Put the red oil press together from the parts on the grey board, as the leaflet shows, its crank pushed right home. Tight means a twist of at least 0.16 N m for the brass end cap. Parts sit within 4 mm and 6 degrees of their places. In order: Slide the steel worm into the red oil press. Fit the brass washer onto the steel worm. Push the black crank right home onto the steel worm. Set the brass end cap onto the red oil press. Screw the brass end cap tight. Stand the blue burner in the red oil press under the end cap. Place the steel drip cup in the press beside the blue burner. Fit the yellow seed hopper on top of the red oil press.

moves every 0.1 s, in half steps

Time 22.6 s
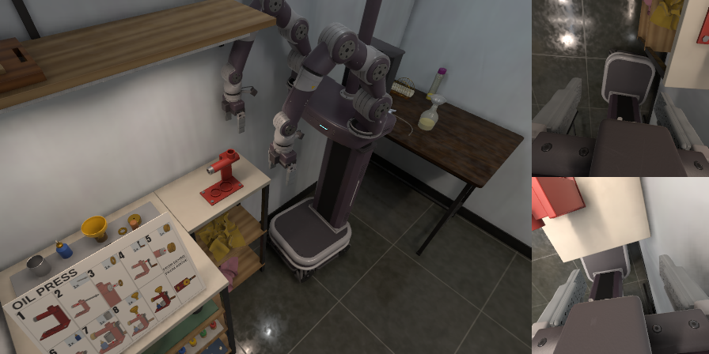C545 R469695517500600500442500582094e502578537 L516701451500600500442500582094e550584466

R502498501 L502498501500500500460
R513498506 L509494501500498500460
R528498512501500498500 L520488502503494500460
R553498525503500495500 L539480503507488497488
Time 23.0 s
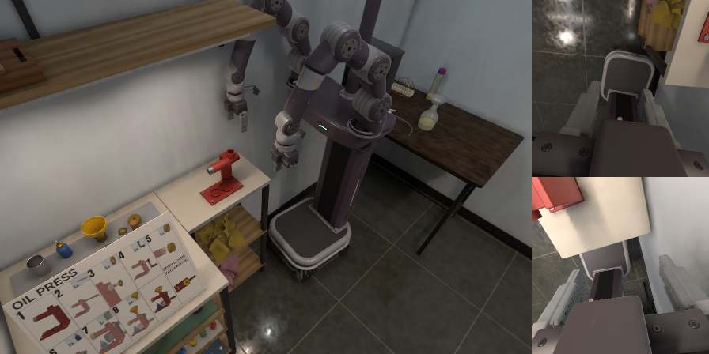C545 R472695518501600501442500582094e503577538 L518699451500600501441499580050e552582466

R581498542505500489500 L560472505511482498500
R588486552505496489500 L577468508513476499500
R581468552504490491500 L587466508512470504500
R554452535503484492500 L587470508508470506500
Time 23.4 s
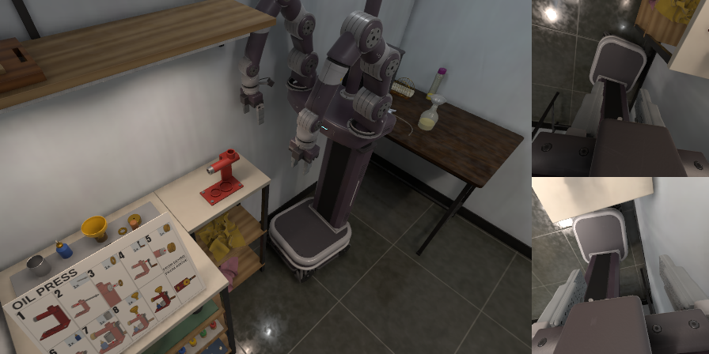C545 R491690529508600504438502579094e512572543 L536692452497599510426491566042e565576466

R522438511501480498500 L579476506503474507500
R504432498498476503500 L561482504498480506500
R504434498494476508500 L543490501495484504500
R507446500493480510500 L524496500
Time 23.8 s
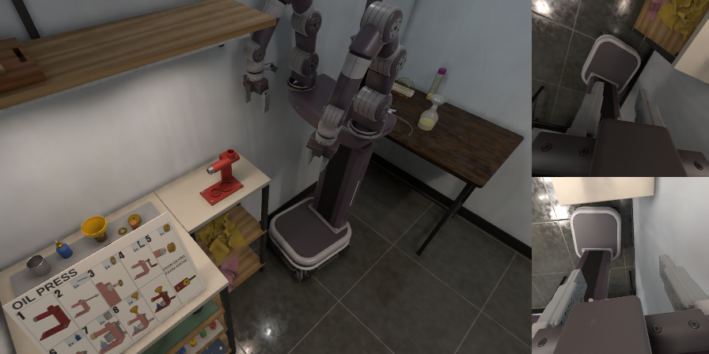C545 R492676529503600502426500567094e525565552 L548689453491599508417488555042e577571470

R504462501494486508500 L510498500498498499500
R500480500
hold
R498498499500500500500
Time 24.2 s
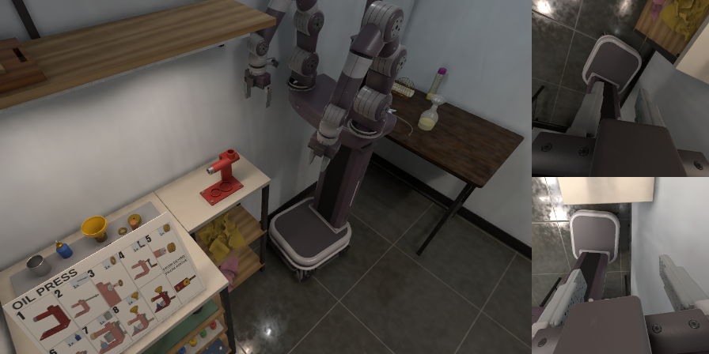C545 R493672529500600501423500564094e531564556 L548689453492599508417489555042e578570470

hold
hold
hold
L503498502
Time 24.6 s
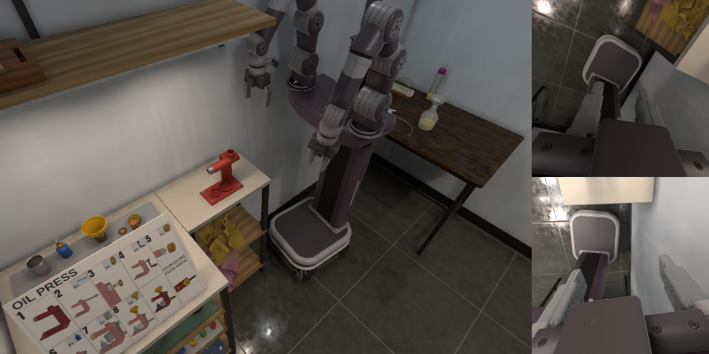C545 R493672529500600500423500564094e531564556 L548689453492599508417489555042e578570470

R500498503
L502498501
R502498501
hold
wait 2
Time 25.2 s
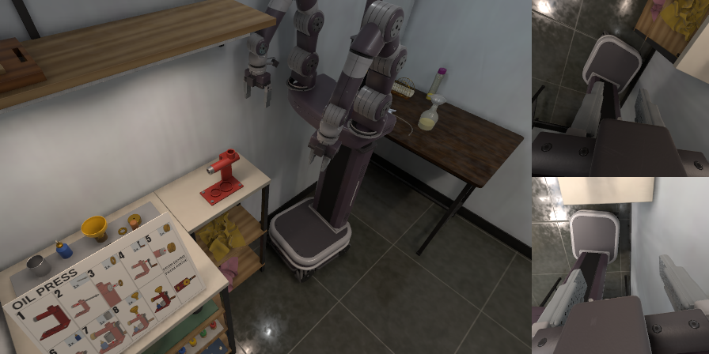C545 R493672529500600500423500564094e532564556 L548689453492599508417489555042e578570470

B500503496
B501507489
B501511481
B501515474
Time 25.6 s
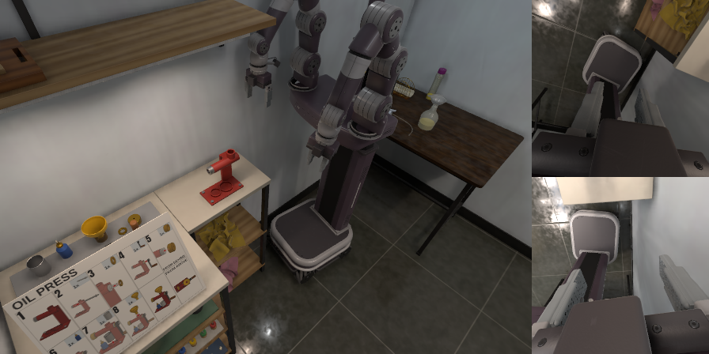C545 R494672530500600500426500567094e534564556 L547689451492599508420489558042e577570468

B502520467
B503524460
B503527454
B503531448
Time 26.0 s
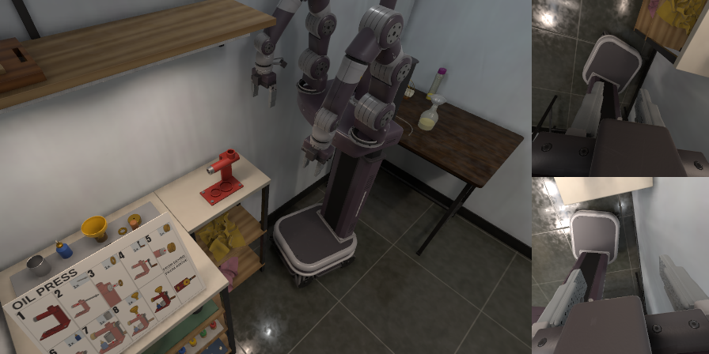C545 R500672531500600500435500576094e542564552 L542689446493599509428489568042e574570460

B504535443
B505537438
B505540432
B505542429
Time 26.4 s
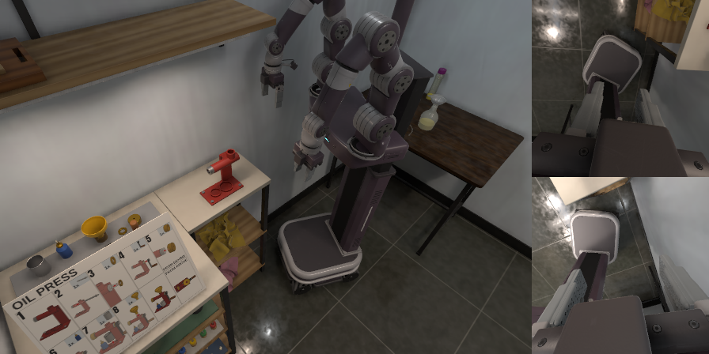C545 R509672531500600500451500587094e553564544 L533689440495599510443489581042e568570447

B506544426
B507547422
B507548420
B507548419
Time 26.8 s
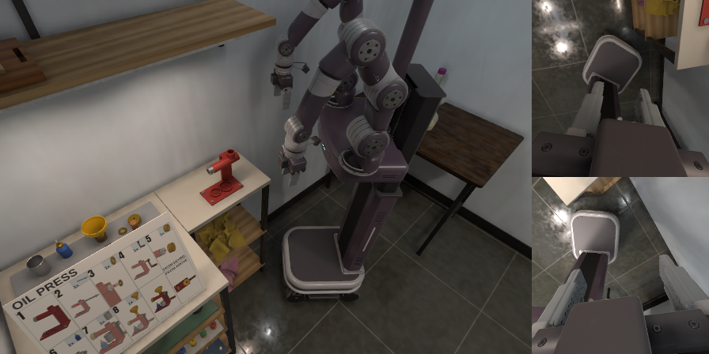C545 R519672530500600500474500596094e565564531 L521689435498599511464489593042e556570434

B507548419
B507548418
B507548419
B507547420
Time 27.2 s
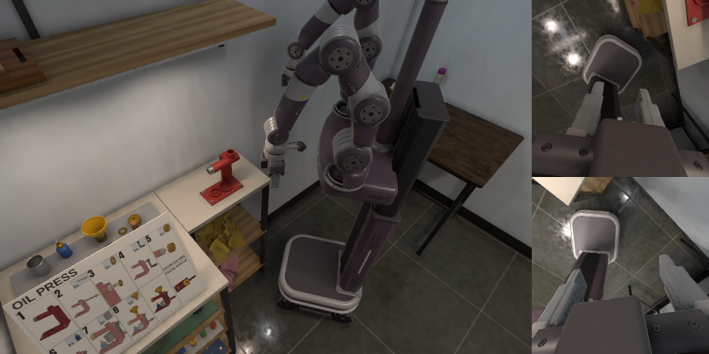C545 R529672525500600500499500600094e574564516 L507689433501599511488489599042e541570423

B506546422
B506546423
B506544427
B506540432
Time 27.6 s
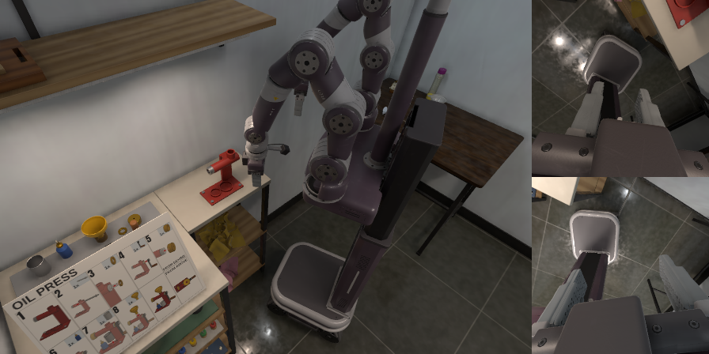C545 R536672520500600500519500598094e579564499 L496689434503599511509489599042e525570417

B505538436
B504536440
B504532446
B503529452
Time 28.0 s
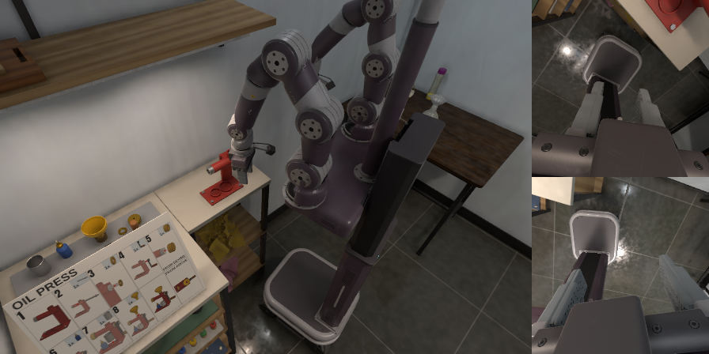C545 R542672513500600500539500592094e579564486 L485689438505599510529489595042e512570415

B502525458
B502521465
L504498502 B502517471
B501513478
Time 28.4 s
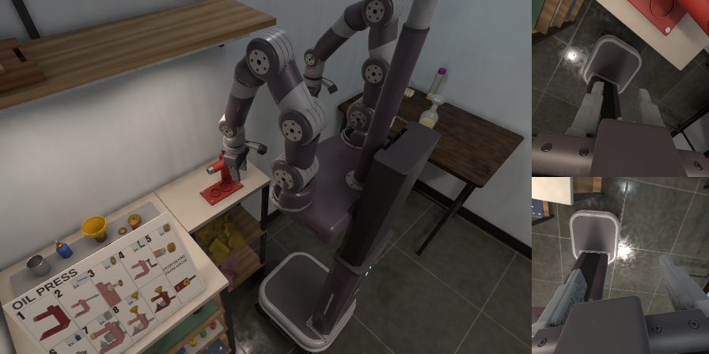C545 R544672509500600500548499588094e579564477 L480689440506599510538489592042e503570415

B501508486
B501504494
B499503494
B496507483
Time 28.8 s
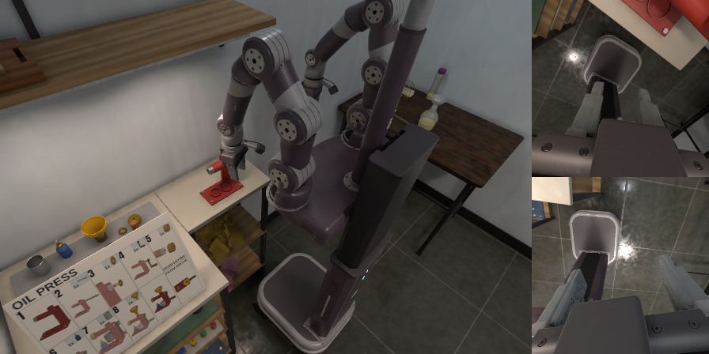C545 R545672509500600500551500586094e578564475 L479689442507599509541489590042e501570415

B494514469
B492522455
B490527443
B489530436
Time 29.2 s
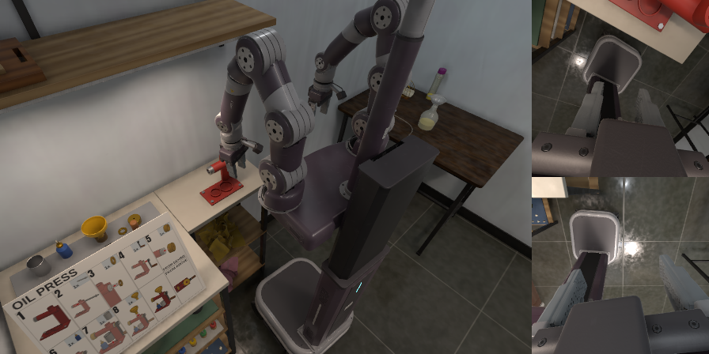C545 R554672501500600500563500578094e581564464 L478689444508599508554489583042e497570415

B488533431
B488533430
B489532431
B490530437
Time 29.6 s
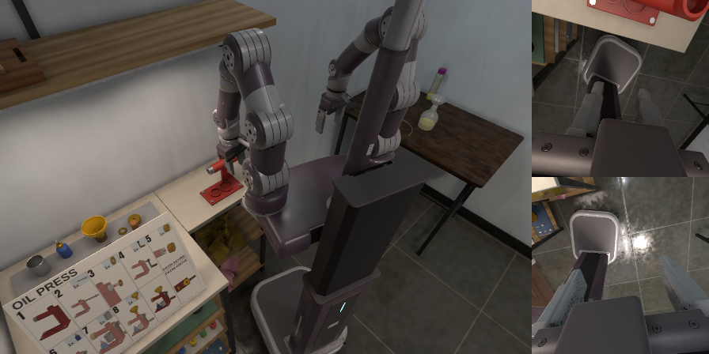C545 R563672487500600500578500563094e582564446 L477689448509599507570489570042e489570416

B491526446
B492519458
B494513471
B497507485
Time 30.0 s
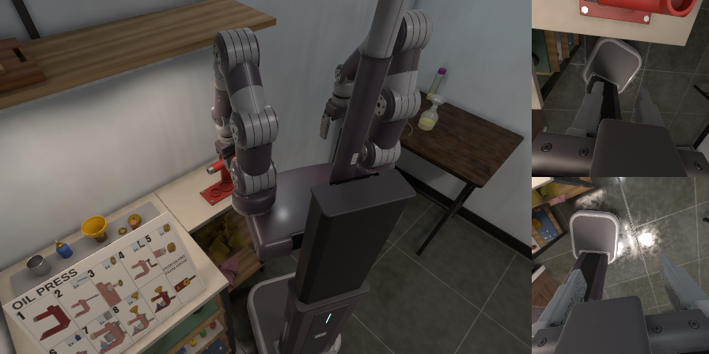C545 R566672479501600500585499553094e581564434 L477689450510599506578489561042e485570417

hold
hold
hold
hold
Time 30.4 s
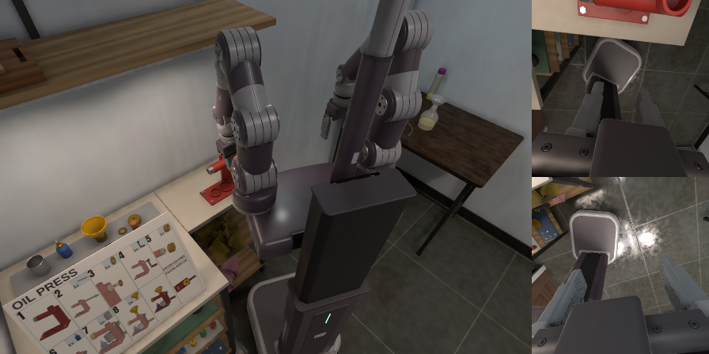C545 R567672480500600500585500553094e581564434 L477689451510599505578489561042e484570417

hold
L490496484496498499500
L475494472492494500500
L450494458489486501500
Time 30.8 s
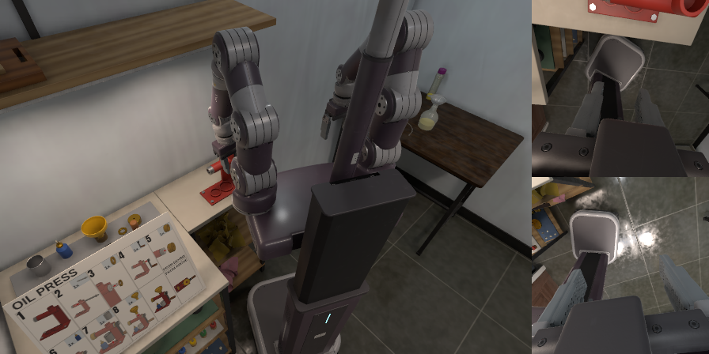C545 R567672480500600500585500553094e581564434 L473688446510599502576491564042e484570416

L427496444488476505500
L406500444497470511500
L395506447503466518500
L390508450509462526500
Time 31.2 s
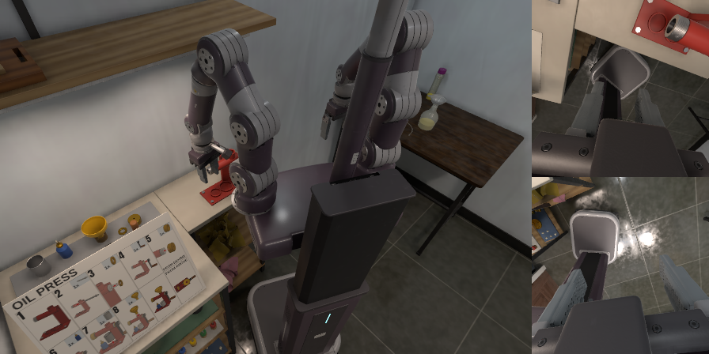C545 R567672480500600500585500553094e581564434 L452689435502600503559496581042e477570412

L389510454512462531500
L389512452514462531500
L392512449513462533500
L390510442510462534500
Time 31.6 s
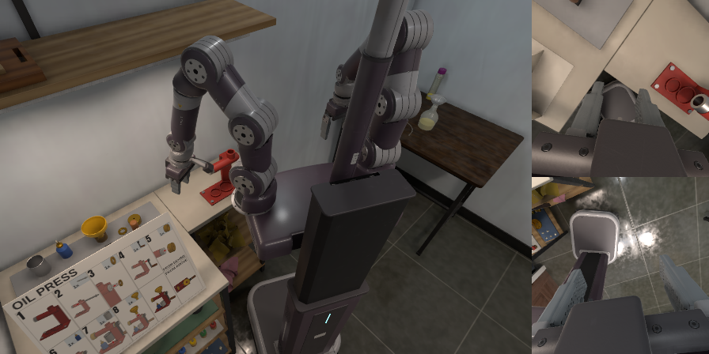C545 R567672480500600500585500553094e581564434 L428692425478597510534498594042e469572407

L392510434511462533500e449518476
L393512424509464532500e444522473
L398514421505464531500e444530473
L402516422501464530500e442536476
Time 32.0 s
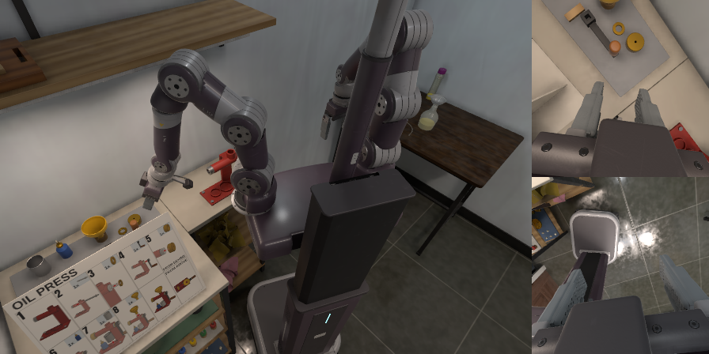C545 R567672480500600500585500553094e581563434 L405695410455589507508496600042e457578402

L403520421500466529500
L407524422496468526500
L409526420493470523500
L409528420489470522500
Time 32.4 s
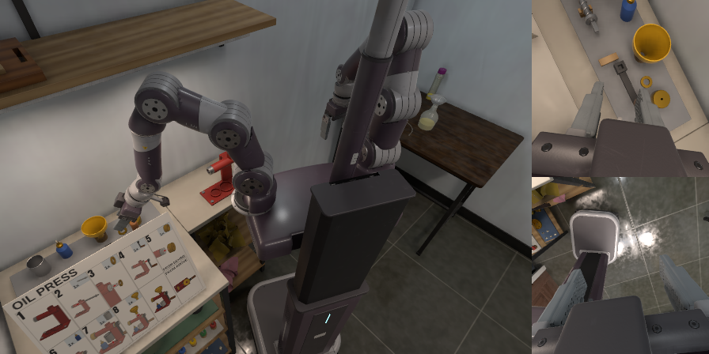C545 R567672480500600500585500553094e581564434 L384701393440580493486498599042e444588397

L410528423485470521500
L414526424480470519500
L420524426476470516500
L430520433478470510500
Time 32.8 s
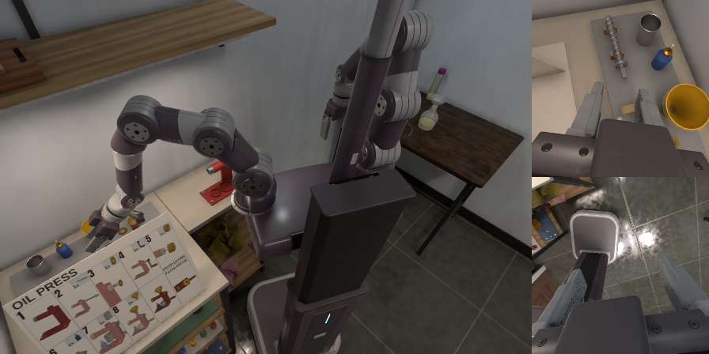C545 R567672480500600500585500553094e581564434 L365708377436570469464508593042e431602395

L438518442479470506500
L451516454482472503500
L463516464486474498500
L470518474492478493500
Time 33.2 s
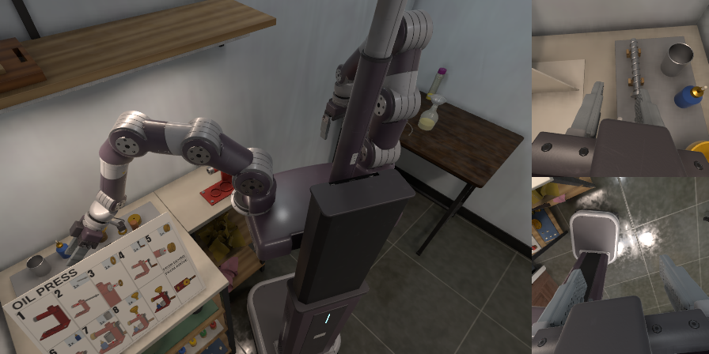C545 R567672480500600500585500553094e581564434 L355712367444566449446518582042e423613396

L474524484498480493500
L471530491506480493500
L466536494514484494500
L458544494523490499500
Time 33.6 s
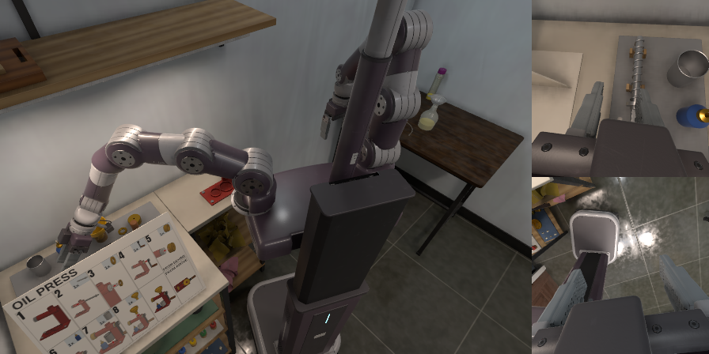C545 R567672480500600500585500553094e581564434 L347720365454572448437515576042e418623396

L452546492528494504500
L458536485522498509500
L471522485516500509500
L486510492508502507500
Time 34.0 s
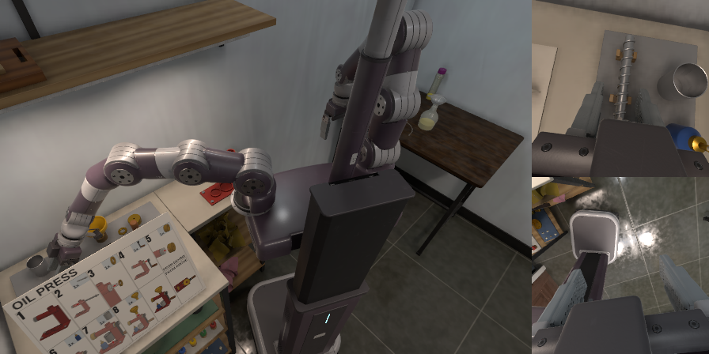C545 R567672479501600500585500553094e581564434 L339727363452577458435501576042e415632390

hold
hold
hold
hold
hold
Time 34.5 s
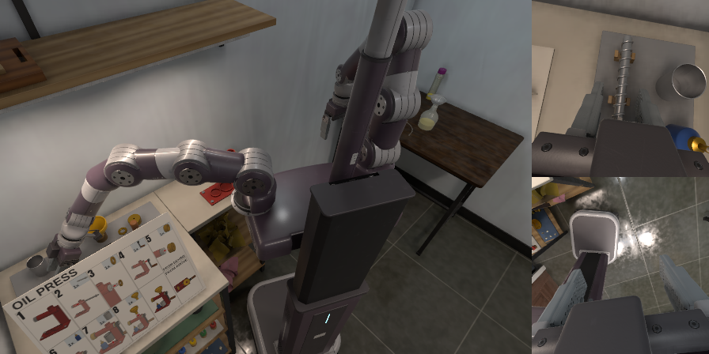C545 R567672480501600500585499553094e581564434 L339728363451577458436500577042e415633390

hold
L504496501
hold
hold
hold
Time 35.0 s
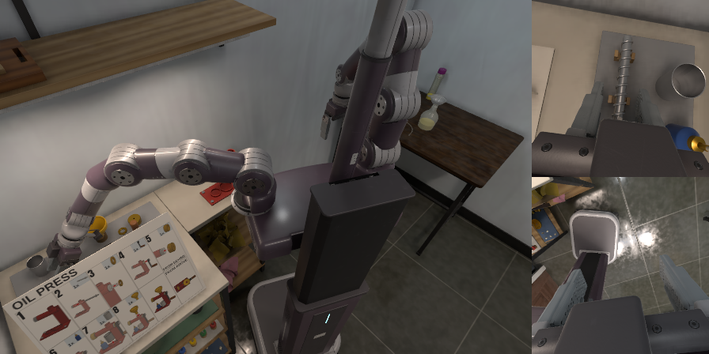C545 R567672480501600500585500553094e581564434 L339727363451577458436500577042e415633390

L497508497502498501500
L491518495
L484528491500496500500
L479536487
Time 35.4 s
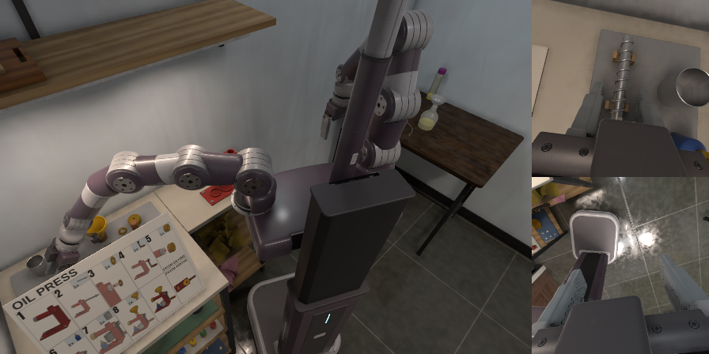C545 R567672480501600500585500553094e581564434 L336732362452577458434500575042e415639389

L481534486
L485524487
L492514491
L497506495
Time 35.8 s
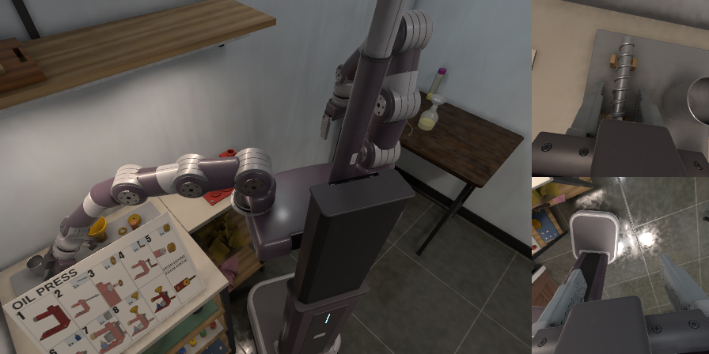C545 R567672480501600500585500553094e581564434 L333738359452577458434500575042e415649388

hold
hold
L502498501500500500460
L502498501500500500460
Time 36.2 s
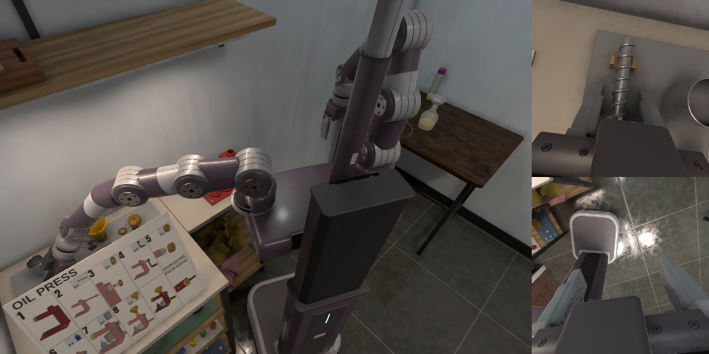C545 R567672480501600500585500553094e581564434 L332738359452577458434500575042e415650388

L502498501500500500460
hold
hold
hold
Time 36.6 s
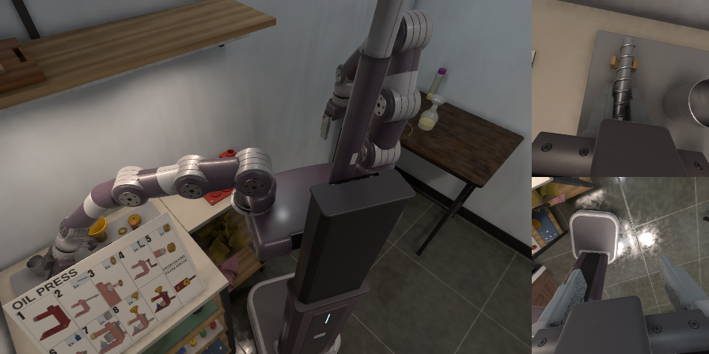C545 R567672480501600500585500553094e581564434 L332738359452577458434500575020e415651388

L504498501502500501479
hold
L504498501500500500500
L504490501
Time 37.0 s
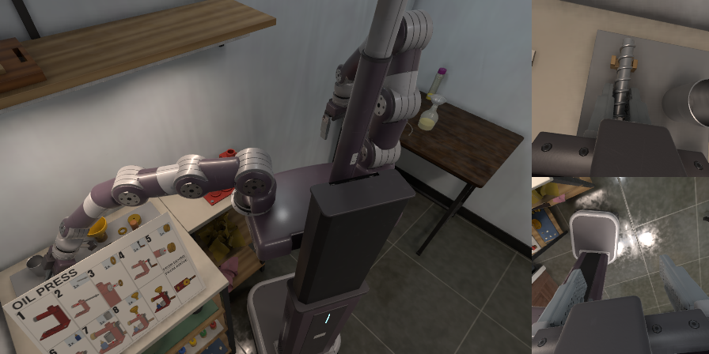C545 R567672480501600500585499553094e581564434 L332738359452577458434500575019e415650388

L502480501
L500460500
L504452499
L504456499
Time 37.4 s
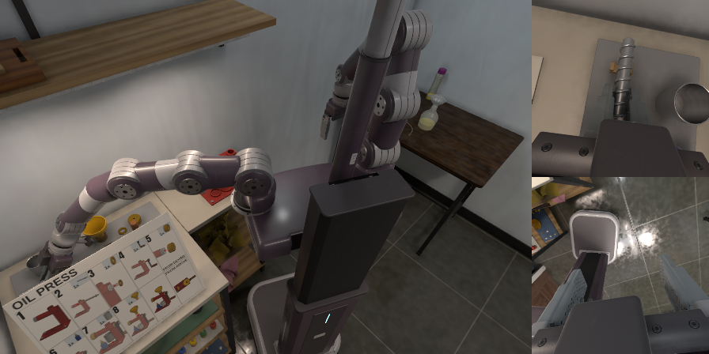C545 R567672480501600500585499553094e581564434 L332731359452577458434500575019e414643388

L504468499
hold
L502492501
L502496501
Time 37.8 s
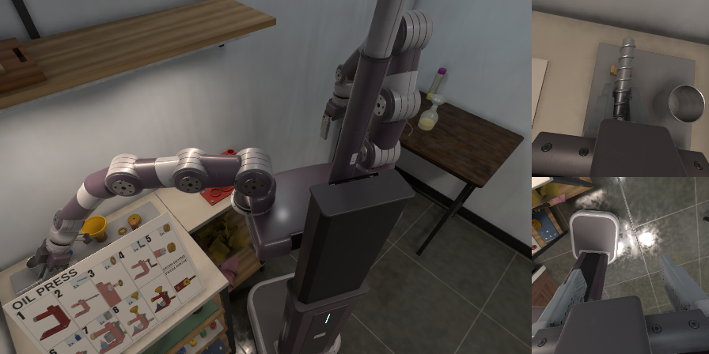C545 R566672480501600500585499553094e581564434 L332728359452577458434500575019e414640388

hold
hold
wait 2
L504494501
hold
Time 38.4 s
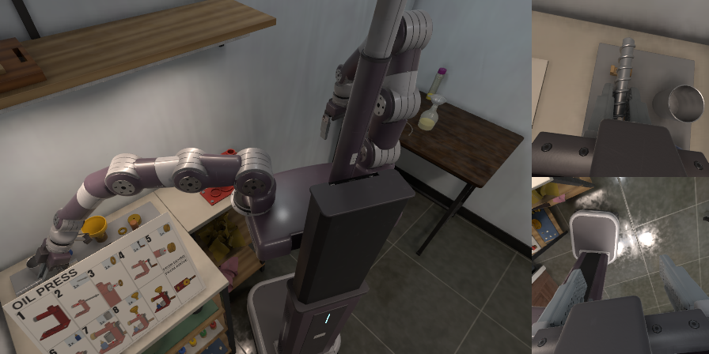C545 R567672480501600500585499553094e581564434 L332728359452577458434500575019e414639388

hold
hold
R517500499500508500500 L509480505499498498500
R536500498498518499500 L519462512499494496500
R564500503498532501500 L540448535498492491500
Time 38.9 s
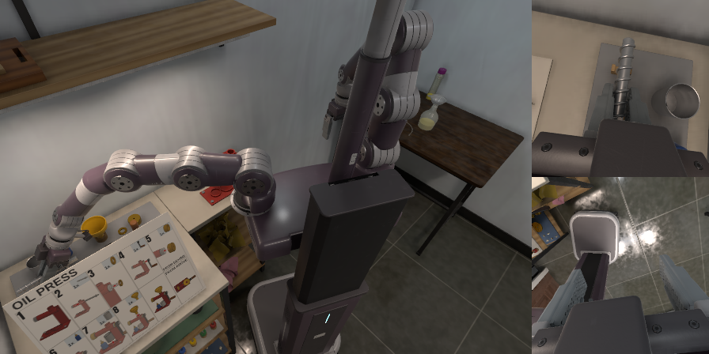C545 R570672479501600499588500548094e582564434 L334724360454578457432501574019e415635389

R588502506498544501500 L558442557496488486500
R599502505500548500500 L570446573496486484500
R597500504501546498500 L577458584496486486500
R573498501501536496500 L578470588493486489500
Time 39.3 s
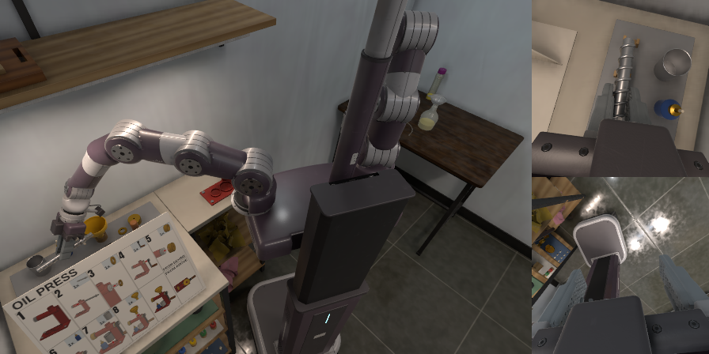C545 R587672480499600499598502519094e585564434 L346715373465580452427509568019e418619400

R548498500503524497500 L579478591490486493500
R525498499 L579484591489488497500
R511498499501502498500 L577486590489490501500
L575486592489492507500
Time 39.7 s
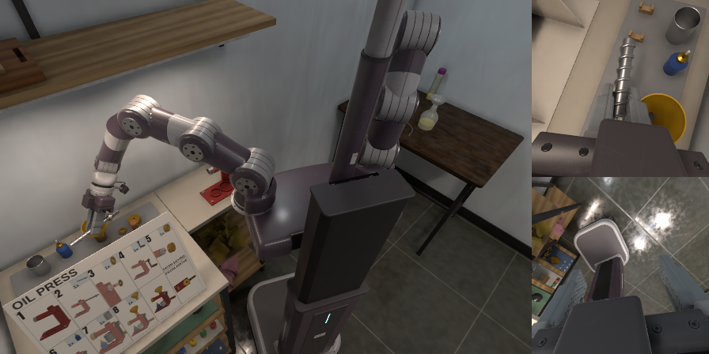C545 R596672480500600500600500505094e586564433 L365711396472577442421516560019e423613416

L575484590488492513500
L573482591487492517500
R502500499 L570482592489494522500
L570480594492498527500
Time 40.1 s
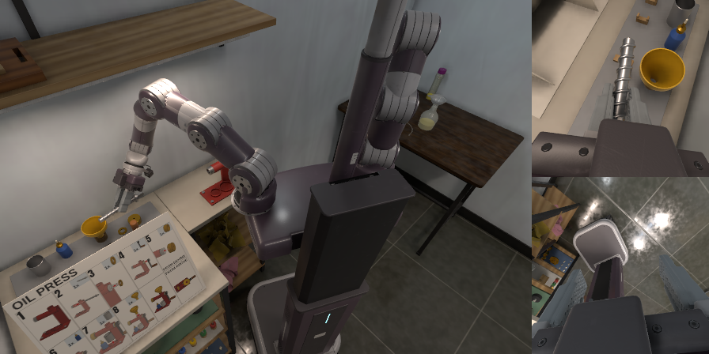C545 R596672480500600500600500505094e586564433 L380708416466568435416510554019e432611434

L568476592493500531500
L568474592496500532500
L570472592502500534500
L571470588505500537500
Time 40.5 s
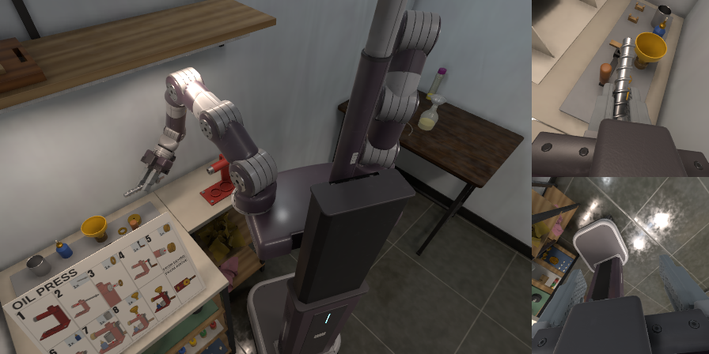C545 R596672480500600500600500505094e586564433 L393704434453558433416494554019e446610449

L571468588507502538500
L573466589510504536500
L576464586514504538500
L581464583518504539500
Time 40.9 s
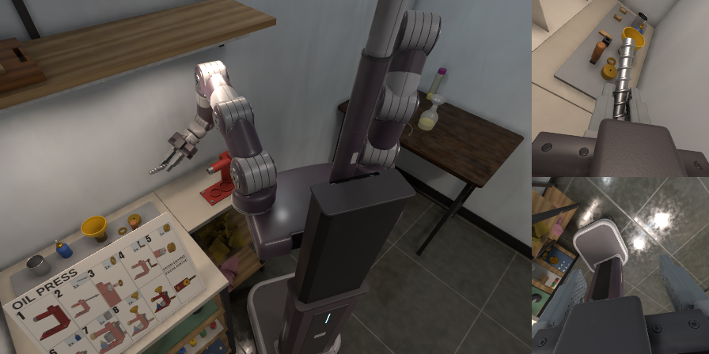C545 R596672480500600500600500505094e586564433 L412696457436546439423464553019e464610460

L583466579518506537500
L586468576521508535500
L589470571524508537500
L592470568527510535500
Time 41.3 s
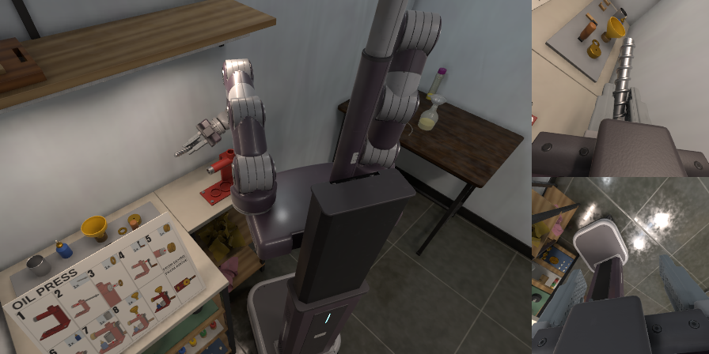C545 R596672480500600500600500505094e586564433 L431689473422536449439437548019e482610466

L597472565527514535500
L601478560531516536500
L603484552533520535500
L607488547534524533500
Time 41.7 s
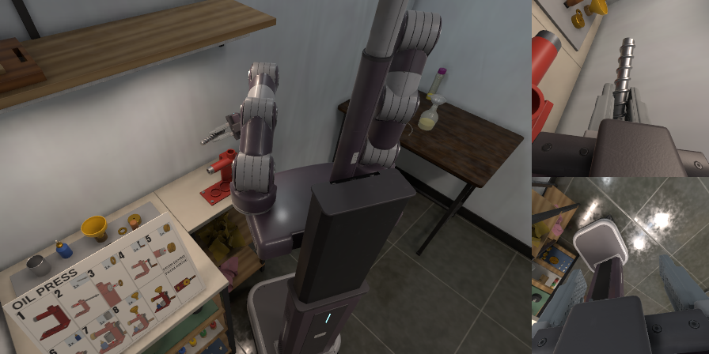C545 R596672480500600500600500505094e586564433 L454685487409524466464414536019e502614468

L609494539534526531500
L612502532536530527500
Re500500500 L612508523536534526500e594536487
L609514514533536521500
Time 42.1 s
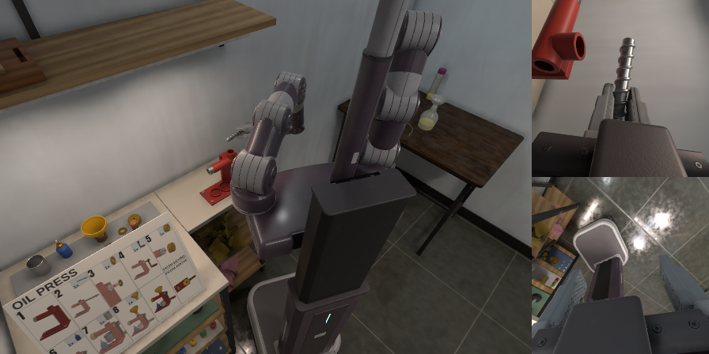C545 R596672480500600500600500505094e586564433 L478685494401510492489402516019e522621466

L599520505528534517500
L574518497521526513500
L547512495515518507500
L520506496507510504500
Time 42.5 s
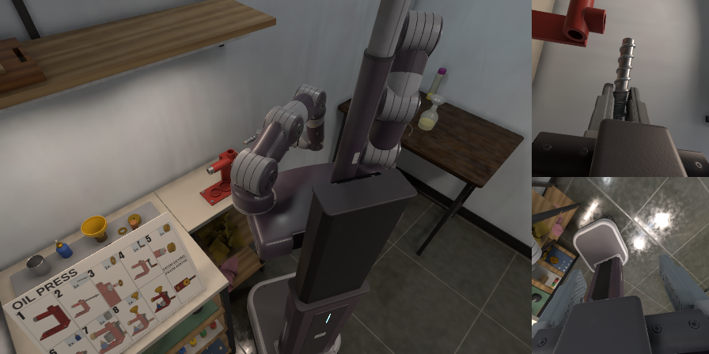C545 R596672480500600500600500505094e586564433 L496689495401500513500400501019e536628461

hold
hold
hold
hold
hold
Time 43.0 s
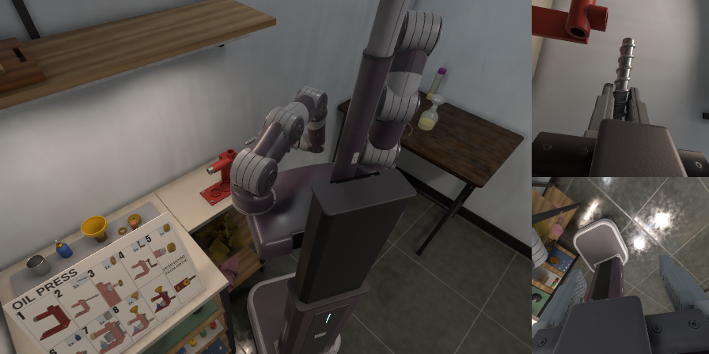C545 R596672480500600500600500505094e586564433 L496690494401499514501400500019e536629460

hold
R497498497 L495498494
hold
hold
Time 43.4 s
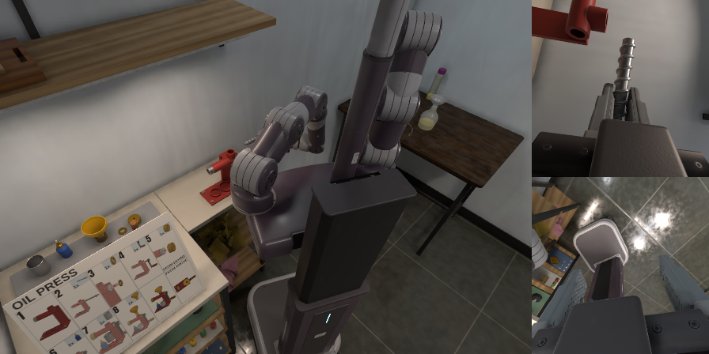C545 R596672480500600500600500505094e586564433 L496690494401499514501400500019e536629460

hold
L496510501
L491526508501502498500
L485546516
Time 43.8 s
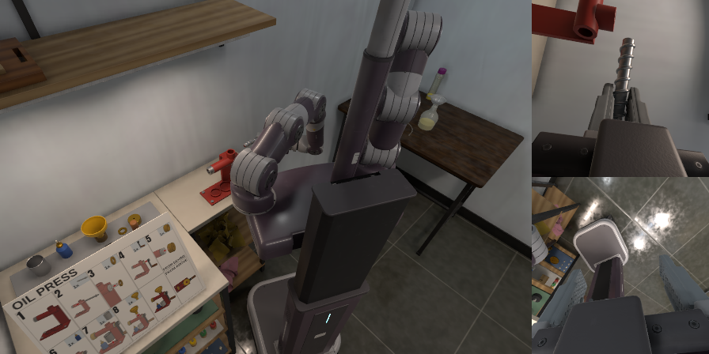C545 R596672480500600500600500505094e586564433 L495694496401500515500400500019e536631461

L480562519501502498500
L476562516502504499500
L478552510
L480532502501502498500
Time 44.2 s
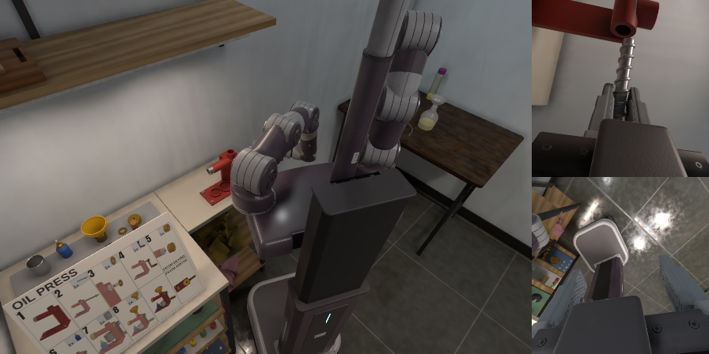C545 R596672480500600500600500505094e586564433 L490707499401500516499400499019e533644464

L485512493
hold
hold
hold
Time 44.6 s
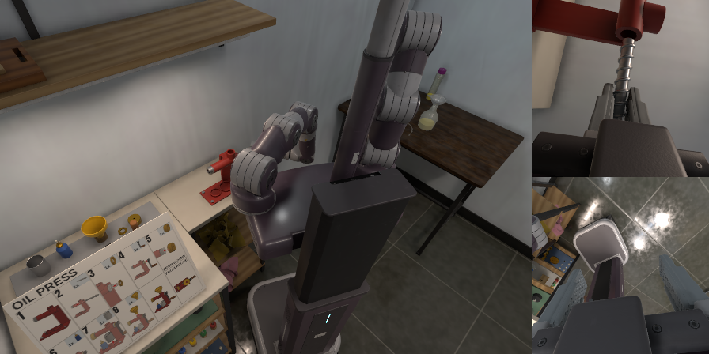C545 R596672480500600500600500505094e586564433 L489708499401501516499400499019e532645464

L498498499
L495498496
L492498491502500501500
L490498491
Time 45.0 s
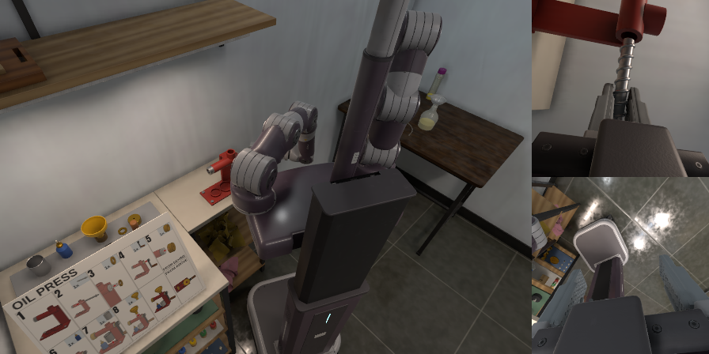C545 R596672480500600500600500505094e586564433 L488708498401501516499400499019e532645464

L490498491
L490498491
L491498489
L491498489
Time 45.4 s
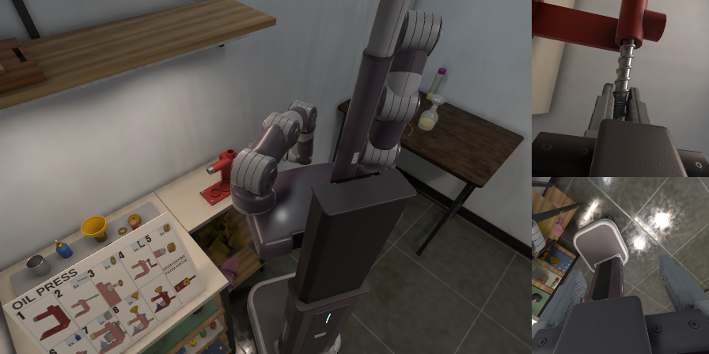C545 R596672480500600500600500505094e586564433 L486708497401501516499400499019e531644464

L490496491
L493496494
hold
hold
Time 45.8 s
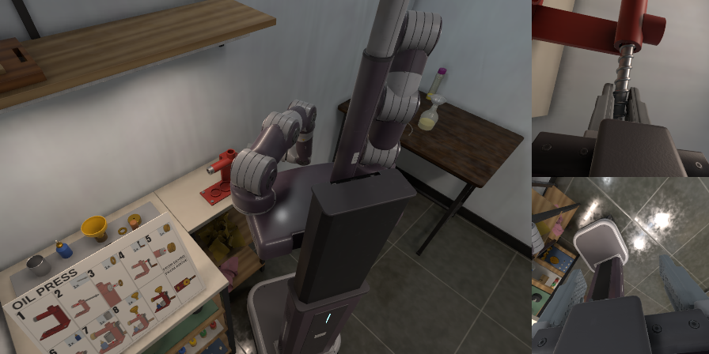C545 R596672480500600500600500505094e586564433 L485708496401501516499400499019e531643465

L493496489
L484496483
L475498474
L468498467
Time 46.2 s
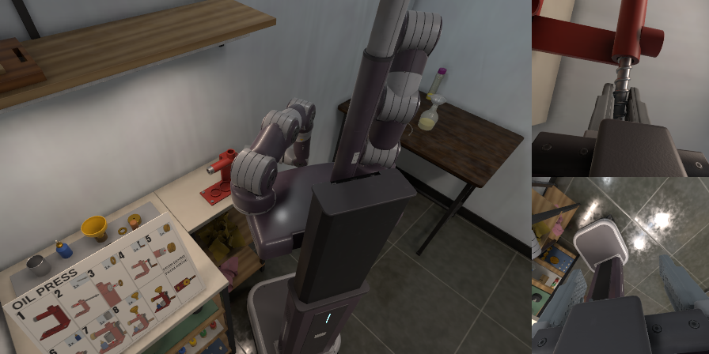C545 R596672480500600500600500505094e586564433 L481708492401501516499400498019e530642465

L473496471
L481496480500500500529
L489498488
R499498496
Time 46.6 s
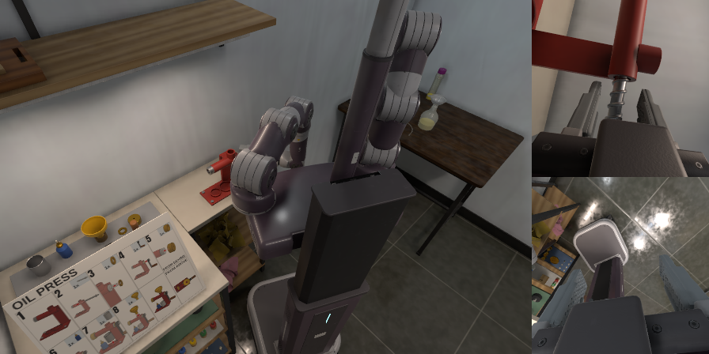C545 R596672480500600500600500505094e586564433 L478708489401501517499400499048e528640465

hold
L500498500
L508500507
L520500517
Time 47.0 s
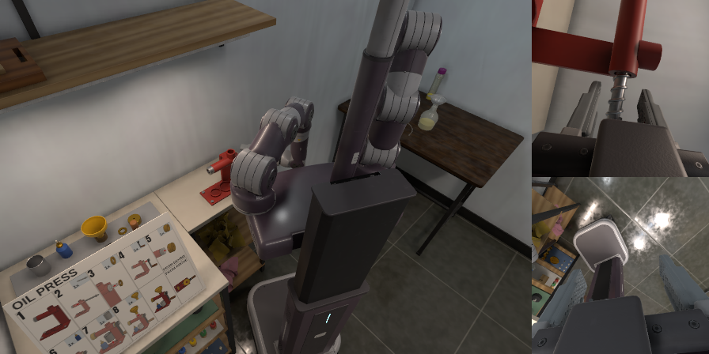C545 R596672480500600500600500505094e586564433 L480708490401501516499400499048e528641465

L537500530
L549502544
L555504548
L553502547
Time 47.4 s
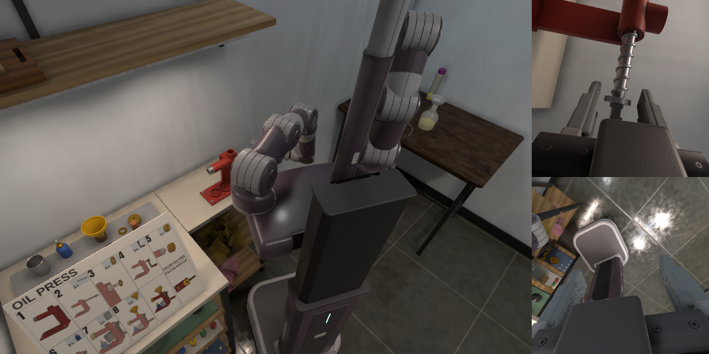C545 R596672480500600500600500505094e586564433 L491709500401501516499400499048e532646464

L540502535
L527500523
L512498510
hold
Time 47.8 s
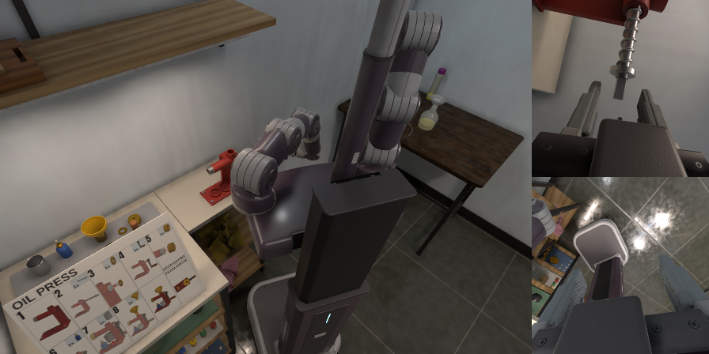C545 R596672480500600500600500505094e586564433 L496709505401501516499400499048e534650463

hold
L499500498500500500460
L499500498500500500460
L499498498500500500468
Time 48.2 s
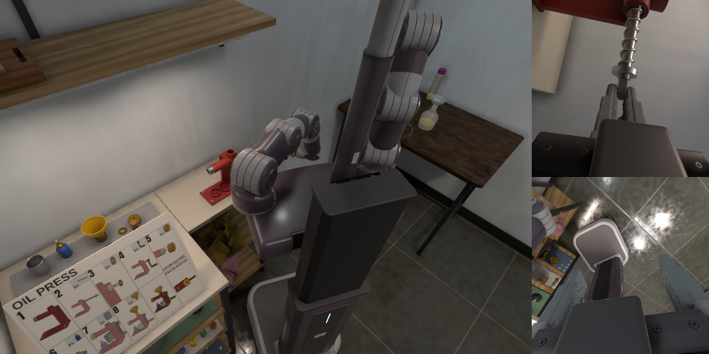C545 R596672480500600500600500505094e586564433 L496709505401501516499400499011e534651463

hold
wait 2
L497498497
L493496494
L485494487
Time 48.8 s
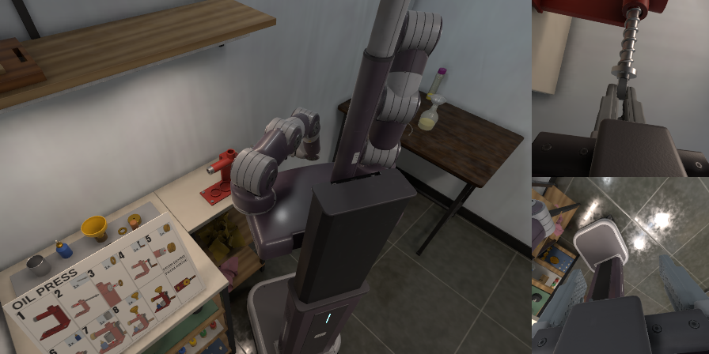C545 R596672480500600500600500505094e586564433 L495709504401501517499400499011e534650463

L474494475
L466494467
L459494463
L460494461
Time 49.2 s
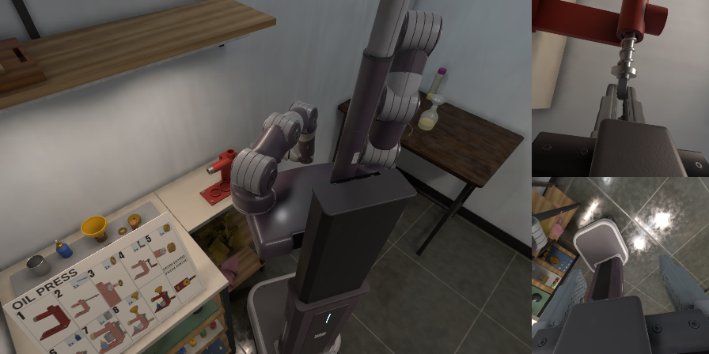C545 R596672480500600500600500505094e586564433 L487708497401502517498400498011e532644464

L463496464
L467496469
L476496476
L484496483
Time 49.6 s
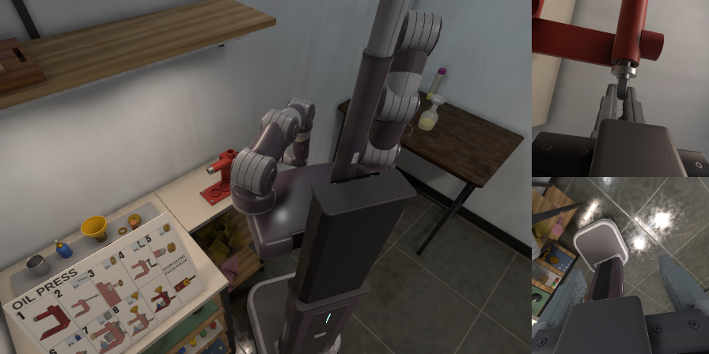C545 R596672480500600500600500505094e586564433 L481708492401502516498400498011e529641465

L489498486
L494498492
hold
hold
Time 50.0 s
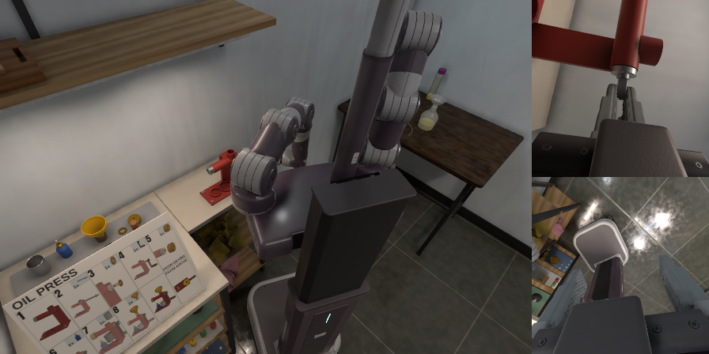C545 R596672480500600500600500505094e586564433 L480708491401501516498400499010e529641465

L499498498499500502519
hold
hold
hold
L506498495
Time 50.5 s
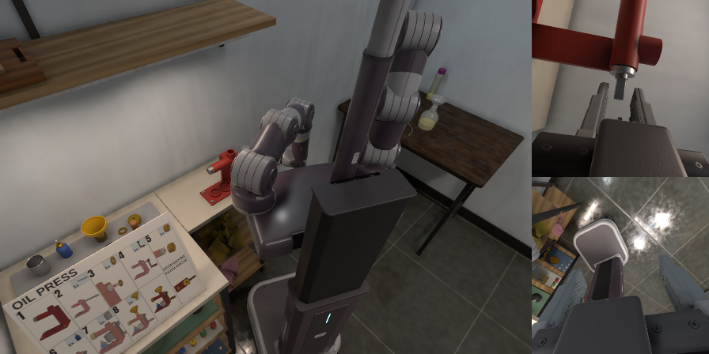C545 R596672480500600500600500505094e586564433 L480708491401501516499400499029e529641465

L519498493
L532496499503500497513
L542490506504500493500
L530478524505500489500
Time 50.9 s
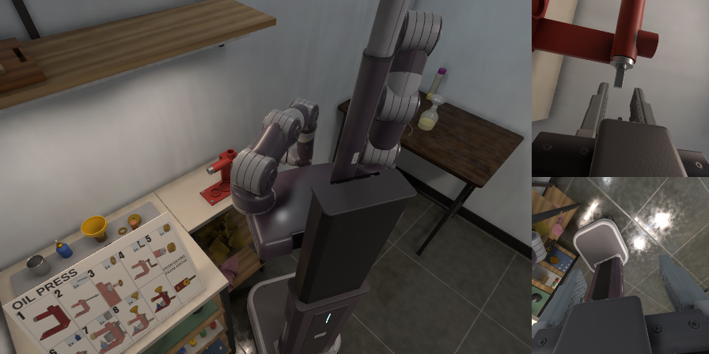C545 R596672480500600500600500505094e586564433 L487707491401503517497400497029e533640463

L505464545507502483500
L473452555506500481500
L441444549496496484500
L419442532486492492500
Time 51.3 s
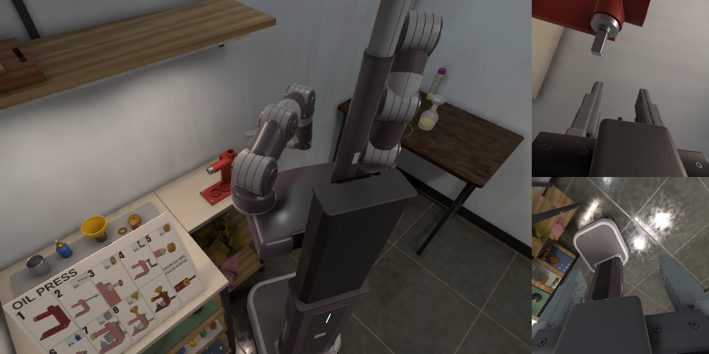C545 R596672480500600500600500505094e586564433 L482697503402515516485401496042e526627465

L406444507478490497500
L399448488468490503500
L398456471458490506500
L397462461452488508500
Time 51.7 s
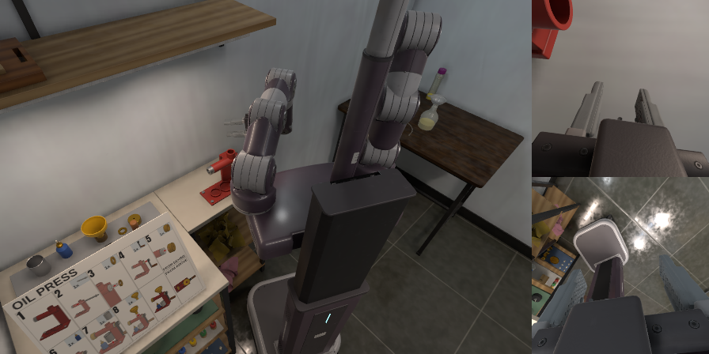C545 R596672480500600500600500505094e586564433 L464687503402516507485402513042e510616467

L399466453449488510500
L405472448447490509500
L412478444446492507500
L421480445446492505500
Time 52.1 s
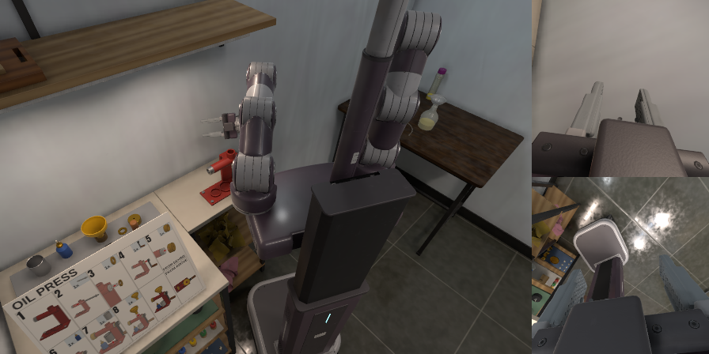C545 R596672480500600500600500505094e586564433 L442681493401510494488414549042e496612467

L427484445447492503500
L431486446446492500500
L433490446444492500500
L437494445444494498500
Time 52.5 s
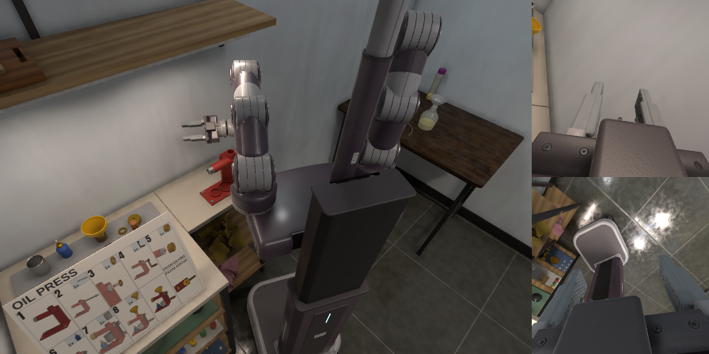C545 R596672480500600500600500505094e586564433 L425677482401504485486440579042e484611466

L441496447445494496500
L445496448445494494500
L449498449448496493500
L450502450448498491500
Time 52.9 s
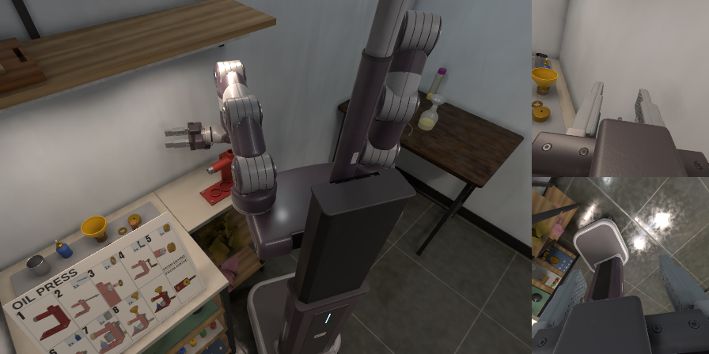C545 R596672480500600500600500505094e586564433 L410677470402500481481483597042e473610463

L452504450447498488500
L454508453447498488500
L455510455448500486500
L458512454448502484500
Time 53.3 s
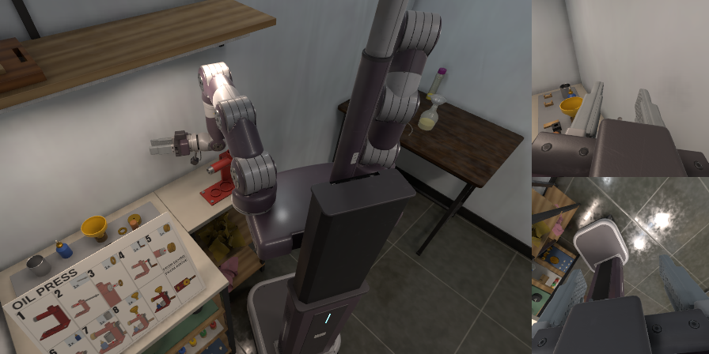C545 R596672480500600500600500505094e586564433 L399679460402501480481525595042e462611459

L459516454450504485500
L463520457451504483500
L464522460451506481500
Re500502500 L464526460450508479500e453500477
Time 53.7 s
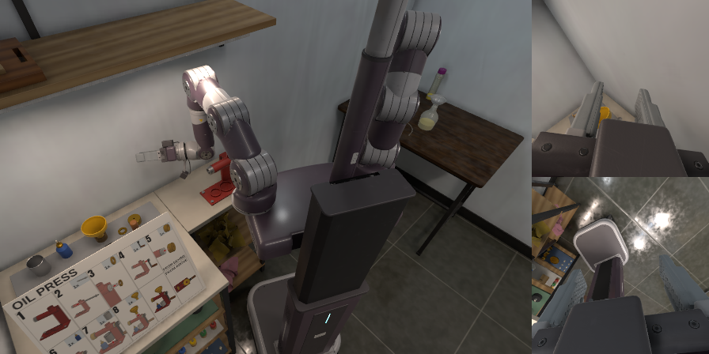C545 R596672480500600500600500505094e586564433 L390683451402506483490561578042e453611453

L466530460453510477500
L469534464454512478500
L472534467454514478500
L474538469456516474500
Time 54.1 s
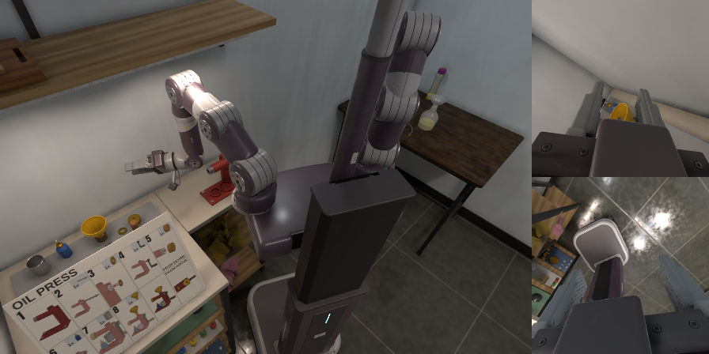C545 R596672480500600500600500505094e586564433 L383691443402517487508586551042e443612447

L475542472458518473500
L478544475460522473500
L482546478461526471500
L484548483465528471500
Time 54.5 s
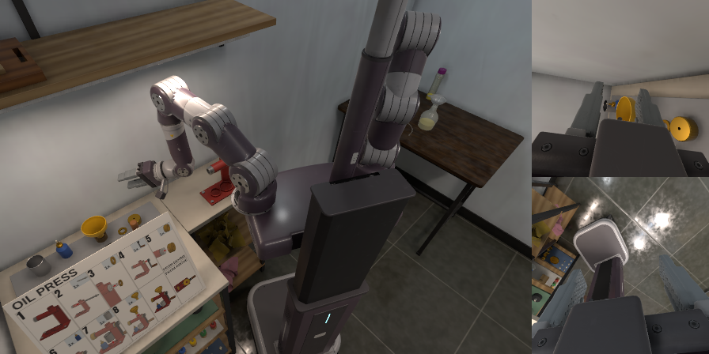C545 R596672480500600500600500505094e586564433 L377701438406534495532593518042e435612438

L485548487467530471500
L486546490469532470500
L490546493472534469500
L491544495474536467500
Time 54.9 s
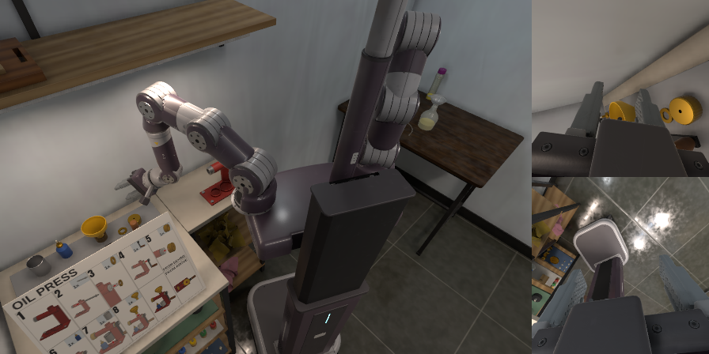C545 R596672480500600500600500505094e586564433 L373712435416554506553584485042e429612428

L491540495477536466500
L492536493479532465500
L490530491481530465500
L492522485484526464500
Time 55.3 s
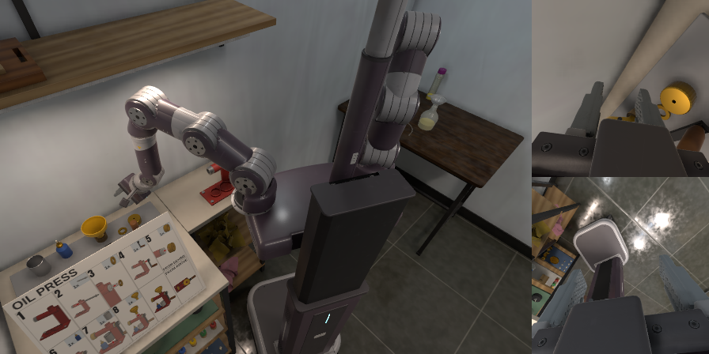C545 R596672480500600500600500505094e586564433 L371720434433573514563566460042e425610419

L492512479486518464500
L491506474486512464500
L494500471486506464500
L498498466486504462500
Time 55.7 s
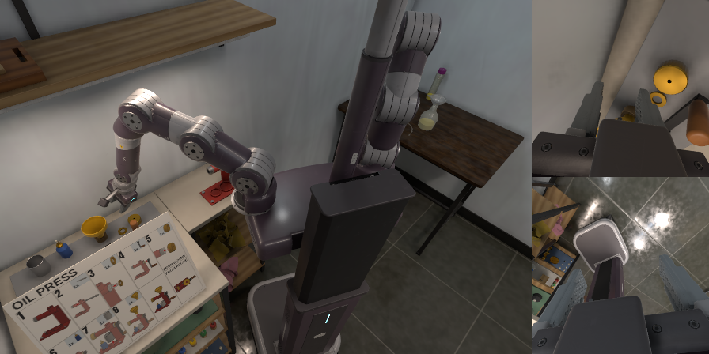C545 R596672480500600500600500505094e586564433 L368723429460591510573539444042e424609413

L501500461487504461500
L508508454487506461500
L516522448488514463500
L519528451491518468500
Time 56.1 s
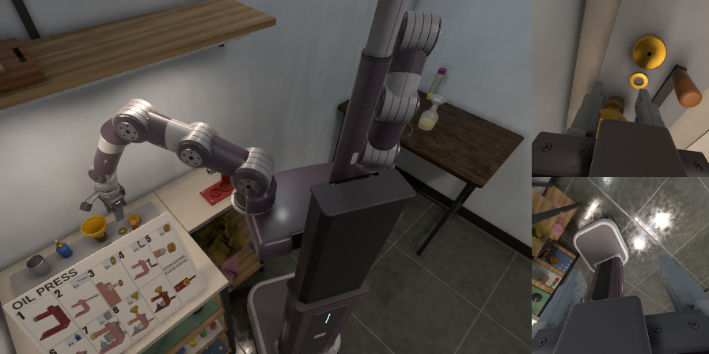C545 R596672480500600500600500505094e586564433 L369725419488599502576511436042e420614409

L515524463494514477500
L511514478497508489500
L507504492
L504500499500502500500
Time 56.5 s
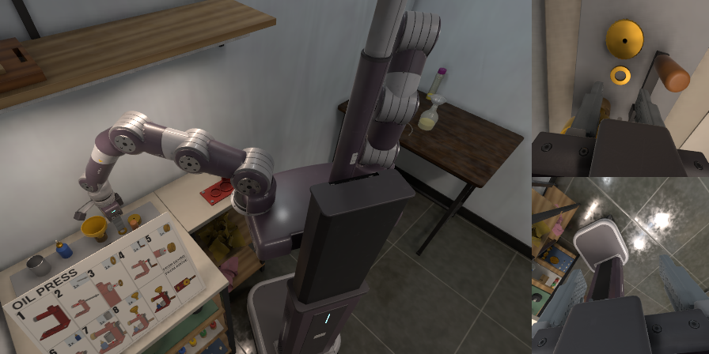C545 R596672480500600500600500505094e586564433 L371729413500600500572500430042e418620406

hold
hold
L502510501500504500500
L503522503500510500500
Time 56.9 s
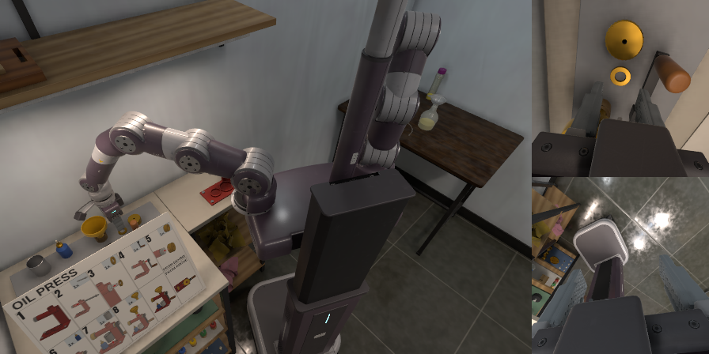C545 R596672480500600500600500505094e586564433 L371729413500600500571501429042e417621406

L505534504500512500500
L505542504500512500500
L503534503500508500500
L502522501500504500500
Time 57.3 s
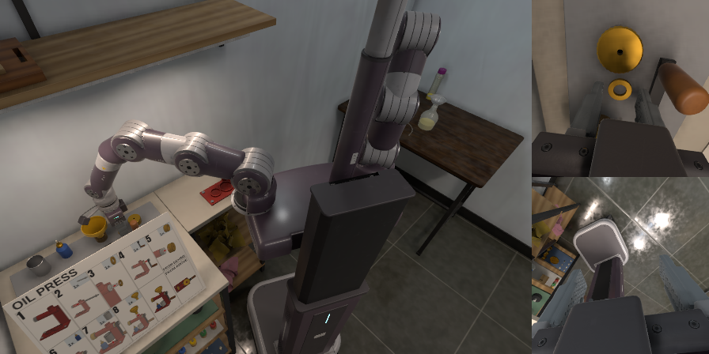C545 R596672480500600500600500505094e586564433 L371738414500600500564500423042e416628407

L502510499
hold
hold
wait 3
L502496501
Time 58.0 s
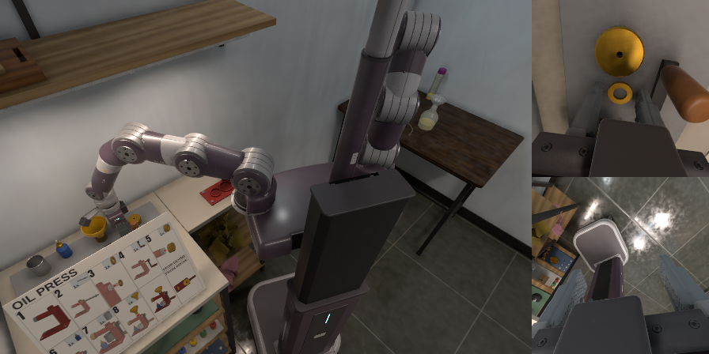C545 R596672480500600500600500505094e586564433 L372740414500600500564500423042e416629407

L504496501
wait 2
L502498501
hold
L502500499
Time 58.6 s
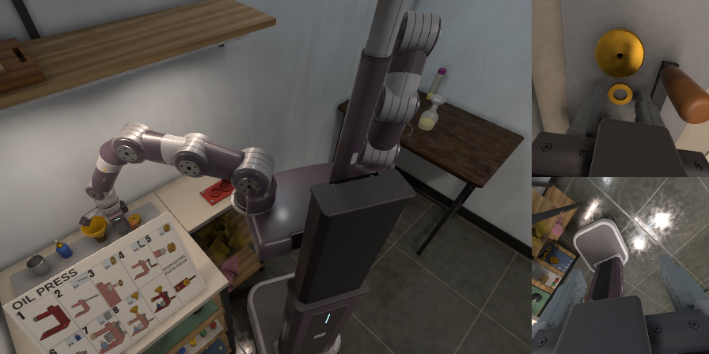C545 R596672480500600500600500505094e586564433 L372740415500600500564500423042e416629407

L502504499
L502506499
L501506498
L501506498
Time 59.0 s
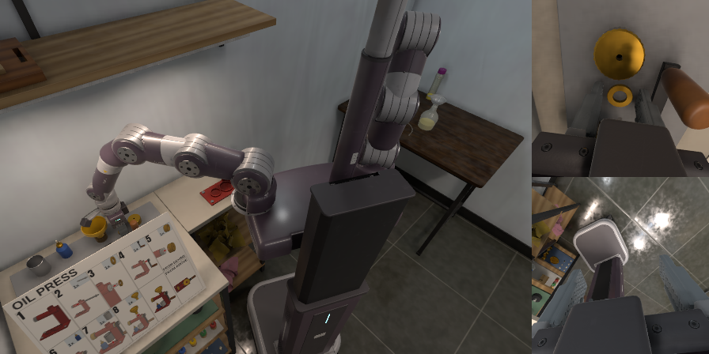C545 R596672480500600500600500505094e586564433 L372741414500600500564500423042e416630407

L502506501
L502498501
hold
hold
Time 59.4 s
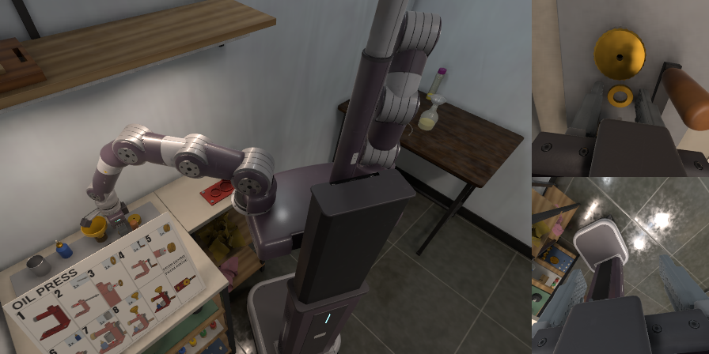C545 R596672480500600500600500505094e586564433 L372742415500600500564500423042e416631407

hold
hold
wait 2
L504496501500500500460
L504496501500500500460
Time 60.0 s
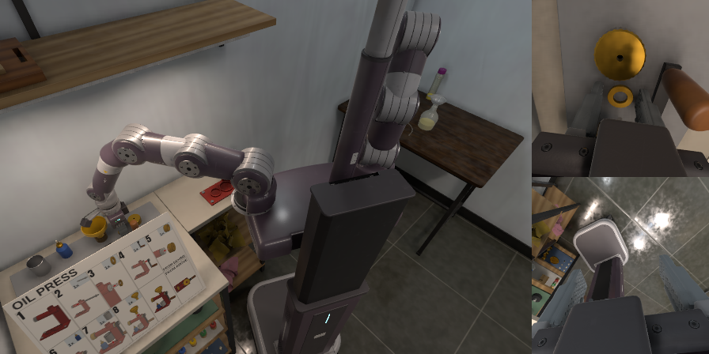C545 R595672480500600500600500505094e586564433 L372741415500600500564500423031e416630407

L502496499499500502460
L501498498499500502490
L502496499500500500490
L502488501500500500490
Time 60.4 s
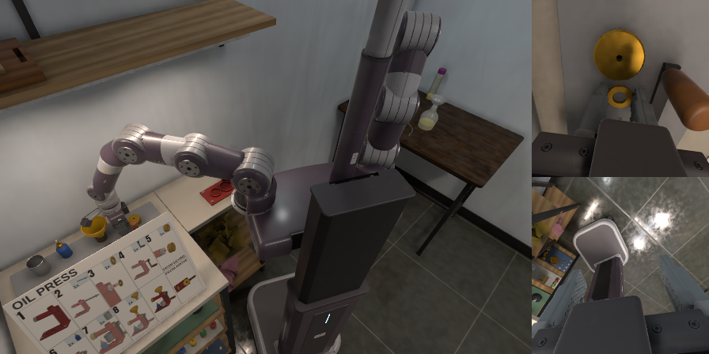C545 R596672480500600500600500505094e586564433 L372741415500600500564500423031e416630407

L502476501
L502460499
L502452499
L502466499
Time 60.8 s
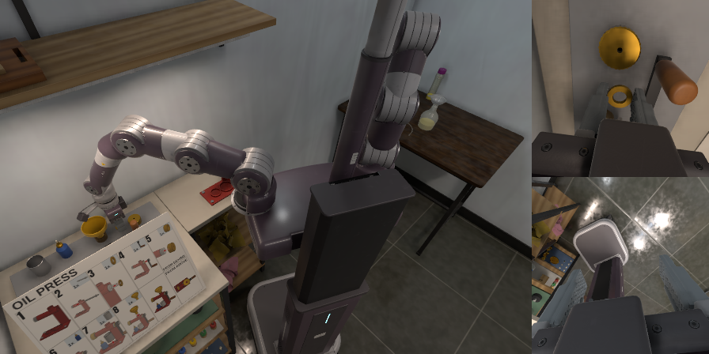C545 R596672480500600500600500505094e586564433 L372733415499600500564500423031e417623407

hold
hold
L500498500
L502494501
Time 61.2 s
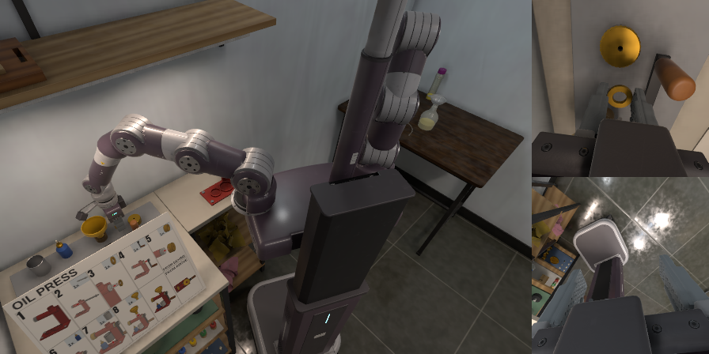C545 R595672480500600500600500505094e586564433 L372733415500600500564500423031e417623407

L502480501
L504466501
L505454512503498505500
L505454525503498511500
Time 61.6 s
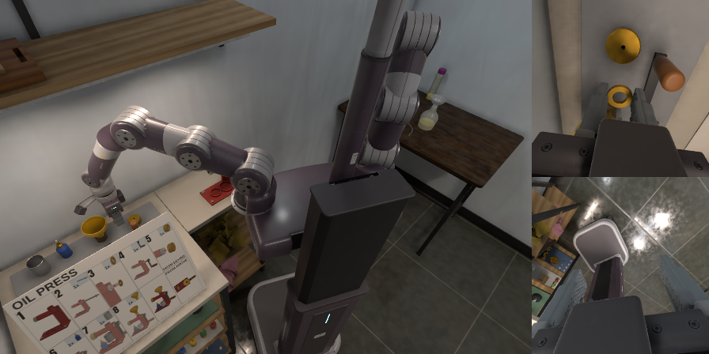C545 R596672480500600500600500505094e586564433 L372725417496600501565503424031e419617407

L505474539506500523500
L505498552507502531500
L508508557508508536500
L511508560509512538500
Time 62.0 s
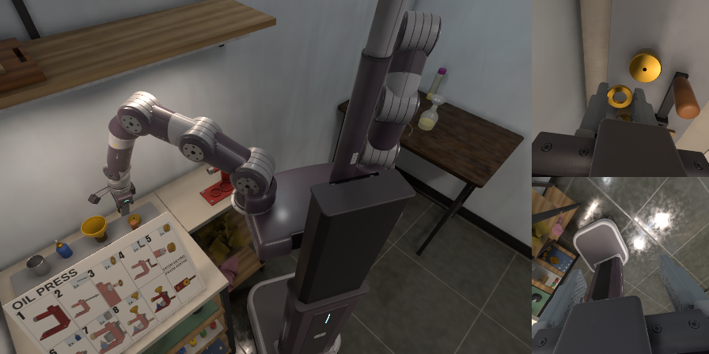C545 R596672480500600500600500505094e586564433 L373725428473596507558522422031e423610413

L518504564512512537500
L527500571514508538500
L537494578516500536500
L542484575516492536500
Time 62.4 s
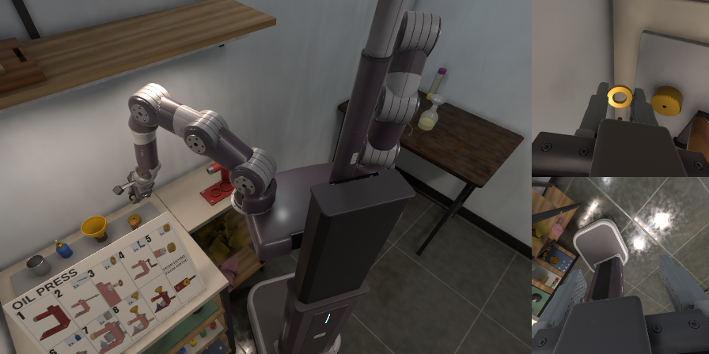C545 R596672480500600500600500505094e586564433 L379725444449584517547545424031e427610423

L544476570518480537500
L542468561519470535500
L539460549517464534500
L536450540516460536500
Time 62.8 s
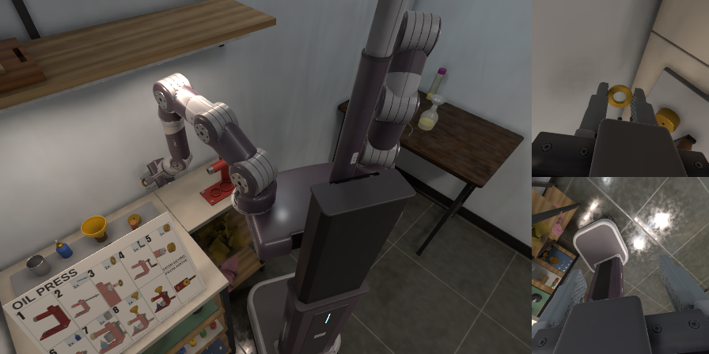C545 R596672480500600500600500505094e586564433 L388718457425565513548566443031e437611440

L534442531516460536500
L537438528516460536500
L544432526516460536500
L553428524514460536500
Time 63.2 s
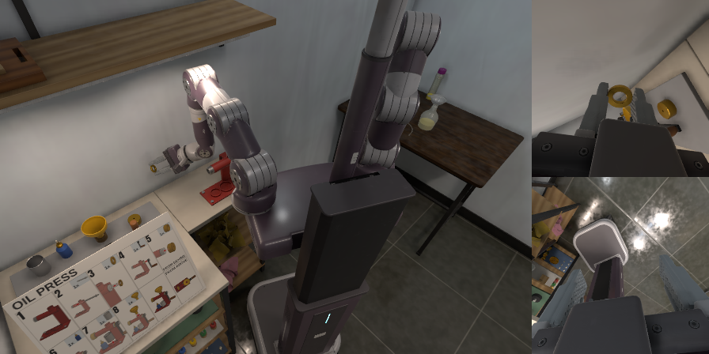C545 R596672480500600500600500505094e586564433 L398704463410542494542584466031e454611455

L566428524512462535500
L577430523511464533500
L590432521508464528500
L601438518506466523500
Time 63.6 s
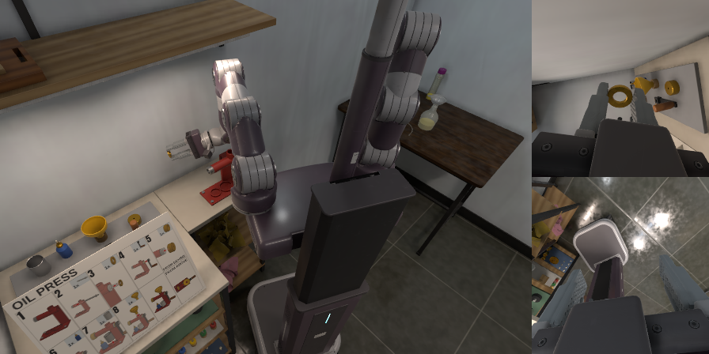C545 R596672480500600500600500505094e586564433 L416689468407523472529594482031e473610464

L608448516501468517500
L613458513497472511500
L616468510492474506500
L617480506487476502500
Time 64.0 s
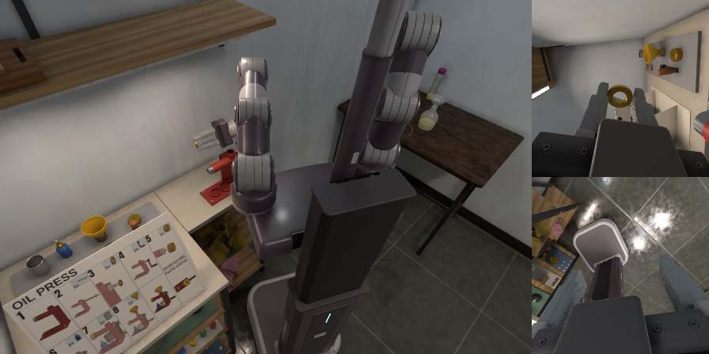C545 R596672480500600500600500505094e586564433 L442680470413515453525595483031e491609468

L619494500484480499500
L615510493482484499500
L604532481480488502500
L590552471482492505500
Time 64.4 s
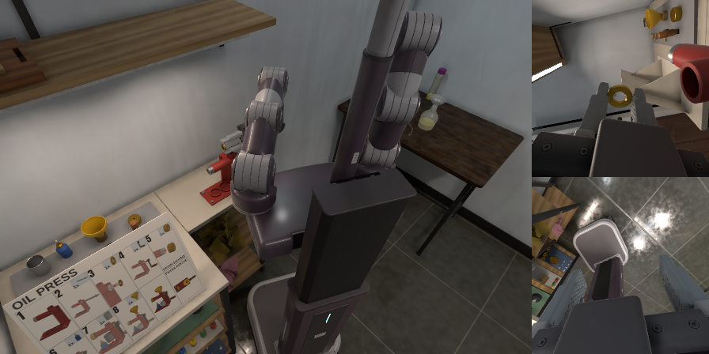C545 R596672480500600500600500505094e586564433 L467685467418505443526592471031e507617470

L570568463487496509500
L544574457494500513500
L524562461499502510500
L511544472500502506500
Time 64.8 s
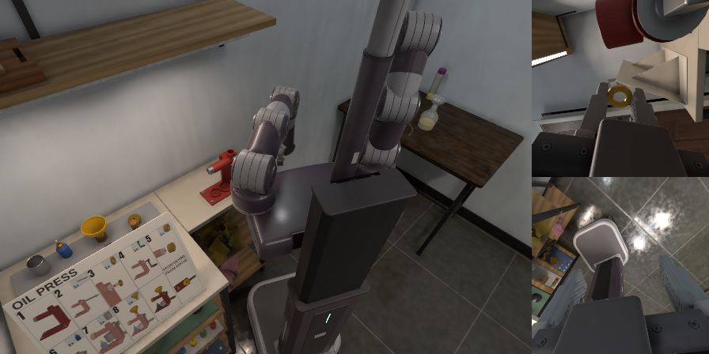C545 R596672480500600500600500505094e586564433 L476698459418495444518593466031e517635471

L502524486
hold
hold
L499500498
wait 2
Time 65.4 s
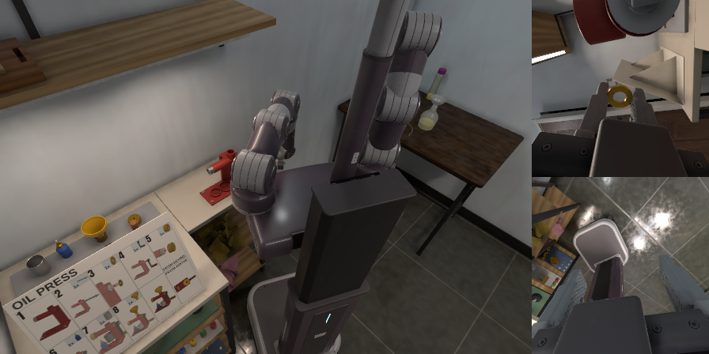C545 R596672480500600500600500505094e586564433 L477700458418495444517593467031e518638471

L497500495
hold
hold
hold
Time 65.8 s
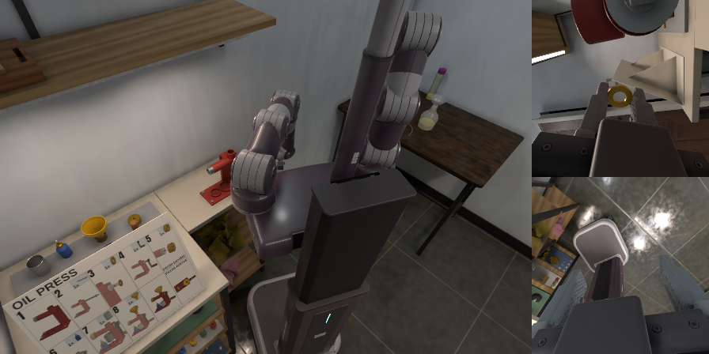C545 R596672480500600500600500505094e586564433 L476700458418495444517593467031e518638471

B502498499
B510490496
B520479492
L502500507 B529470488
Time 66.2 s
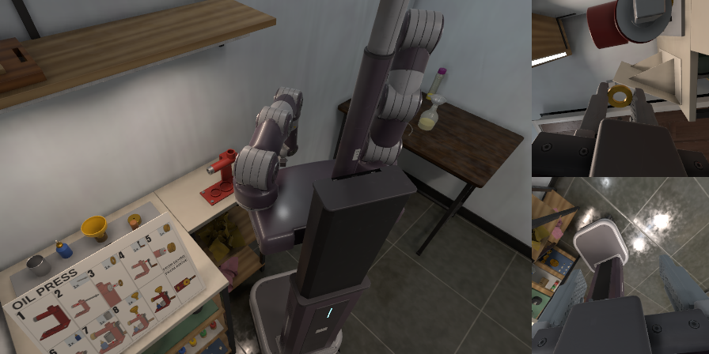C545 R601671485501600501600499503094e590564438 L480700465417496445517593467031e521638477

B536463485
B539460483
B538461484
B532467486
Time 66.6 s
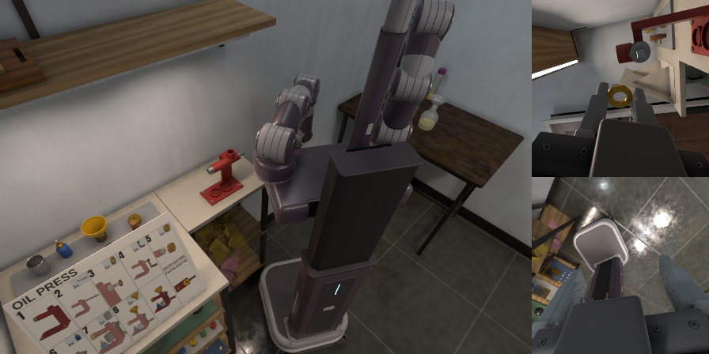C545 R618673506500600500600500498094e603564456 L497700491414495449515593465031e537638498

B523476490
B513486494
hold
hold
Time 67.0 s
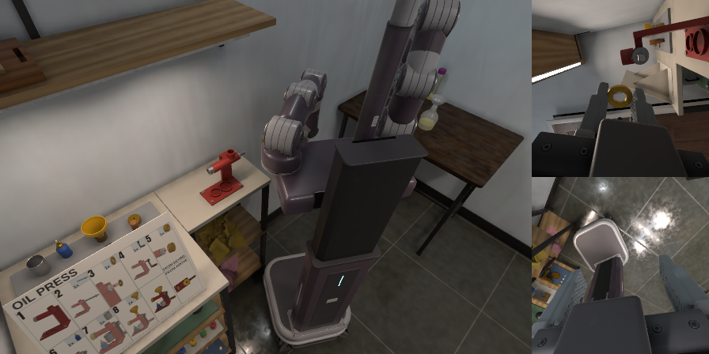C545 R623672510500600500600500496094e609564462 L502700497413495450514593465031e543637507

hold
hold
hold
hold
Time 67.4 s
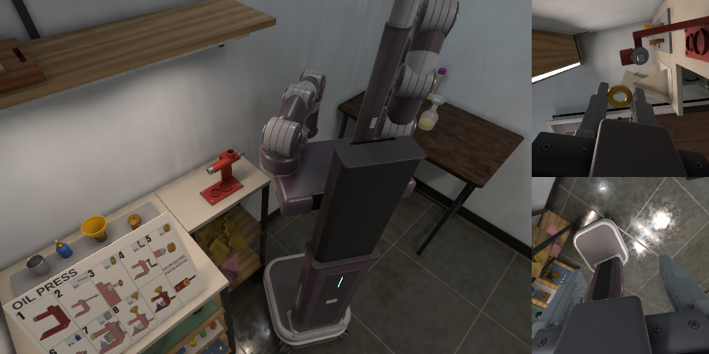C545 R623672510500600500600500497094e609564463 L501700497413495450514593465031e543638507

hold
hold
L490506498502494498500
L481514504504488499500
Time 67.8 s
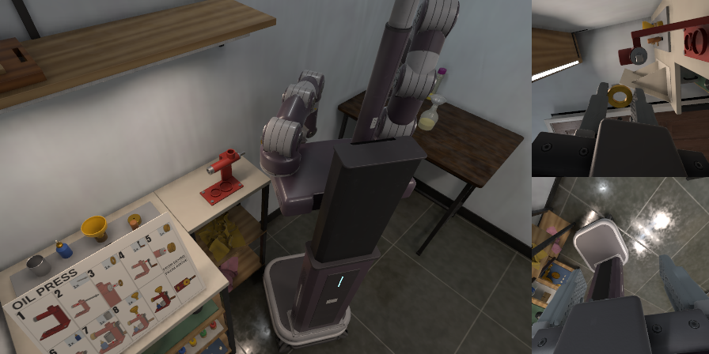C545 R623672509500600500600500497094e609564463 L500701497415496448516593467031e542638507

L472522508504482499500
L466528507505478497500
L469526503507480497500
L475518501507486497500
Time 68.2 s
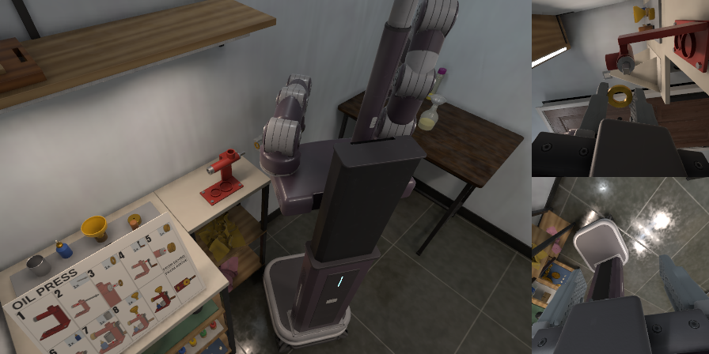C545 R622672510500600500600500497094e609564463 L494707499424499435522594474031e532644511

L488508499502492498500
L497502497
hold
hold
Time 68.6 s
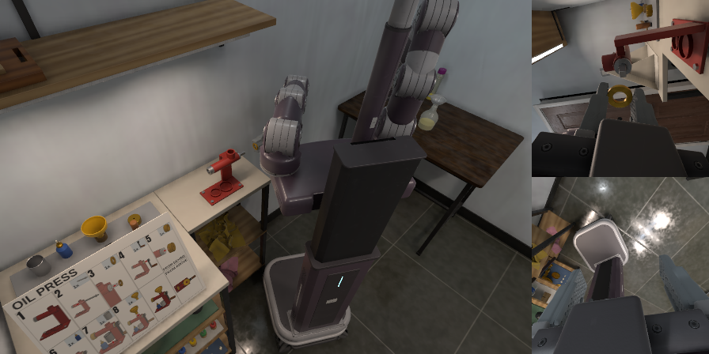C545 R623672509500600500600500497094e609564463 L493708499425500433523594474031e530645511

L490500492
L477502483502500498500
R498498498 L463504472504500499500
L458504466
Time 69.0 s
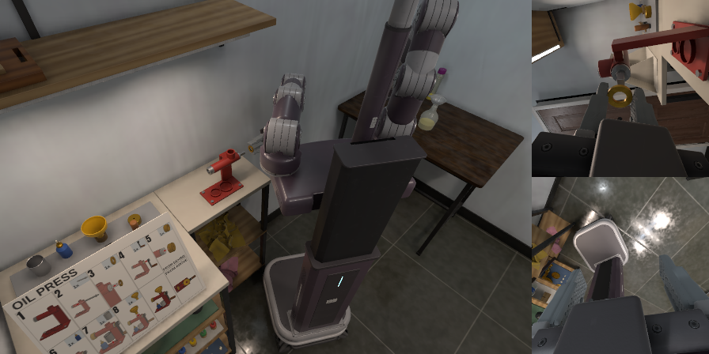C545 R623672509500600500600500497094e609564463 L488708496425501433523594476031e527643512

L467502472
L479500481
hold
hold
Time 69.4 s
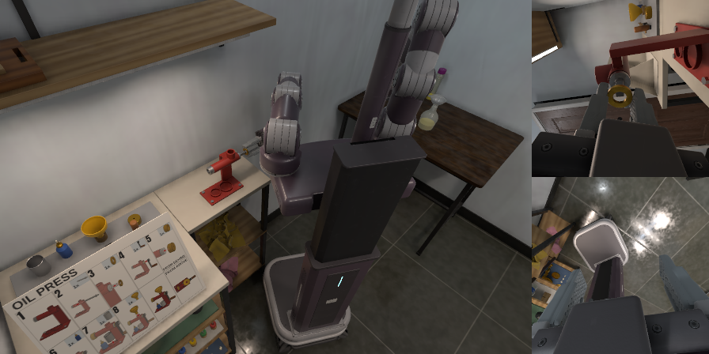C545 R623672509500600500600500497094e609564463 L483709492425501433523594476031e523642512

L500500498
hold
hold
L495498495502500500500
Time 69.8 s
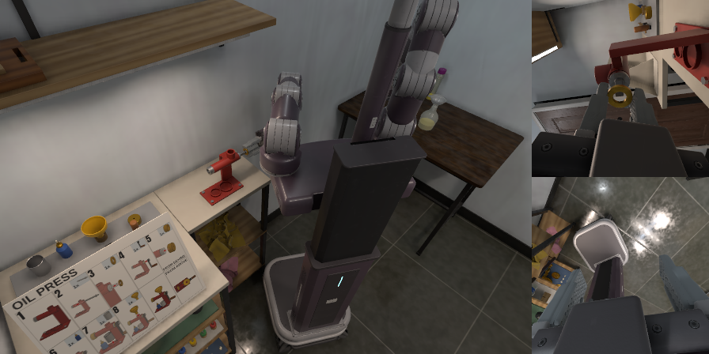C545 R623672509500600500600500497094e609564463 L483709492425501433523594476031e524642512

L491500492
L491500492
L491498492
L490498490500500498500
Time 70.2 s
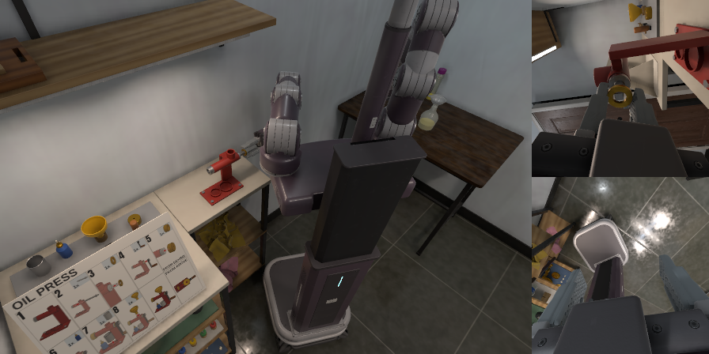C545 R623672509500600500600500497094e609564463 L481709491425502433523594477031e522642512

L490500490
L491498492
L491498492
L492500490
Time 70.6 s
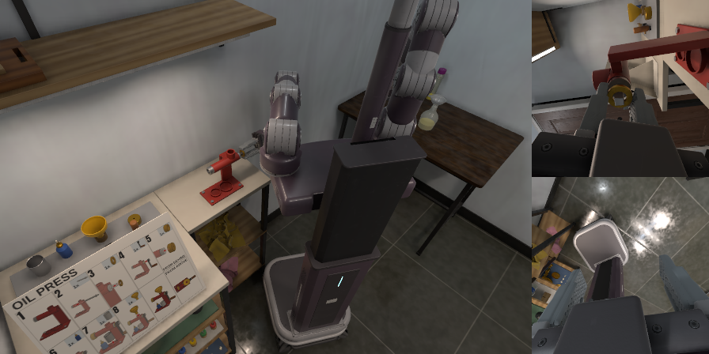C545 R623672510500600500600500497094e609564463 L479709489426502433524594477031e521641512

L492500490
L490500490
L490498490
L492498490
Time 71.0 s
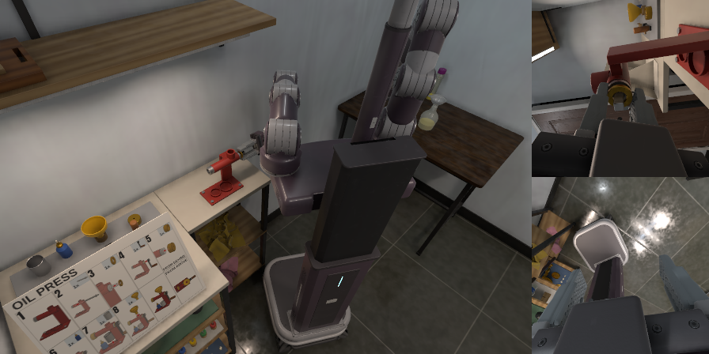C545 R623672509500600500600500497094e609564463 L477709487426502433524594477031e519641512

L492500490
L492500490
L500498498
hold
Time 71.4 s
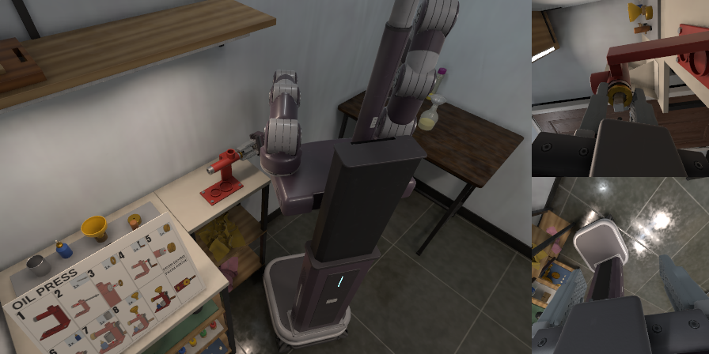C545 R623672510500600500600500497094e609564463 L477709487425502433524594477031e519640512

hold
hold
hold
L498500498
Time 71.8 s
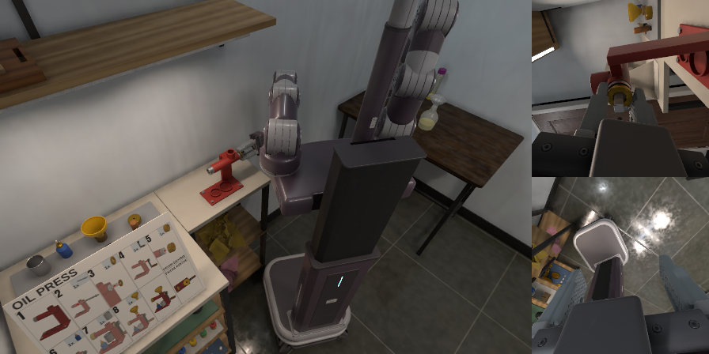C545 R623672509500600500600500497094e609564463 L477709487426502433524594477031e519640512

hold
L497498495
L493498492
L490498490
L487498485
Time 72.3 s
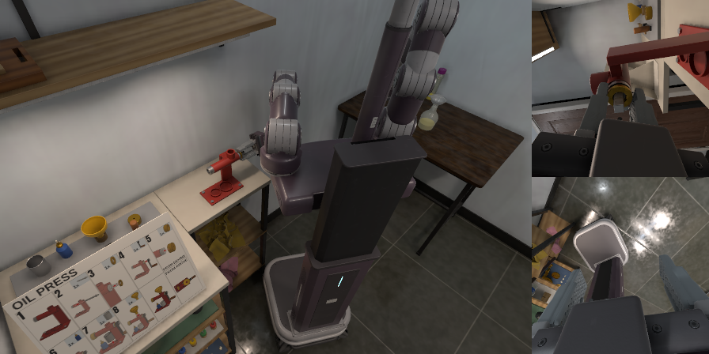C545 R623672510500600500600500496094e609564463 L477709487426502433524594477031e519640512

L498498498
L502500500
hold
hold
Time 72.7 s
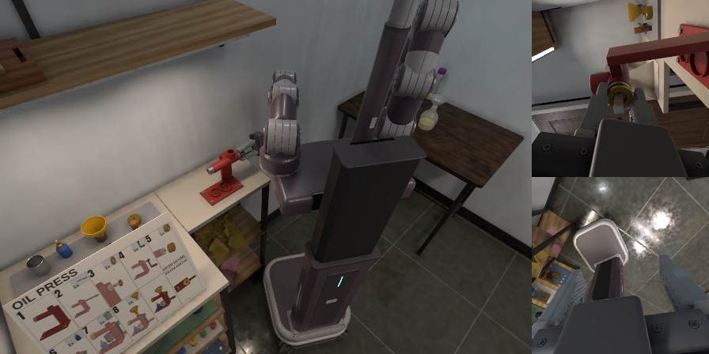C545 R622672509500600500600500497094e609564463 L477709487426502433524594477031e519640512

hold
hold
hold
L498498498500500500500
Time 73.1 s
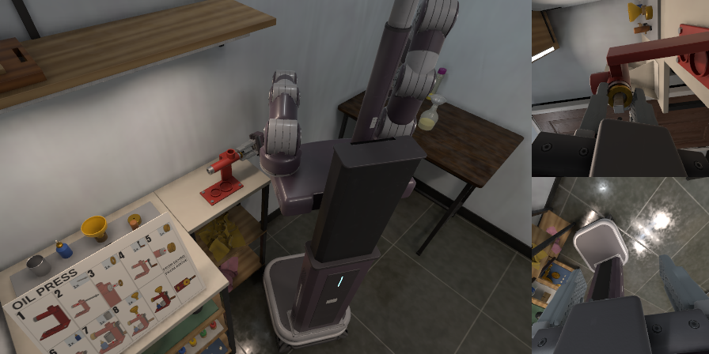C545 R623672509500600500600500497094e609564463 L477709487426502433524594477031e519640512

L497498495
L495498495
L495500495
L495500493
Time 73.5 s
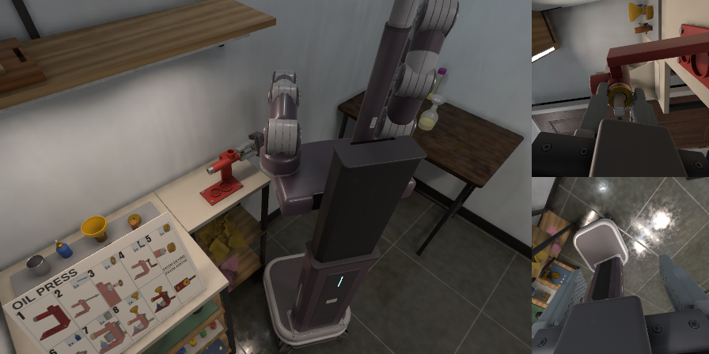C545 R623672509500600500600500497094e609564463 L476709486426502433523594477031e518640512

L495500493
hold
hold
L493500492
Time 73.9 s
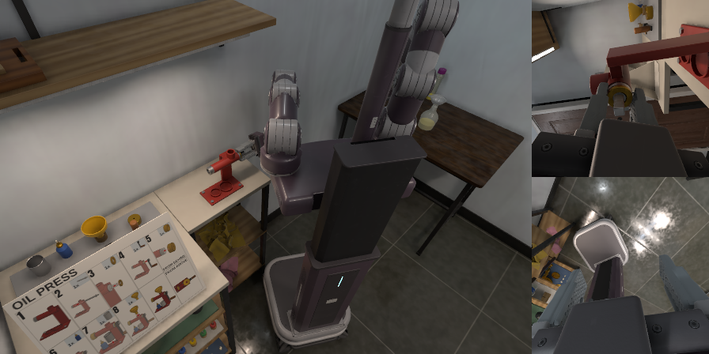C545 R623672510500600500600500497094e609564463 L476709486426502433523594477031e518640512

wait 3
L495500493
hold
L493498492
hold
hold
L493498494
L493500494
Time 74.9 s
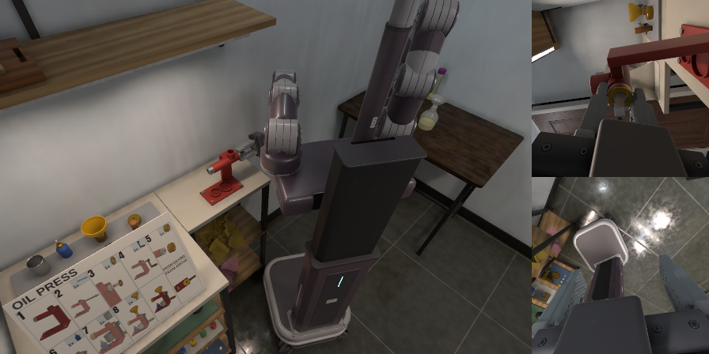C545 R623672510500600500600500497094e609564463 L476709486426502433523594477031e518640512

L491502494
L493502494500500500500
L493504492
hold
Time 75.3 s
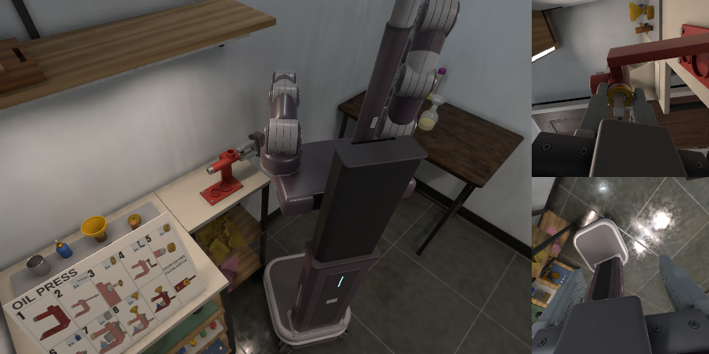C545 R623672510500600500600500497094e609564463 L476709486426501433523594476031e518641512

L495506493
L496504491
L496504489
L496502489
L496500491
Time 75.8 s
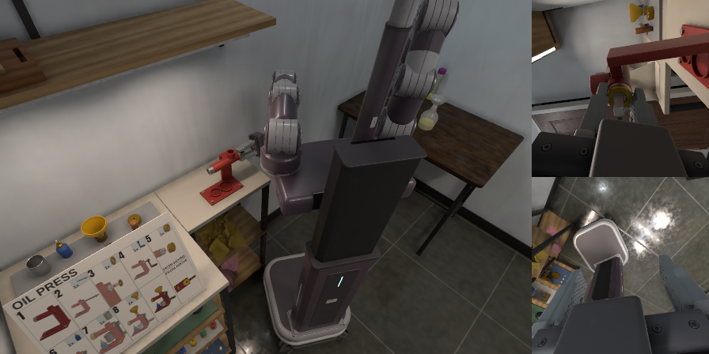C545 R623672510500600500600500497094e609564463 L476709486425501434523594476031e518641512

L494496490
L493494492
L493494492
hold
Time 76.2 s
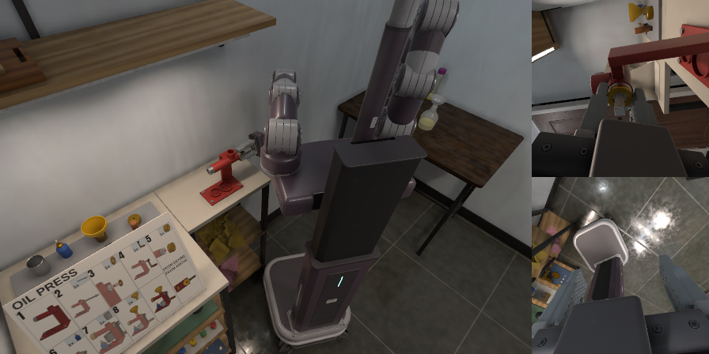C545 R623672510500600500600500497094e609564463 L476708486426502433523594477031e518640512

L493498492
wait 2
L495496493498500500500
L495494493
L493492492
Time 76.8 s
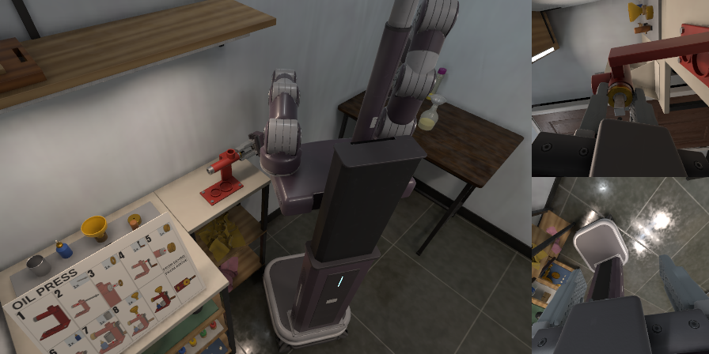C545 R623672510500600500600500497094e609564463 L476708486426503433524594477031e518639512

hold
L493492494
L493496494
L499498496500500500500
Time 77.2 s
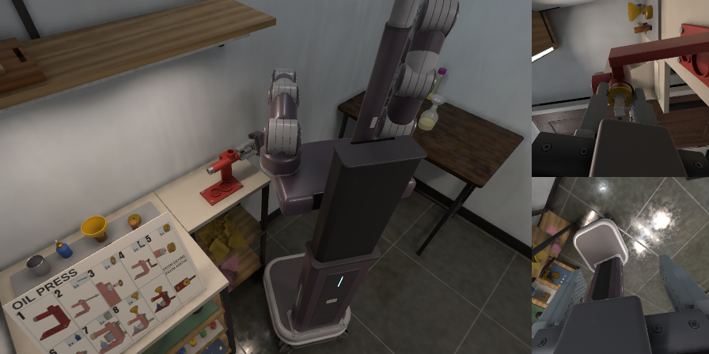C545 R623672510500600500600500497094e609564463 L476708486426503433524594477031e518639512

hold
hold
hold
hold
L497498495500500500513
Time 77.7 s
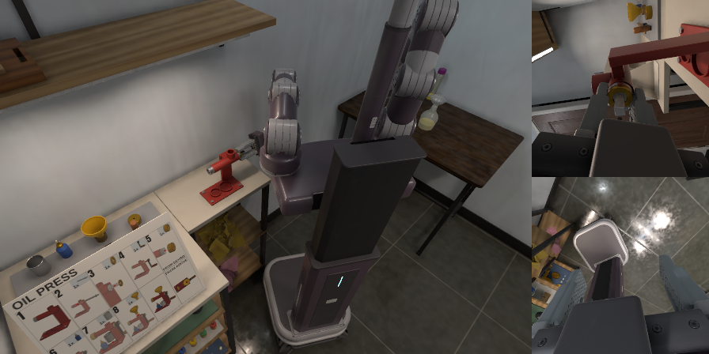C545 R623672510500600500600500497094e609564463 L476708486426503433525594477031e518639512

hold
hold
L498500498
L503500503
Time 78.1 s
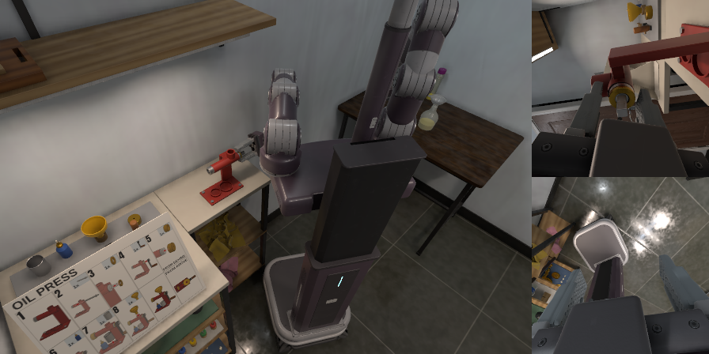C545 R622672509500600500600500497094e609564463 L476708486426503433525594477044e518639512

L514500511
L520498523502502500500
L521494537504504501500
L502490546508506502489
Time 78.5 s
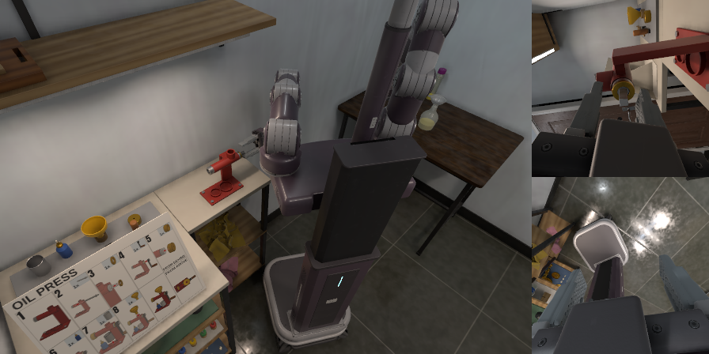C545 R623672509500600500600500497094e609564463 L480708493424504435524595479044e521639512

L467484548514512501500
L431478545518516500500
L405474535521518498500
L390472517519520496500
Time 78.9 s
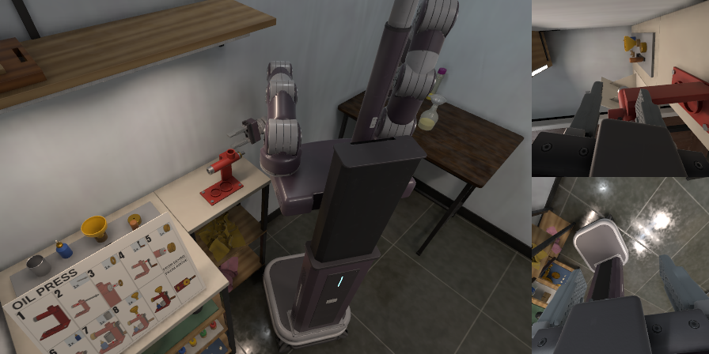C545 R623672510500600500600500497094e609564463 L463703502418513445522597489042e514632512

L386474498516518491500
L392476477509514488500
L399480454501512486500
L407484437493510484500
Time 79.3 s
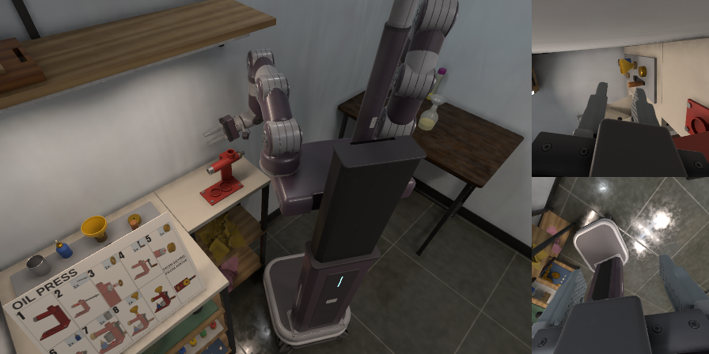C545 R622672509500600500600500497094e609564463 L440698496414523454530595491033e496620506

L414490424488510481500
L420494415484510480500
L424498408482510480500
L428504409480514479500
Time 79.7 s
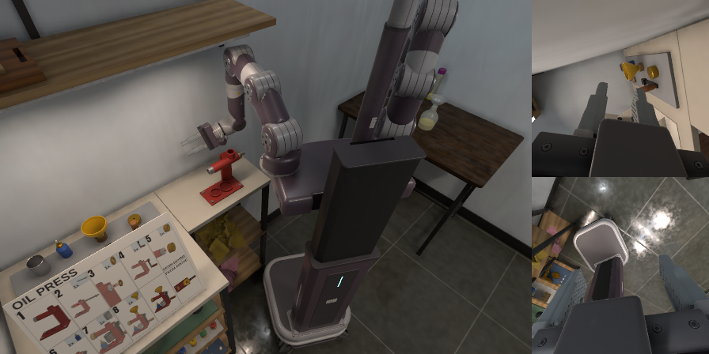C545 R622672509500600500600500497094e609564463 L424697480415529456541589478033e479612496

L429512411480518479500
L428518415484520478500
L430526424488522479500
L431532430492526480500
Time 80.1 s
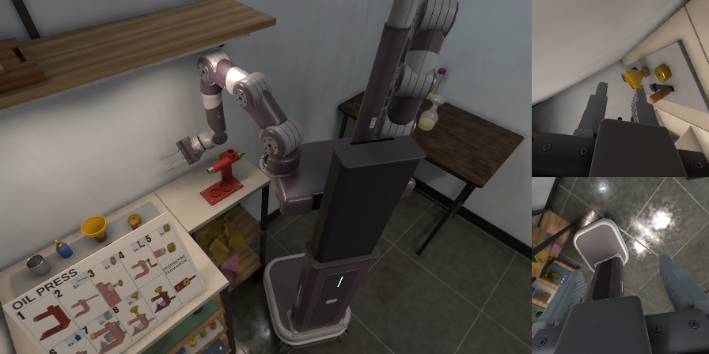C545 R622672509500600500600500497094e609564463 L405702461414538467549577459033e461611480

L433536439496528479500
L432540444503528478500
L431540448507528479500
L430536444507528477500
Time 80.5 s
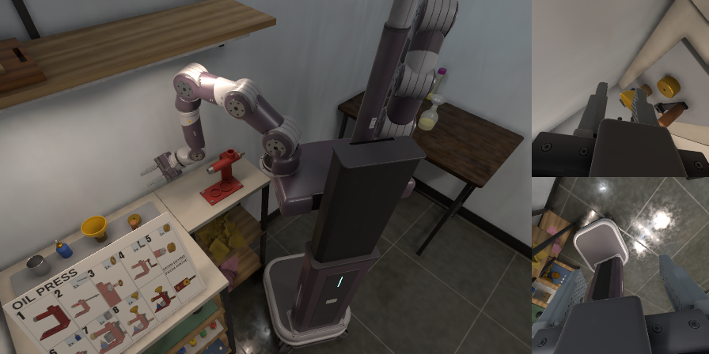C545 R622672509500600500600500497094e609564463 L388710450415551485551570449033e447612458

L432532436505526475500
L438530427502522470500
L447522421500516469500
L462514420499510467500
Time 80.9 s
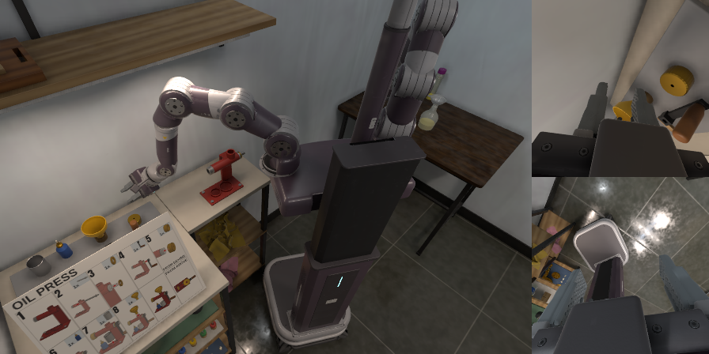C545 R622672509500600500600500497094e609564463 L374716434427568497557558442033e442612436

L474506421497504465500
L486500423495500464500
L497492430495498464500
L506490432493496464500
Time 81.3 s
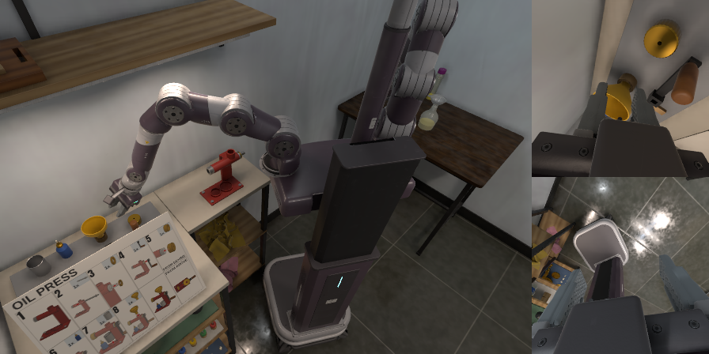C545 R622672509500600500600500497094e609564463 L371716417448586495570539440033e442610425

L518490428492498461500
L520500425487504465500
L515520421476516477500
L509532430473524490500
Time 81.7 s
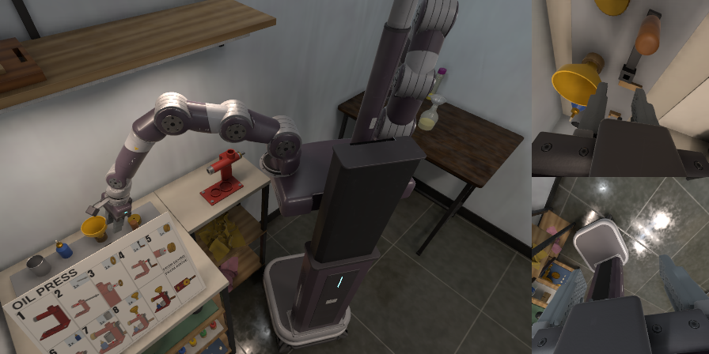C545 R622672509500600500600500497094e609564463 L374719400467593485572515432033e441613419

L503530458482522500500
L500520482489514504500
L501508496495506503500
hold
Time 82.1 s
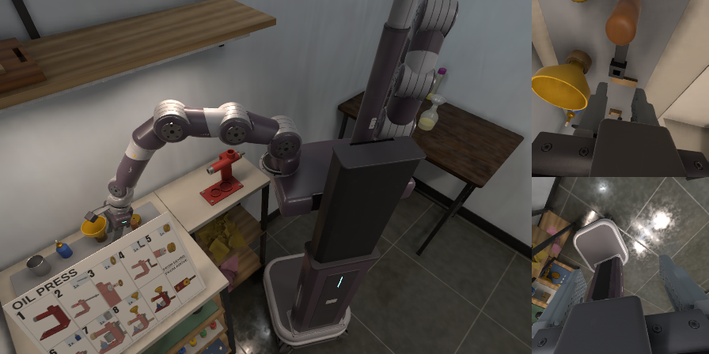C545 R622672509500600500600500497094e609564463 L374722396464592482565511425033e440617416

hold
hold
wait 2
L503498503
L505498503
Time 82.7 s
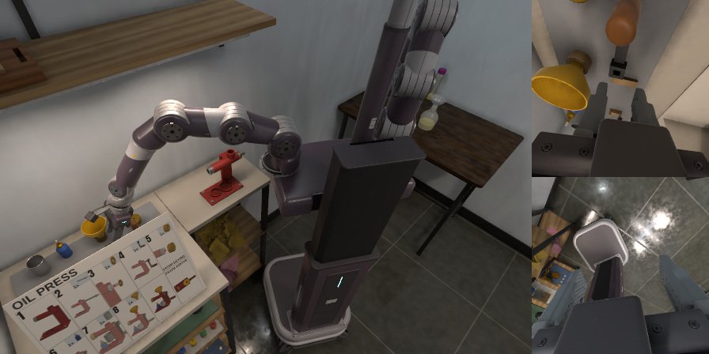C545 R622672509500600500600500497094e609564463 L374722396464592482565511425033e440617416

hold
hold
L498504500503500497500
L492516500506500491500
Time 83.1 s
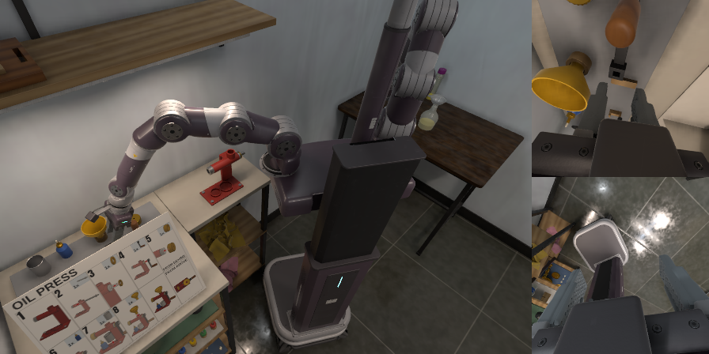C545 R622672509500600500600500497094e609564463 L374723396465592483565511425033e440618416

L487530501511500488500
L485538501513500486500
L486542499508500491500
L488542497503500497500
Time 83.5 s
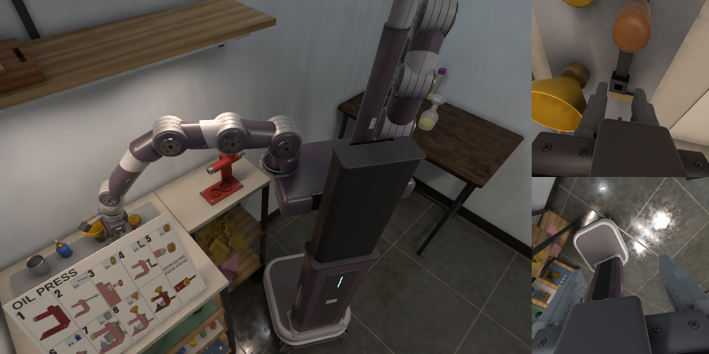C545 R622672509500600500600500497094e609564463 L371731396474596490566510426033e437630414

L492536498
L495530497
L497518497
L498508500
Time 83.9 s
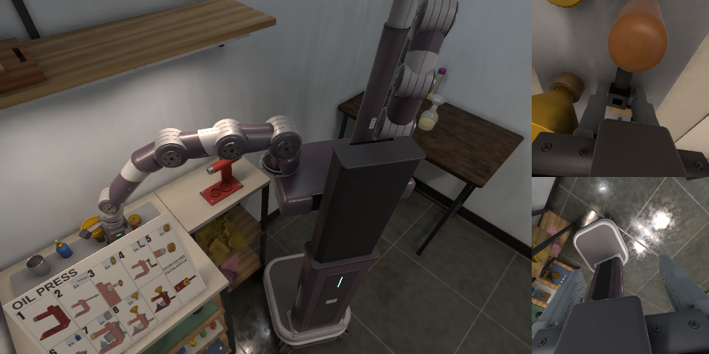C545 R622672509500600500600500497094e609564463 L369738396474596490566510426033e437639414

L500502500
hold
hold
L502498500500500500467
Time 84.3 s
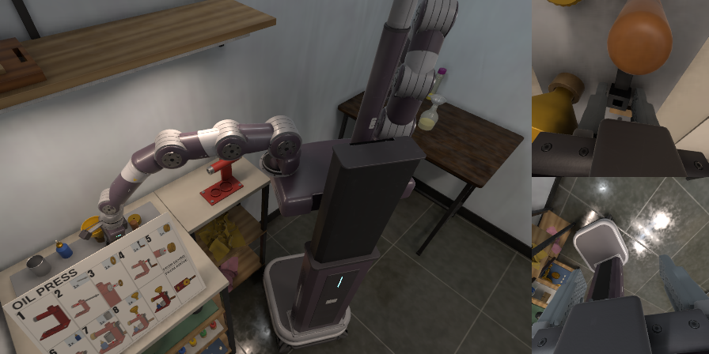C545 R622672509500600500600500497094e609564463 L369739396474596490566510426033e437639414

hold
hold
hold
hold
hold
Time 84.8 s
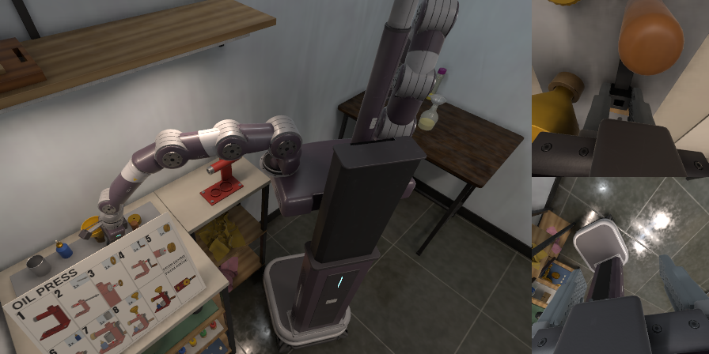C545 R622672509500600500600500497094e609564463 L369739396474596490566510426026e437639414

L502496502
L503488503
L507474504
L515458505
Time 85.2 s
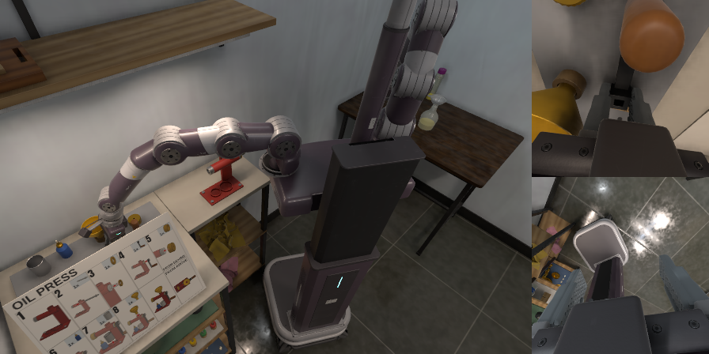C545 R622672509500600500600500497094e609564463 L370736396474596490566510426026e437636414

L517446506
L517444506
L513454505
L509468504
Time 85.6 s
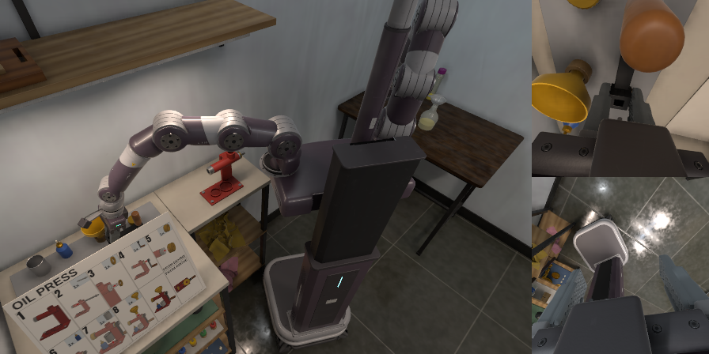C545 R622672509500600500600500496094e609564463 L373725397474596490566510426026e438624414

L505482503
hold
hold
hold
L508494500
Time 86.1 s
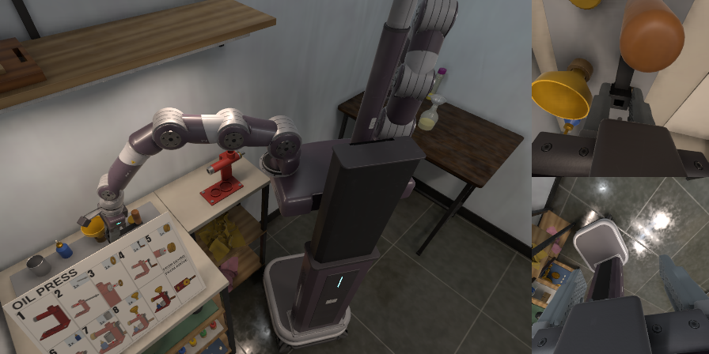C545 R622672509500600500600500497094e609564463 L373724397474596490566510426026e439622415

L513492497500500498500
L514488493
L510484492
L503484497500498500500
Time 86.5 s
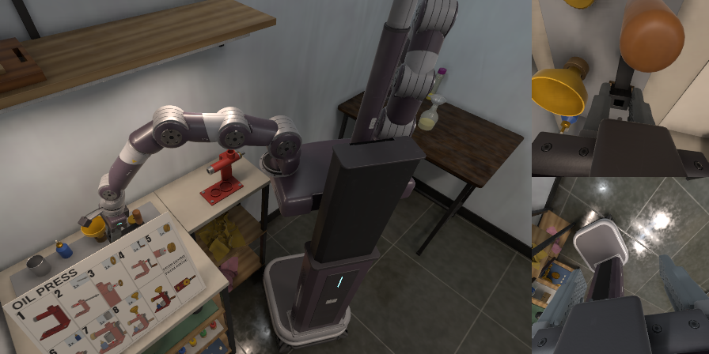C545 R622672509500600500600500497094e609564463 L375722396475596490566510426026e440620414

L496484499499498504500
L498488502
hold
L502496500
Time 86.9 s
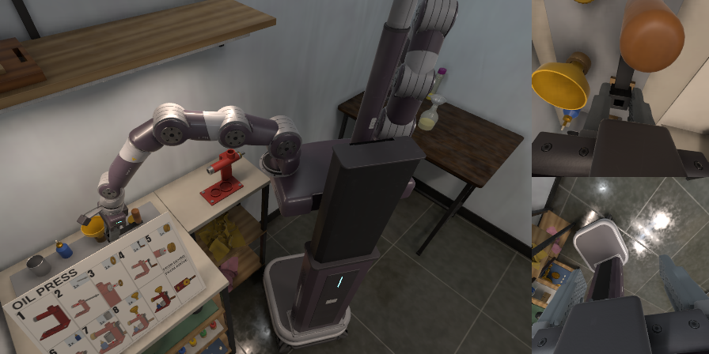C545 R622672509500600500600500497094e609564463 L374721396473596489567510426026e440618414

hold
B500499500
B504494499
B511485496
B518474493
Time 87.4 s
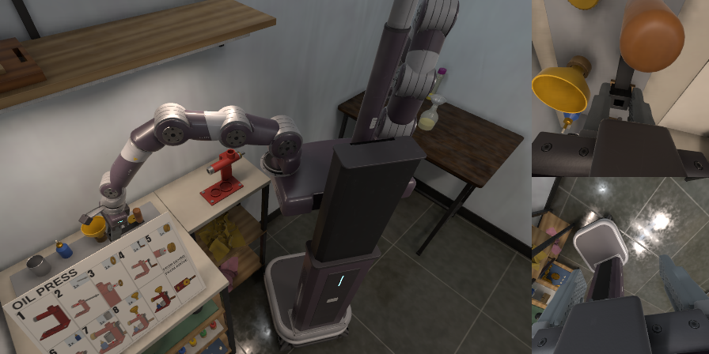C545 R624671510501600501600499496094e612564466 L376721398473596490566511426026e443618417

B523465492
B528458490
B533452488
B534449488
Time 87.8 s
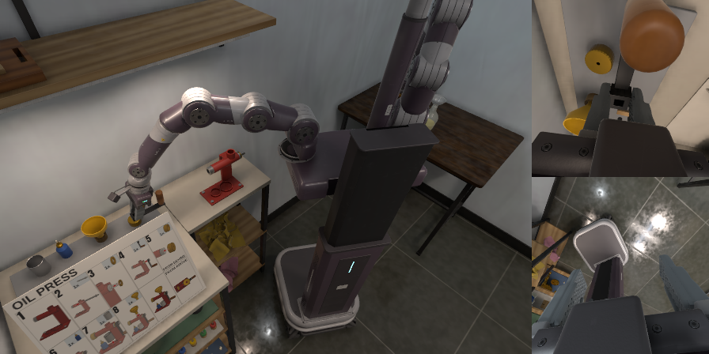C545 R643672525500600500600500493094e628564480 L391720421473596490564511424026e458618437

B534449488
B533451488
B529457489
B524464491
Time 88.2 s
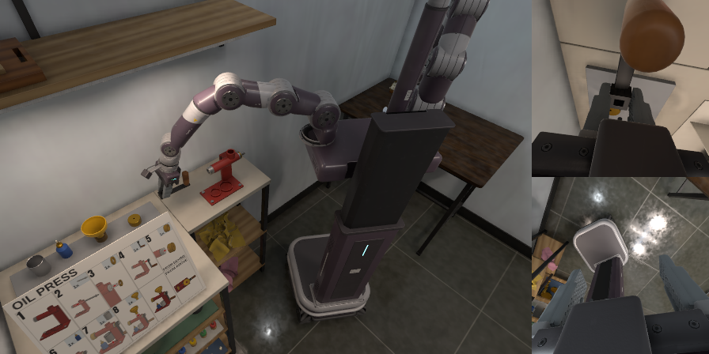C545 R664672541500600500599500489094e647564496 L409720446472596491561510422026e475619459

B519473493
B512482496
hold
hold
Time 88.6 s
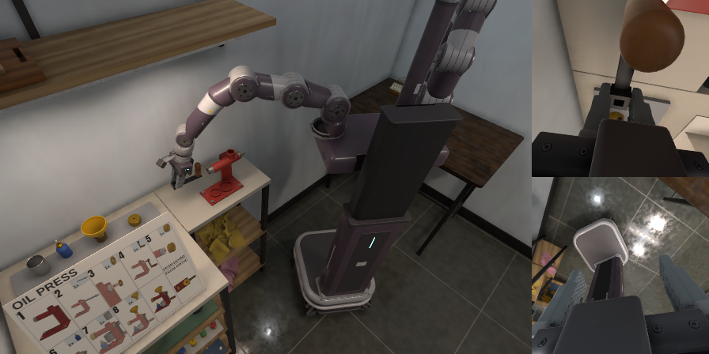C545 R673672548500600500599500488094e655564502 L416720456472596491560510421026e483619467

hold
hold
hold
hold
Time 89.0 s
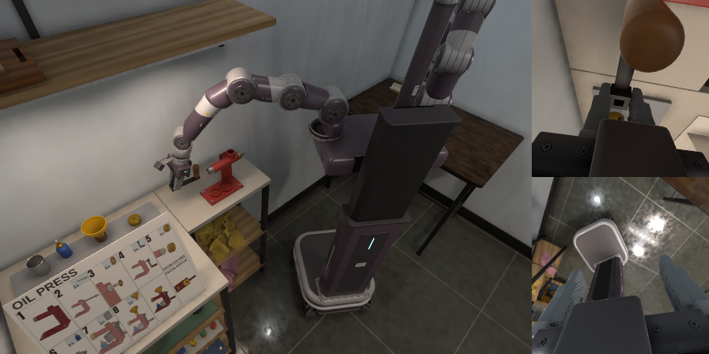C545 R672672546500600500599500488094e655564502 L415721454472596492560510421026e483619467

hold
hold
hold
hold
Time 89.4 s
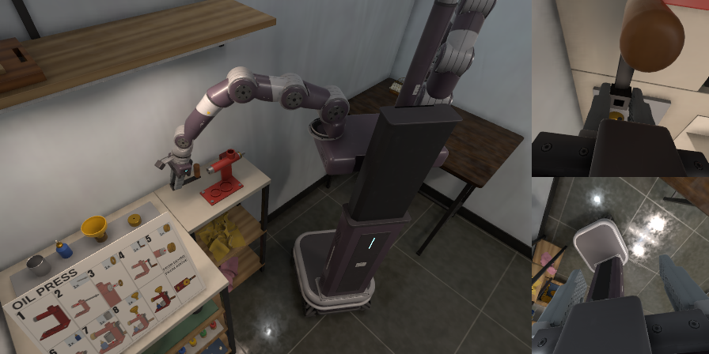C545 R672672546500600500599500488094e655564502 L415721455472596492560510421026e483619467

L495492505501502506500
L486486512500504516500
L481482522501504526500
L476480533501502536500
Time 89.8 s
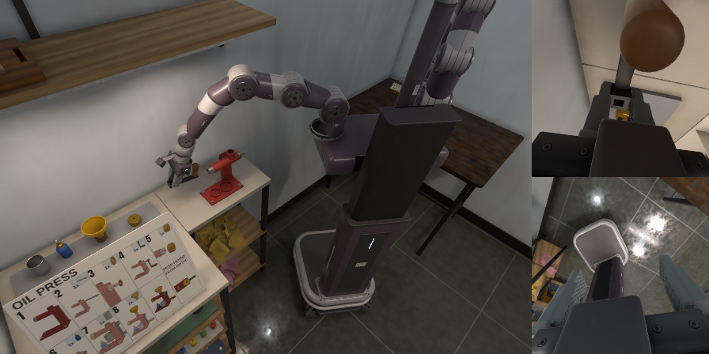C545 R672672547500600500599500488094e655564502 L412719457461592492557518420026e483616468

L479478536503500541500
L489476541505498541500
L498472546505492541500
L507468541503486541500
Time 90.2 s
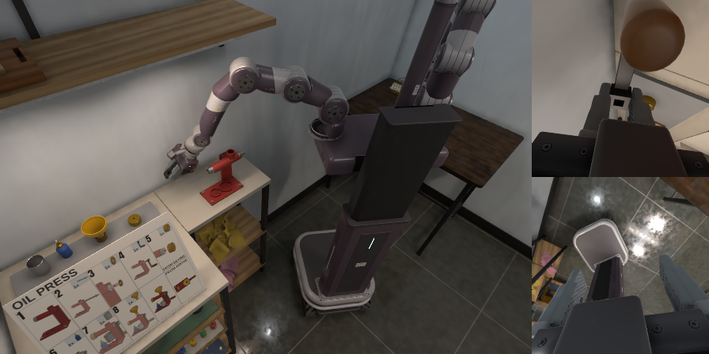C545 R672672546500600500599500488094e655564502 L409714466434575493551537422026e485612473

L518460531499478540500
L526454521495468538500
L534452516488464533500
L542452517484462528500
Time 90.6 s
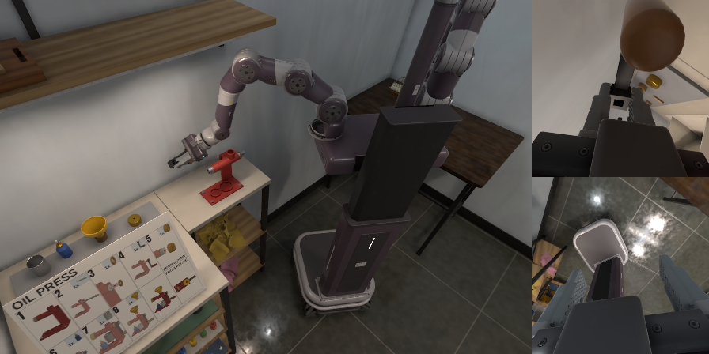C545 R672672547500600500599500488094e655564502 L413706471420556478553549431026e487610484

L554456523481462522500
L562462532478464515500
L573472544476470511500
L584480555475474507500
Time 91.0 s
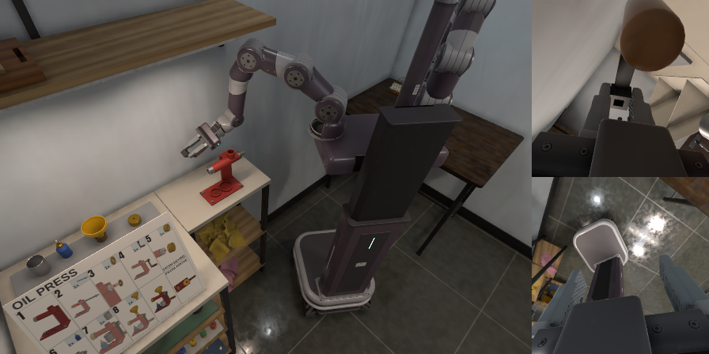C545 R672672547500600500599500488094e655564502 L428698478424537447564547439026e491610502

L590490566471478502500
L594500570472484498500
L596508569470490498500
L599514565468494498500
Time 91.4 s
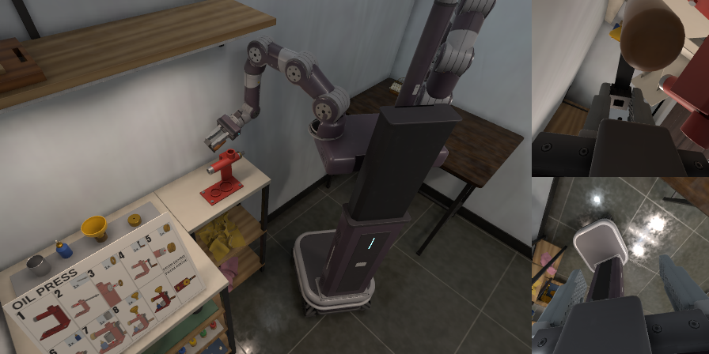C545 R672672547500600500599500488094e655564502 L448697493431523432572533439026e499616524

L601520559468500498500
L603524549466502498500
L604528535462504501500
L606532522459508507500
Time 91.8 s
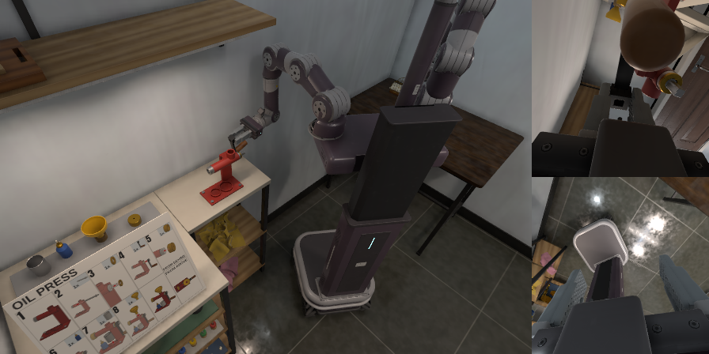C545 R672672547500600500599500488094e655564502 L471702504430504428571515431026e514631543

L602534505460508511500
L592532490464506514500
L569526481472504513500
L543518481481502510500
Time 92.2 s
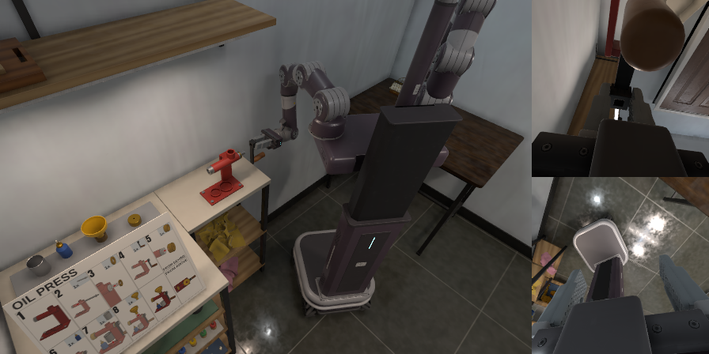C545 R672672547500600500599500488094e655564502 L491709502428478434567501426026e529654550

L520510488491502505500
hold
hold
L500500498
hold
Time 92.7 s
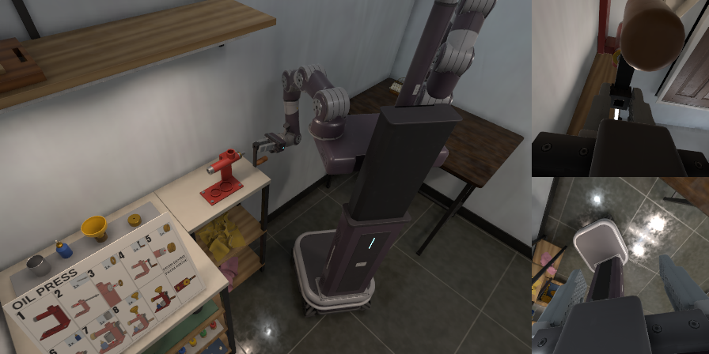C545 R672672547500600500599500488094e655564502 L494710501428474436566500425026e531658550

hold
hold
L501500496
hold
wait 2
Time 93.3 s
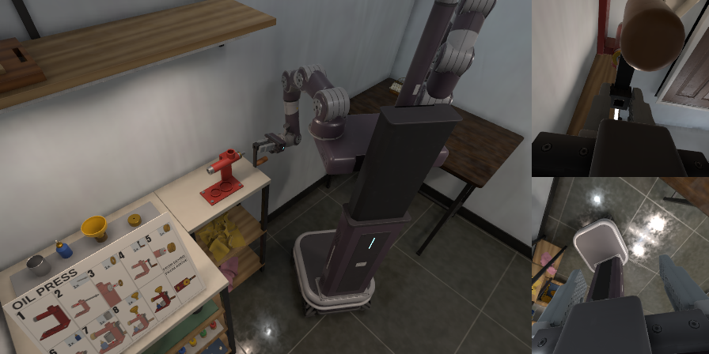C545 R672672547500600500599500488094e655564502 L494710501428474436566500425026e531658550

L491498491
L478498481502500500500
Re502500500 L468498470504502499500e451498486
L462498465
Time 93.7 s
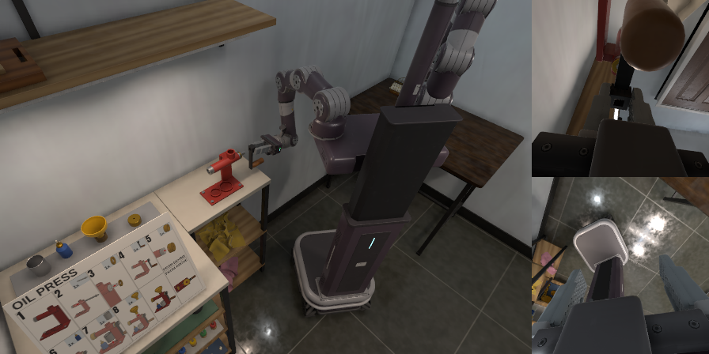C545 R672672547500600500599500488094e655564502 L488710496427476436566501425026e525658548

L469498472502502498500
L482498484
L493498491
hold
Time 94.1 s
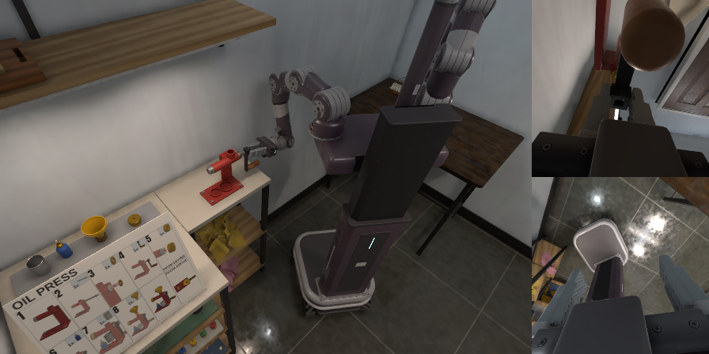C545 R672672547500600500599500488094e655564502 L484710493427477436565501424026e518657545

hold
hold
hold
L499496496502500498500
L495494493
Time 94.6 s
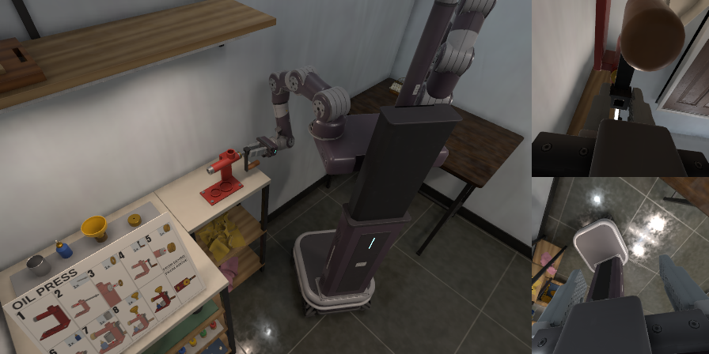C545 R672672547500600500599500488094e655564502 L484710493426477436565501424026e518657545

L493496493
L493498491
L493498489
L493498491
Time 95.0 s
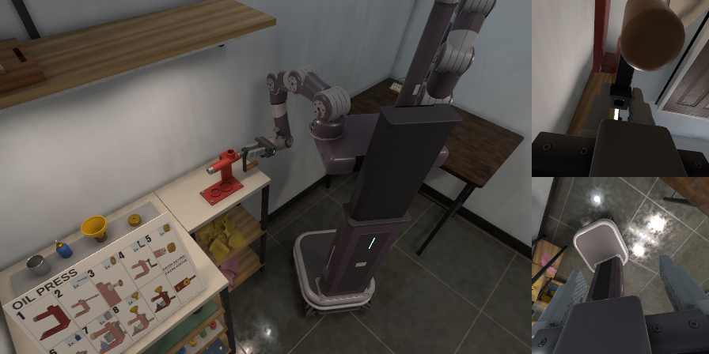C545 R672672547500600500599500488094e655564502 L482710492426478436565501424026e516656543

L495498491
L495498491
L493496491
L493498491
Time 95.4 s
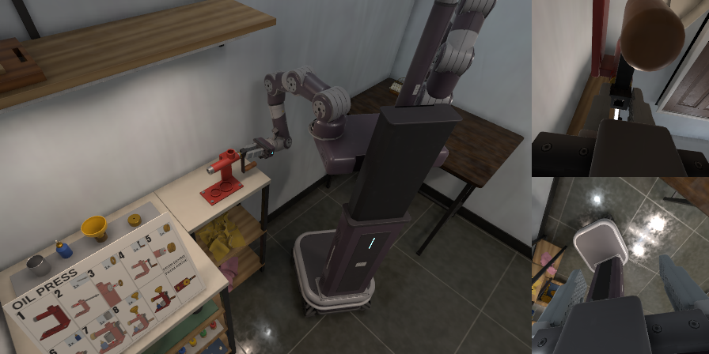C545 R672672547500600500599500488094e655564502 L480710490426478436565501424026e513656541

L493498491
L493498491
L493498491
L493498491
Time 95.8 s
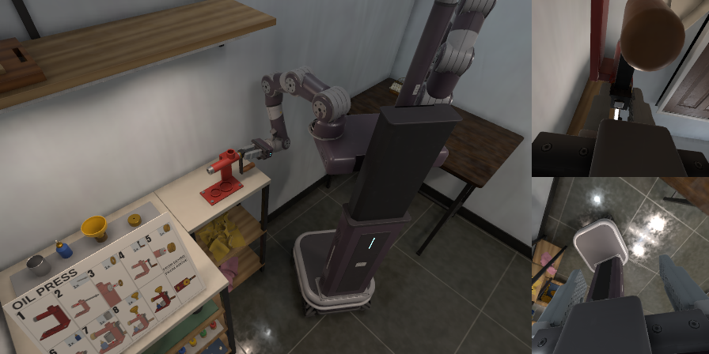C545 R672672547500600500599500488094e655564502 L479710489426478436565501424026e511657539

L495498491
L493498491
hold
L493498491
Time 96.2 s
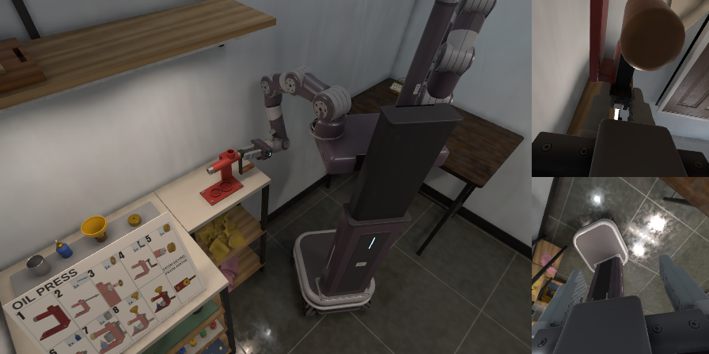C545 R673672547500600500599500488094e655564502 L478710488427477436566501424026e510657538

L499500496
L499498496
hold
hold
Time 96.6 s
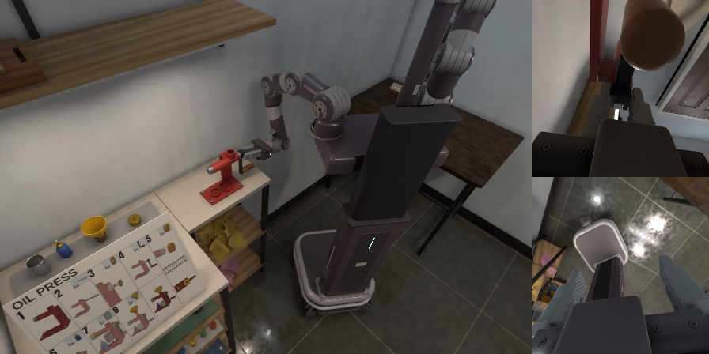C545 R672672547500600500599500488094e655564502 L478710488427477436565501424026e510657539

hold
hold
L500498498
hold
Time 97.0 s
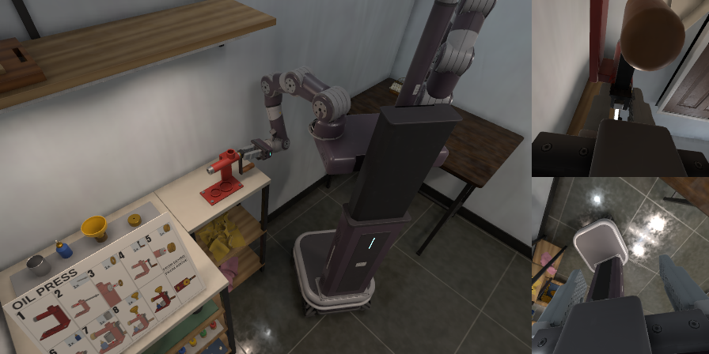C545 R672672547500600500599500488094e655564502 L478710488426477436565501424026e510657539

hold
hold
hold
L500500498500500500514
hold
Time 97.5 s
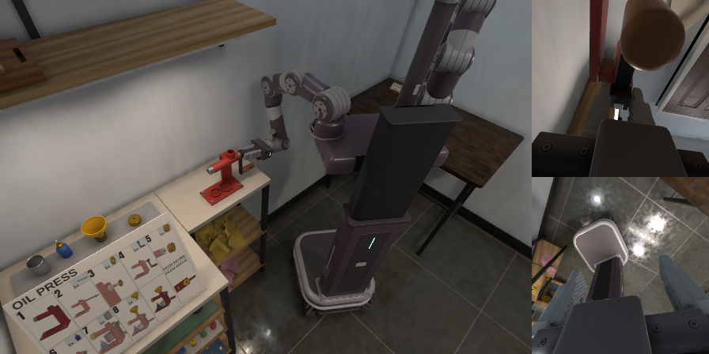C545 R672672547500600500599500488094e655564502 L478710488427477436566501424026e510657539

hold
hold
hold
L500498498
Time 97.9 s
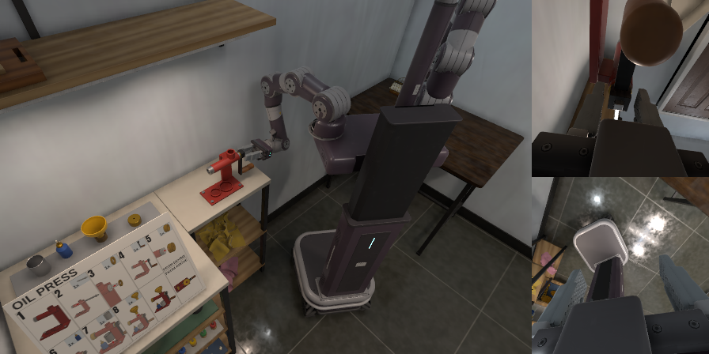C545 R672672547500600500599500488094e655564502 L478710488427477436566501424040e510657539

L506496501
L513496508
L524492521502502500528
L532484536504504499500
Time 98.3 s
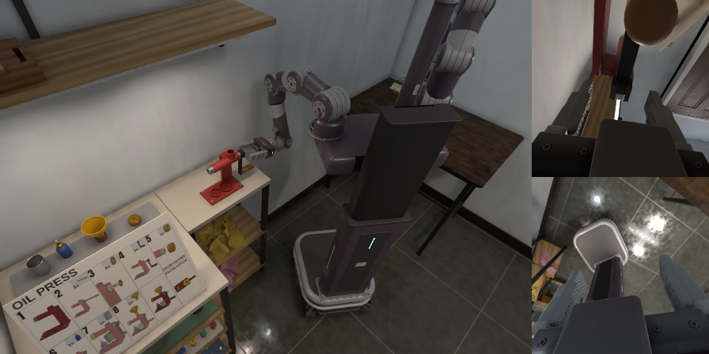C545 R672672547500600500599500488094e655564502 L481709491426478436565501424068e514656542

L530464546508506499500
L518440551514510500500
L506420549518516500500
L496406546522520499500
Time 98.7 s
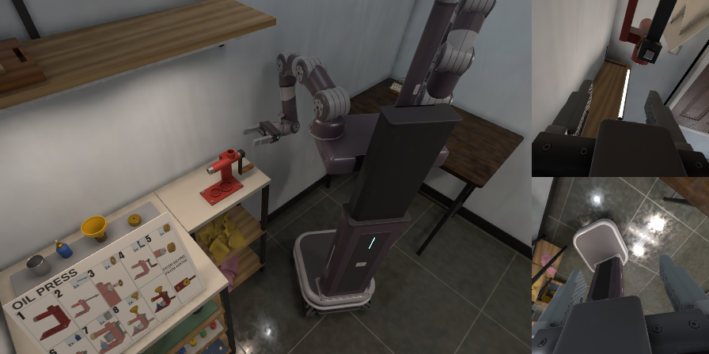C545 R672672547500600500599500488094e655564502 L485695503419486443556510418068e525640550

L492404543524522499500
L495408540522522499500
L496422532518518500500
L497446522514512500500
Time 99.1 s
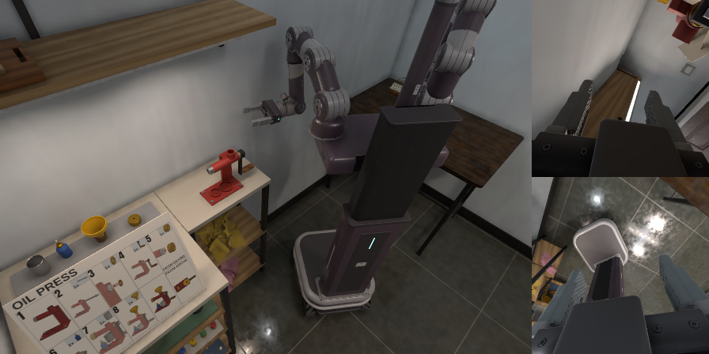C545 R672672547500600500599500488094e655564502 L484677511411496454544523413068e532613547

L498468512508508501500
L499486504
hold
hold
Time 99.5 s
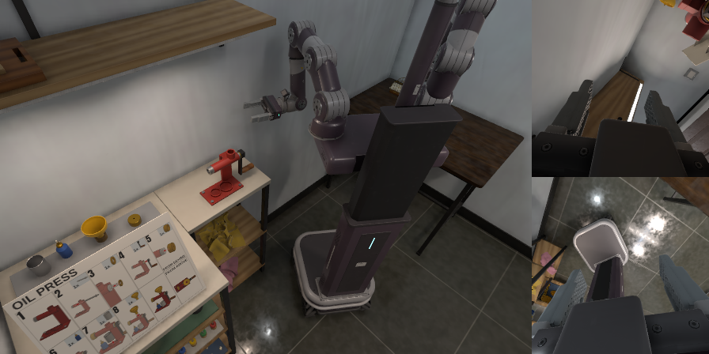C545 R672672547500600500599500488094e655564502 L484675513410497456542525413068e534608545

hold
B499501500
B494504500
B488509500
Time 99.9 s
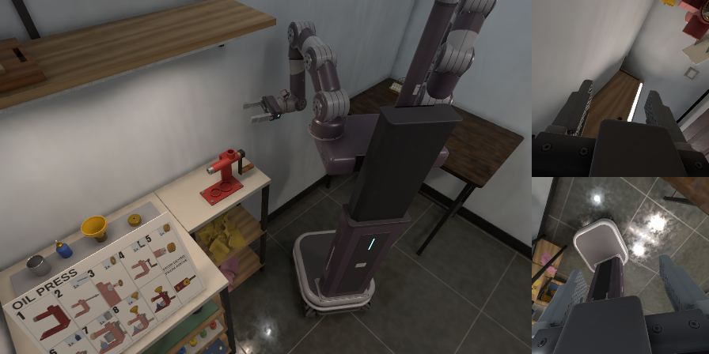C545 R672672546500600500599500488094e654564501 L484675512410496456542524413068e533608544

B482515499
B475519499
B470523499
B465527499
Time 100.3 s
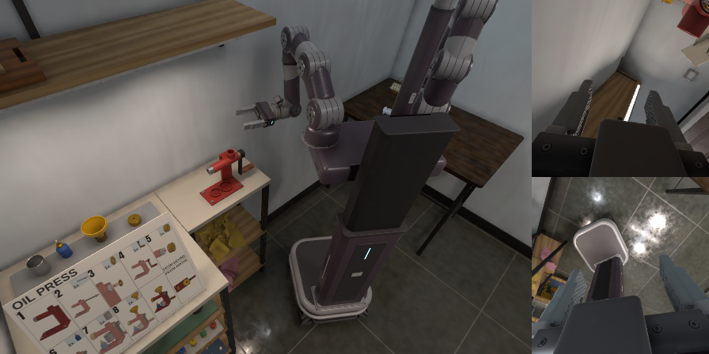C545 R664672532500600500599500488094e648564489 L476674498410497456542525412068e526608533

B460531499
B456534498
B453537498
B449540498
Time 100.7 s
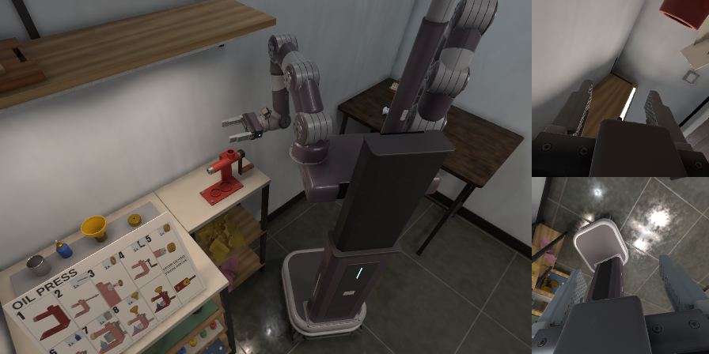C545 R652672510500600500599500487094e636564468 L463674477410497457541525412068e515608512

B447541498
B446542498
B445542499
B444543499
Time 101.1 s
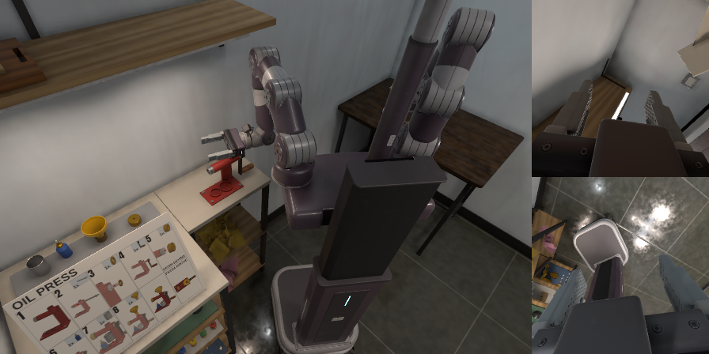C545 R637672483500600500599500487094e621564442 L448675451410497457541525412068e500608487

B445543498
B448541498
B450539498
B452537498
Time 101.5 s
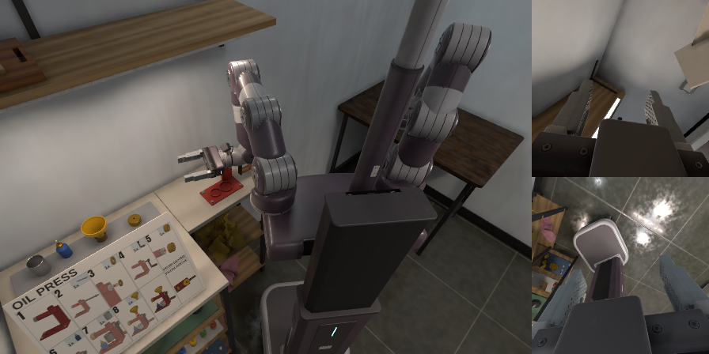C545 R622672457500600500599500486094e605564416 L433675427409497458540525412068e485608462

B455535498
B459532499
B464528499
B469524499
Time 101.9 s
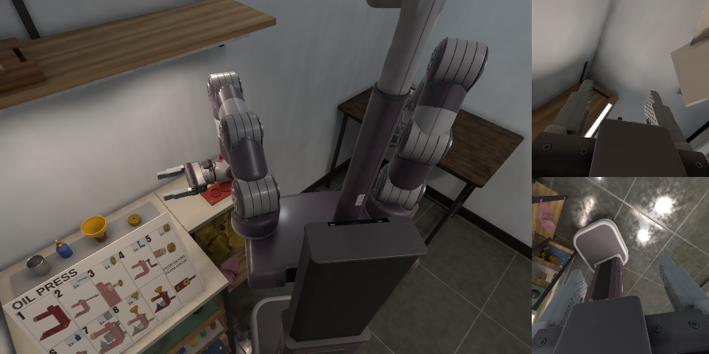C545 R610672438500600500599500486094e594564396 L421675408409497458540525412068e473608442

B475520499
B481515499
B487510500
B493505500
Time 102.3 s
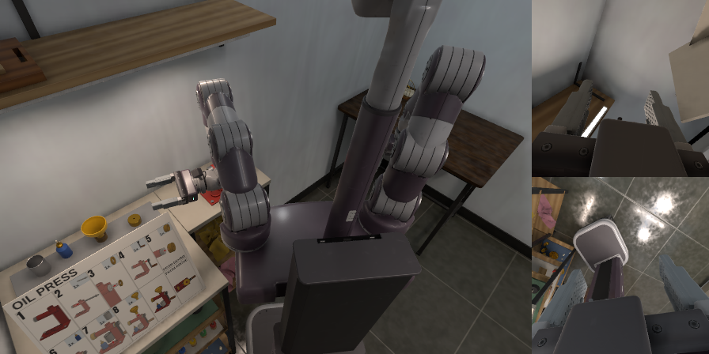C545 R605672430500600500599500486094e588564386 L416675400409497458540525412068e467608432

hold
hold
hold
hold
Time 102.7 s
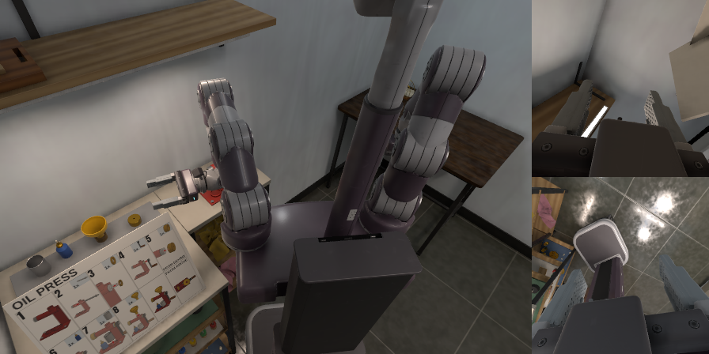C545 R606672430500600500599500486094e587564386 L417675401409497458540525412068e467608432

hold
L494508501508500499500
L489518513519502496500
L481532524531504493500
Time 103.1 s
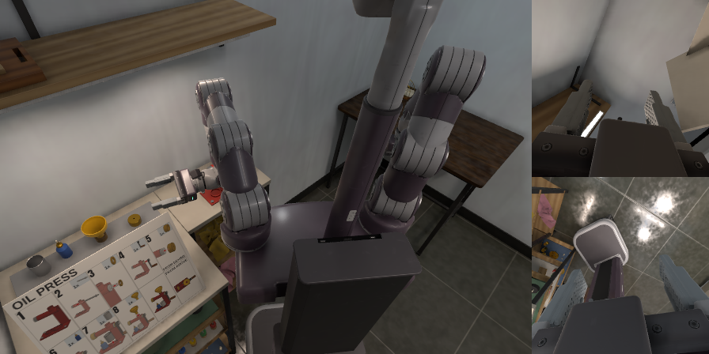C545 R606672430500600500599500486094e587564386 L415678403409502459539532414068e466608432

L474544534543506490500
L468554539550508487500
L466558541552508485500
L466558539554506485500
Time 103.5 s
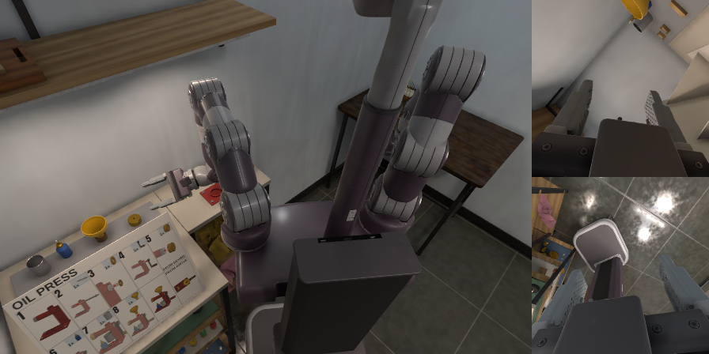C545 R606672430500600500599500486094e587564386 L409688411408522467539555426068e462607429

L468558539556506484500
L470554537554508481500
L470550535554506481500
L473546531554504481500
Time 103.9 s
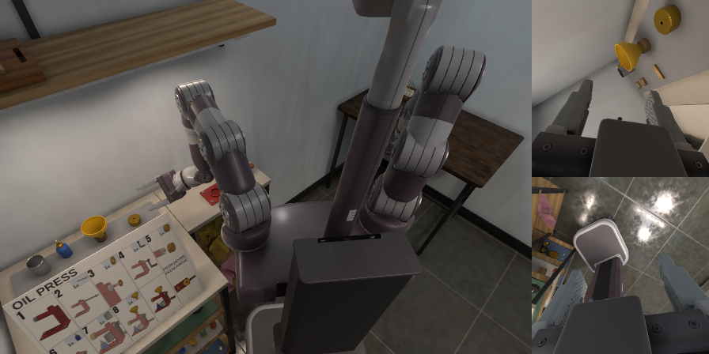C545 R606672430500600500599500486094e587564386 L401700420411543484545575452068e455606425

L477544530554502481500
L479540526552500479500
L481538524553498477500
L486534521551496475500
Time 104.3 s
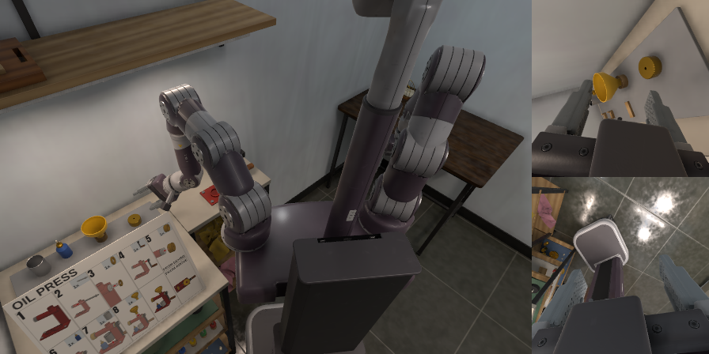C545 R606672430500600500599500486094e587564386 L396711427420560506559580488068e447607419

L486530519549494475500
L486530517547492471500
L486530515546490466500
L483530510540488462500
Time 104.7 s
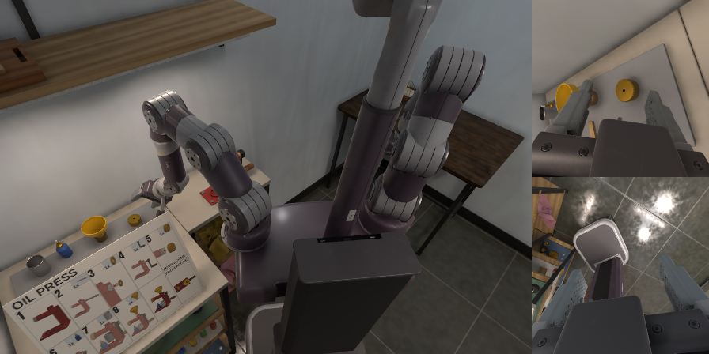C545 R606672430500600500599500486094e587564386 L392718431434572523575563518068e439607411

L478532504530488459500
L471530493516488459500
L467528487502490460500
L470522483492492463500
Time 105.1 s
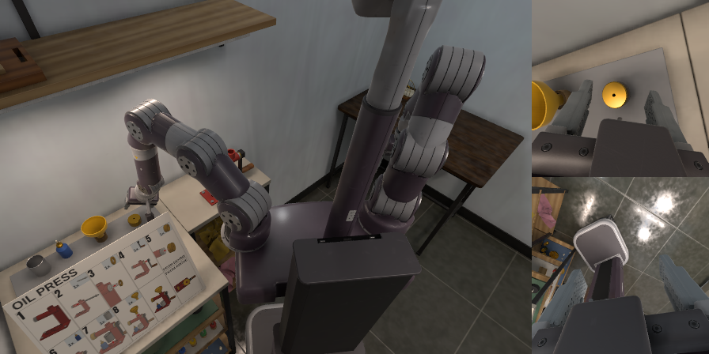C545 R606672430500600500599500486094e587564386 L386724430453584526587539530068e431609403

L474516479485494466500
Re500502500 L484508484483494466500e474506495
L491500489484492464500e478510500
L497496490486486464500e484516500
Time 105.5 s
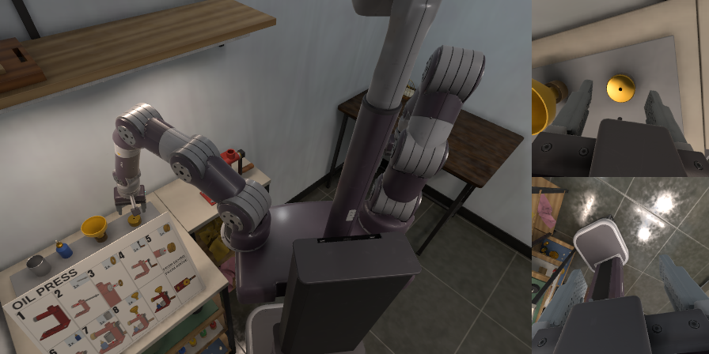C545 R606672430500600500599500486094e587564386 L381726427479597512593516532068e426611401

L501492492488478465500e486522501
L501492492491470471500e488522499
L499494490492464479500e490522501
L499498492493470487500e492520503
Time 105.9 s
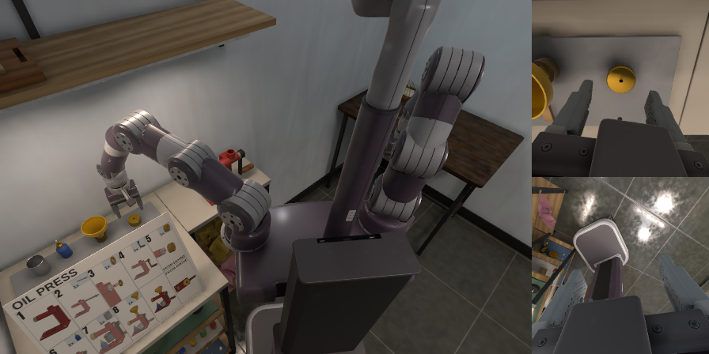C545 R606672430500600500599500486094e587564385 L380725425498600502585501553068e423615401

L499500494495480491500e496514502
hold
L502498498500498500500
hold
hold
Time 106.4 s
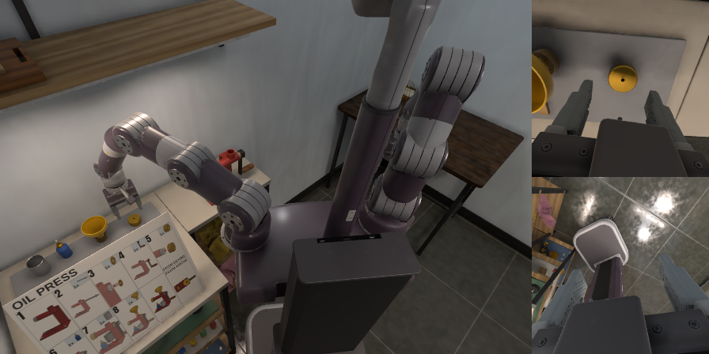C545 R606672430500600500599500486094e587564385 L380725424500600501581500558068e422617401

hold
hold
L504496500
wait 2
L502496498
hold
L502500498
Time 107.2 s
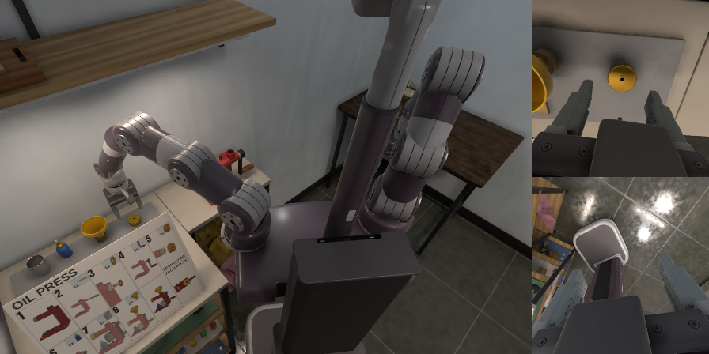C545 R606672430500600500599500486094e587564385 L380725425500600501581500558068e423617401

L504510498
L504524500498500500500
L504540500
L506552501
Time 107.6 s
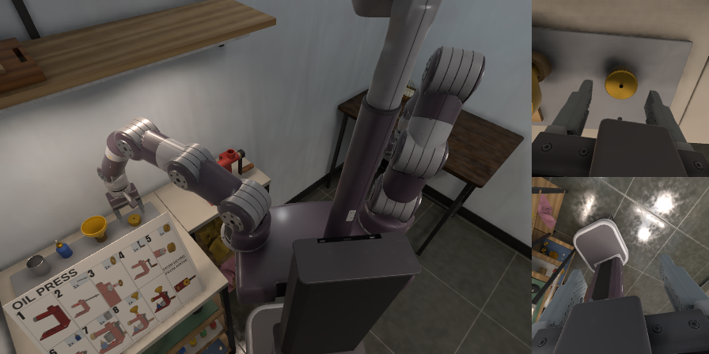C545 R606672430500600500599500486094e587564385 L381732425501600499581500558068e422622402

L504548500
L502536498
L502522498
L502510498
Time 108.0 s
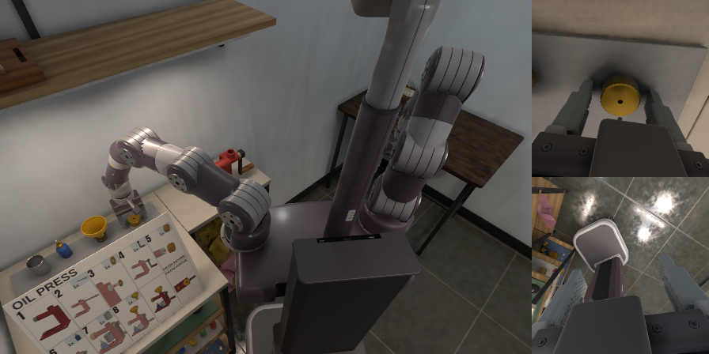C545 R605672430500600500599500486094e587564385 L381740425500600499581500558068e420629403

L502502498
hold
L502498500500500500460
L502498500500500500460
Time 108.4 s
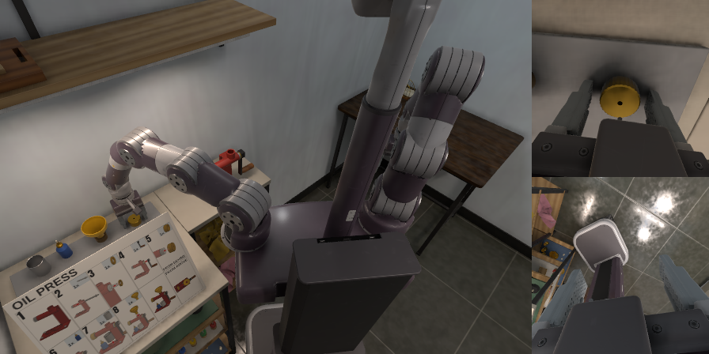C545 R606672430500600500599500486094e587564385 L381740425500600499581500558054e420630403

L502496498500500500460
L502496498500500500460
L502494498500500502490
L502488498500500502490
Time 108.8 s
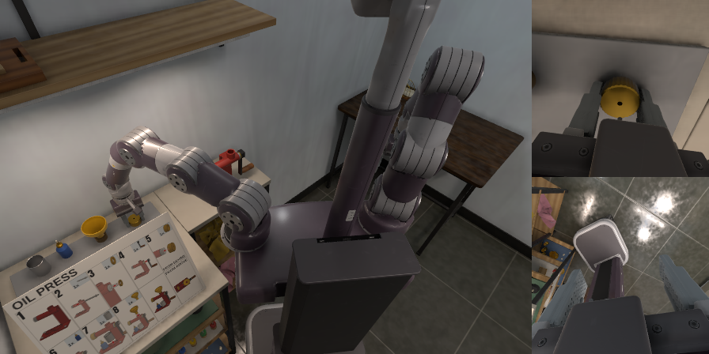C545 R606672430500600500599500486094e587564385 L381740425500600499581501558045e420629403

L502480498500500500490
L502468498
L502460500
L502464498
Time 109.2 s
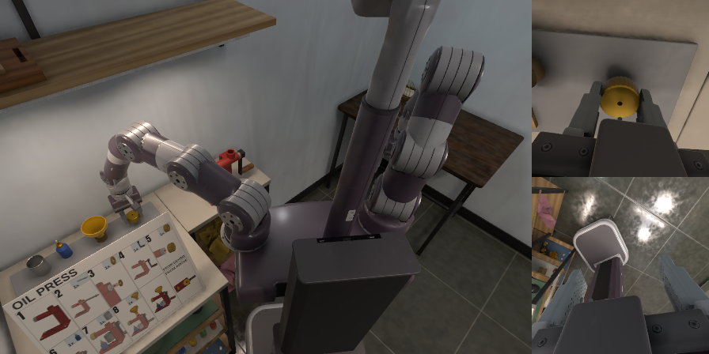C545 R606672430500600500599500486094e587564386 L381734425500600499581500558045e421624403

L502474498
L502486498
hold
hold
hold
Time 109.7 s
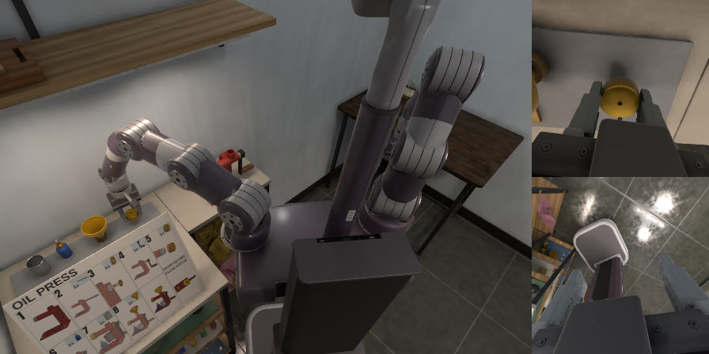C545 R605672430500600500599500486094e587564385 L381732425500600499581500558045e422622402

L502492502504496504500
L501486506507492511500
L504484517512490519500
L505486529517492528500
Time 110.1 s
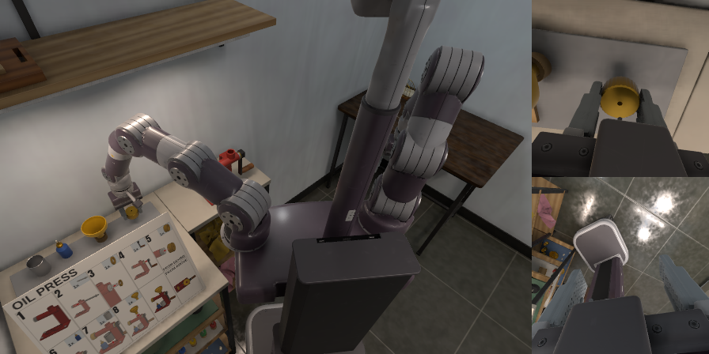C545 R606672430500600500599500486094e587564386 L381730427492600504578504562045e423618403

L507492533521496530500
L509496533521502532500
L509498527521504532500
Re500498500 L514496522523506532500e520502502
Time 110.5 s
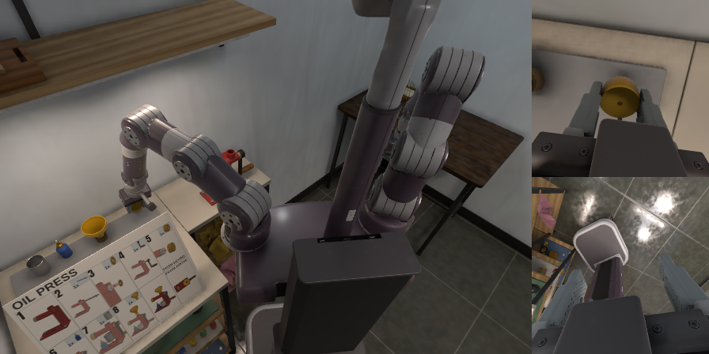C545 R606672430500600500599500486094e587564385 L382730434469593520576512564045e427614405

L524494523527506529500
L532492523532506521500
L540494526540504506500
L549496533545504493500
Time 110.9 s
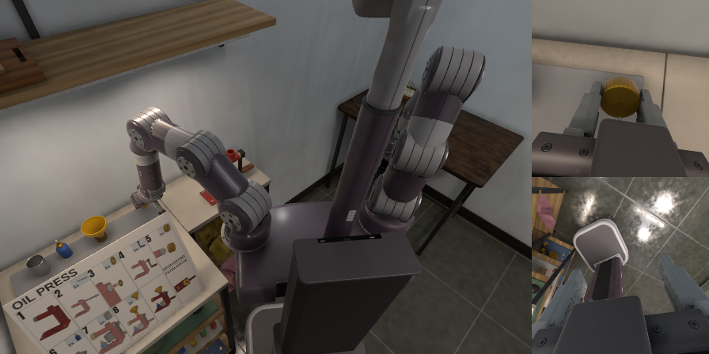C545 R606672430500600500599500486094e587564386 L388729439456580542577508564045e429616404

L553496536544504478500
L553496534543504468500
L551496529540504462500
L550494525536504457500
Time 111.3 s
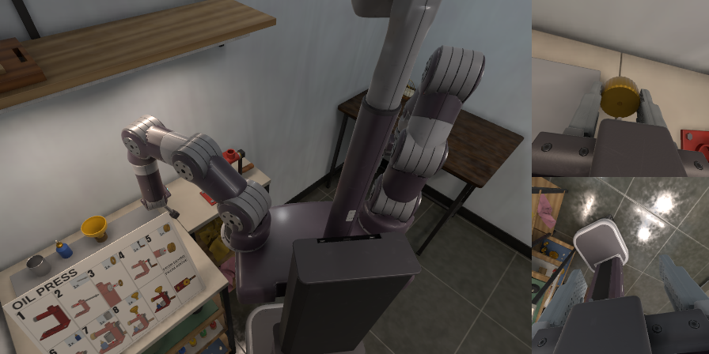C545 R606672430500600500599500486094e587564386 L399729447473570566576473559045e426620401

L548492521531506453500
L547490517527508452500
L545486515525510450500
L543482510521510450500
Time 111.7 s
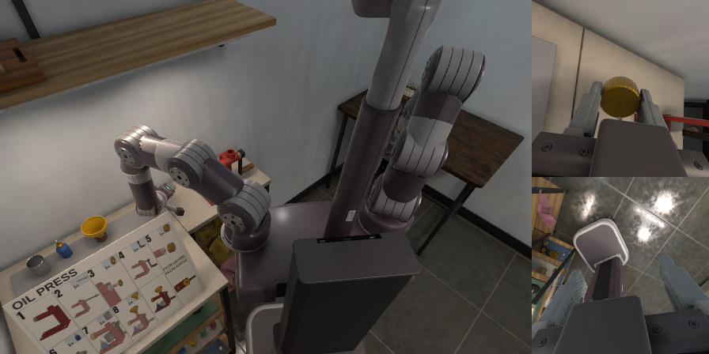C545 R606672430500600500599500486094e587564386 L410727452501559581561436546045e421625398

L544480506517514449500
L544478504517516451500
L542474500515518451500
L542470498513520451500
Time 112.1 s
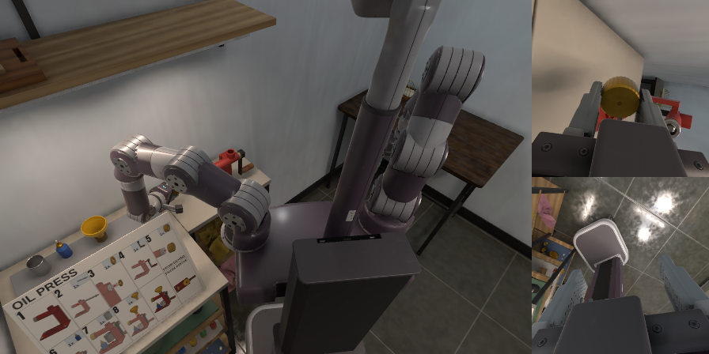C545 R606672430500600500599500486094e587564386 L419722453530543585536412531045e418630395

L541466496511522451500
L541464494509524453500
L541462492507526452500
L539462490505526452500
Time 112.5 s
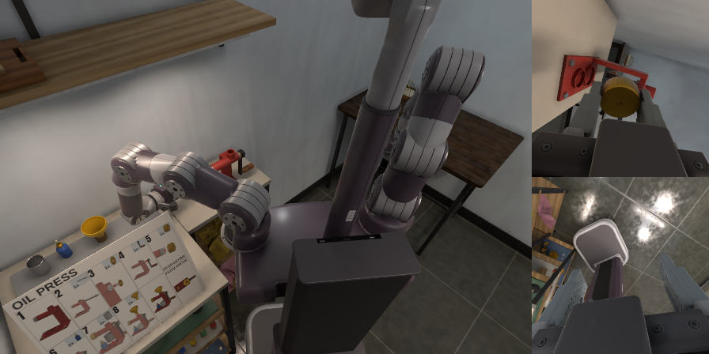C545 R606672430500600500599500486094e587564386 L428715452557522579506403522045e417637396

L537466490503524454500
L533472489500522460500
L523480490499516470500
L515486493498510480500
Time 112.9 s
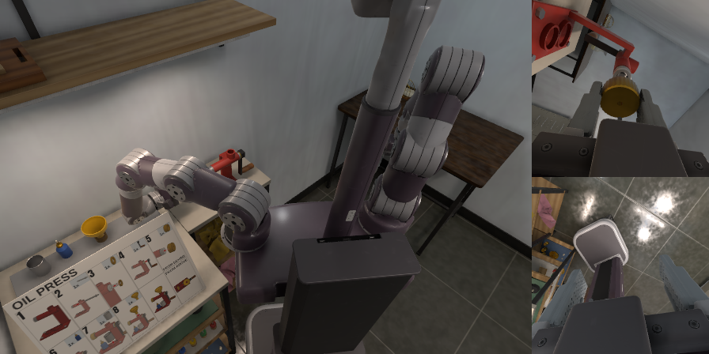C545 R606672430500600500599500486094e587564386 L435709450573502569481405524045e417644398

L508492497499506490500
hold
hold
L510498505
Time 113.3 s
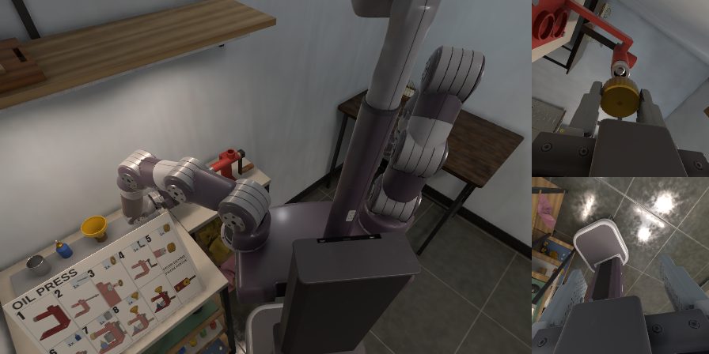C545 R606672430500600500599500486094e587564386 L436708450575499567477406525045e417646398

L519498512500500502500
L530496521
L537494528
L539496530500502502500
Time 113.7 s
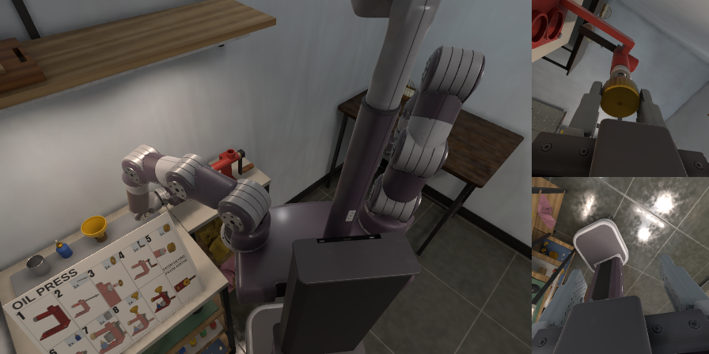C545 R606672430500600500599500486094e587564386 L442708455575500567478406525045e420644403

L536498526
L524496517
L513496509
hold
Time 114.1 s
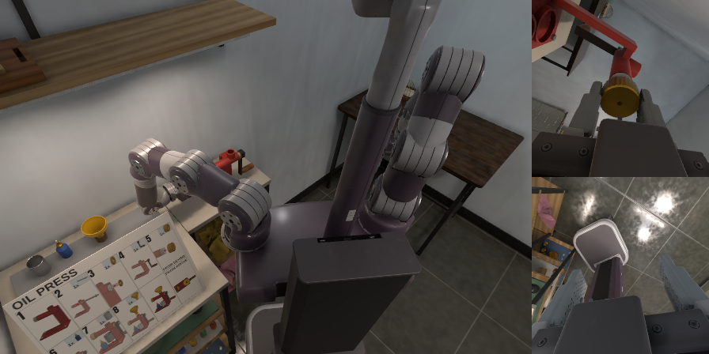C545 R606672430500600500599500486094e587564386 L447708459575501566479406525045e422643407

hold
hold
hold
L504498498
L506498501498500500500
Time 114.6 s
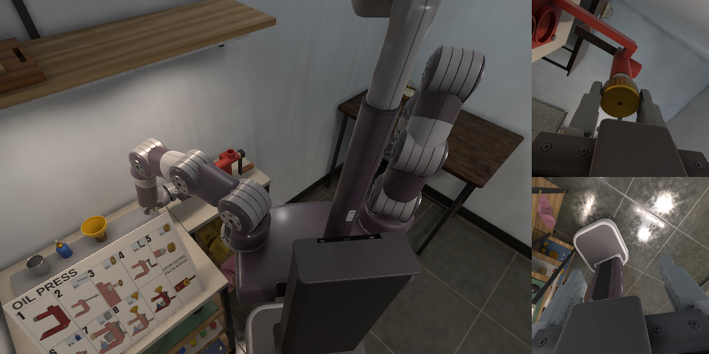C545 R606672430500600500599500486094e587564386 L447708459575501566479406526045e422643408

L508496503
L510496505
L510496505
L508498505
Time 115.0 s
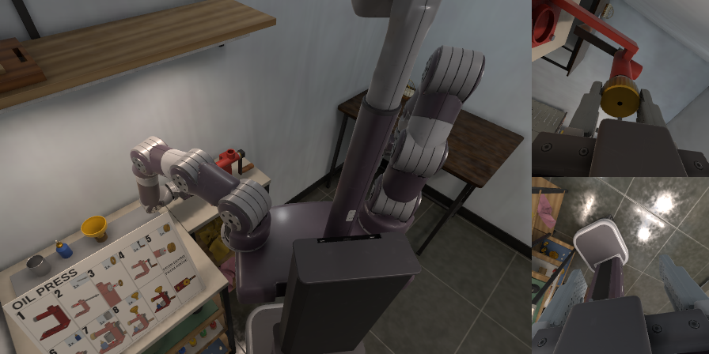C545 R606672430500600500599500486094e587564386 L449708461575501566479406526045e423642409

L508498505
L508496503
L510496503
L510498505
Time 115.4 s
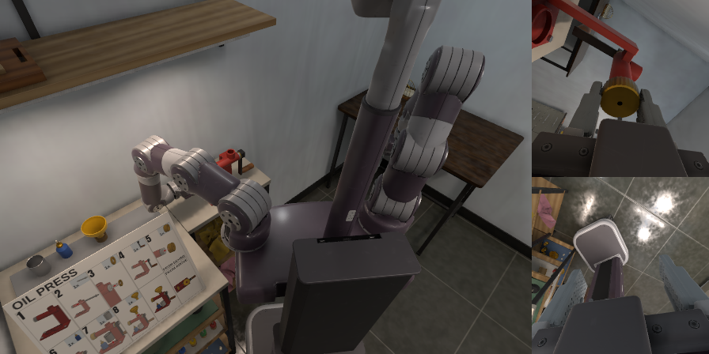C545 R605672430500600500599500486094e587564386 L450708462575501566478406526045e424642410

L502498498
hold
hold
hold
hold
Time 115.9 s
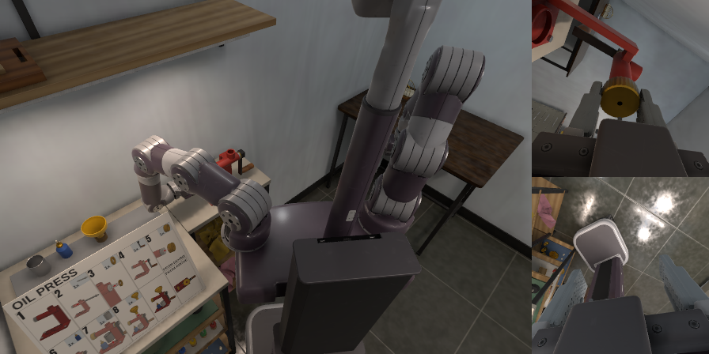C545 R606672430500600500599500486094e587564386 L450708462575501566478406526045e424642410

hold
L502498498504500502500
L504498498530500525500
L504498498559500552500
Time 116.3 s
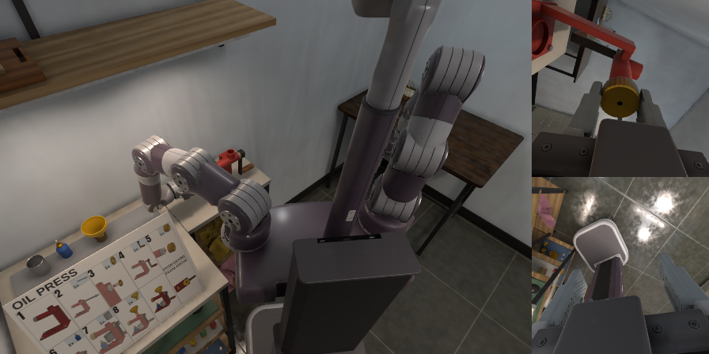C545 R606672430500600500599500486094e587564386 L450708462575501566492401511045e424642410

L506498501572500564500
L504498500576500566500
L504498500576500566500
L504498500577500568500
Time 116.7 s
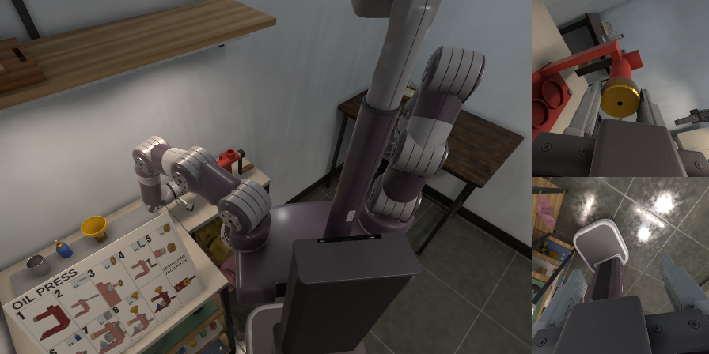C545 R606672430500600500599500486094e587564386 L450708462575501566540419457045e424642410

L506498501576500566500
L506498501576502566500
L504498500576502566500
L504498500575502568500
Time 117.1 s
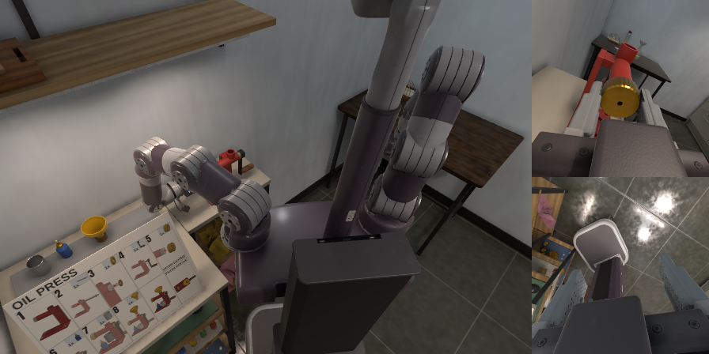C545 R606672430500600500599500486094e587564386 L450708462575501566566483426045e425643409

L506498501575502568500
L506498501575502568500
L506498501576502568500
L506496501575500568500
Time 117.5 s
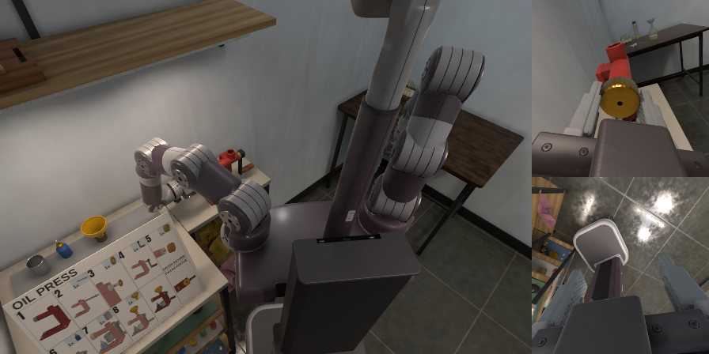C545 R605672430500600500599500486094e587564386 L450708462575501566558548434045e426643409

L506496501575500568500
L506496501575502568500
L506496501575502568500
L506496501575500568500
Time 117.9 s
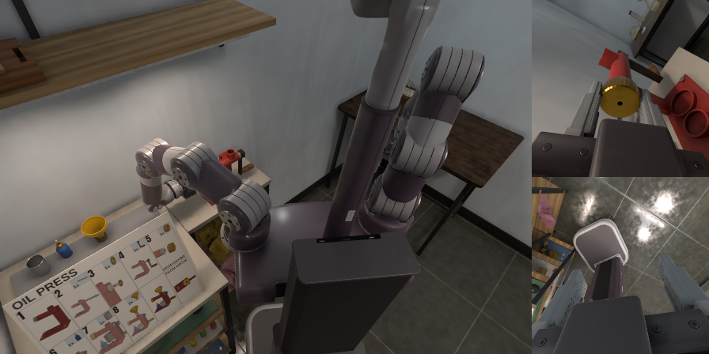C545 R605672430500600500599500486094e587564386 L450708462575501566518596478045e427643408

L506498501576500566500
L506498499576500566500
L506498499575500568500
L506498499576500568500
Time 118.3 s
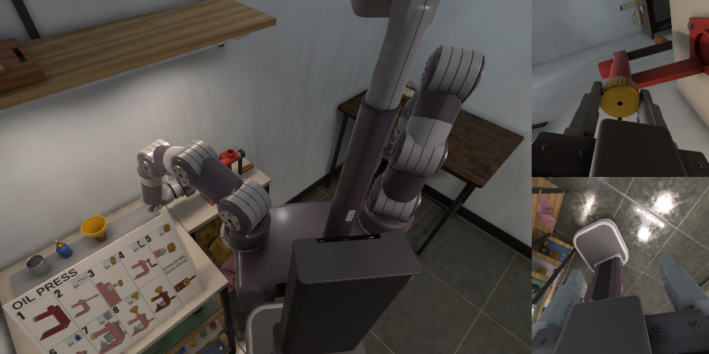C545 R606672430500600500599500486094e587564386 L450708462575501566463583540045e428644408

L506498499576502566500
L506498499576502566500
L506498499576502566500
L506498499572502564500
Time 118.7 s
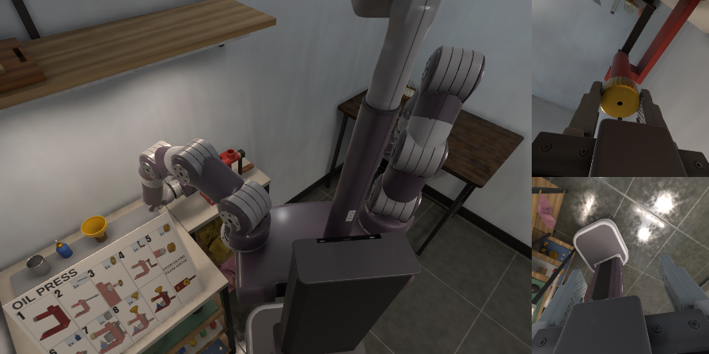C545 R606672430500600500599500486094e587564386 L450708462575501567435522573045e429644407

L506498501546502541500
L506498501517502514500
hold
hold
L502498500500500500500
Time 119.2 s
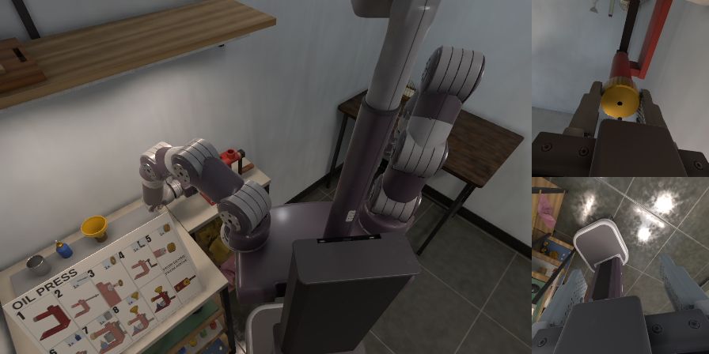C545 R605672430500600500599500486094e587564386 L450708462575501567433503575045e430645406

hold
hold
hold
L502498498
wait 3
L502498498500500500511
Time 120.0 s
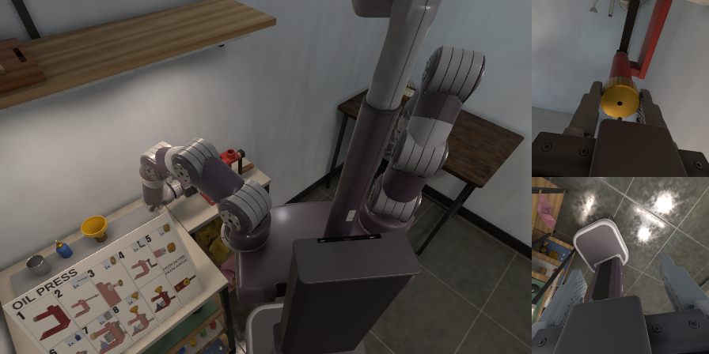C545 R606672430500600500599500486094e587564386 L450708462575501567433503575046e430645406

hold
hold
hold
L502498500494500495500
L504498500467502470500
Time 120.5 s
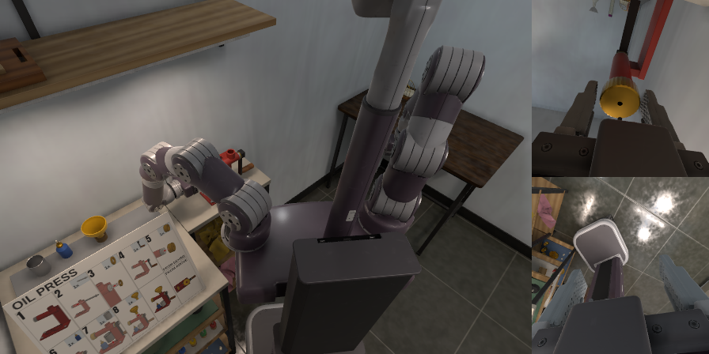C545 R606672430500600500599500486094e587564386 L450708462575501567433506574056e430645406

L504498498437502443500
L504500498423500432500
L502500498421500430500
L500498500421500428500
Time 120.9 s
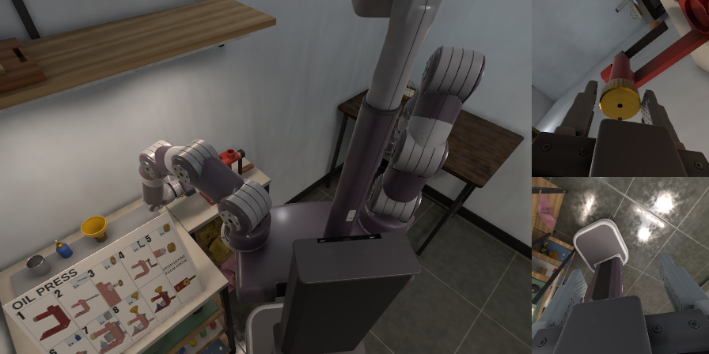C545 R606672430500600500599500486094e587564386 L450708462575501566453570553056e429644407

L500498500421498430500
L502498498419500429500
L502498498421500430500
L502498498421500430500
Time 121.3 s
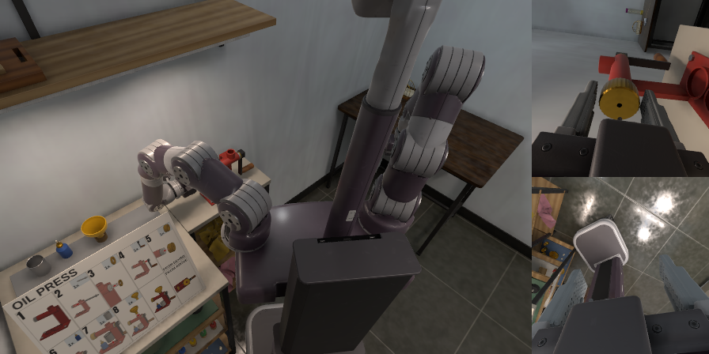C545 R606672430500600500599500486094e587564386 L450708463575501566501600498056e428644408

L502498498419500429500
L500498498421500430500
L502498498421500430500
L502498498421500430500
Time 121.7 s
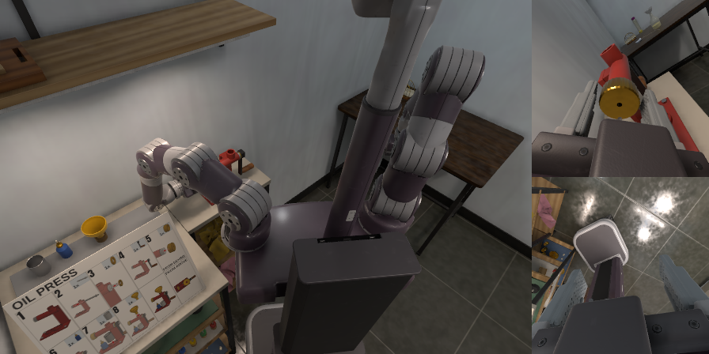C545 R606672430500600500599500486094e587564386 L450708462575501566549567443056e427643409

L502498498421500430500
L502498498421500430500
L502498498421500428500
L502498498421500428500
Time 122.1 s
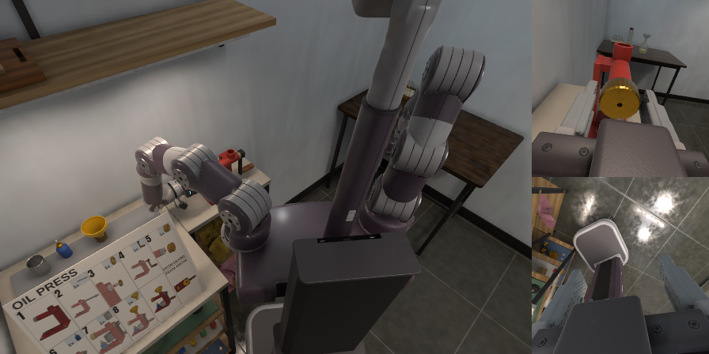C545 R606672430500600500599500486094e587564386 L450708462575501566566491425056e426643409

L502498498419500429500
L502498498421500430500
L502498496421500428500
L502498498421500430500
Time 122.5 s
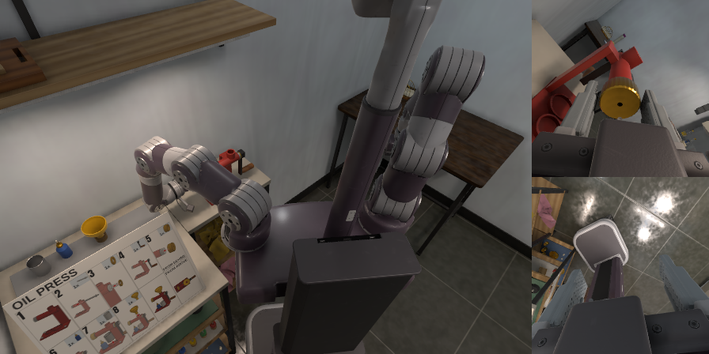C545 R606672430500600500599500486094e587564386 L451708462575501566541421455056e425643410

L502498498421500430500
L502496498421500430500
L502496498423500430500
L502498498421500428500
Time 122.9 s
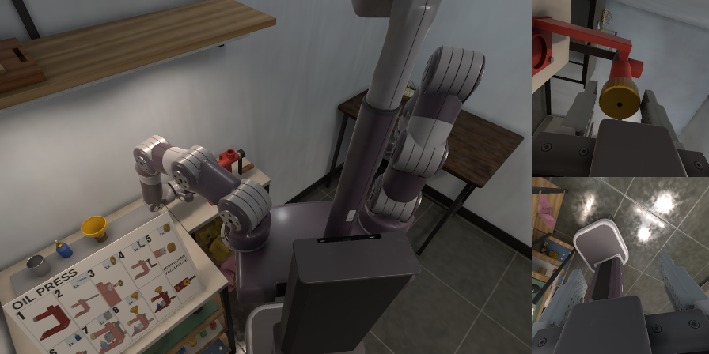C545 R606672430500600500599500486094e587564386 L451708462575501566491401513056e425642410

L500498498421500430500
L500496498423500430500
L502498498428500434500
L502498498454500459500
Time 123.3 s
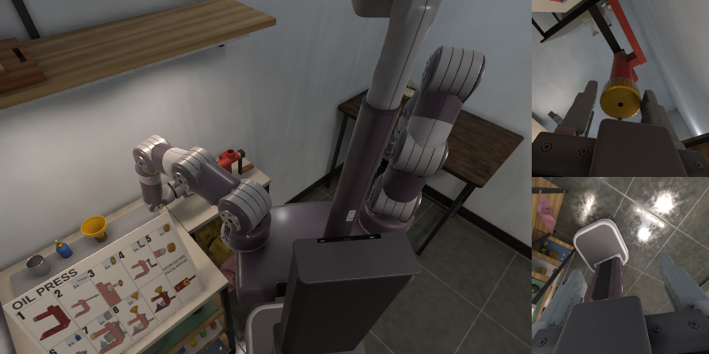C545 R606672430500600500599500486094e587564386 L450708462575501566447442561056e424642410

hold
L502498498498500498500
L502498498500500500460
L502498498502500500460
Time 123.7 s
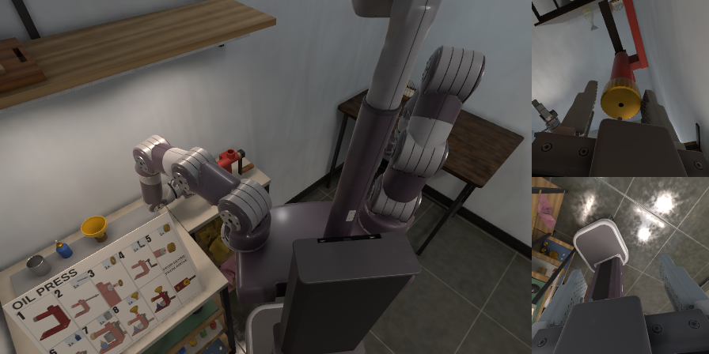C545 R606672430500600500599500486094e587564386 L450708462575501566443450565047e424642410

L502498498502500500460
L502498498500500500490
L502498498505500507490
L502498496535500532490
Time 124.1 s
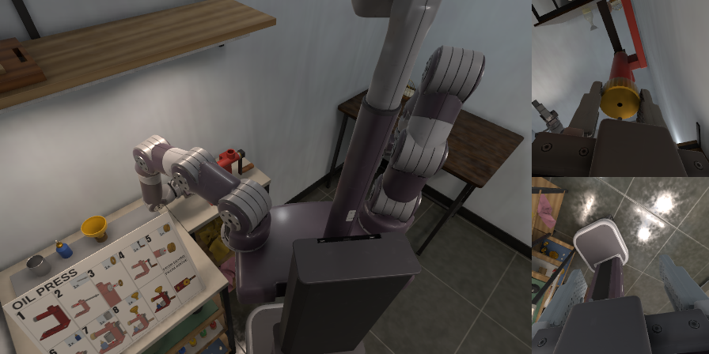C545 R606672430500600500599500486094e587564386 L450708462575501566444448564045e424642410

L502498496566500559500
L502500496579500570500
L502500498579500570500
L502500498581500571500
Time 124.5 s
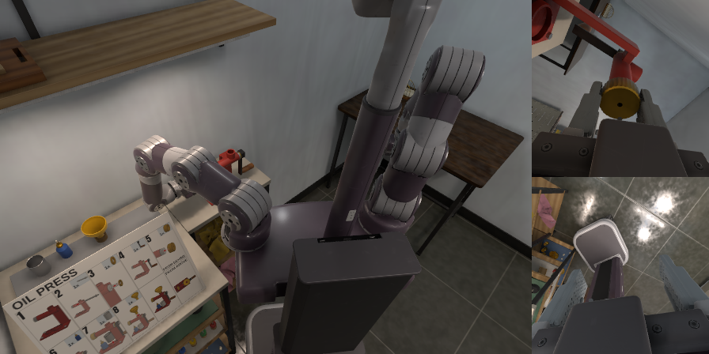C545 R606672430500600500599500486094e587564386 L450708462575501566482404522045e425642410

L502500498583500573500
L502498498583500573500
L502498498581500571500
L500498498581500571500
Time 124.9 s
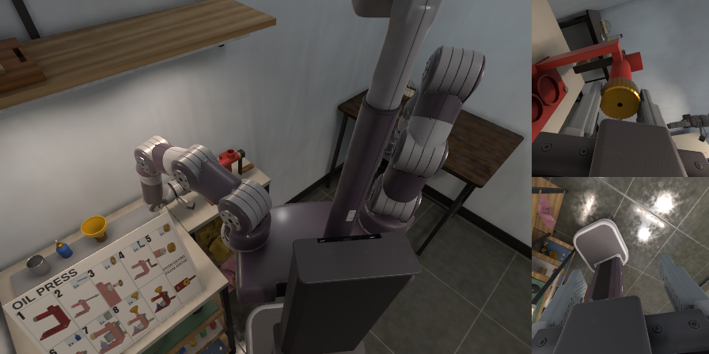C545 R606672430500600500599500486094e587564386 L451708463575501566536415462045e425642410

L500498498581502573500
L500498498581502573500
L500498498583502573500
L500498496583502573500
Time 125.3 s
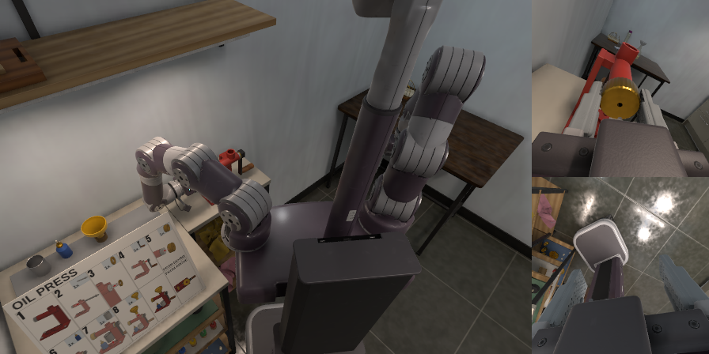C545 R606672430500600500599500486094e587564386 L450708463575501567566482427045e426643409

L500498496581502571500e498502502
L500498496579502570500
L500498496583502573500
L500498496583502575500
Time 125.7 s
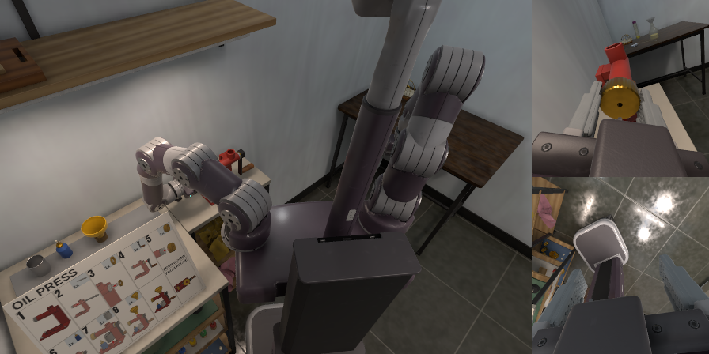C545 R606672430500600500599500486094e587564386 L450708463575501566553560440045e426643409

L500498496581500573500
L500498496581500573500
L500498496581500573500
L500498496581500573500
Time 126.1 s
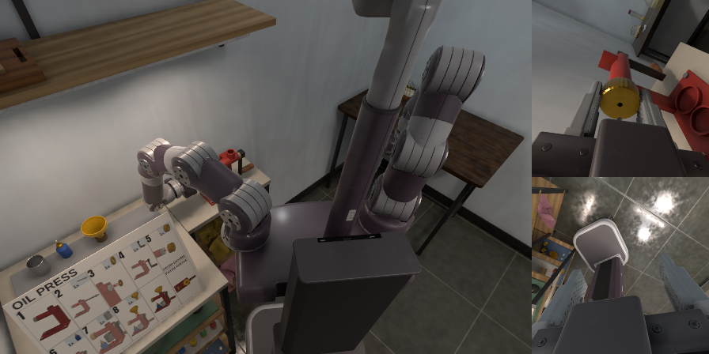C545 R606672430500600500599500486094e587564386 L450708463575501566506599492045e427644409

L500498496583500573500
L501498494583500573500
L501498494581500573500
L501498494581502571500
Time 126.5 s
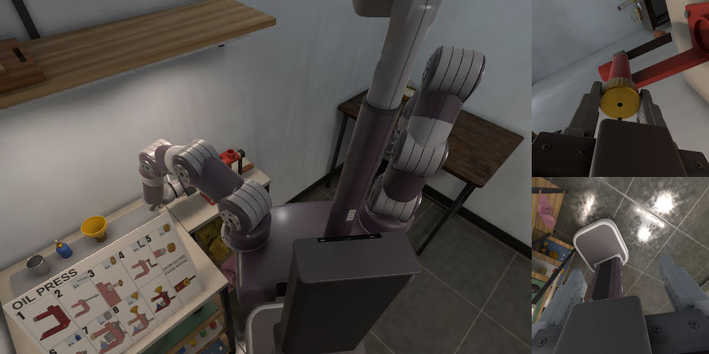C545 R606672430500600500599500486094e587564386 L451708463575502566454574550045e429644408

L501498494581502571500
L501498494581502573500
L501500494576502568500
L501500494548502541500
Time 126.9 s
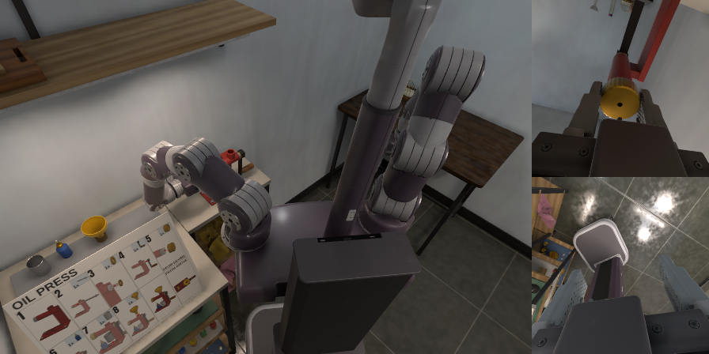C545 R606672430500600500599500486094e587564386 L451708463575502567433502575045e431645406

L501500494517502514500
hold
hold
L500498498500500500500
hold
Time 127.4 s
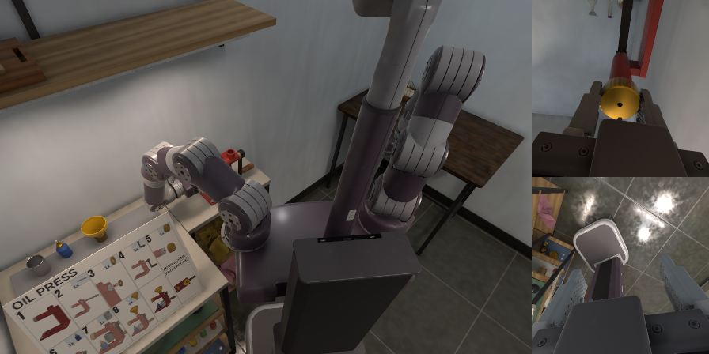C545 R606672430500600500599500486094e587564386 L451708463575501567434492574045e431645406

hold
hold
L500498498500500500510
hold
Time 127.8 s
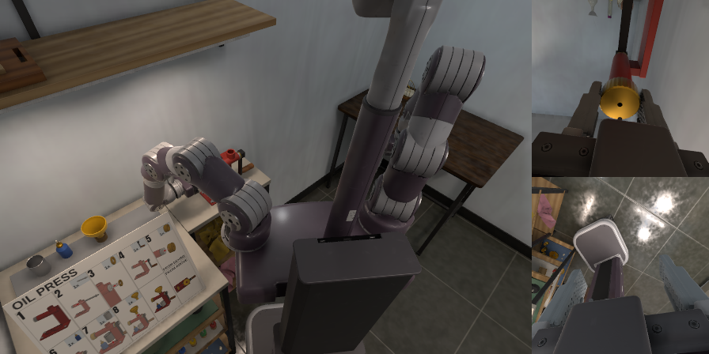C545 R606672430500600500599500486094e587564386 L451708463575501567434492574056e431645406

hold
hold
L502498498498500498500
L502498496470502475500
L502498496439502446500
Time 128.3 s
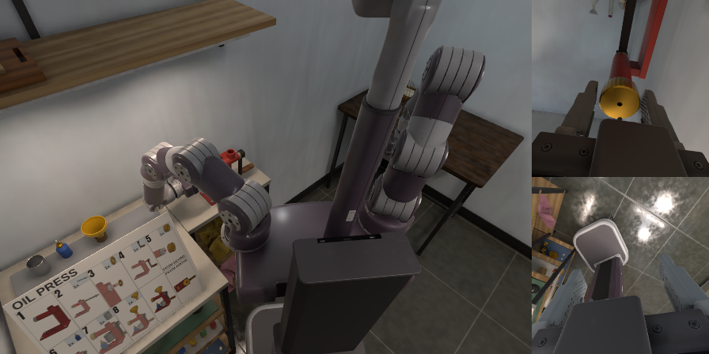C545 R606672430500600500599500486094e587564386 L451708463575501566434504575055e430645406

L500498496423500430500
L500500498419500427500
L502500498419500429500
L502498500419500427500
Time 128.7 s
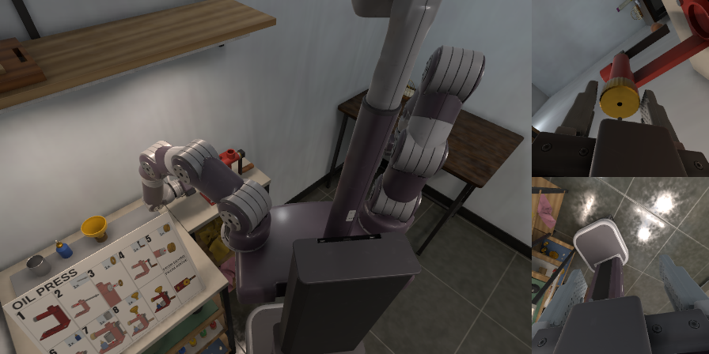C545 R606672430500600500599500486094e587564386 L450708462575501566451568555055e429644407

L502498500419500427500
L502498498419500427500
L500498498419500429500
L500498498419500429500
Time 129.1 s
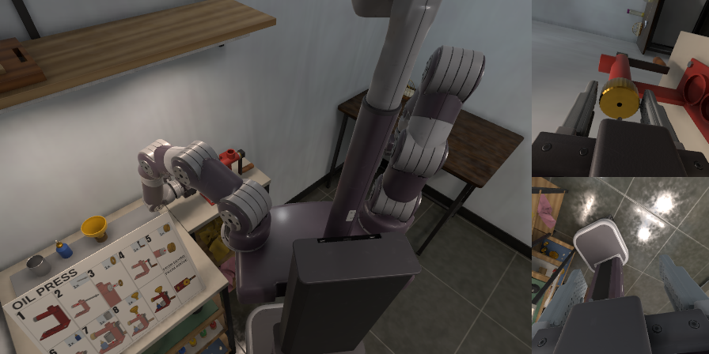C545 R606672430500600500599500486094e587564386 L450708463575501566507599490055e428644408

L502498498419500429500
L502498498419500429500
L502500498419500427500
L502498498421500428500
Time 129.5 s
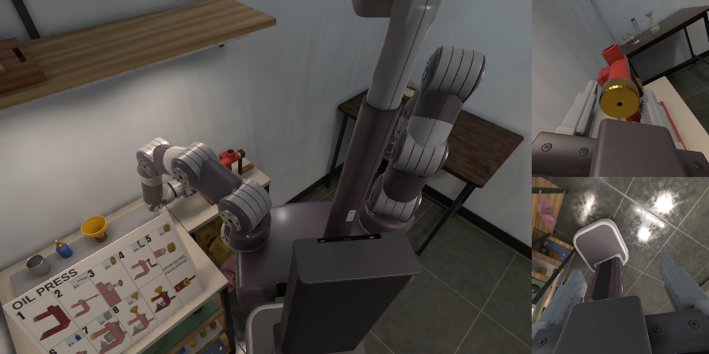C545 R606672430500600500599500486094e587564386 L450708462575501566553558438055e427644409

L502498498421500430500
L502498498419500429500
L502498498419500429500
L502498498419500427500
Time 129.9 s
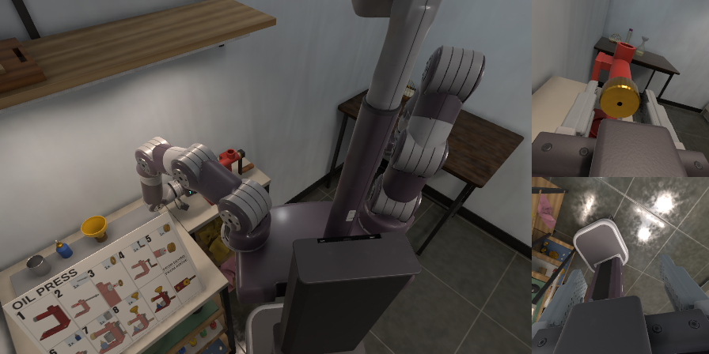C545 R606672430500600500599500486094e587564386 L450708463575501566565479427055e426643409

L502498498421500428500
L500498498421500428500
L502498496419500427500
L502496498419500429500
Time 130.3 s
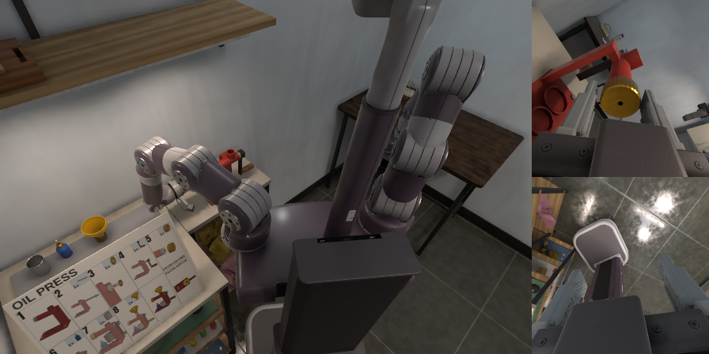C545 R606672430500600500599500486094e587564386 L450708462575501566539419456055e425643410

L502496498419500427500
L502498498419500427500
L502498498419500427500
L502498498419500427500
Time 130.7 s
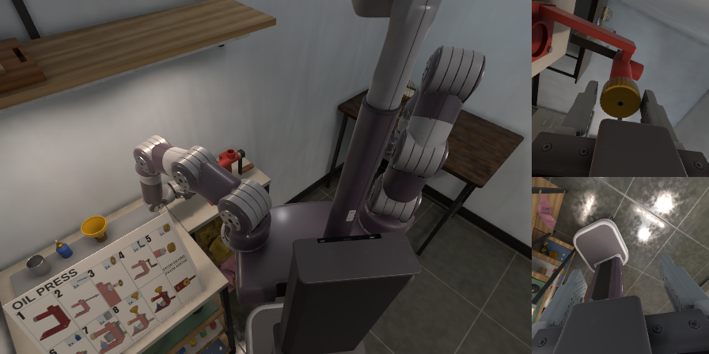C545 R606672430500600500599500486094e587564386 L451708462575501566481405524055e425642410

L500496498419500427500
L500496498423500430500
L502498498449500453500
L502498498480500482500
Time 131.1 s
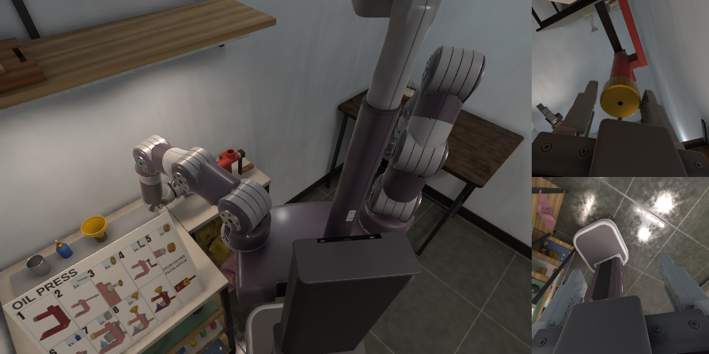C545 R606672430500600500599500486094e587564386 L450708462575501566445445563055e424642410

hold
L502498498502500500460
L502498498502500500460
L502498498500500500490
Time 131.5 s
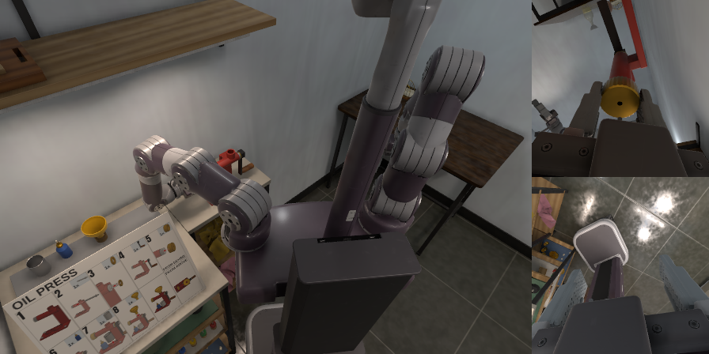C545 R606672430500600500599500486094e587564386 L450708462575501566443450565045e424642410

L502498498500500502490
L502498498502500504490
L502498498528500525500
L502500498561500554500
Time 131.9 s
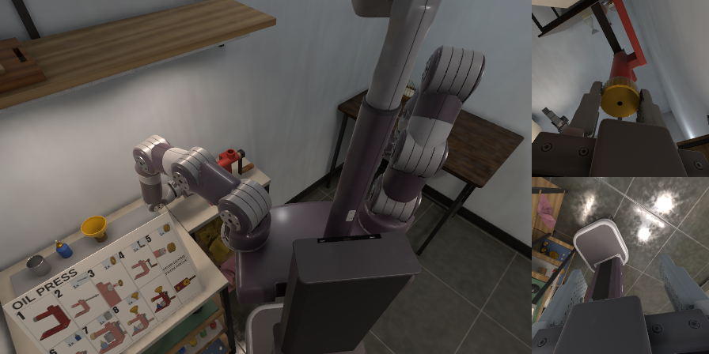C545 R606672430500600500599500486094e587564386 L450708462575501566448440560045e424642410

L502500498577500568500
L502500498581500573500
L502500498581500573500
L502500498581500571500
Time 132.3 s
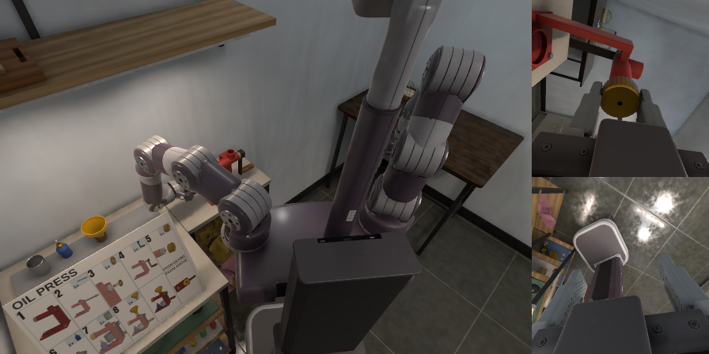C545 R606672430500600500599500486094e587564386 L450708462575501566500400502045e425642410

L502498498581500571500
L502498498583500573500
L502498498583500573500
L502498498581500573500
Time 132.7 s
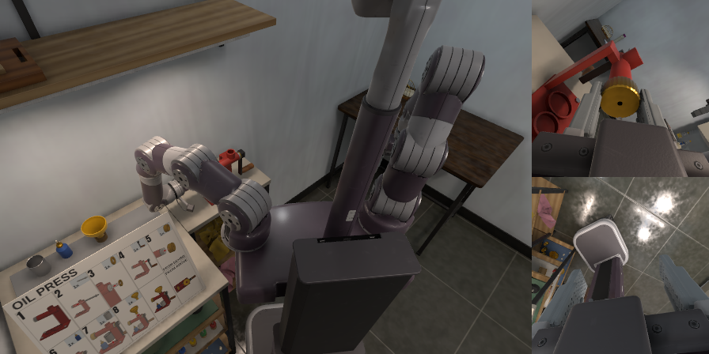C545 R606672430500600500599500486094e587564386 L450708462575501567549432446045e426643410

L500498498581502573500
L500498498581502573500
L500498498583502573500
L500498498583502573500
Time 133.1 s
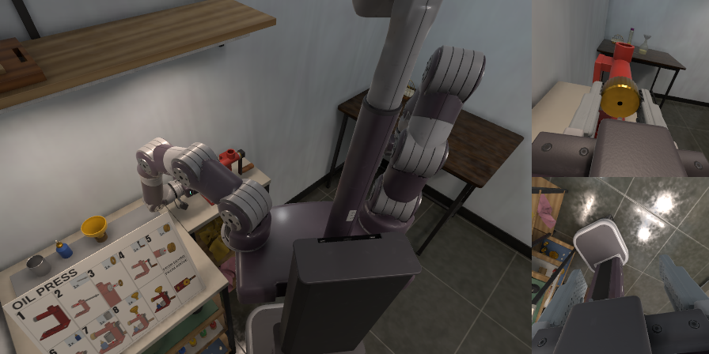C545 R606672430500600500599500486094e587564386 L450708463575501566566508425045e426643409

L500498498581502573500e498500502
L500498496581500573500
L502498496579500572500
L502498496581500573500
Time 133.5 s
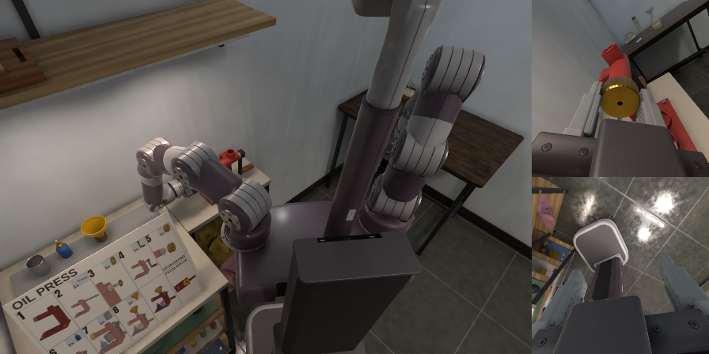C545 R606672430500600500599500486094e587564386 L450708463575501566545572448045e427643409

L502498496581500573500
L502498496581500573500
L502498496581500573500
L502498496581502573500
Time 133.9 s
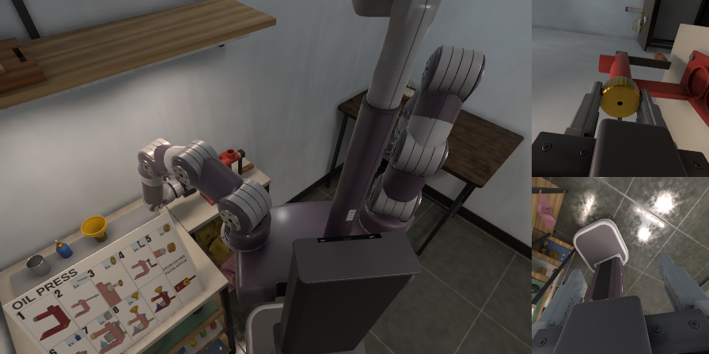C545 R606672430500600500599500486094e587564386 L450708463575501566488598512045e428644408

L503498494581502573500
L503498494583500573500
L503498494583502573500
L503498494581502571500
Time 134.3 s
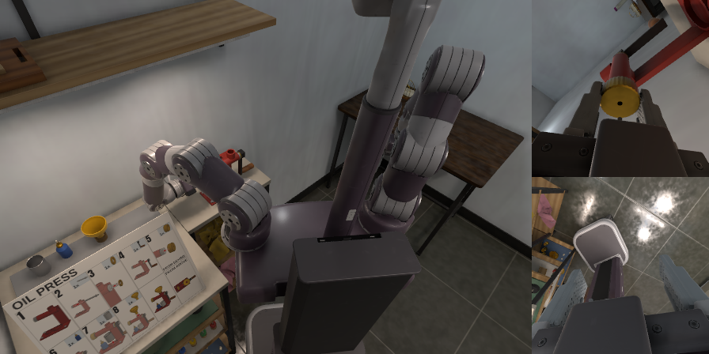C545 R606672430500600500599500486094e587564386 L450708463575501567443552563045e429644407

L501500494579502570500
L501500494577502570500
L501500494553502548500
L501500494522502518500
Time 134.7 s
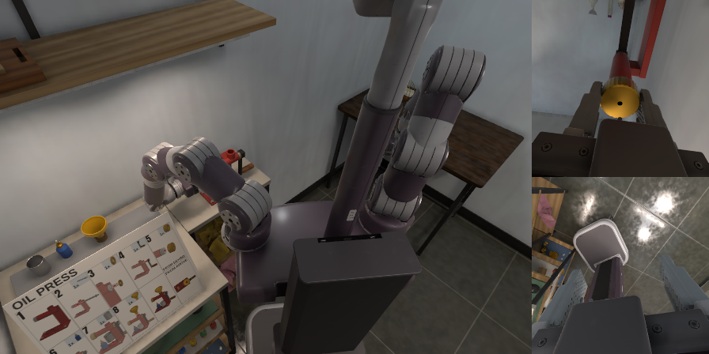C545 R606672430500600500599500486094e587564386 L451708463575501567434493574045e431645406

hold
hold
L500498498500500500500
hold
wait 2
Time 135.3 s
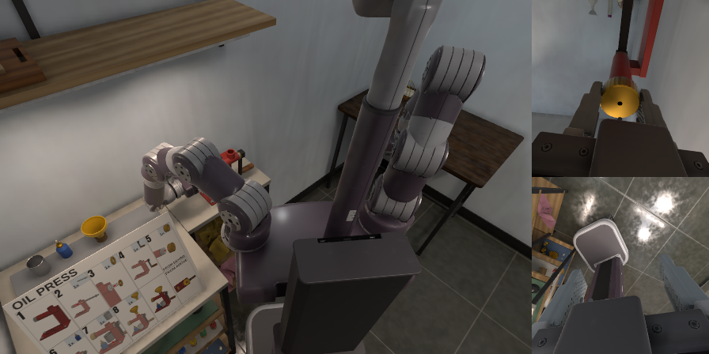C545 R606672430500600500599500486094e587564386 L451708463575500567434492574045e431645406

L500498498500500500511
hold
hold
L502498496478502482500
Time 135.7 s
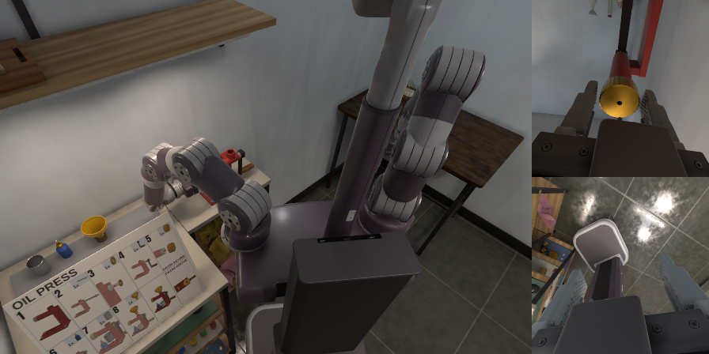C545 R606672430500600500599500486094e587564386 L450708463575500567434492574056e431646406

L502500496447502452500
L502500496428500436500
L500498498423500432500
L500498498423500432500
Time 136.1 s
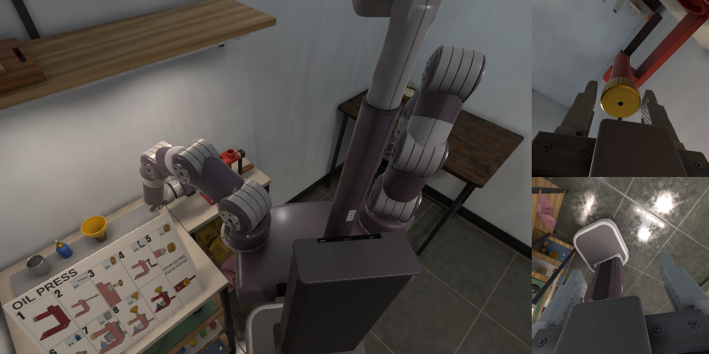C545 R606672430500600500599500486094e587564386 L450708462575501566444554563056e430645407

L502498498423500432500
L502498500423500432500
L502498500423500432500
L502498498423500430500
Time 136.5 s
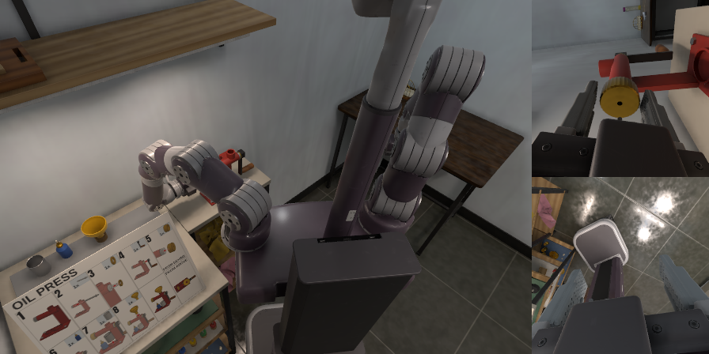C545 R606672430500600500599500486094e587564386 L450708463575501566486598514056e428644408

L500498498423500430500
L500500498423500432500
L502498498423500432500
L502498498423500432500
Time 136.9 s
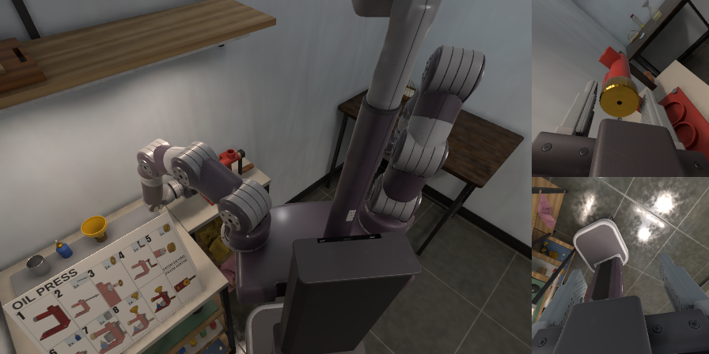C545 R606672430500600500599500486094e587564386 L450708463575501566537583457056e427644409

L502500498423500432500
L502498498423500432500
L502498498423500432500
L502498498423500432500
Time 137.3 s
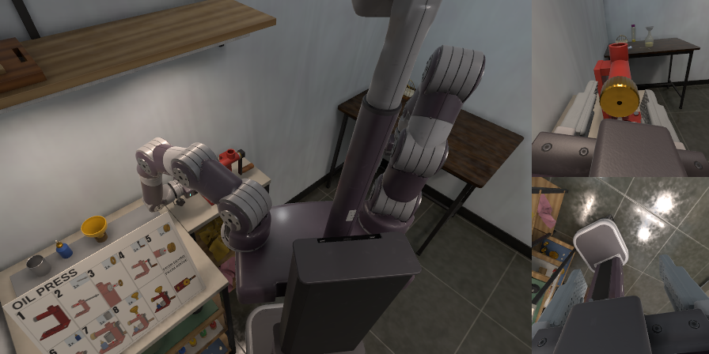C545 R606672430500600500599500486094e587564386 L450708462575501566565518426056e426643409

L502498498423500432500
L502498498445500450500
L502498498476500477500
hold
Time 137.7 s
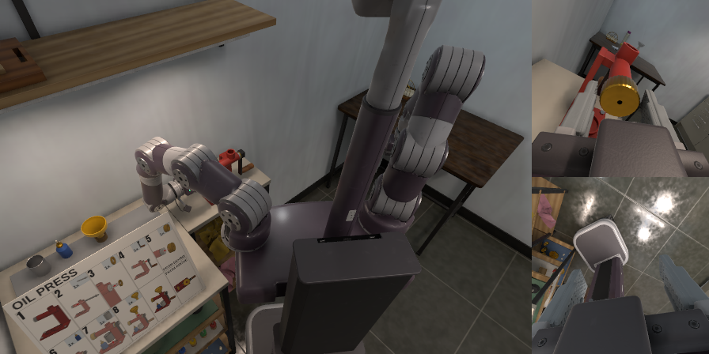C545 R606672430500600500599500486094e587564386 L451708462575501566562464430056e426643409

L500498498500500500460
L500498498502500500460
L502498498502500500460
L502498498500500500490
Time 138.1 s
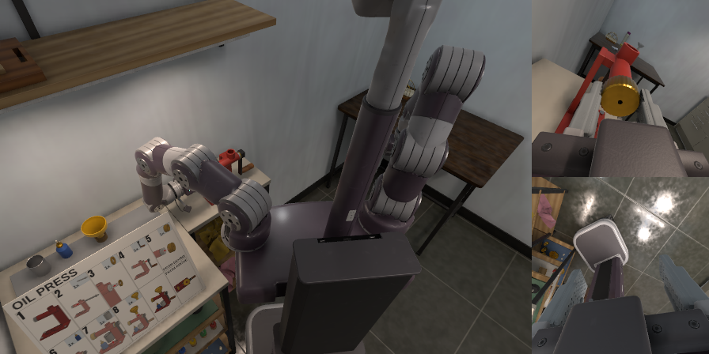C545 R606672430500600500599500486094e587564386 L450708462575501566562464430045e426643409

L502498498500500500490
L502498498522500520490
L502498498553500548500
L502496498570500563500
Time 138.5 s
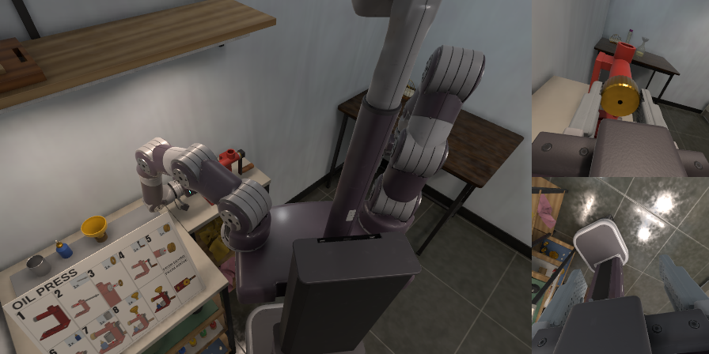C545 R606672430500600500599500486094e587564386 L450708463575501566566498425045e426643409

L502496498577500570500
L502496498579500570500
L502496498577500568500
L502496496577500568500
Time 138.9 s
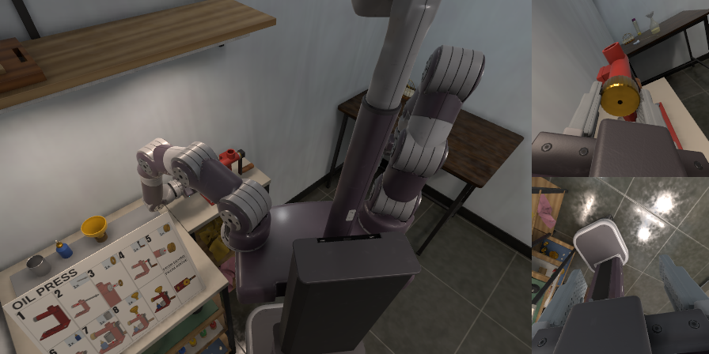C545 R606672430500600500599500486094e587564386 L450708463575501566547570446045e427644409

L502496496579500570500
L502496496579500570500
L502496496577502568500
L502498496577502568500
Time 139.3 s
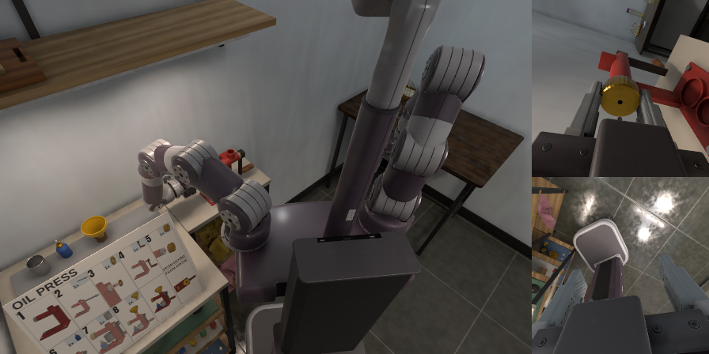C545 R606672430500600500599500486094e587564386 L450708463575502566498600500045e428644408

L502498496578500568500
L502498498484500484500
hold
hold
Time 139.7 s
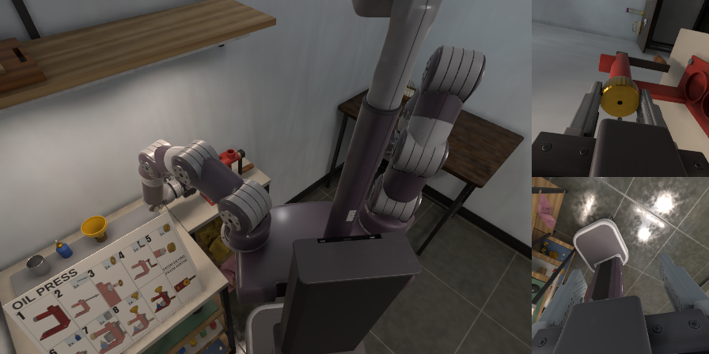C545 R606672430500600500599500486094e587564386 L450708463575501566499600500045e428644408

hold
hold
L500498498509500509500
L500498498516500516500
L500498498520500520500
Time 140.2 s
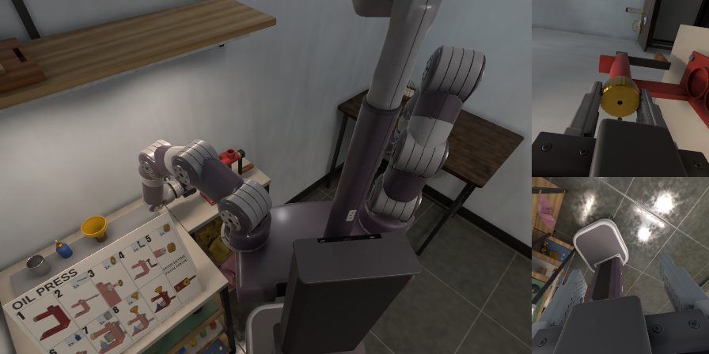C545 R606672430500600500599500486094e587564386 L450708463575501566495600504045e429644408

L500498498520500520500
L500498498516500516500
L500498498511500509500
L502498498507500507500
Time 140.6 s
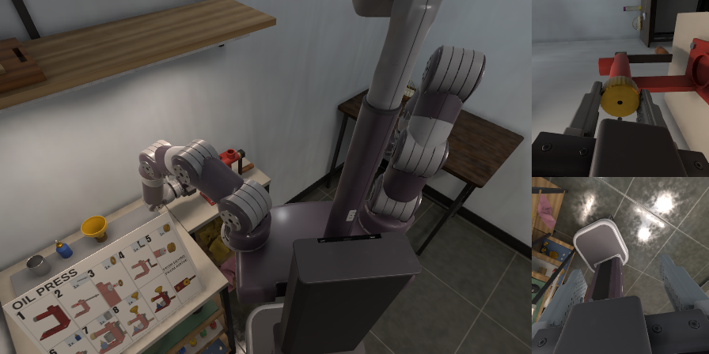C545 R606672430500600500599500486094e587564386 L450708463575501566483597517045e429644408

L502498498507500507500
L500498498507500509500
L500498498509500509500
L502498498509500507500
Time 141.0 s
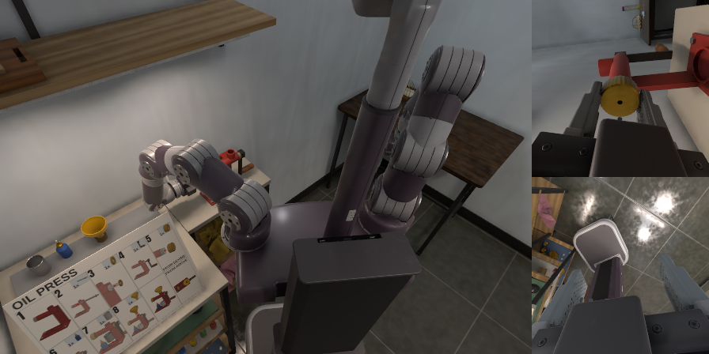C545 R606672430500600500599500486094e587564386 L450708463575502566479595522045e429644407

L502498498507500507500
L502498498507500507500
L500498498509500507500
L500498498509500509500
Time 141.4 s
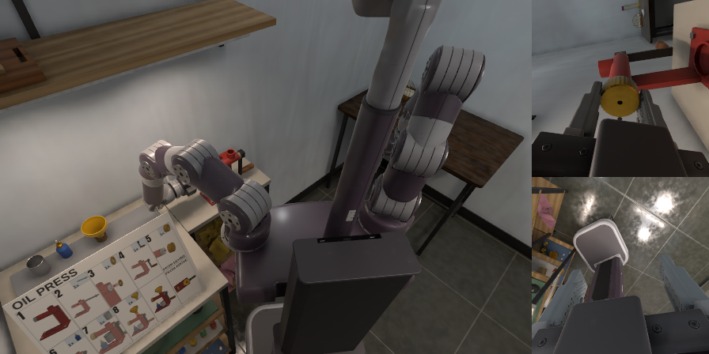C545 R606672430500600500599500486094e587564386 L450708463575501566475593526045e429644407

L502498498509500509500
L502498498513500511500
L502498498518500516500
L502498498520500518500
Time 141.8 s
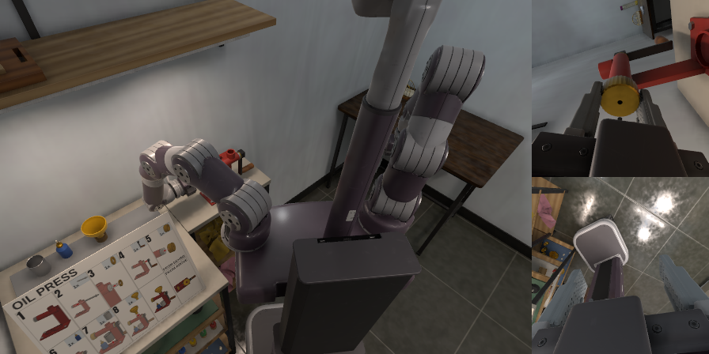C545 R606672430500600500599500486094e587564386 L450708463575501566467587536044e429644407

L502498498520500520500
L502498498498500498500
hold
hold
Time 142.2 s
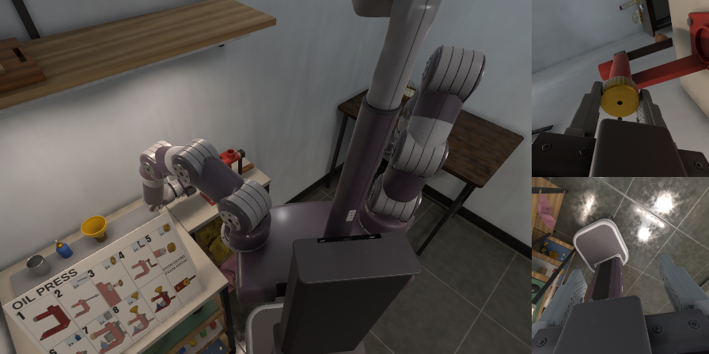C545 R606672430500600500599500486094e587564386 L450708463575501566465586538045e429644407

hold
hold
L502498500500500500514
hold
hold
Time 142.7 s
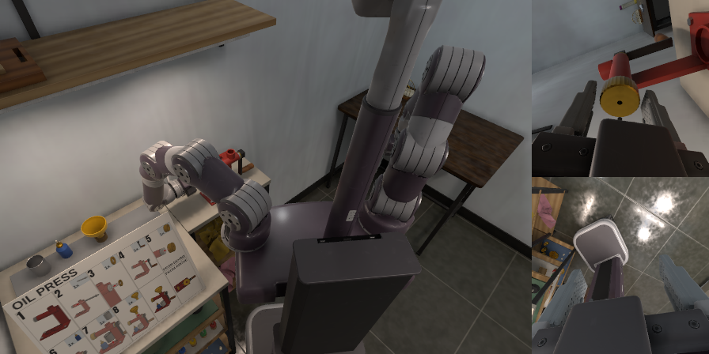C545 R606672430500600500599500486094e587564386 L450708463575501566465586538058e429645407

L502498498
L500498496
L493498489
L482496482500500500504
L467496470496496496500
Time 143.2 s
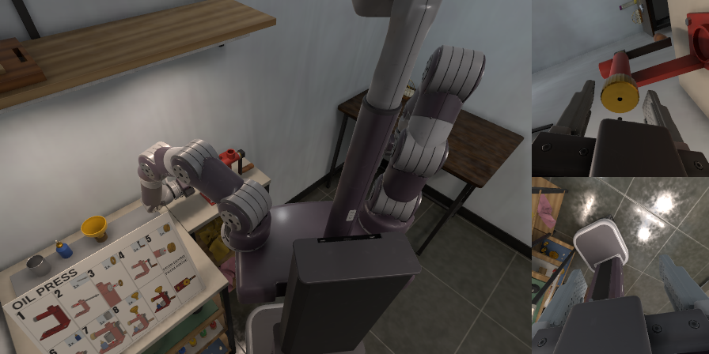C545 R606672430500600500599500486094e587564386 L448708461575501567465586538062e428645406

L453498463493492491500
L445496466484486484500
L441494472476478477500
L436494475471474473500
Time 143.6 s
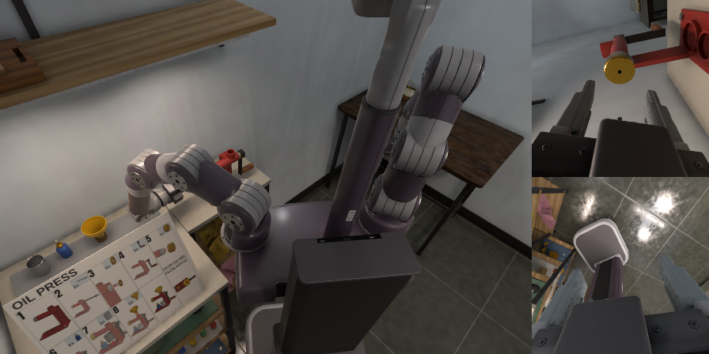C545 R606672430500600500599500486094e587564386 L436707454567501574472593523062e423644397

L434494477467472470500
L432492479465470470500
L430490477467468472500
L428492475467468470500
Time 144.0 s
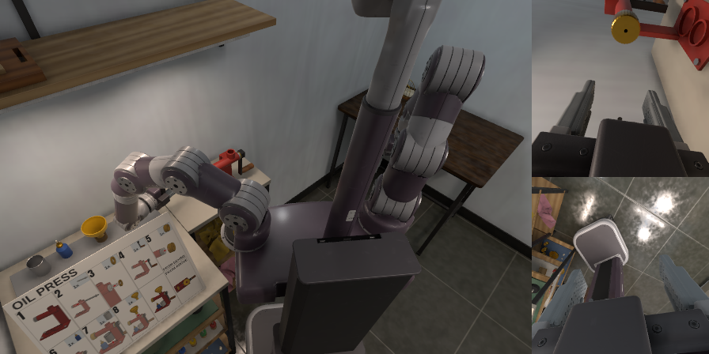C545 R606672430500600500599500486094e587564386 L420706449549509587492600494062e419639388

L430492475469468471500
L432492473471468471500
L433494471471468469500
L435496471473466467500
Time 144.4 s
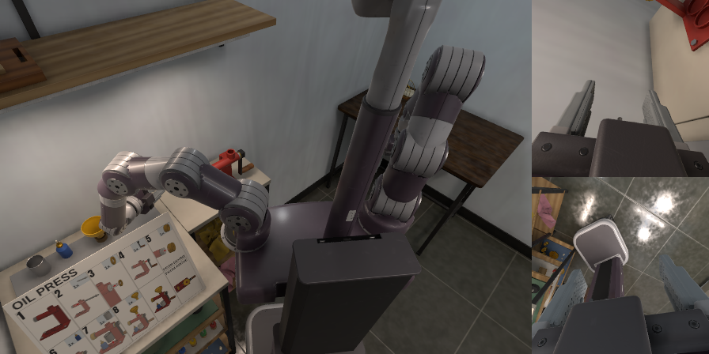C545 R606672430500600500599500486094e587564386 L404705443530521593520594472062e418632381

L437498471475464465500
L437498469479462466500
L439500470481462466500
L439500468483462466500
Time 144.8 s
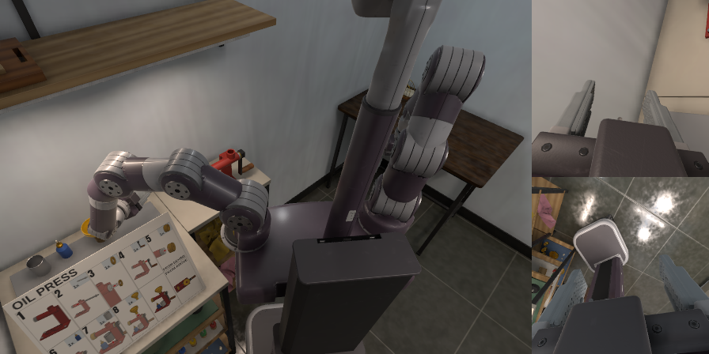C545 R606672430500600500599500486094e587564386 L391705437512530595549581468062e417627376

L441502466485462466500
L441502464487460467500
L443504464489458467500
L442502460489456467500
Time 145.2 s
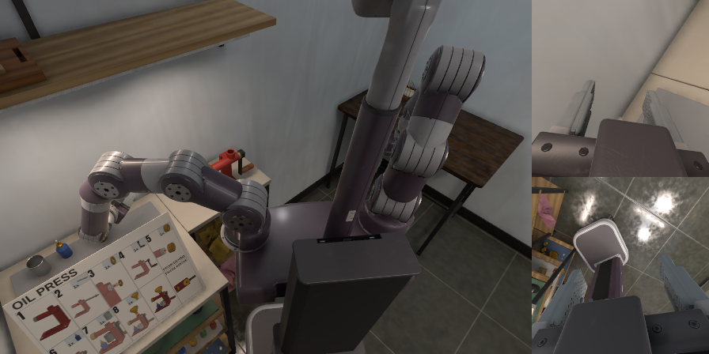C545 R606672430500600500599500486094e587564386 L375706428490540591579559483062e417623372

L442502458491456469500
L440502454493456471500
L441502450495456471500
L443500446495454471500
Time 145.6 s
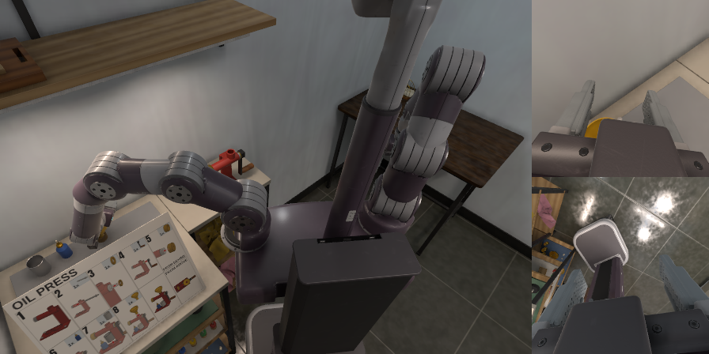C545 R606672430500600500599500486094e587564386 L363707420473548584591540506062e417620368

L443500444495452473500
L446500442496452476500
L448500438496452476500
L452502437496450478500
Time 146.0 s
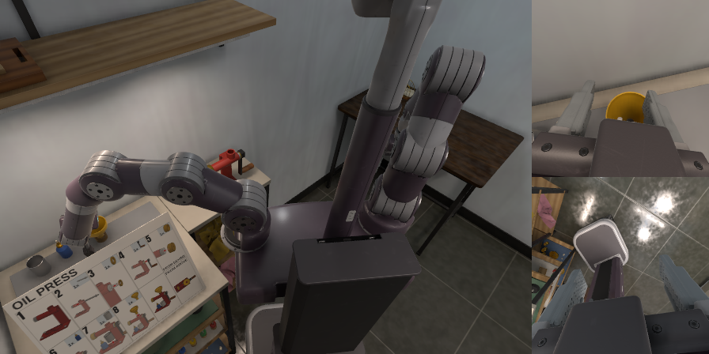C545 R606672430500600500599500486094e587564386 L349707405455558567588520542062e417617365

L456506435498450478500
L462510438498450478500
L468516440496448478500
L479530452496452479500
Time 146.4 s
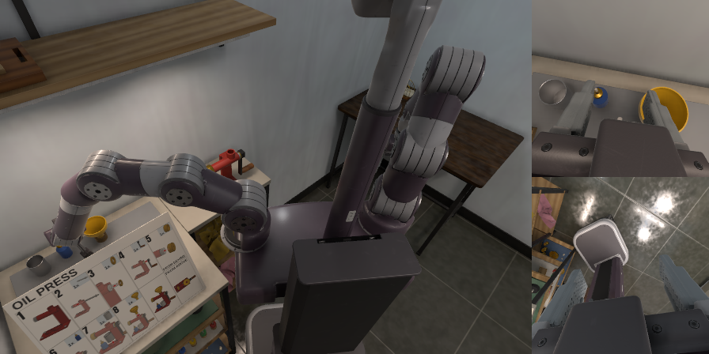C545 R606672430500600500599500486094e587564386 L340709391443568547568506573062e417616364

L490544463496456479500
L500544478496468483500
L507536493497478488500
L508522499
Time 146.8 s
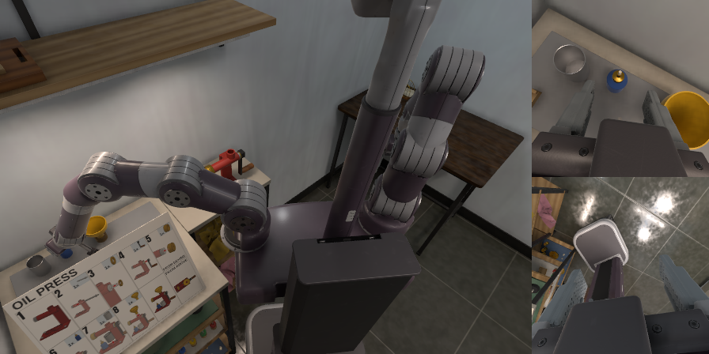C545 R606672430500600500599500486094e587564386 L339719386443576531547500588062e415620367

hold
L502498500498500500500
hold
L502498500500500500500
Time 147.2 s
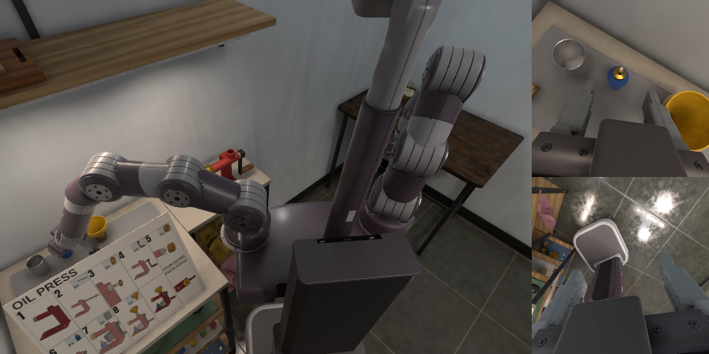C545 R606672430500600500599500486094e587564386 L339720386443577529546500589062e415620367

hold
L498506504502500504500
L489516507505500511500
L479528508508500517500
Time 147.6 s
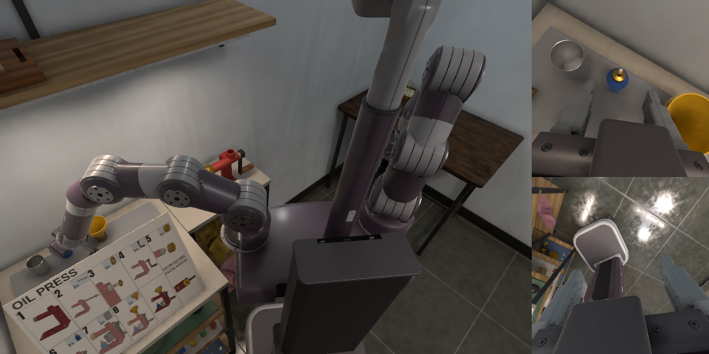C545 R606672430500600500599500486094e587564386 L338722387441574531546500589062e415623367

L471540509512500521500
L469546511510500521500
L471544511508500517500
L479536510505500511500
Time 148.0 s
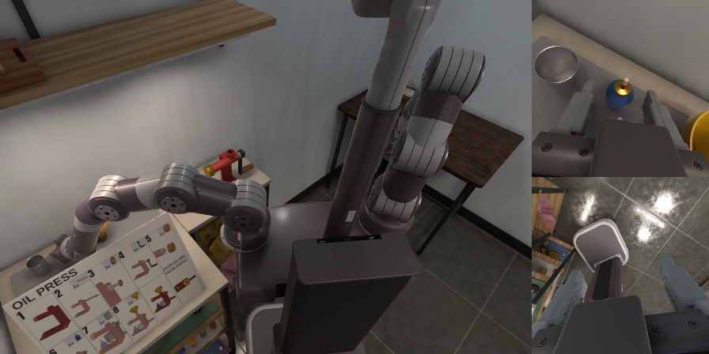C545 R605672430500600500599500486094e587564386 L331732389432563536547500589062e413640367

L485526509
L491514505
L496506502
L500502500
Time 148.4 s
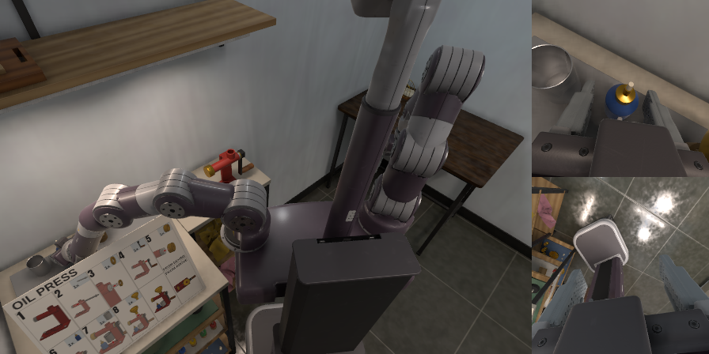C545 R606672430500600500599500486094e587564386 L329736390430562537546500589062e413646367

hold
hold
L502498500500500500460
L502498500500500500460
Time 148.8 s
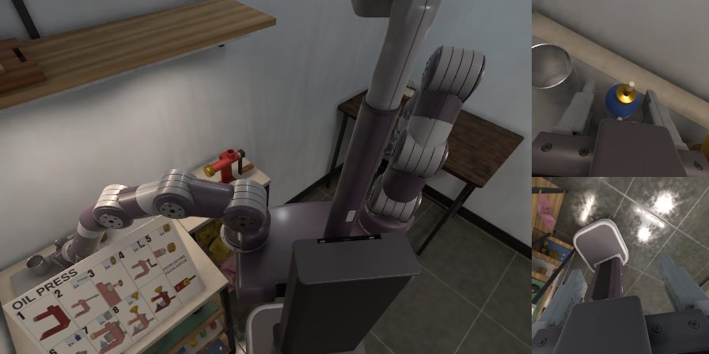C545 R606672430500600500599500486094e587564386 L329736390430562537546500589045e413646367

L502498500500500500460
L502498500500500500490
L502494500500500500490
L502488500500500500490
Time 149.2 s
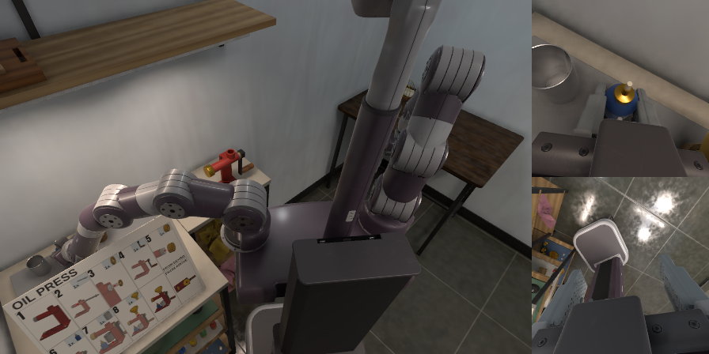C545 R606672430500600500599500486094e587564386 L329736390430562537546500589035e413646367

L502478500
L502470500
L502466500
L504472500
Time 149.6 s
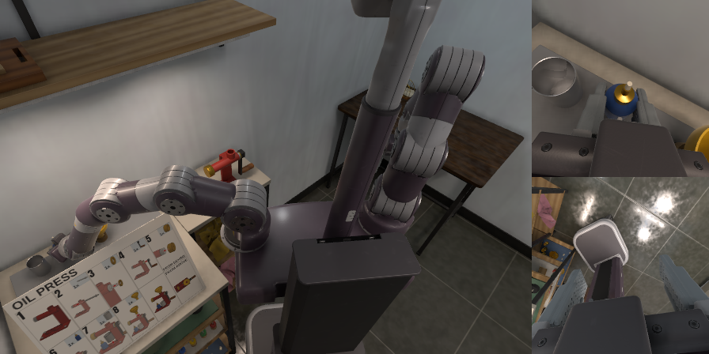C545 R606672430500600500599500486094e587564386 L329730390430562536546500589035e413641367

L502482500
hold
hold
hold
hold
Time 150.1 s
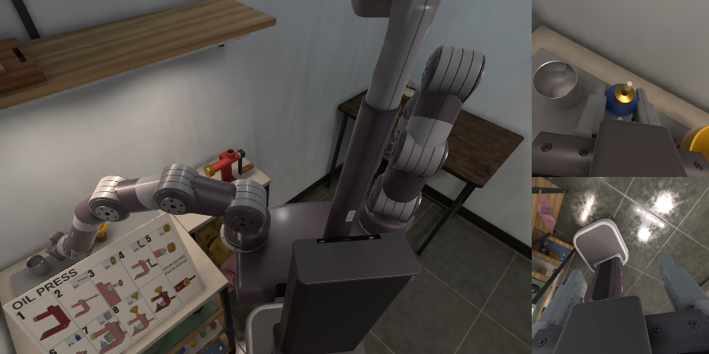C545 R606672430500600500599500486094e587564386 L329729390430562537546500589035e413639367

L504482500
L506462505502500502500
L509438515506502505500
L517424530510504505500
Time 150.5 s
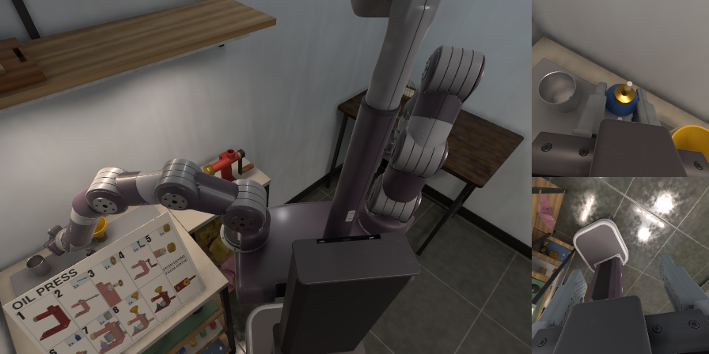C545 R606672430500600500599500486094e587564386 L330719393429559539547499588035e414632368

L533422554513504507500
L551434572515504508500
L564450581516502506500
L574466584512500503500
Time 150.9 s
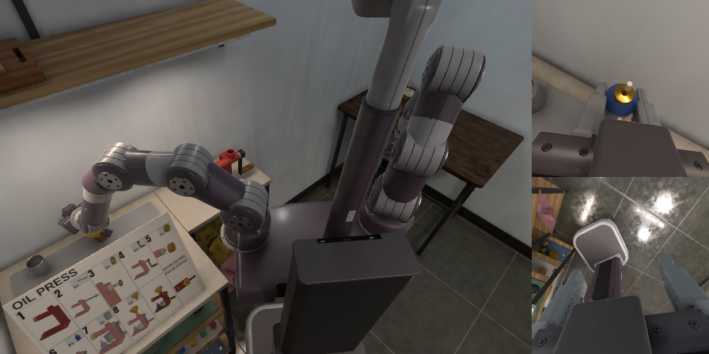C545 R606672430500600500599500486094e587564386 L341707408427552545548491587035e420619374

L582486579506498501500
L591502572504498496500
L596514564500498496500
L597522558496496496500
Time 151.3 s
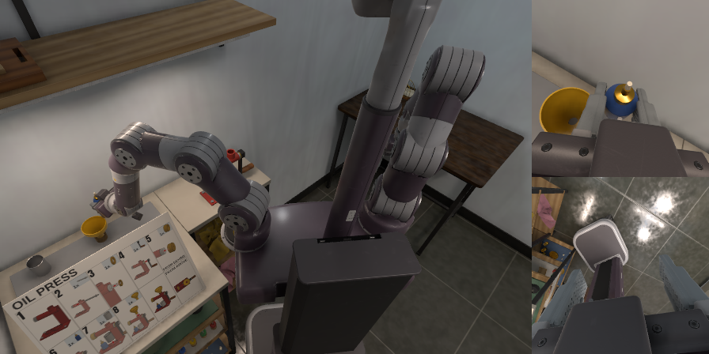C545 R606672430500600500599500486094e587564386 L361708423427552544546489588035e427614386

L601528551495496493500
L604532545493498493500
L605534539492500495500
L607532535492500495500
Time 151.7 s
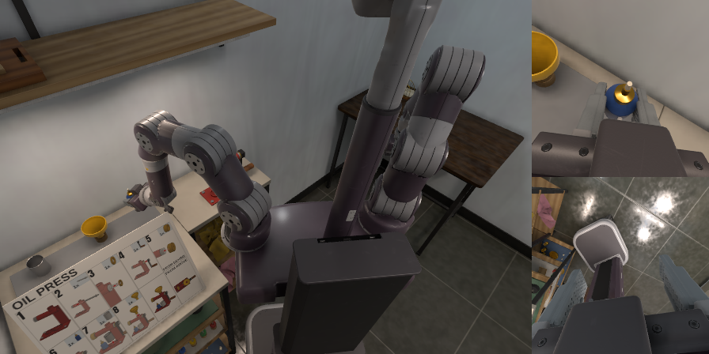C545 R606672430500600500599500486094e587564386 L384716433429558540544492589035e436614399

L607528531492500495500
L608526529492502497500
L610524527492506497500
L612522523492508497500
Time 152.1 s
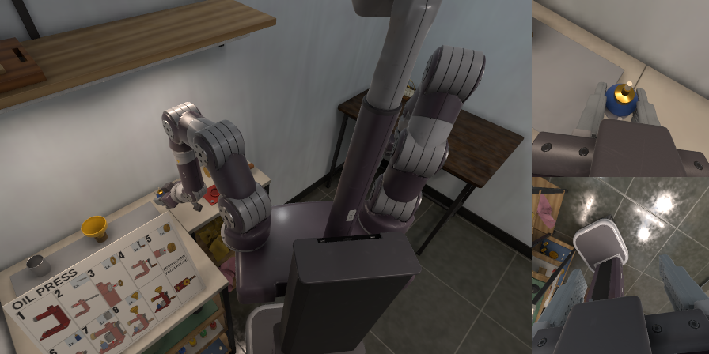C545 R606672430500600500599500486094e587564386 L408721439431562538546496589035e449616412

L614518522494510499500
L615514520494510501500
L613512518496512502500
L613512519498516502500
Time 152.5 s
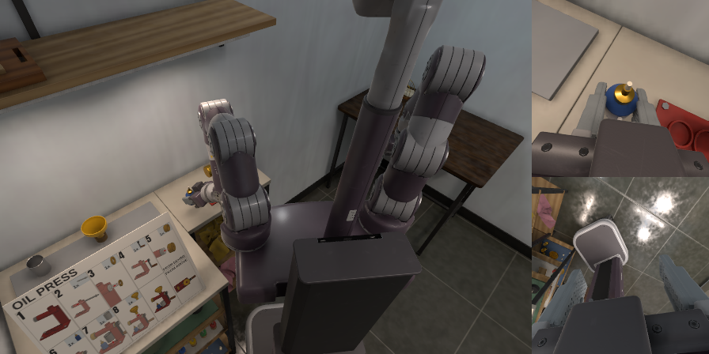C545 R606672430500600500599500486094e587564386 L434725444434563541553500585035e468619424

L611514519498518502500
L610518523500518500500
L604524527502520500500
L592528527502518500500
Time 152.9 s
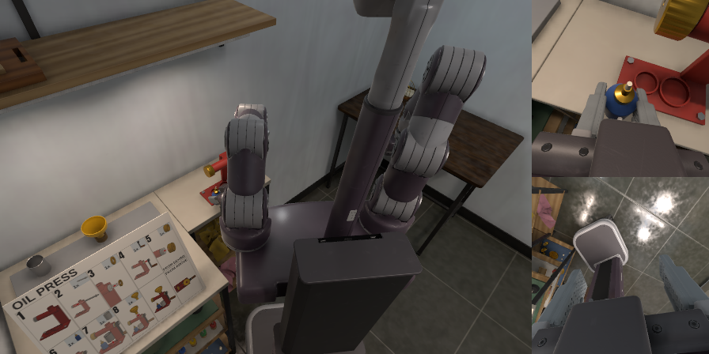C545 R606672430500600500599500486094e587564386 L458730448439562549564502577035e491625429

L568524523504514500500
L543516516504510498500
L519508508
L506502503
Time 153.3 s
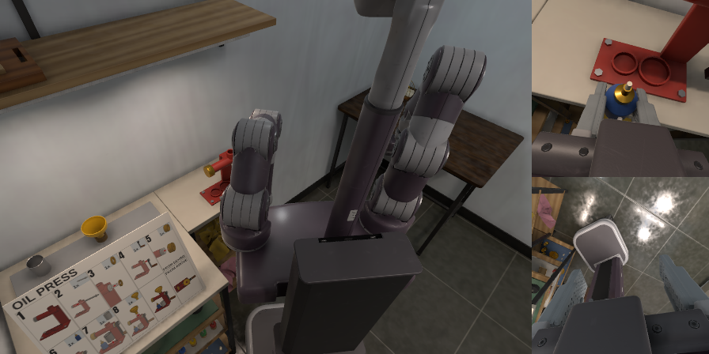C545 R606672430500600500599500486094e587564386 L466733452442561554568500573035e501629429

hold
hold
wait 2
L496498498
hold
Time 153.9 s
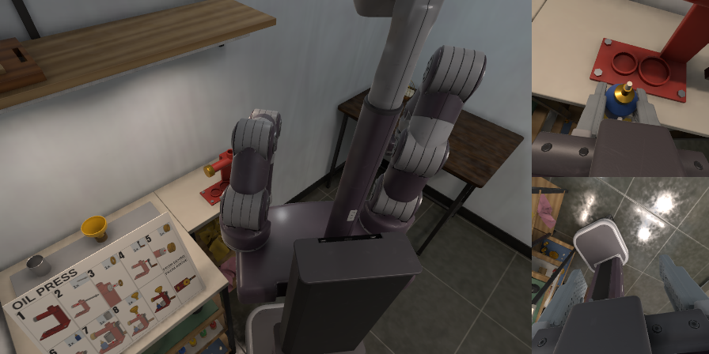C545 R606672430500600500599500486094e587564386 L466733452442561554568500573035e501629429

hold
L498500498
hold
hold
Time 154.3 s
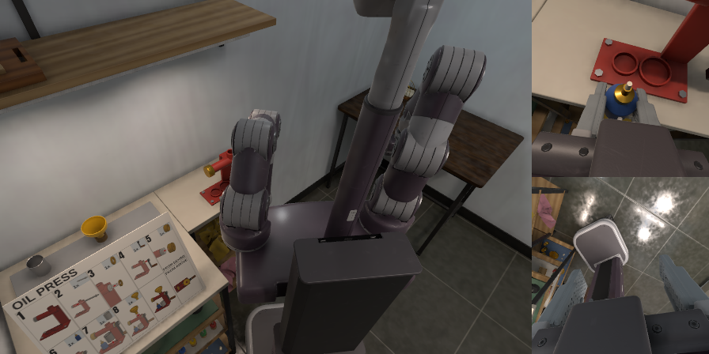C545 R606672430500600500599500486094e587564386 L465733452442561554568500573035e500629429

L493498505
L484500515
L471502527
L464502537500502498500
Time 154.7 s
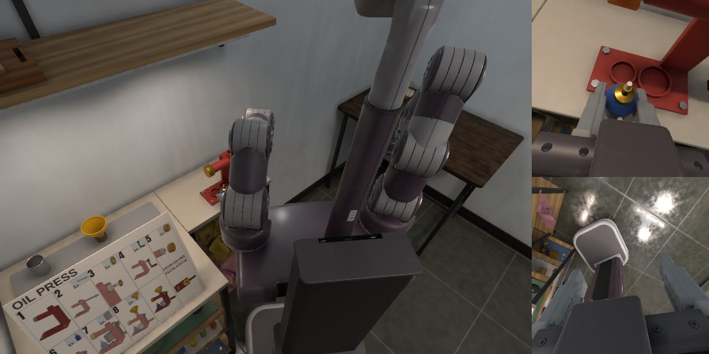C545 R606672430500600500599500486094e587564386 L461734457442561554568500573035e496629430

L462502536
L462502534
L467500531
L473500525
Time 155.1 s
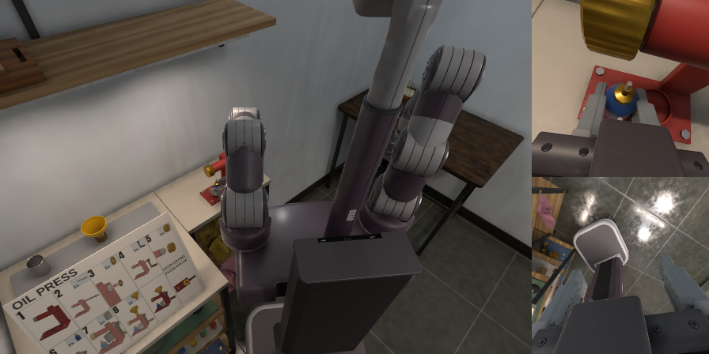C545 R606672430500600500599500486094e587564386 L453734464443562554569499573035e487629432

L482498518
L489498509
L494498503
hold
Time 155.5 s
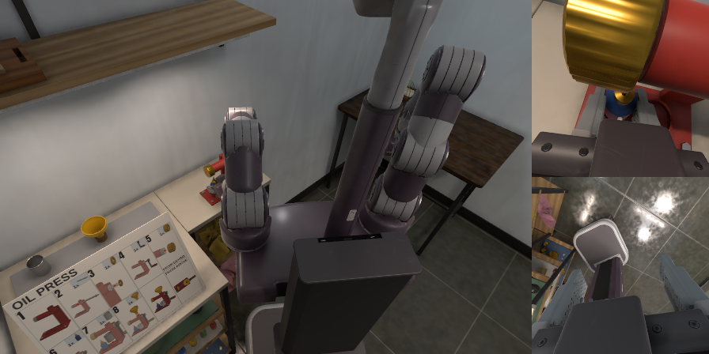C545 R606672430500600500599500486094e587564386 L451734467443562554569499573035e484630432

hold
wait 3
L500502498502500500500
L502506496
L502508496502502500500
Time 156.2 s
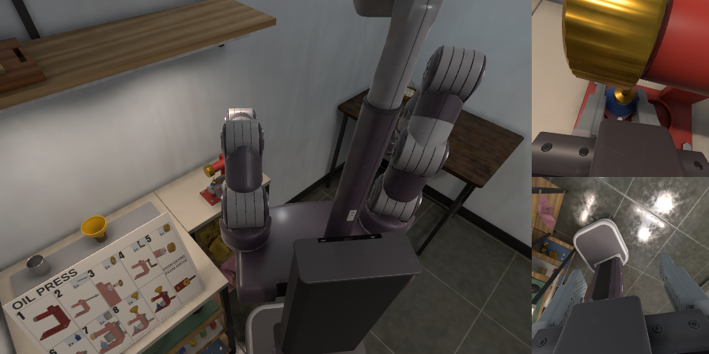C545 R606672430500600500599500486094e587564386 L451735467443561555569499573035e484631432

L500508498
L500508498
L500508498
L500508498
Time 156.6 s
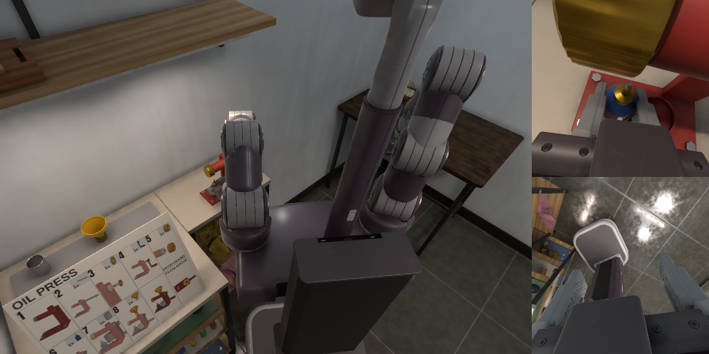C545 R606672430500600500599500486094e587564386 L451737467444561556569499572035e484633433

L500498498
hold
hold
hold
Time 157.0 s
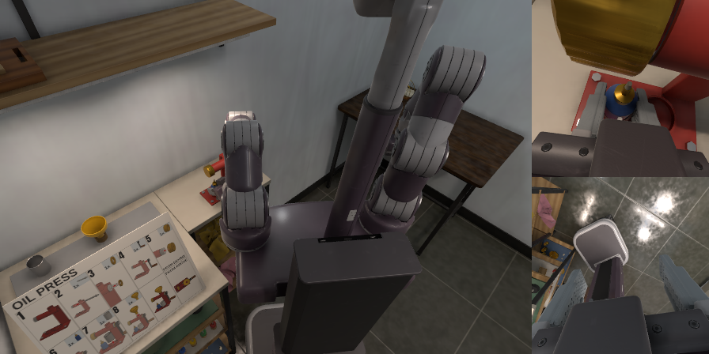C545 R606672430500600500599500486094e587564386 L451738467444561556569499572035e484633433

hold
hold
L500498498500500500513
hold
hold
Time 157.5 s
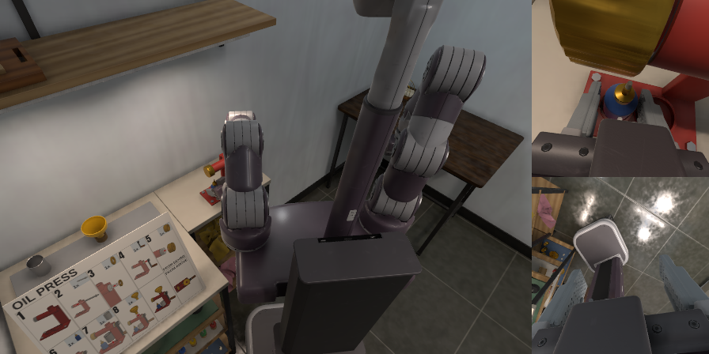C545 R606672430500600500599500486094e587564386 L451737467444561556569499572048e484633433

hold
hold
L503494492
L510486485
L521474474
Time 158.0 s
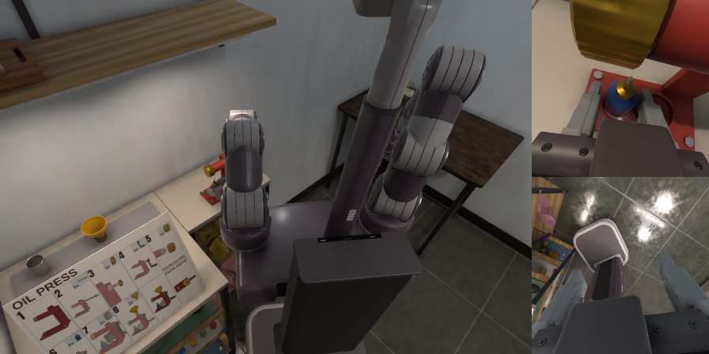C545 R606672430500600500599500486094e587564386 L453736465444561556570499572048e485632432

L532462461502498500526
L526458446504490498500
L507460432507482495500
L479468426511472493500
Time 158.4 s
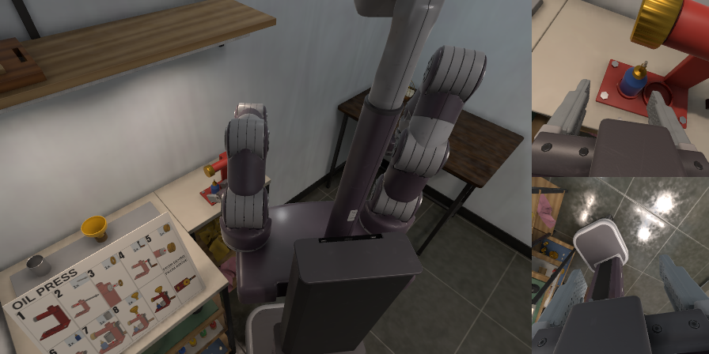C545 R606672430500600500599500486094e587564386 L456727452440561552562494578074e491624429

L453476425515462491500
L434482433519456492500
L427486444523452492500
L426488456525450492500
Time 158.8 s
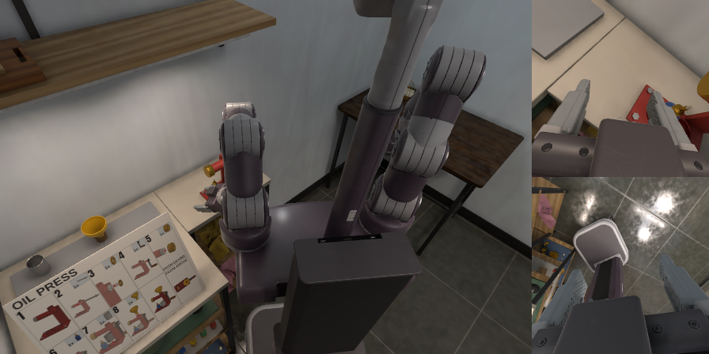C545 R606672430500600500599500486094e587564386 L444724440431559541537480591074e483622426

L425490464527452495500
L425490470528454497500
L424488472528452499500
L426488474530452499500
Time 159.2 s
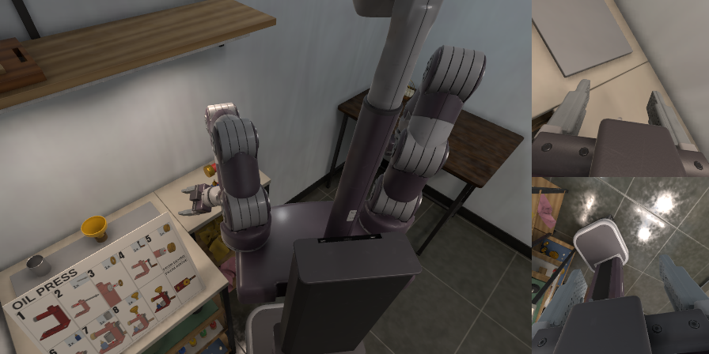C545 R606672430500600500599500486094e587564386 L425721433419554524498457590074e472621423

L428488477532454499500
L428484479532456499500
L428482479534458501500
L428482479536458504500
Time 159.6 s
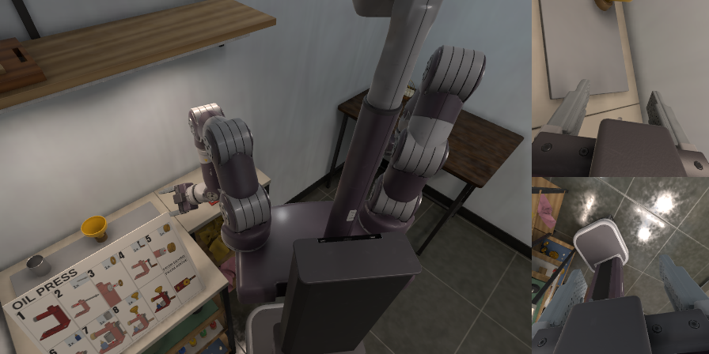C545 R606672430500600500599500486094e587564386 L409718429414550510471436572074e462620420

L428482479536458502500
L432480481536460502500
L434478481536460504500
L434478479538460504500
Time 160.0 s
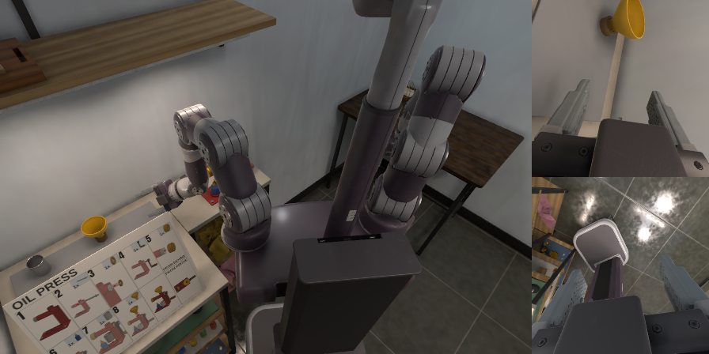C545 R606672430500600500599500486094e587564386 L394714425412548497455420540074e454619415

L436476479540462504500
L438476480540464506500
L440476480540464506500
L442478478540464506500
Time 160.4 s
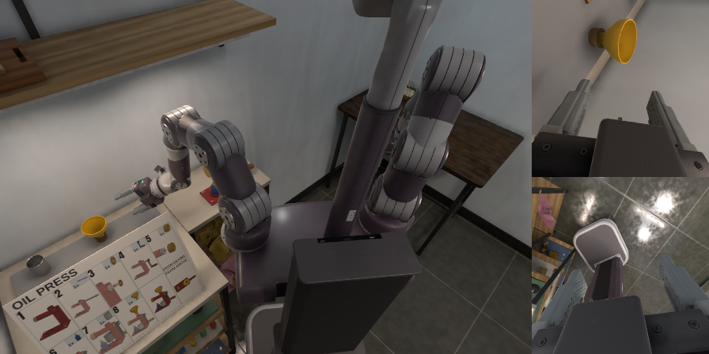C545 R606672430500600500599500486094e587564386 L380710421413548487452412500074e448617411

L442478476542466506500
L442480476542468506500
L444482474542468506500
L445484470542468506500
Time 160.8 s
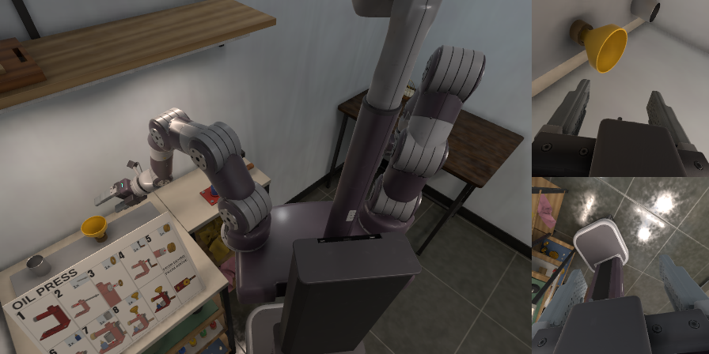C545 R606672430500600500599500486094e587564386 L368706416415549481459416465074e442617406

L447486468542468506500
L447490466542468506500
L448492462542468506500
L448496457541468508500
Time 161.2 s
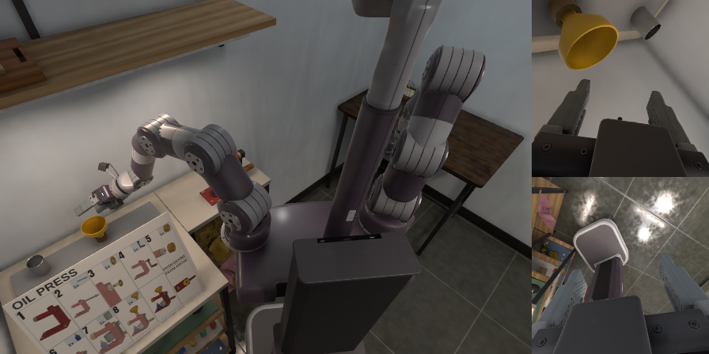C545 R606672430500600500599500486094e587564386 L355704409418553477475431432074e437617400

L447500450543468508500
L447504448543470508500
L448510442541468508500
L448516434541468508500
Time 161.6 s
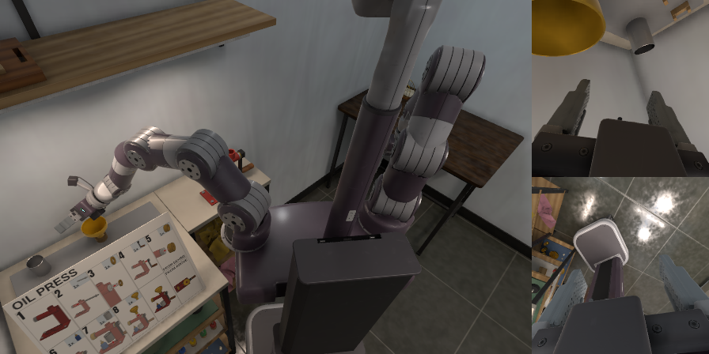C545 R606672430500600500599500486094e587564386 L341706396422557475501461408074e430621393

L447520430541470510500
L449524428541472510500
L451526429541474510500
L460522440533480509500
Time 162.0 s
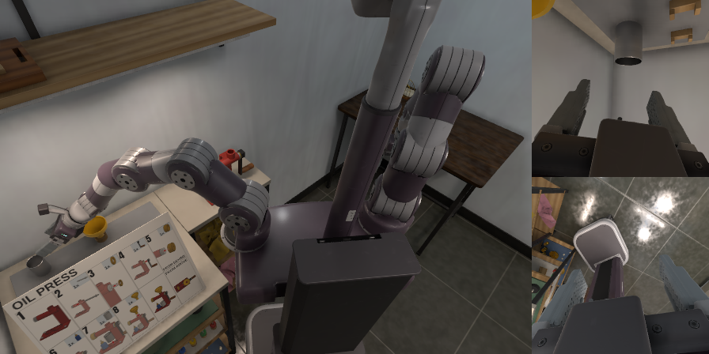C545 R606672430500600500599500486094e587564386 L329712380423559476523492403074e424630383

L474514457521488508500
L488506479512494505500
L497500494
hold
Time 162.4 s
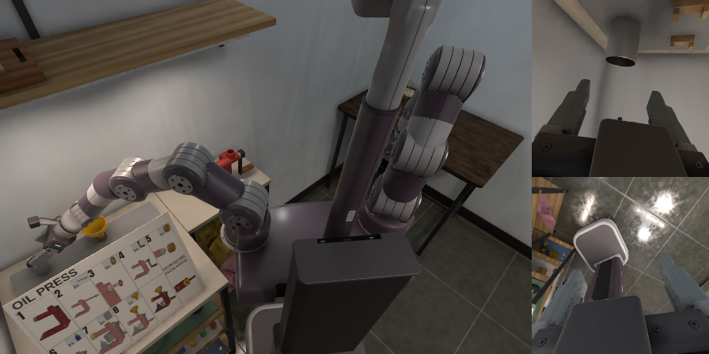C545 R606672430500600500599500486094e587564386 L326714376422559478528500404074e423634379

hold
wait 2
L504498500
L506498501
hold
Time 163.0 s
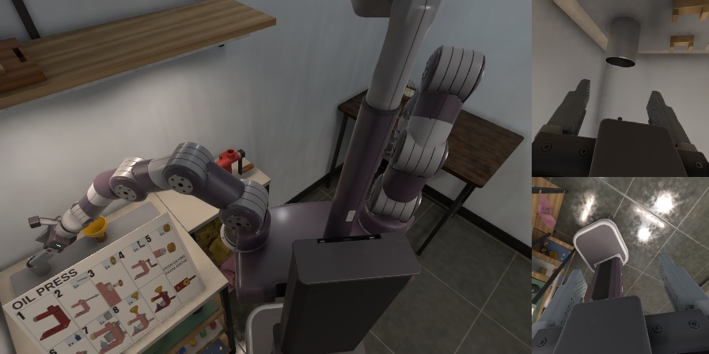C545 R606672430500600500599500486094e587564386 L327714376422559478527500404074e423634379

hold
L500500500
L494512499
L488526499
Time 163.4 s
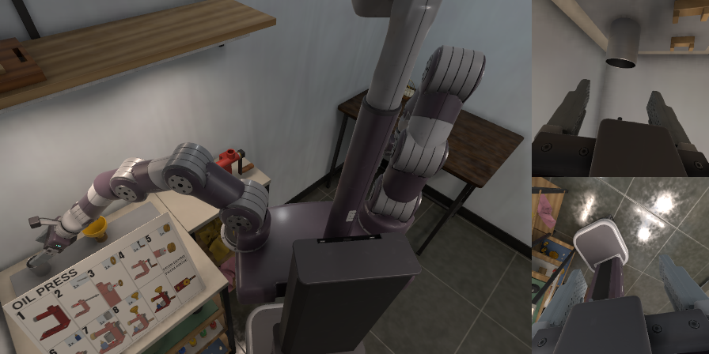C545 R606672430500600500599500486094e587564386 L326715376422559478527500404074e422635379

L476544498
L470556495500502500500
L472552495
L476540496
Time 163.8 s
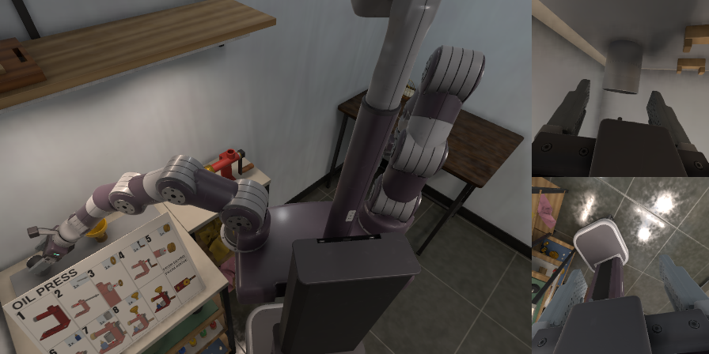C545 R605672430500600500599500486094e587564386 L320727375423559478527500404074e418648378

L484524496
L492510497
L498500498
hold
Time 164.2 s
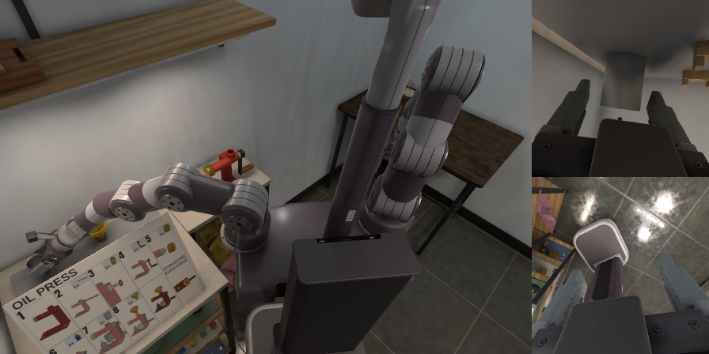C545 R606672430500600500599500486094e587564386 L317730375422559478527500404074e417654378

L502498500
L502498500500500502460
L502498500500500502460
L502496500502500500460
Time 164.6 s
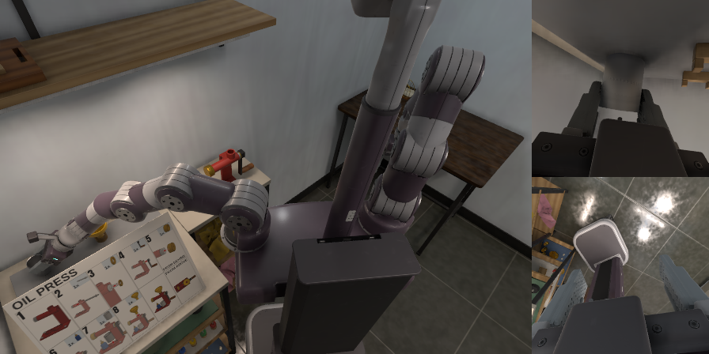C545 R606672430500600500599500486094e587564386 L317731375422559478527500404046e417654378

L502496500502500500490
L502494498500500500490
L502488498500500500490
L502482500
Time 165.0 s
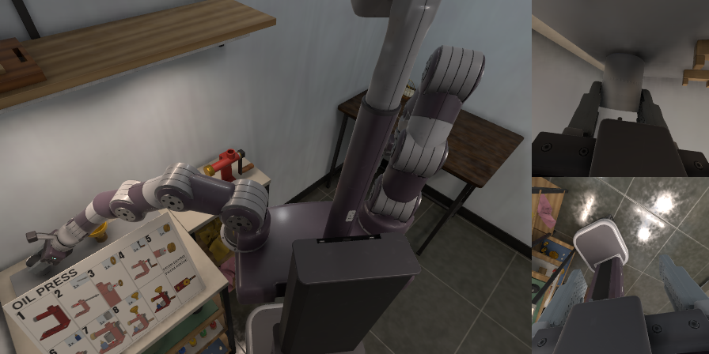C545 R606672430500600500599500486094e587564386 L317729375422559479527501404046e417653378

L504476500
L502468498
L502468498
L504478498
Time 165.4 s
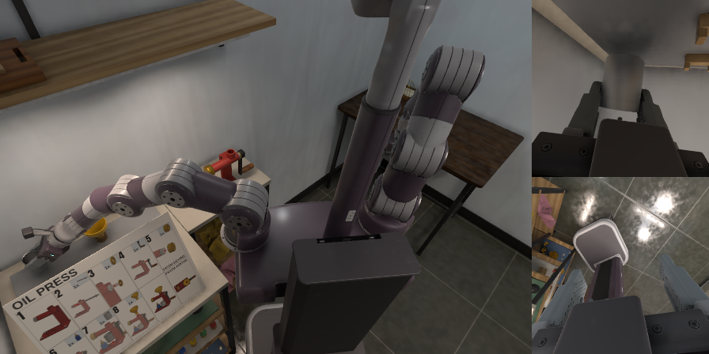C545 R606672430500600500599500486094e587564386 L317724375422559479526501404046e417648378

L502488500
hold
hold
hold
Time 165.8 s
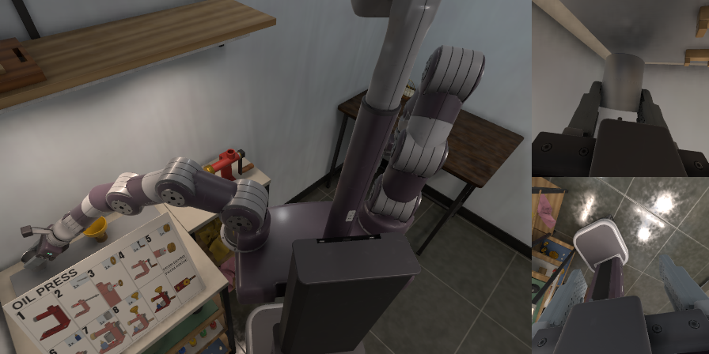C545 R606672430500600500599500486094e587564386 L317723375422559479527500404046e417647378

L504484498498500500500
L512470501498498500500
L532464503494494495500
L558466506491490493500
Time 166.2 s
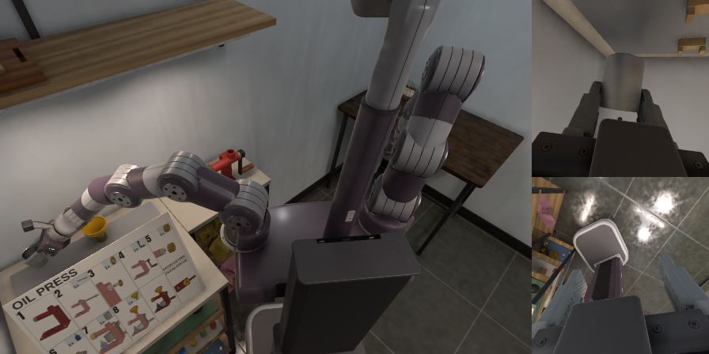C545 R606672430500600500599500486094e587564386 L322717375424560475529497404046e418640379

L588480509487488491500
L609494511483486490500
L617502514483486490500
L619504518485488492500
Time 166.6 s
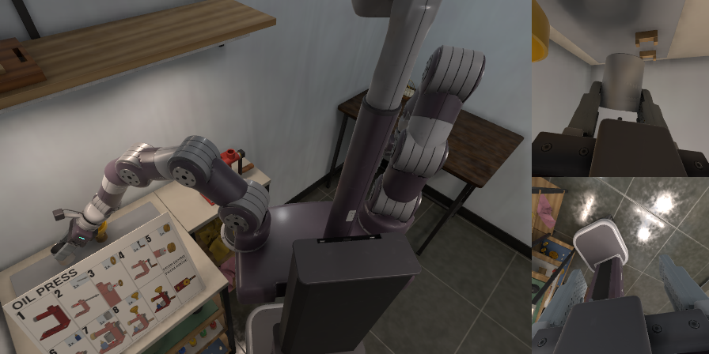C545 R606672430500600500599500486094e587564386 L345716378430561462537485408046e426628386

L618506526487492493500
L613506534486496495500
L610506541488502495500
L608506549490506495500
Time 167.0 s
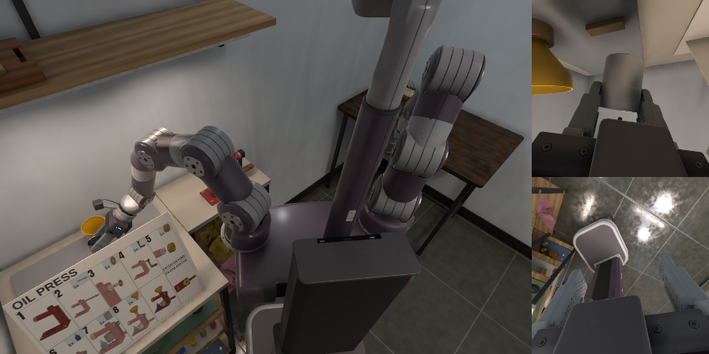C545 R606672430500600500599500486094e587564386 L369718386433560456537475410046e436623394

L605506553492508497500
L601504556494512497500
L600504562494516497500
L598504564496518498500
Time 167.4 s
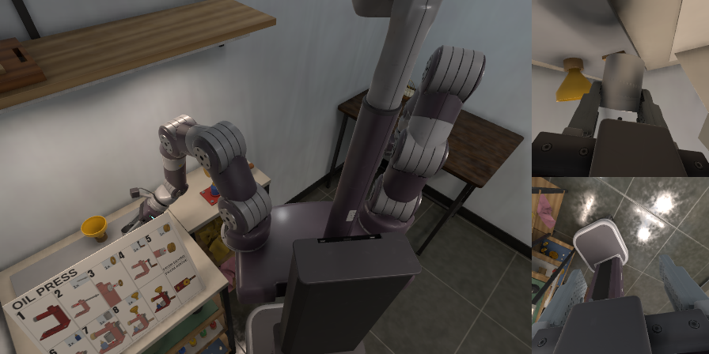C545 R606672430500600500599500486094e587564386 L391719400429558460527471408046e448620405

L598504564496518498500
L596504566498520498500
L596502568500522500500
L596500568500524502500
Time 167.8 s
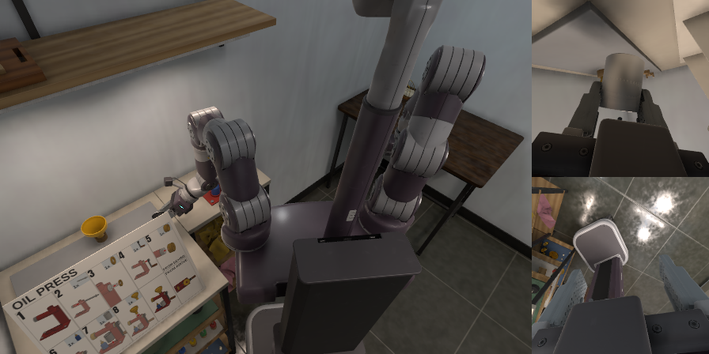C545 R606672430500600500599500486094e587564386 L410720413425558470515470406046e463619414

L596500566502526502500
L596498568504526500500
L596500566504524500500
L598502566506524503500
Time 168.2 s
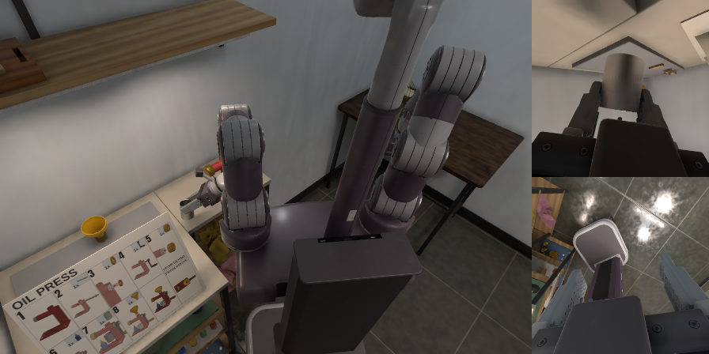C545 R606672430500600500599500486094e587564386 L431720427419557485497472404046e481619420

L598504568510522501500
L598504568512522499500
L597506570514520499500
L595508572514518499500
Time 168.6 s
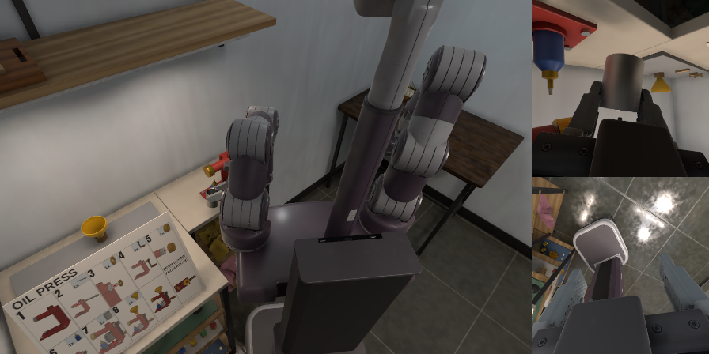C545 R606672430500600500599500486094e587564386 L456721444418556505481481404046e498621421

L595514574517516496500
L593518576517514494500
L585520575517512494500
L573522570517510494500
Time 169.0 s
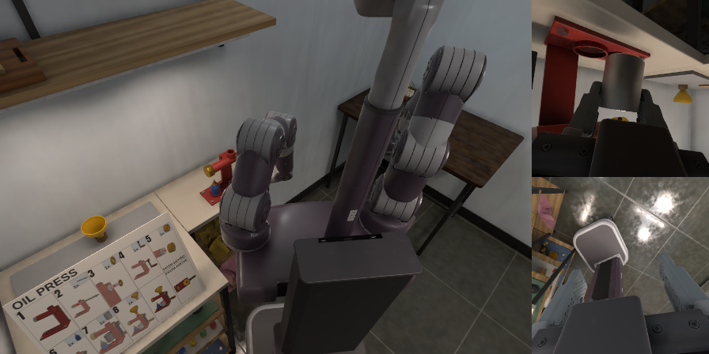C545 R606672430500600500599500486094e587564386 L474724459420557518472492404046e510627423

L553518554513508493500
L533512535509506495500
L516506518
L506502503502500498500
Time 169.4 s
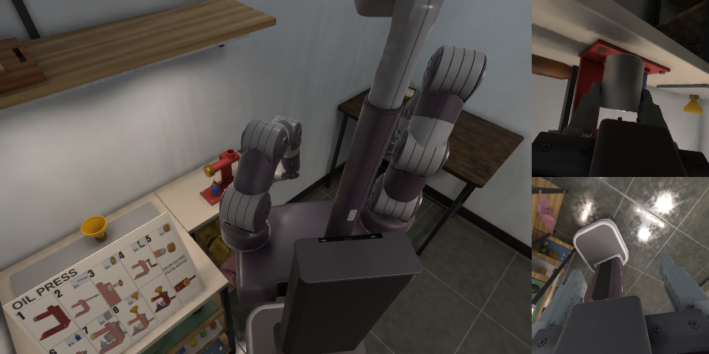C545 R606672430500600500599500486094e587564386 L482727467423558525468499405046e514631424

hold
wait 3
L496498498
L494498497
hold
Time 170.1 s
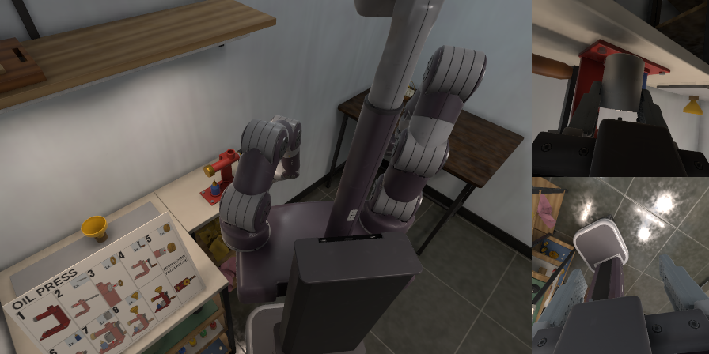C545 R606672430500600500599500486094e587564386 L482727467423559525469499405046e514631424

hold
hold
L490500501
L478502504502502498500
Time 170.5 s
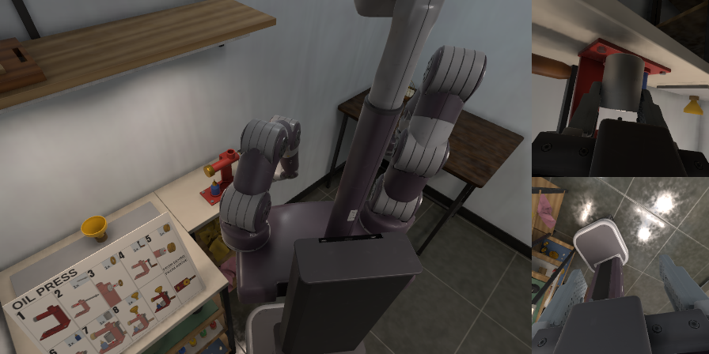C545 R606672430500600500599500486094e587564386 L481727467423559525469499405046e514632424

L463504510
L452504515502500498500
L448504517502500498500
L450502515502502498500
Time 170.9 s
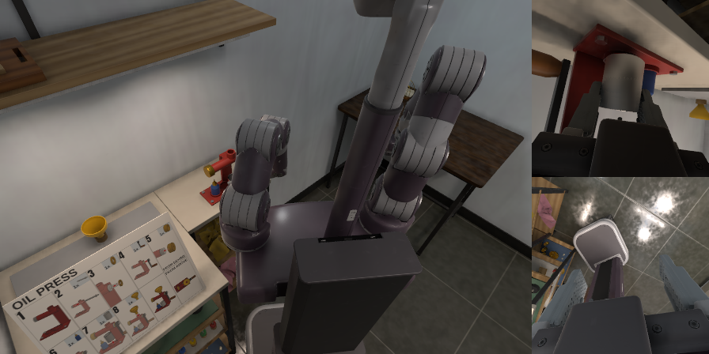C545 R606672430500600500599500486094e587564386 L470729471424560526468501405046e507632426

L457502512
L465500510
L475500508500500500500
L483500504
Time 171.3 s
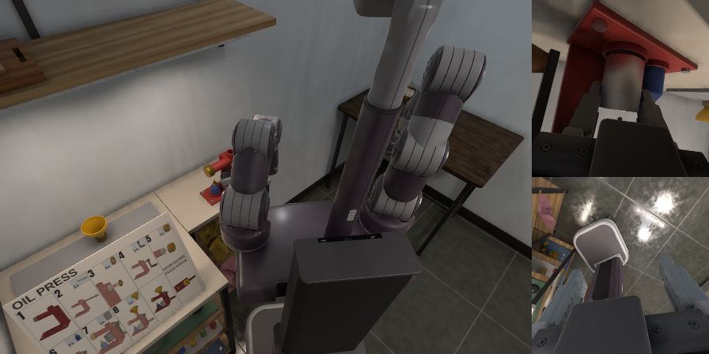C545 R606672430500600500599500486094e587564386 L463729474424560527468501405046e501633428

L490498501
hold
hold
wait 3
L502502498
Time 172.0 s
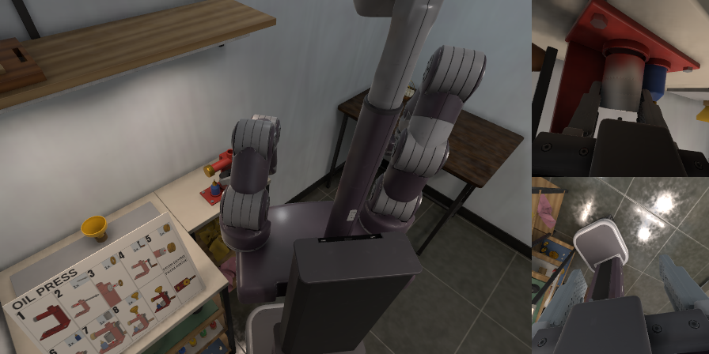C545 R606672430500600500599500486094e587564386 L462729474424560527468502405046e500633428

L502504498
L500506498
L500506498
L500508498
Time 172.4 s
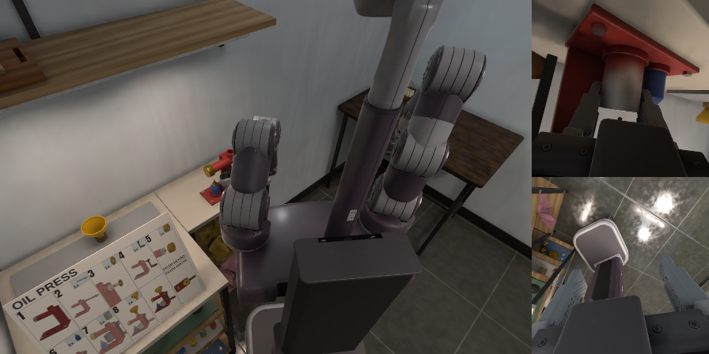C545 R606672430500600500599500486094e587564386 L462731474424560527468502405046e501634428

L500508498
L498508498
L498508498
L500498498
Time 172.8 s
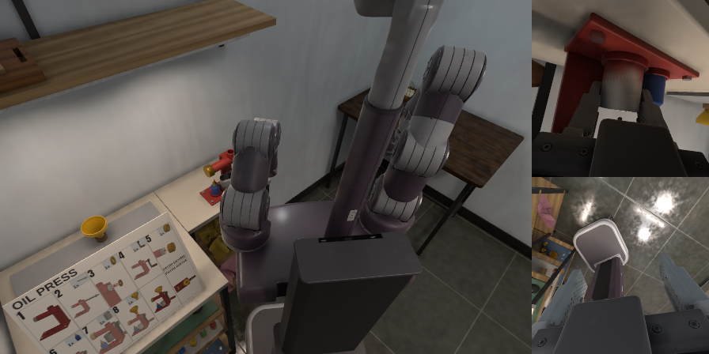C545 R606672430500600500599500486094e587564386 L462732474424559527468501405046e501636428

hold
hold
hold
hold
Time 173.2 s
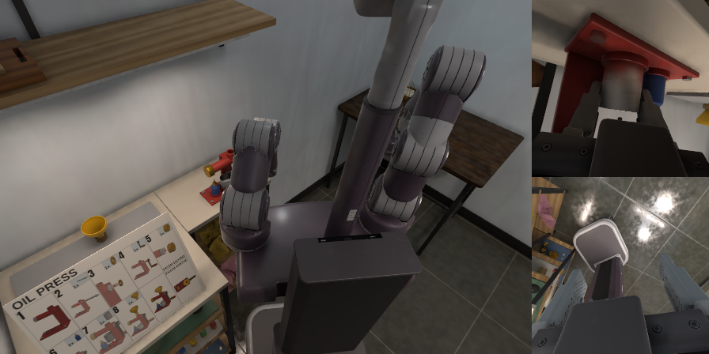C545 R606672430500600500599500486094e587564386 L463732474424560527468501405046e501636428

hold
L498498498500500500510
L498498498500498500508
L500498498
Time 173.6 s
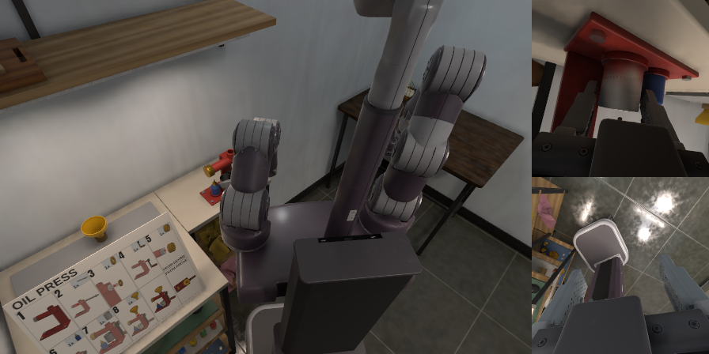C545 R606672430500600500599500486094e587564386 L462732474424560526468501405056e501636428

L509492495
L517484490
L532472483
L543462472498500502540
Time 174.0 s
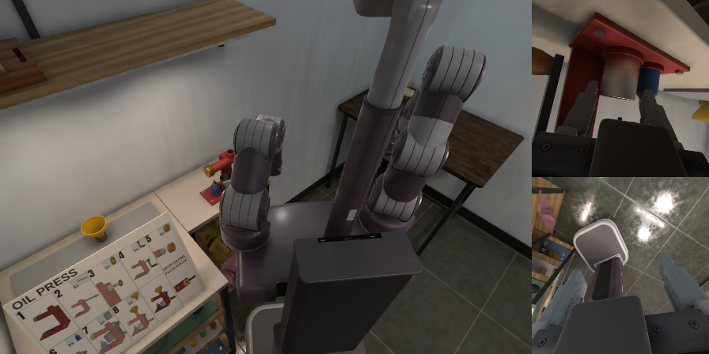C545 R606672430500600500599500486094e587564386 L468728472424560526468502405054e504633427

L529462453492498503500
L505472430485496505500
L473482413477498506500
L444488400469500509500
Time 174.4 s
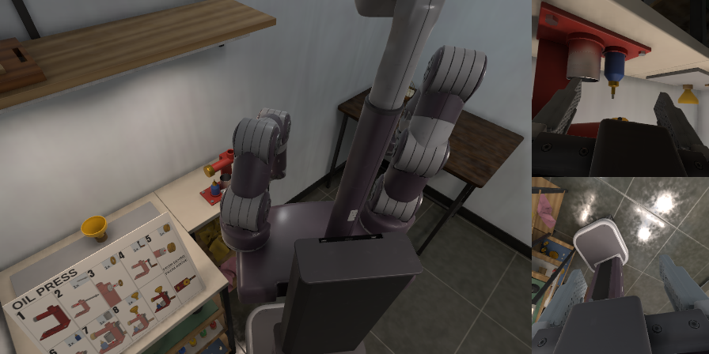C545 R606672430500600500599500486094e587564386 L467723456422559518469488406094e506624423

L425490404463506510500
L416488415459516508500
L414490433457524506500
L417494451457530506500
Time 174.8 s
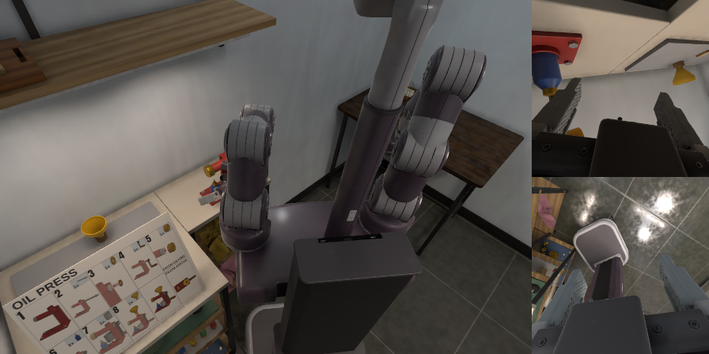C545 R606672430500600500599500486094e587564386 L448721440420559512458458419094e495619420

L425500468458536502500
L432506481460540498500
L437510490464544496500
L442512496468546497500
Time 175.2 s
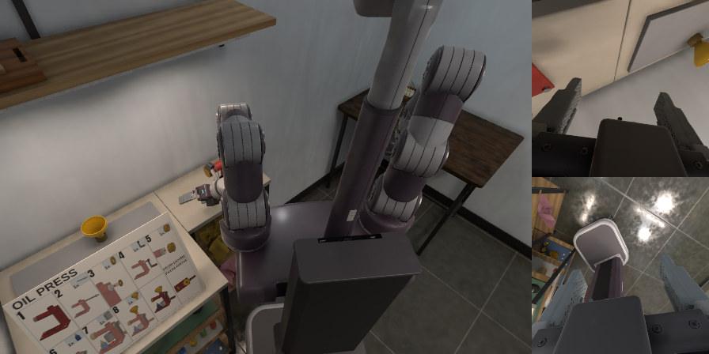C545 R606672430500600500599500486094e587564386 L433722437425564518437440451094e481617417

L446512501470548497500
L447512505472550495500
L443508506476552496500
L439504504478552498500
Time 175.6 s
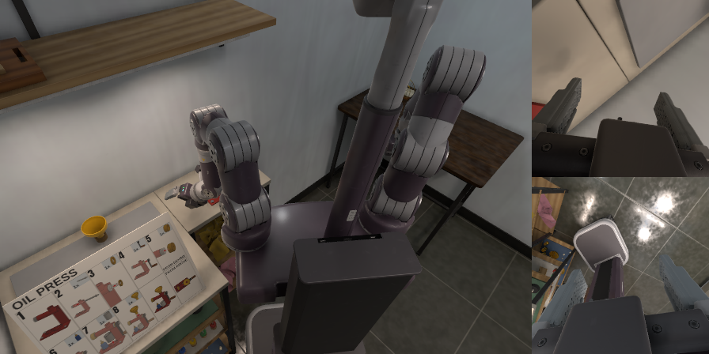C545 R606672430500600500599500486094e587564386 L421725438436570531424435491094e465616411

L428500499476550498500
L416496493476546498500
L409490487477536494500
L408488479477524490500
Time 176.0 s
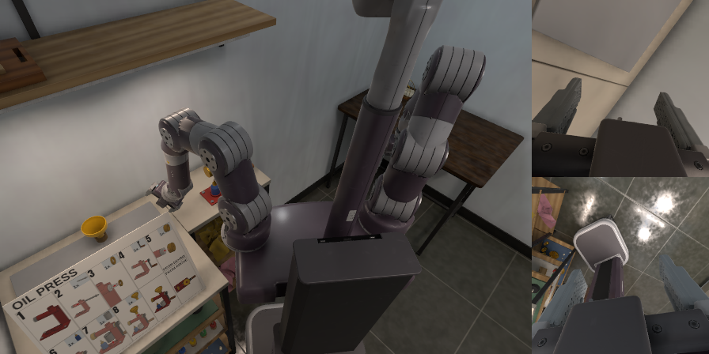C545 R606672430500600500599500486094e587564386 L402724437450579536425440527094e450613402

L412486473479510486500
L424484472480496480500
L448486479486492480500
Re500500498 L473490489491494487500e476492500
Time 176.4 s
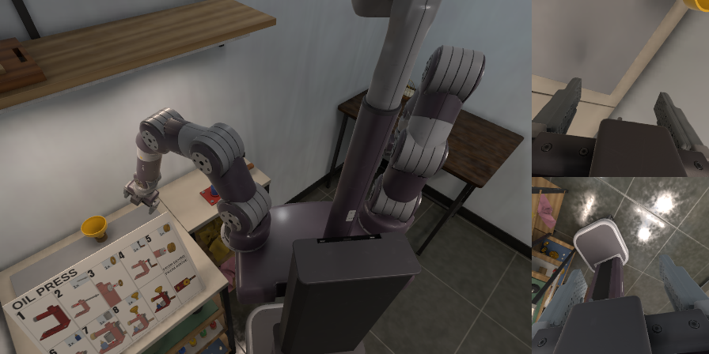C545 R606672430500600500599500486094e587564386 L387721432461589525418454533094e441611397

Re500502500 L485490492495496491500e471484509
Re500502500 L487492491495496491500e462478514
Re500502500 L483492492495496491500e456476518
L485492492495498493500
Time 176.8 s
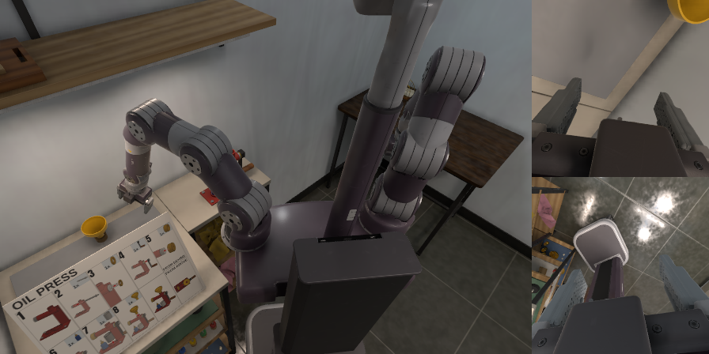C545 R606672430500600500599500486094e587564386 L384720431466592520414461533094e433607400

L485492492495500491500
L479486486489500487500
L474482479485500486500
L469480473483504486500
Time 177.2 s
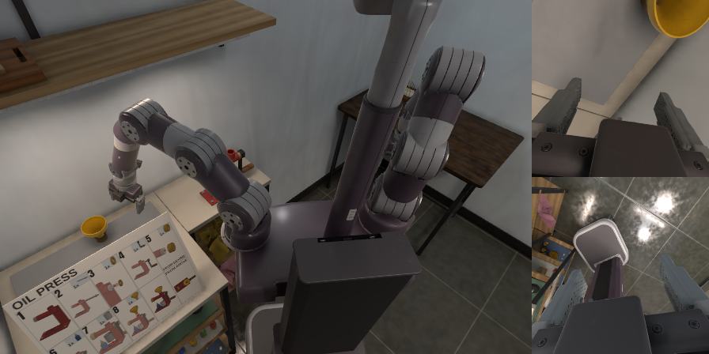C545 R606672430500600500599500486094e587564386 L378717427476596512411473536094e430606399

L460474462479514486500
L451470449473526487500
L447470444469538491500
L451470449470544495500
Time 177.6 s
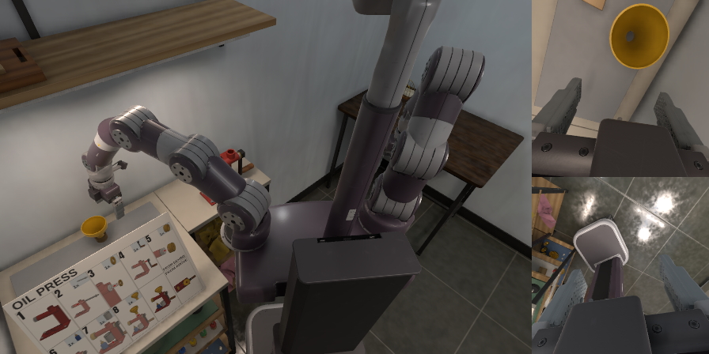C545 R605672430500600500599500486094e587564386 L367711416485599496420490559094e425609396

L458474460476544500500
L467480470480542502500
L478486482486532503500
L487490491492520501500
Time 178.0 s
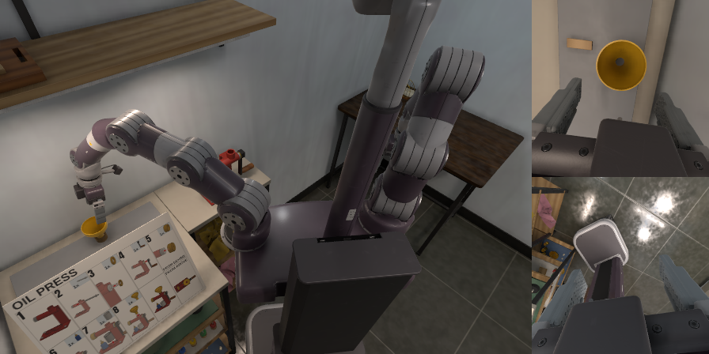C545 R606672430500600500599500486094e587564386 L360708411482598487439499580094e423611395

L496494496496510502500
hold
L502498500
hold
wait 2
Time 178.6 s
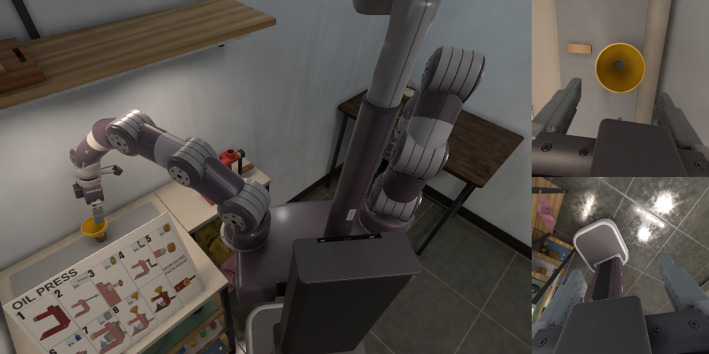C545 R606672430500600500599500486094e587564386 L360708410481597487442500581094e423611395

L504496498
L506496501
hold
hold
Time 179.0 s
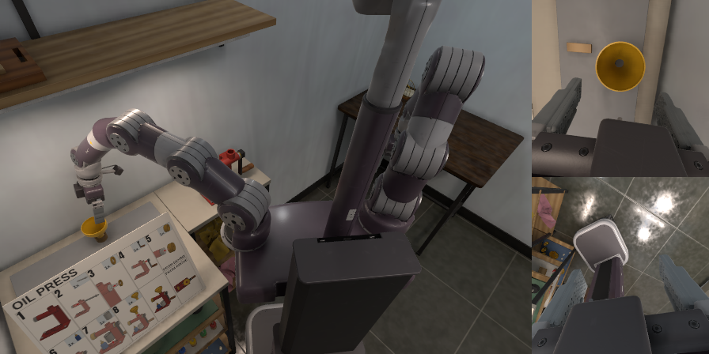C545 R606672430500600500599500486094e587564386 L360708411481597487442500581094e423611395

L502498498
hold
L500504496500500502500
L497514494498500504500
L493532489493500507500
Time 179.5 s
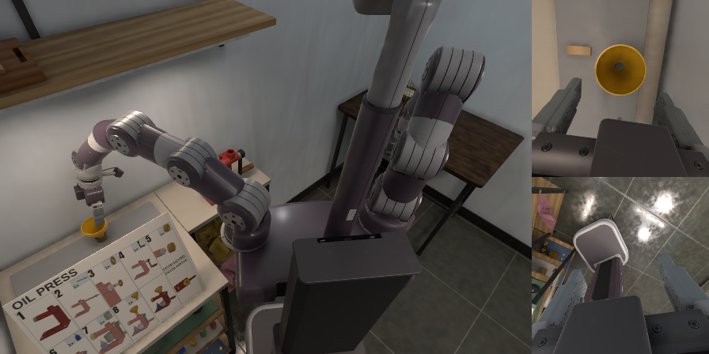C545 R606672430500600500599500486094e587564386 L359710410479597485442500581094e423612395

L487548487491500513500
L485552486493500513500
L487550487493500509500
L489542487495500508500
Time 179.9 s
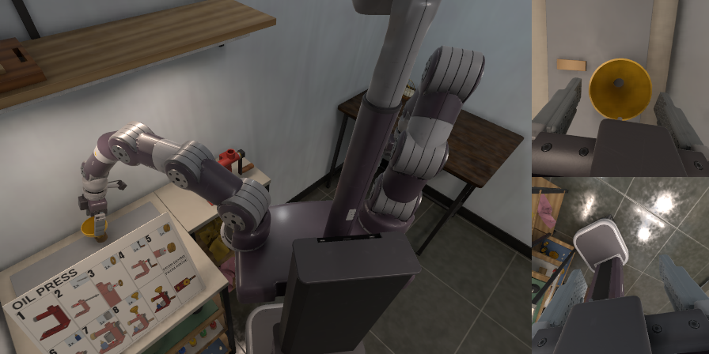C545 R606672430500600500599500486094e587564386 L356722407472594479441501581094e420621397

L491532491
L494520495
L498510496
hold
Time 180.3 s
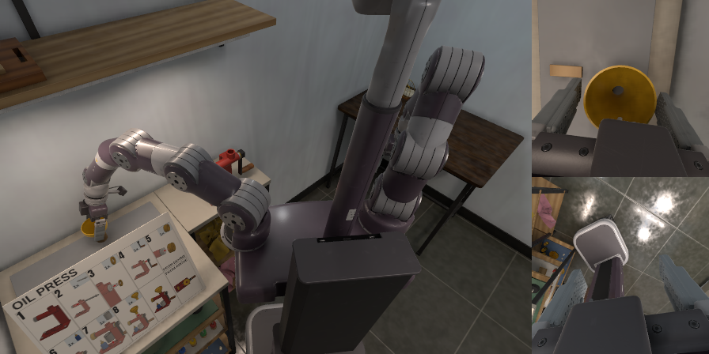C545 R606672430500600500599500486094e587564386 L355726406471593479441500581094e419626397

hold
hold
L502498498500500500481
hold
hold
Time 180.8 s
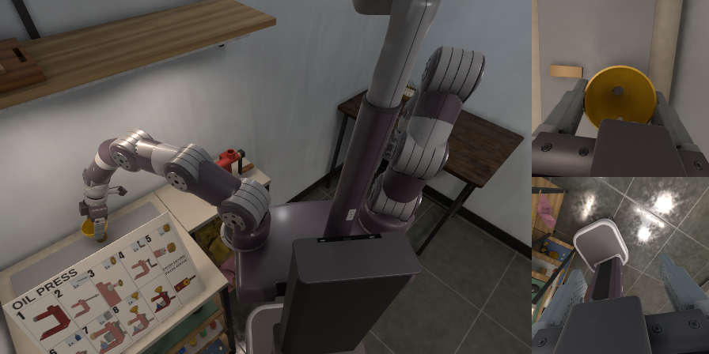C545 R606672430500600500599500486094e587564386 L355726406471593479441500581079e419626397

hold
L502494500
L502486500500500500495
L502474498
L502460498
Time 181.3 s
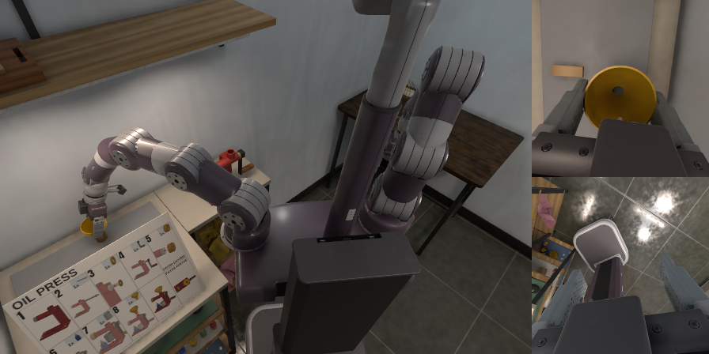C545 R606672430500600500599500486094e587564386 L355724406471593479441500581079e419624396

L502454498
L502462498
L502474498
L502486500
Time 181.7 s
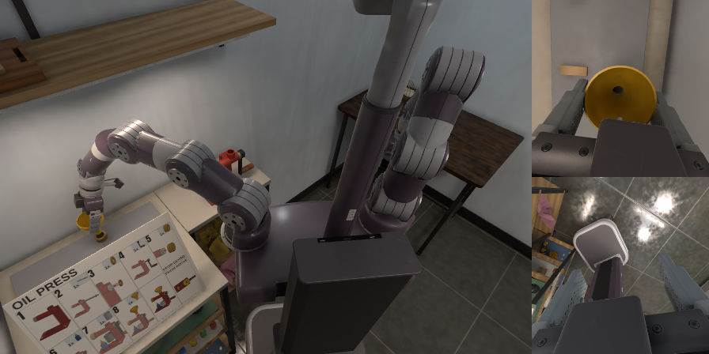C545 R606672430500600500599500486094e587564386 L355716406471593479441500581079e421618396

hold
hold
L502498498
L506496503500502500500
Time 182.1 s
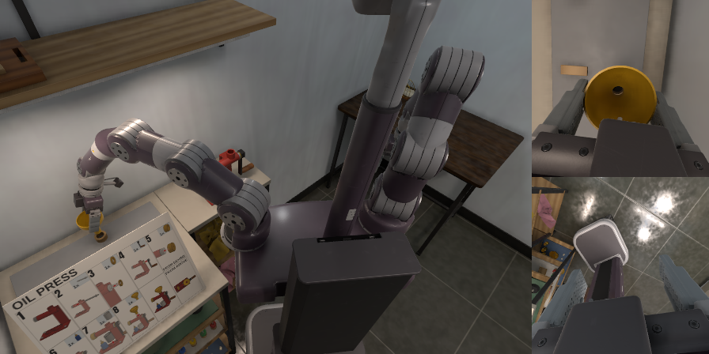C545 R606672430500600500599500486094e587564386 L355716406471593479442500581079e421618396

L515494514498506500500
L529490529494512497500
L551486551488520495500
L570486567485526492500
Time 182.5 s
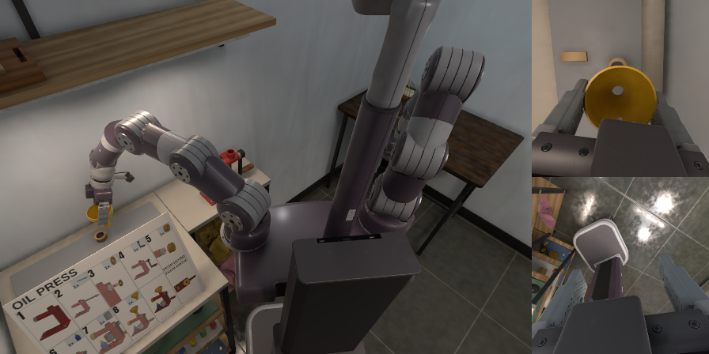C545 R606672430500600500599500486094e587564386 L363714415471593477452507587079e424615401

L581486575483528492500
L587488577482530494500
L587488573482532496500
L587488575482534498500
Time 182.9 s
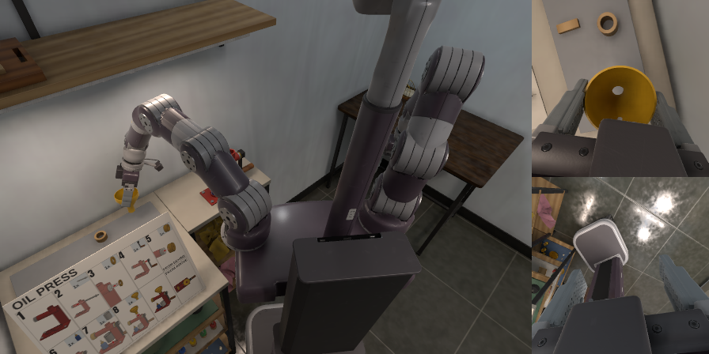C545 R606672430500600500599500486094e587564386 L381712432467590471474521594079e435611413

L587488575484536500500
L587486575488536503500
L587484577489536505500
L585482577491538505500
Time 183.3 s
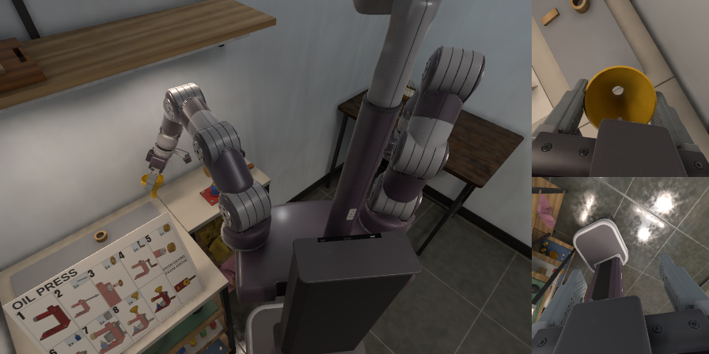C545 R606672430500600500599500486094e587564386 L398709447458586472496529596079e449609424

L585478577493538505500
L585476573497536506500
L587470571501536506500
L590464567504536504500
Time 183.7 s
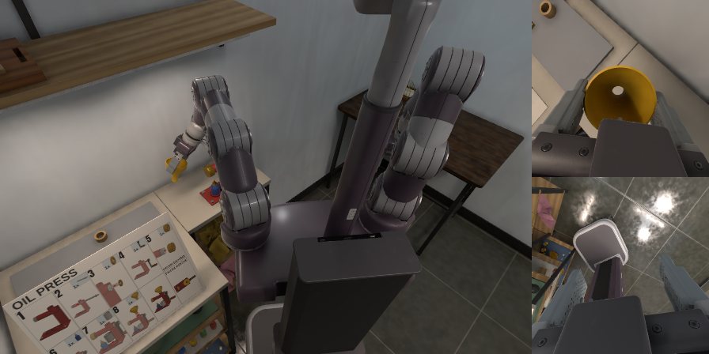C545 R606672430500600500599500486094e587564385 L420703465446583486525532592079e465605429

L590458563506534503500
L593452554508532501500
L594442542509528495500
L596436528511526489500
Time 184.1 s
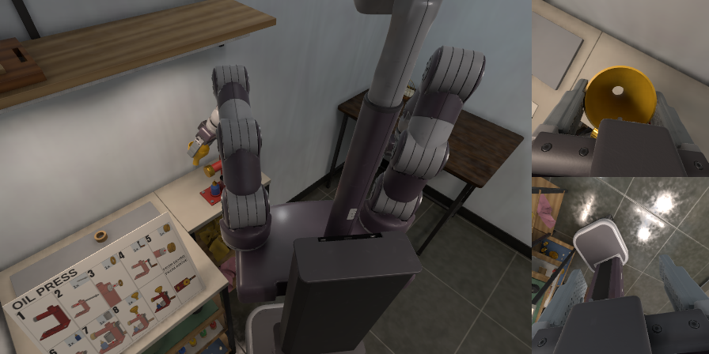C545 R606672430500600500599500486094e587564385 L441692477446584504546526585079e478596427

L594432508514522483500
L590432487512518477500
L585436471513514473500
L572450461511510471500
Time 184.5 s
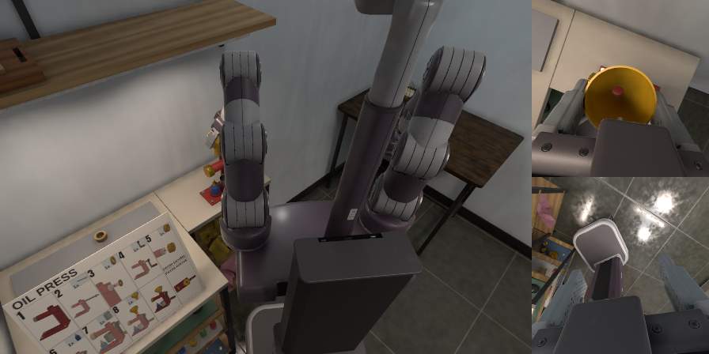C545 R606672430500600500599500486094e587564385 L460678473461590519560509579079e486580413

L552466465507506475500
L531480475504502482500
L513492487
hold
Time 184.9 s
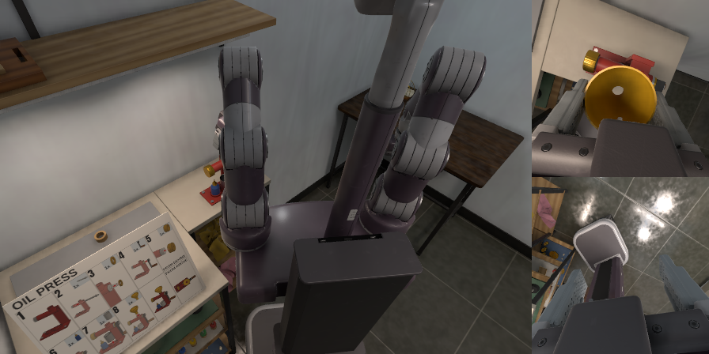C545 R606672430500600500599500486094e587564386 L466675469471593522562500578079e487574404

hold
L500498500
hold
hold
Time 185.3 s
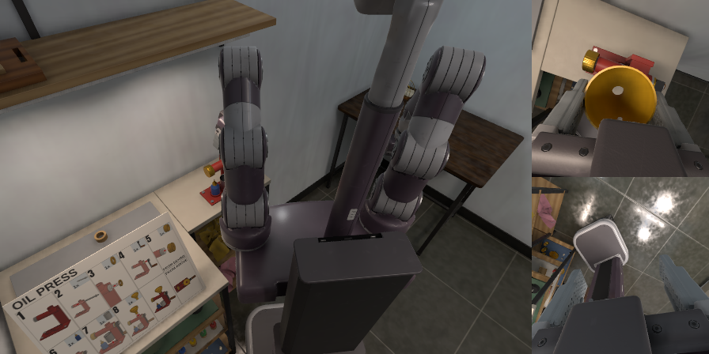C545 R606672430500600500599500486094e587564386 L466675469472593522562500578079e487574404

L498498496
hold
hold
L501502506
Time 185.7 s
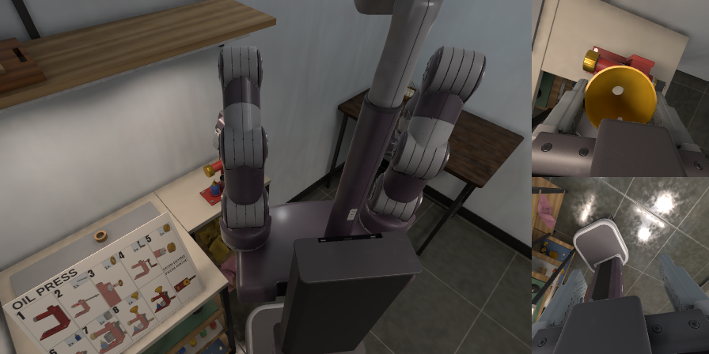C545 R606672430500600500599500486094e587564386 L466675469472593522562500578079e487574404

L502504518
L505508533
L508514541500500498500
L508518539502500498500
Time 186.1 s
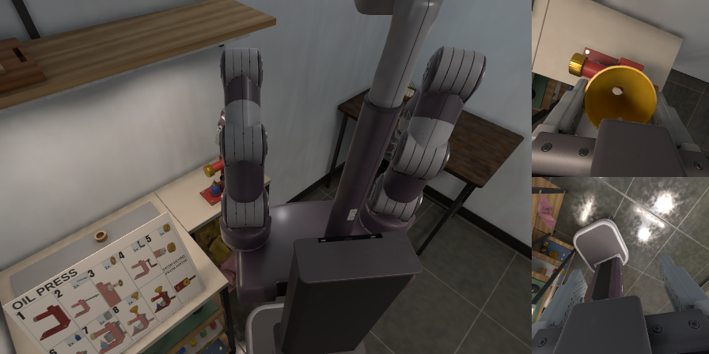C545 R606672430500600500599500486094e587564385 L468678477472594522562500579079e487578410

L505518531
L502512516
L502508504
hold
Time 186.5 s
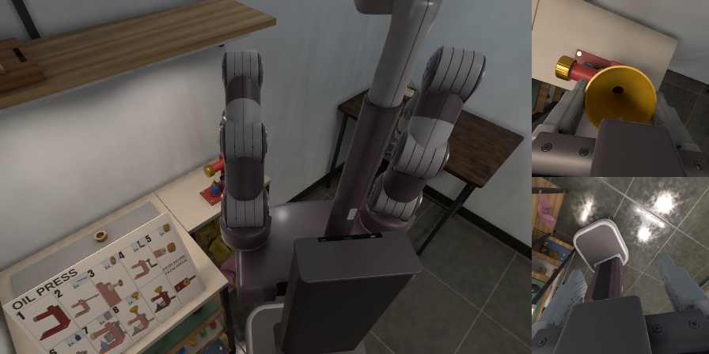C545 R606672430500600500599500486094e587564385 L468681480472593523562499579079e487581414

hold
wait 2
L500502498500498500500
L502506498498498500500
L502508498
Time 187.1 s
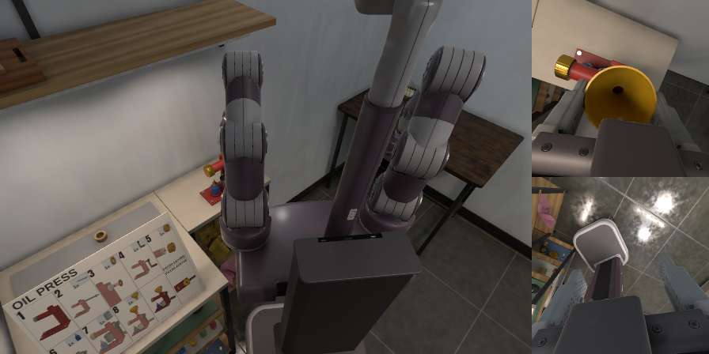C545 R606672430500600500599500486094e587564386 L469681480472594522561500579079e487582415

L500510498
L500510498
L500508498
L500508498
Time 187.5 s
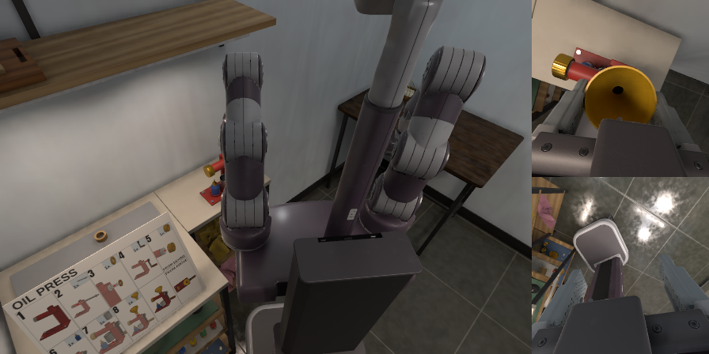C545 R606672430500600500599500486094e587564386 L469684480472594521561500579079e487583417

L500508498
L500508498
L500508498
L500508498
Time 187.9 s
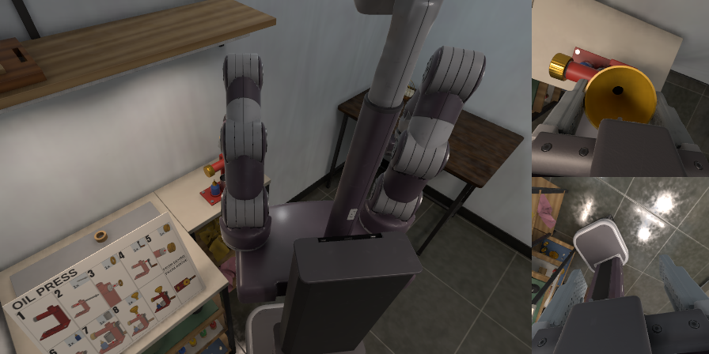C545 R606672430500600500599500486094e587564386 L469686480472594522561500579079e487584418

L498508496
L498508496
L500508496
L500498498
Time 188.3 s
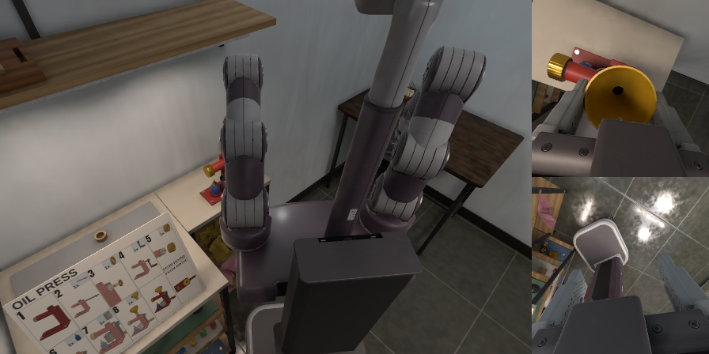C545 R606672430500600500599500486094e587564386 L469688480472593522561500579079e487585418

hold
hold
hold
hold
hold
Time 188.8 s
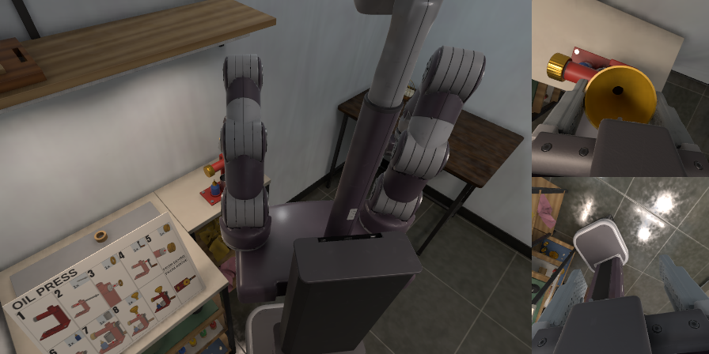C545 R606672430500600500599500486094e587564386 L469688480472594522561500579079e487585418

L500498496500500500515
hold
hold
hold
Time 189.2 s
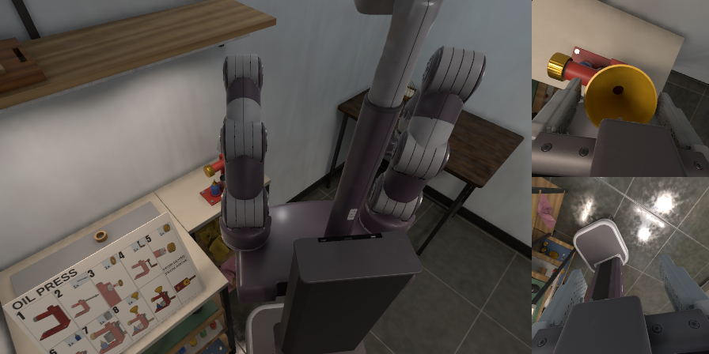C545 R606672430500600500599500486094e587564386 L469688480472594521561500579094e487585418

hold
L502490496
L505480494
L509464491
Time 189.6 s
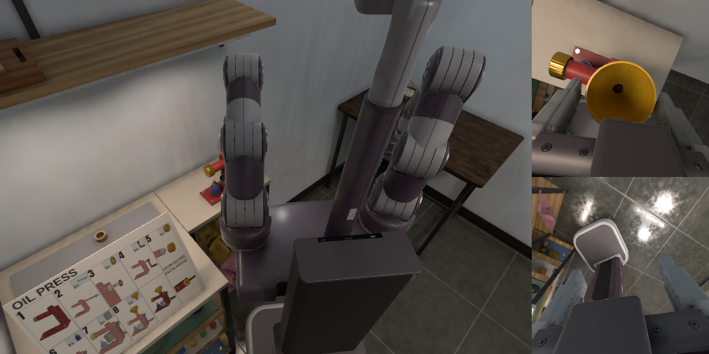C545 R606672430500600500599500486094e587564386 L469686480472594521561500579094e487584417

L513448487
L514436485
L513430487
L511434489
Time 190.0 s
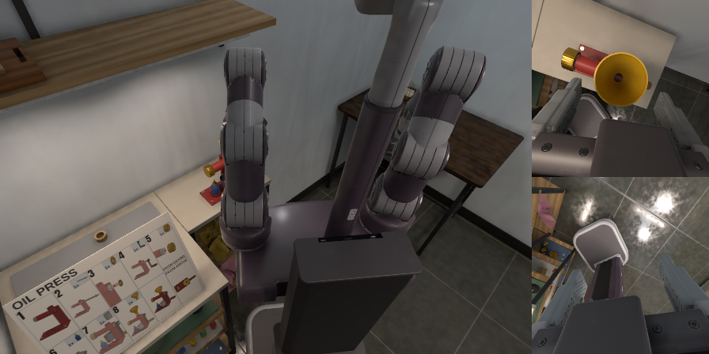C545 R606672430500600500599500486094e587564386 L472674478472594522561500579094e489577409

L509440491
L507454493
L505470494
L500484498
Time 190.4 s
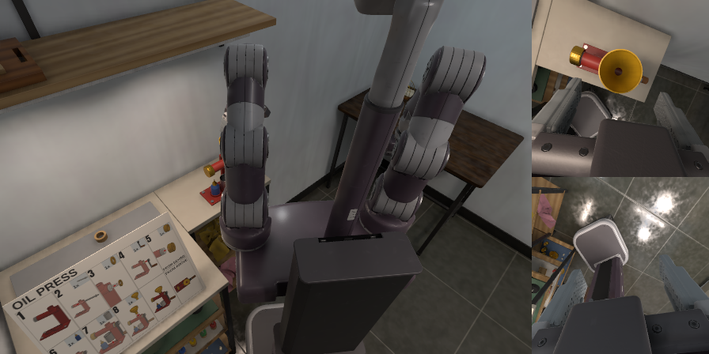C545 R606672430500600500599500486094e587564386 L474663476472594522561500579094e490573404

hold
hold
hold
L500498498
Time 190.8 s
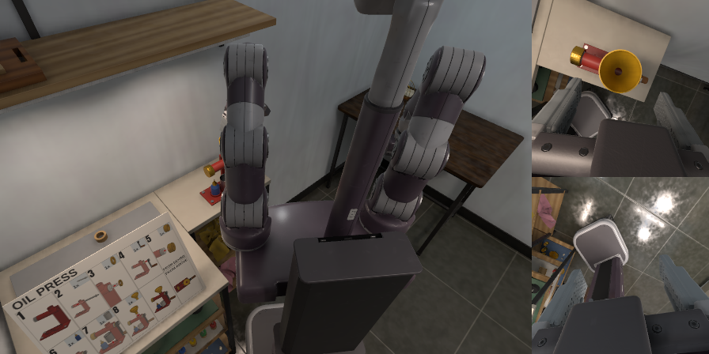C545 R606672430500600500599500486094e587564386 L474662476472594521561500579094e490573404

hold
hold
hold
hold
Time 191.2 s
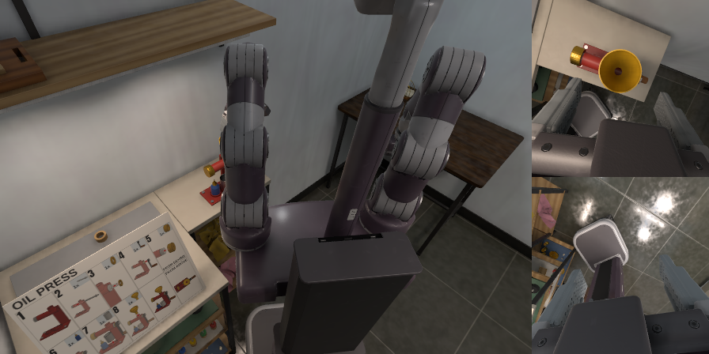C545 R606672430500600500599500486094e587564386 L474662476472594521561500579094e490573404

hold
hold
hold
hold
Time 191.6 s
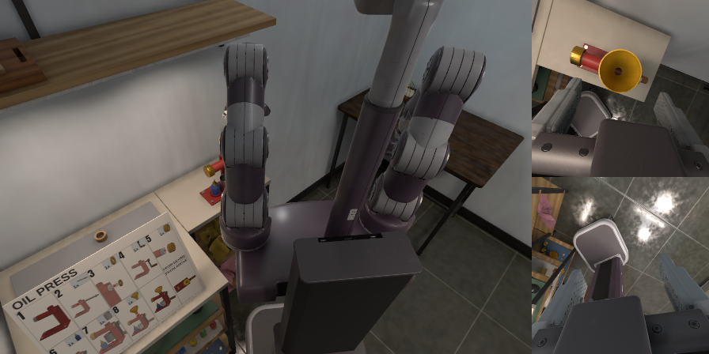C545 R606672430500600500599500486094e587564386 L474662476472594521561500579094e490573404

done
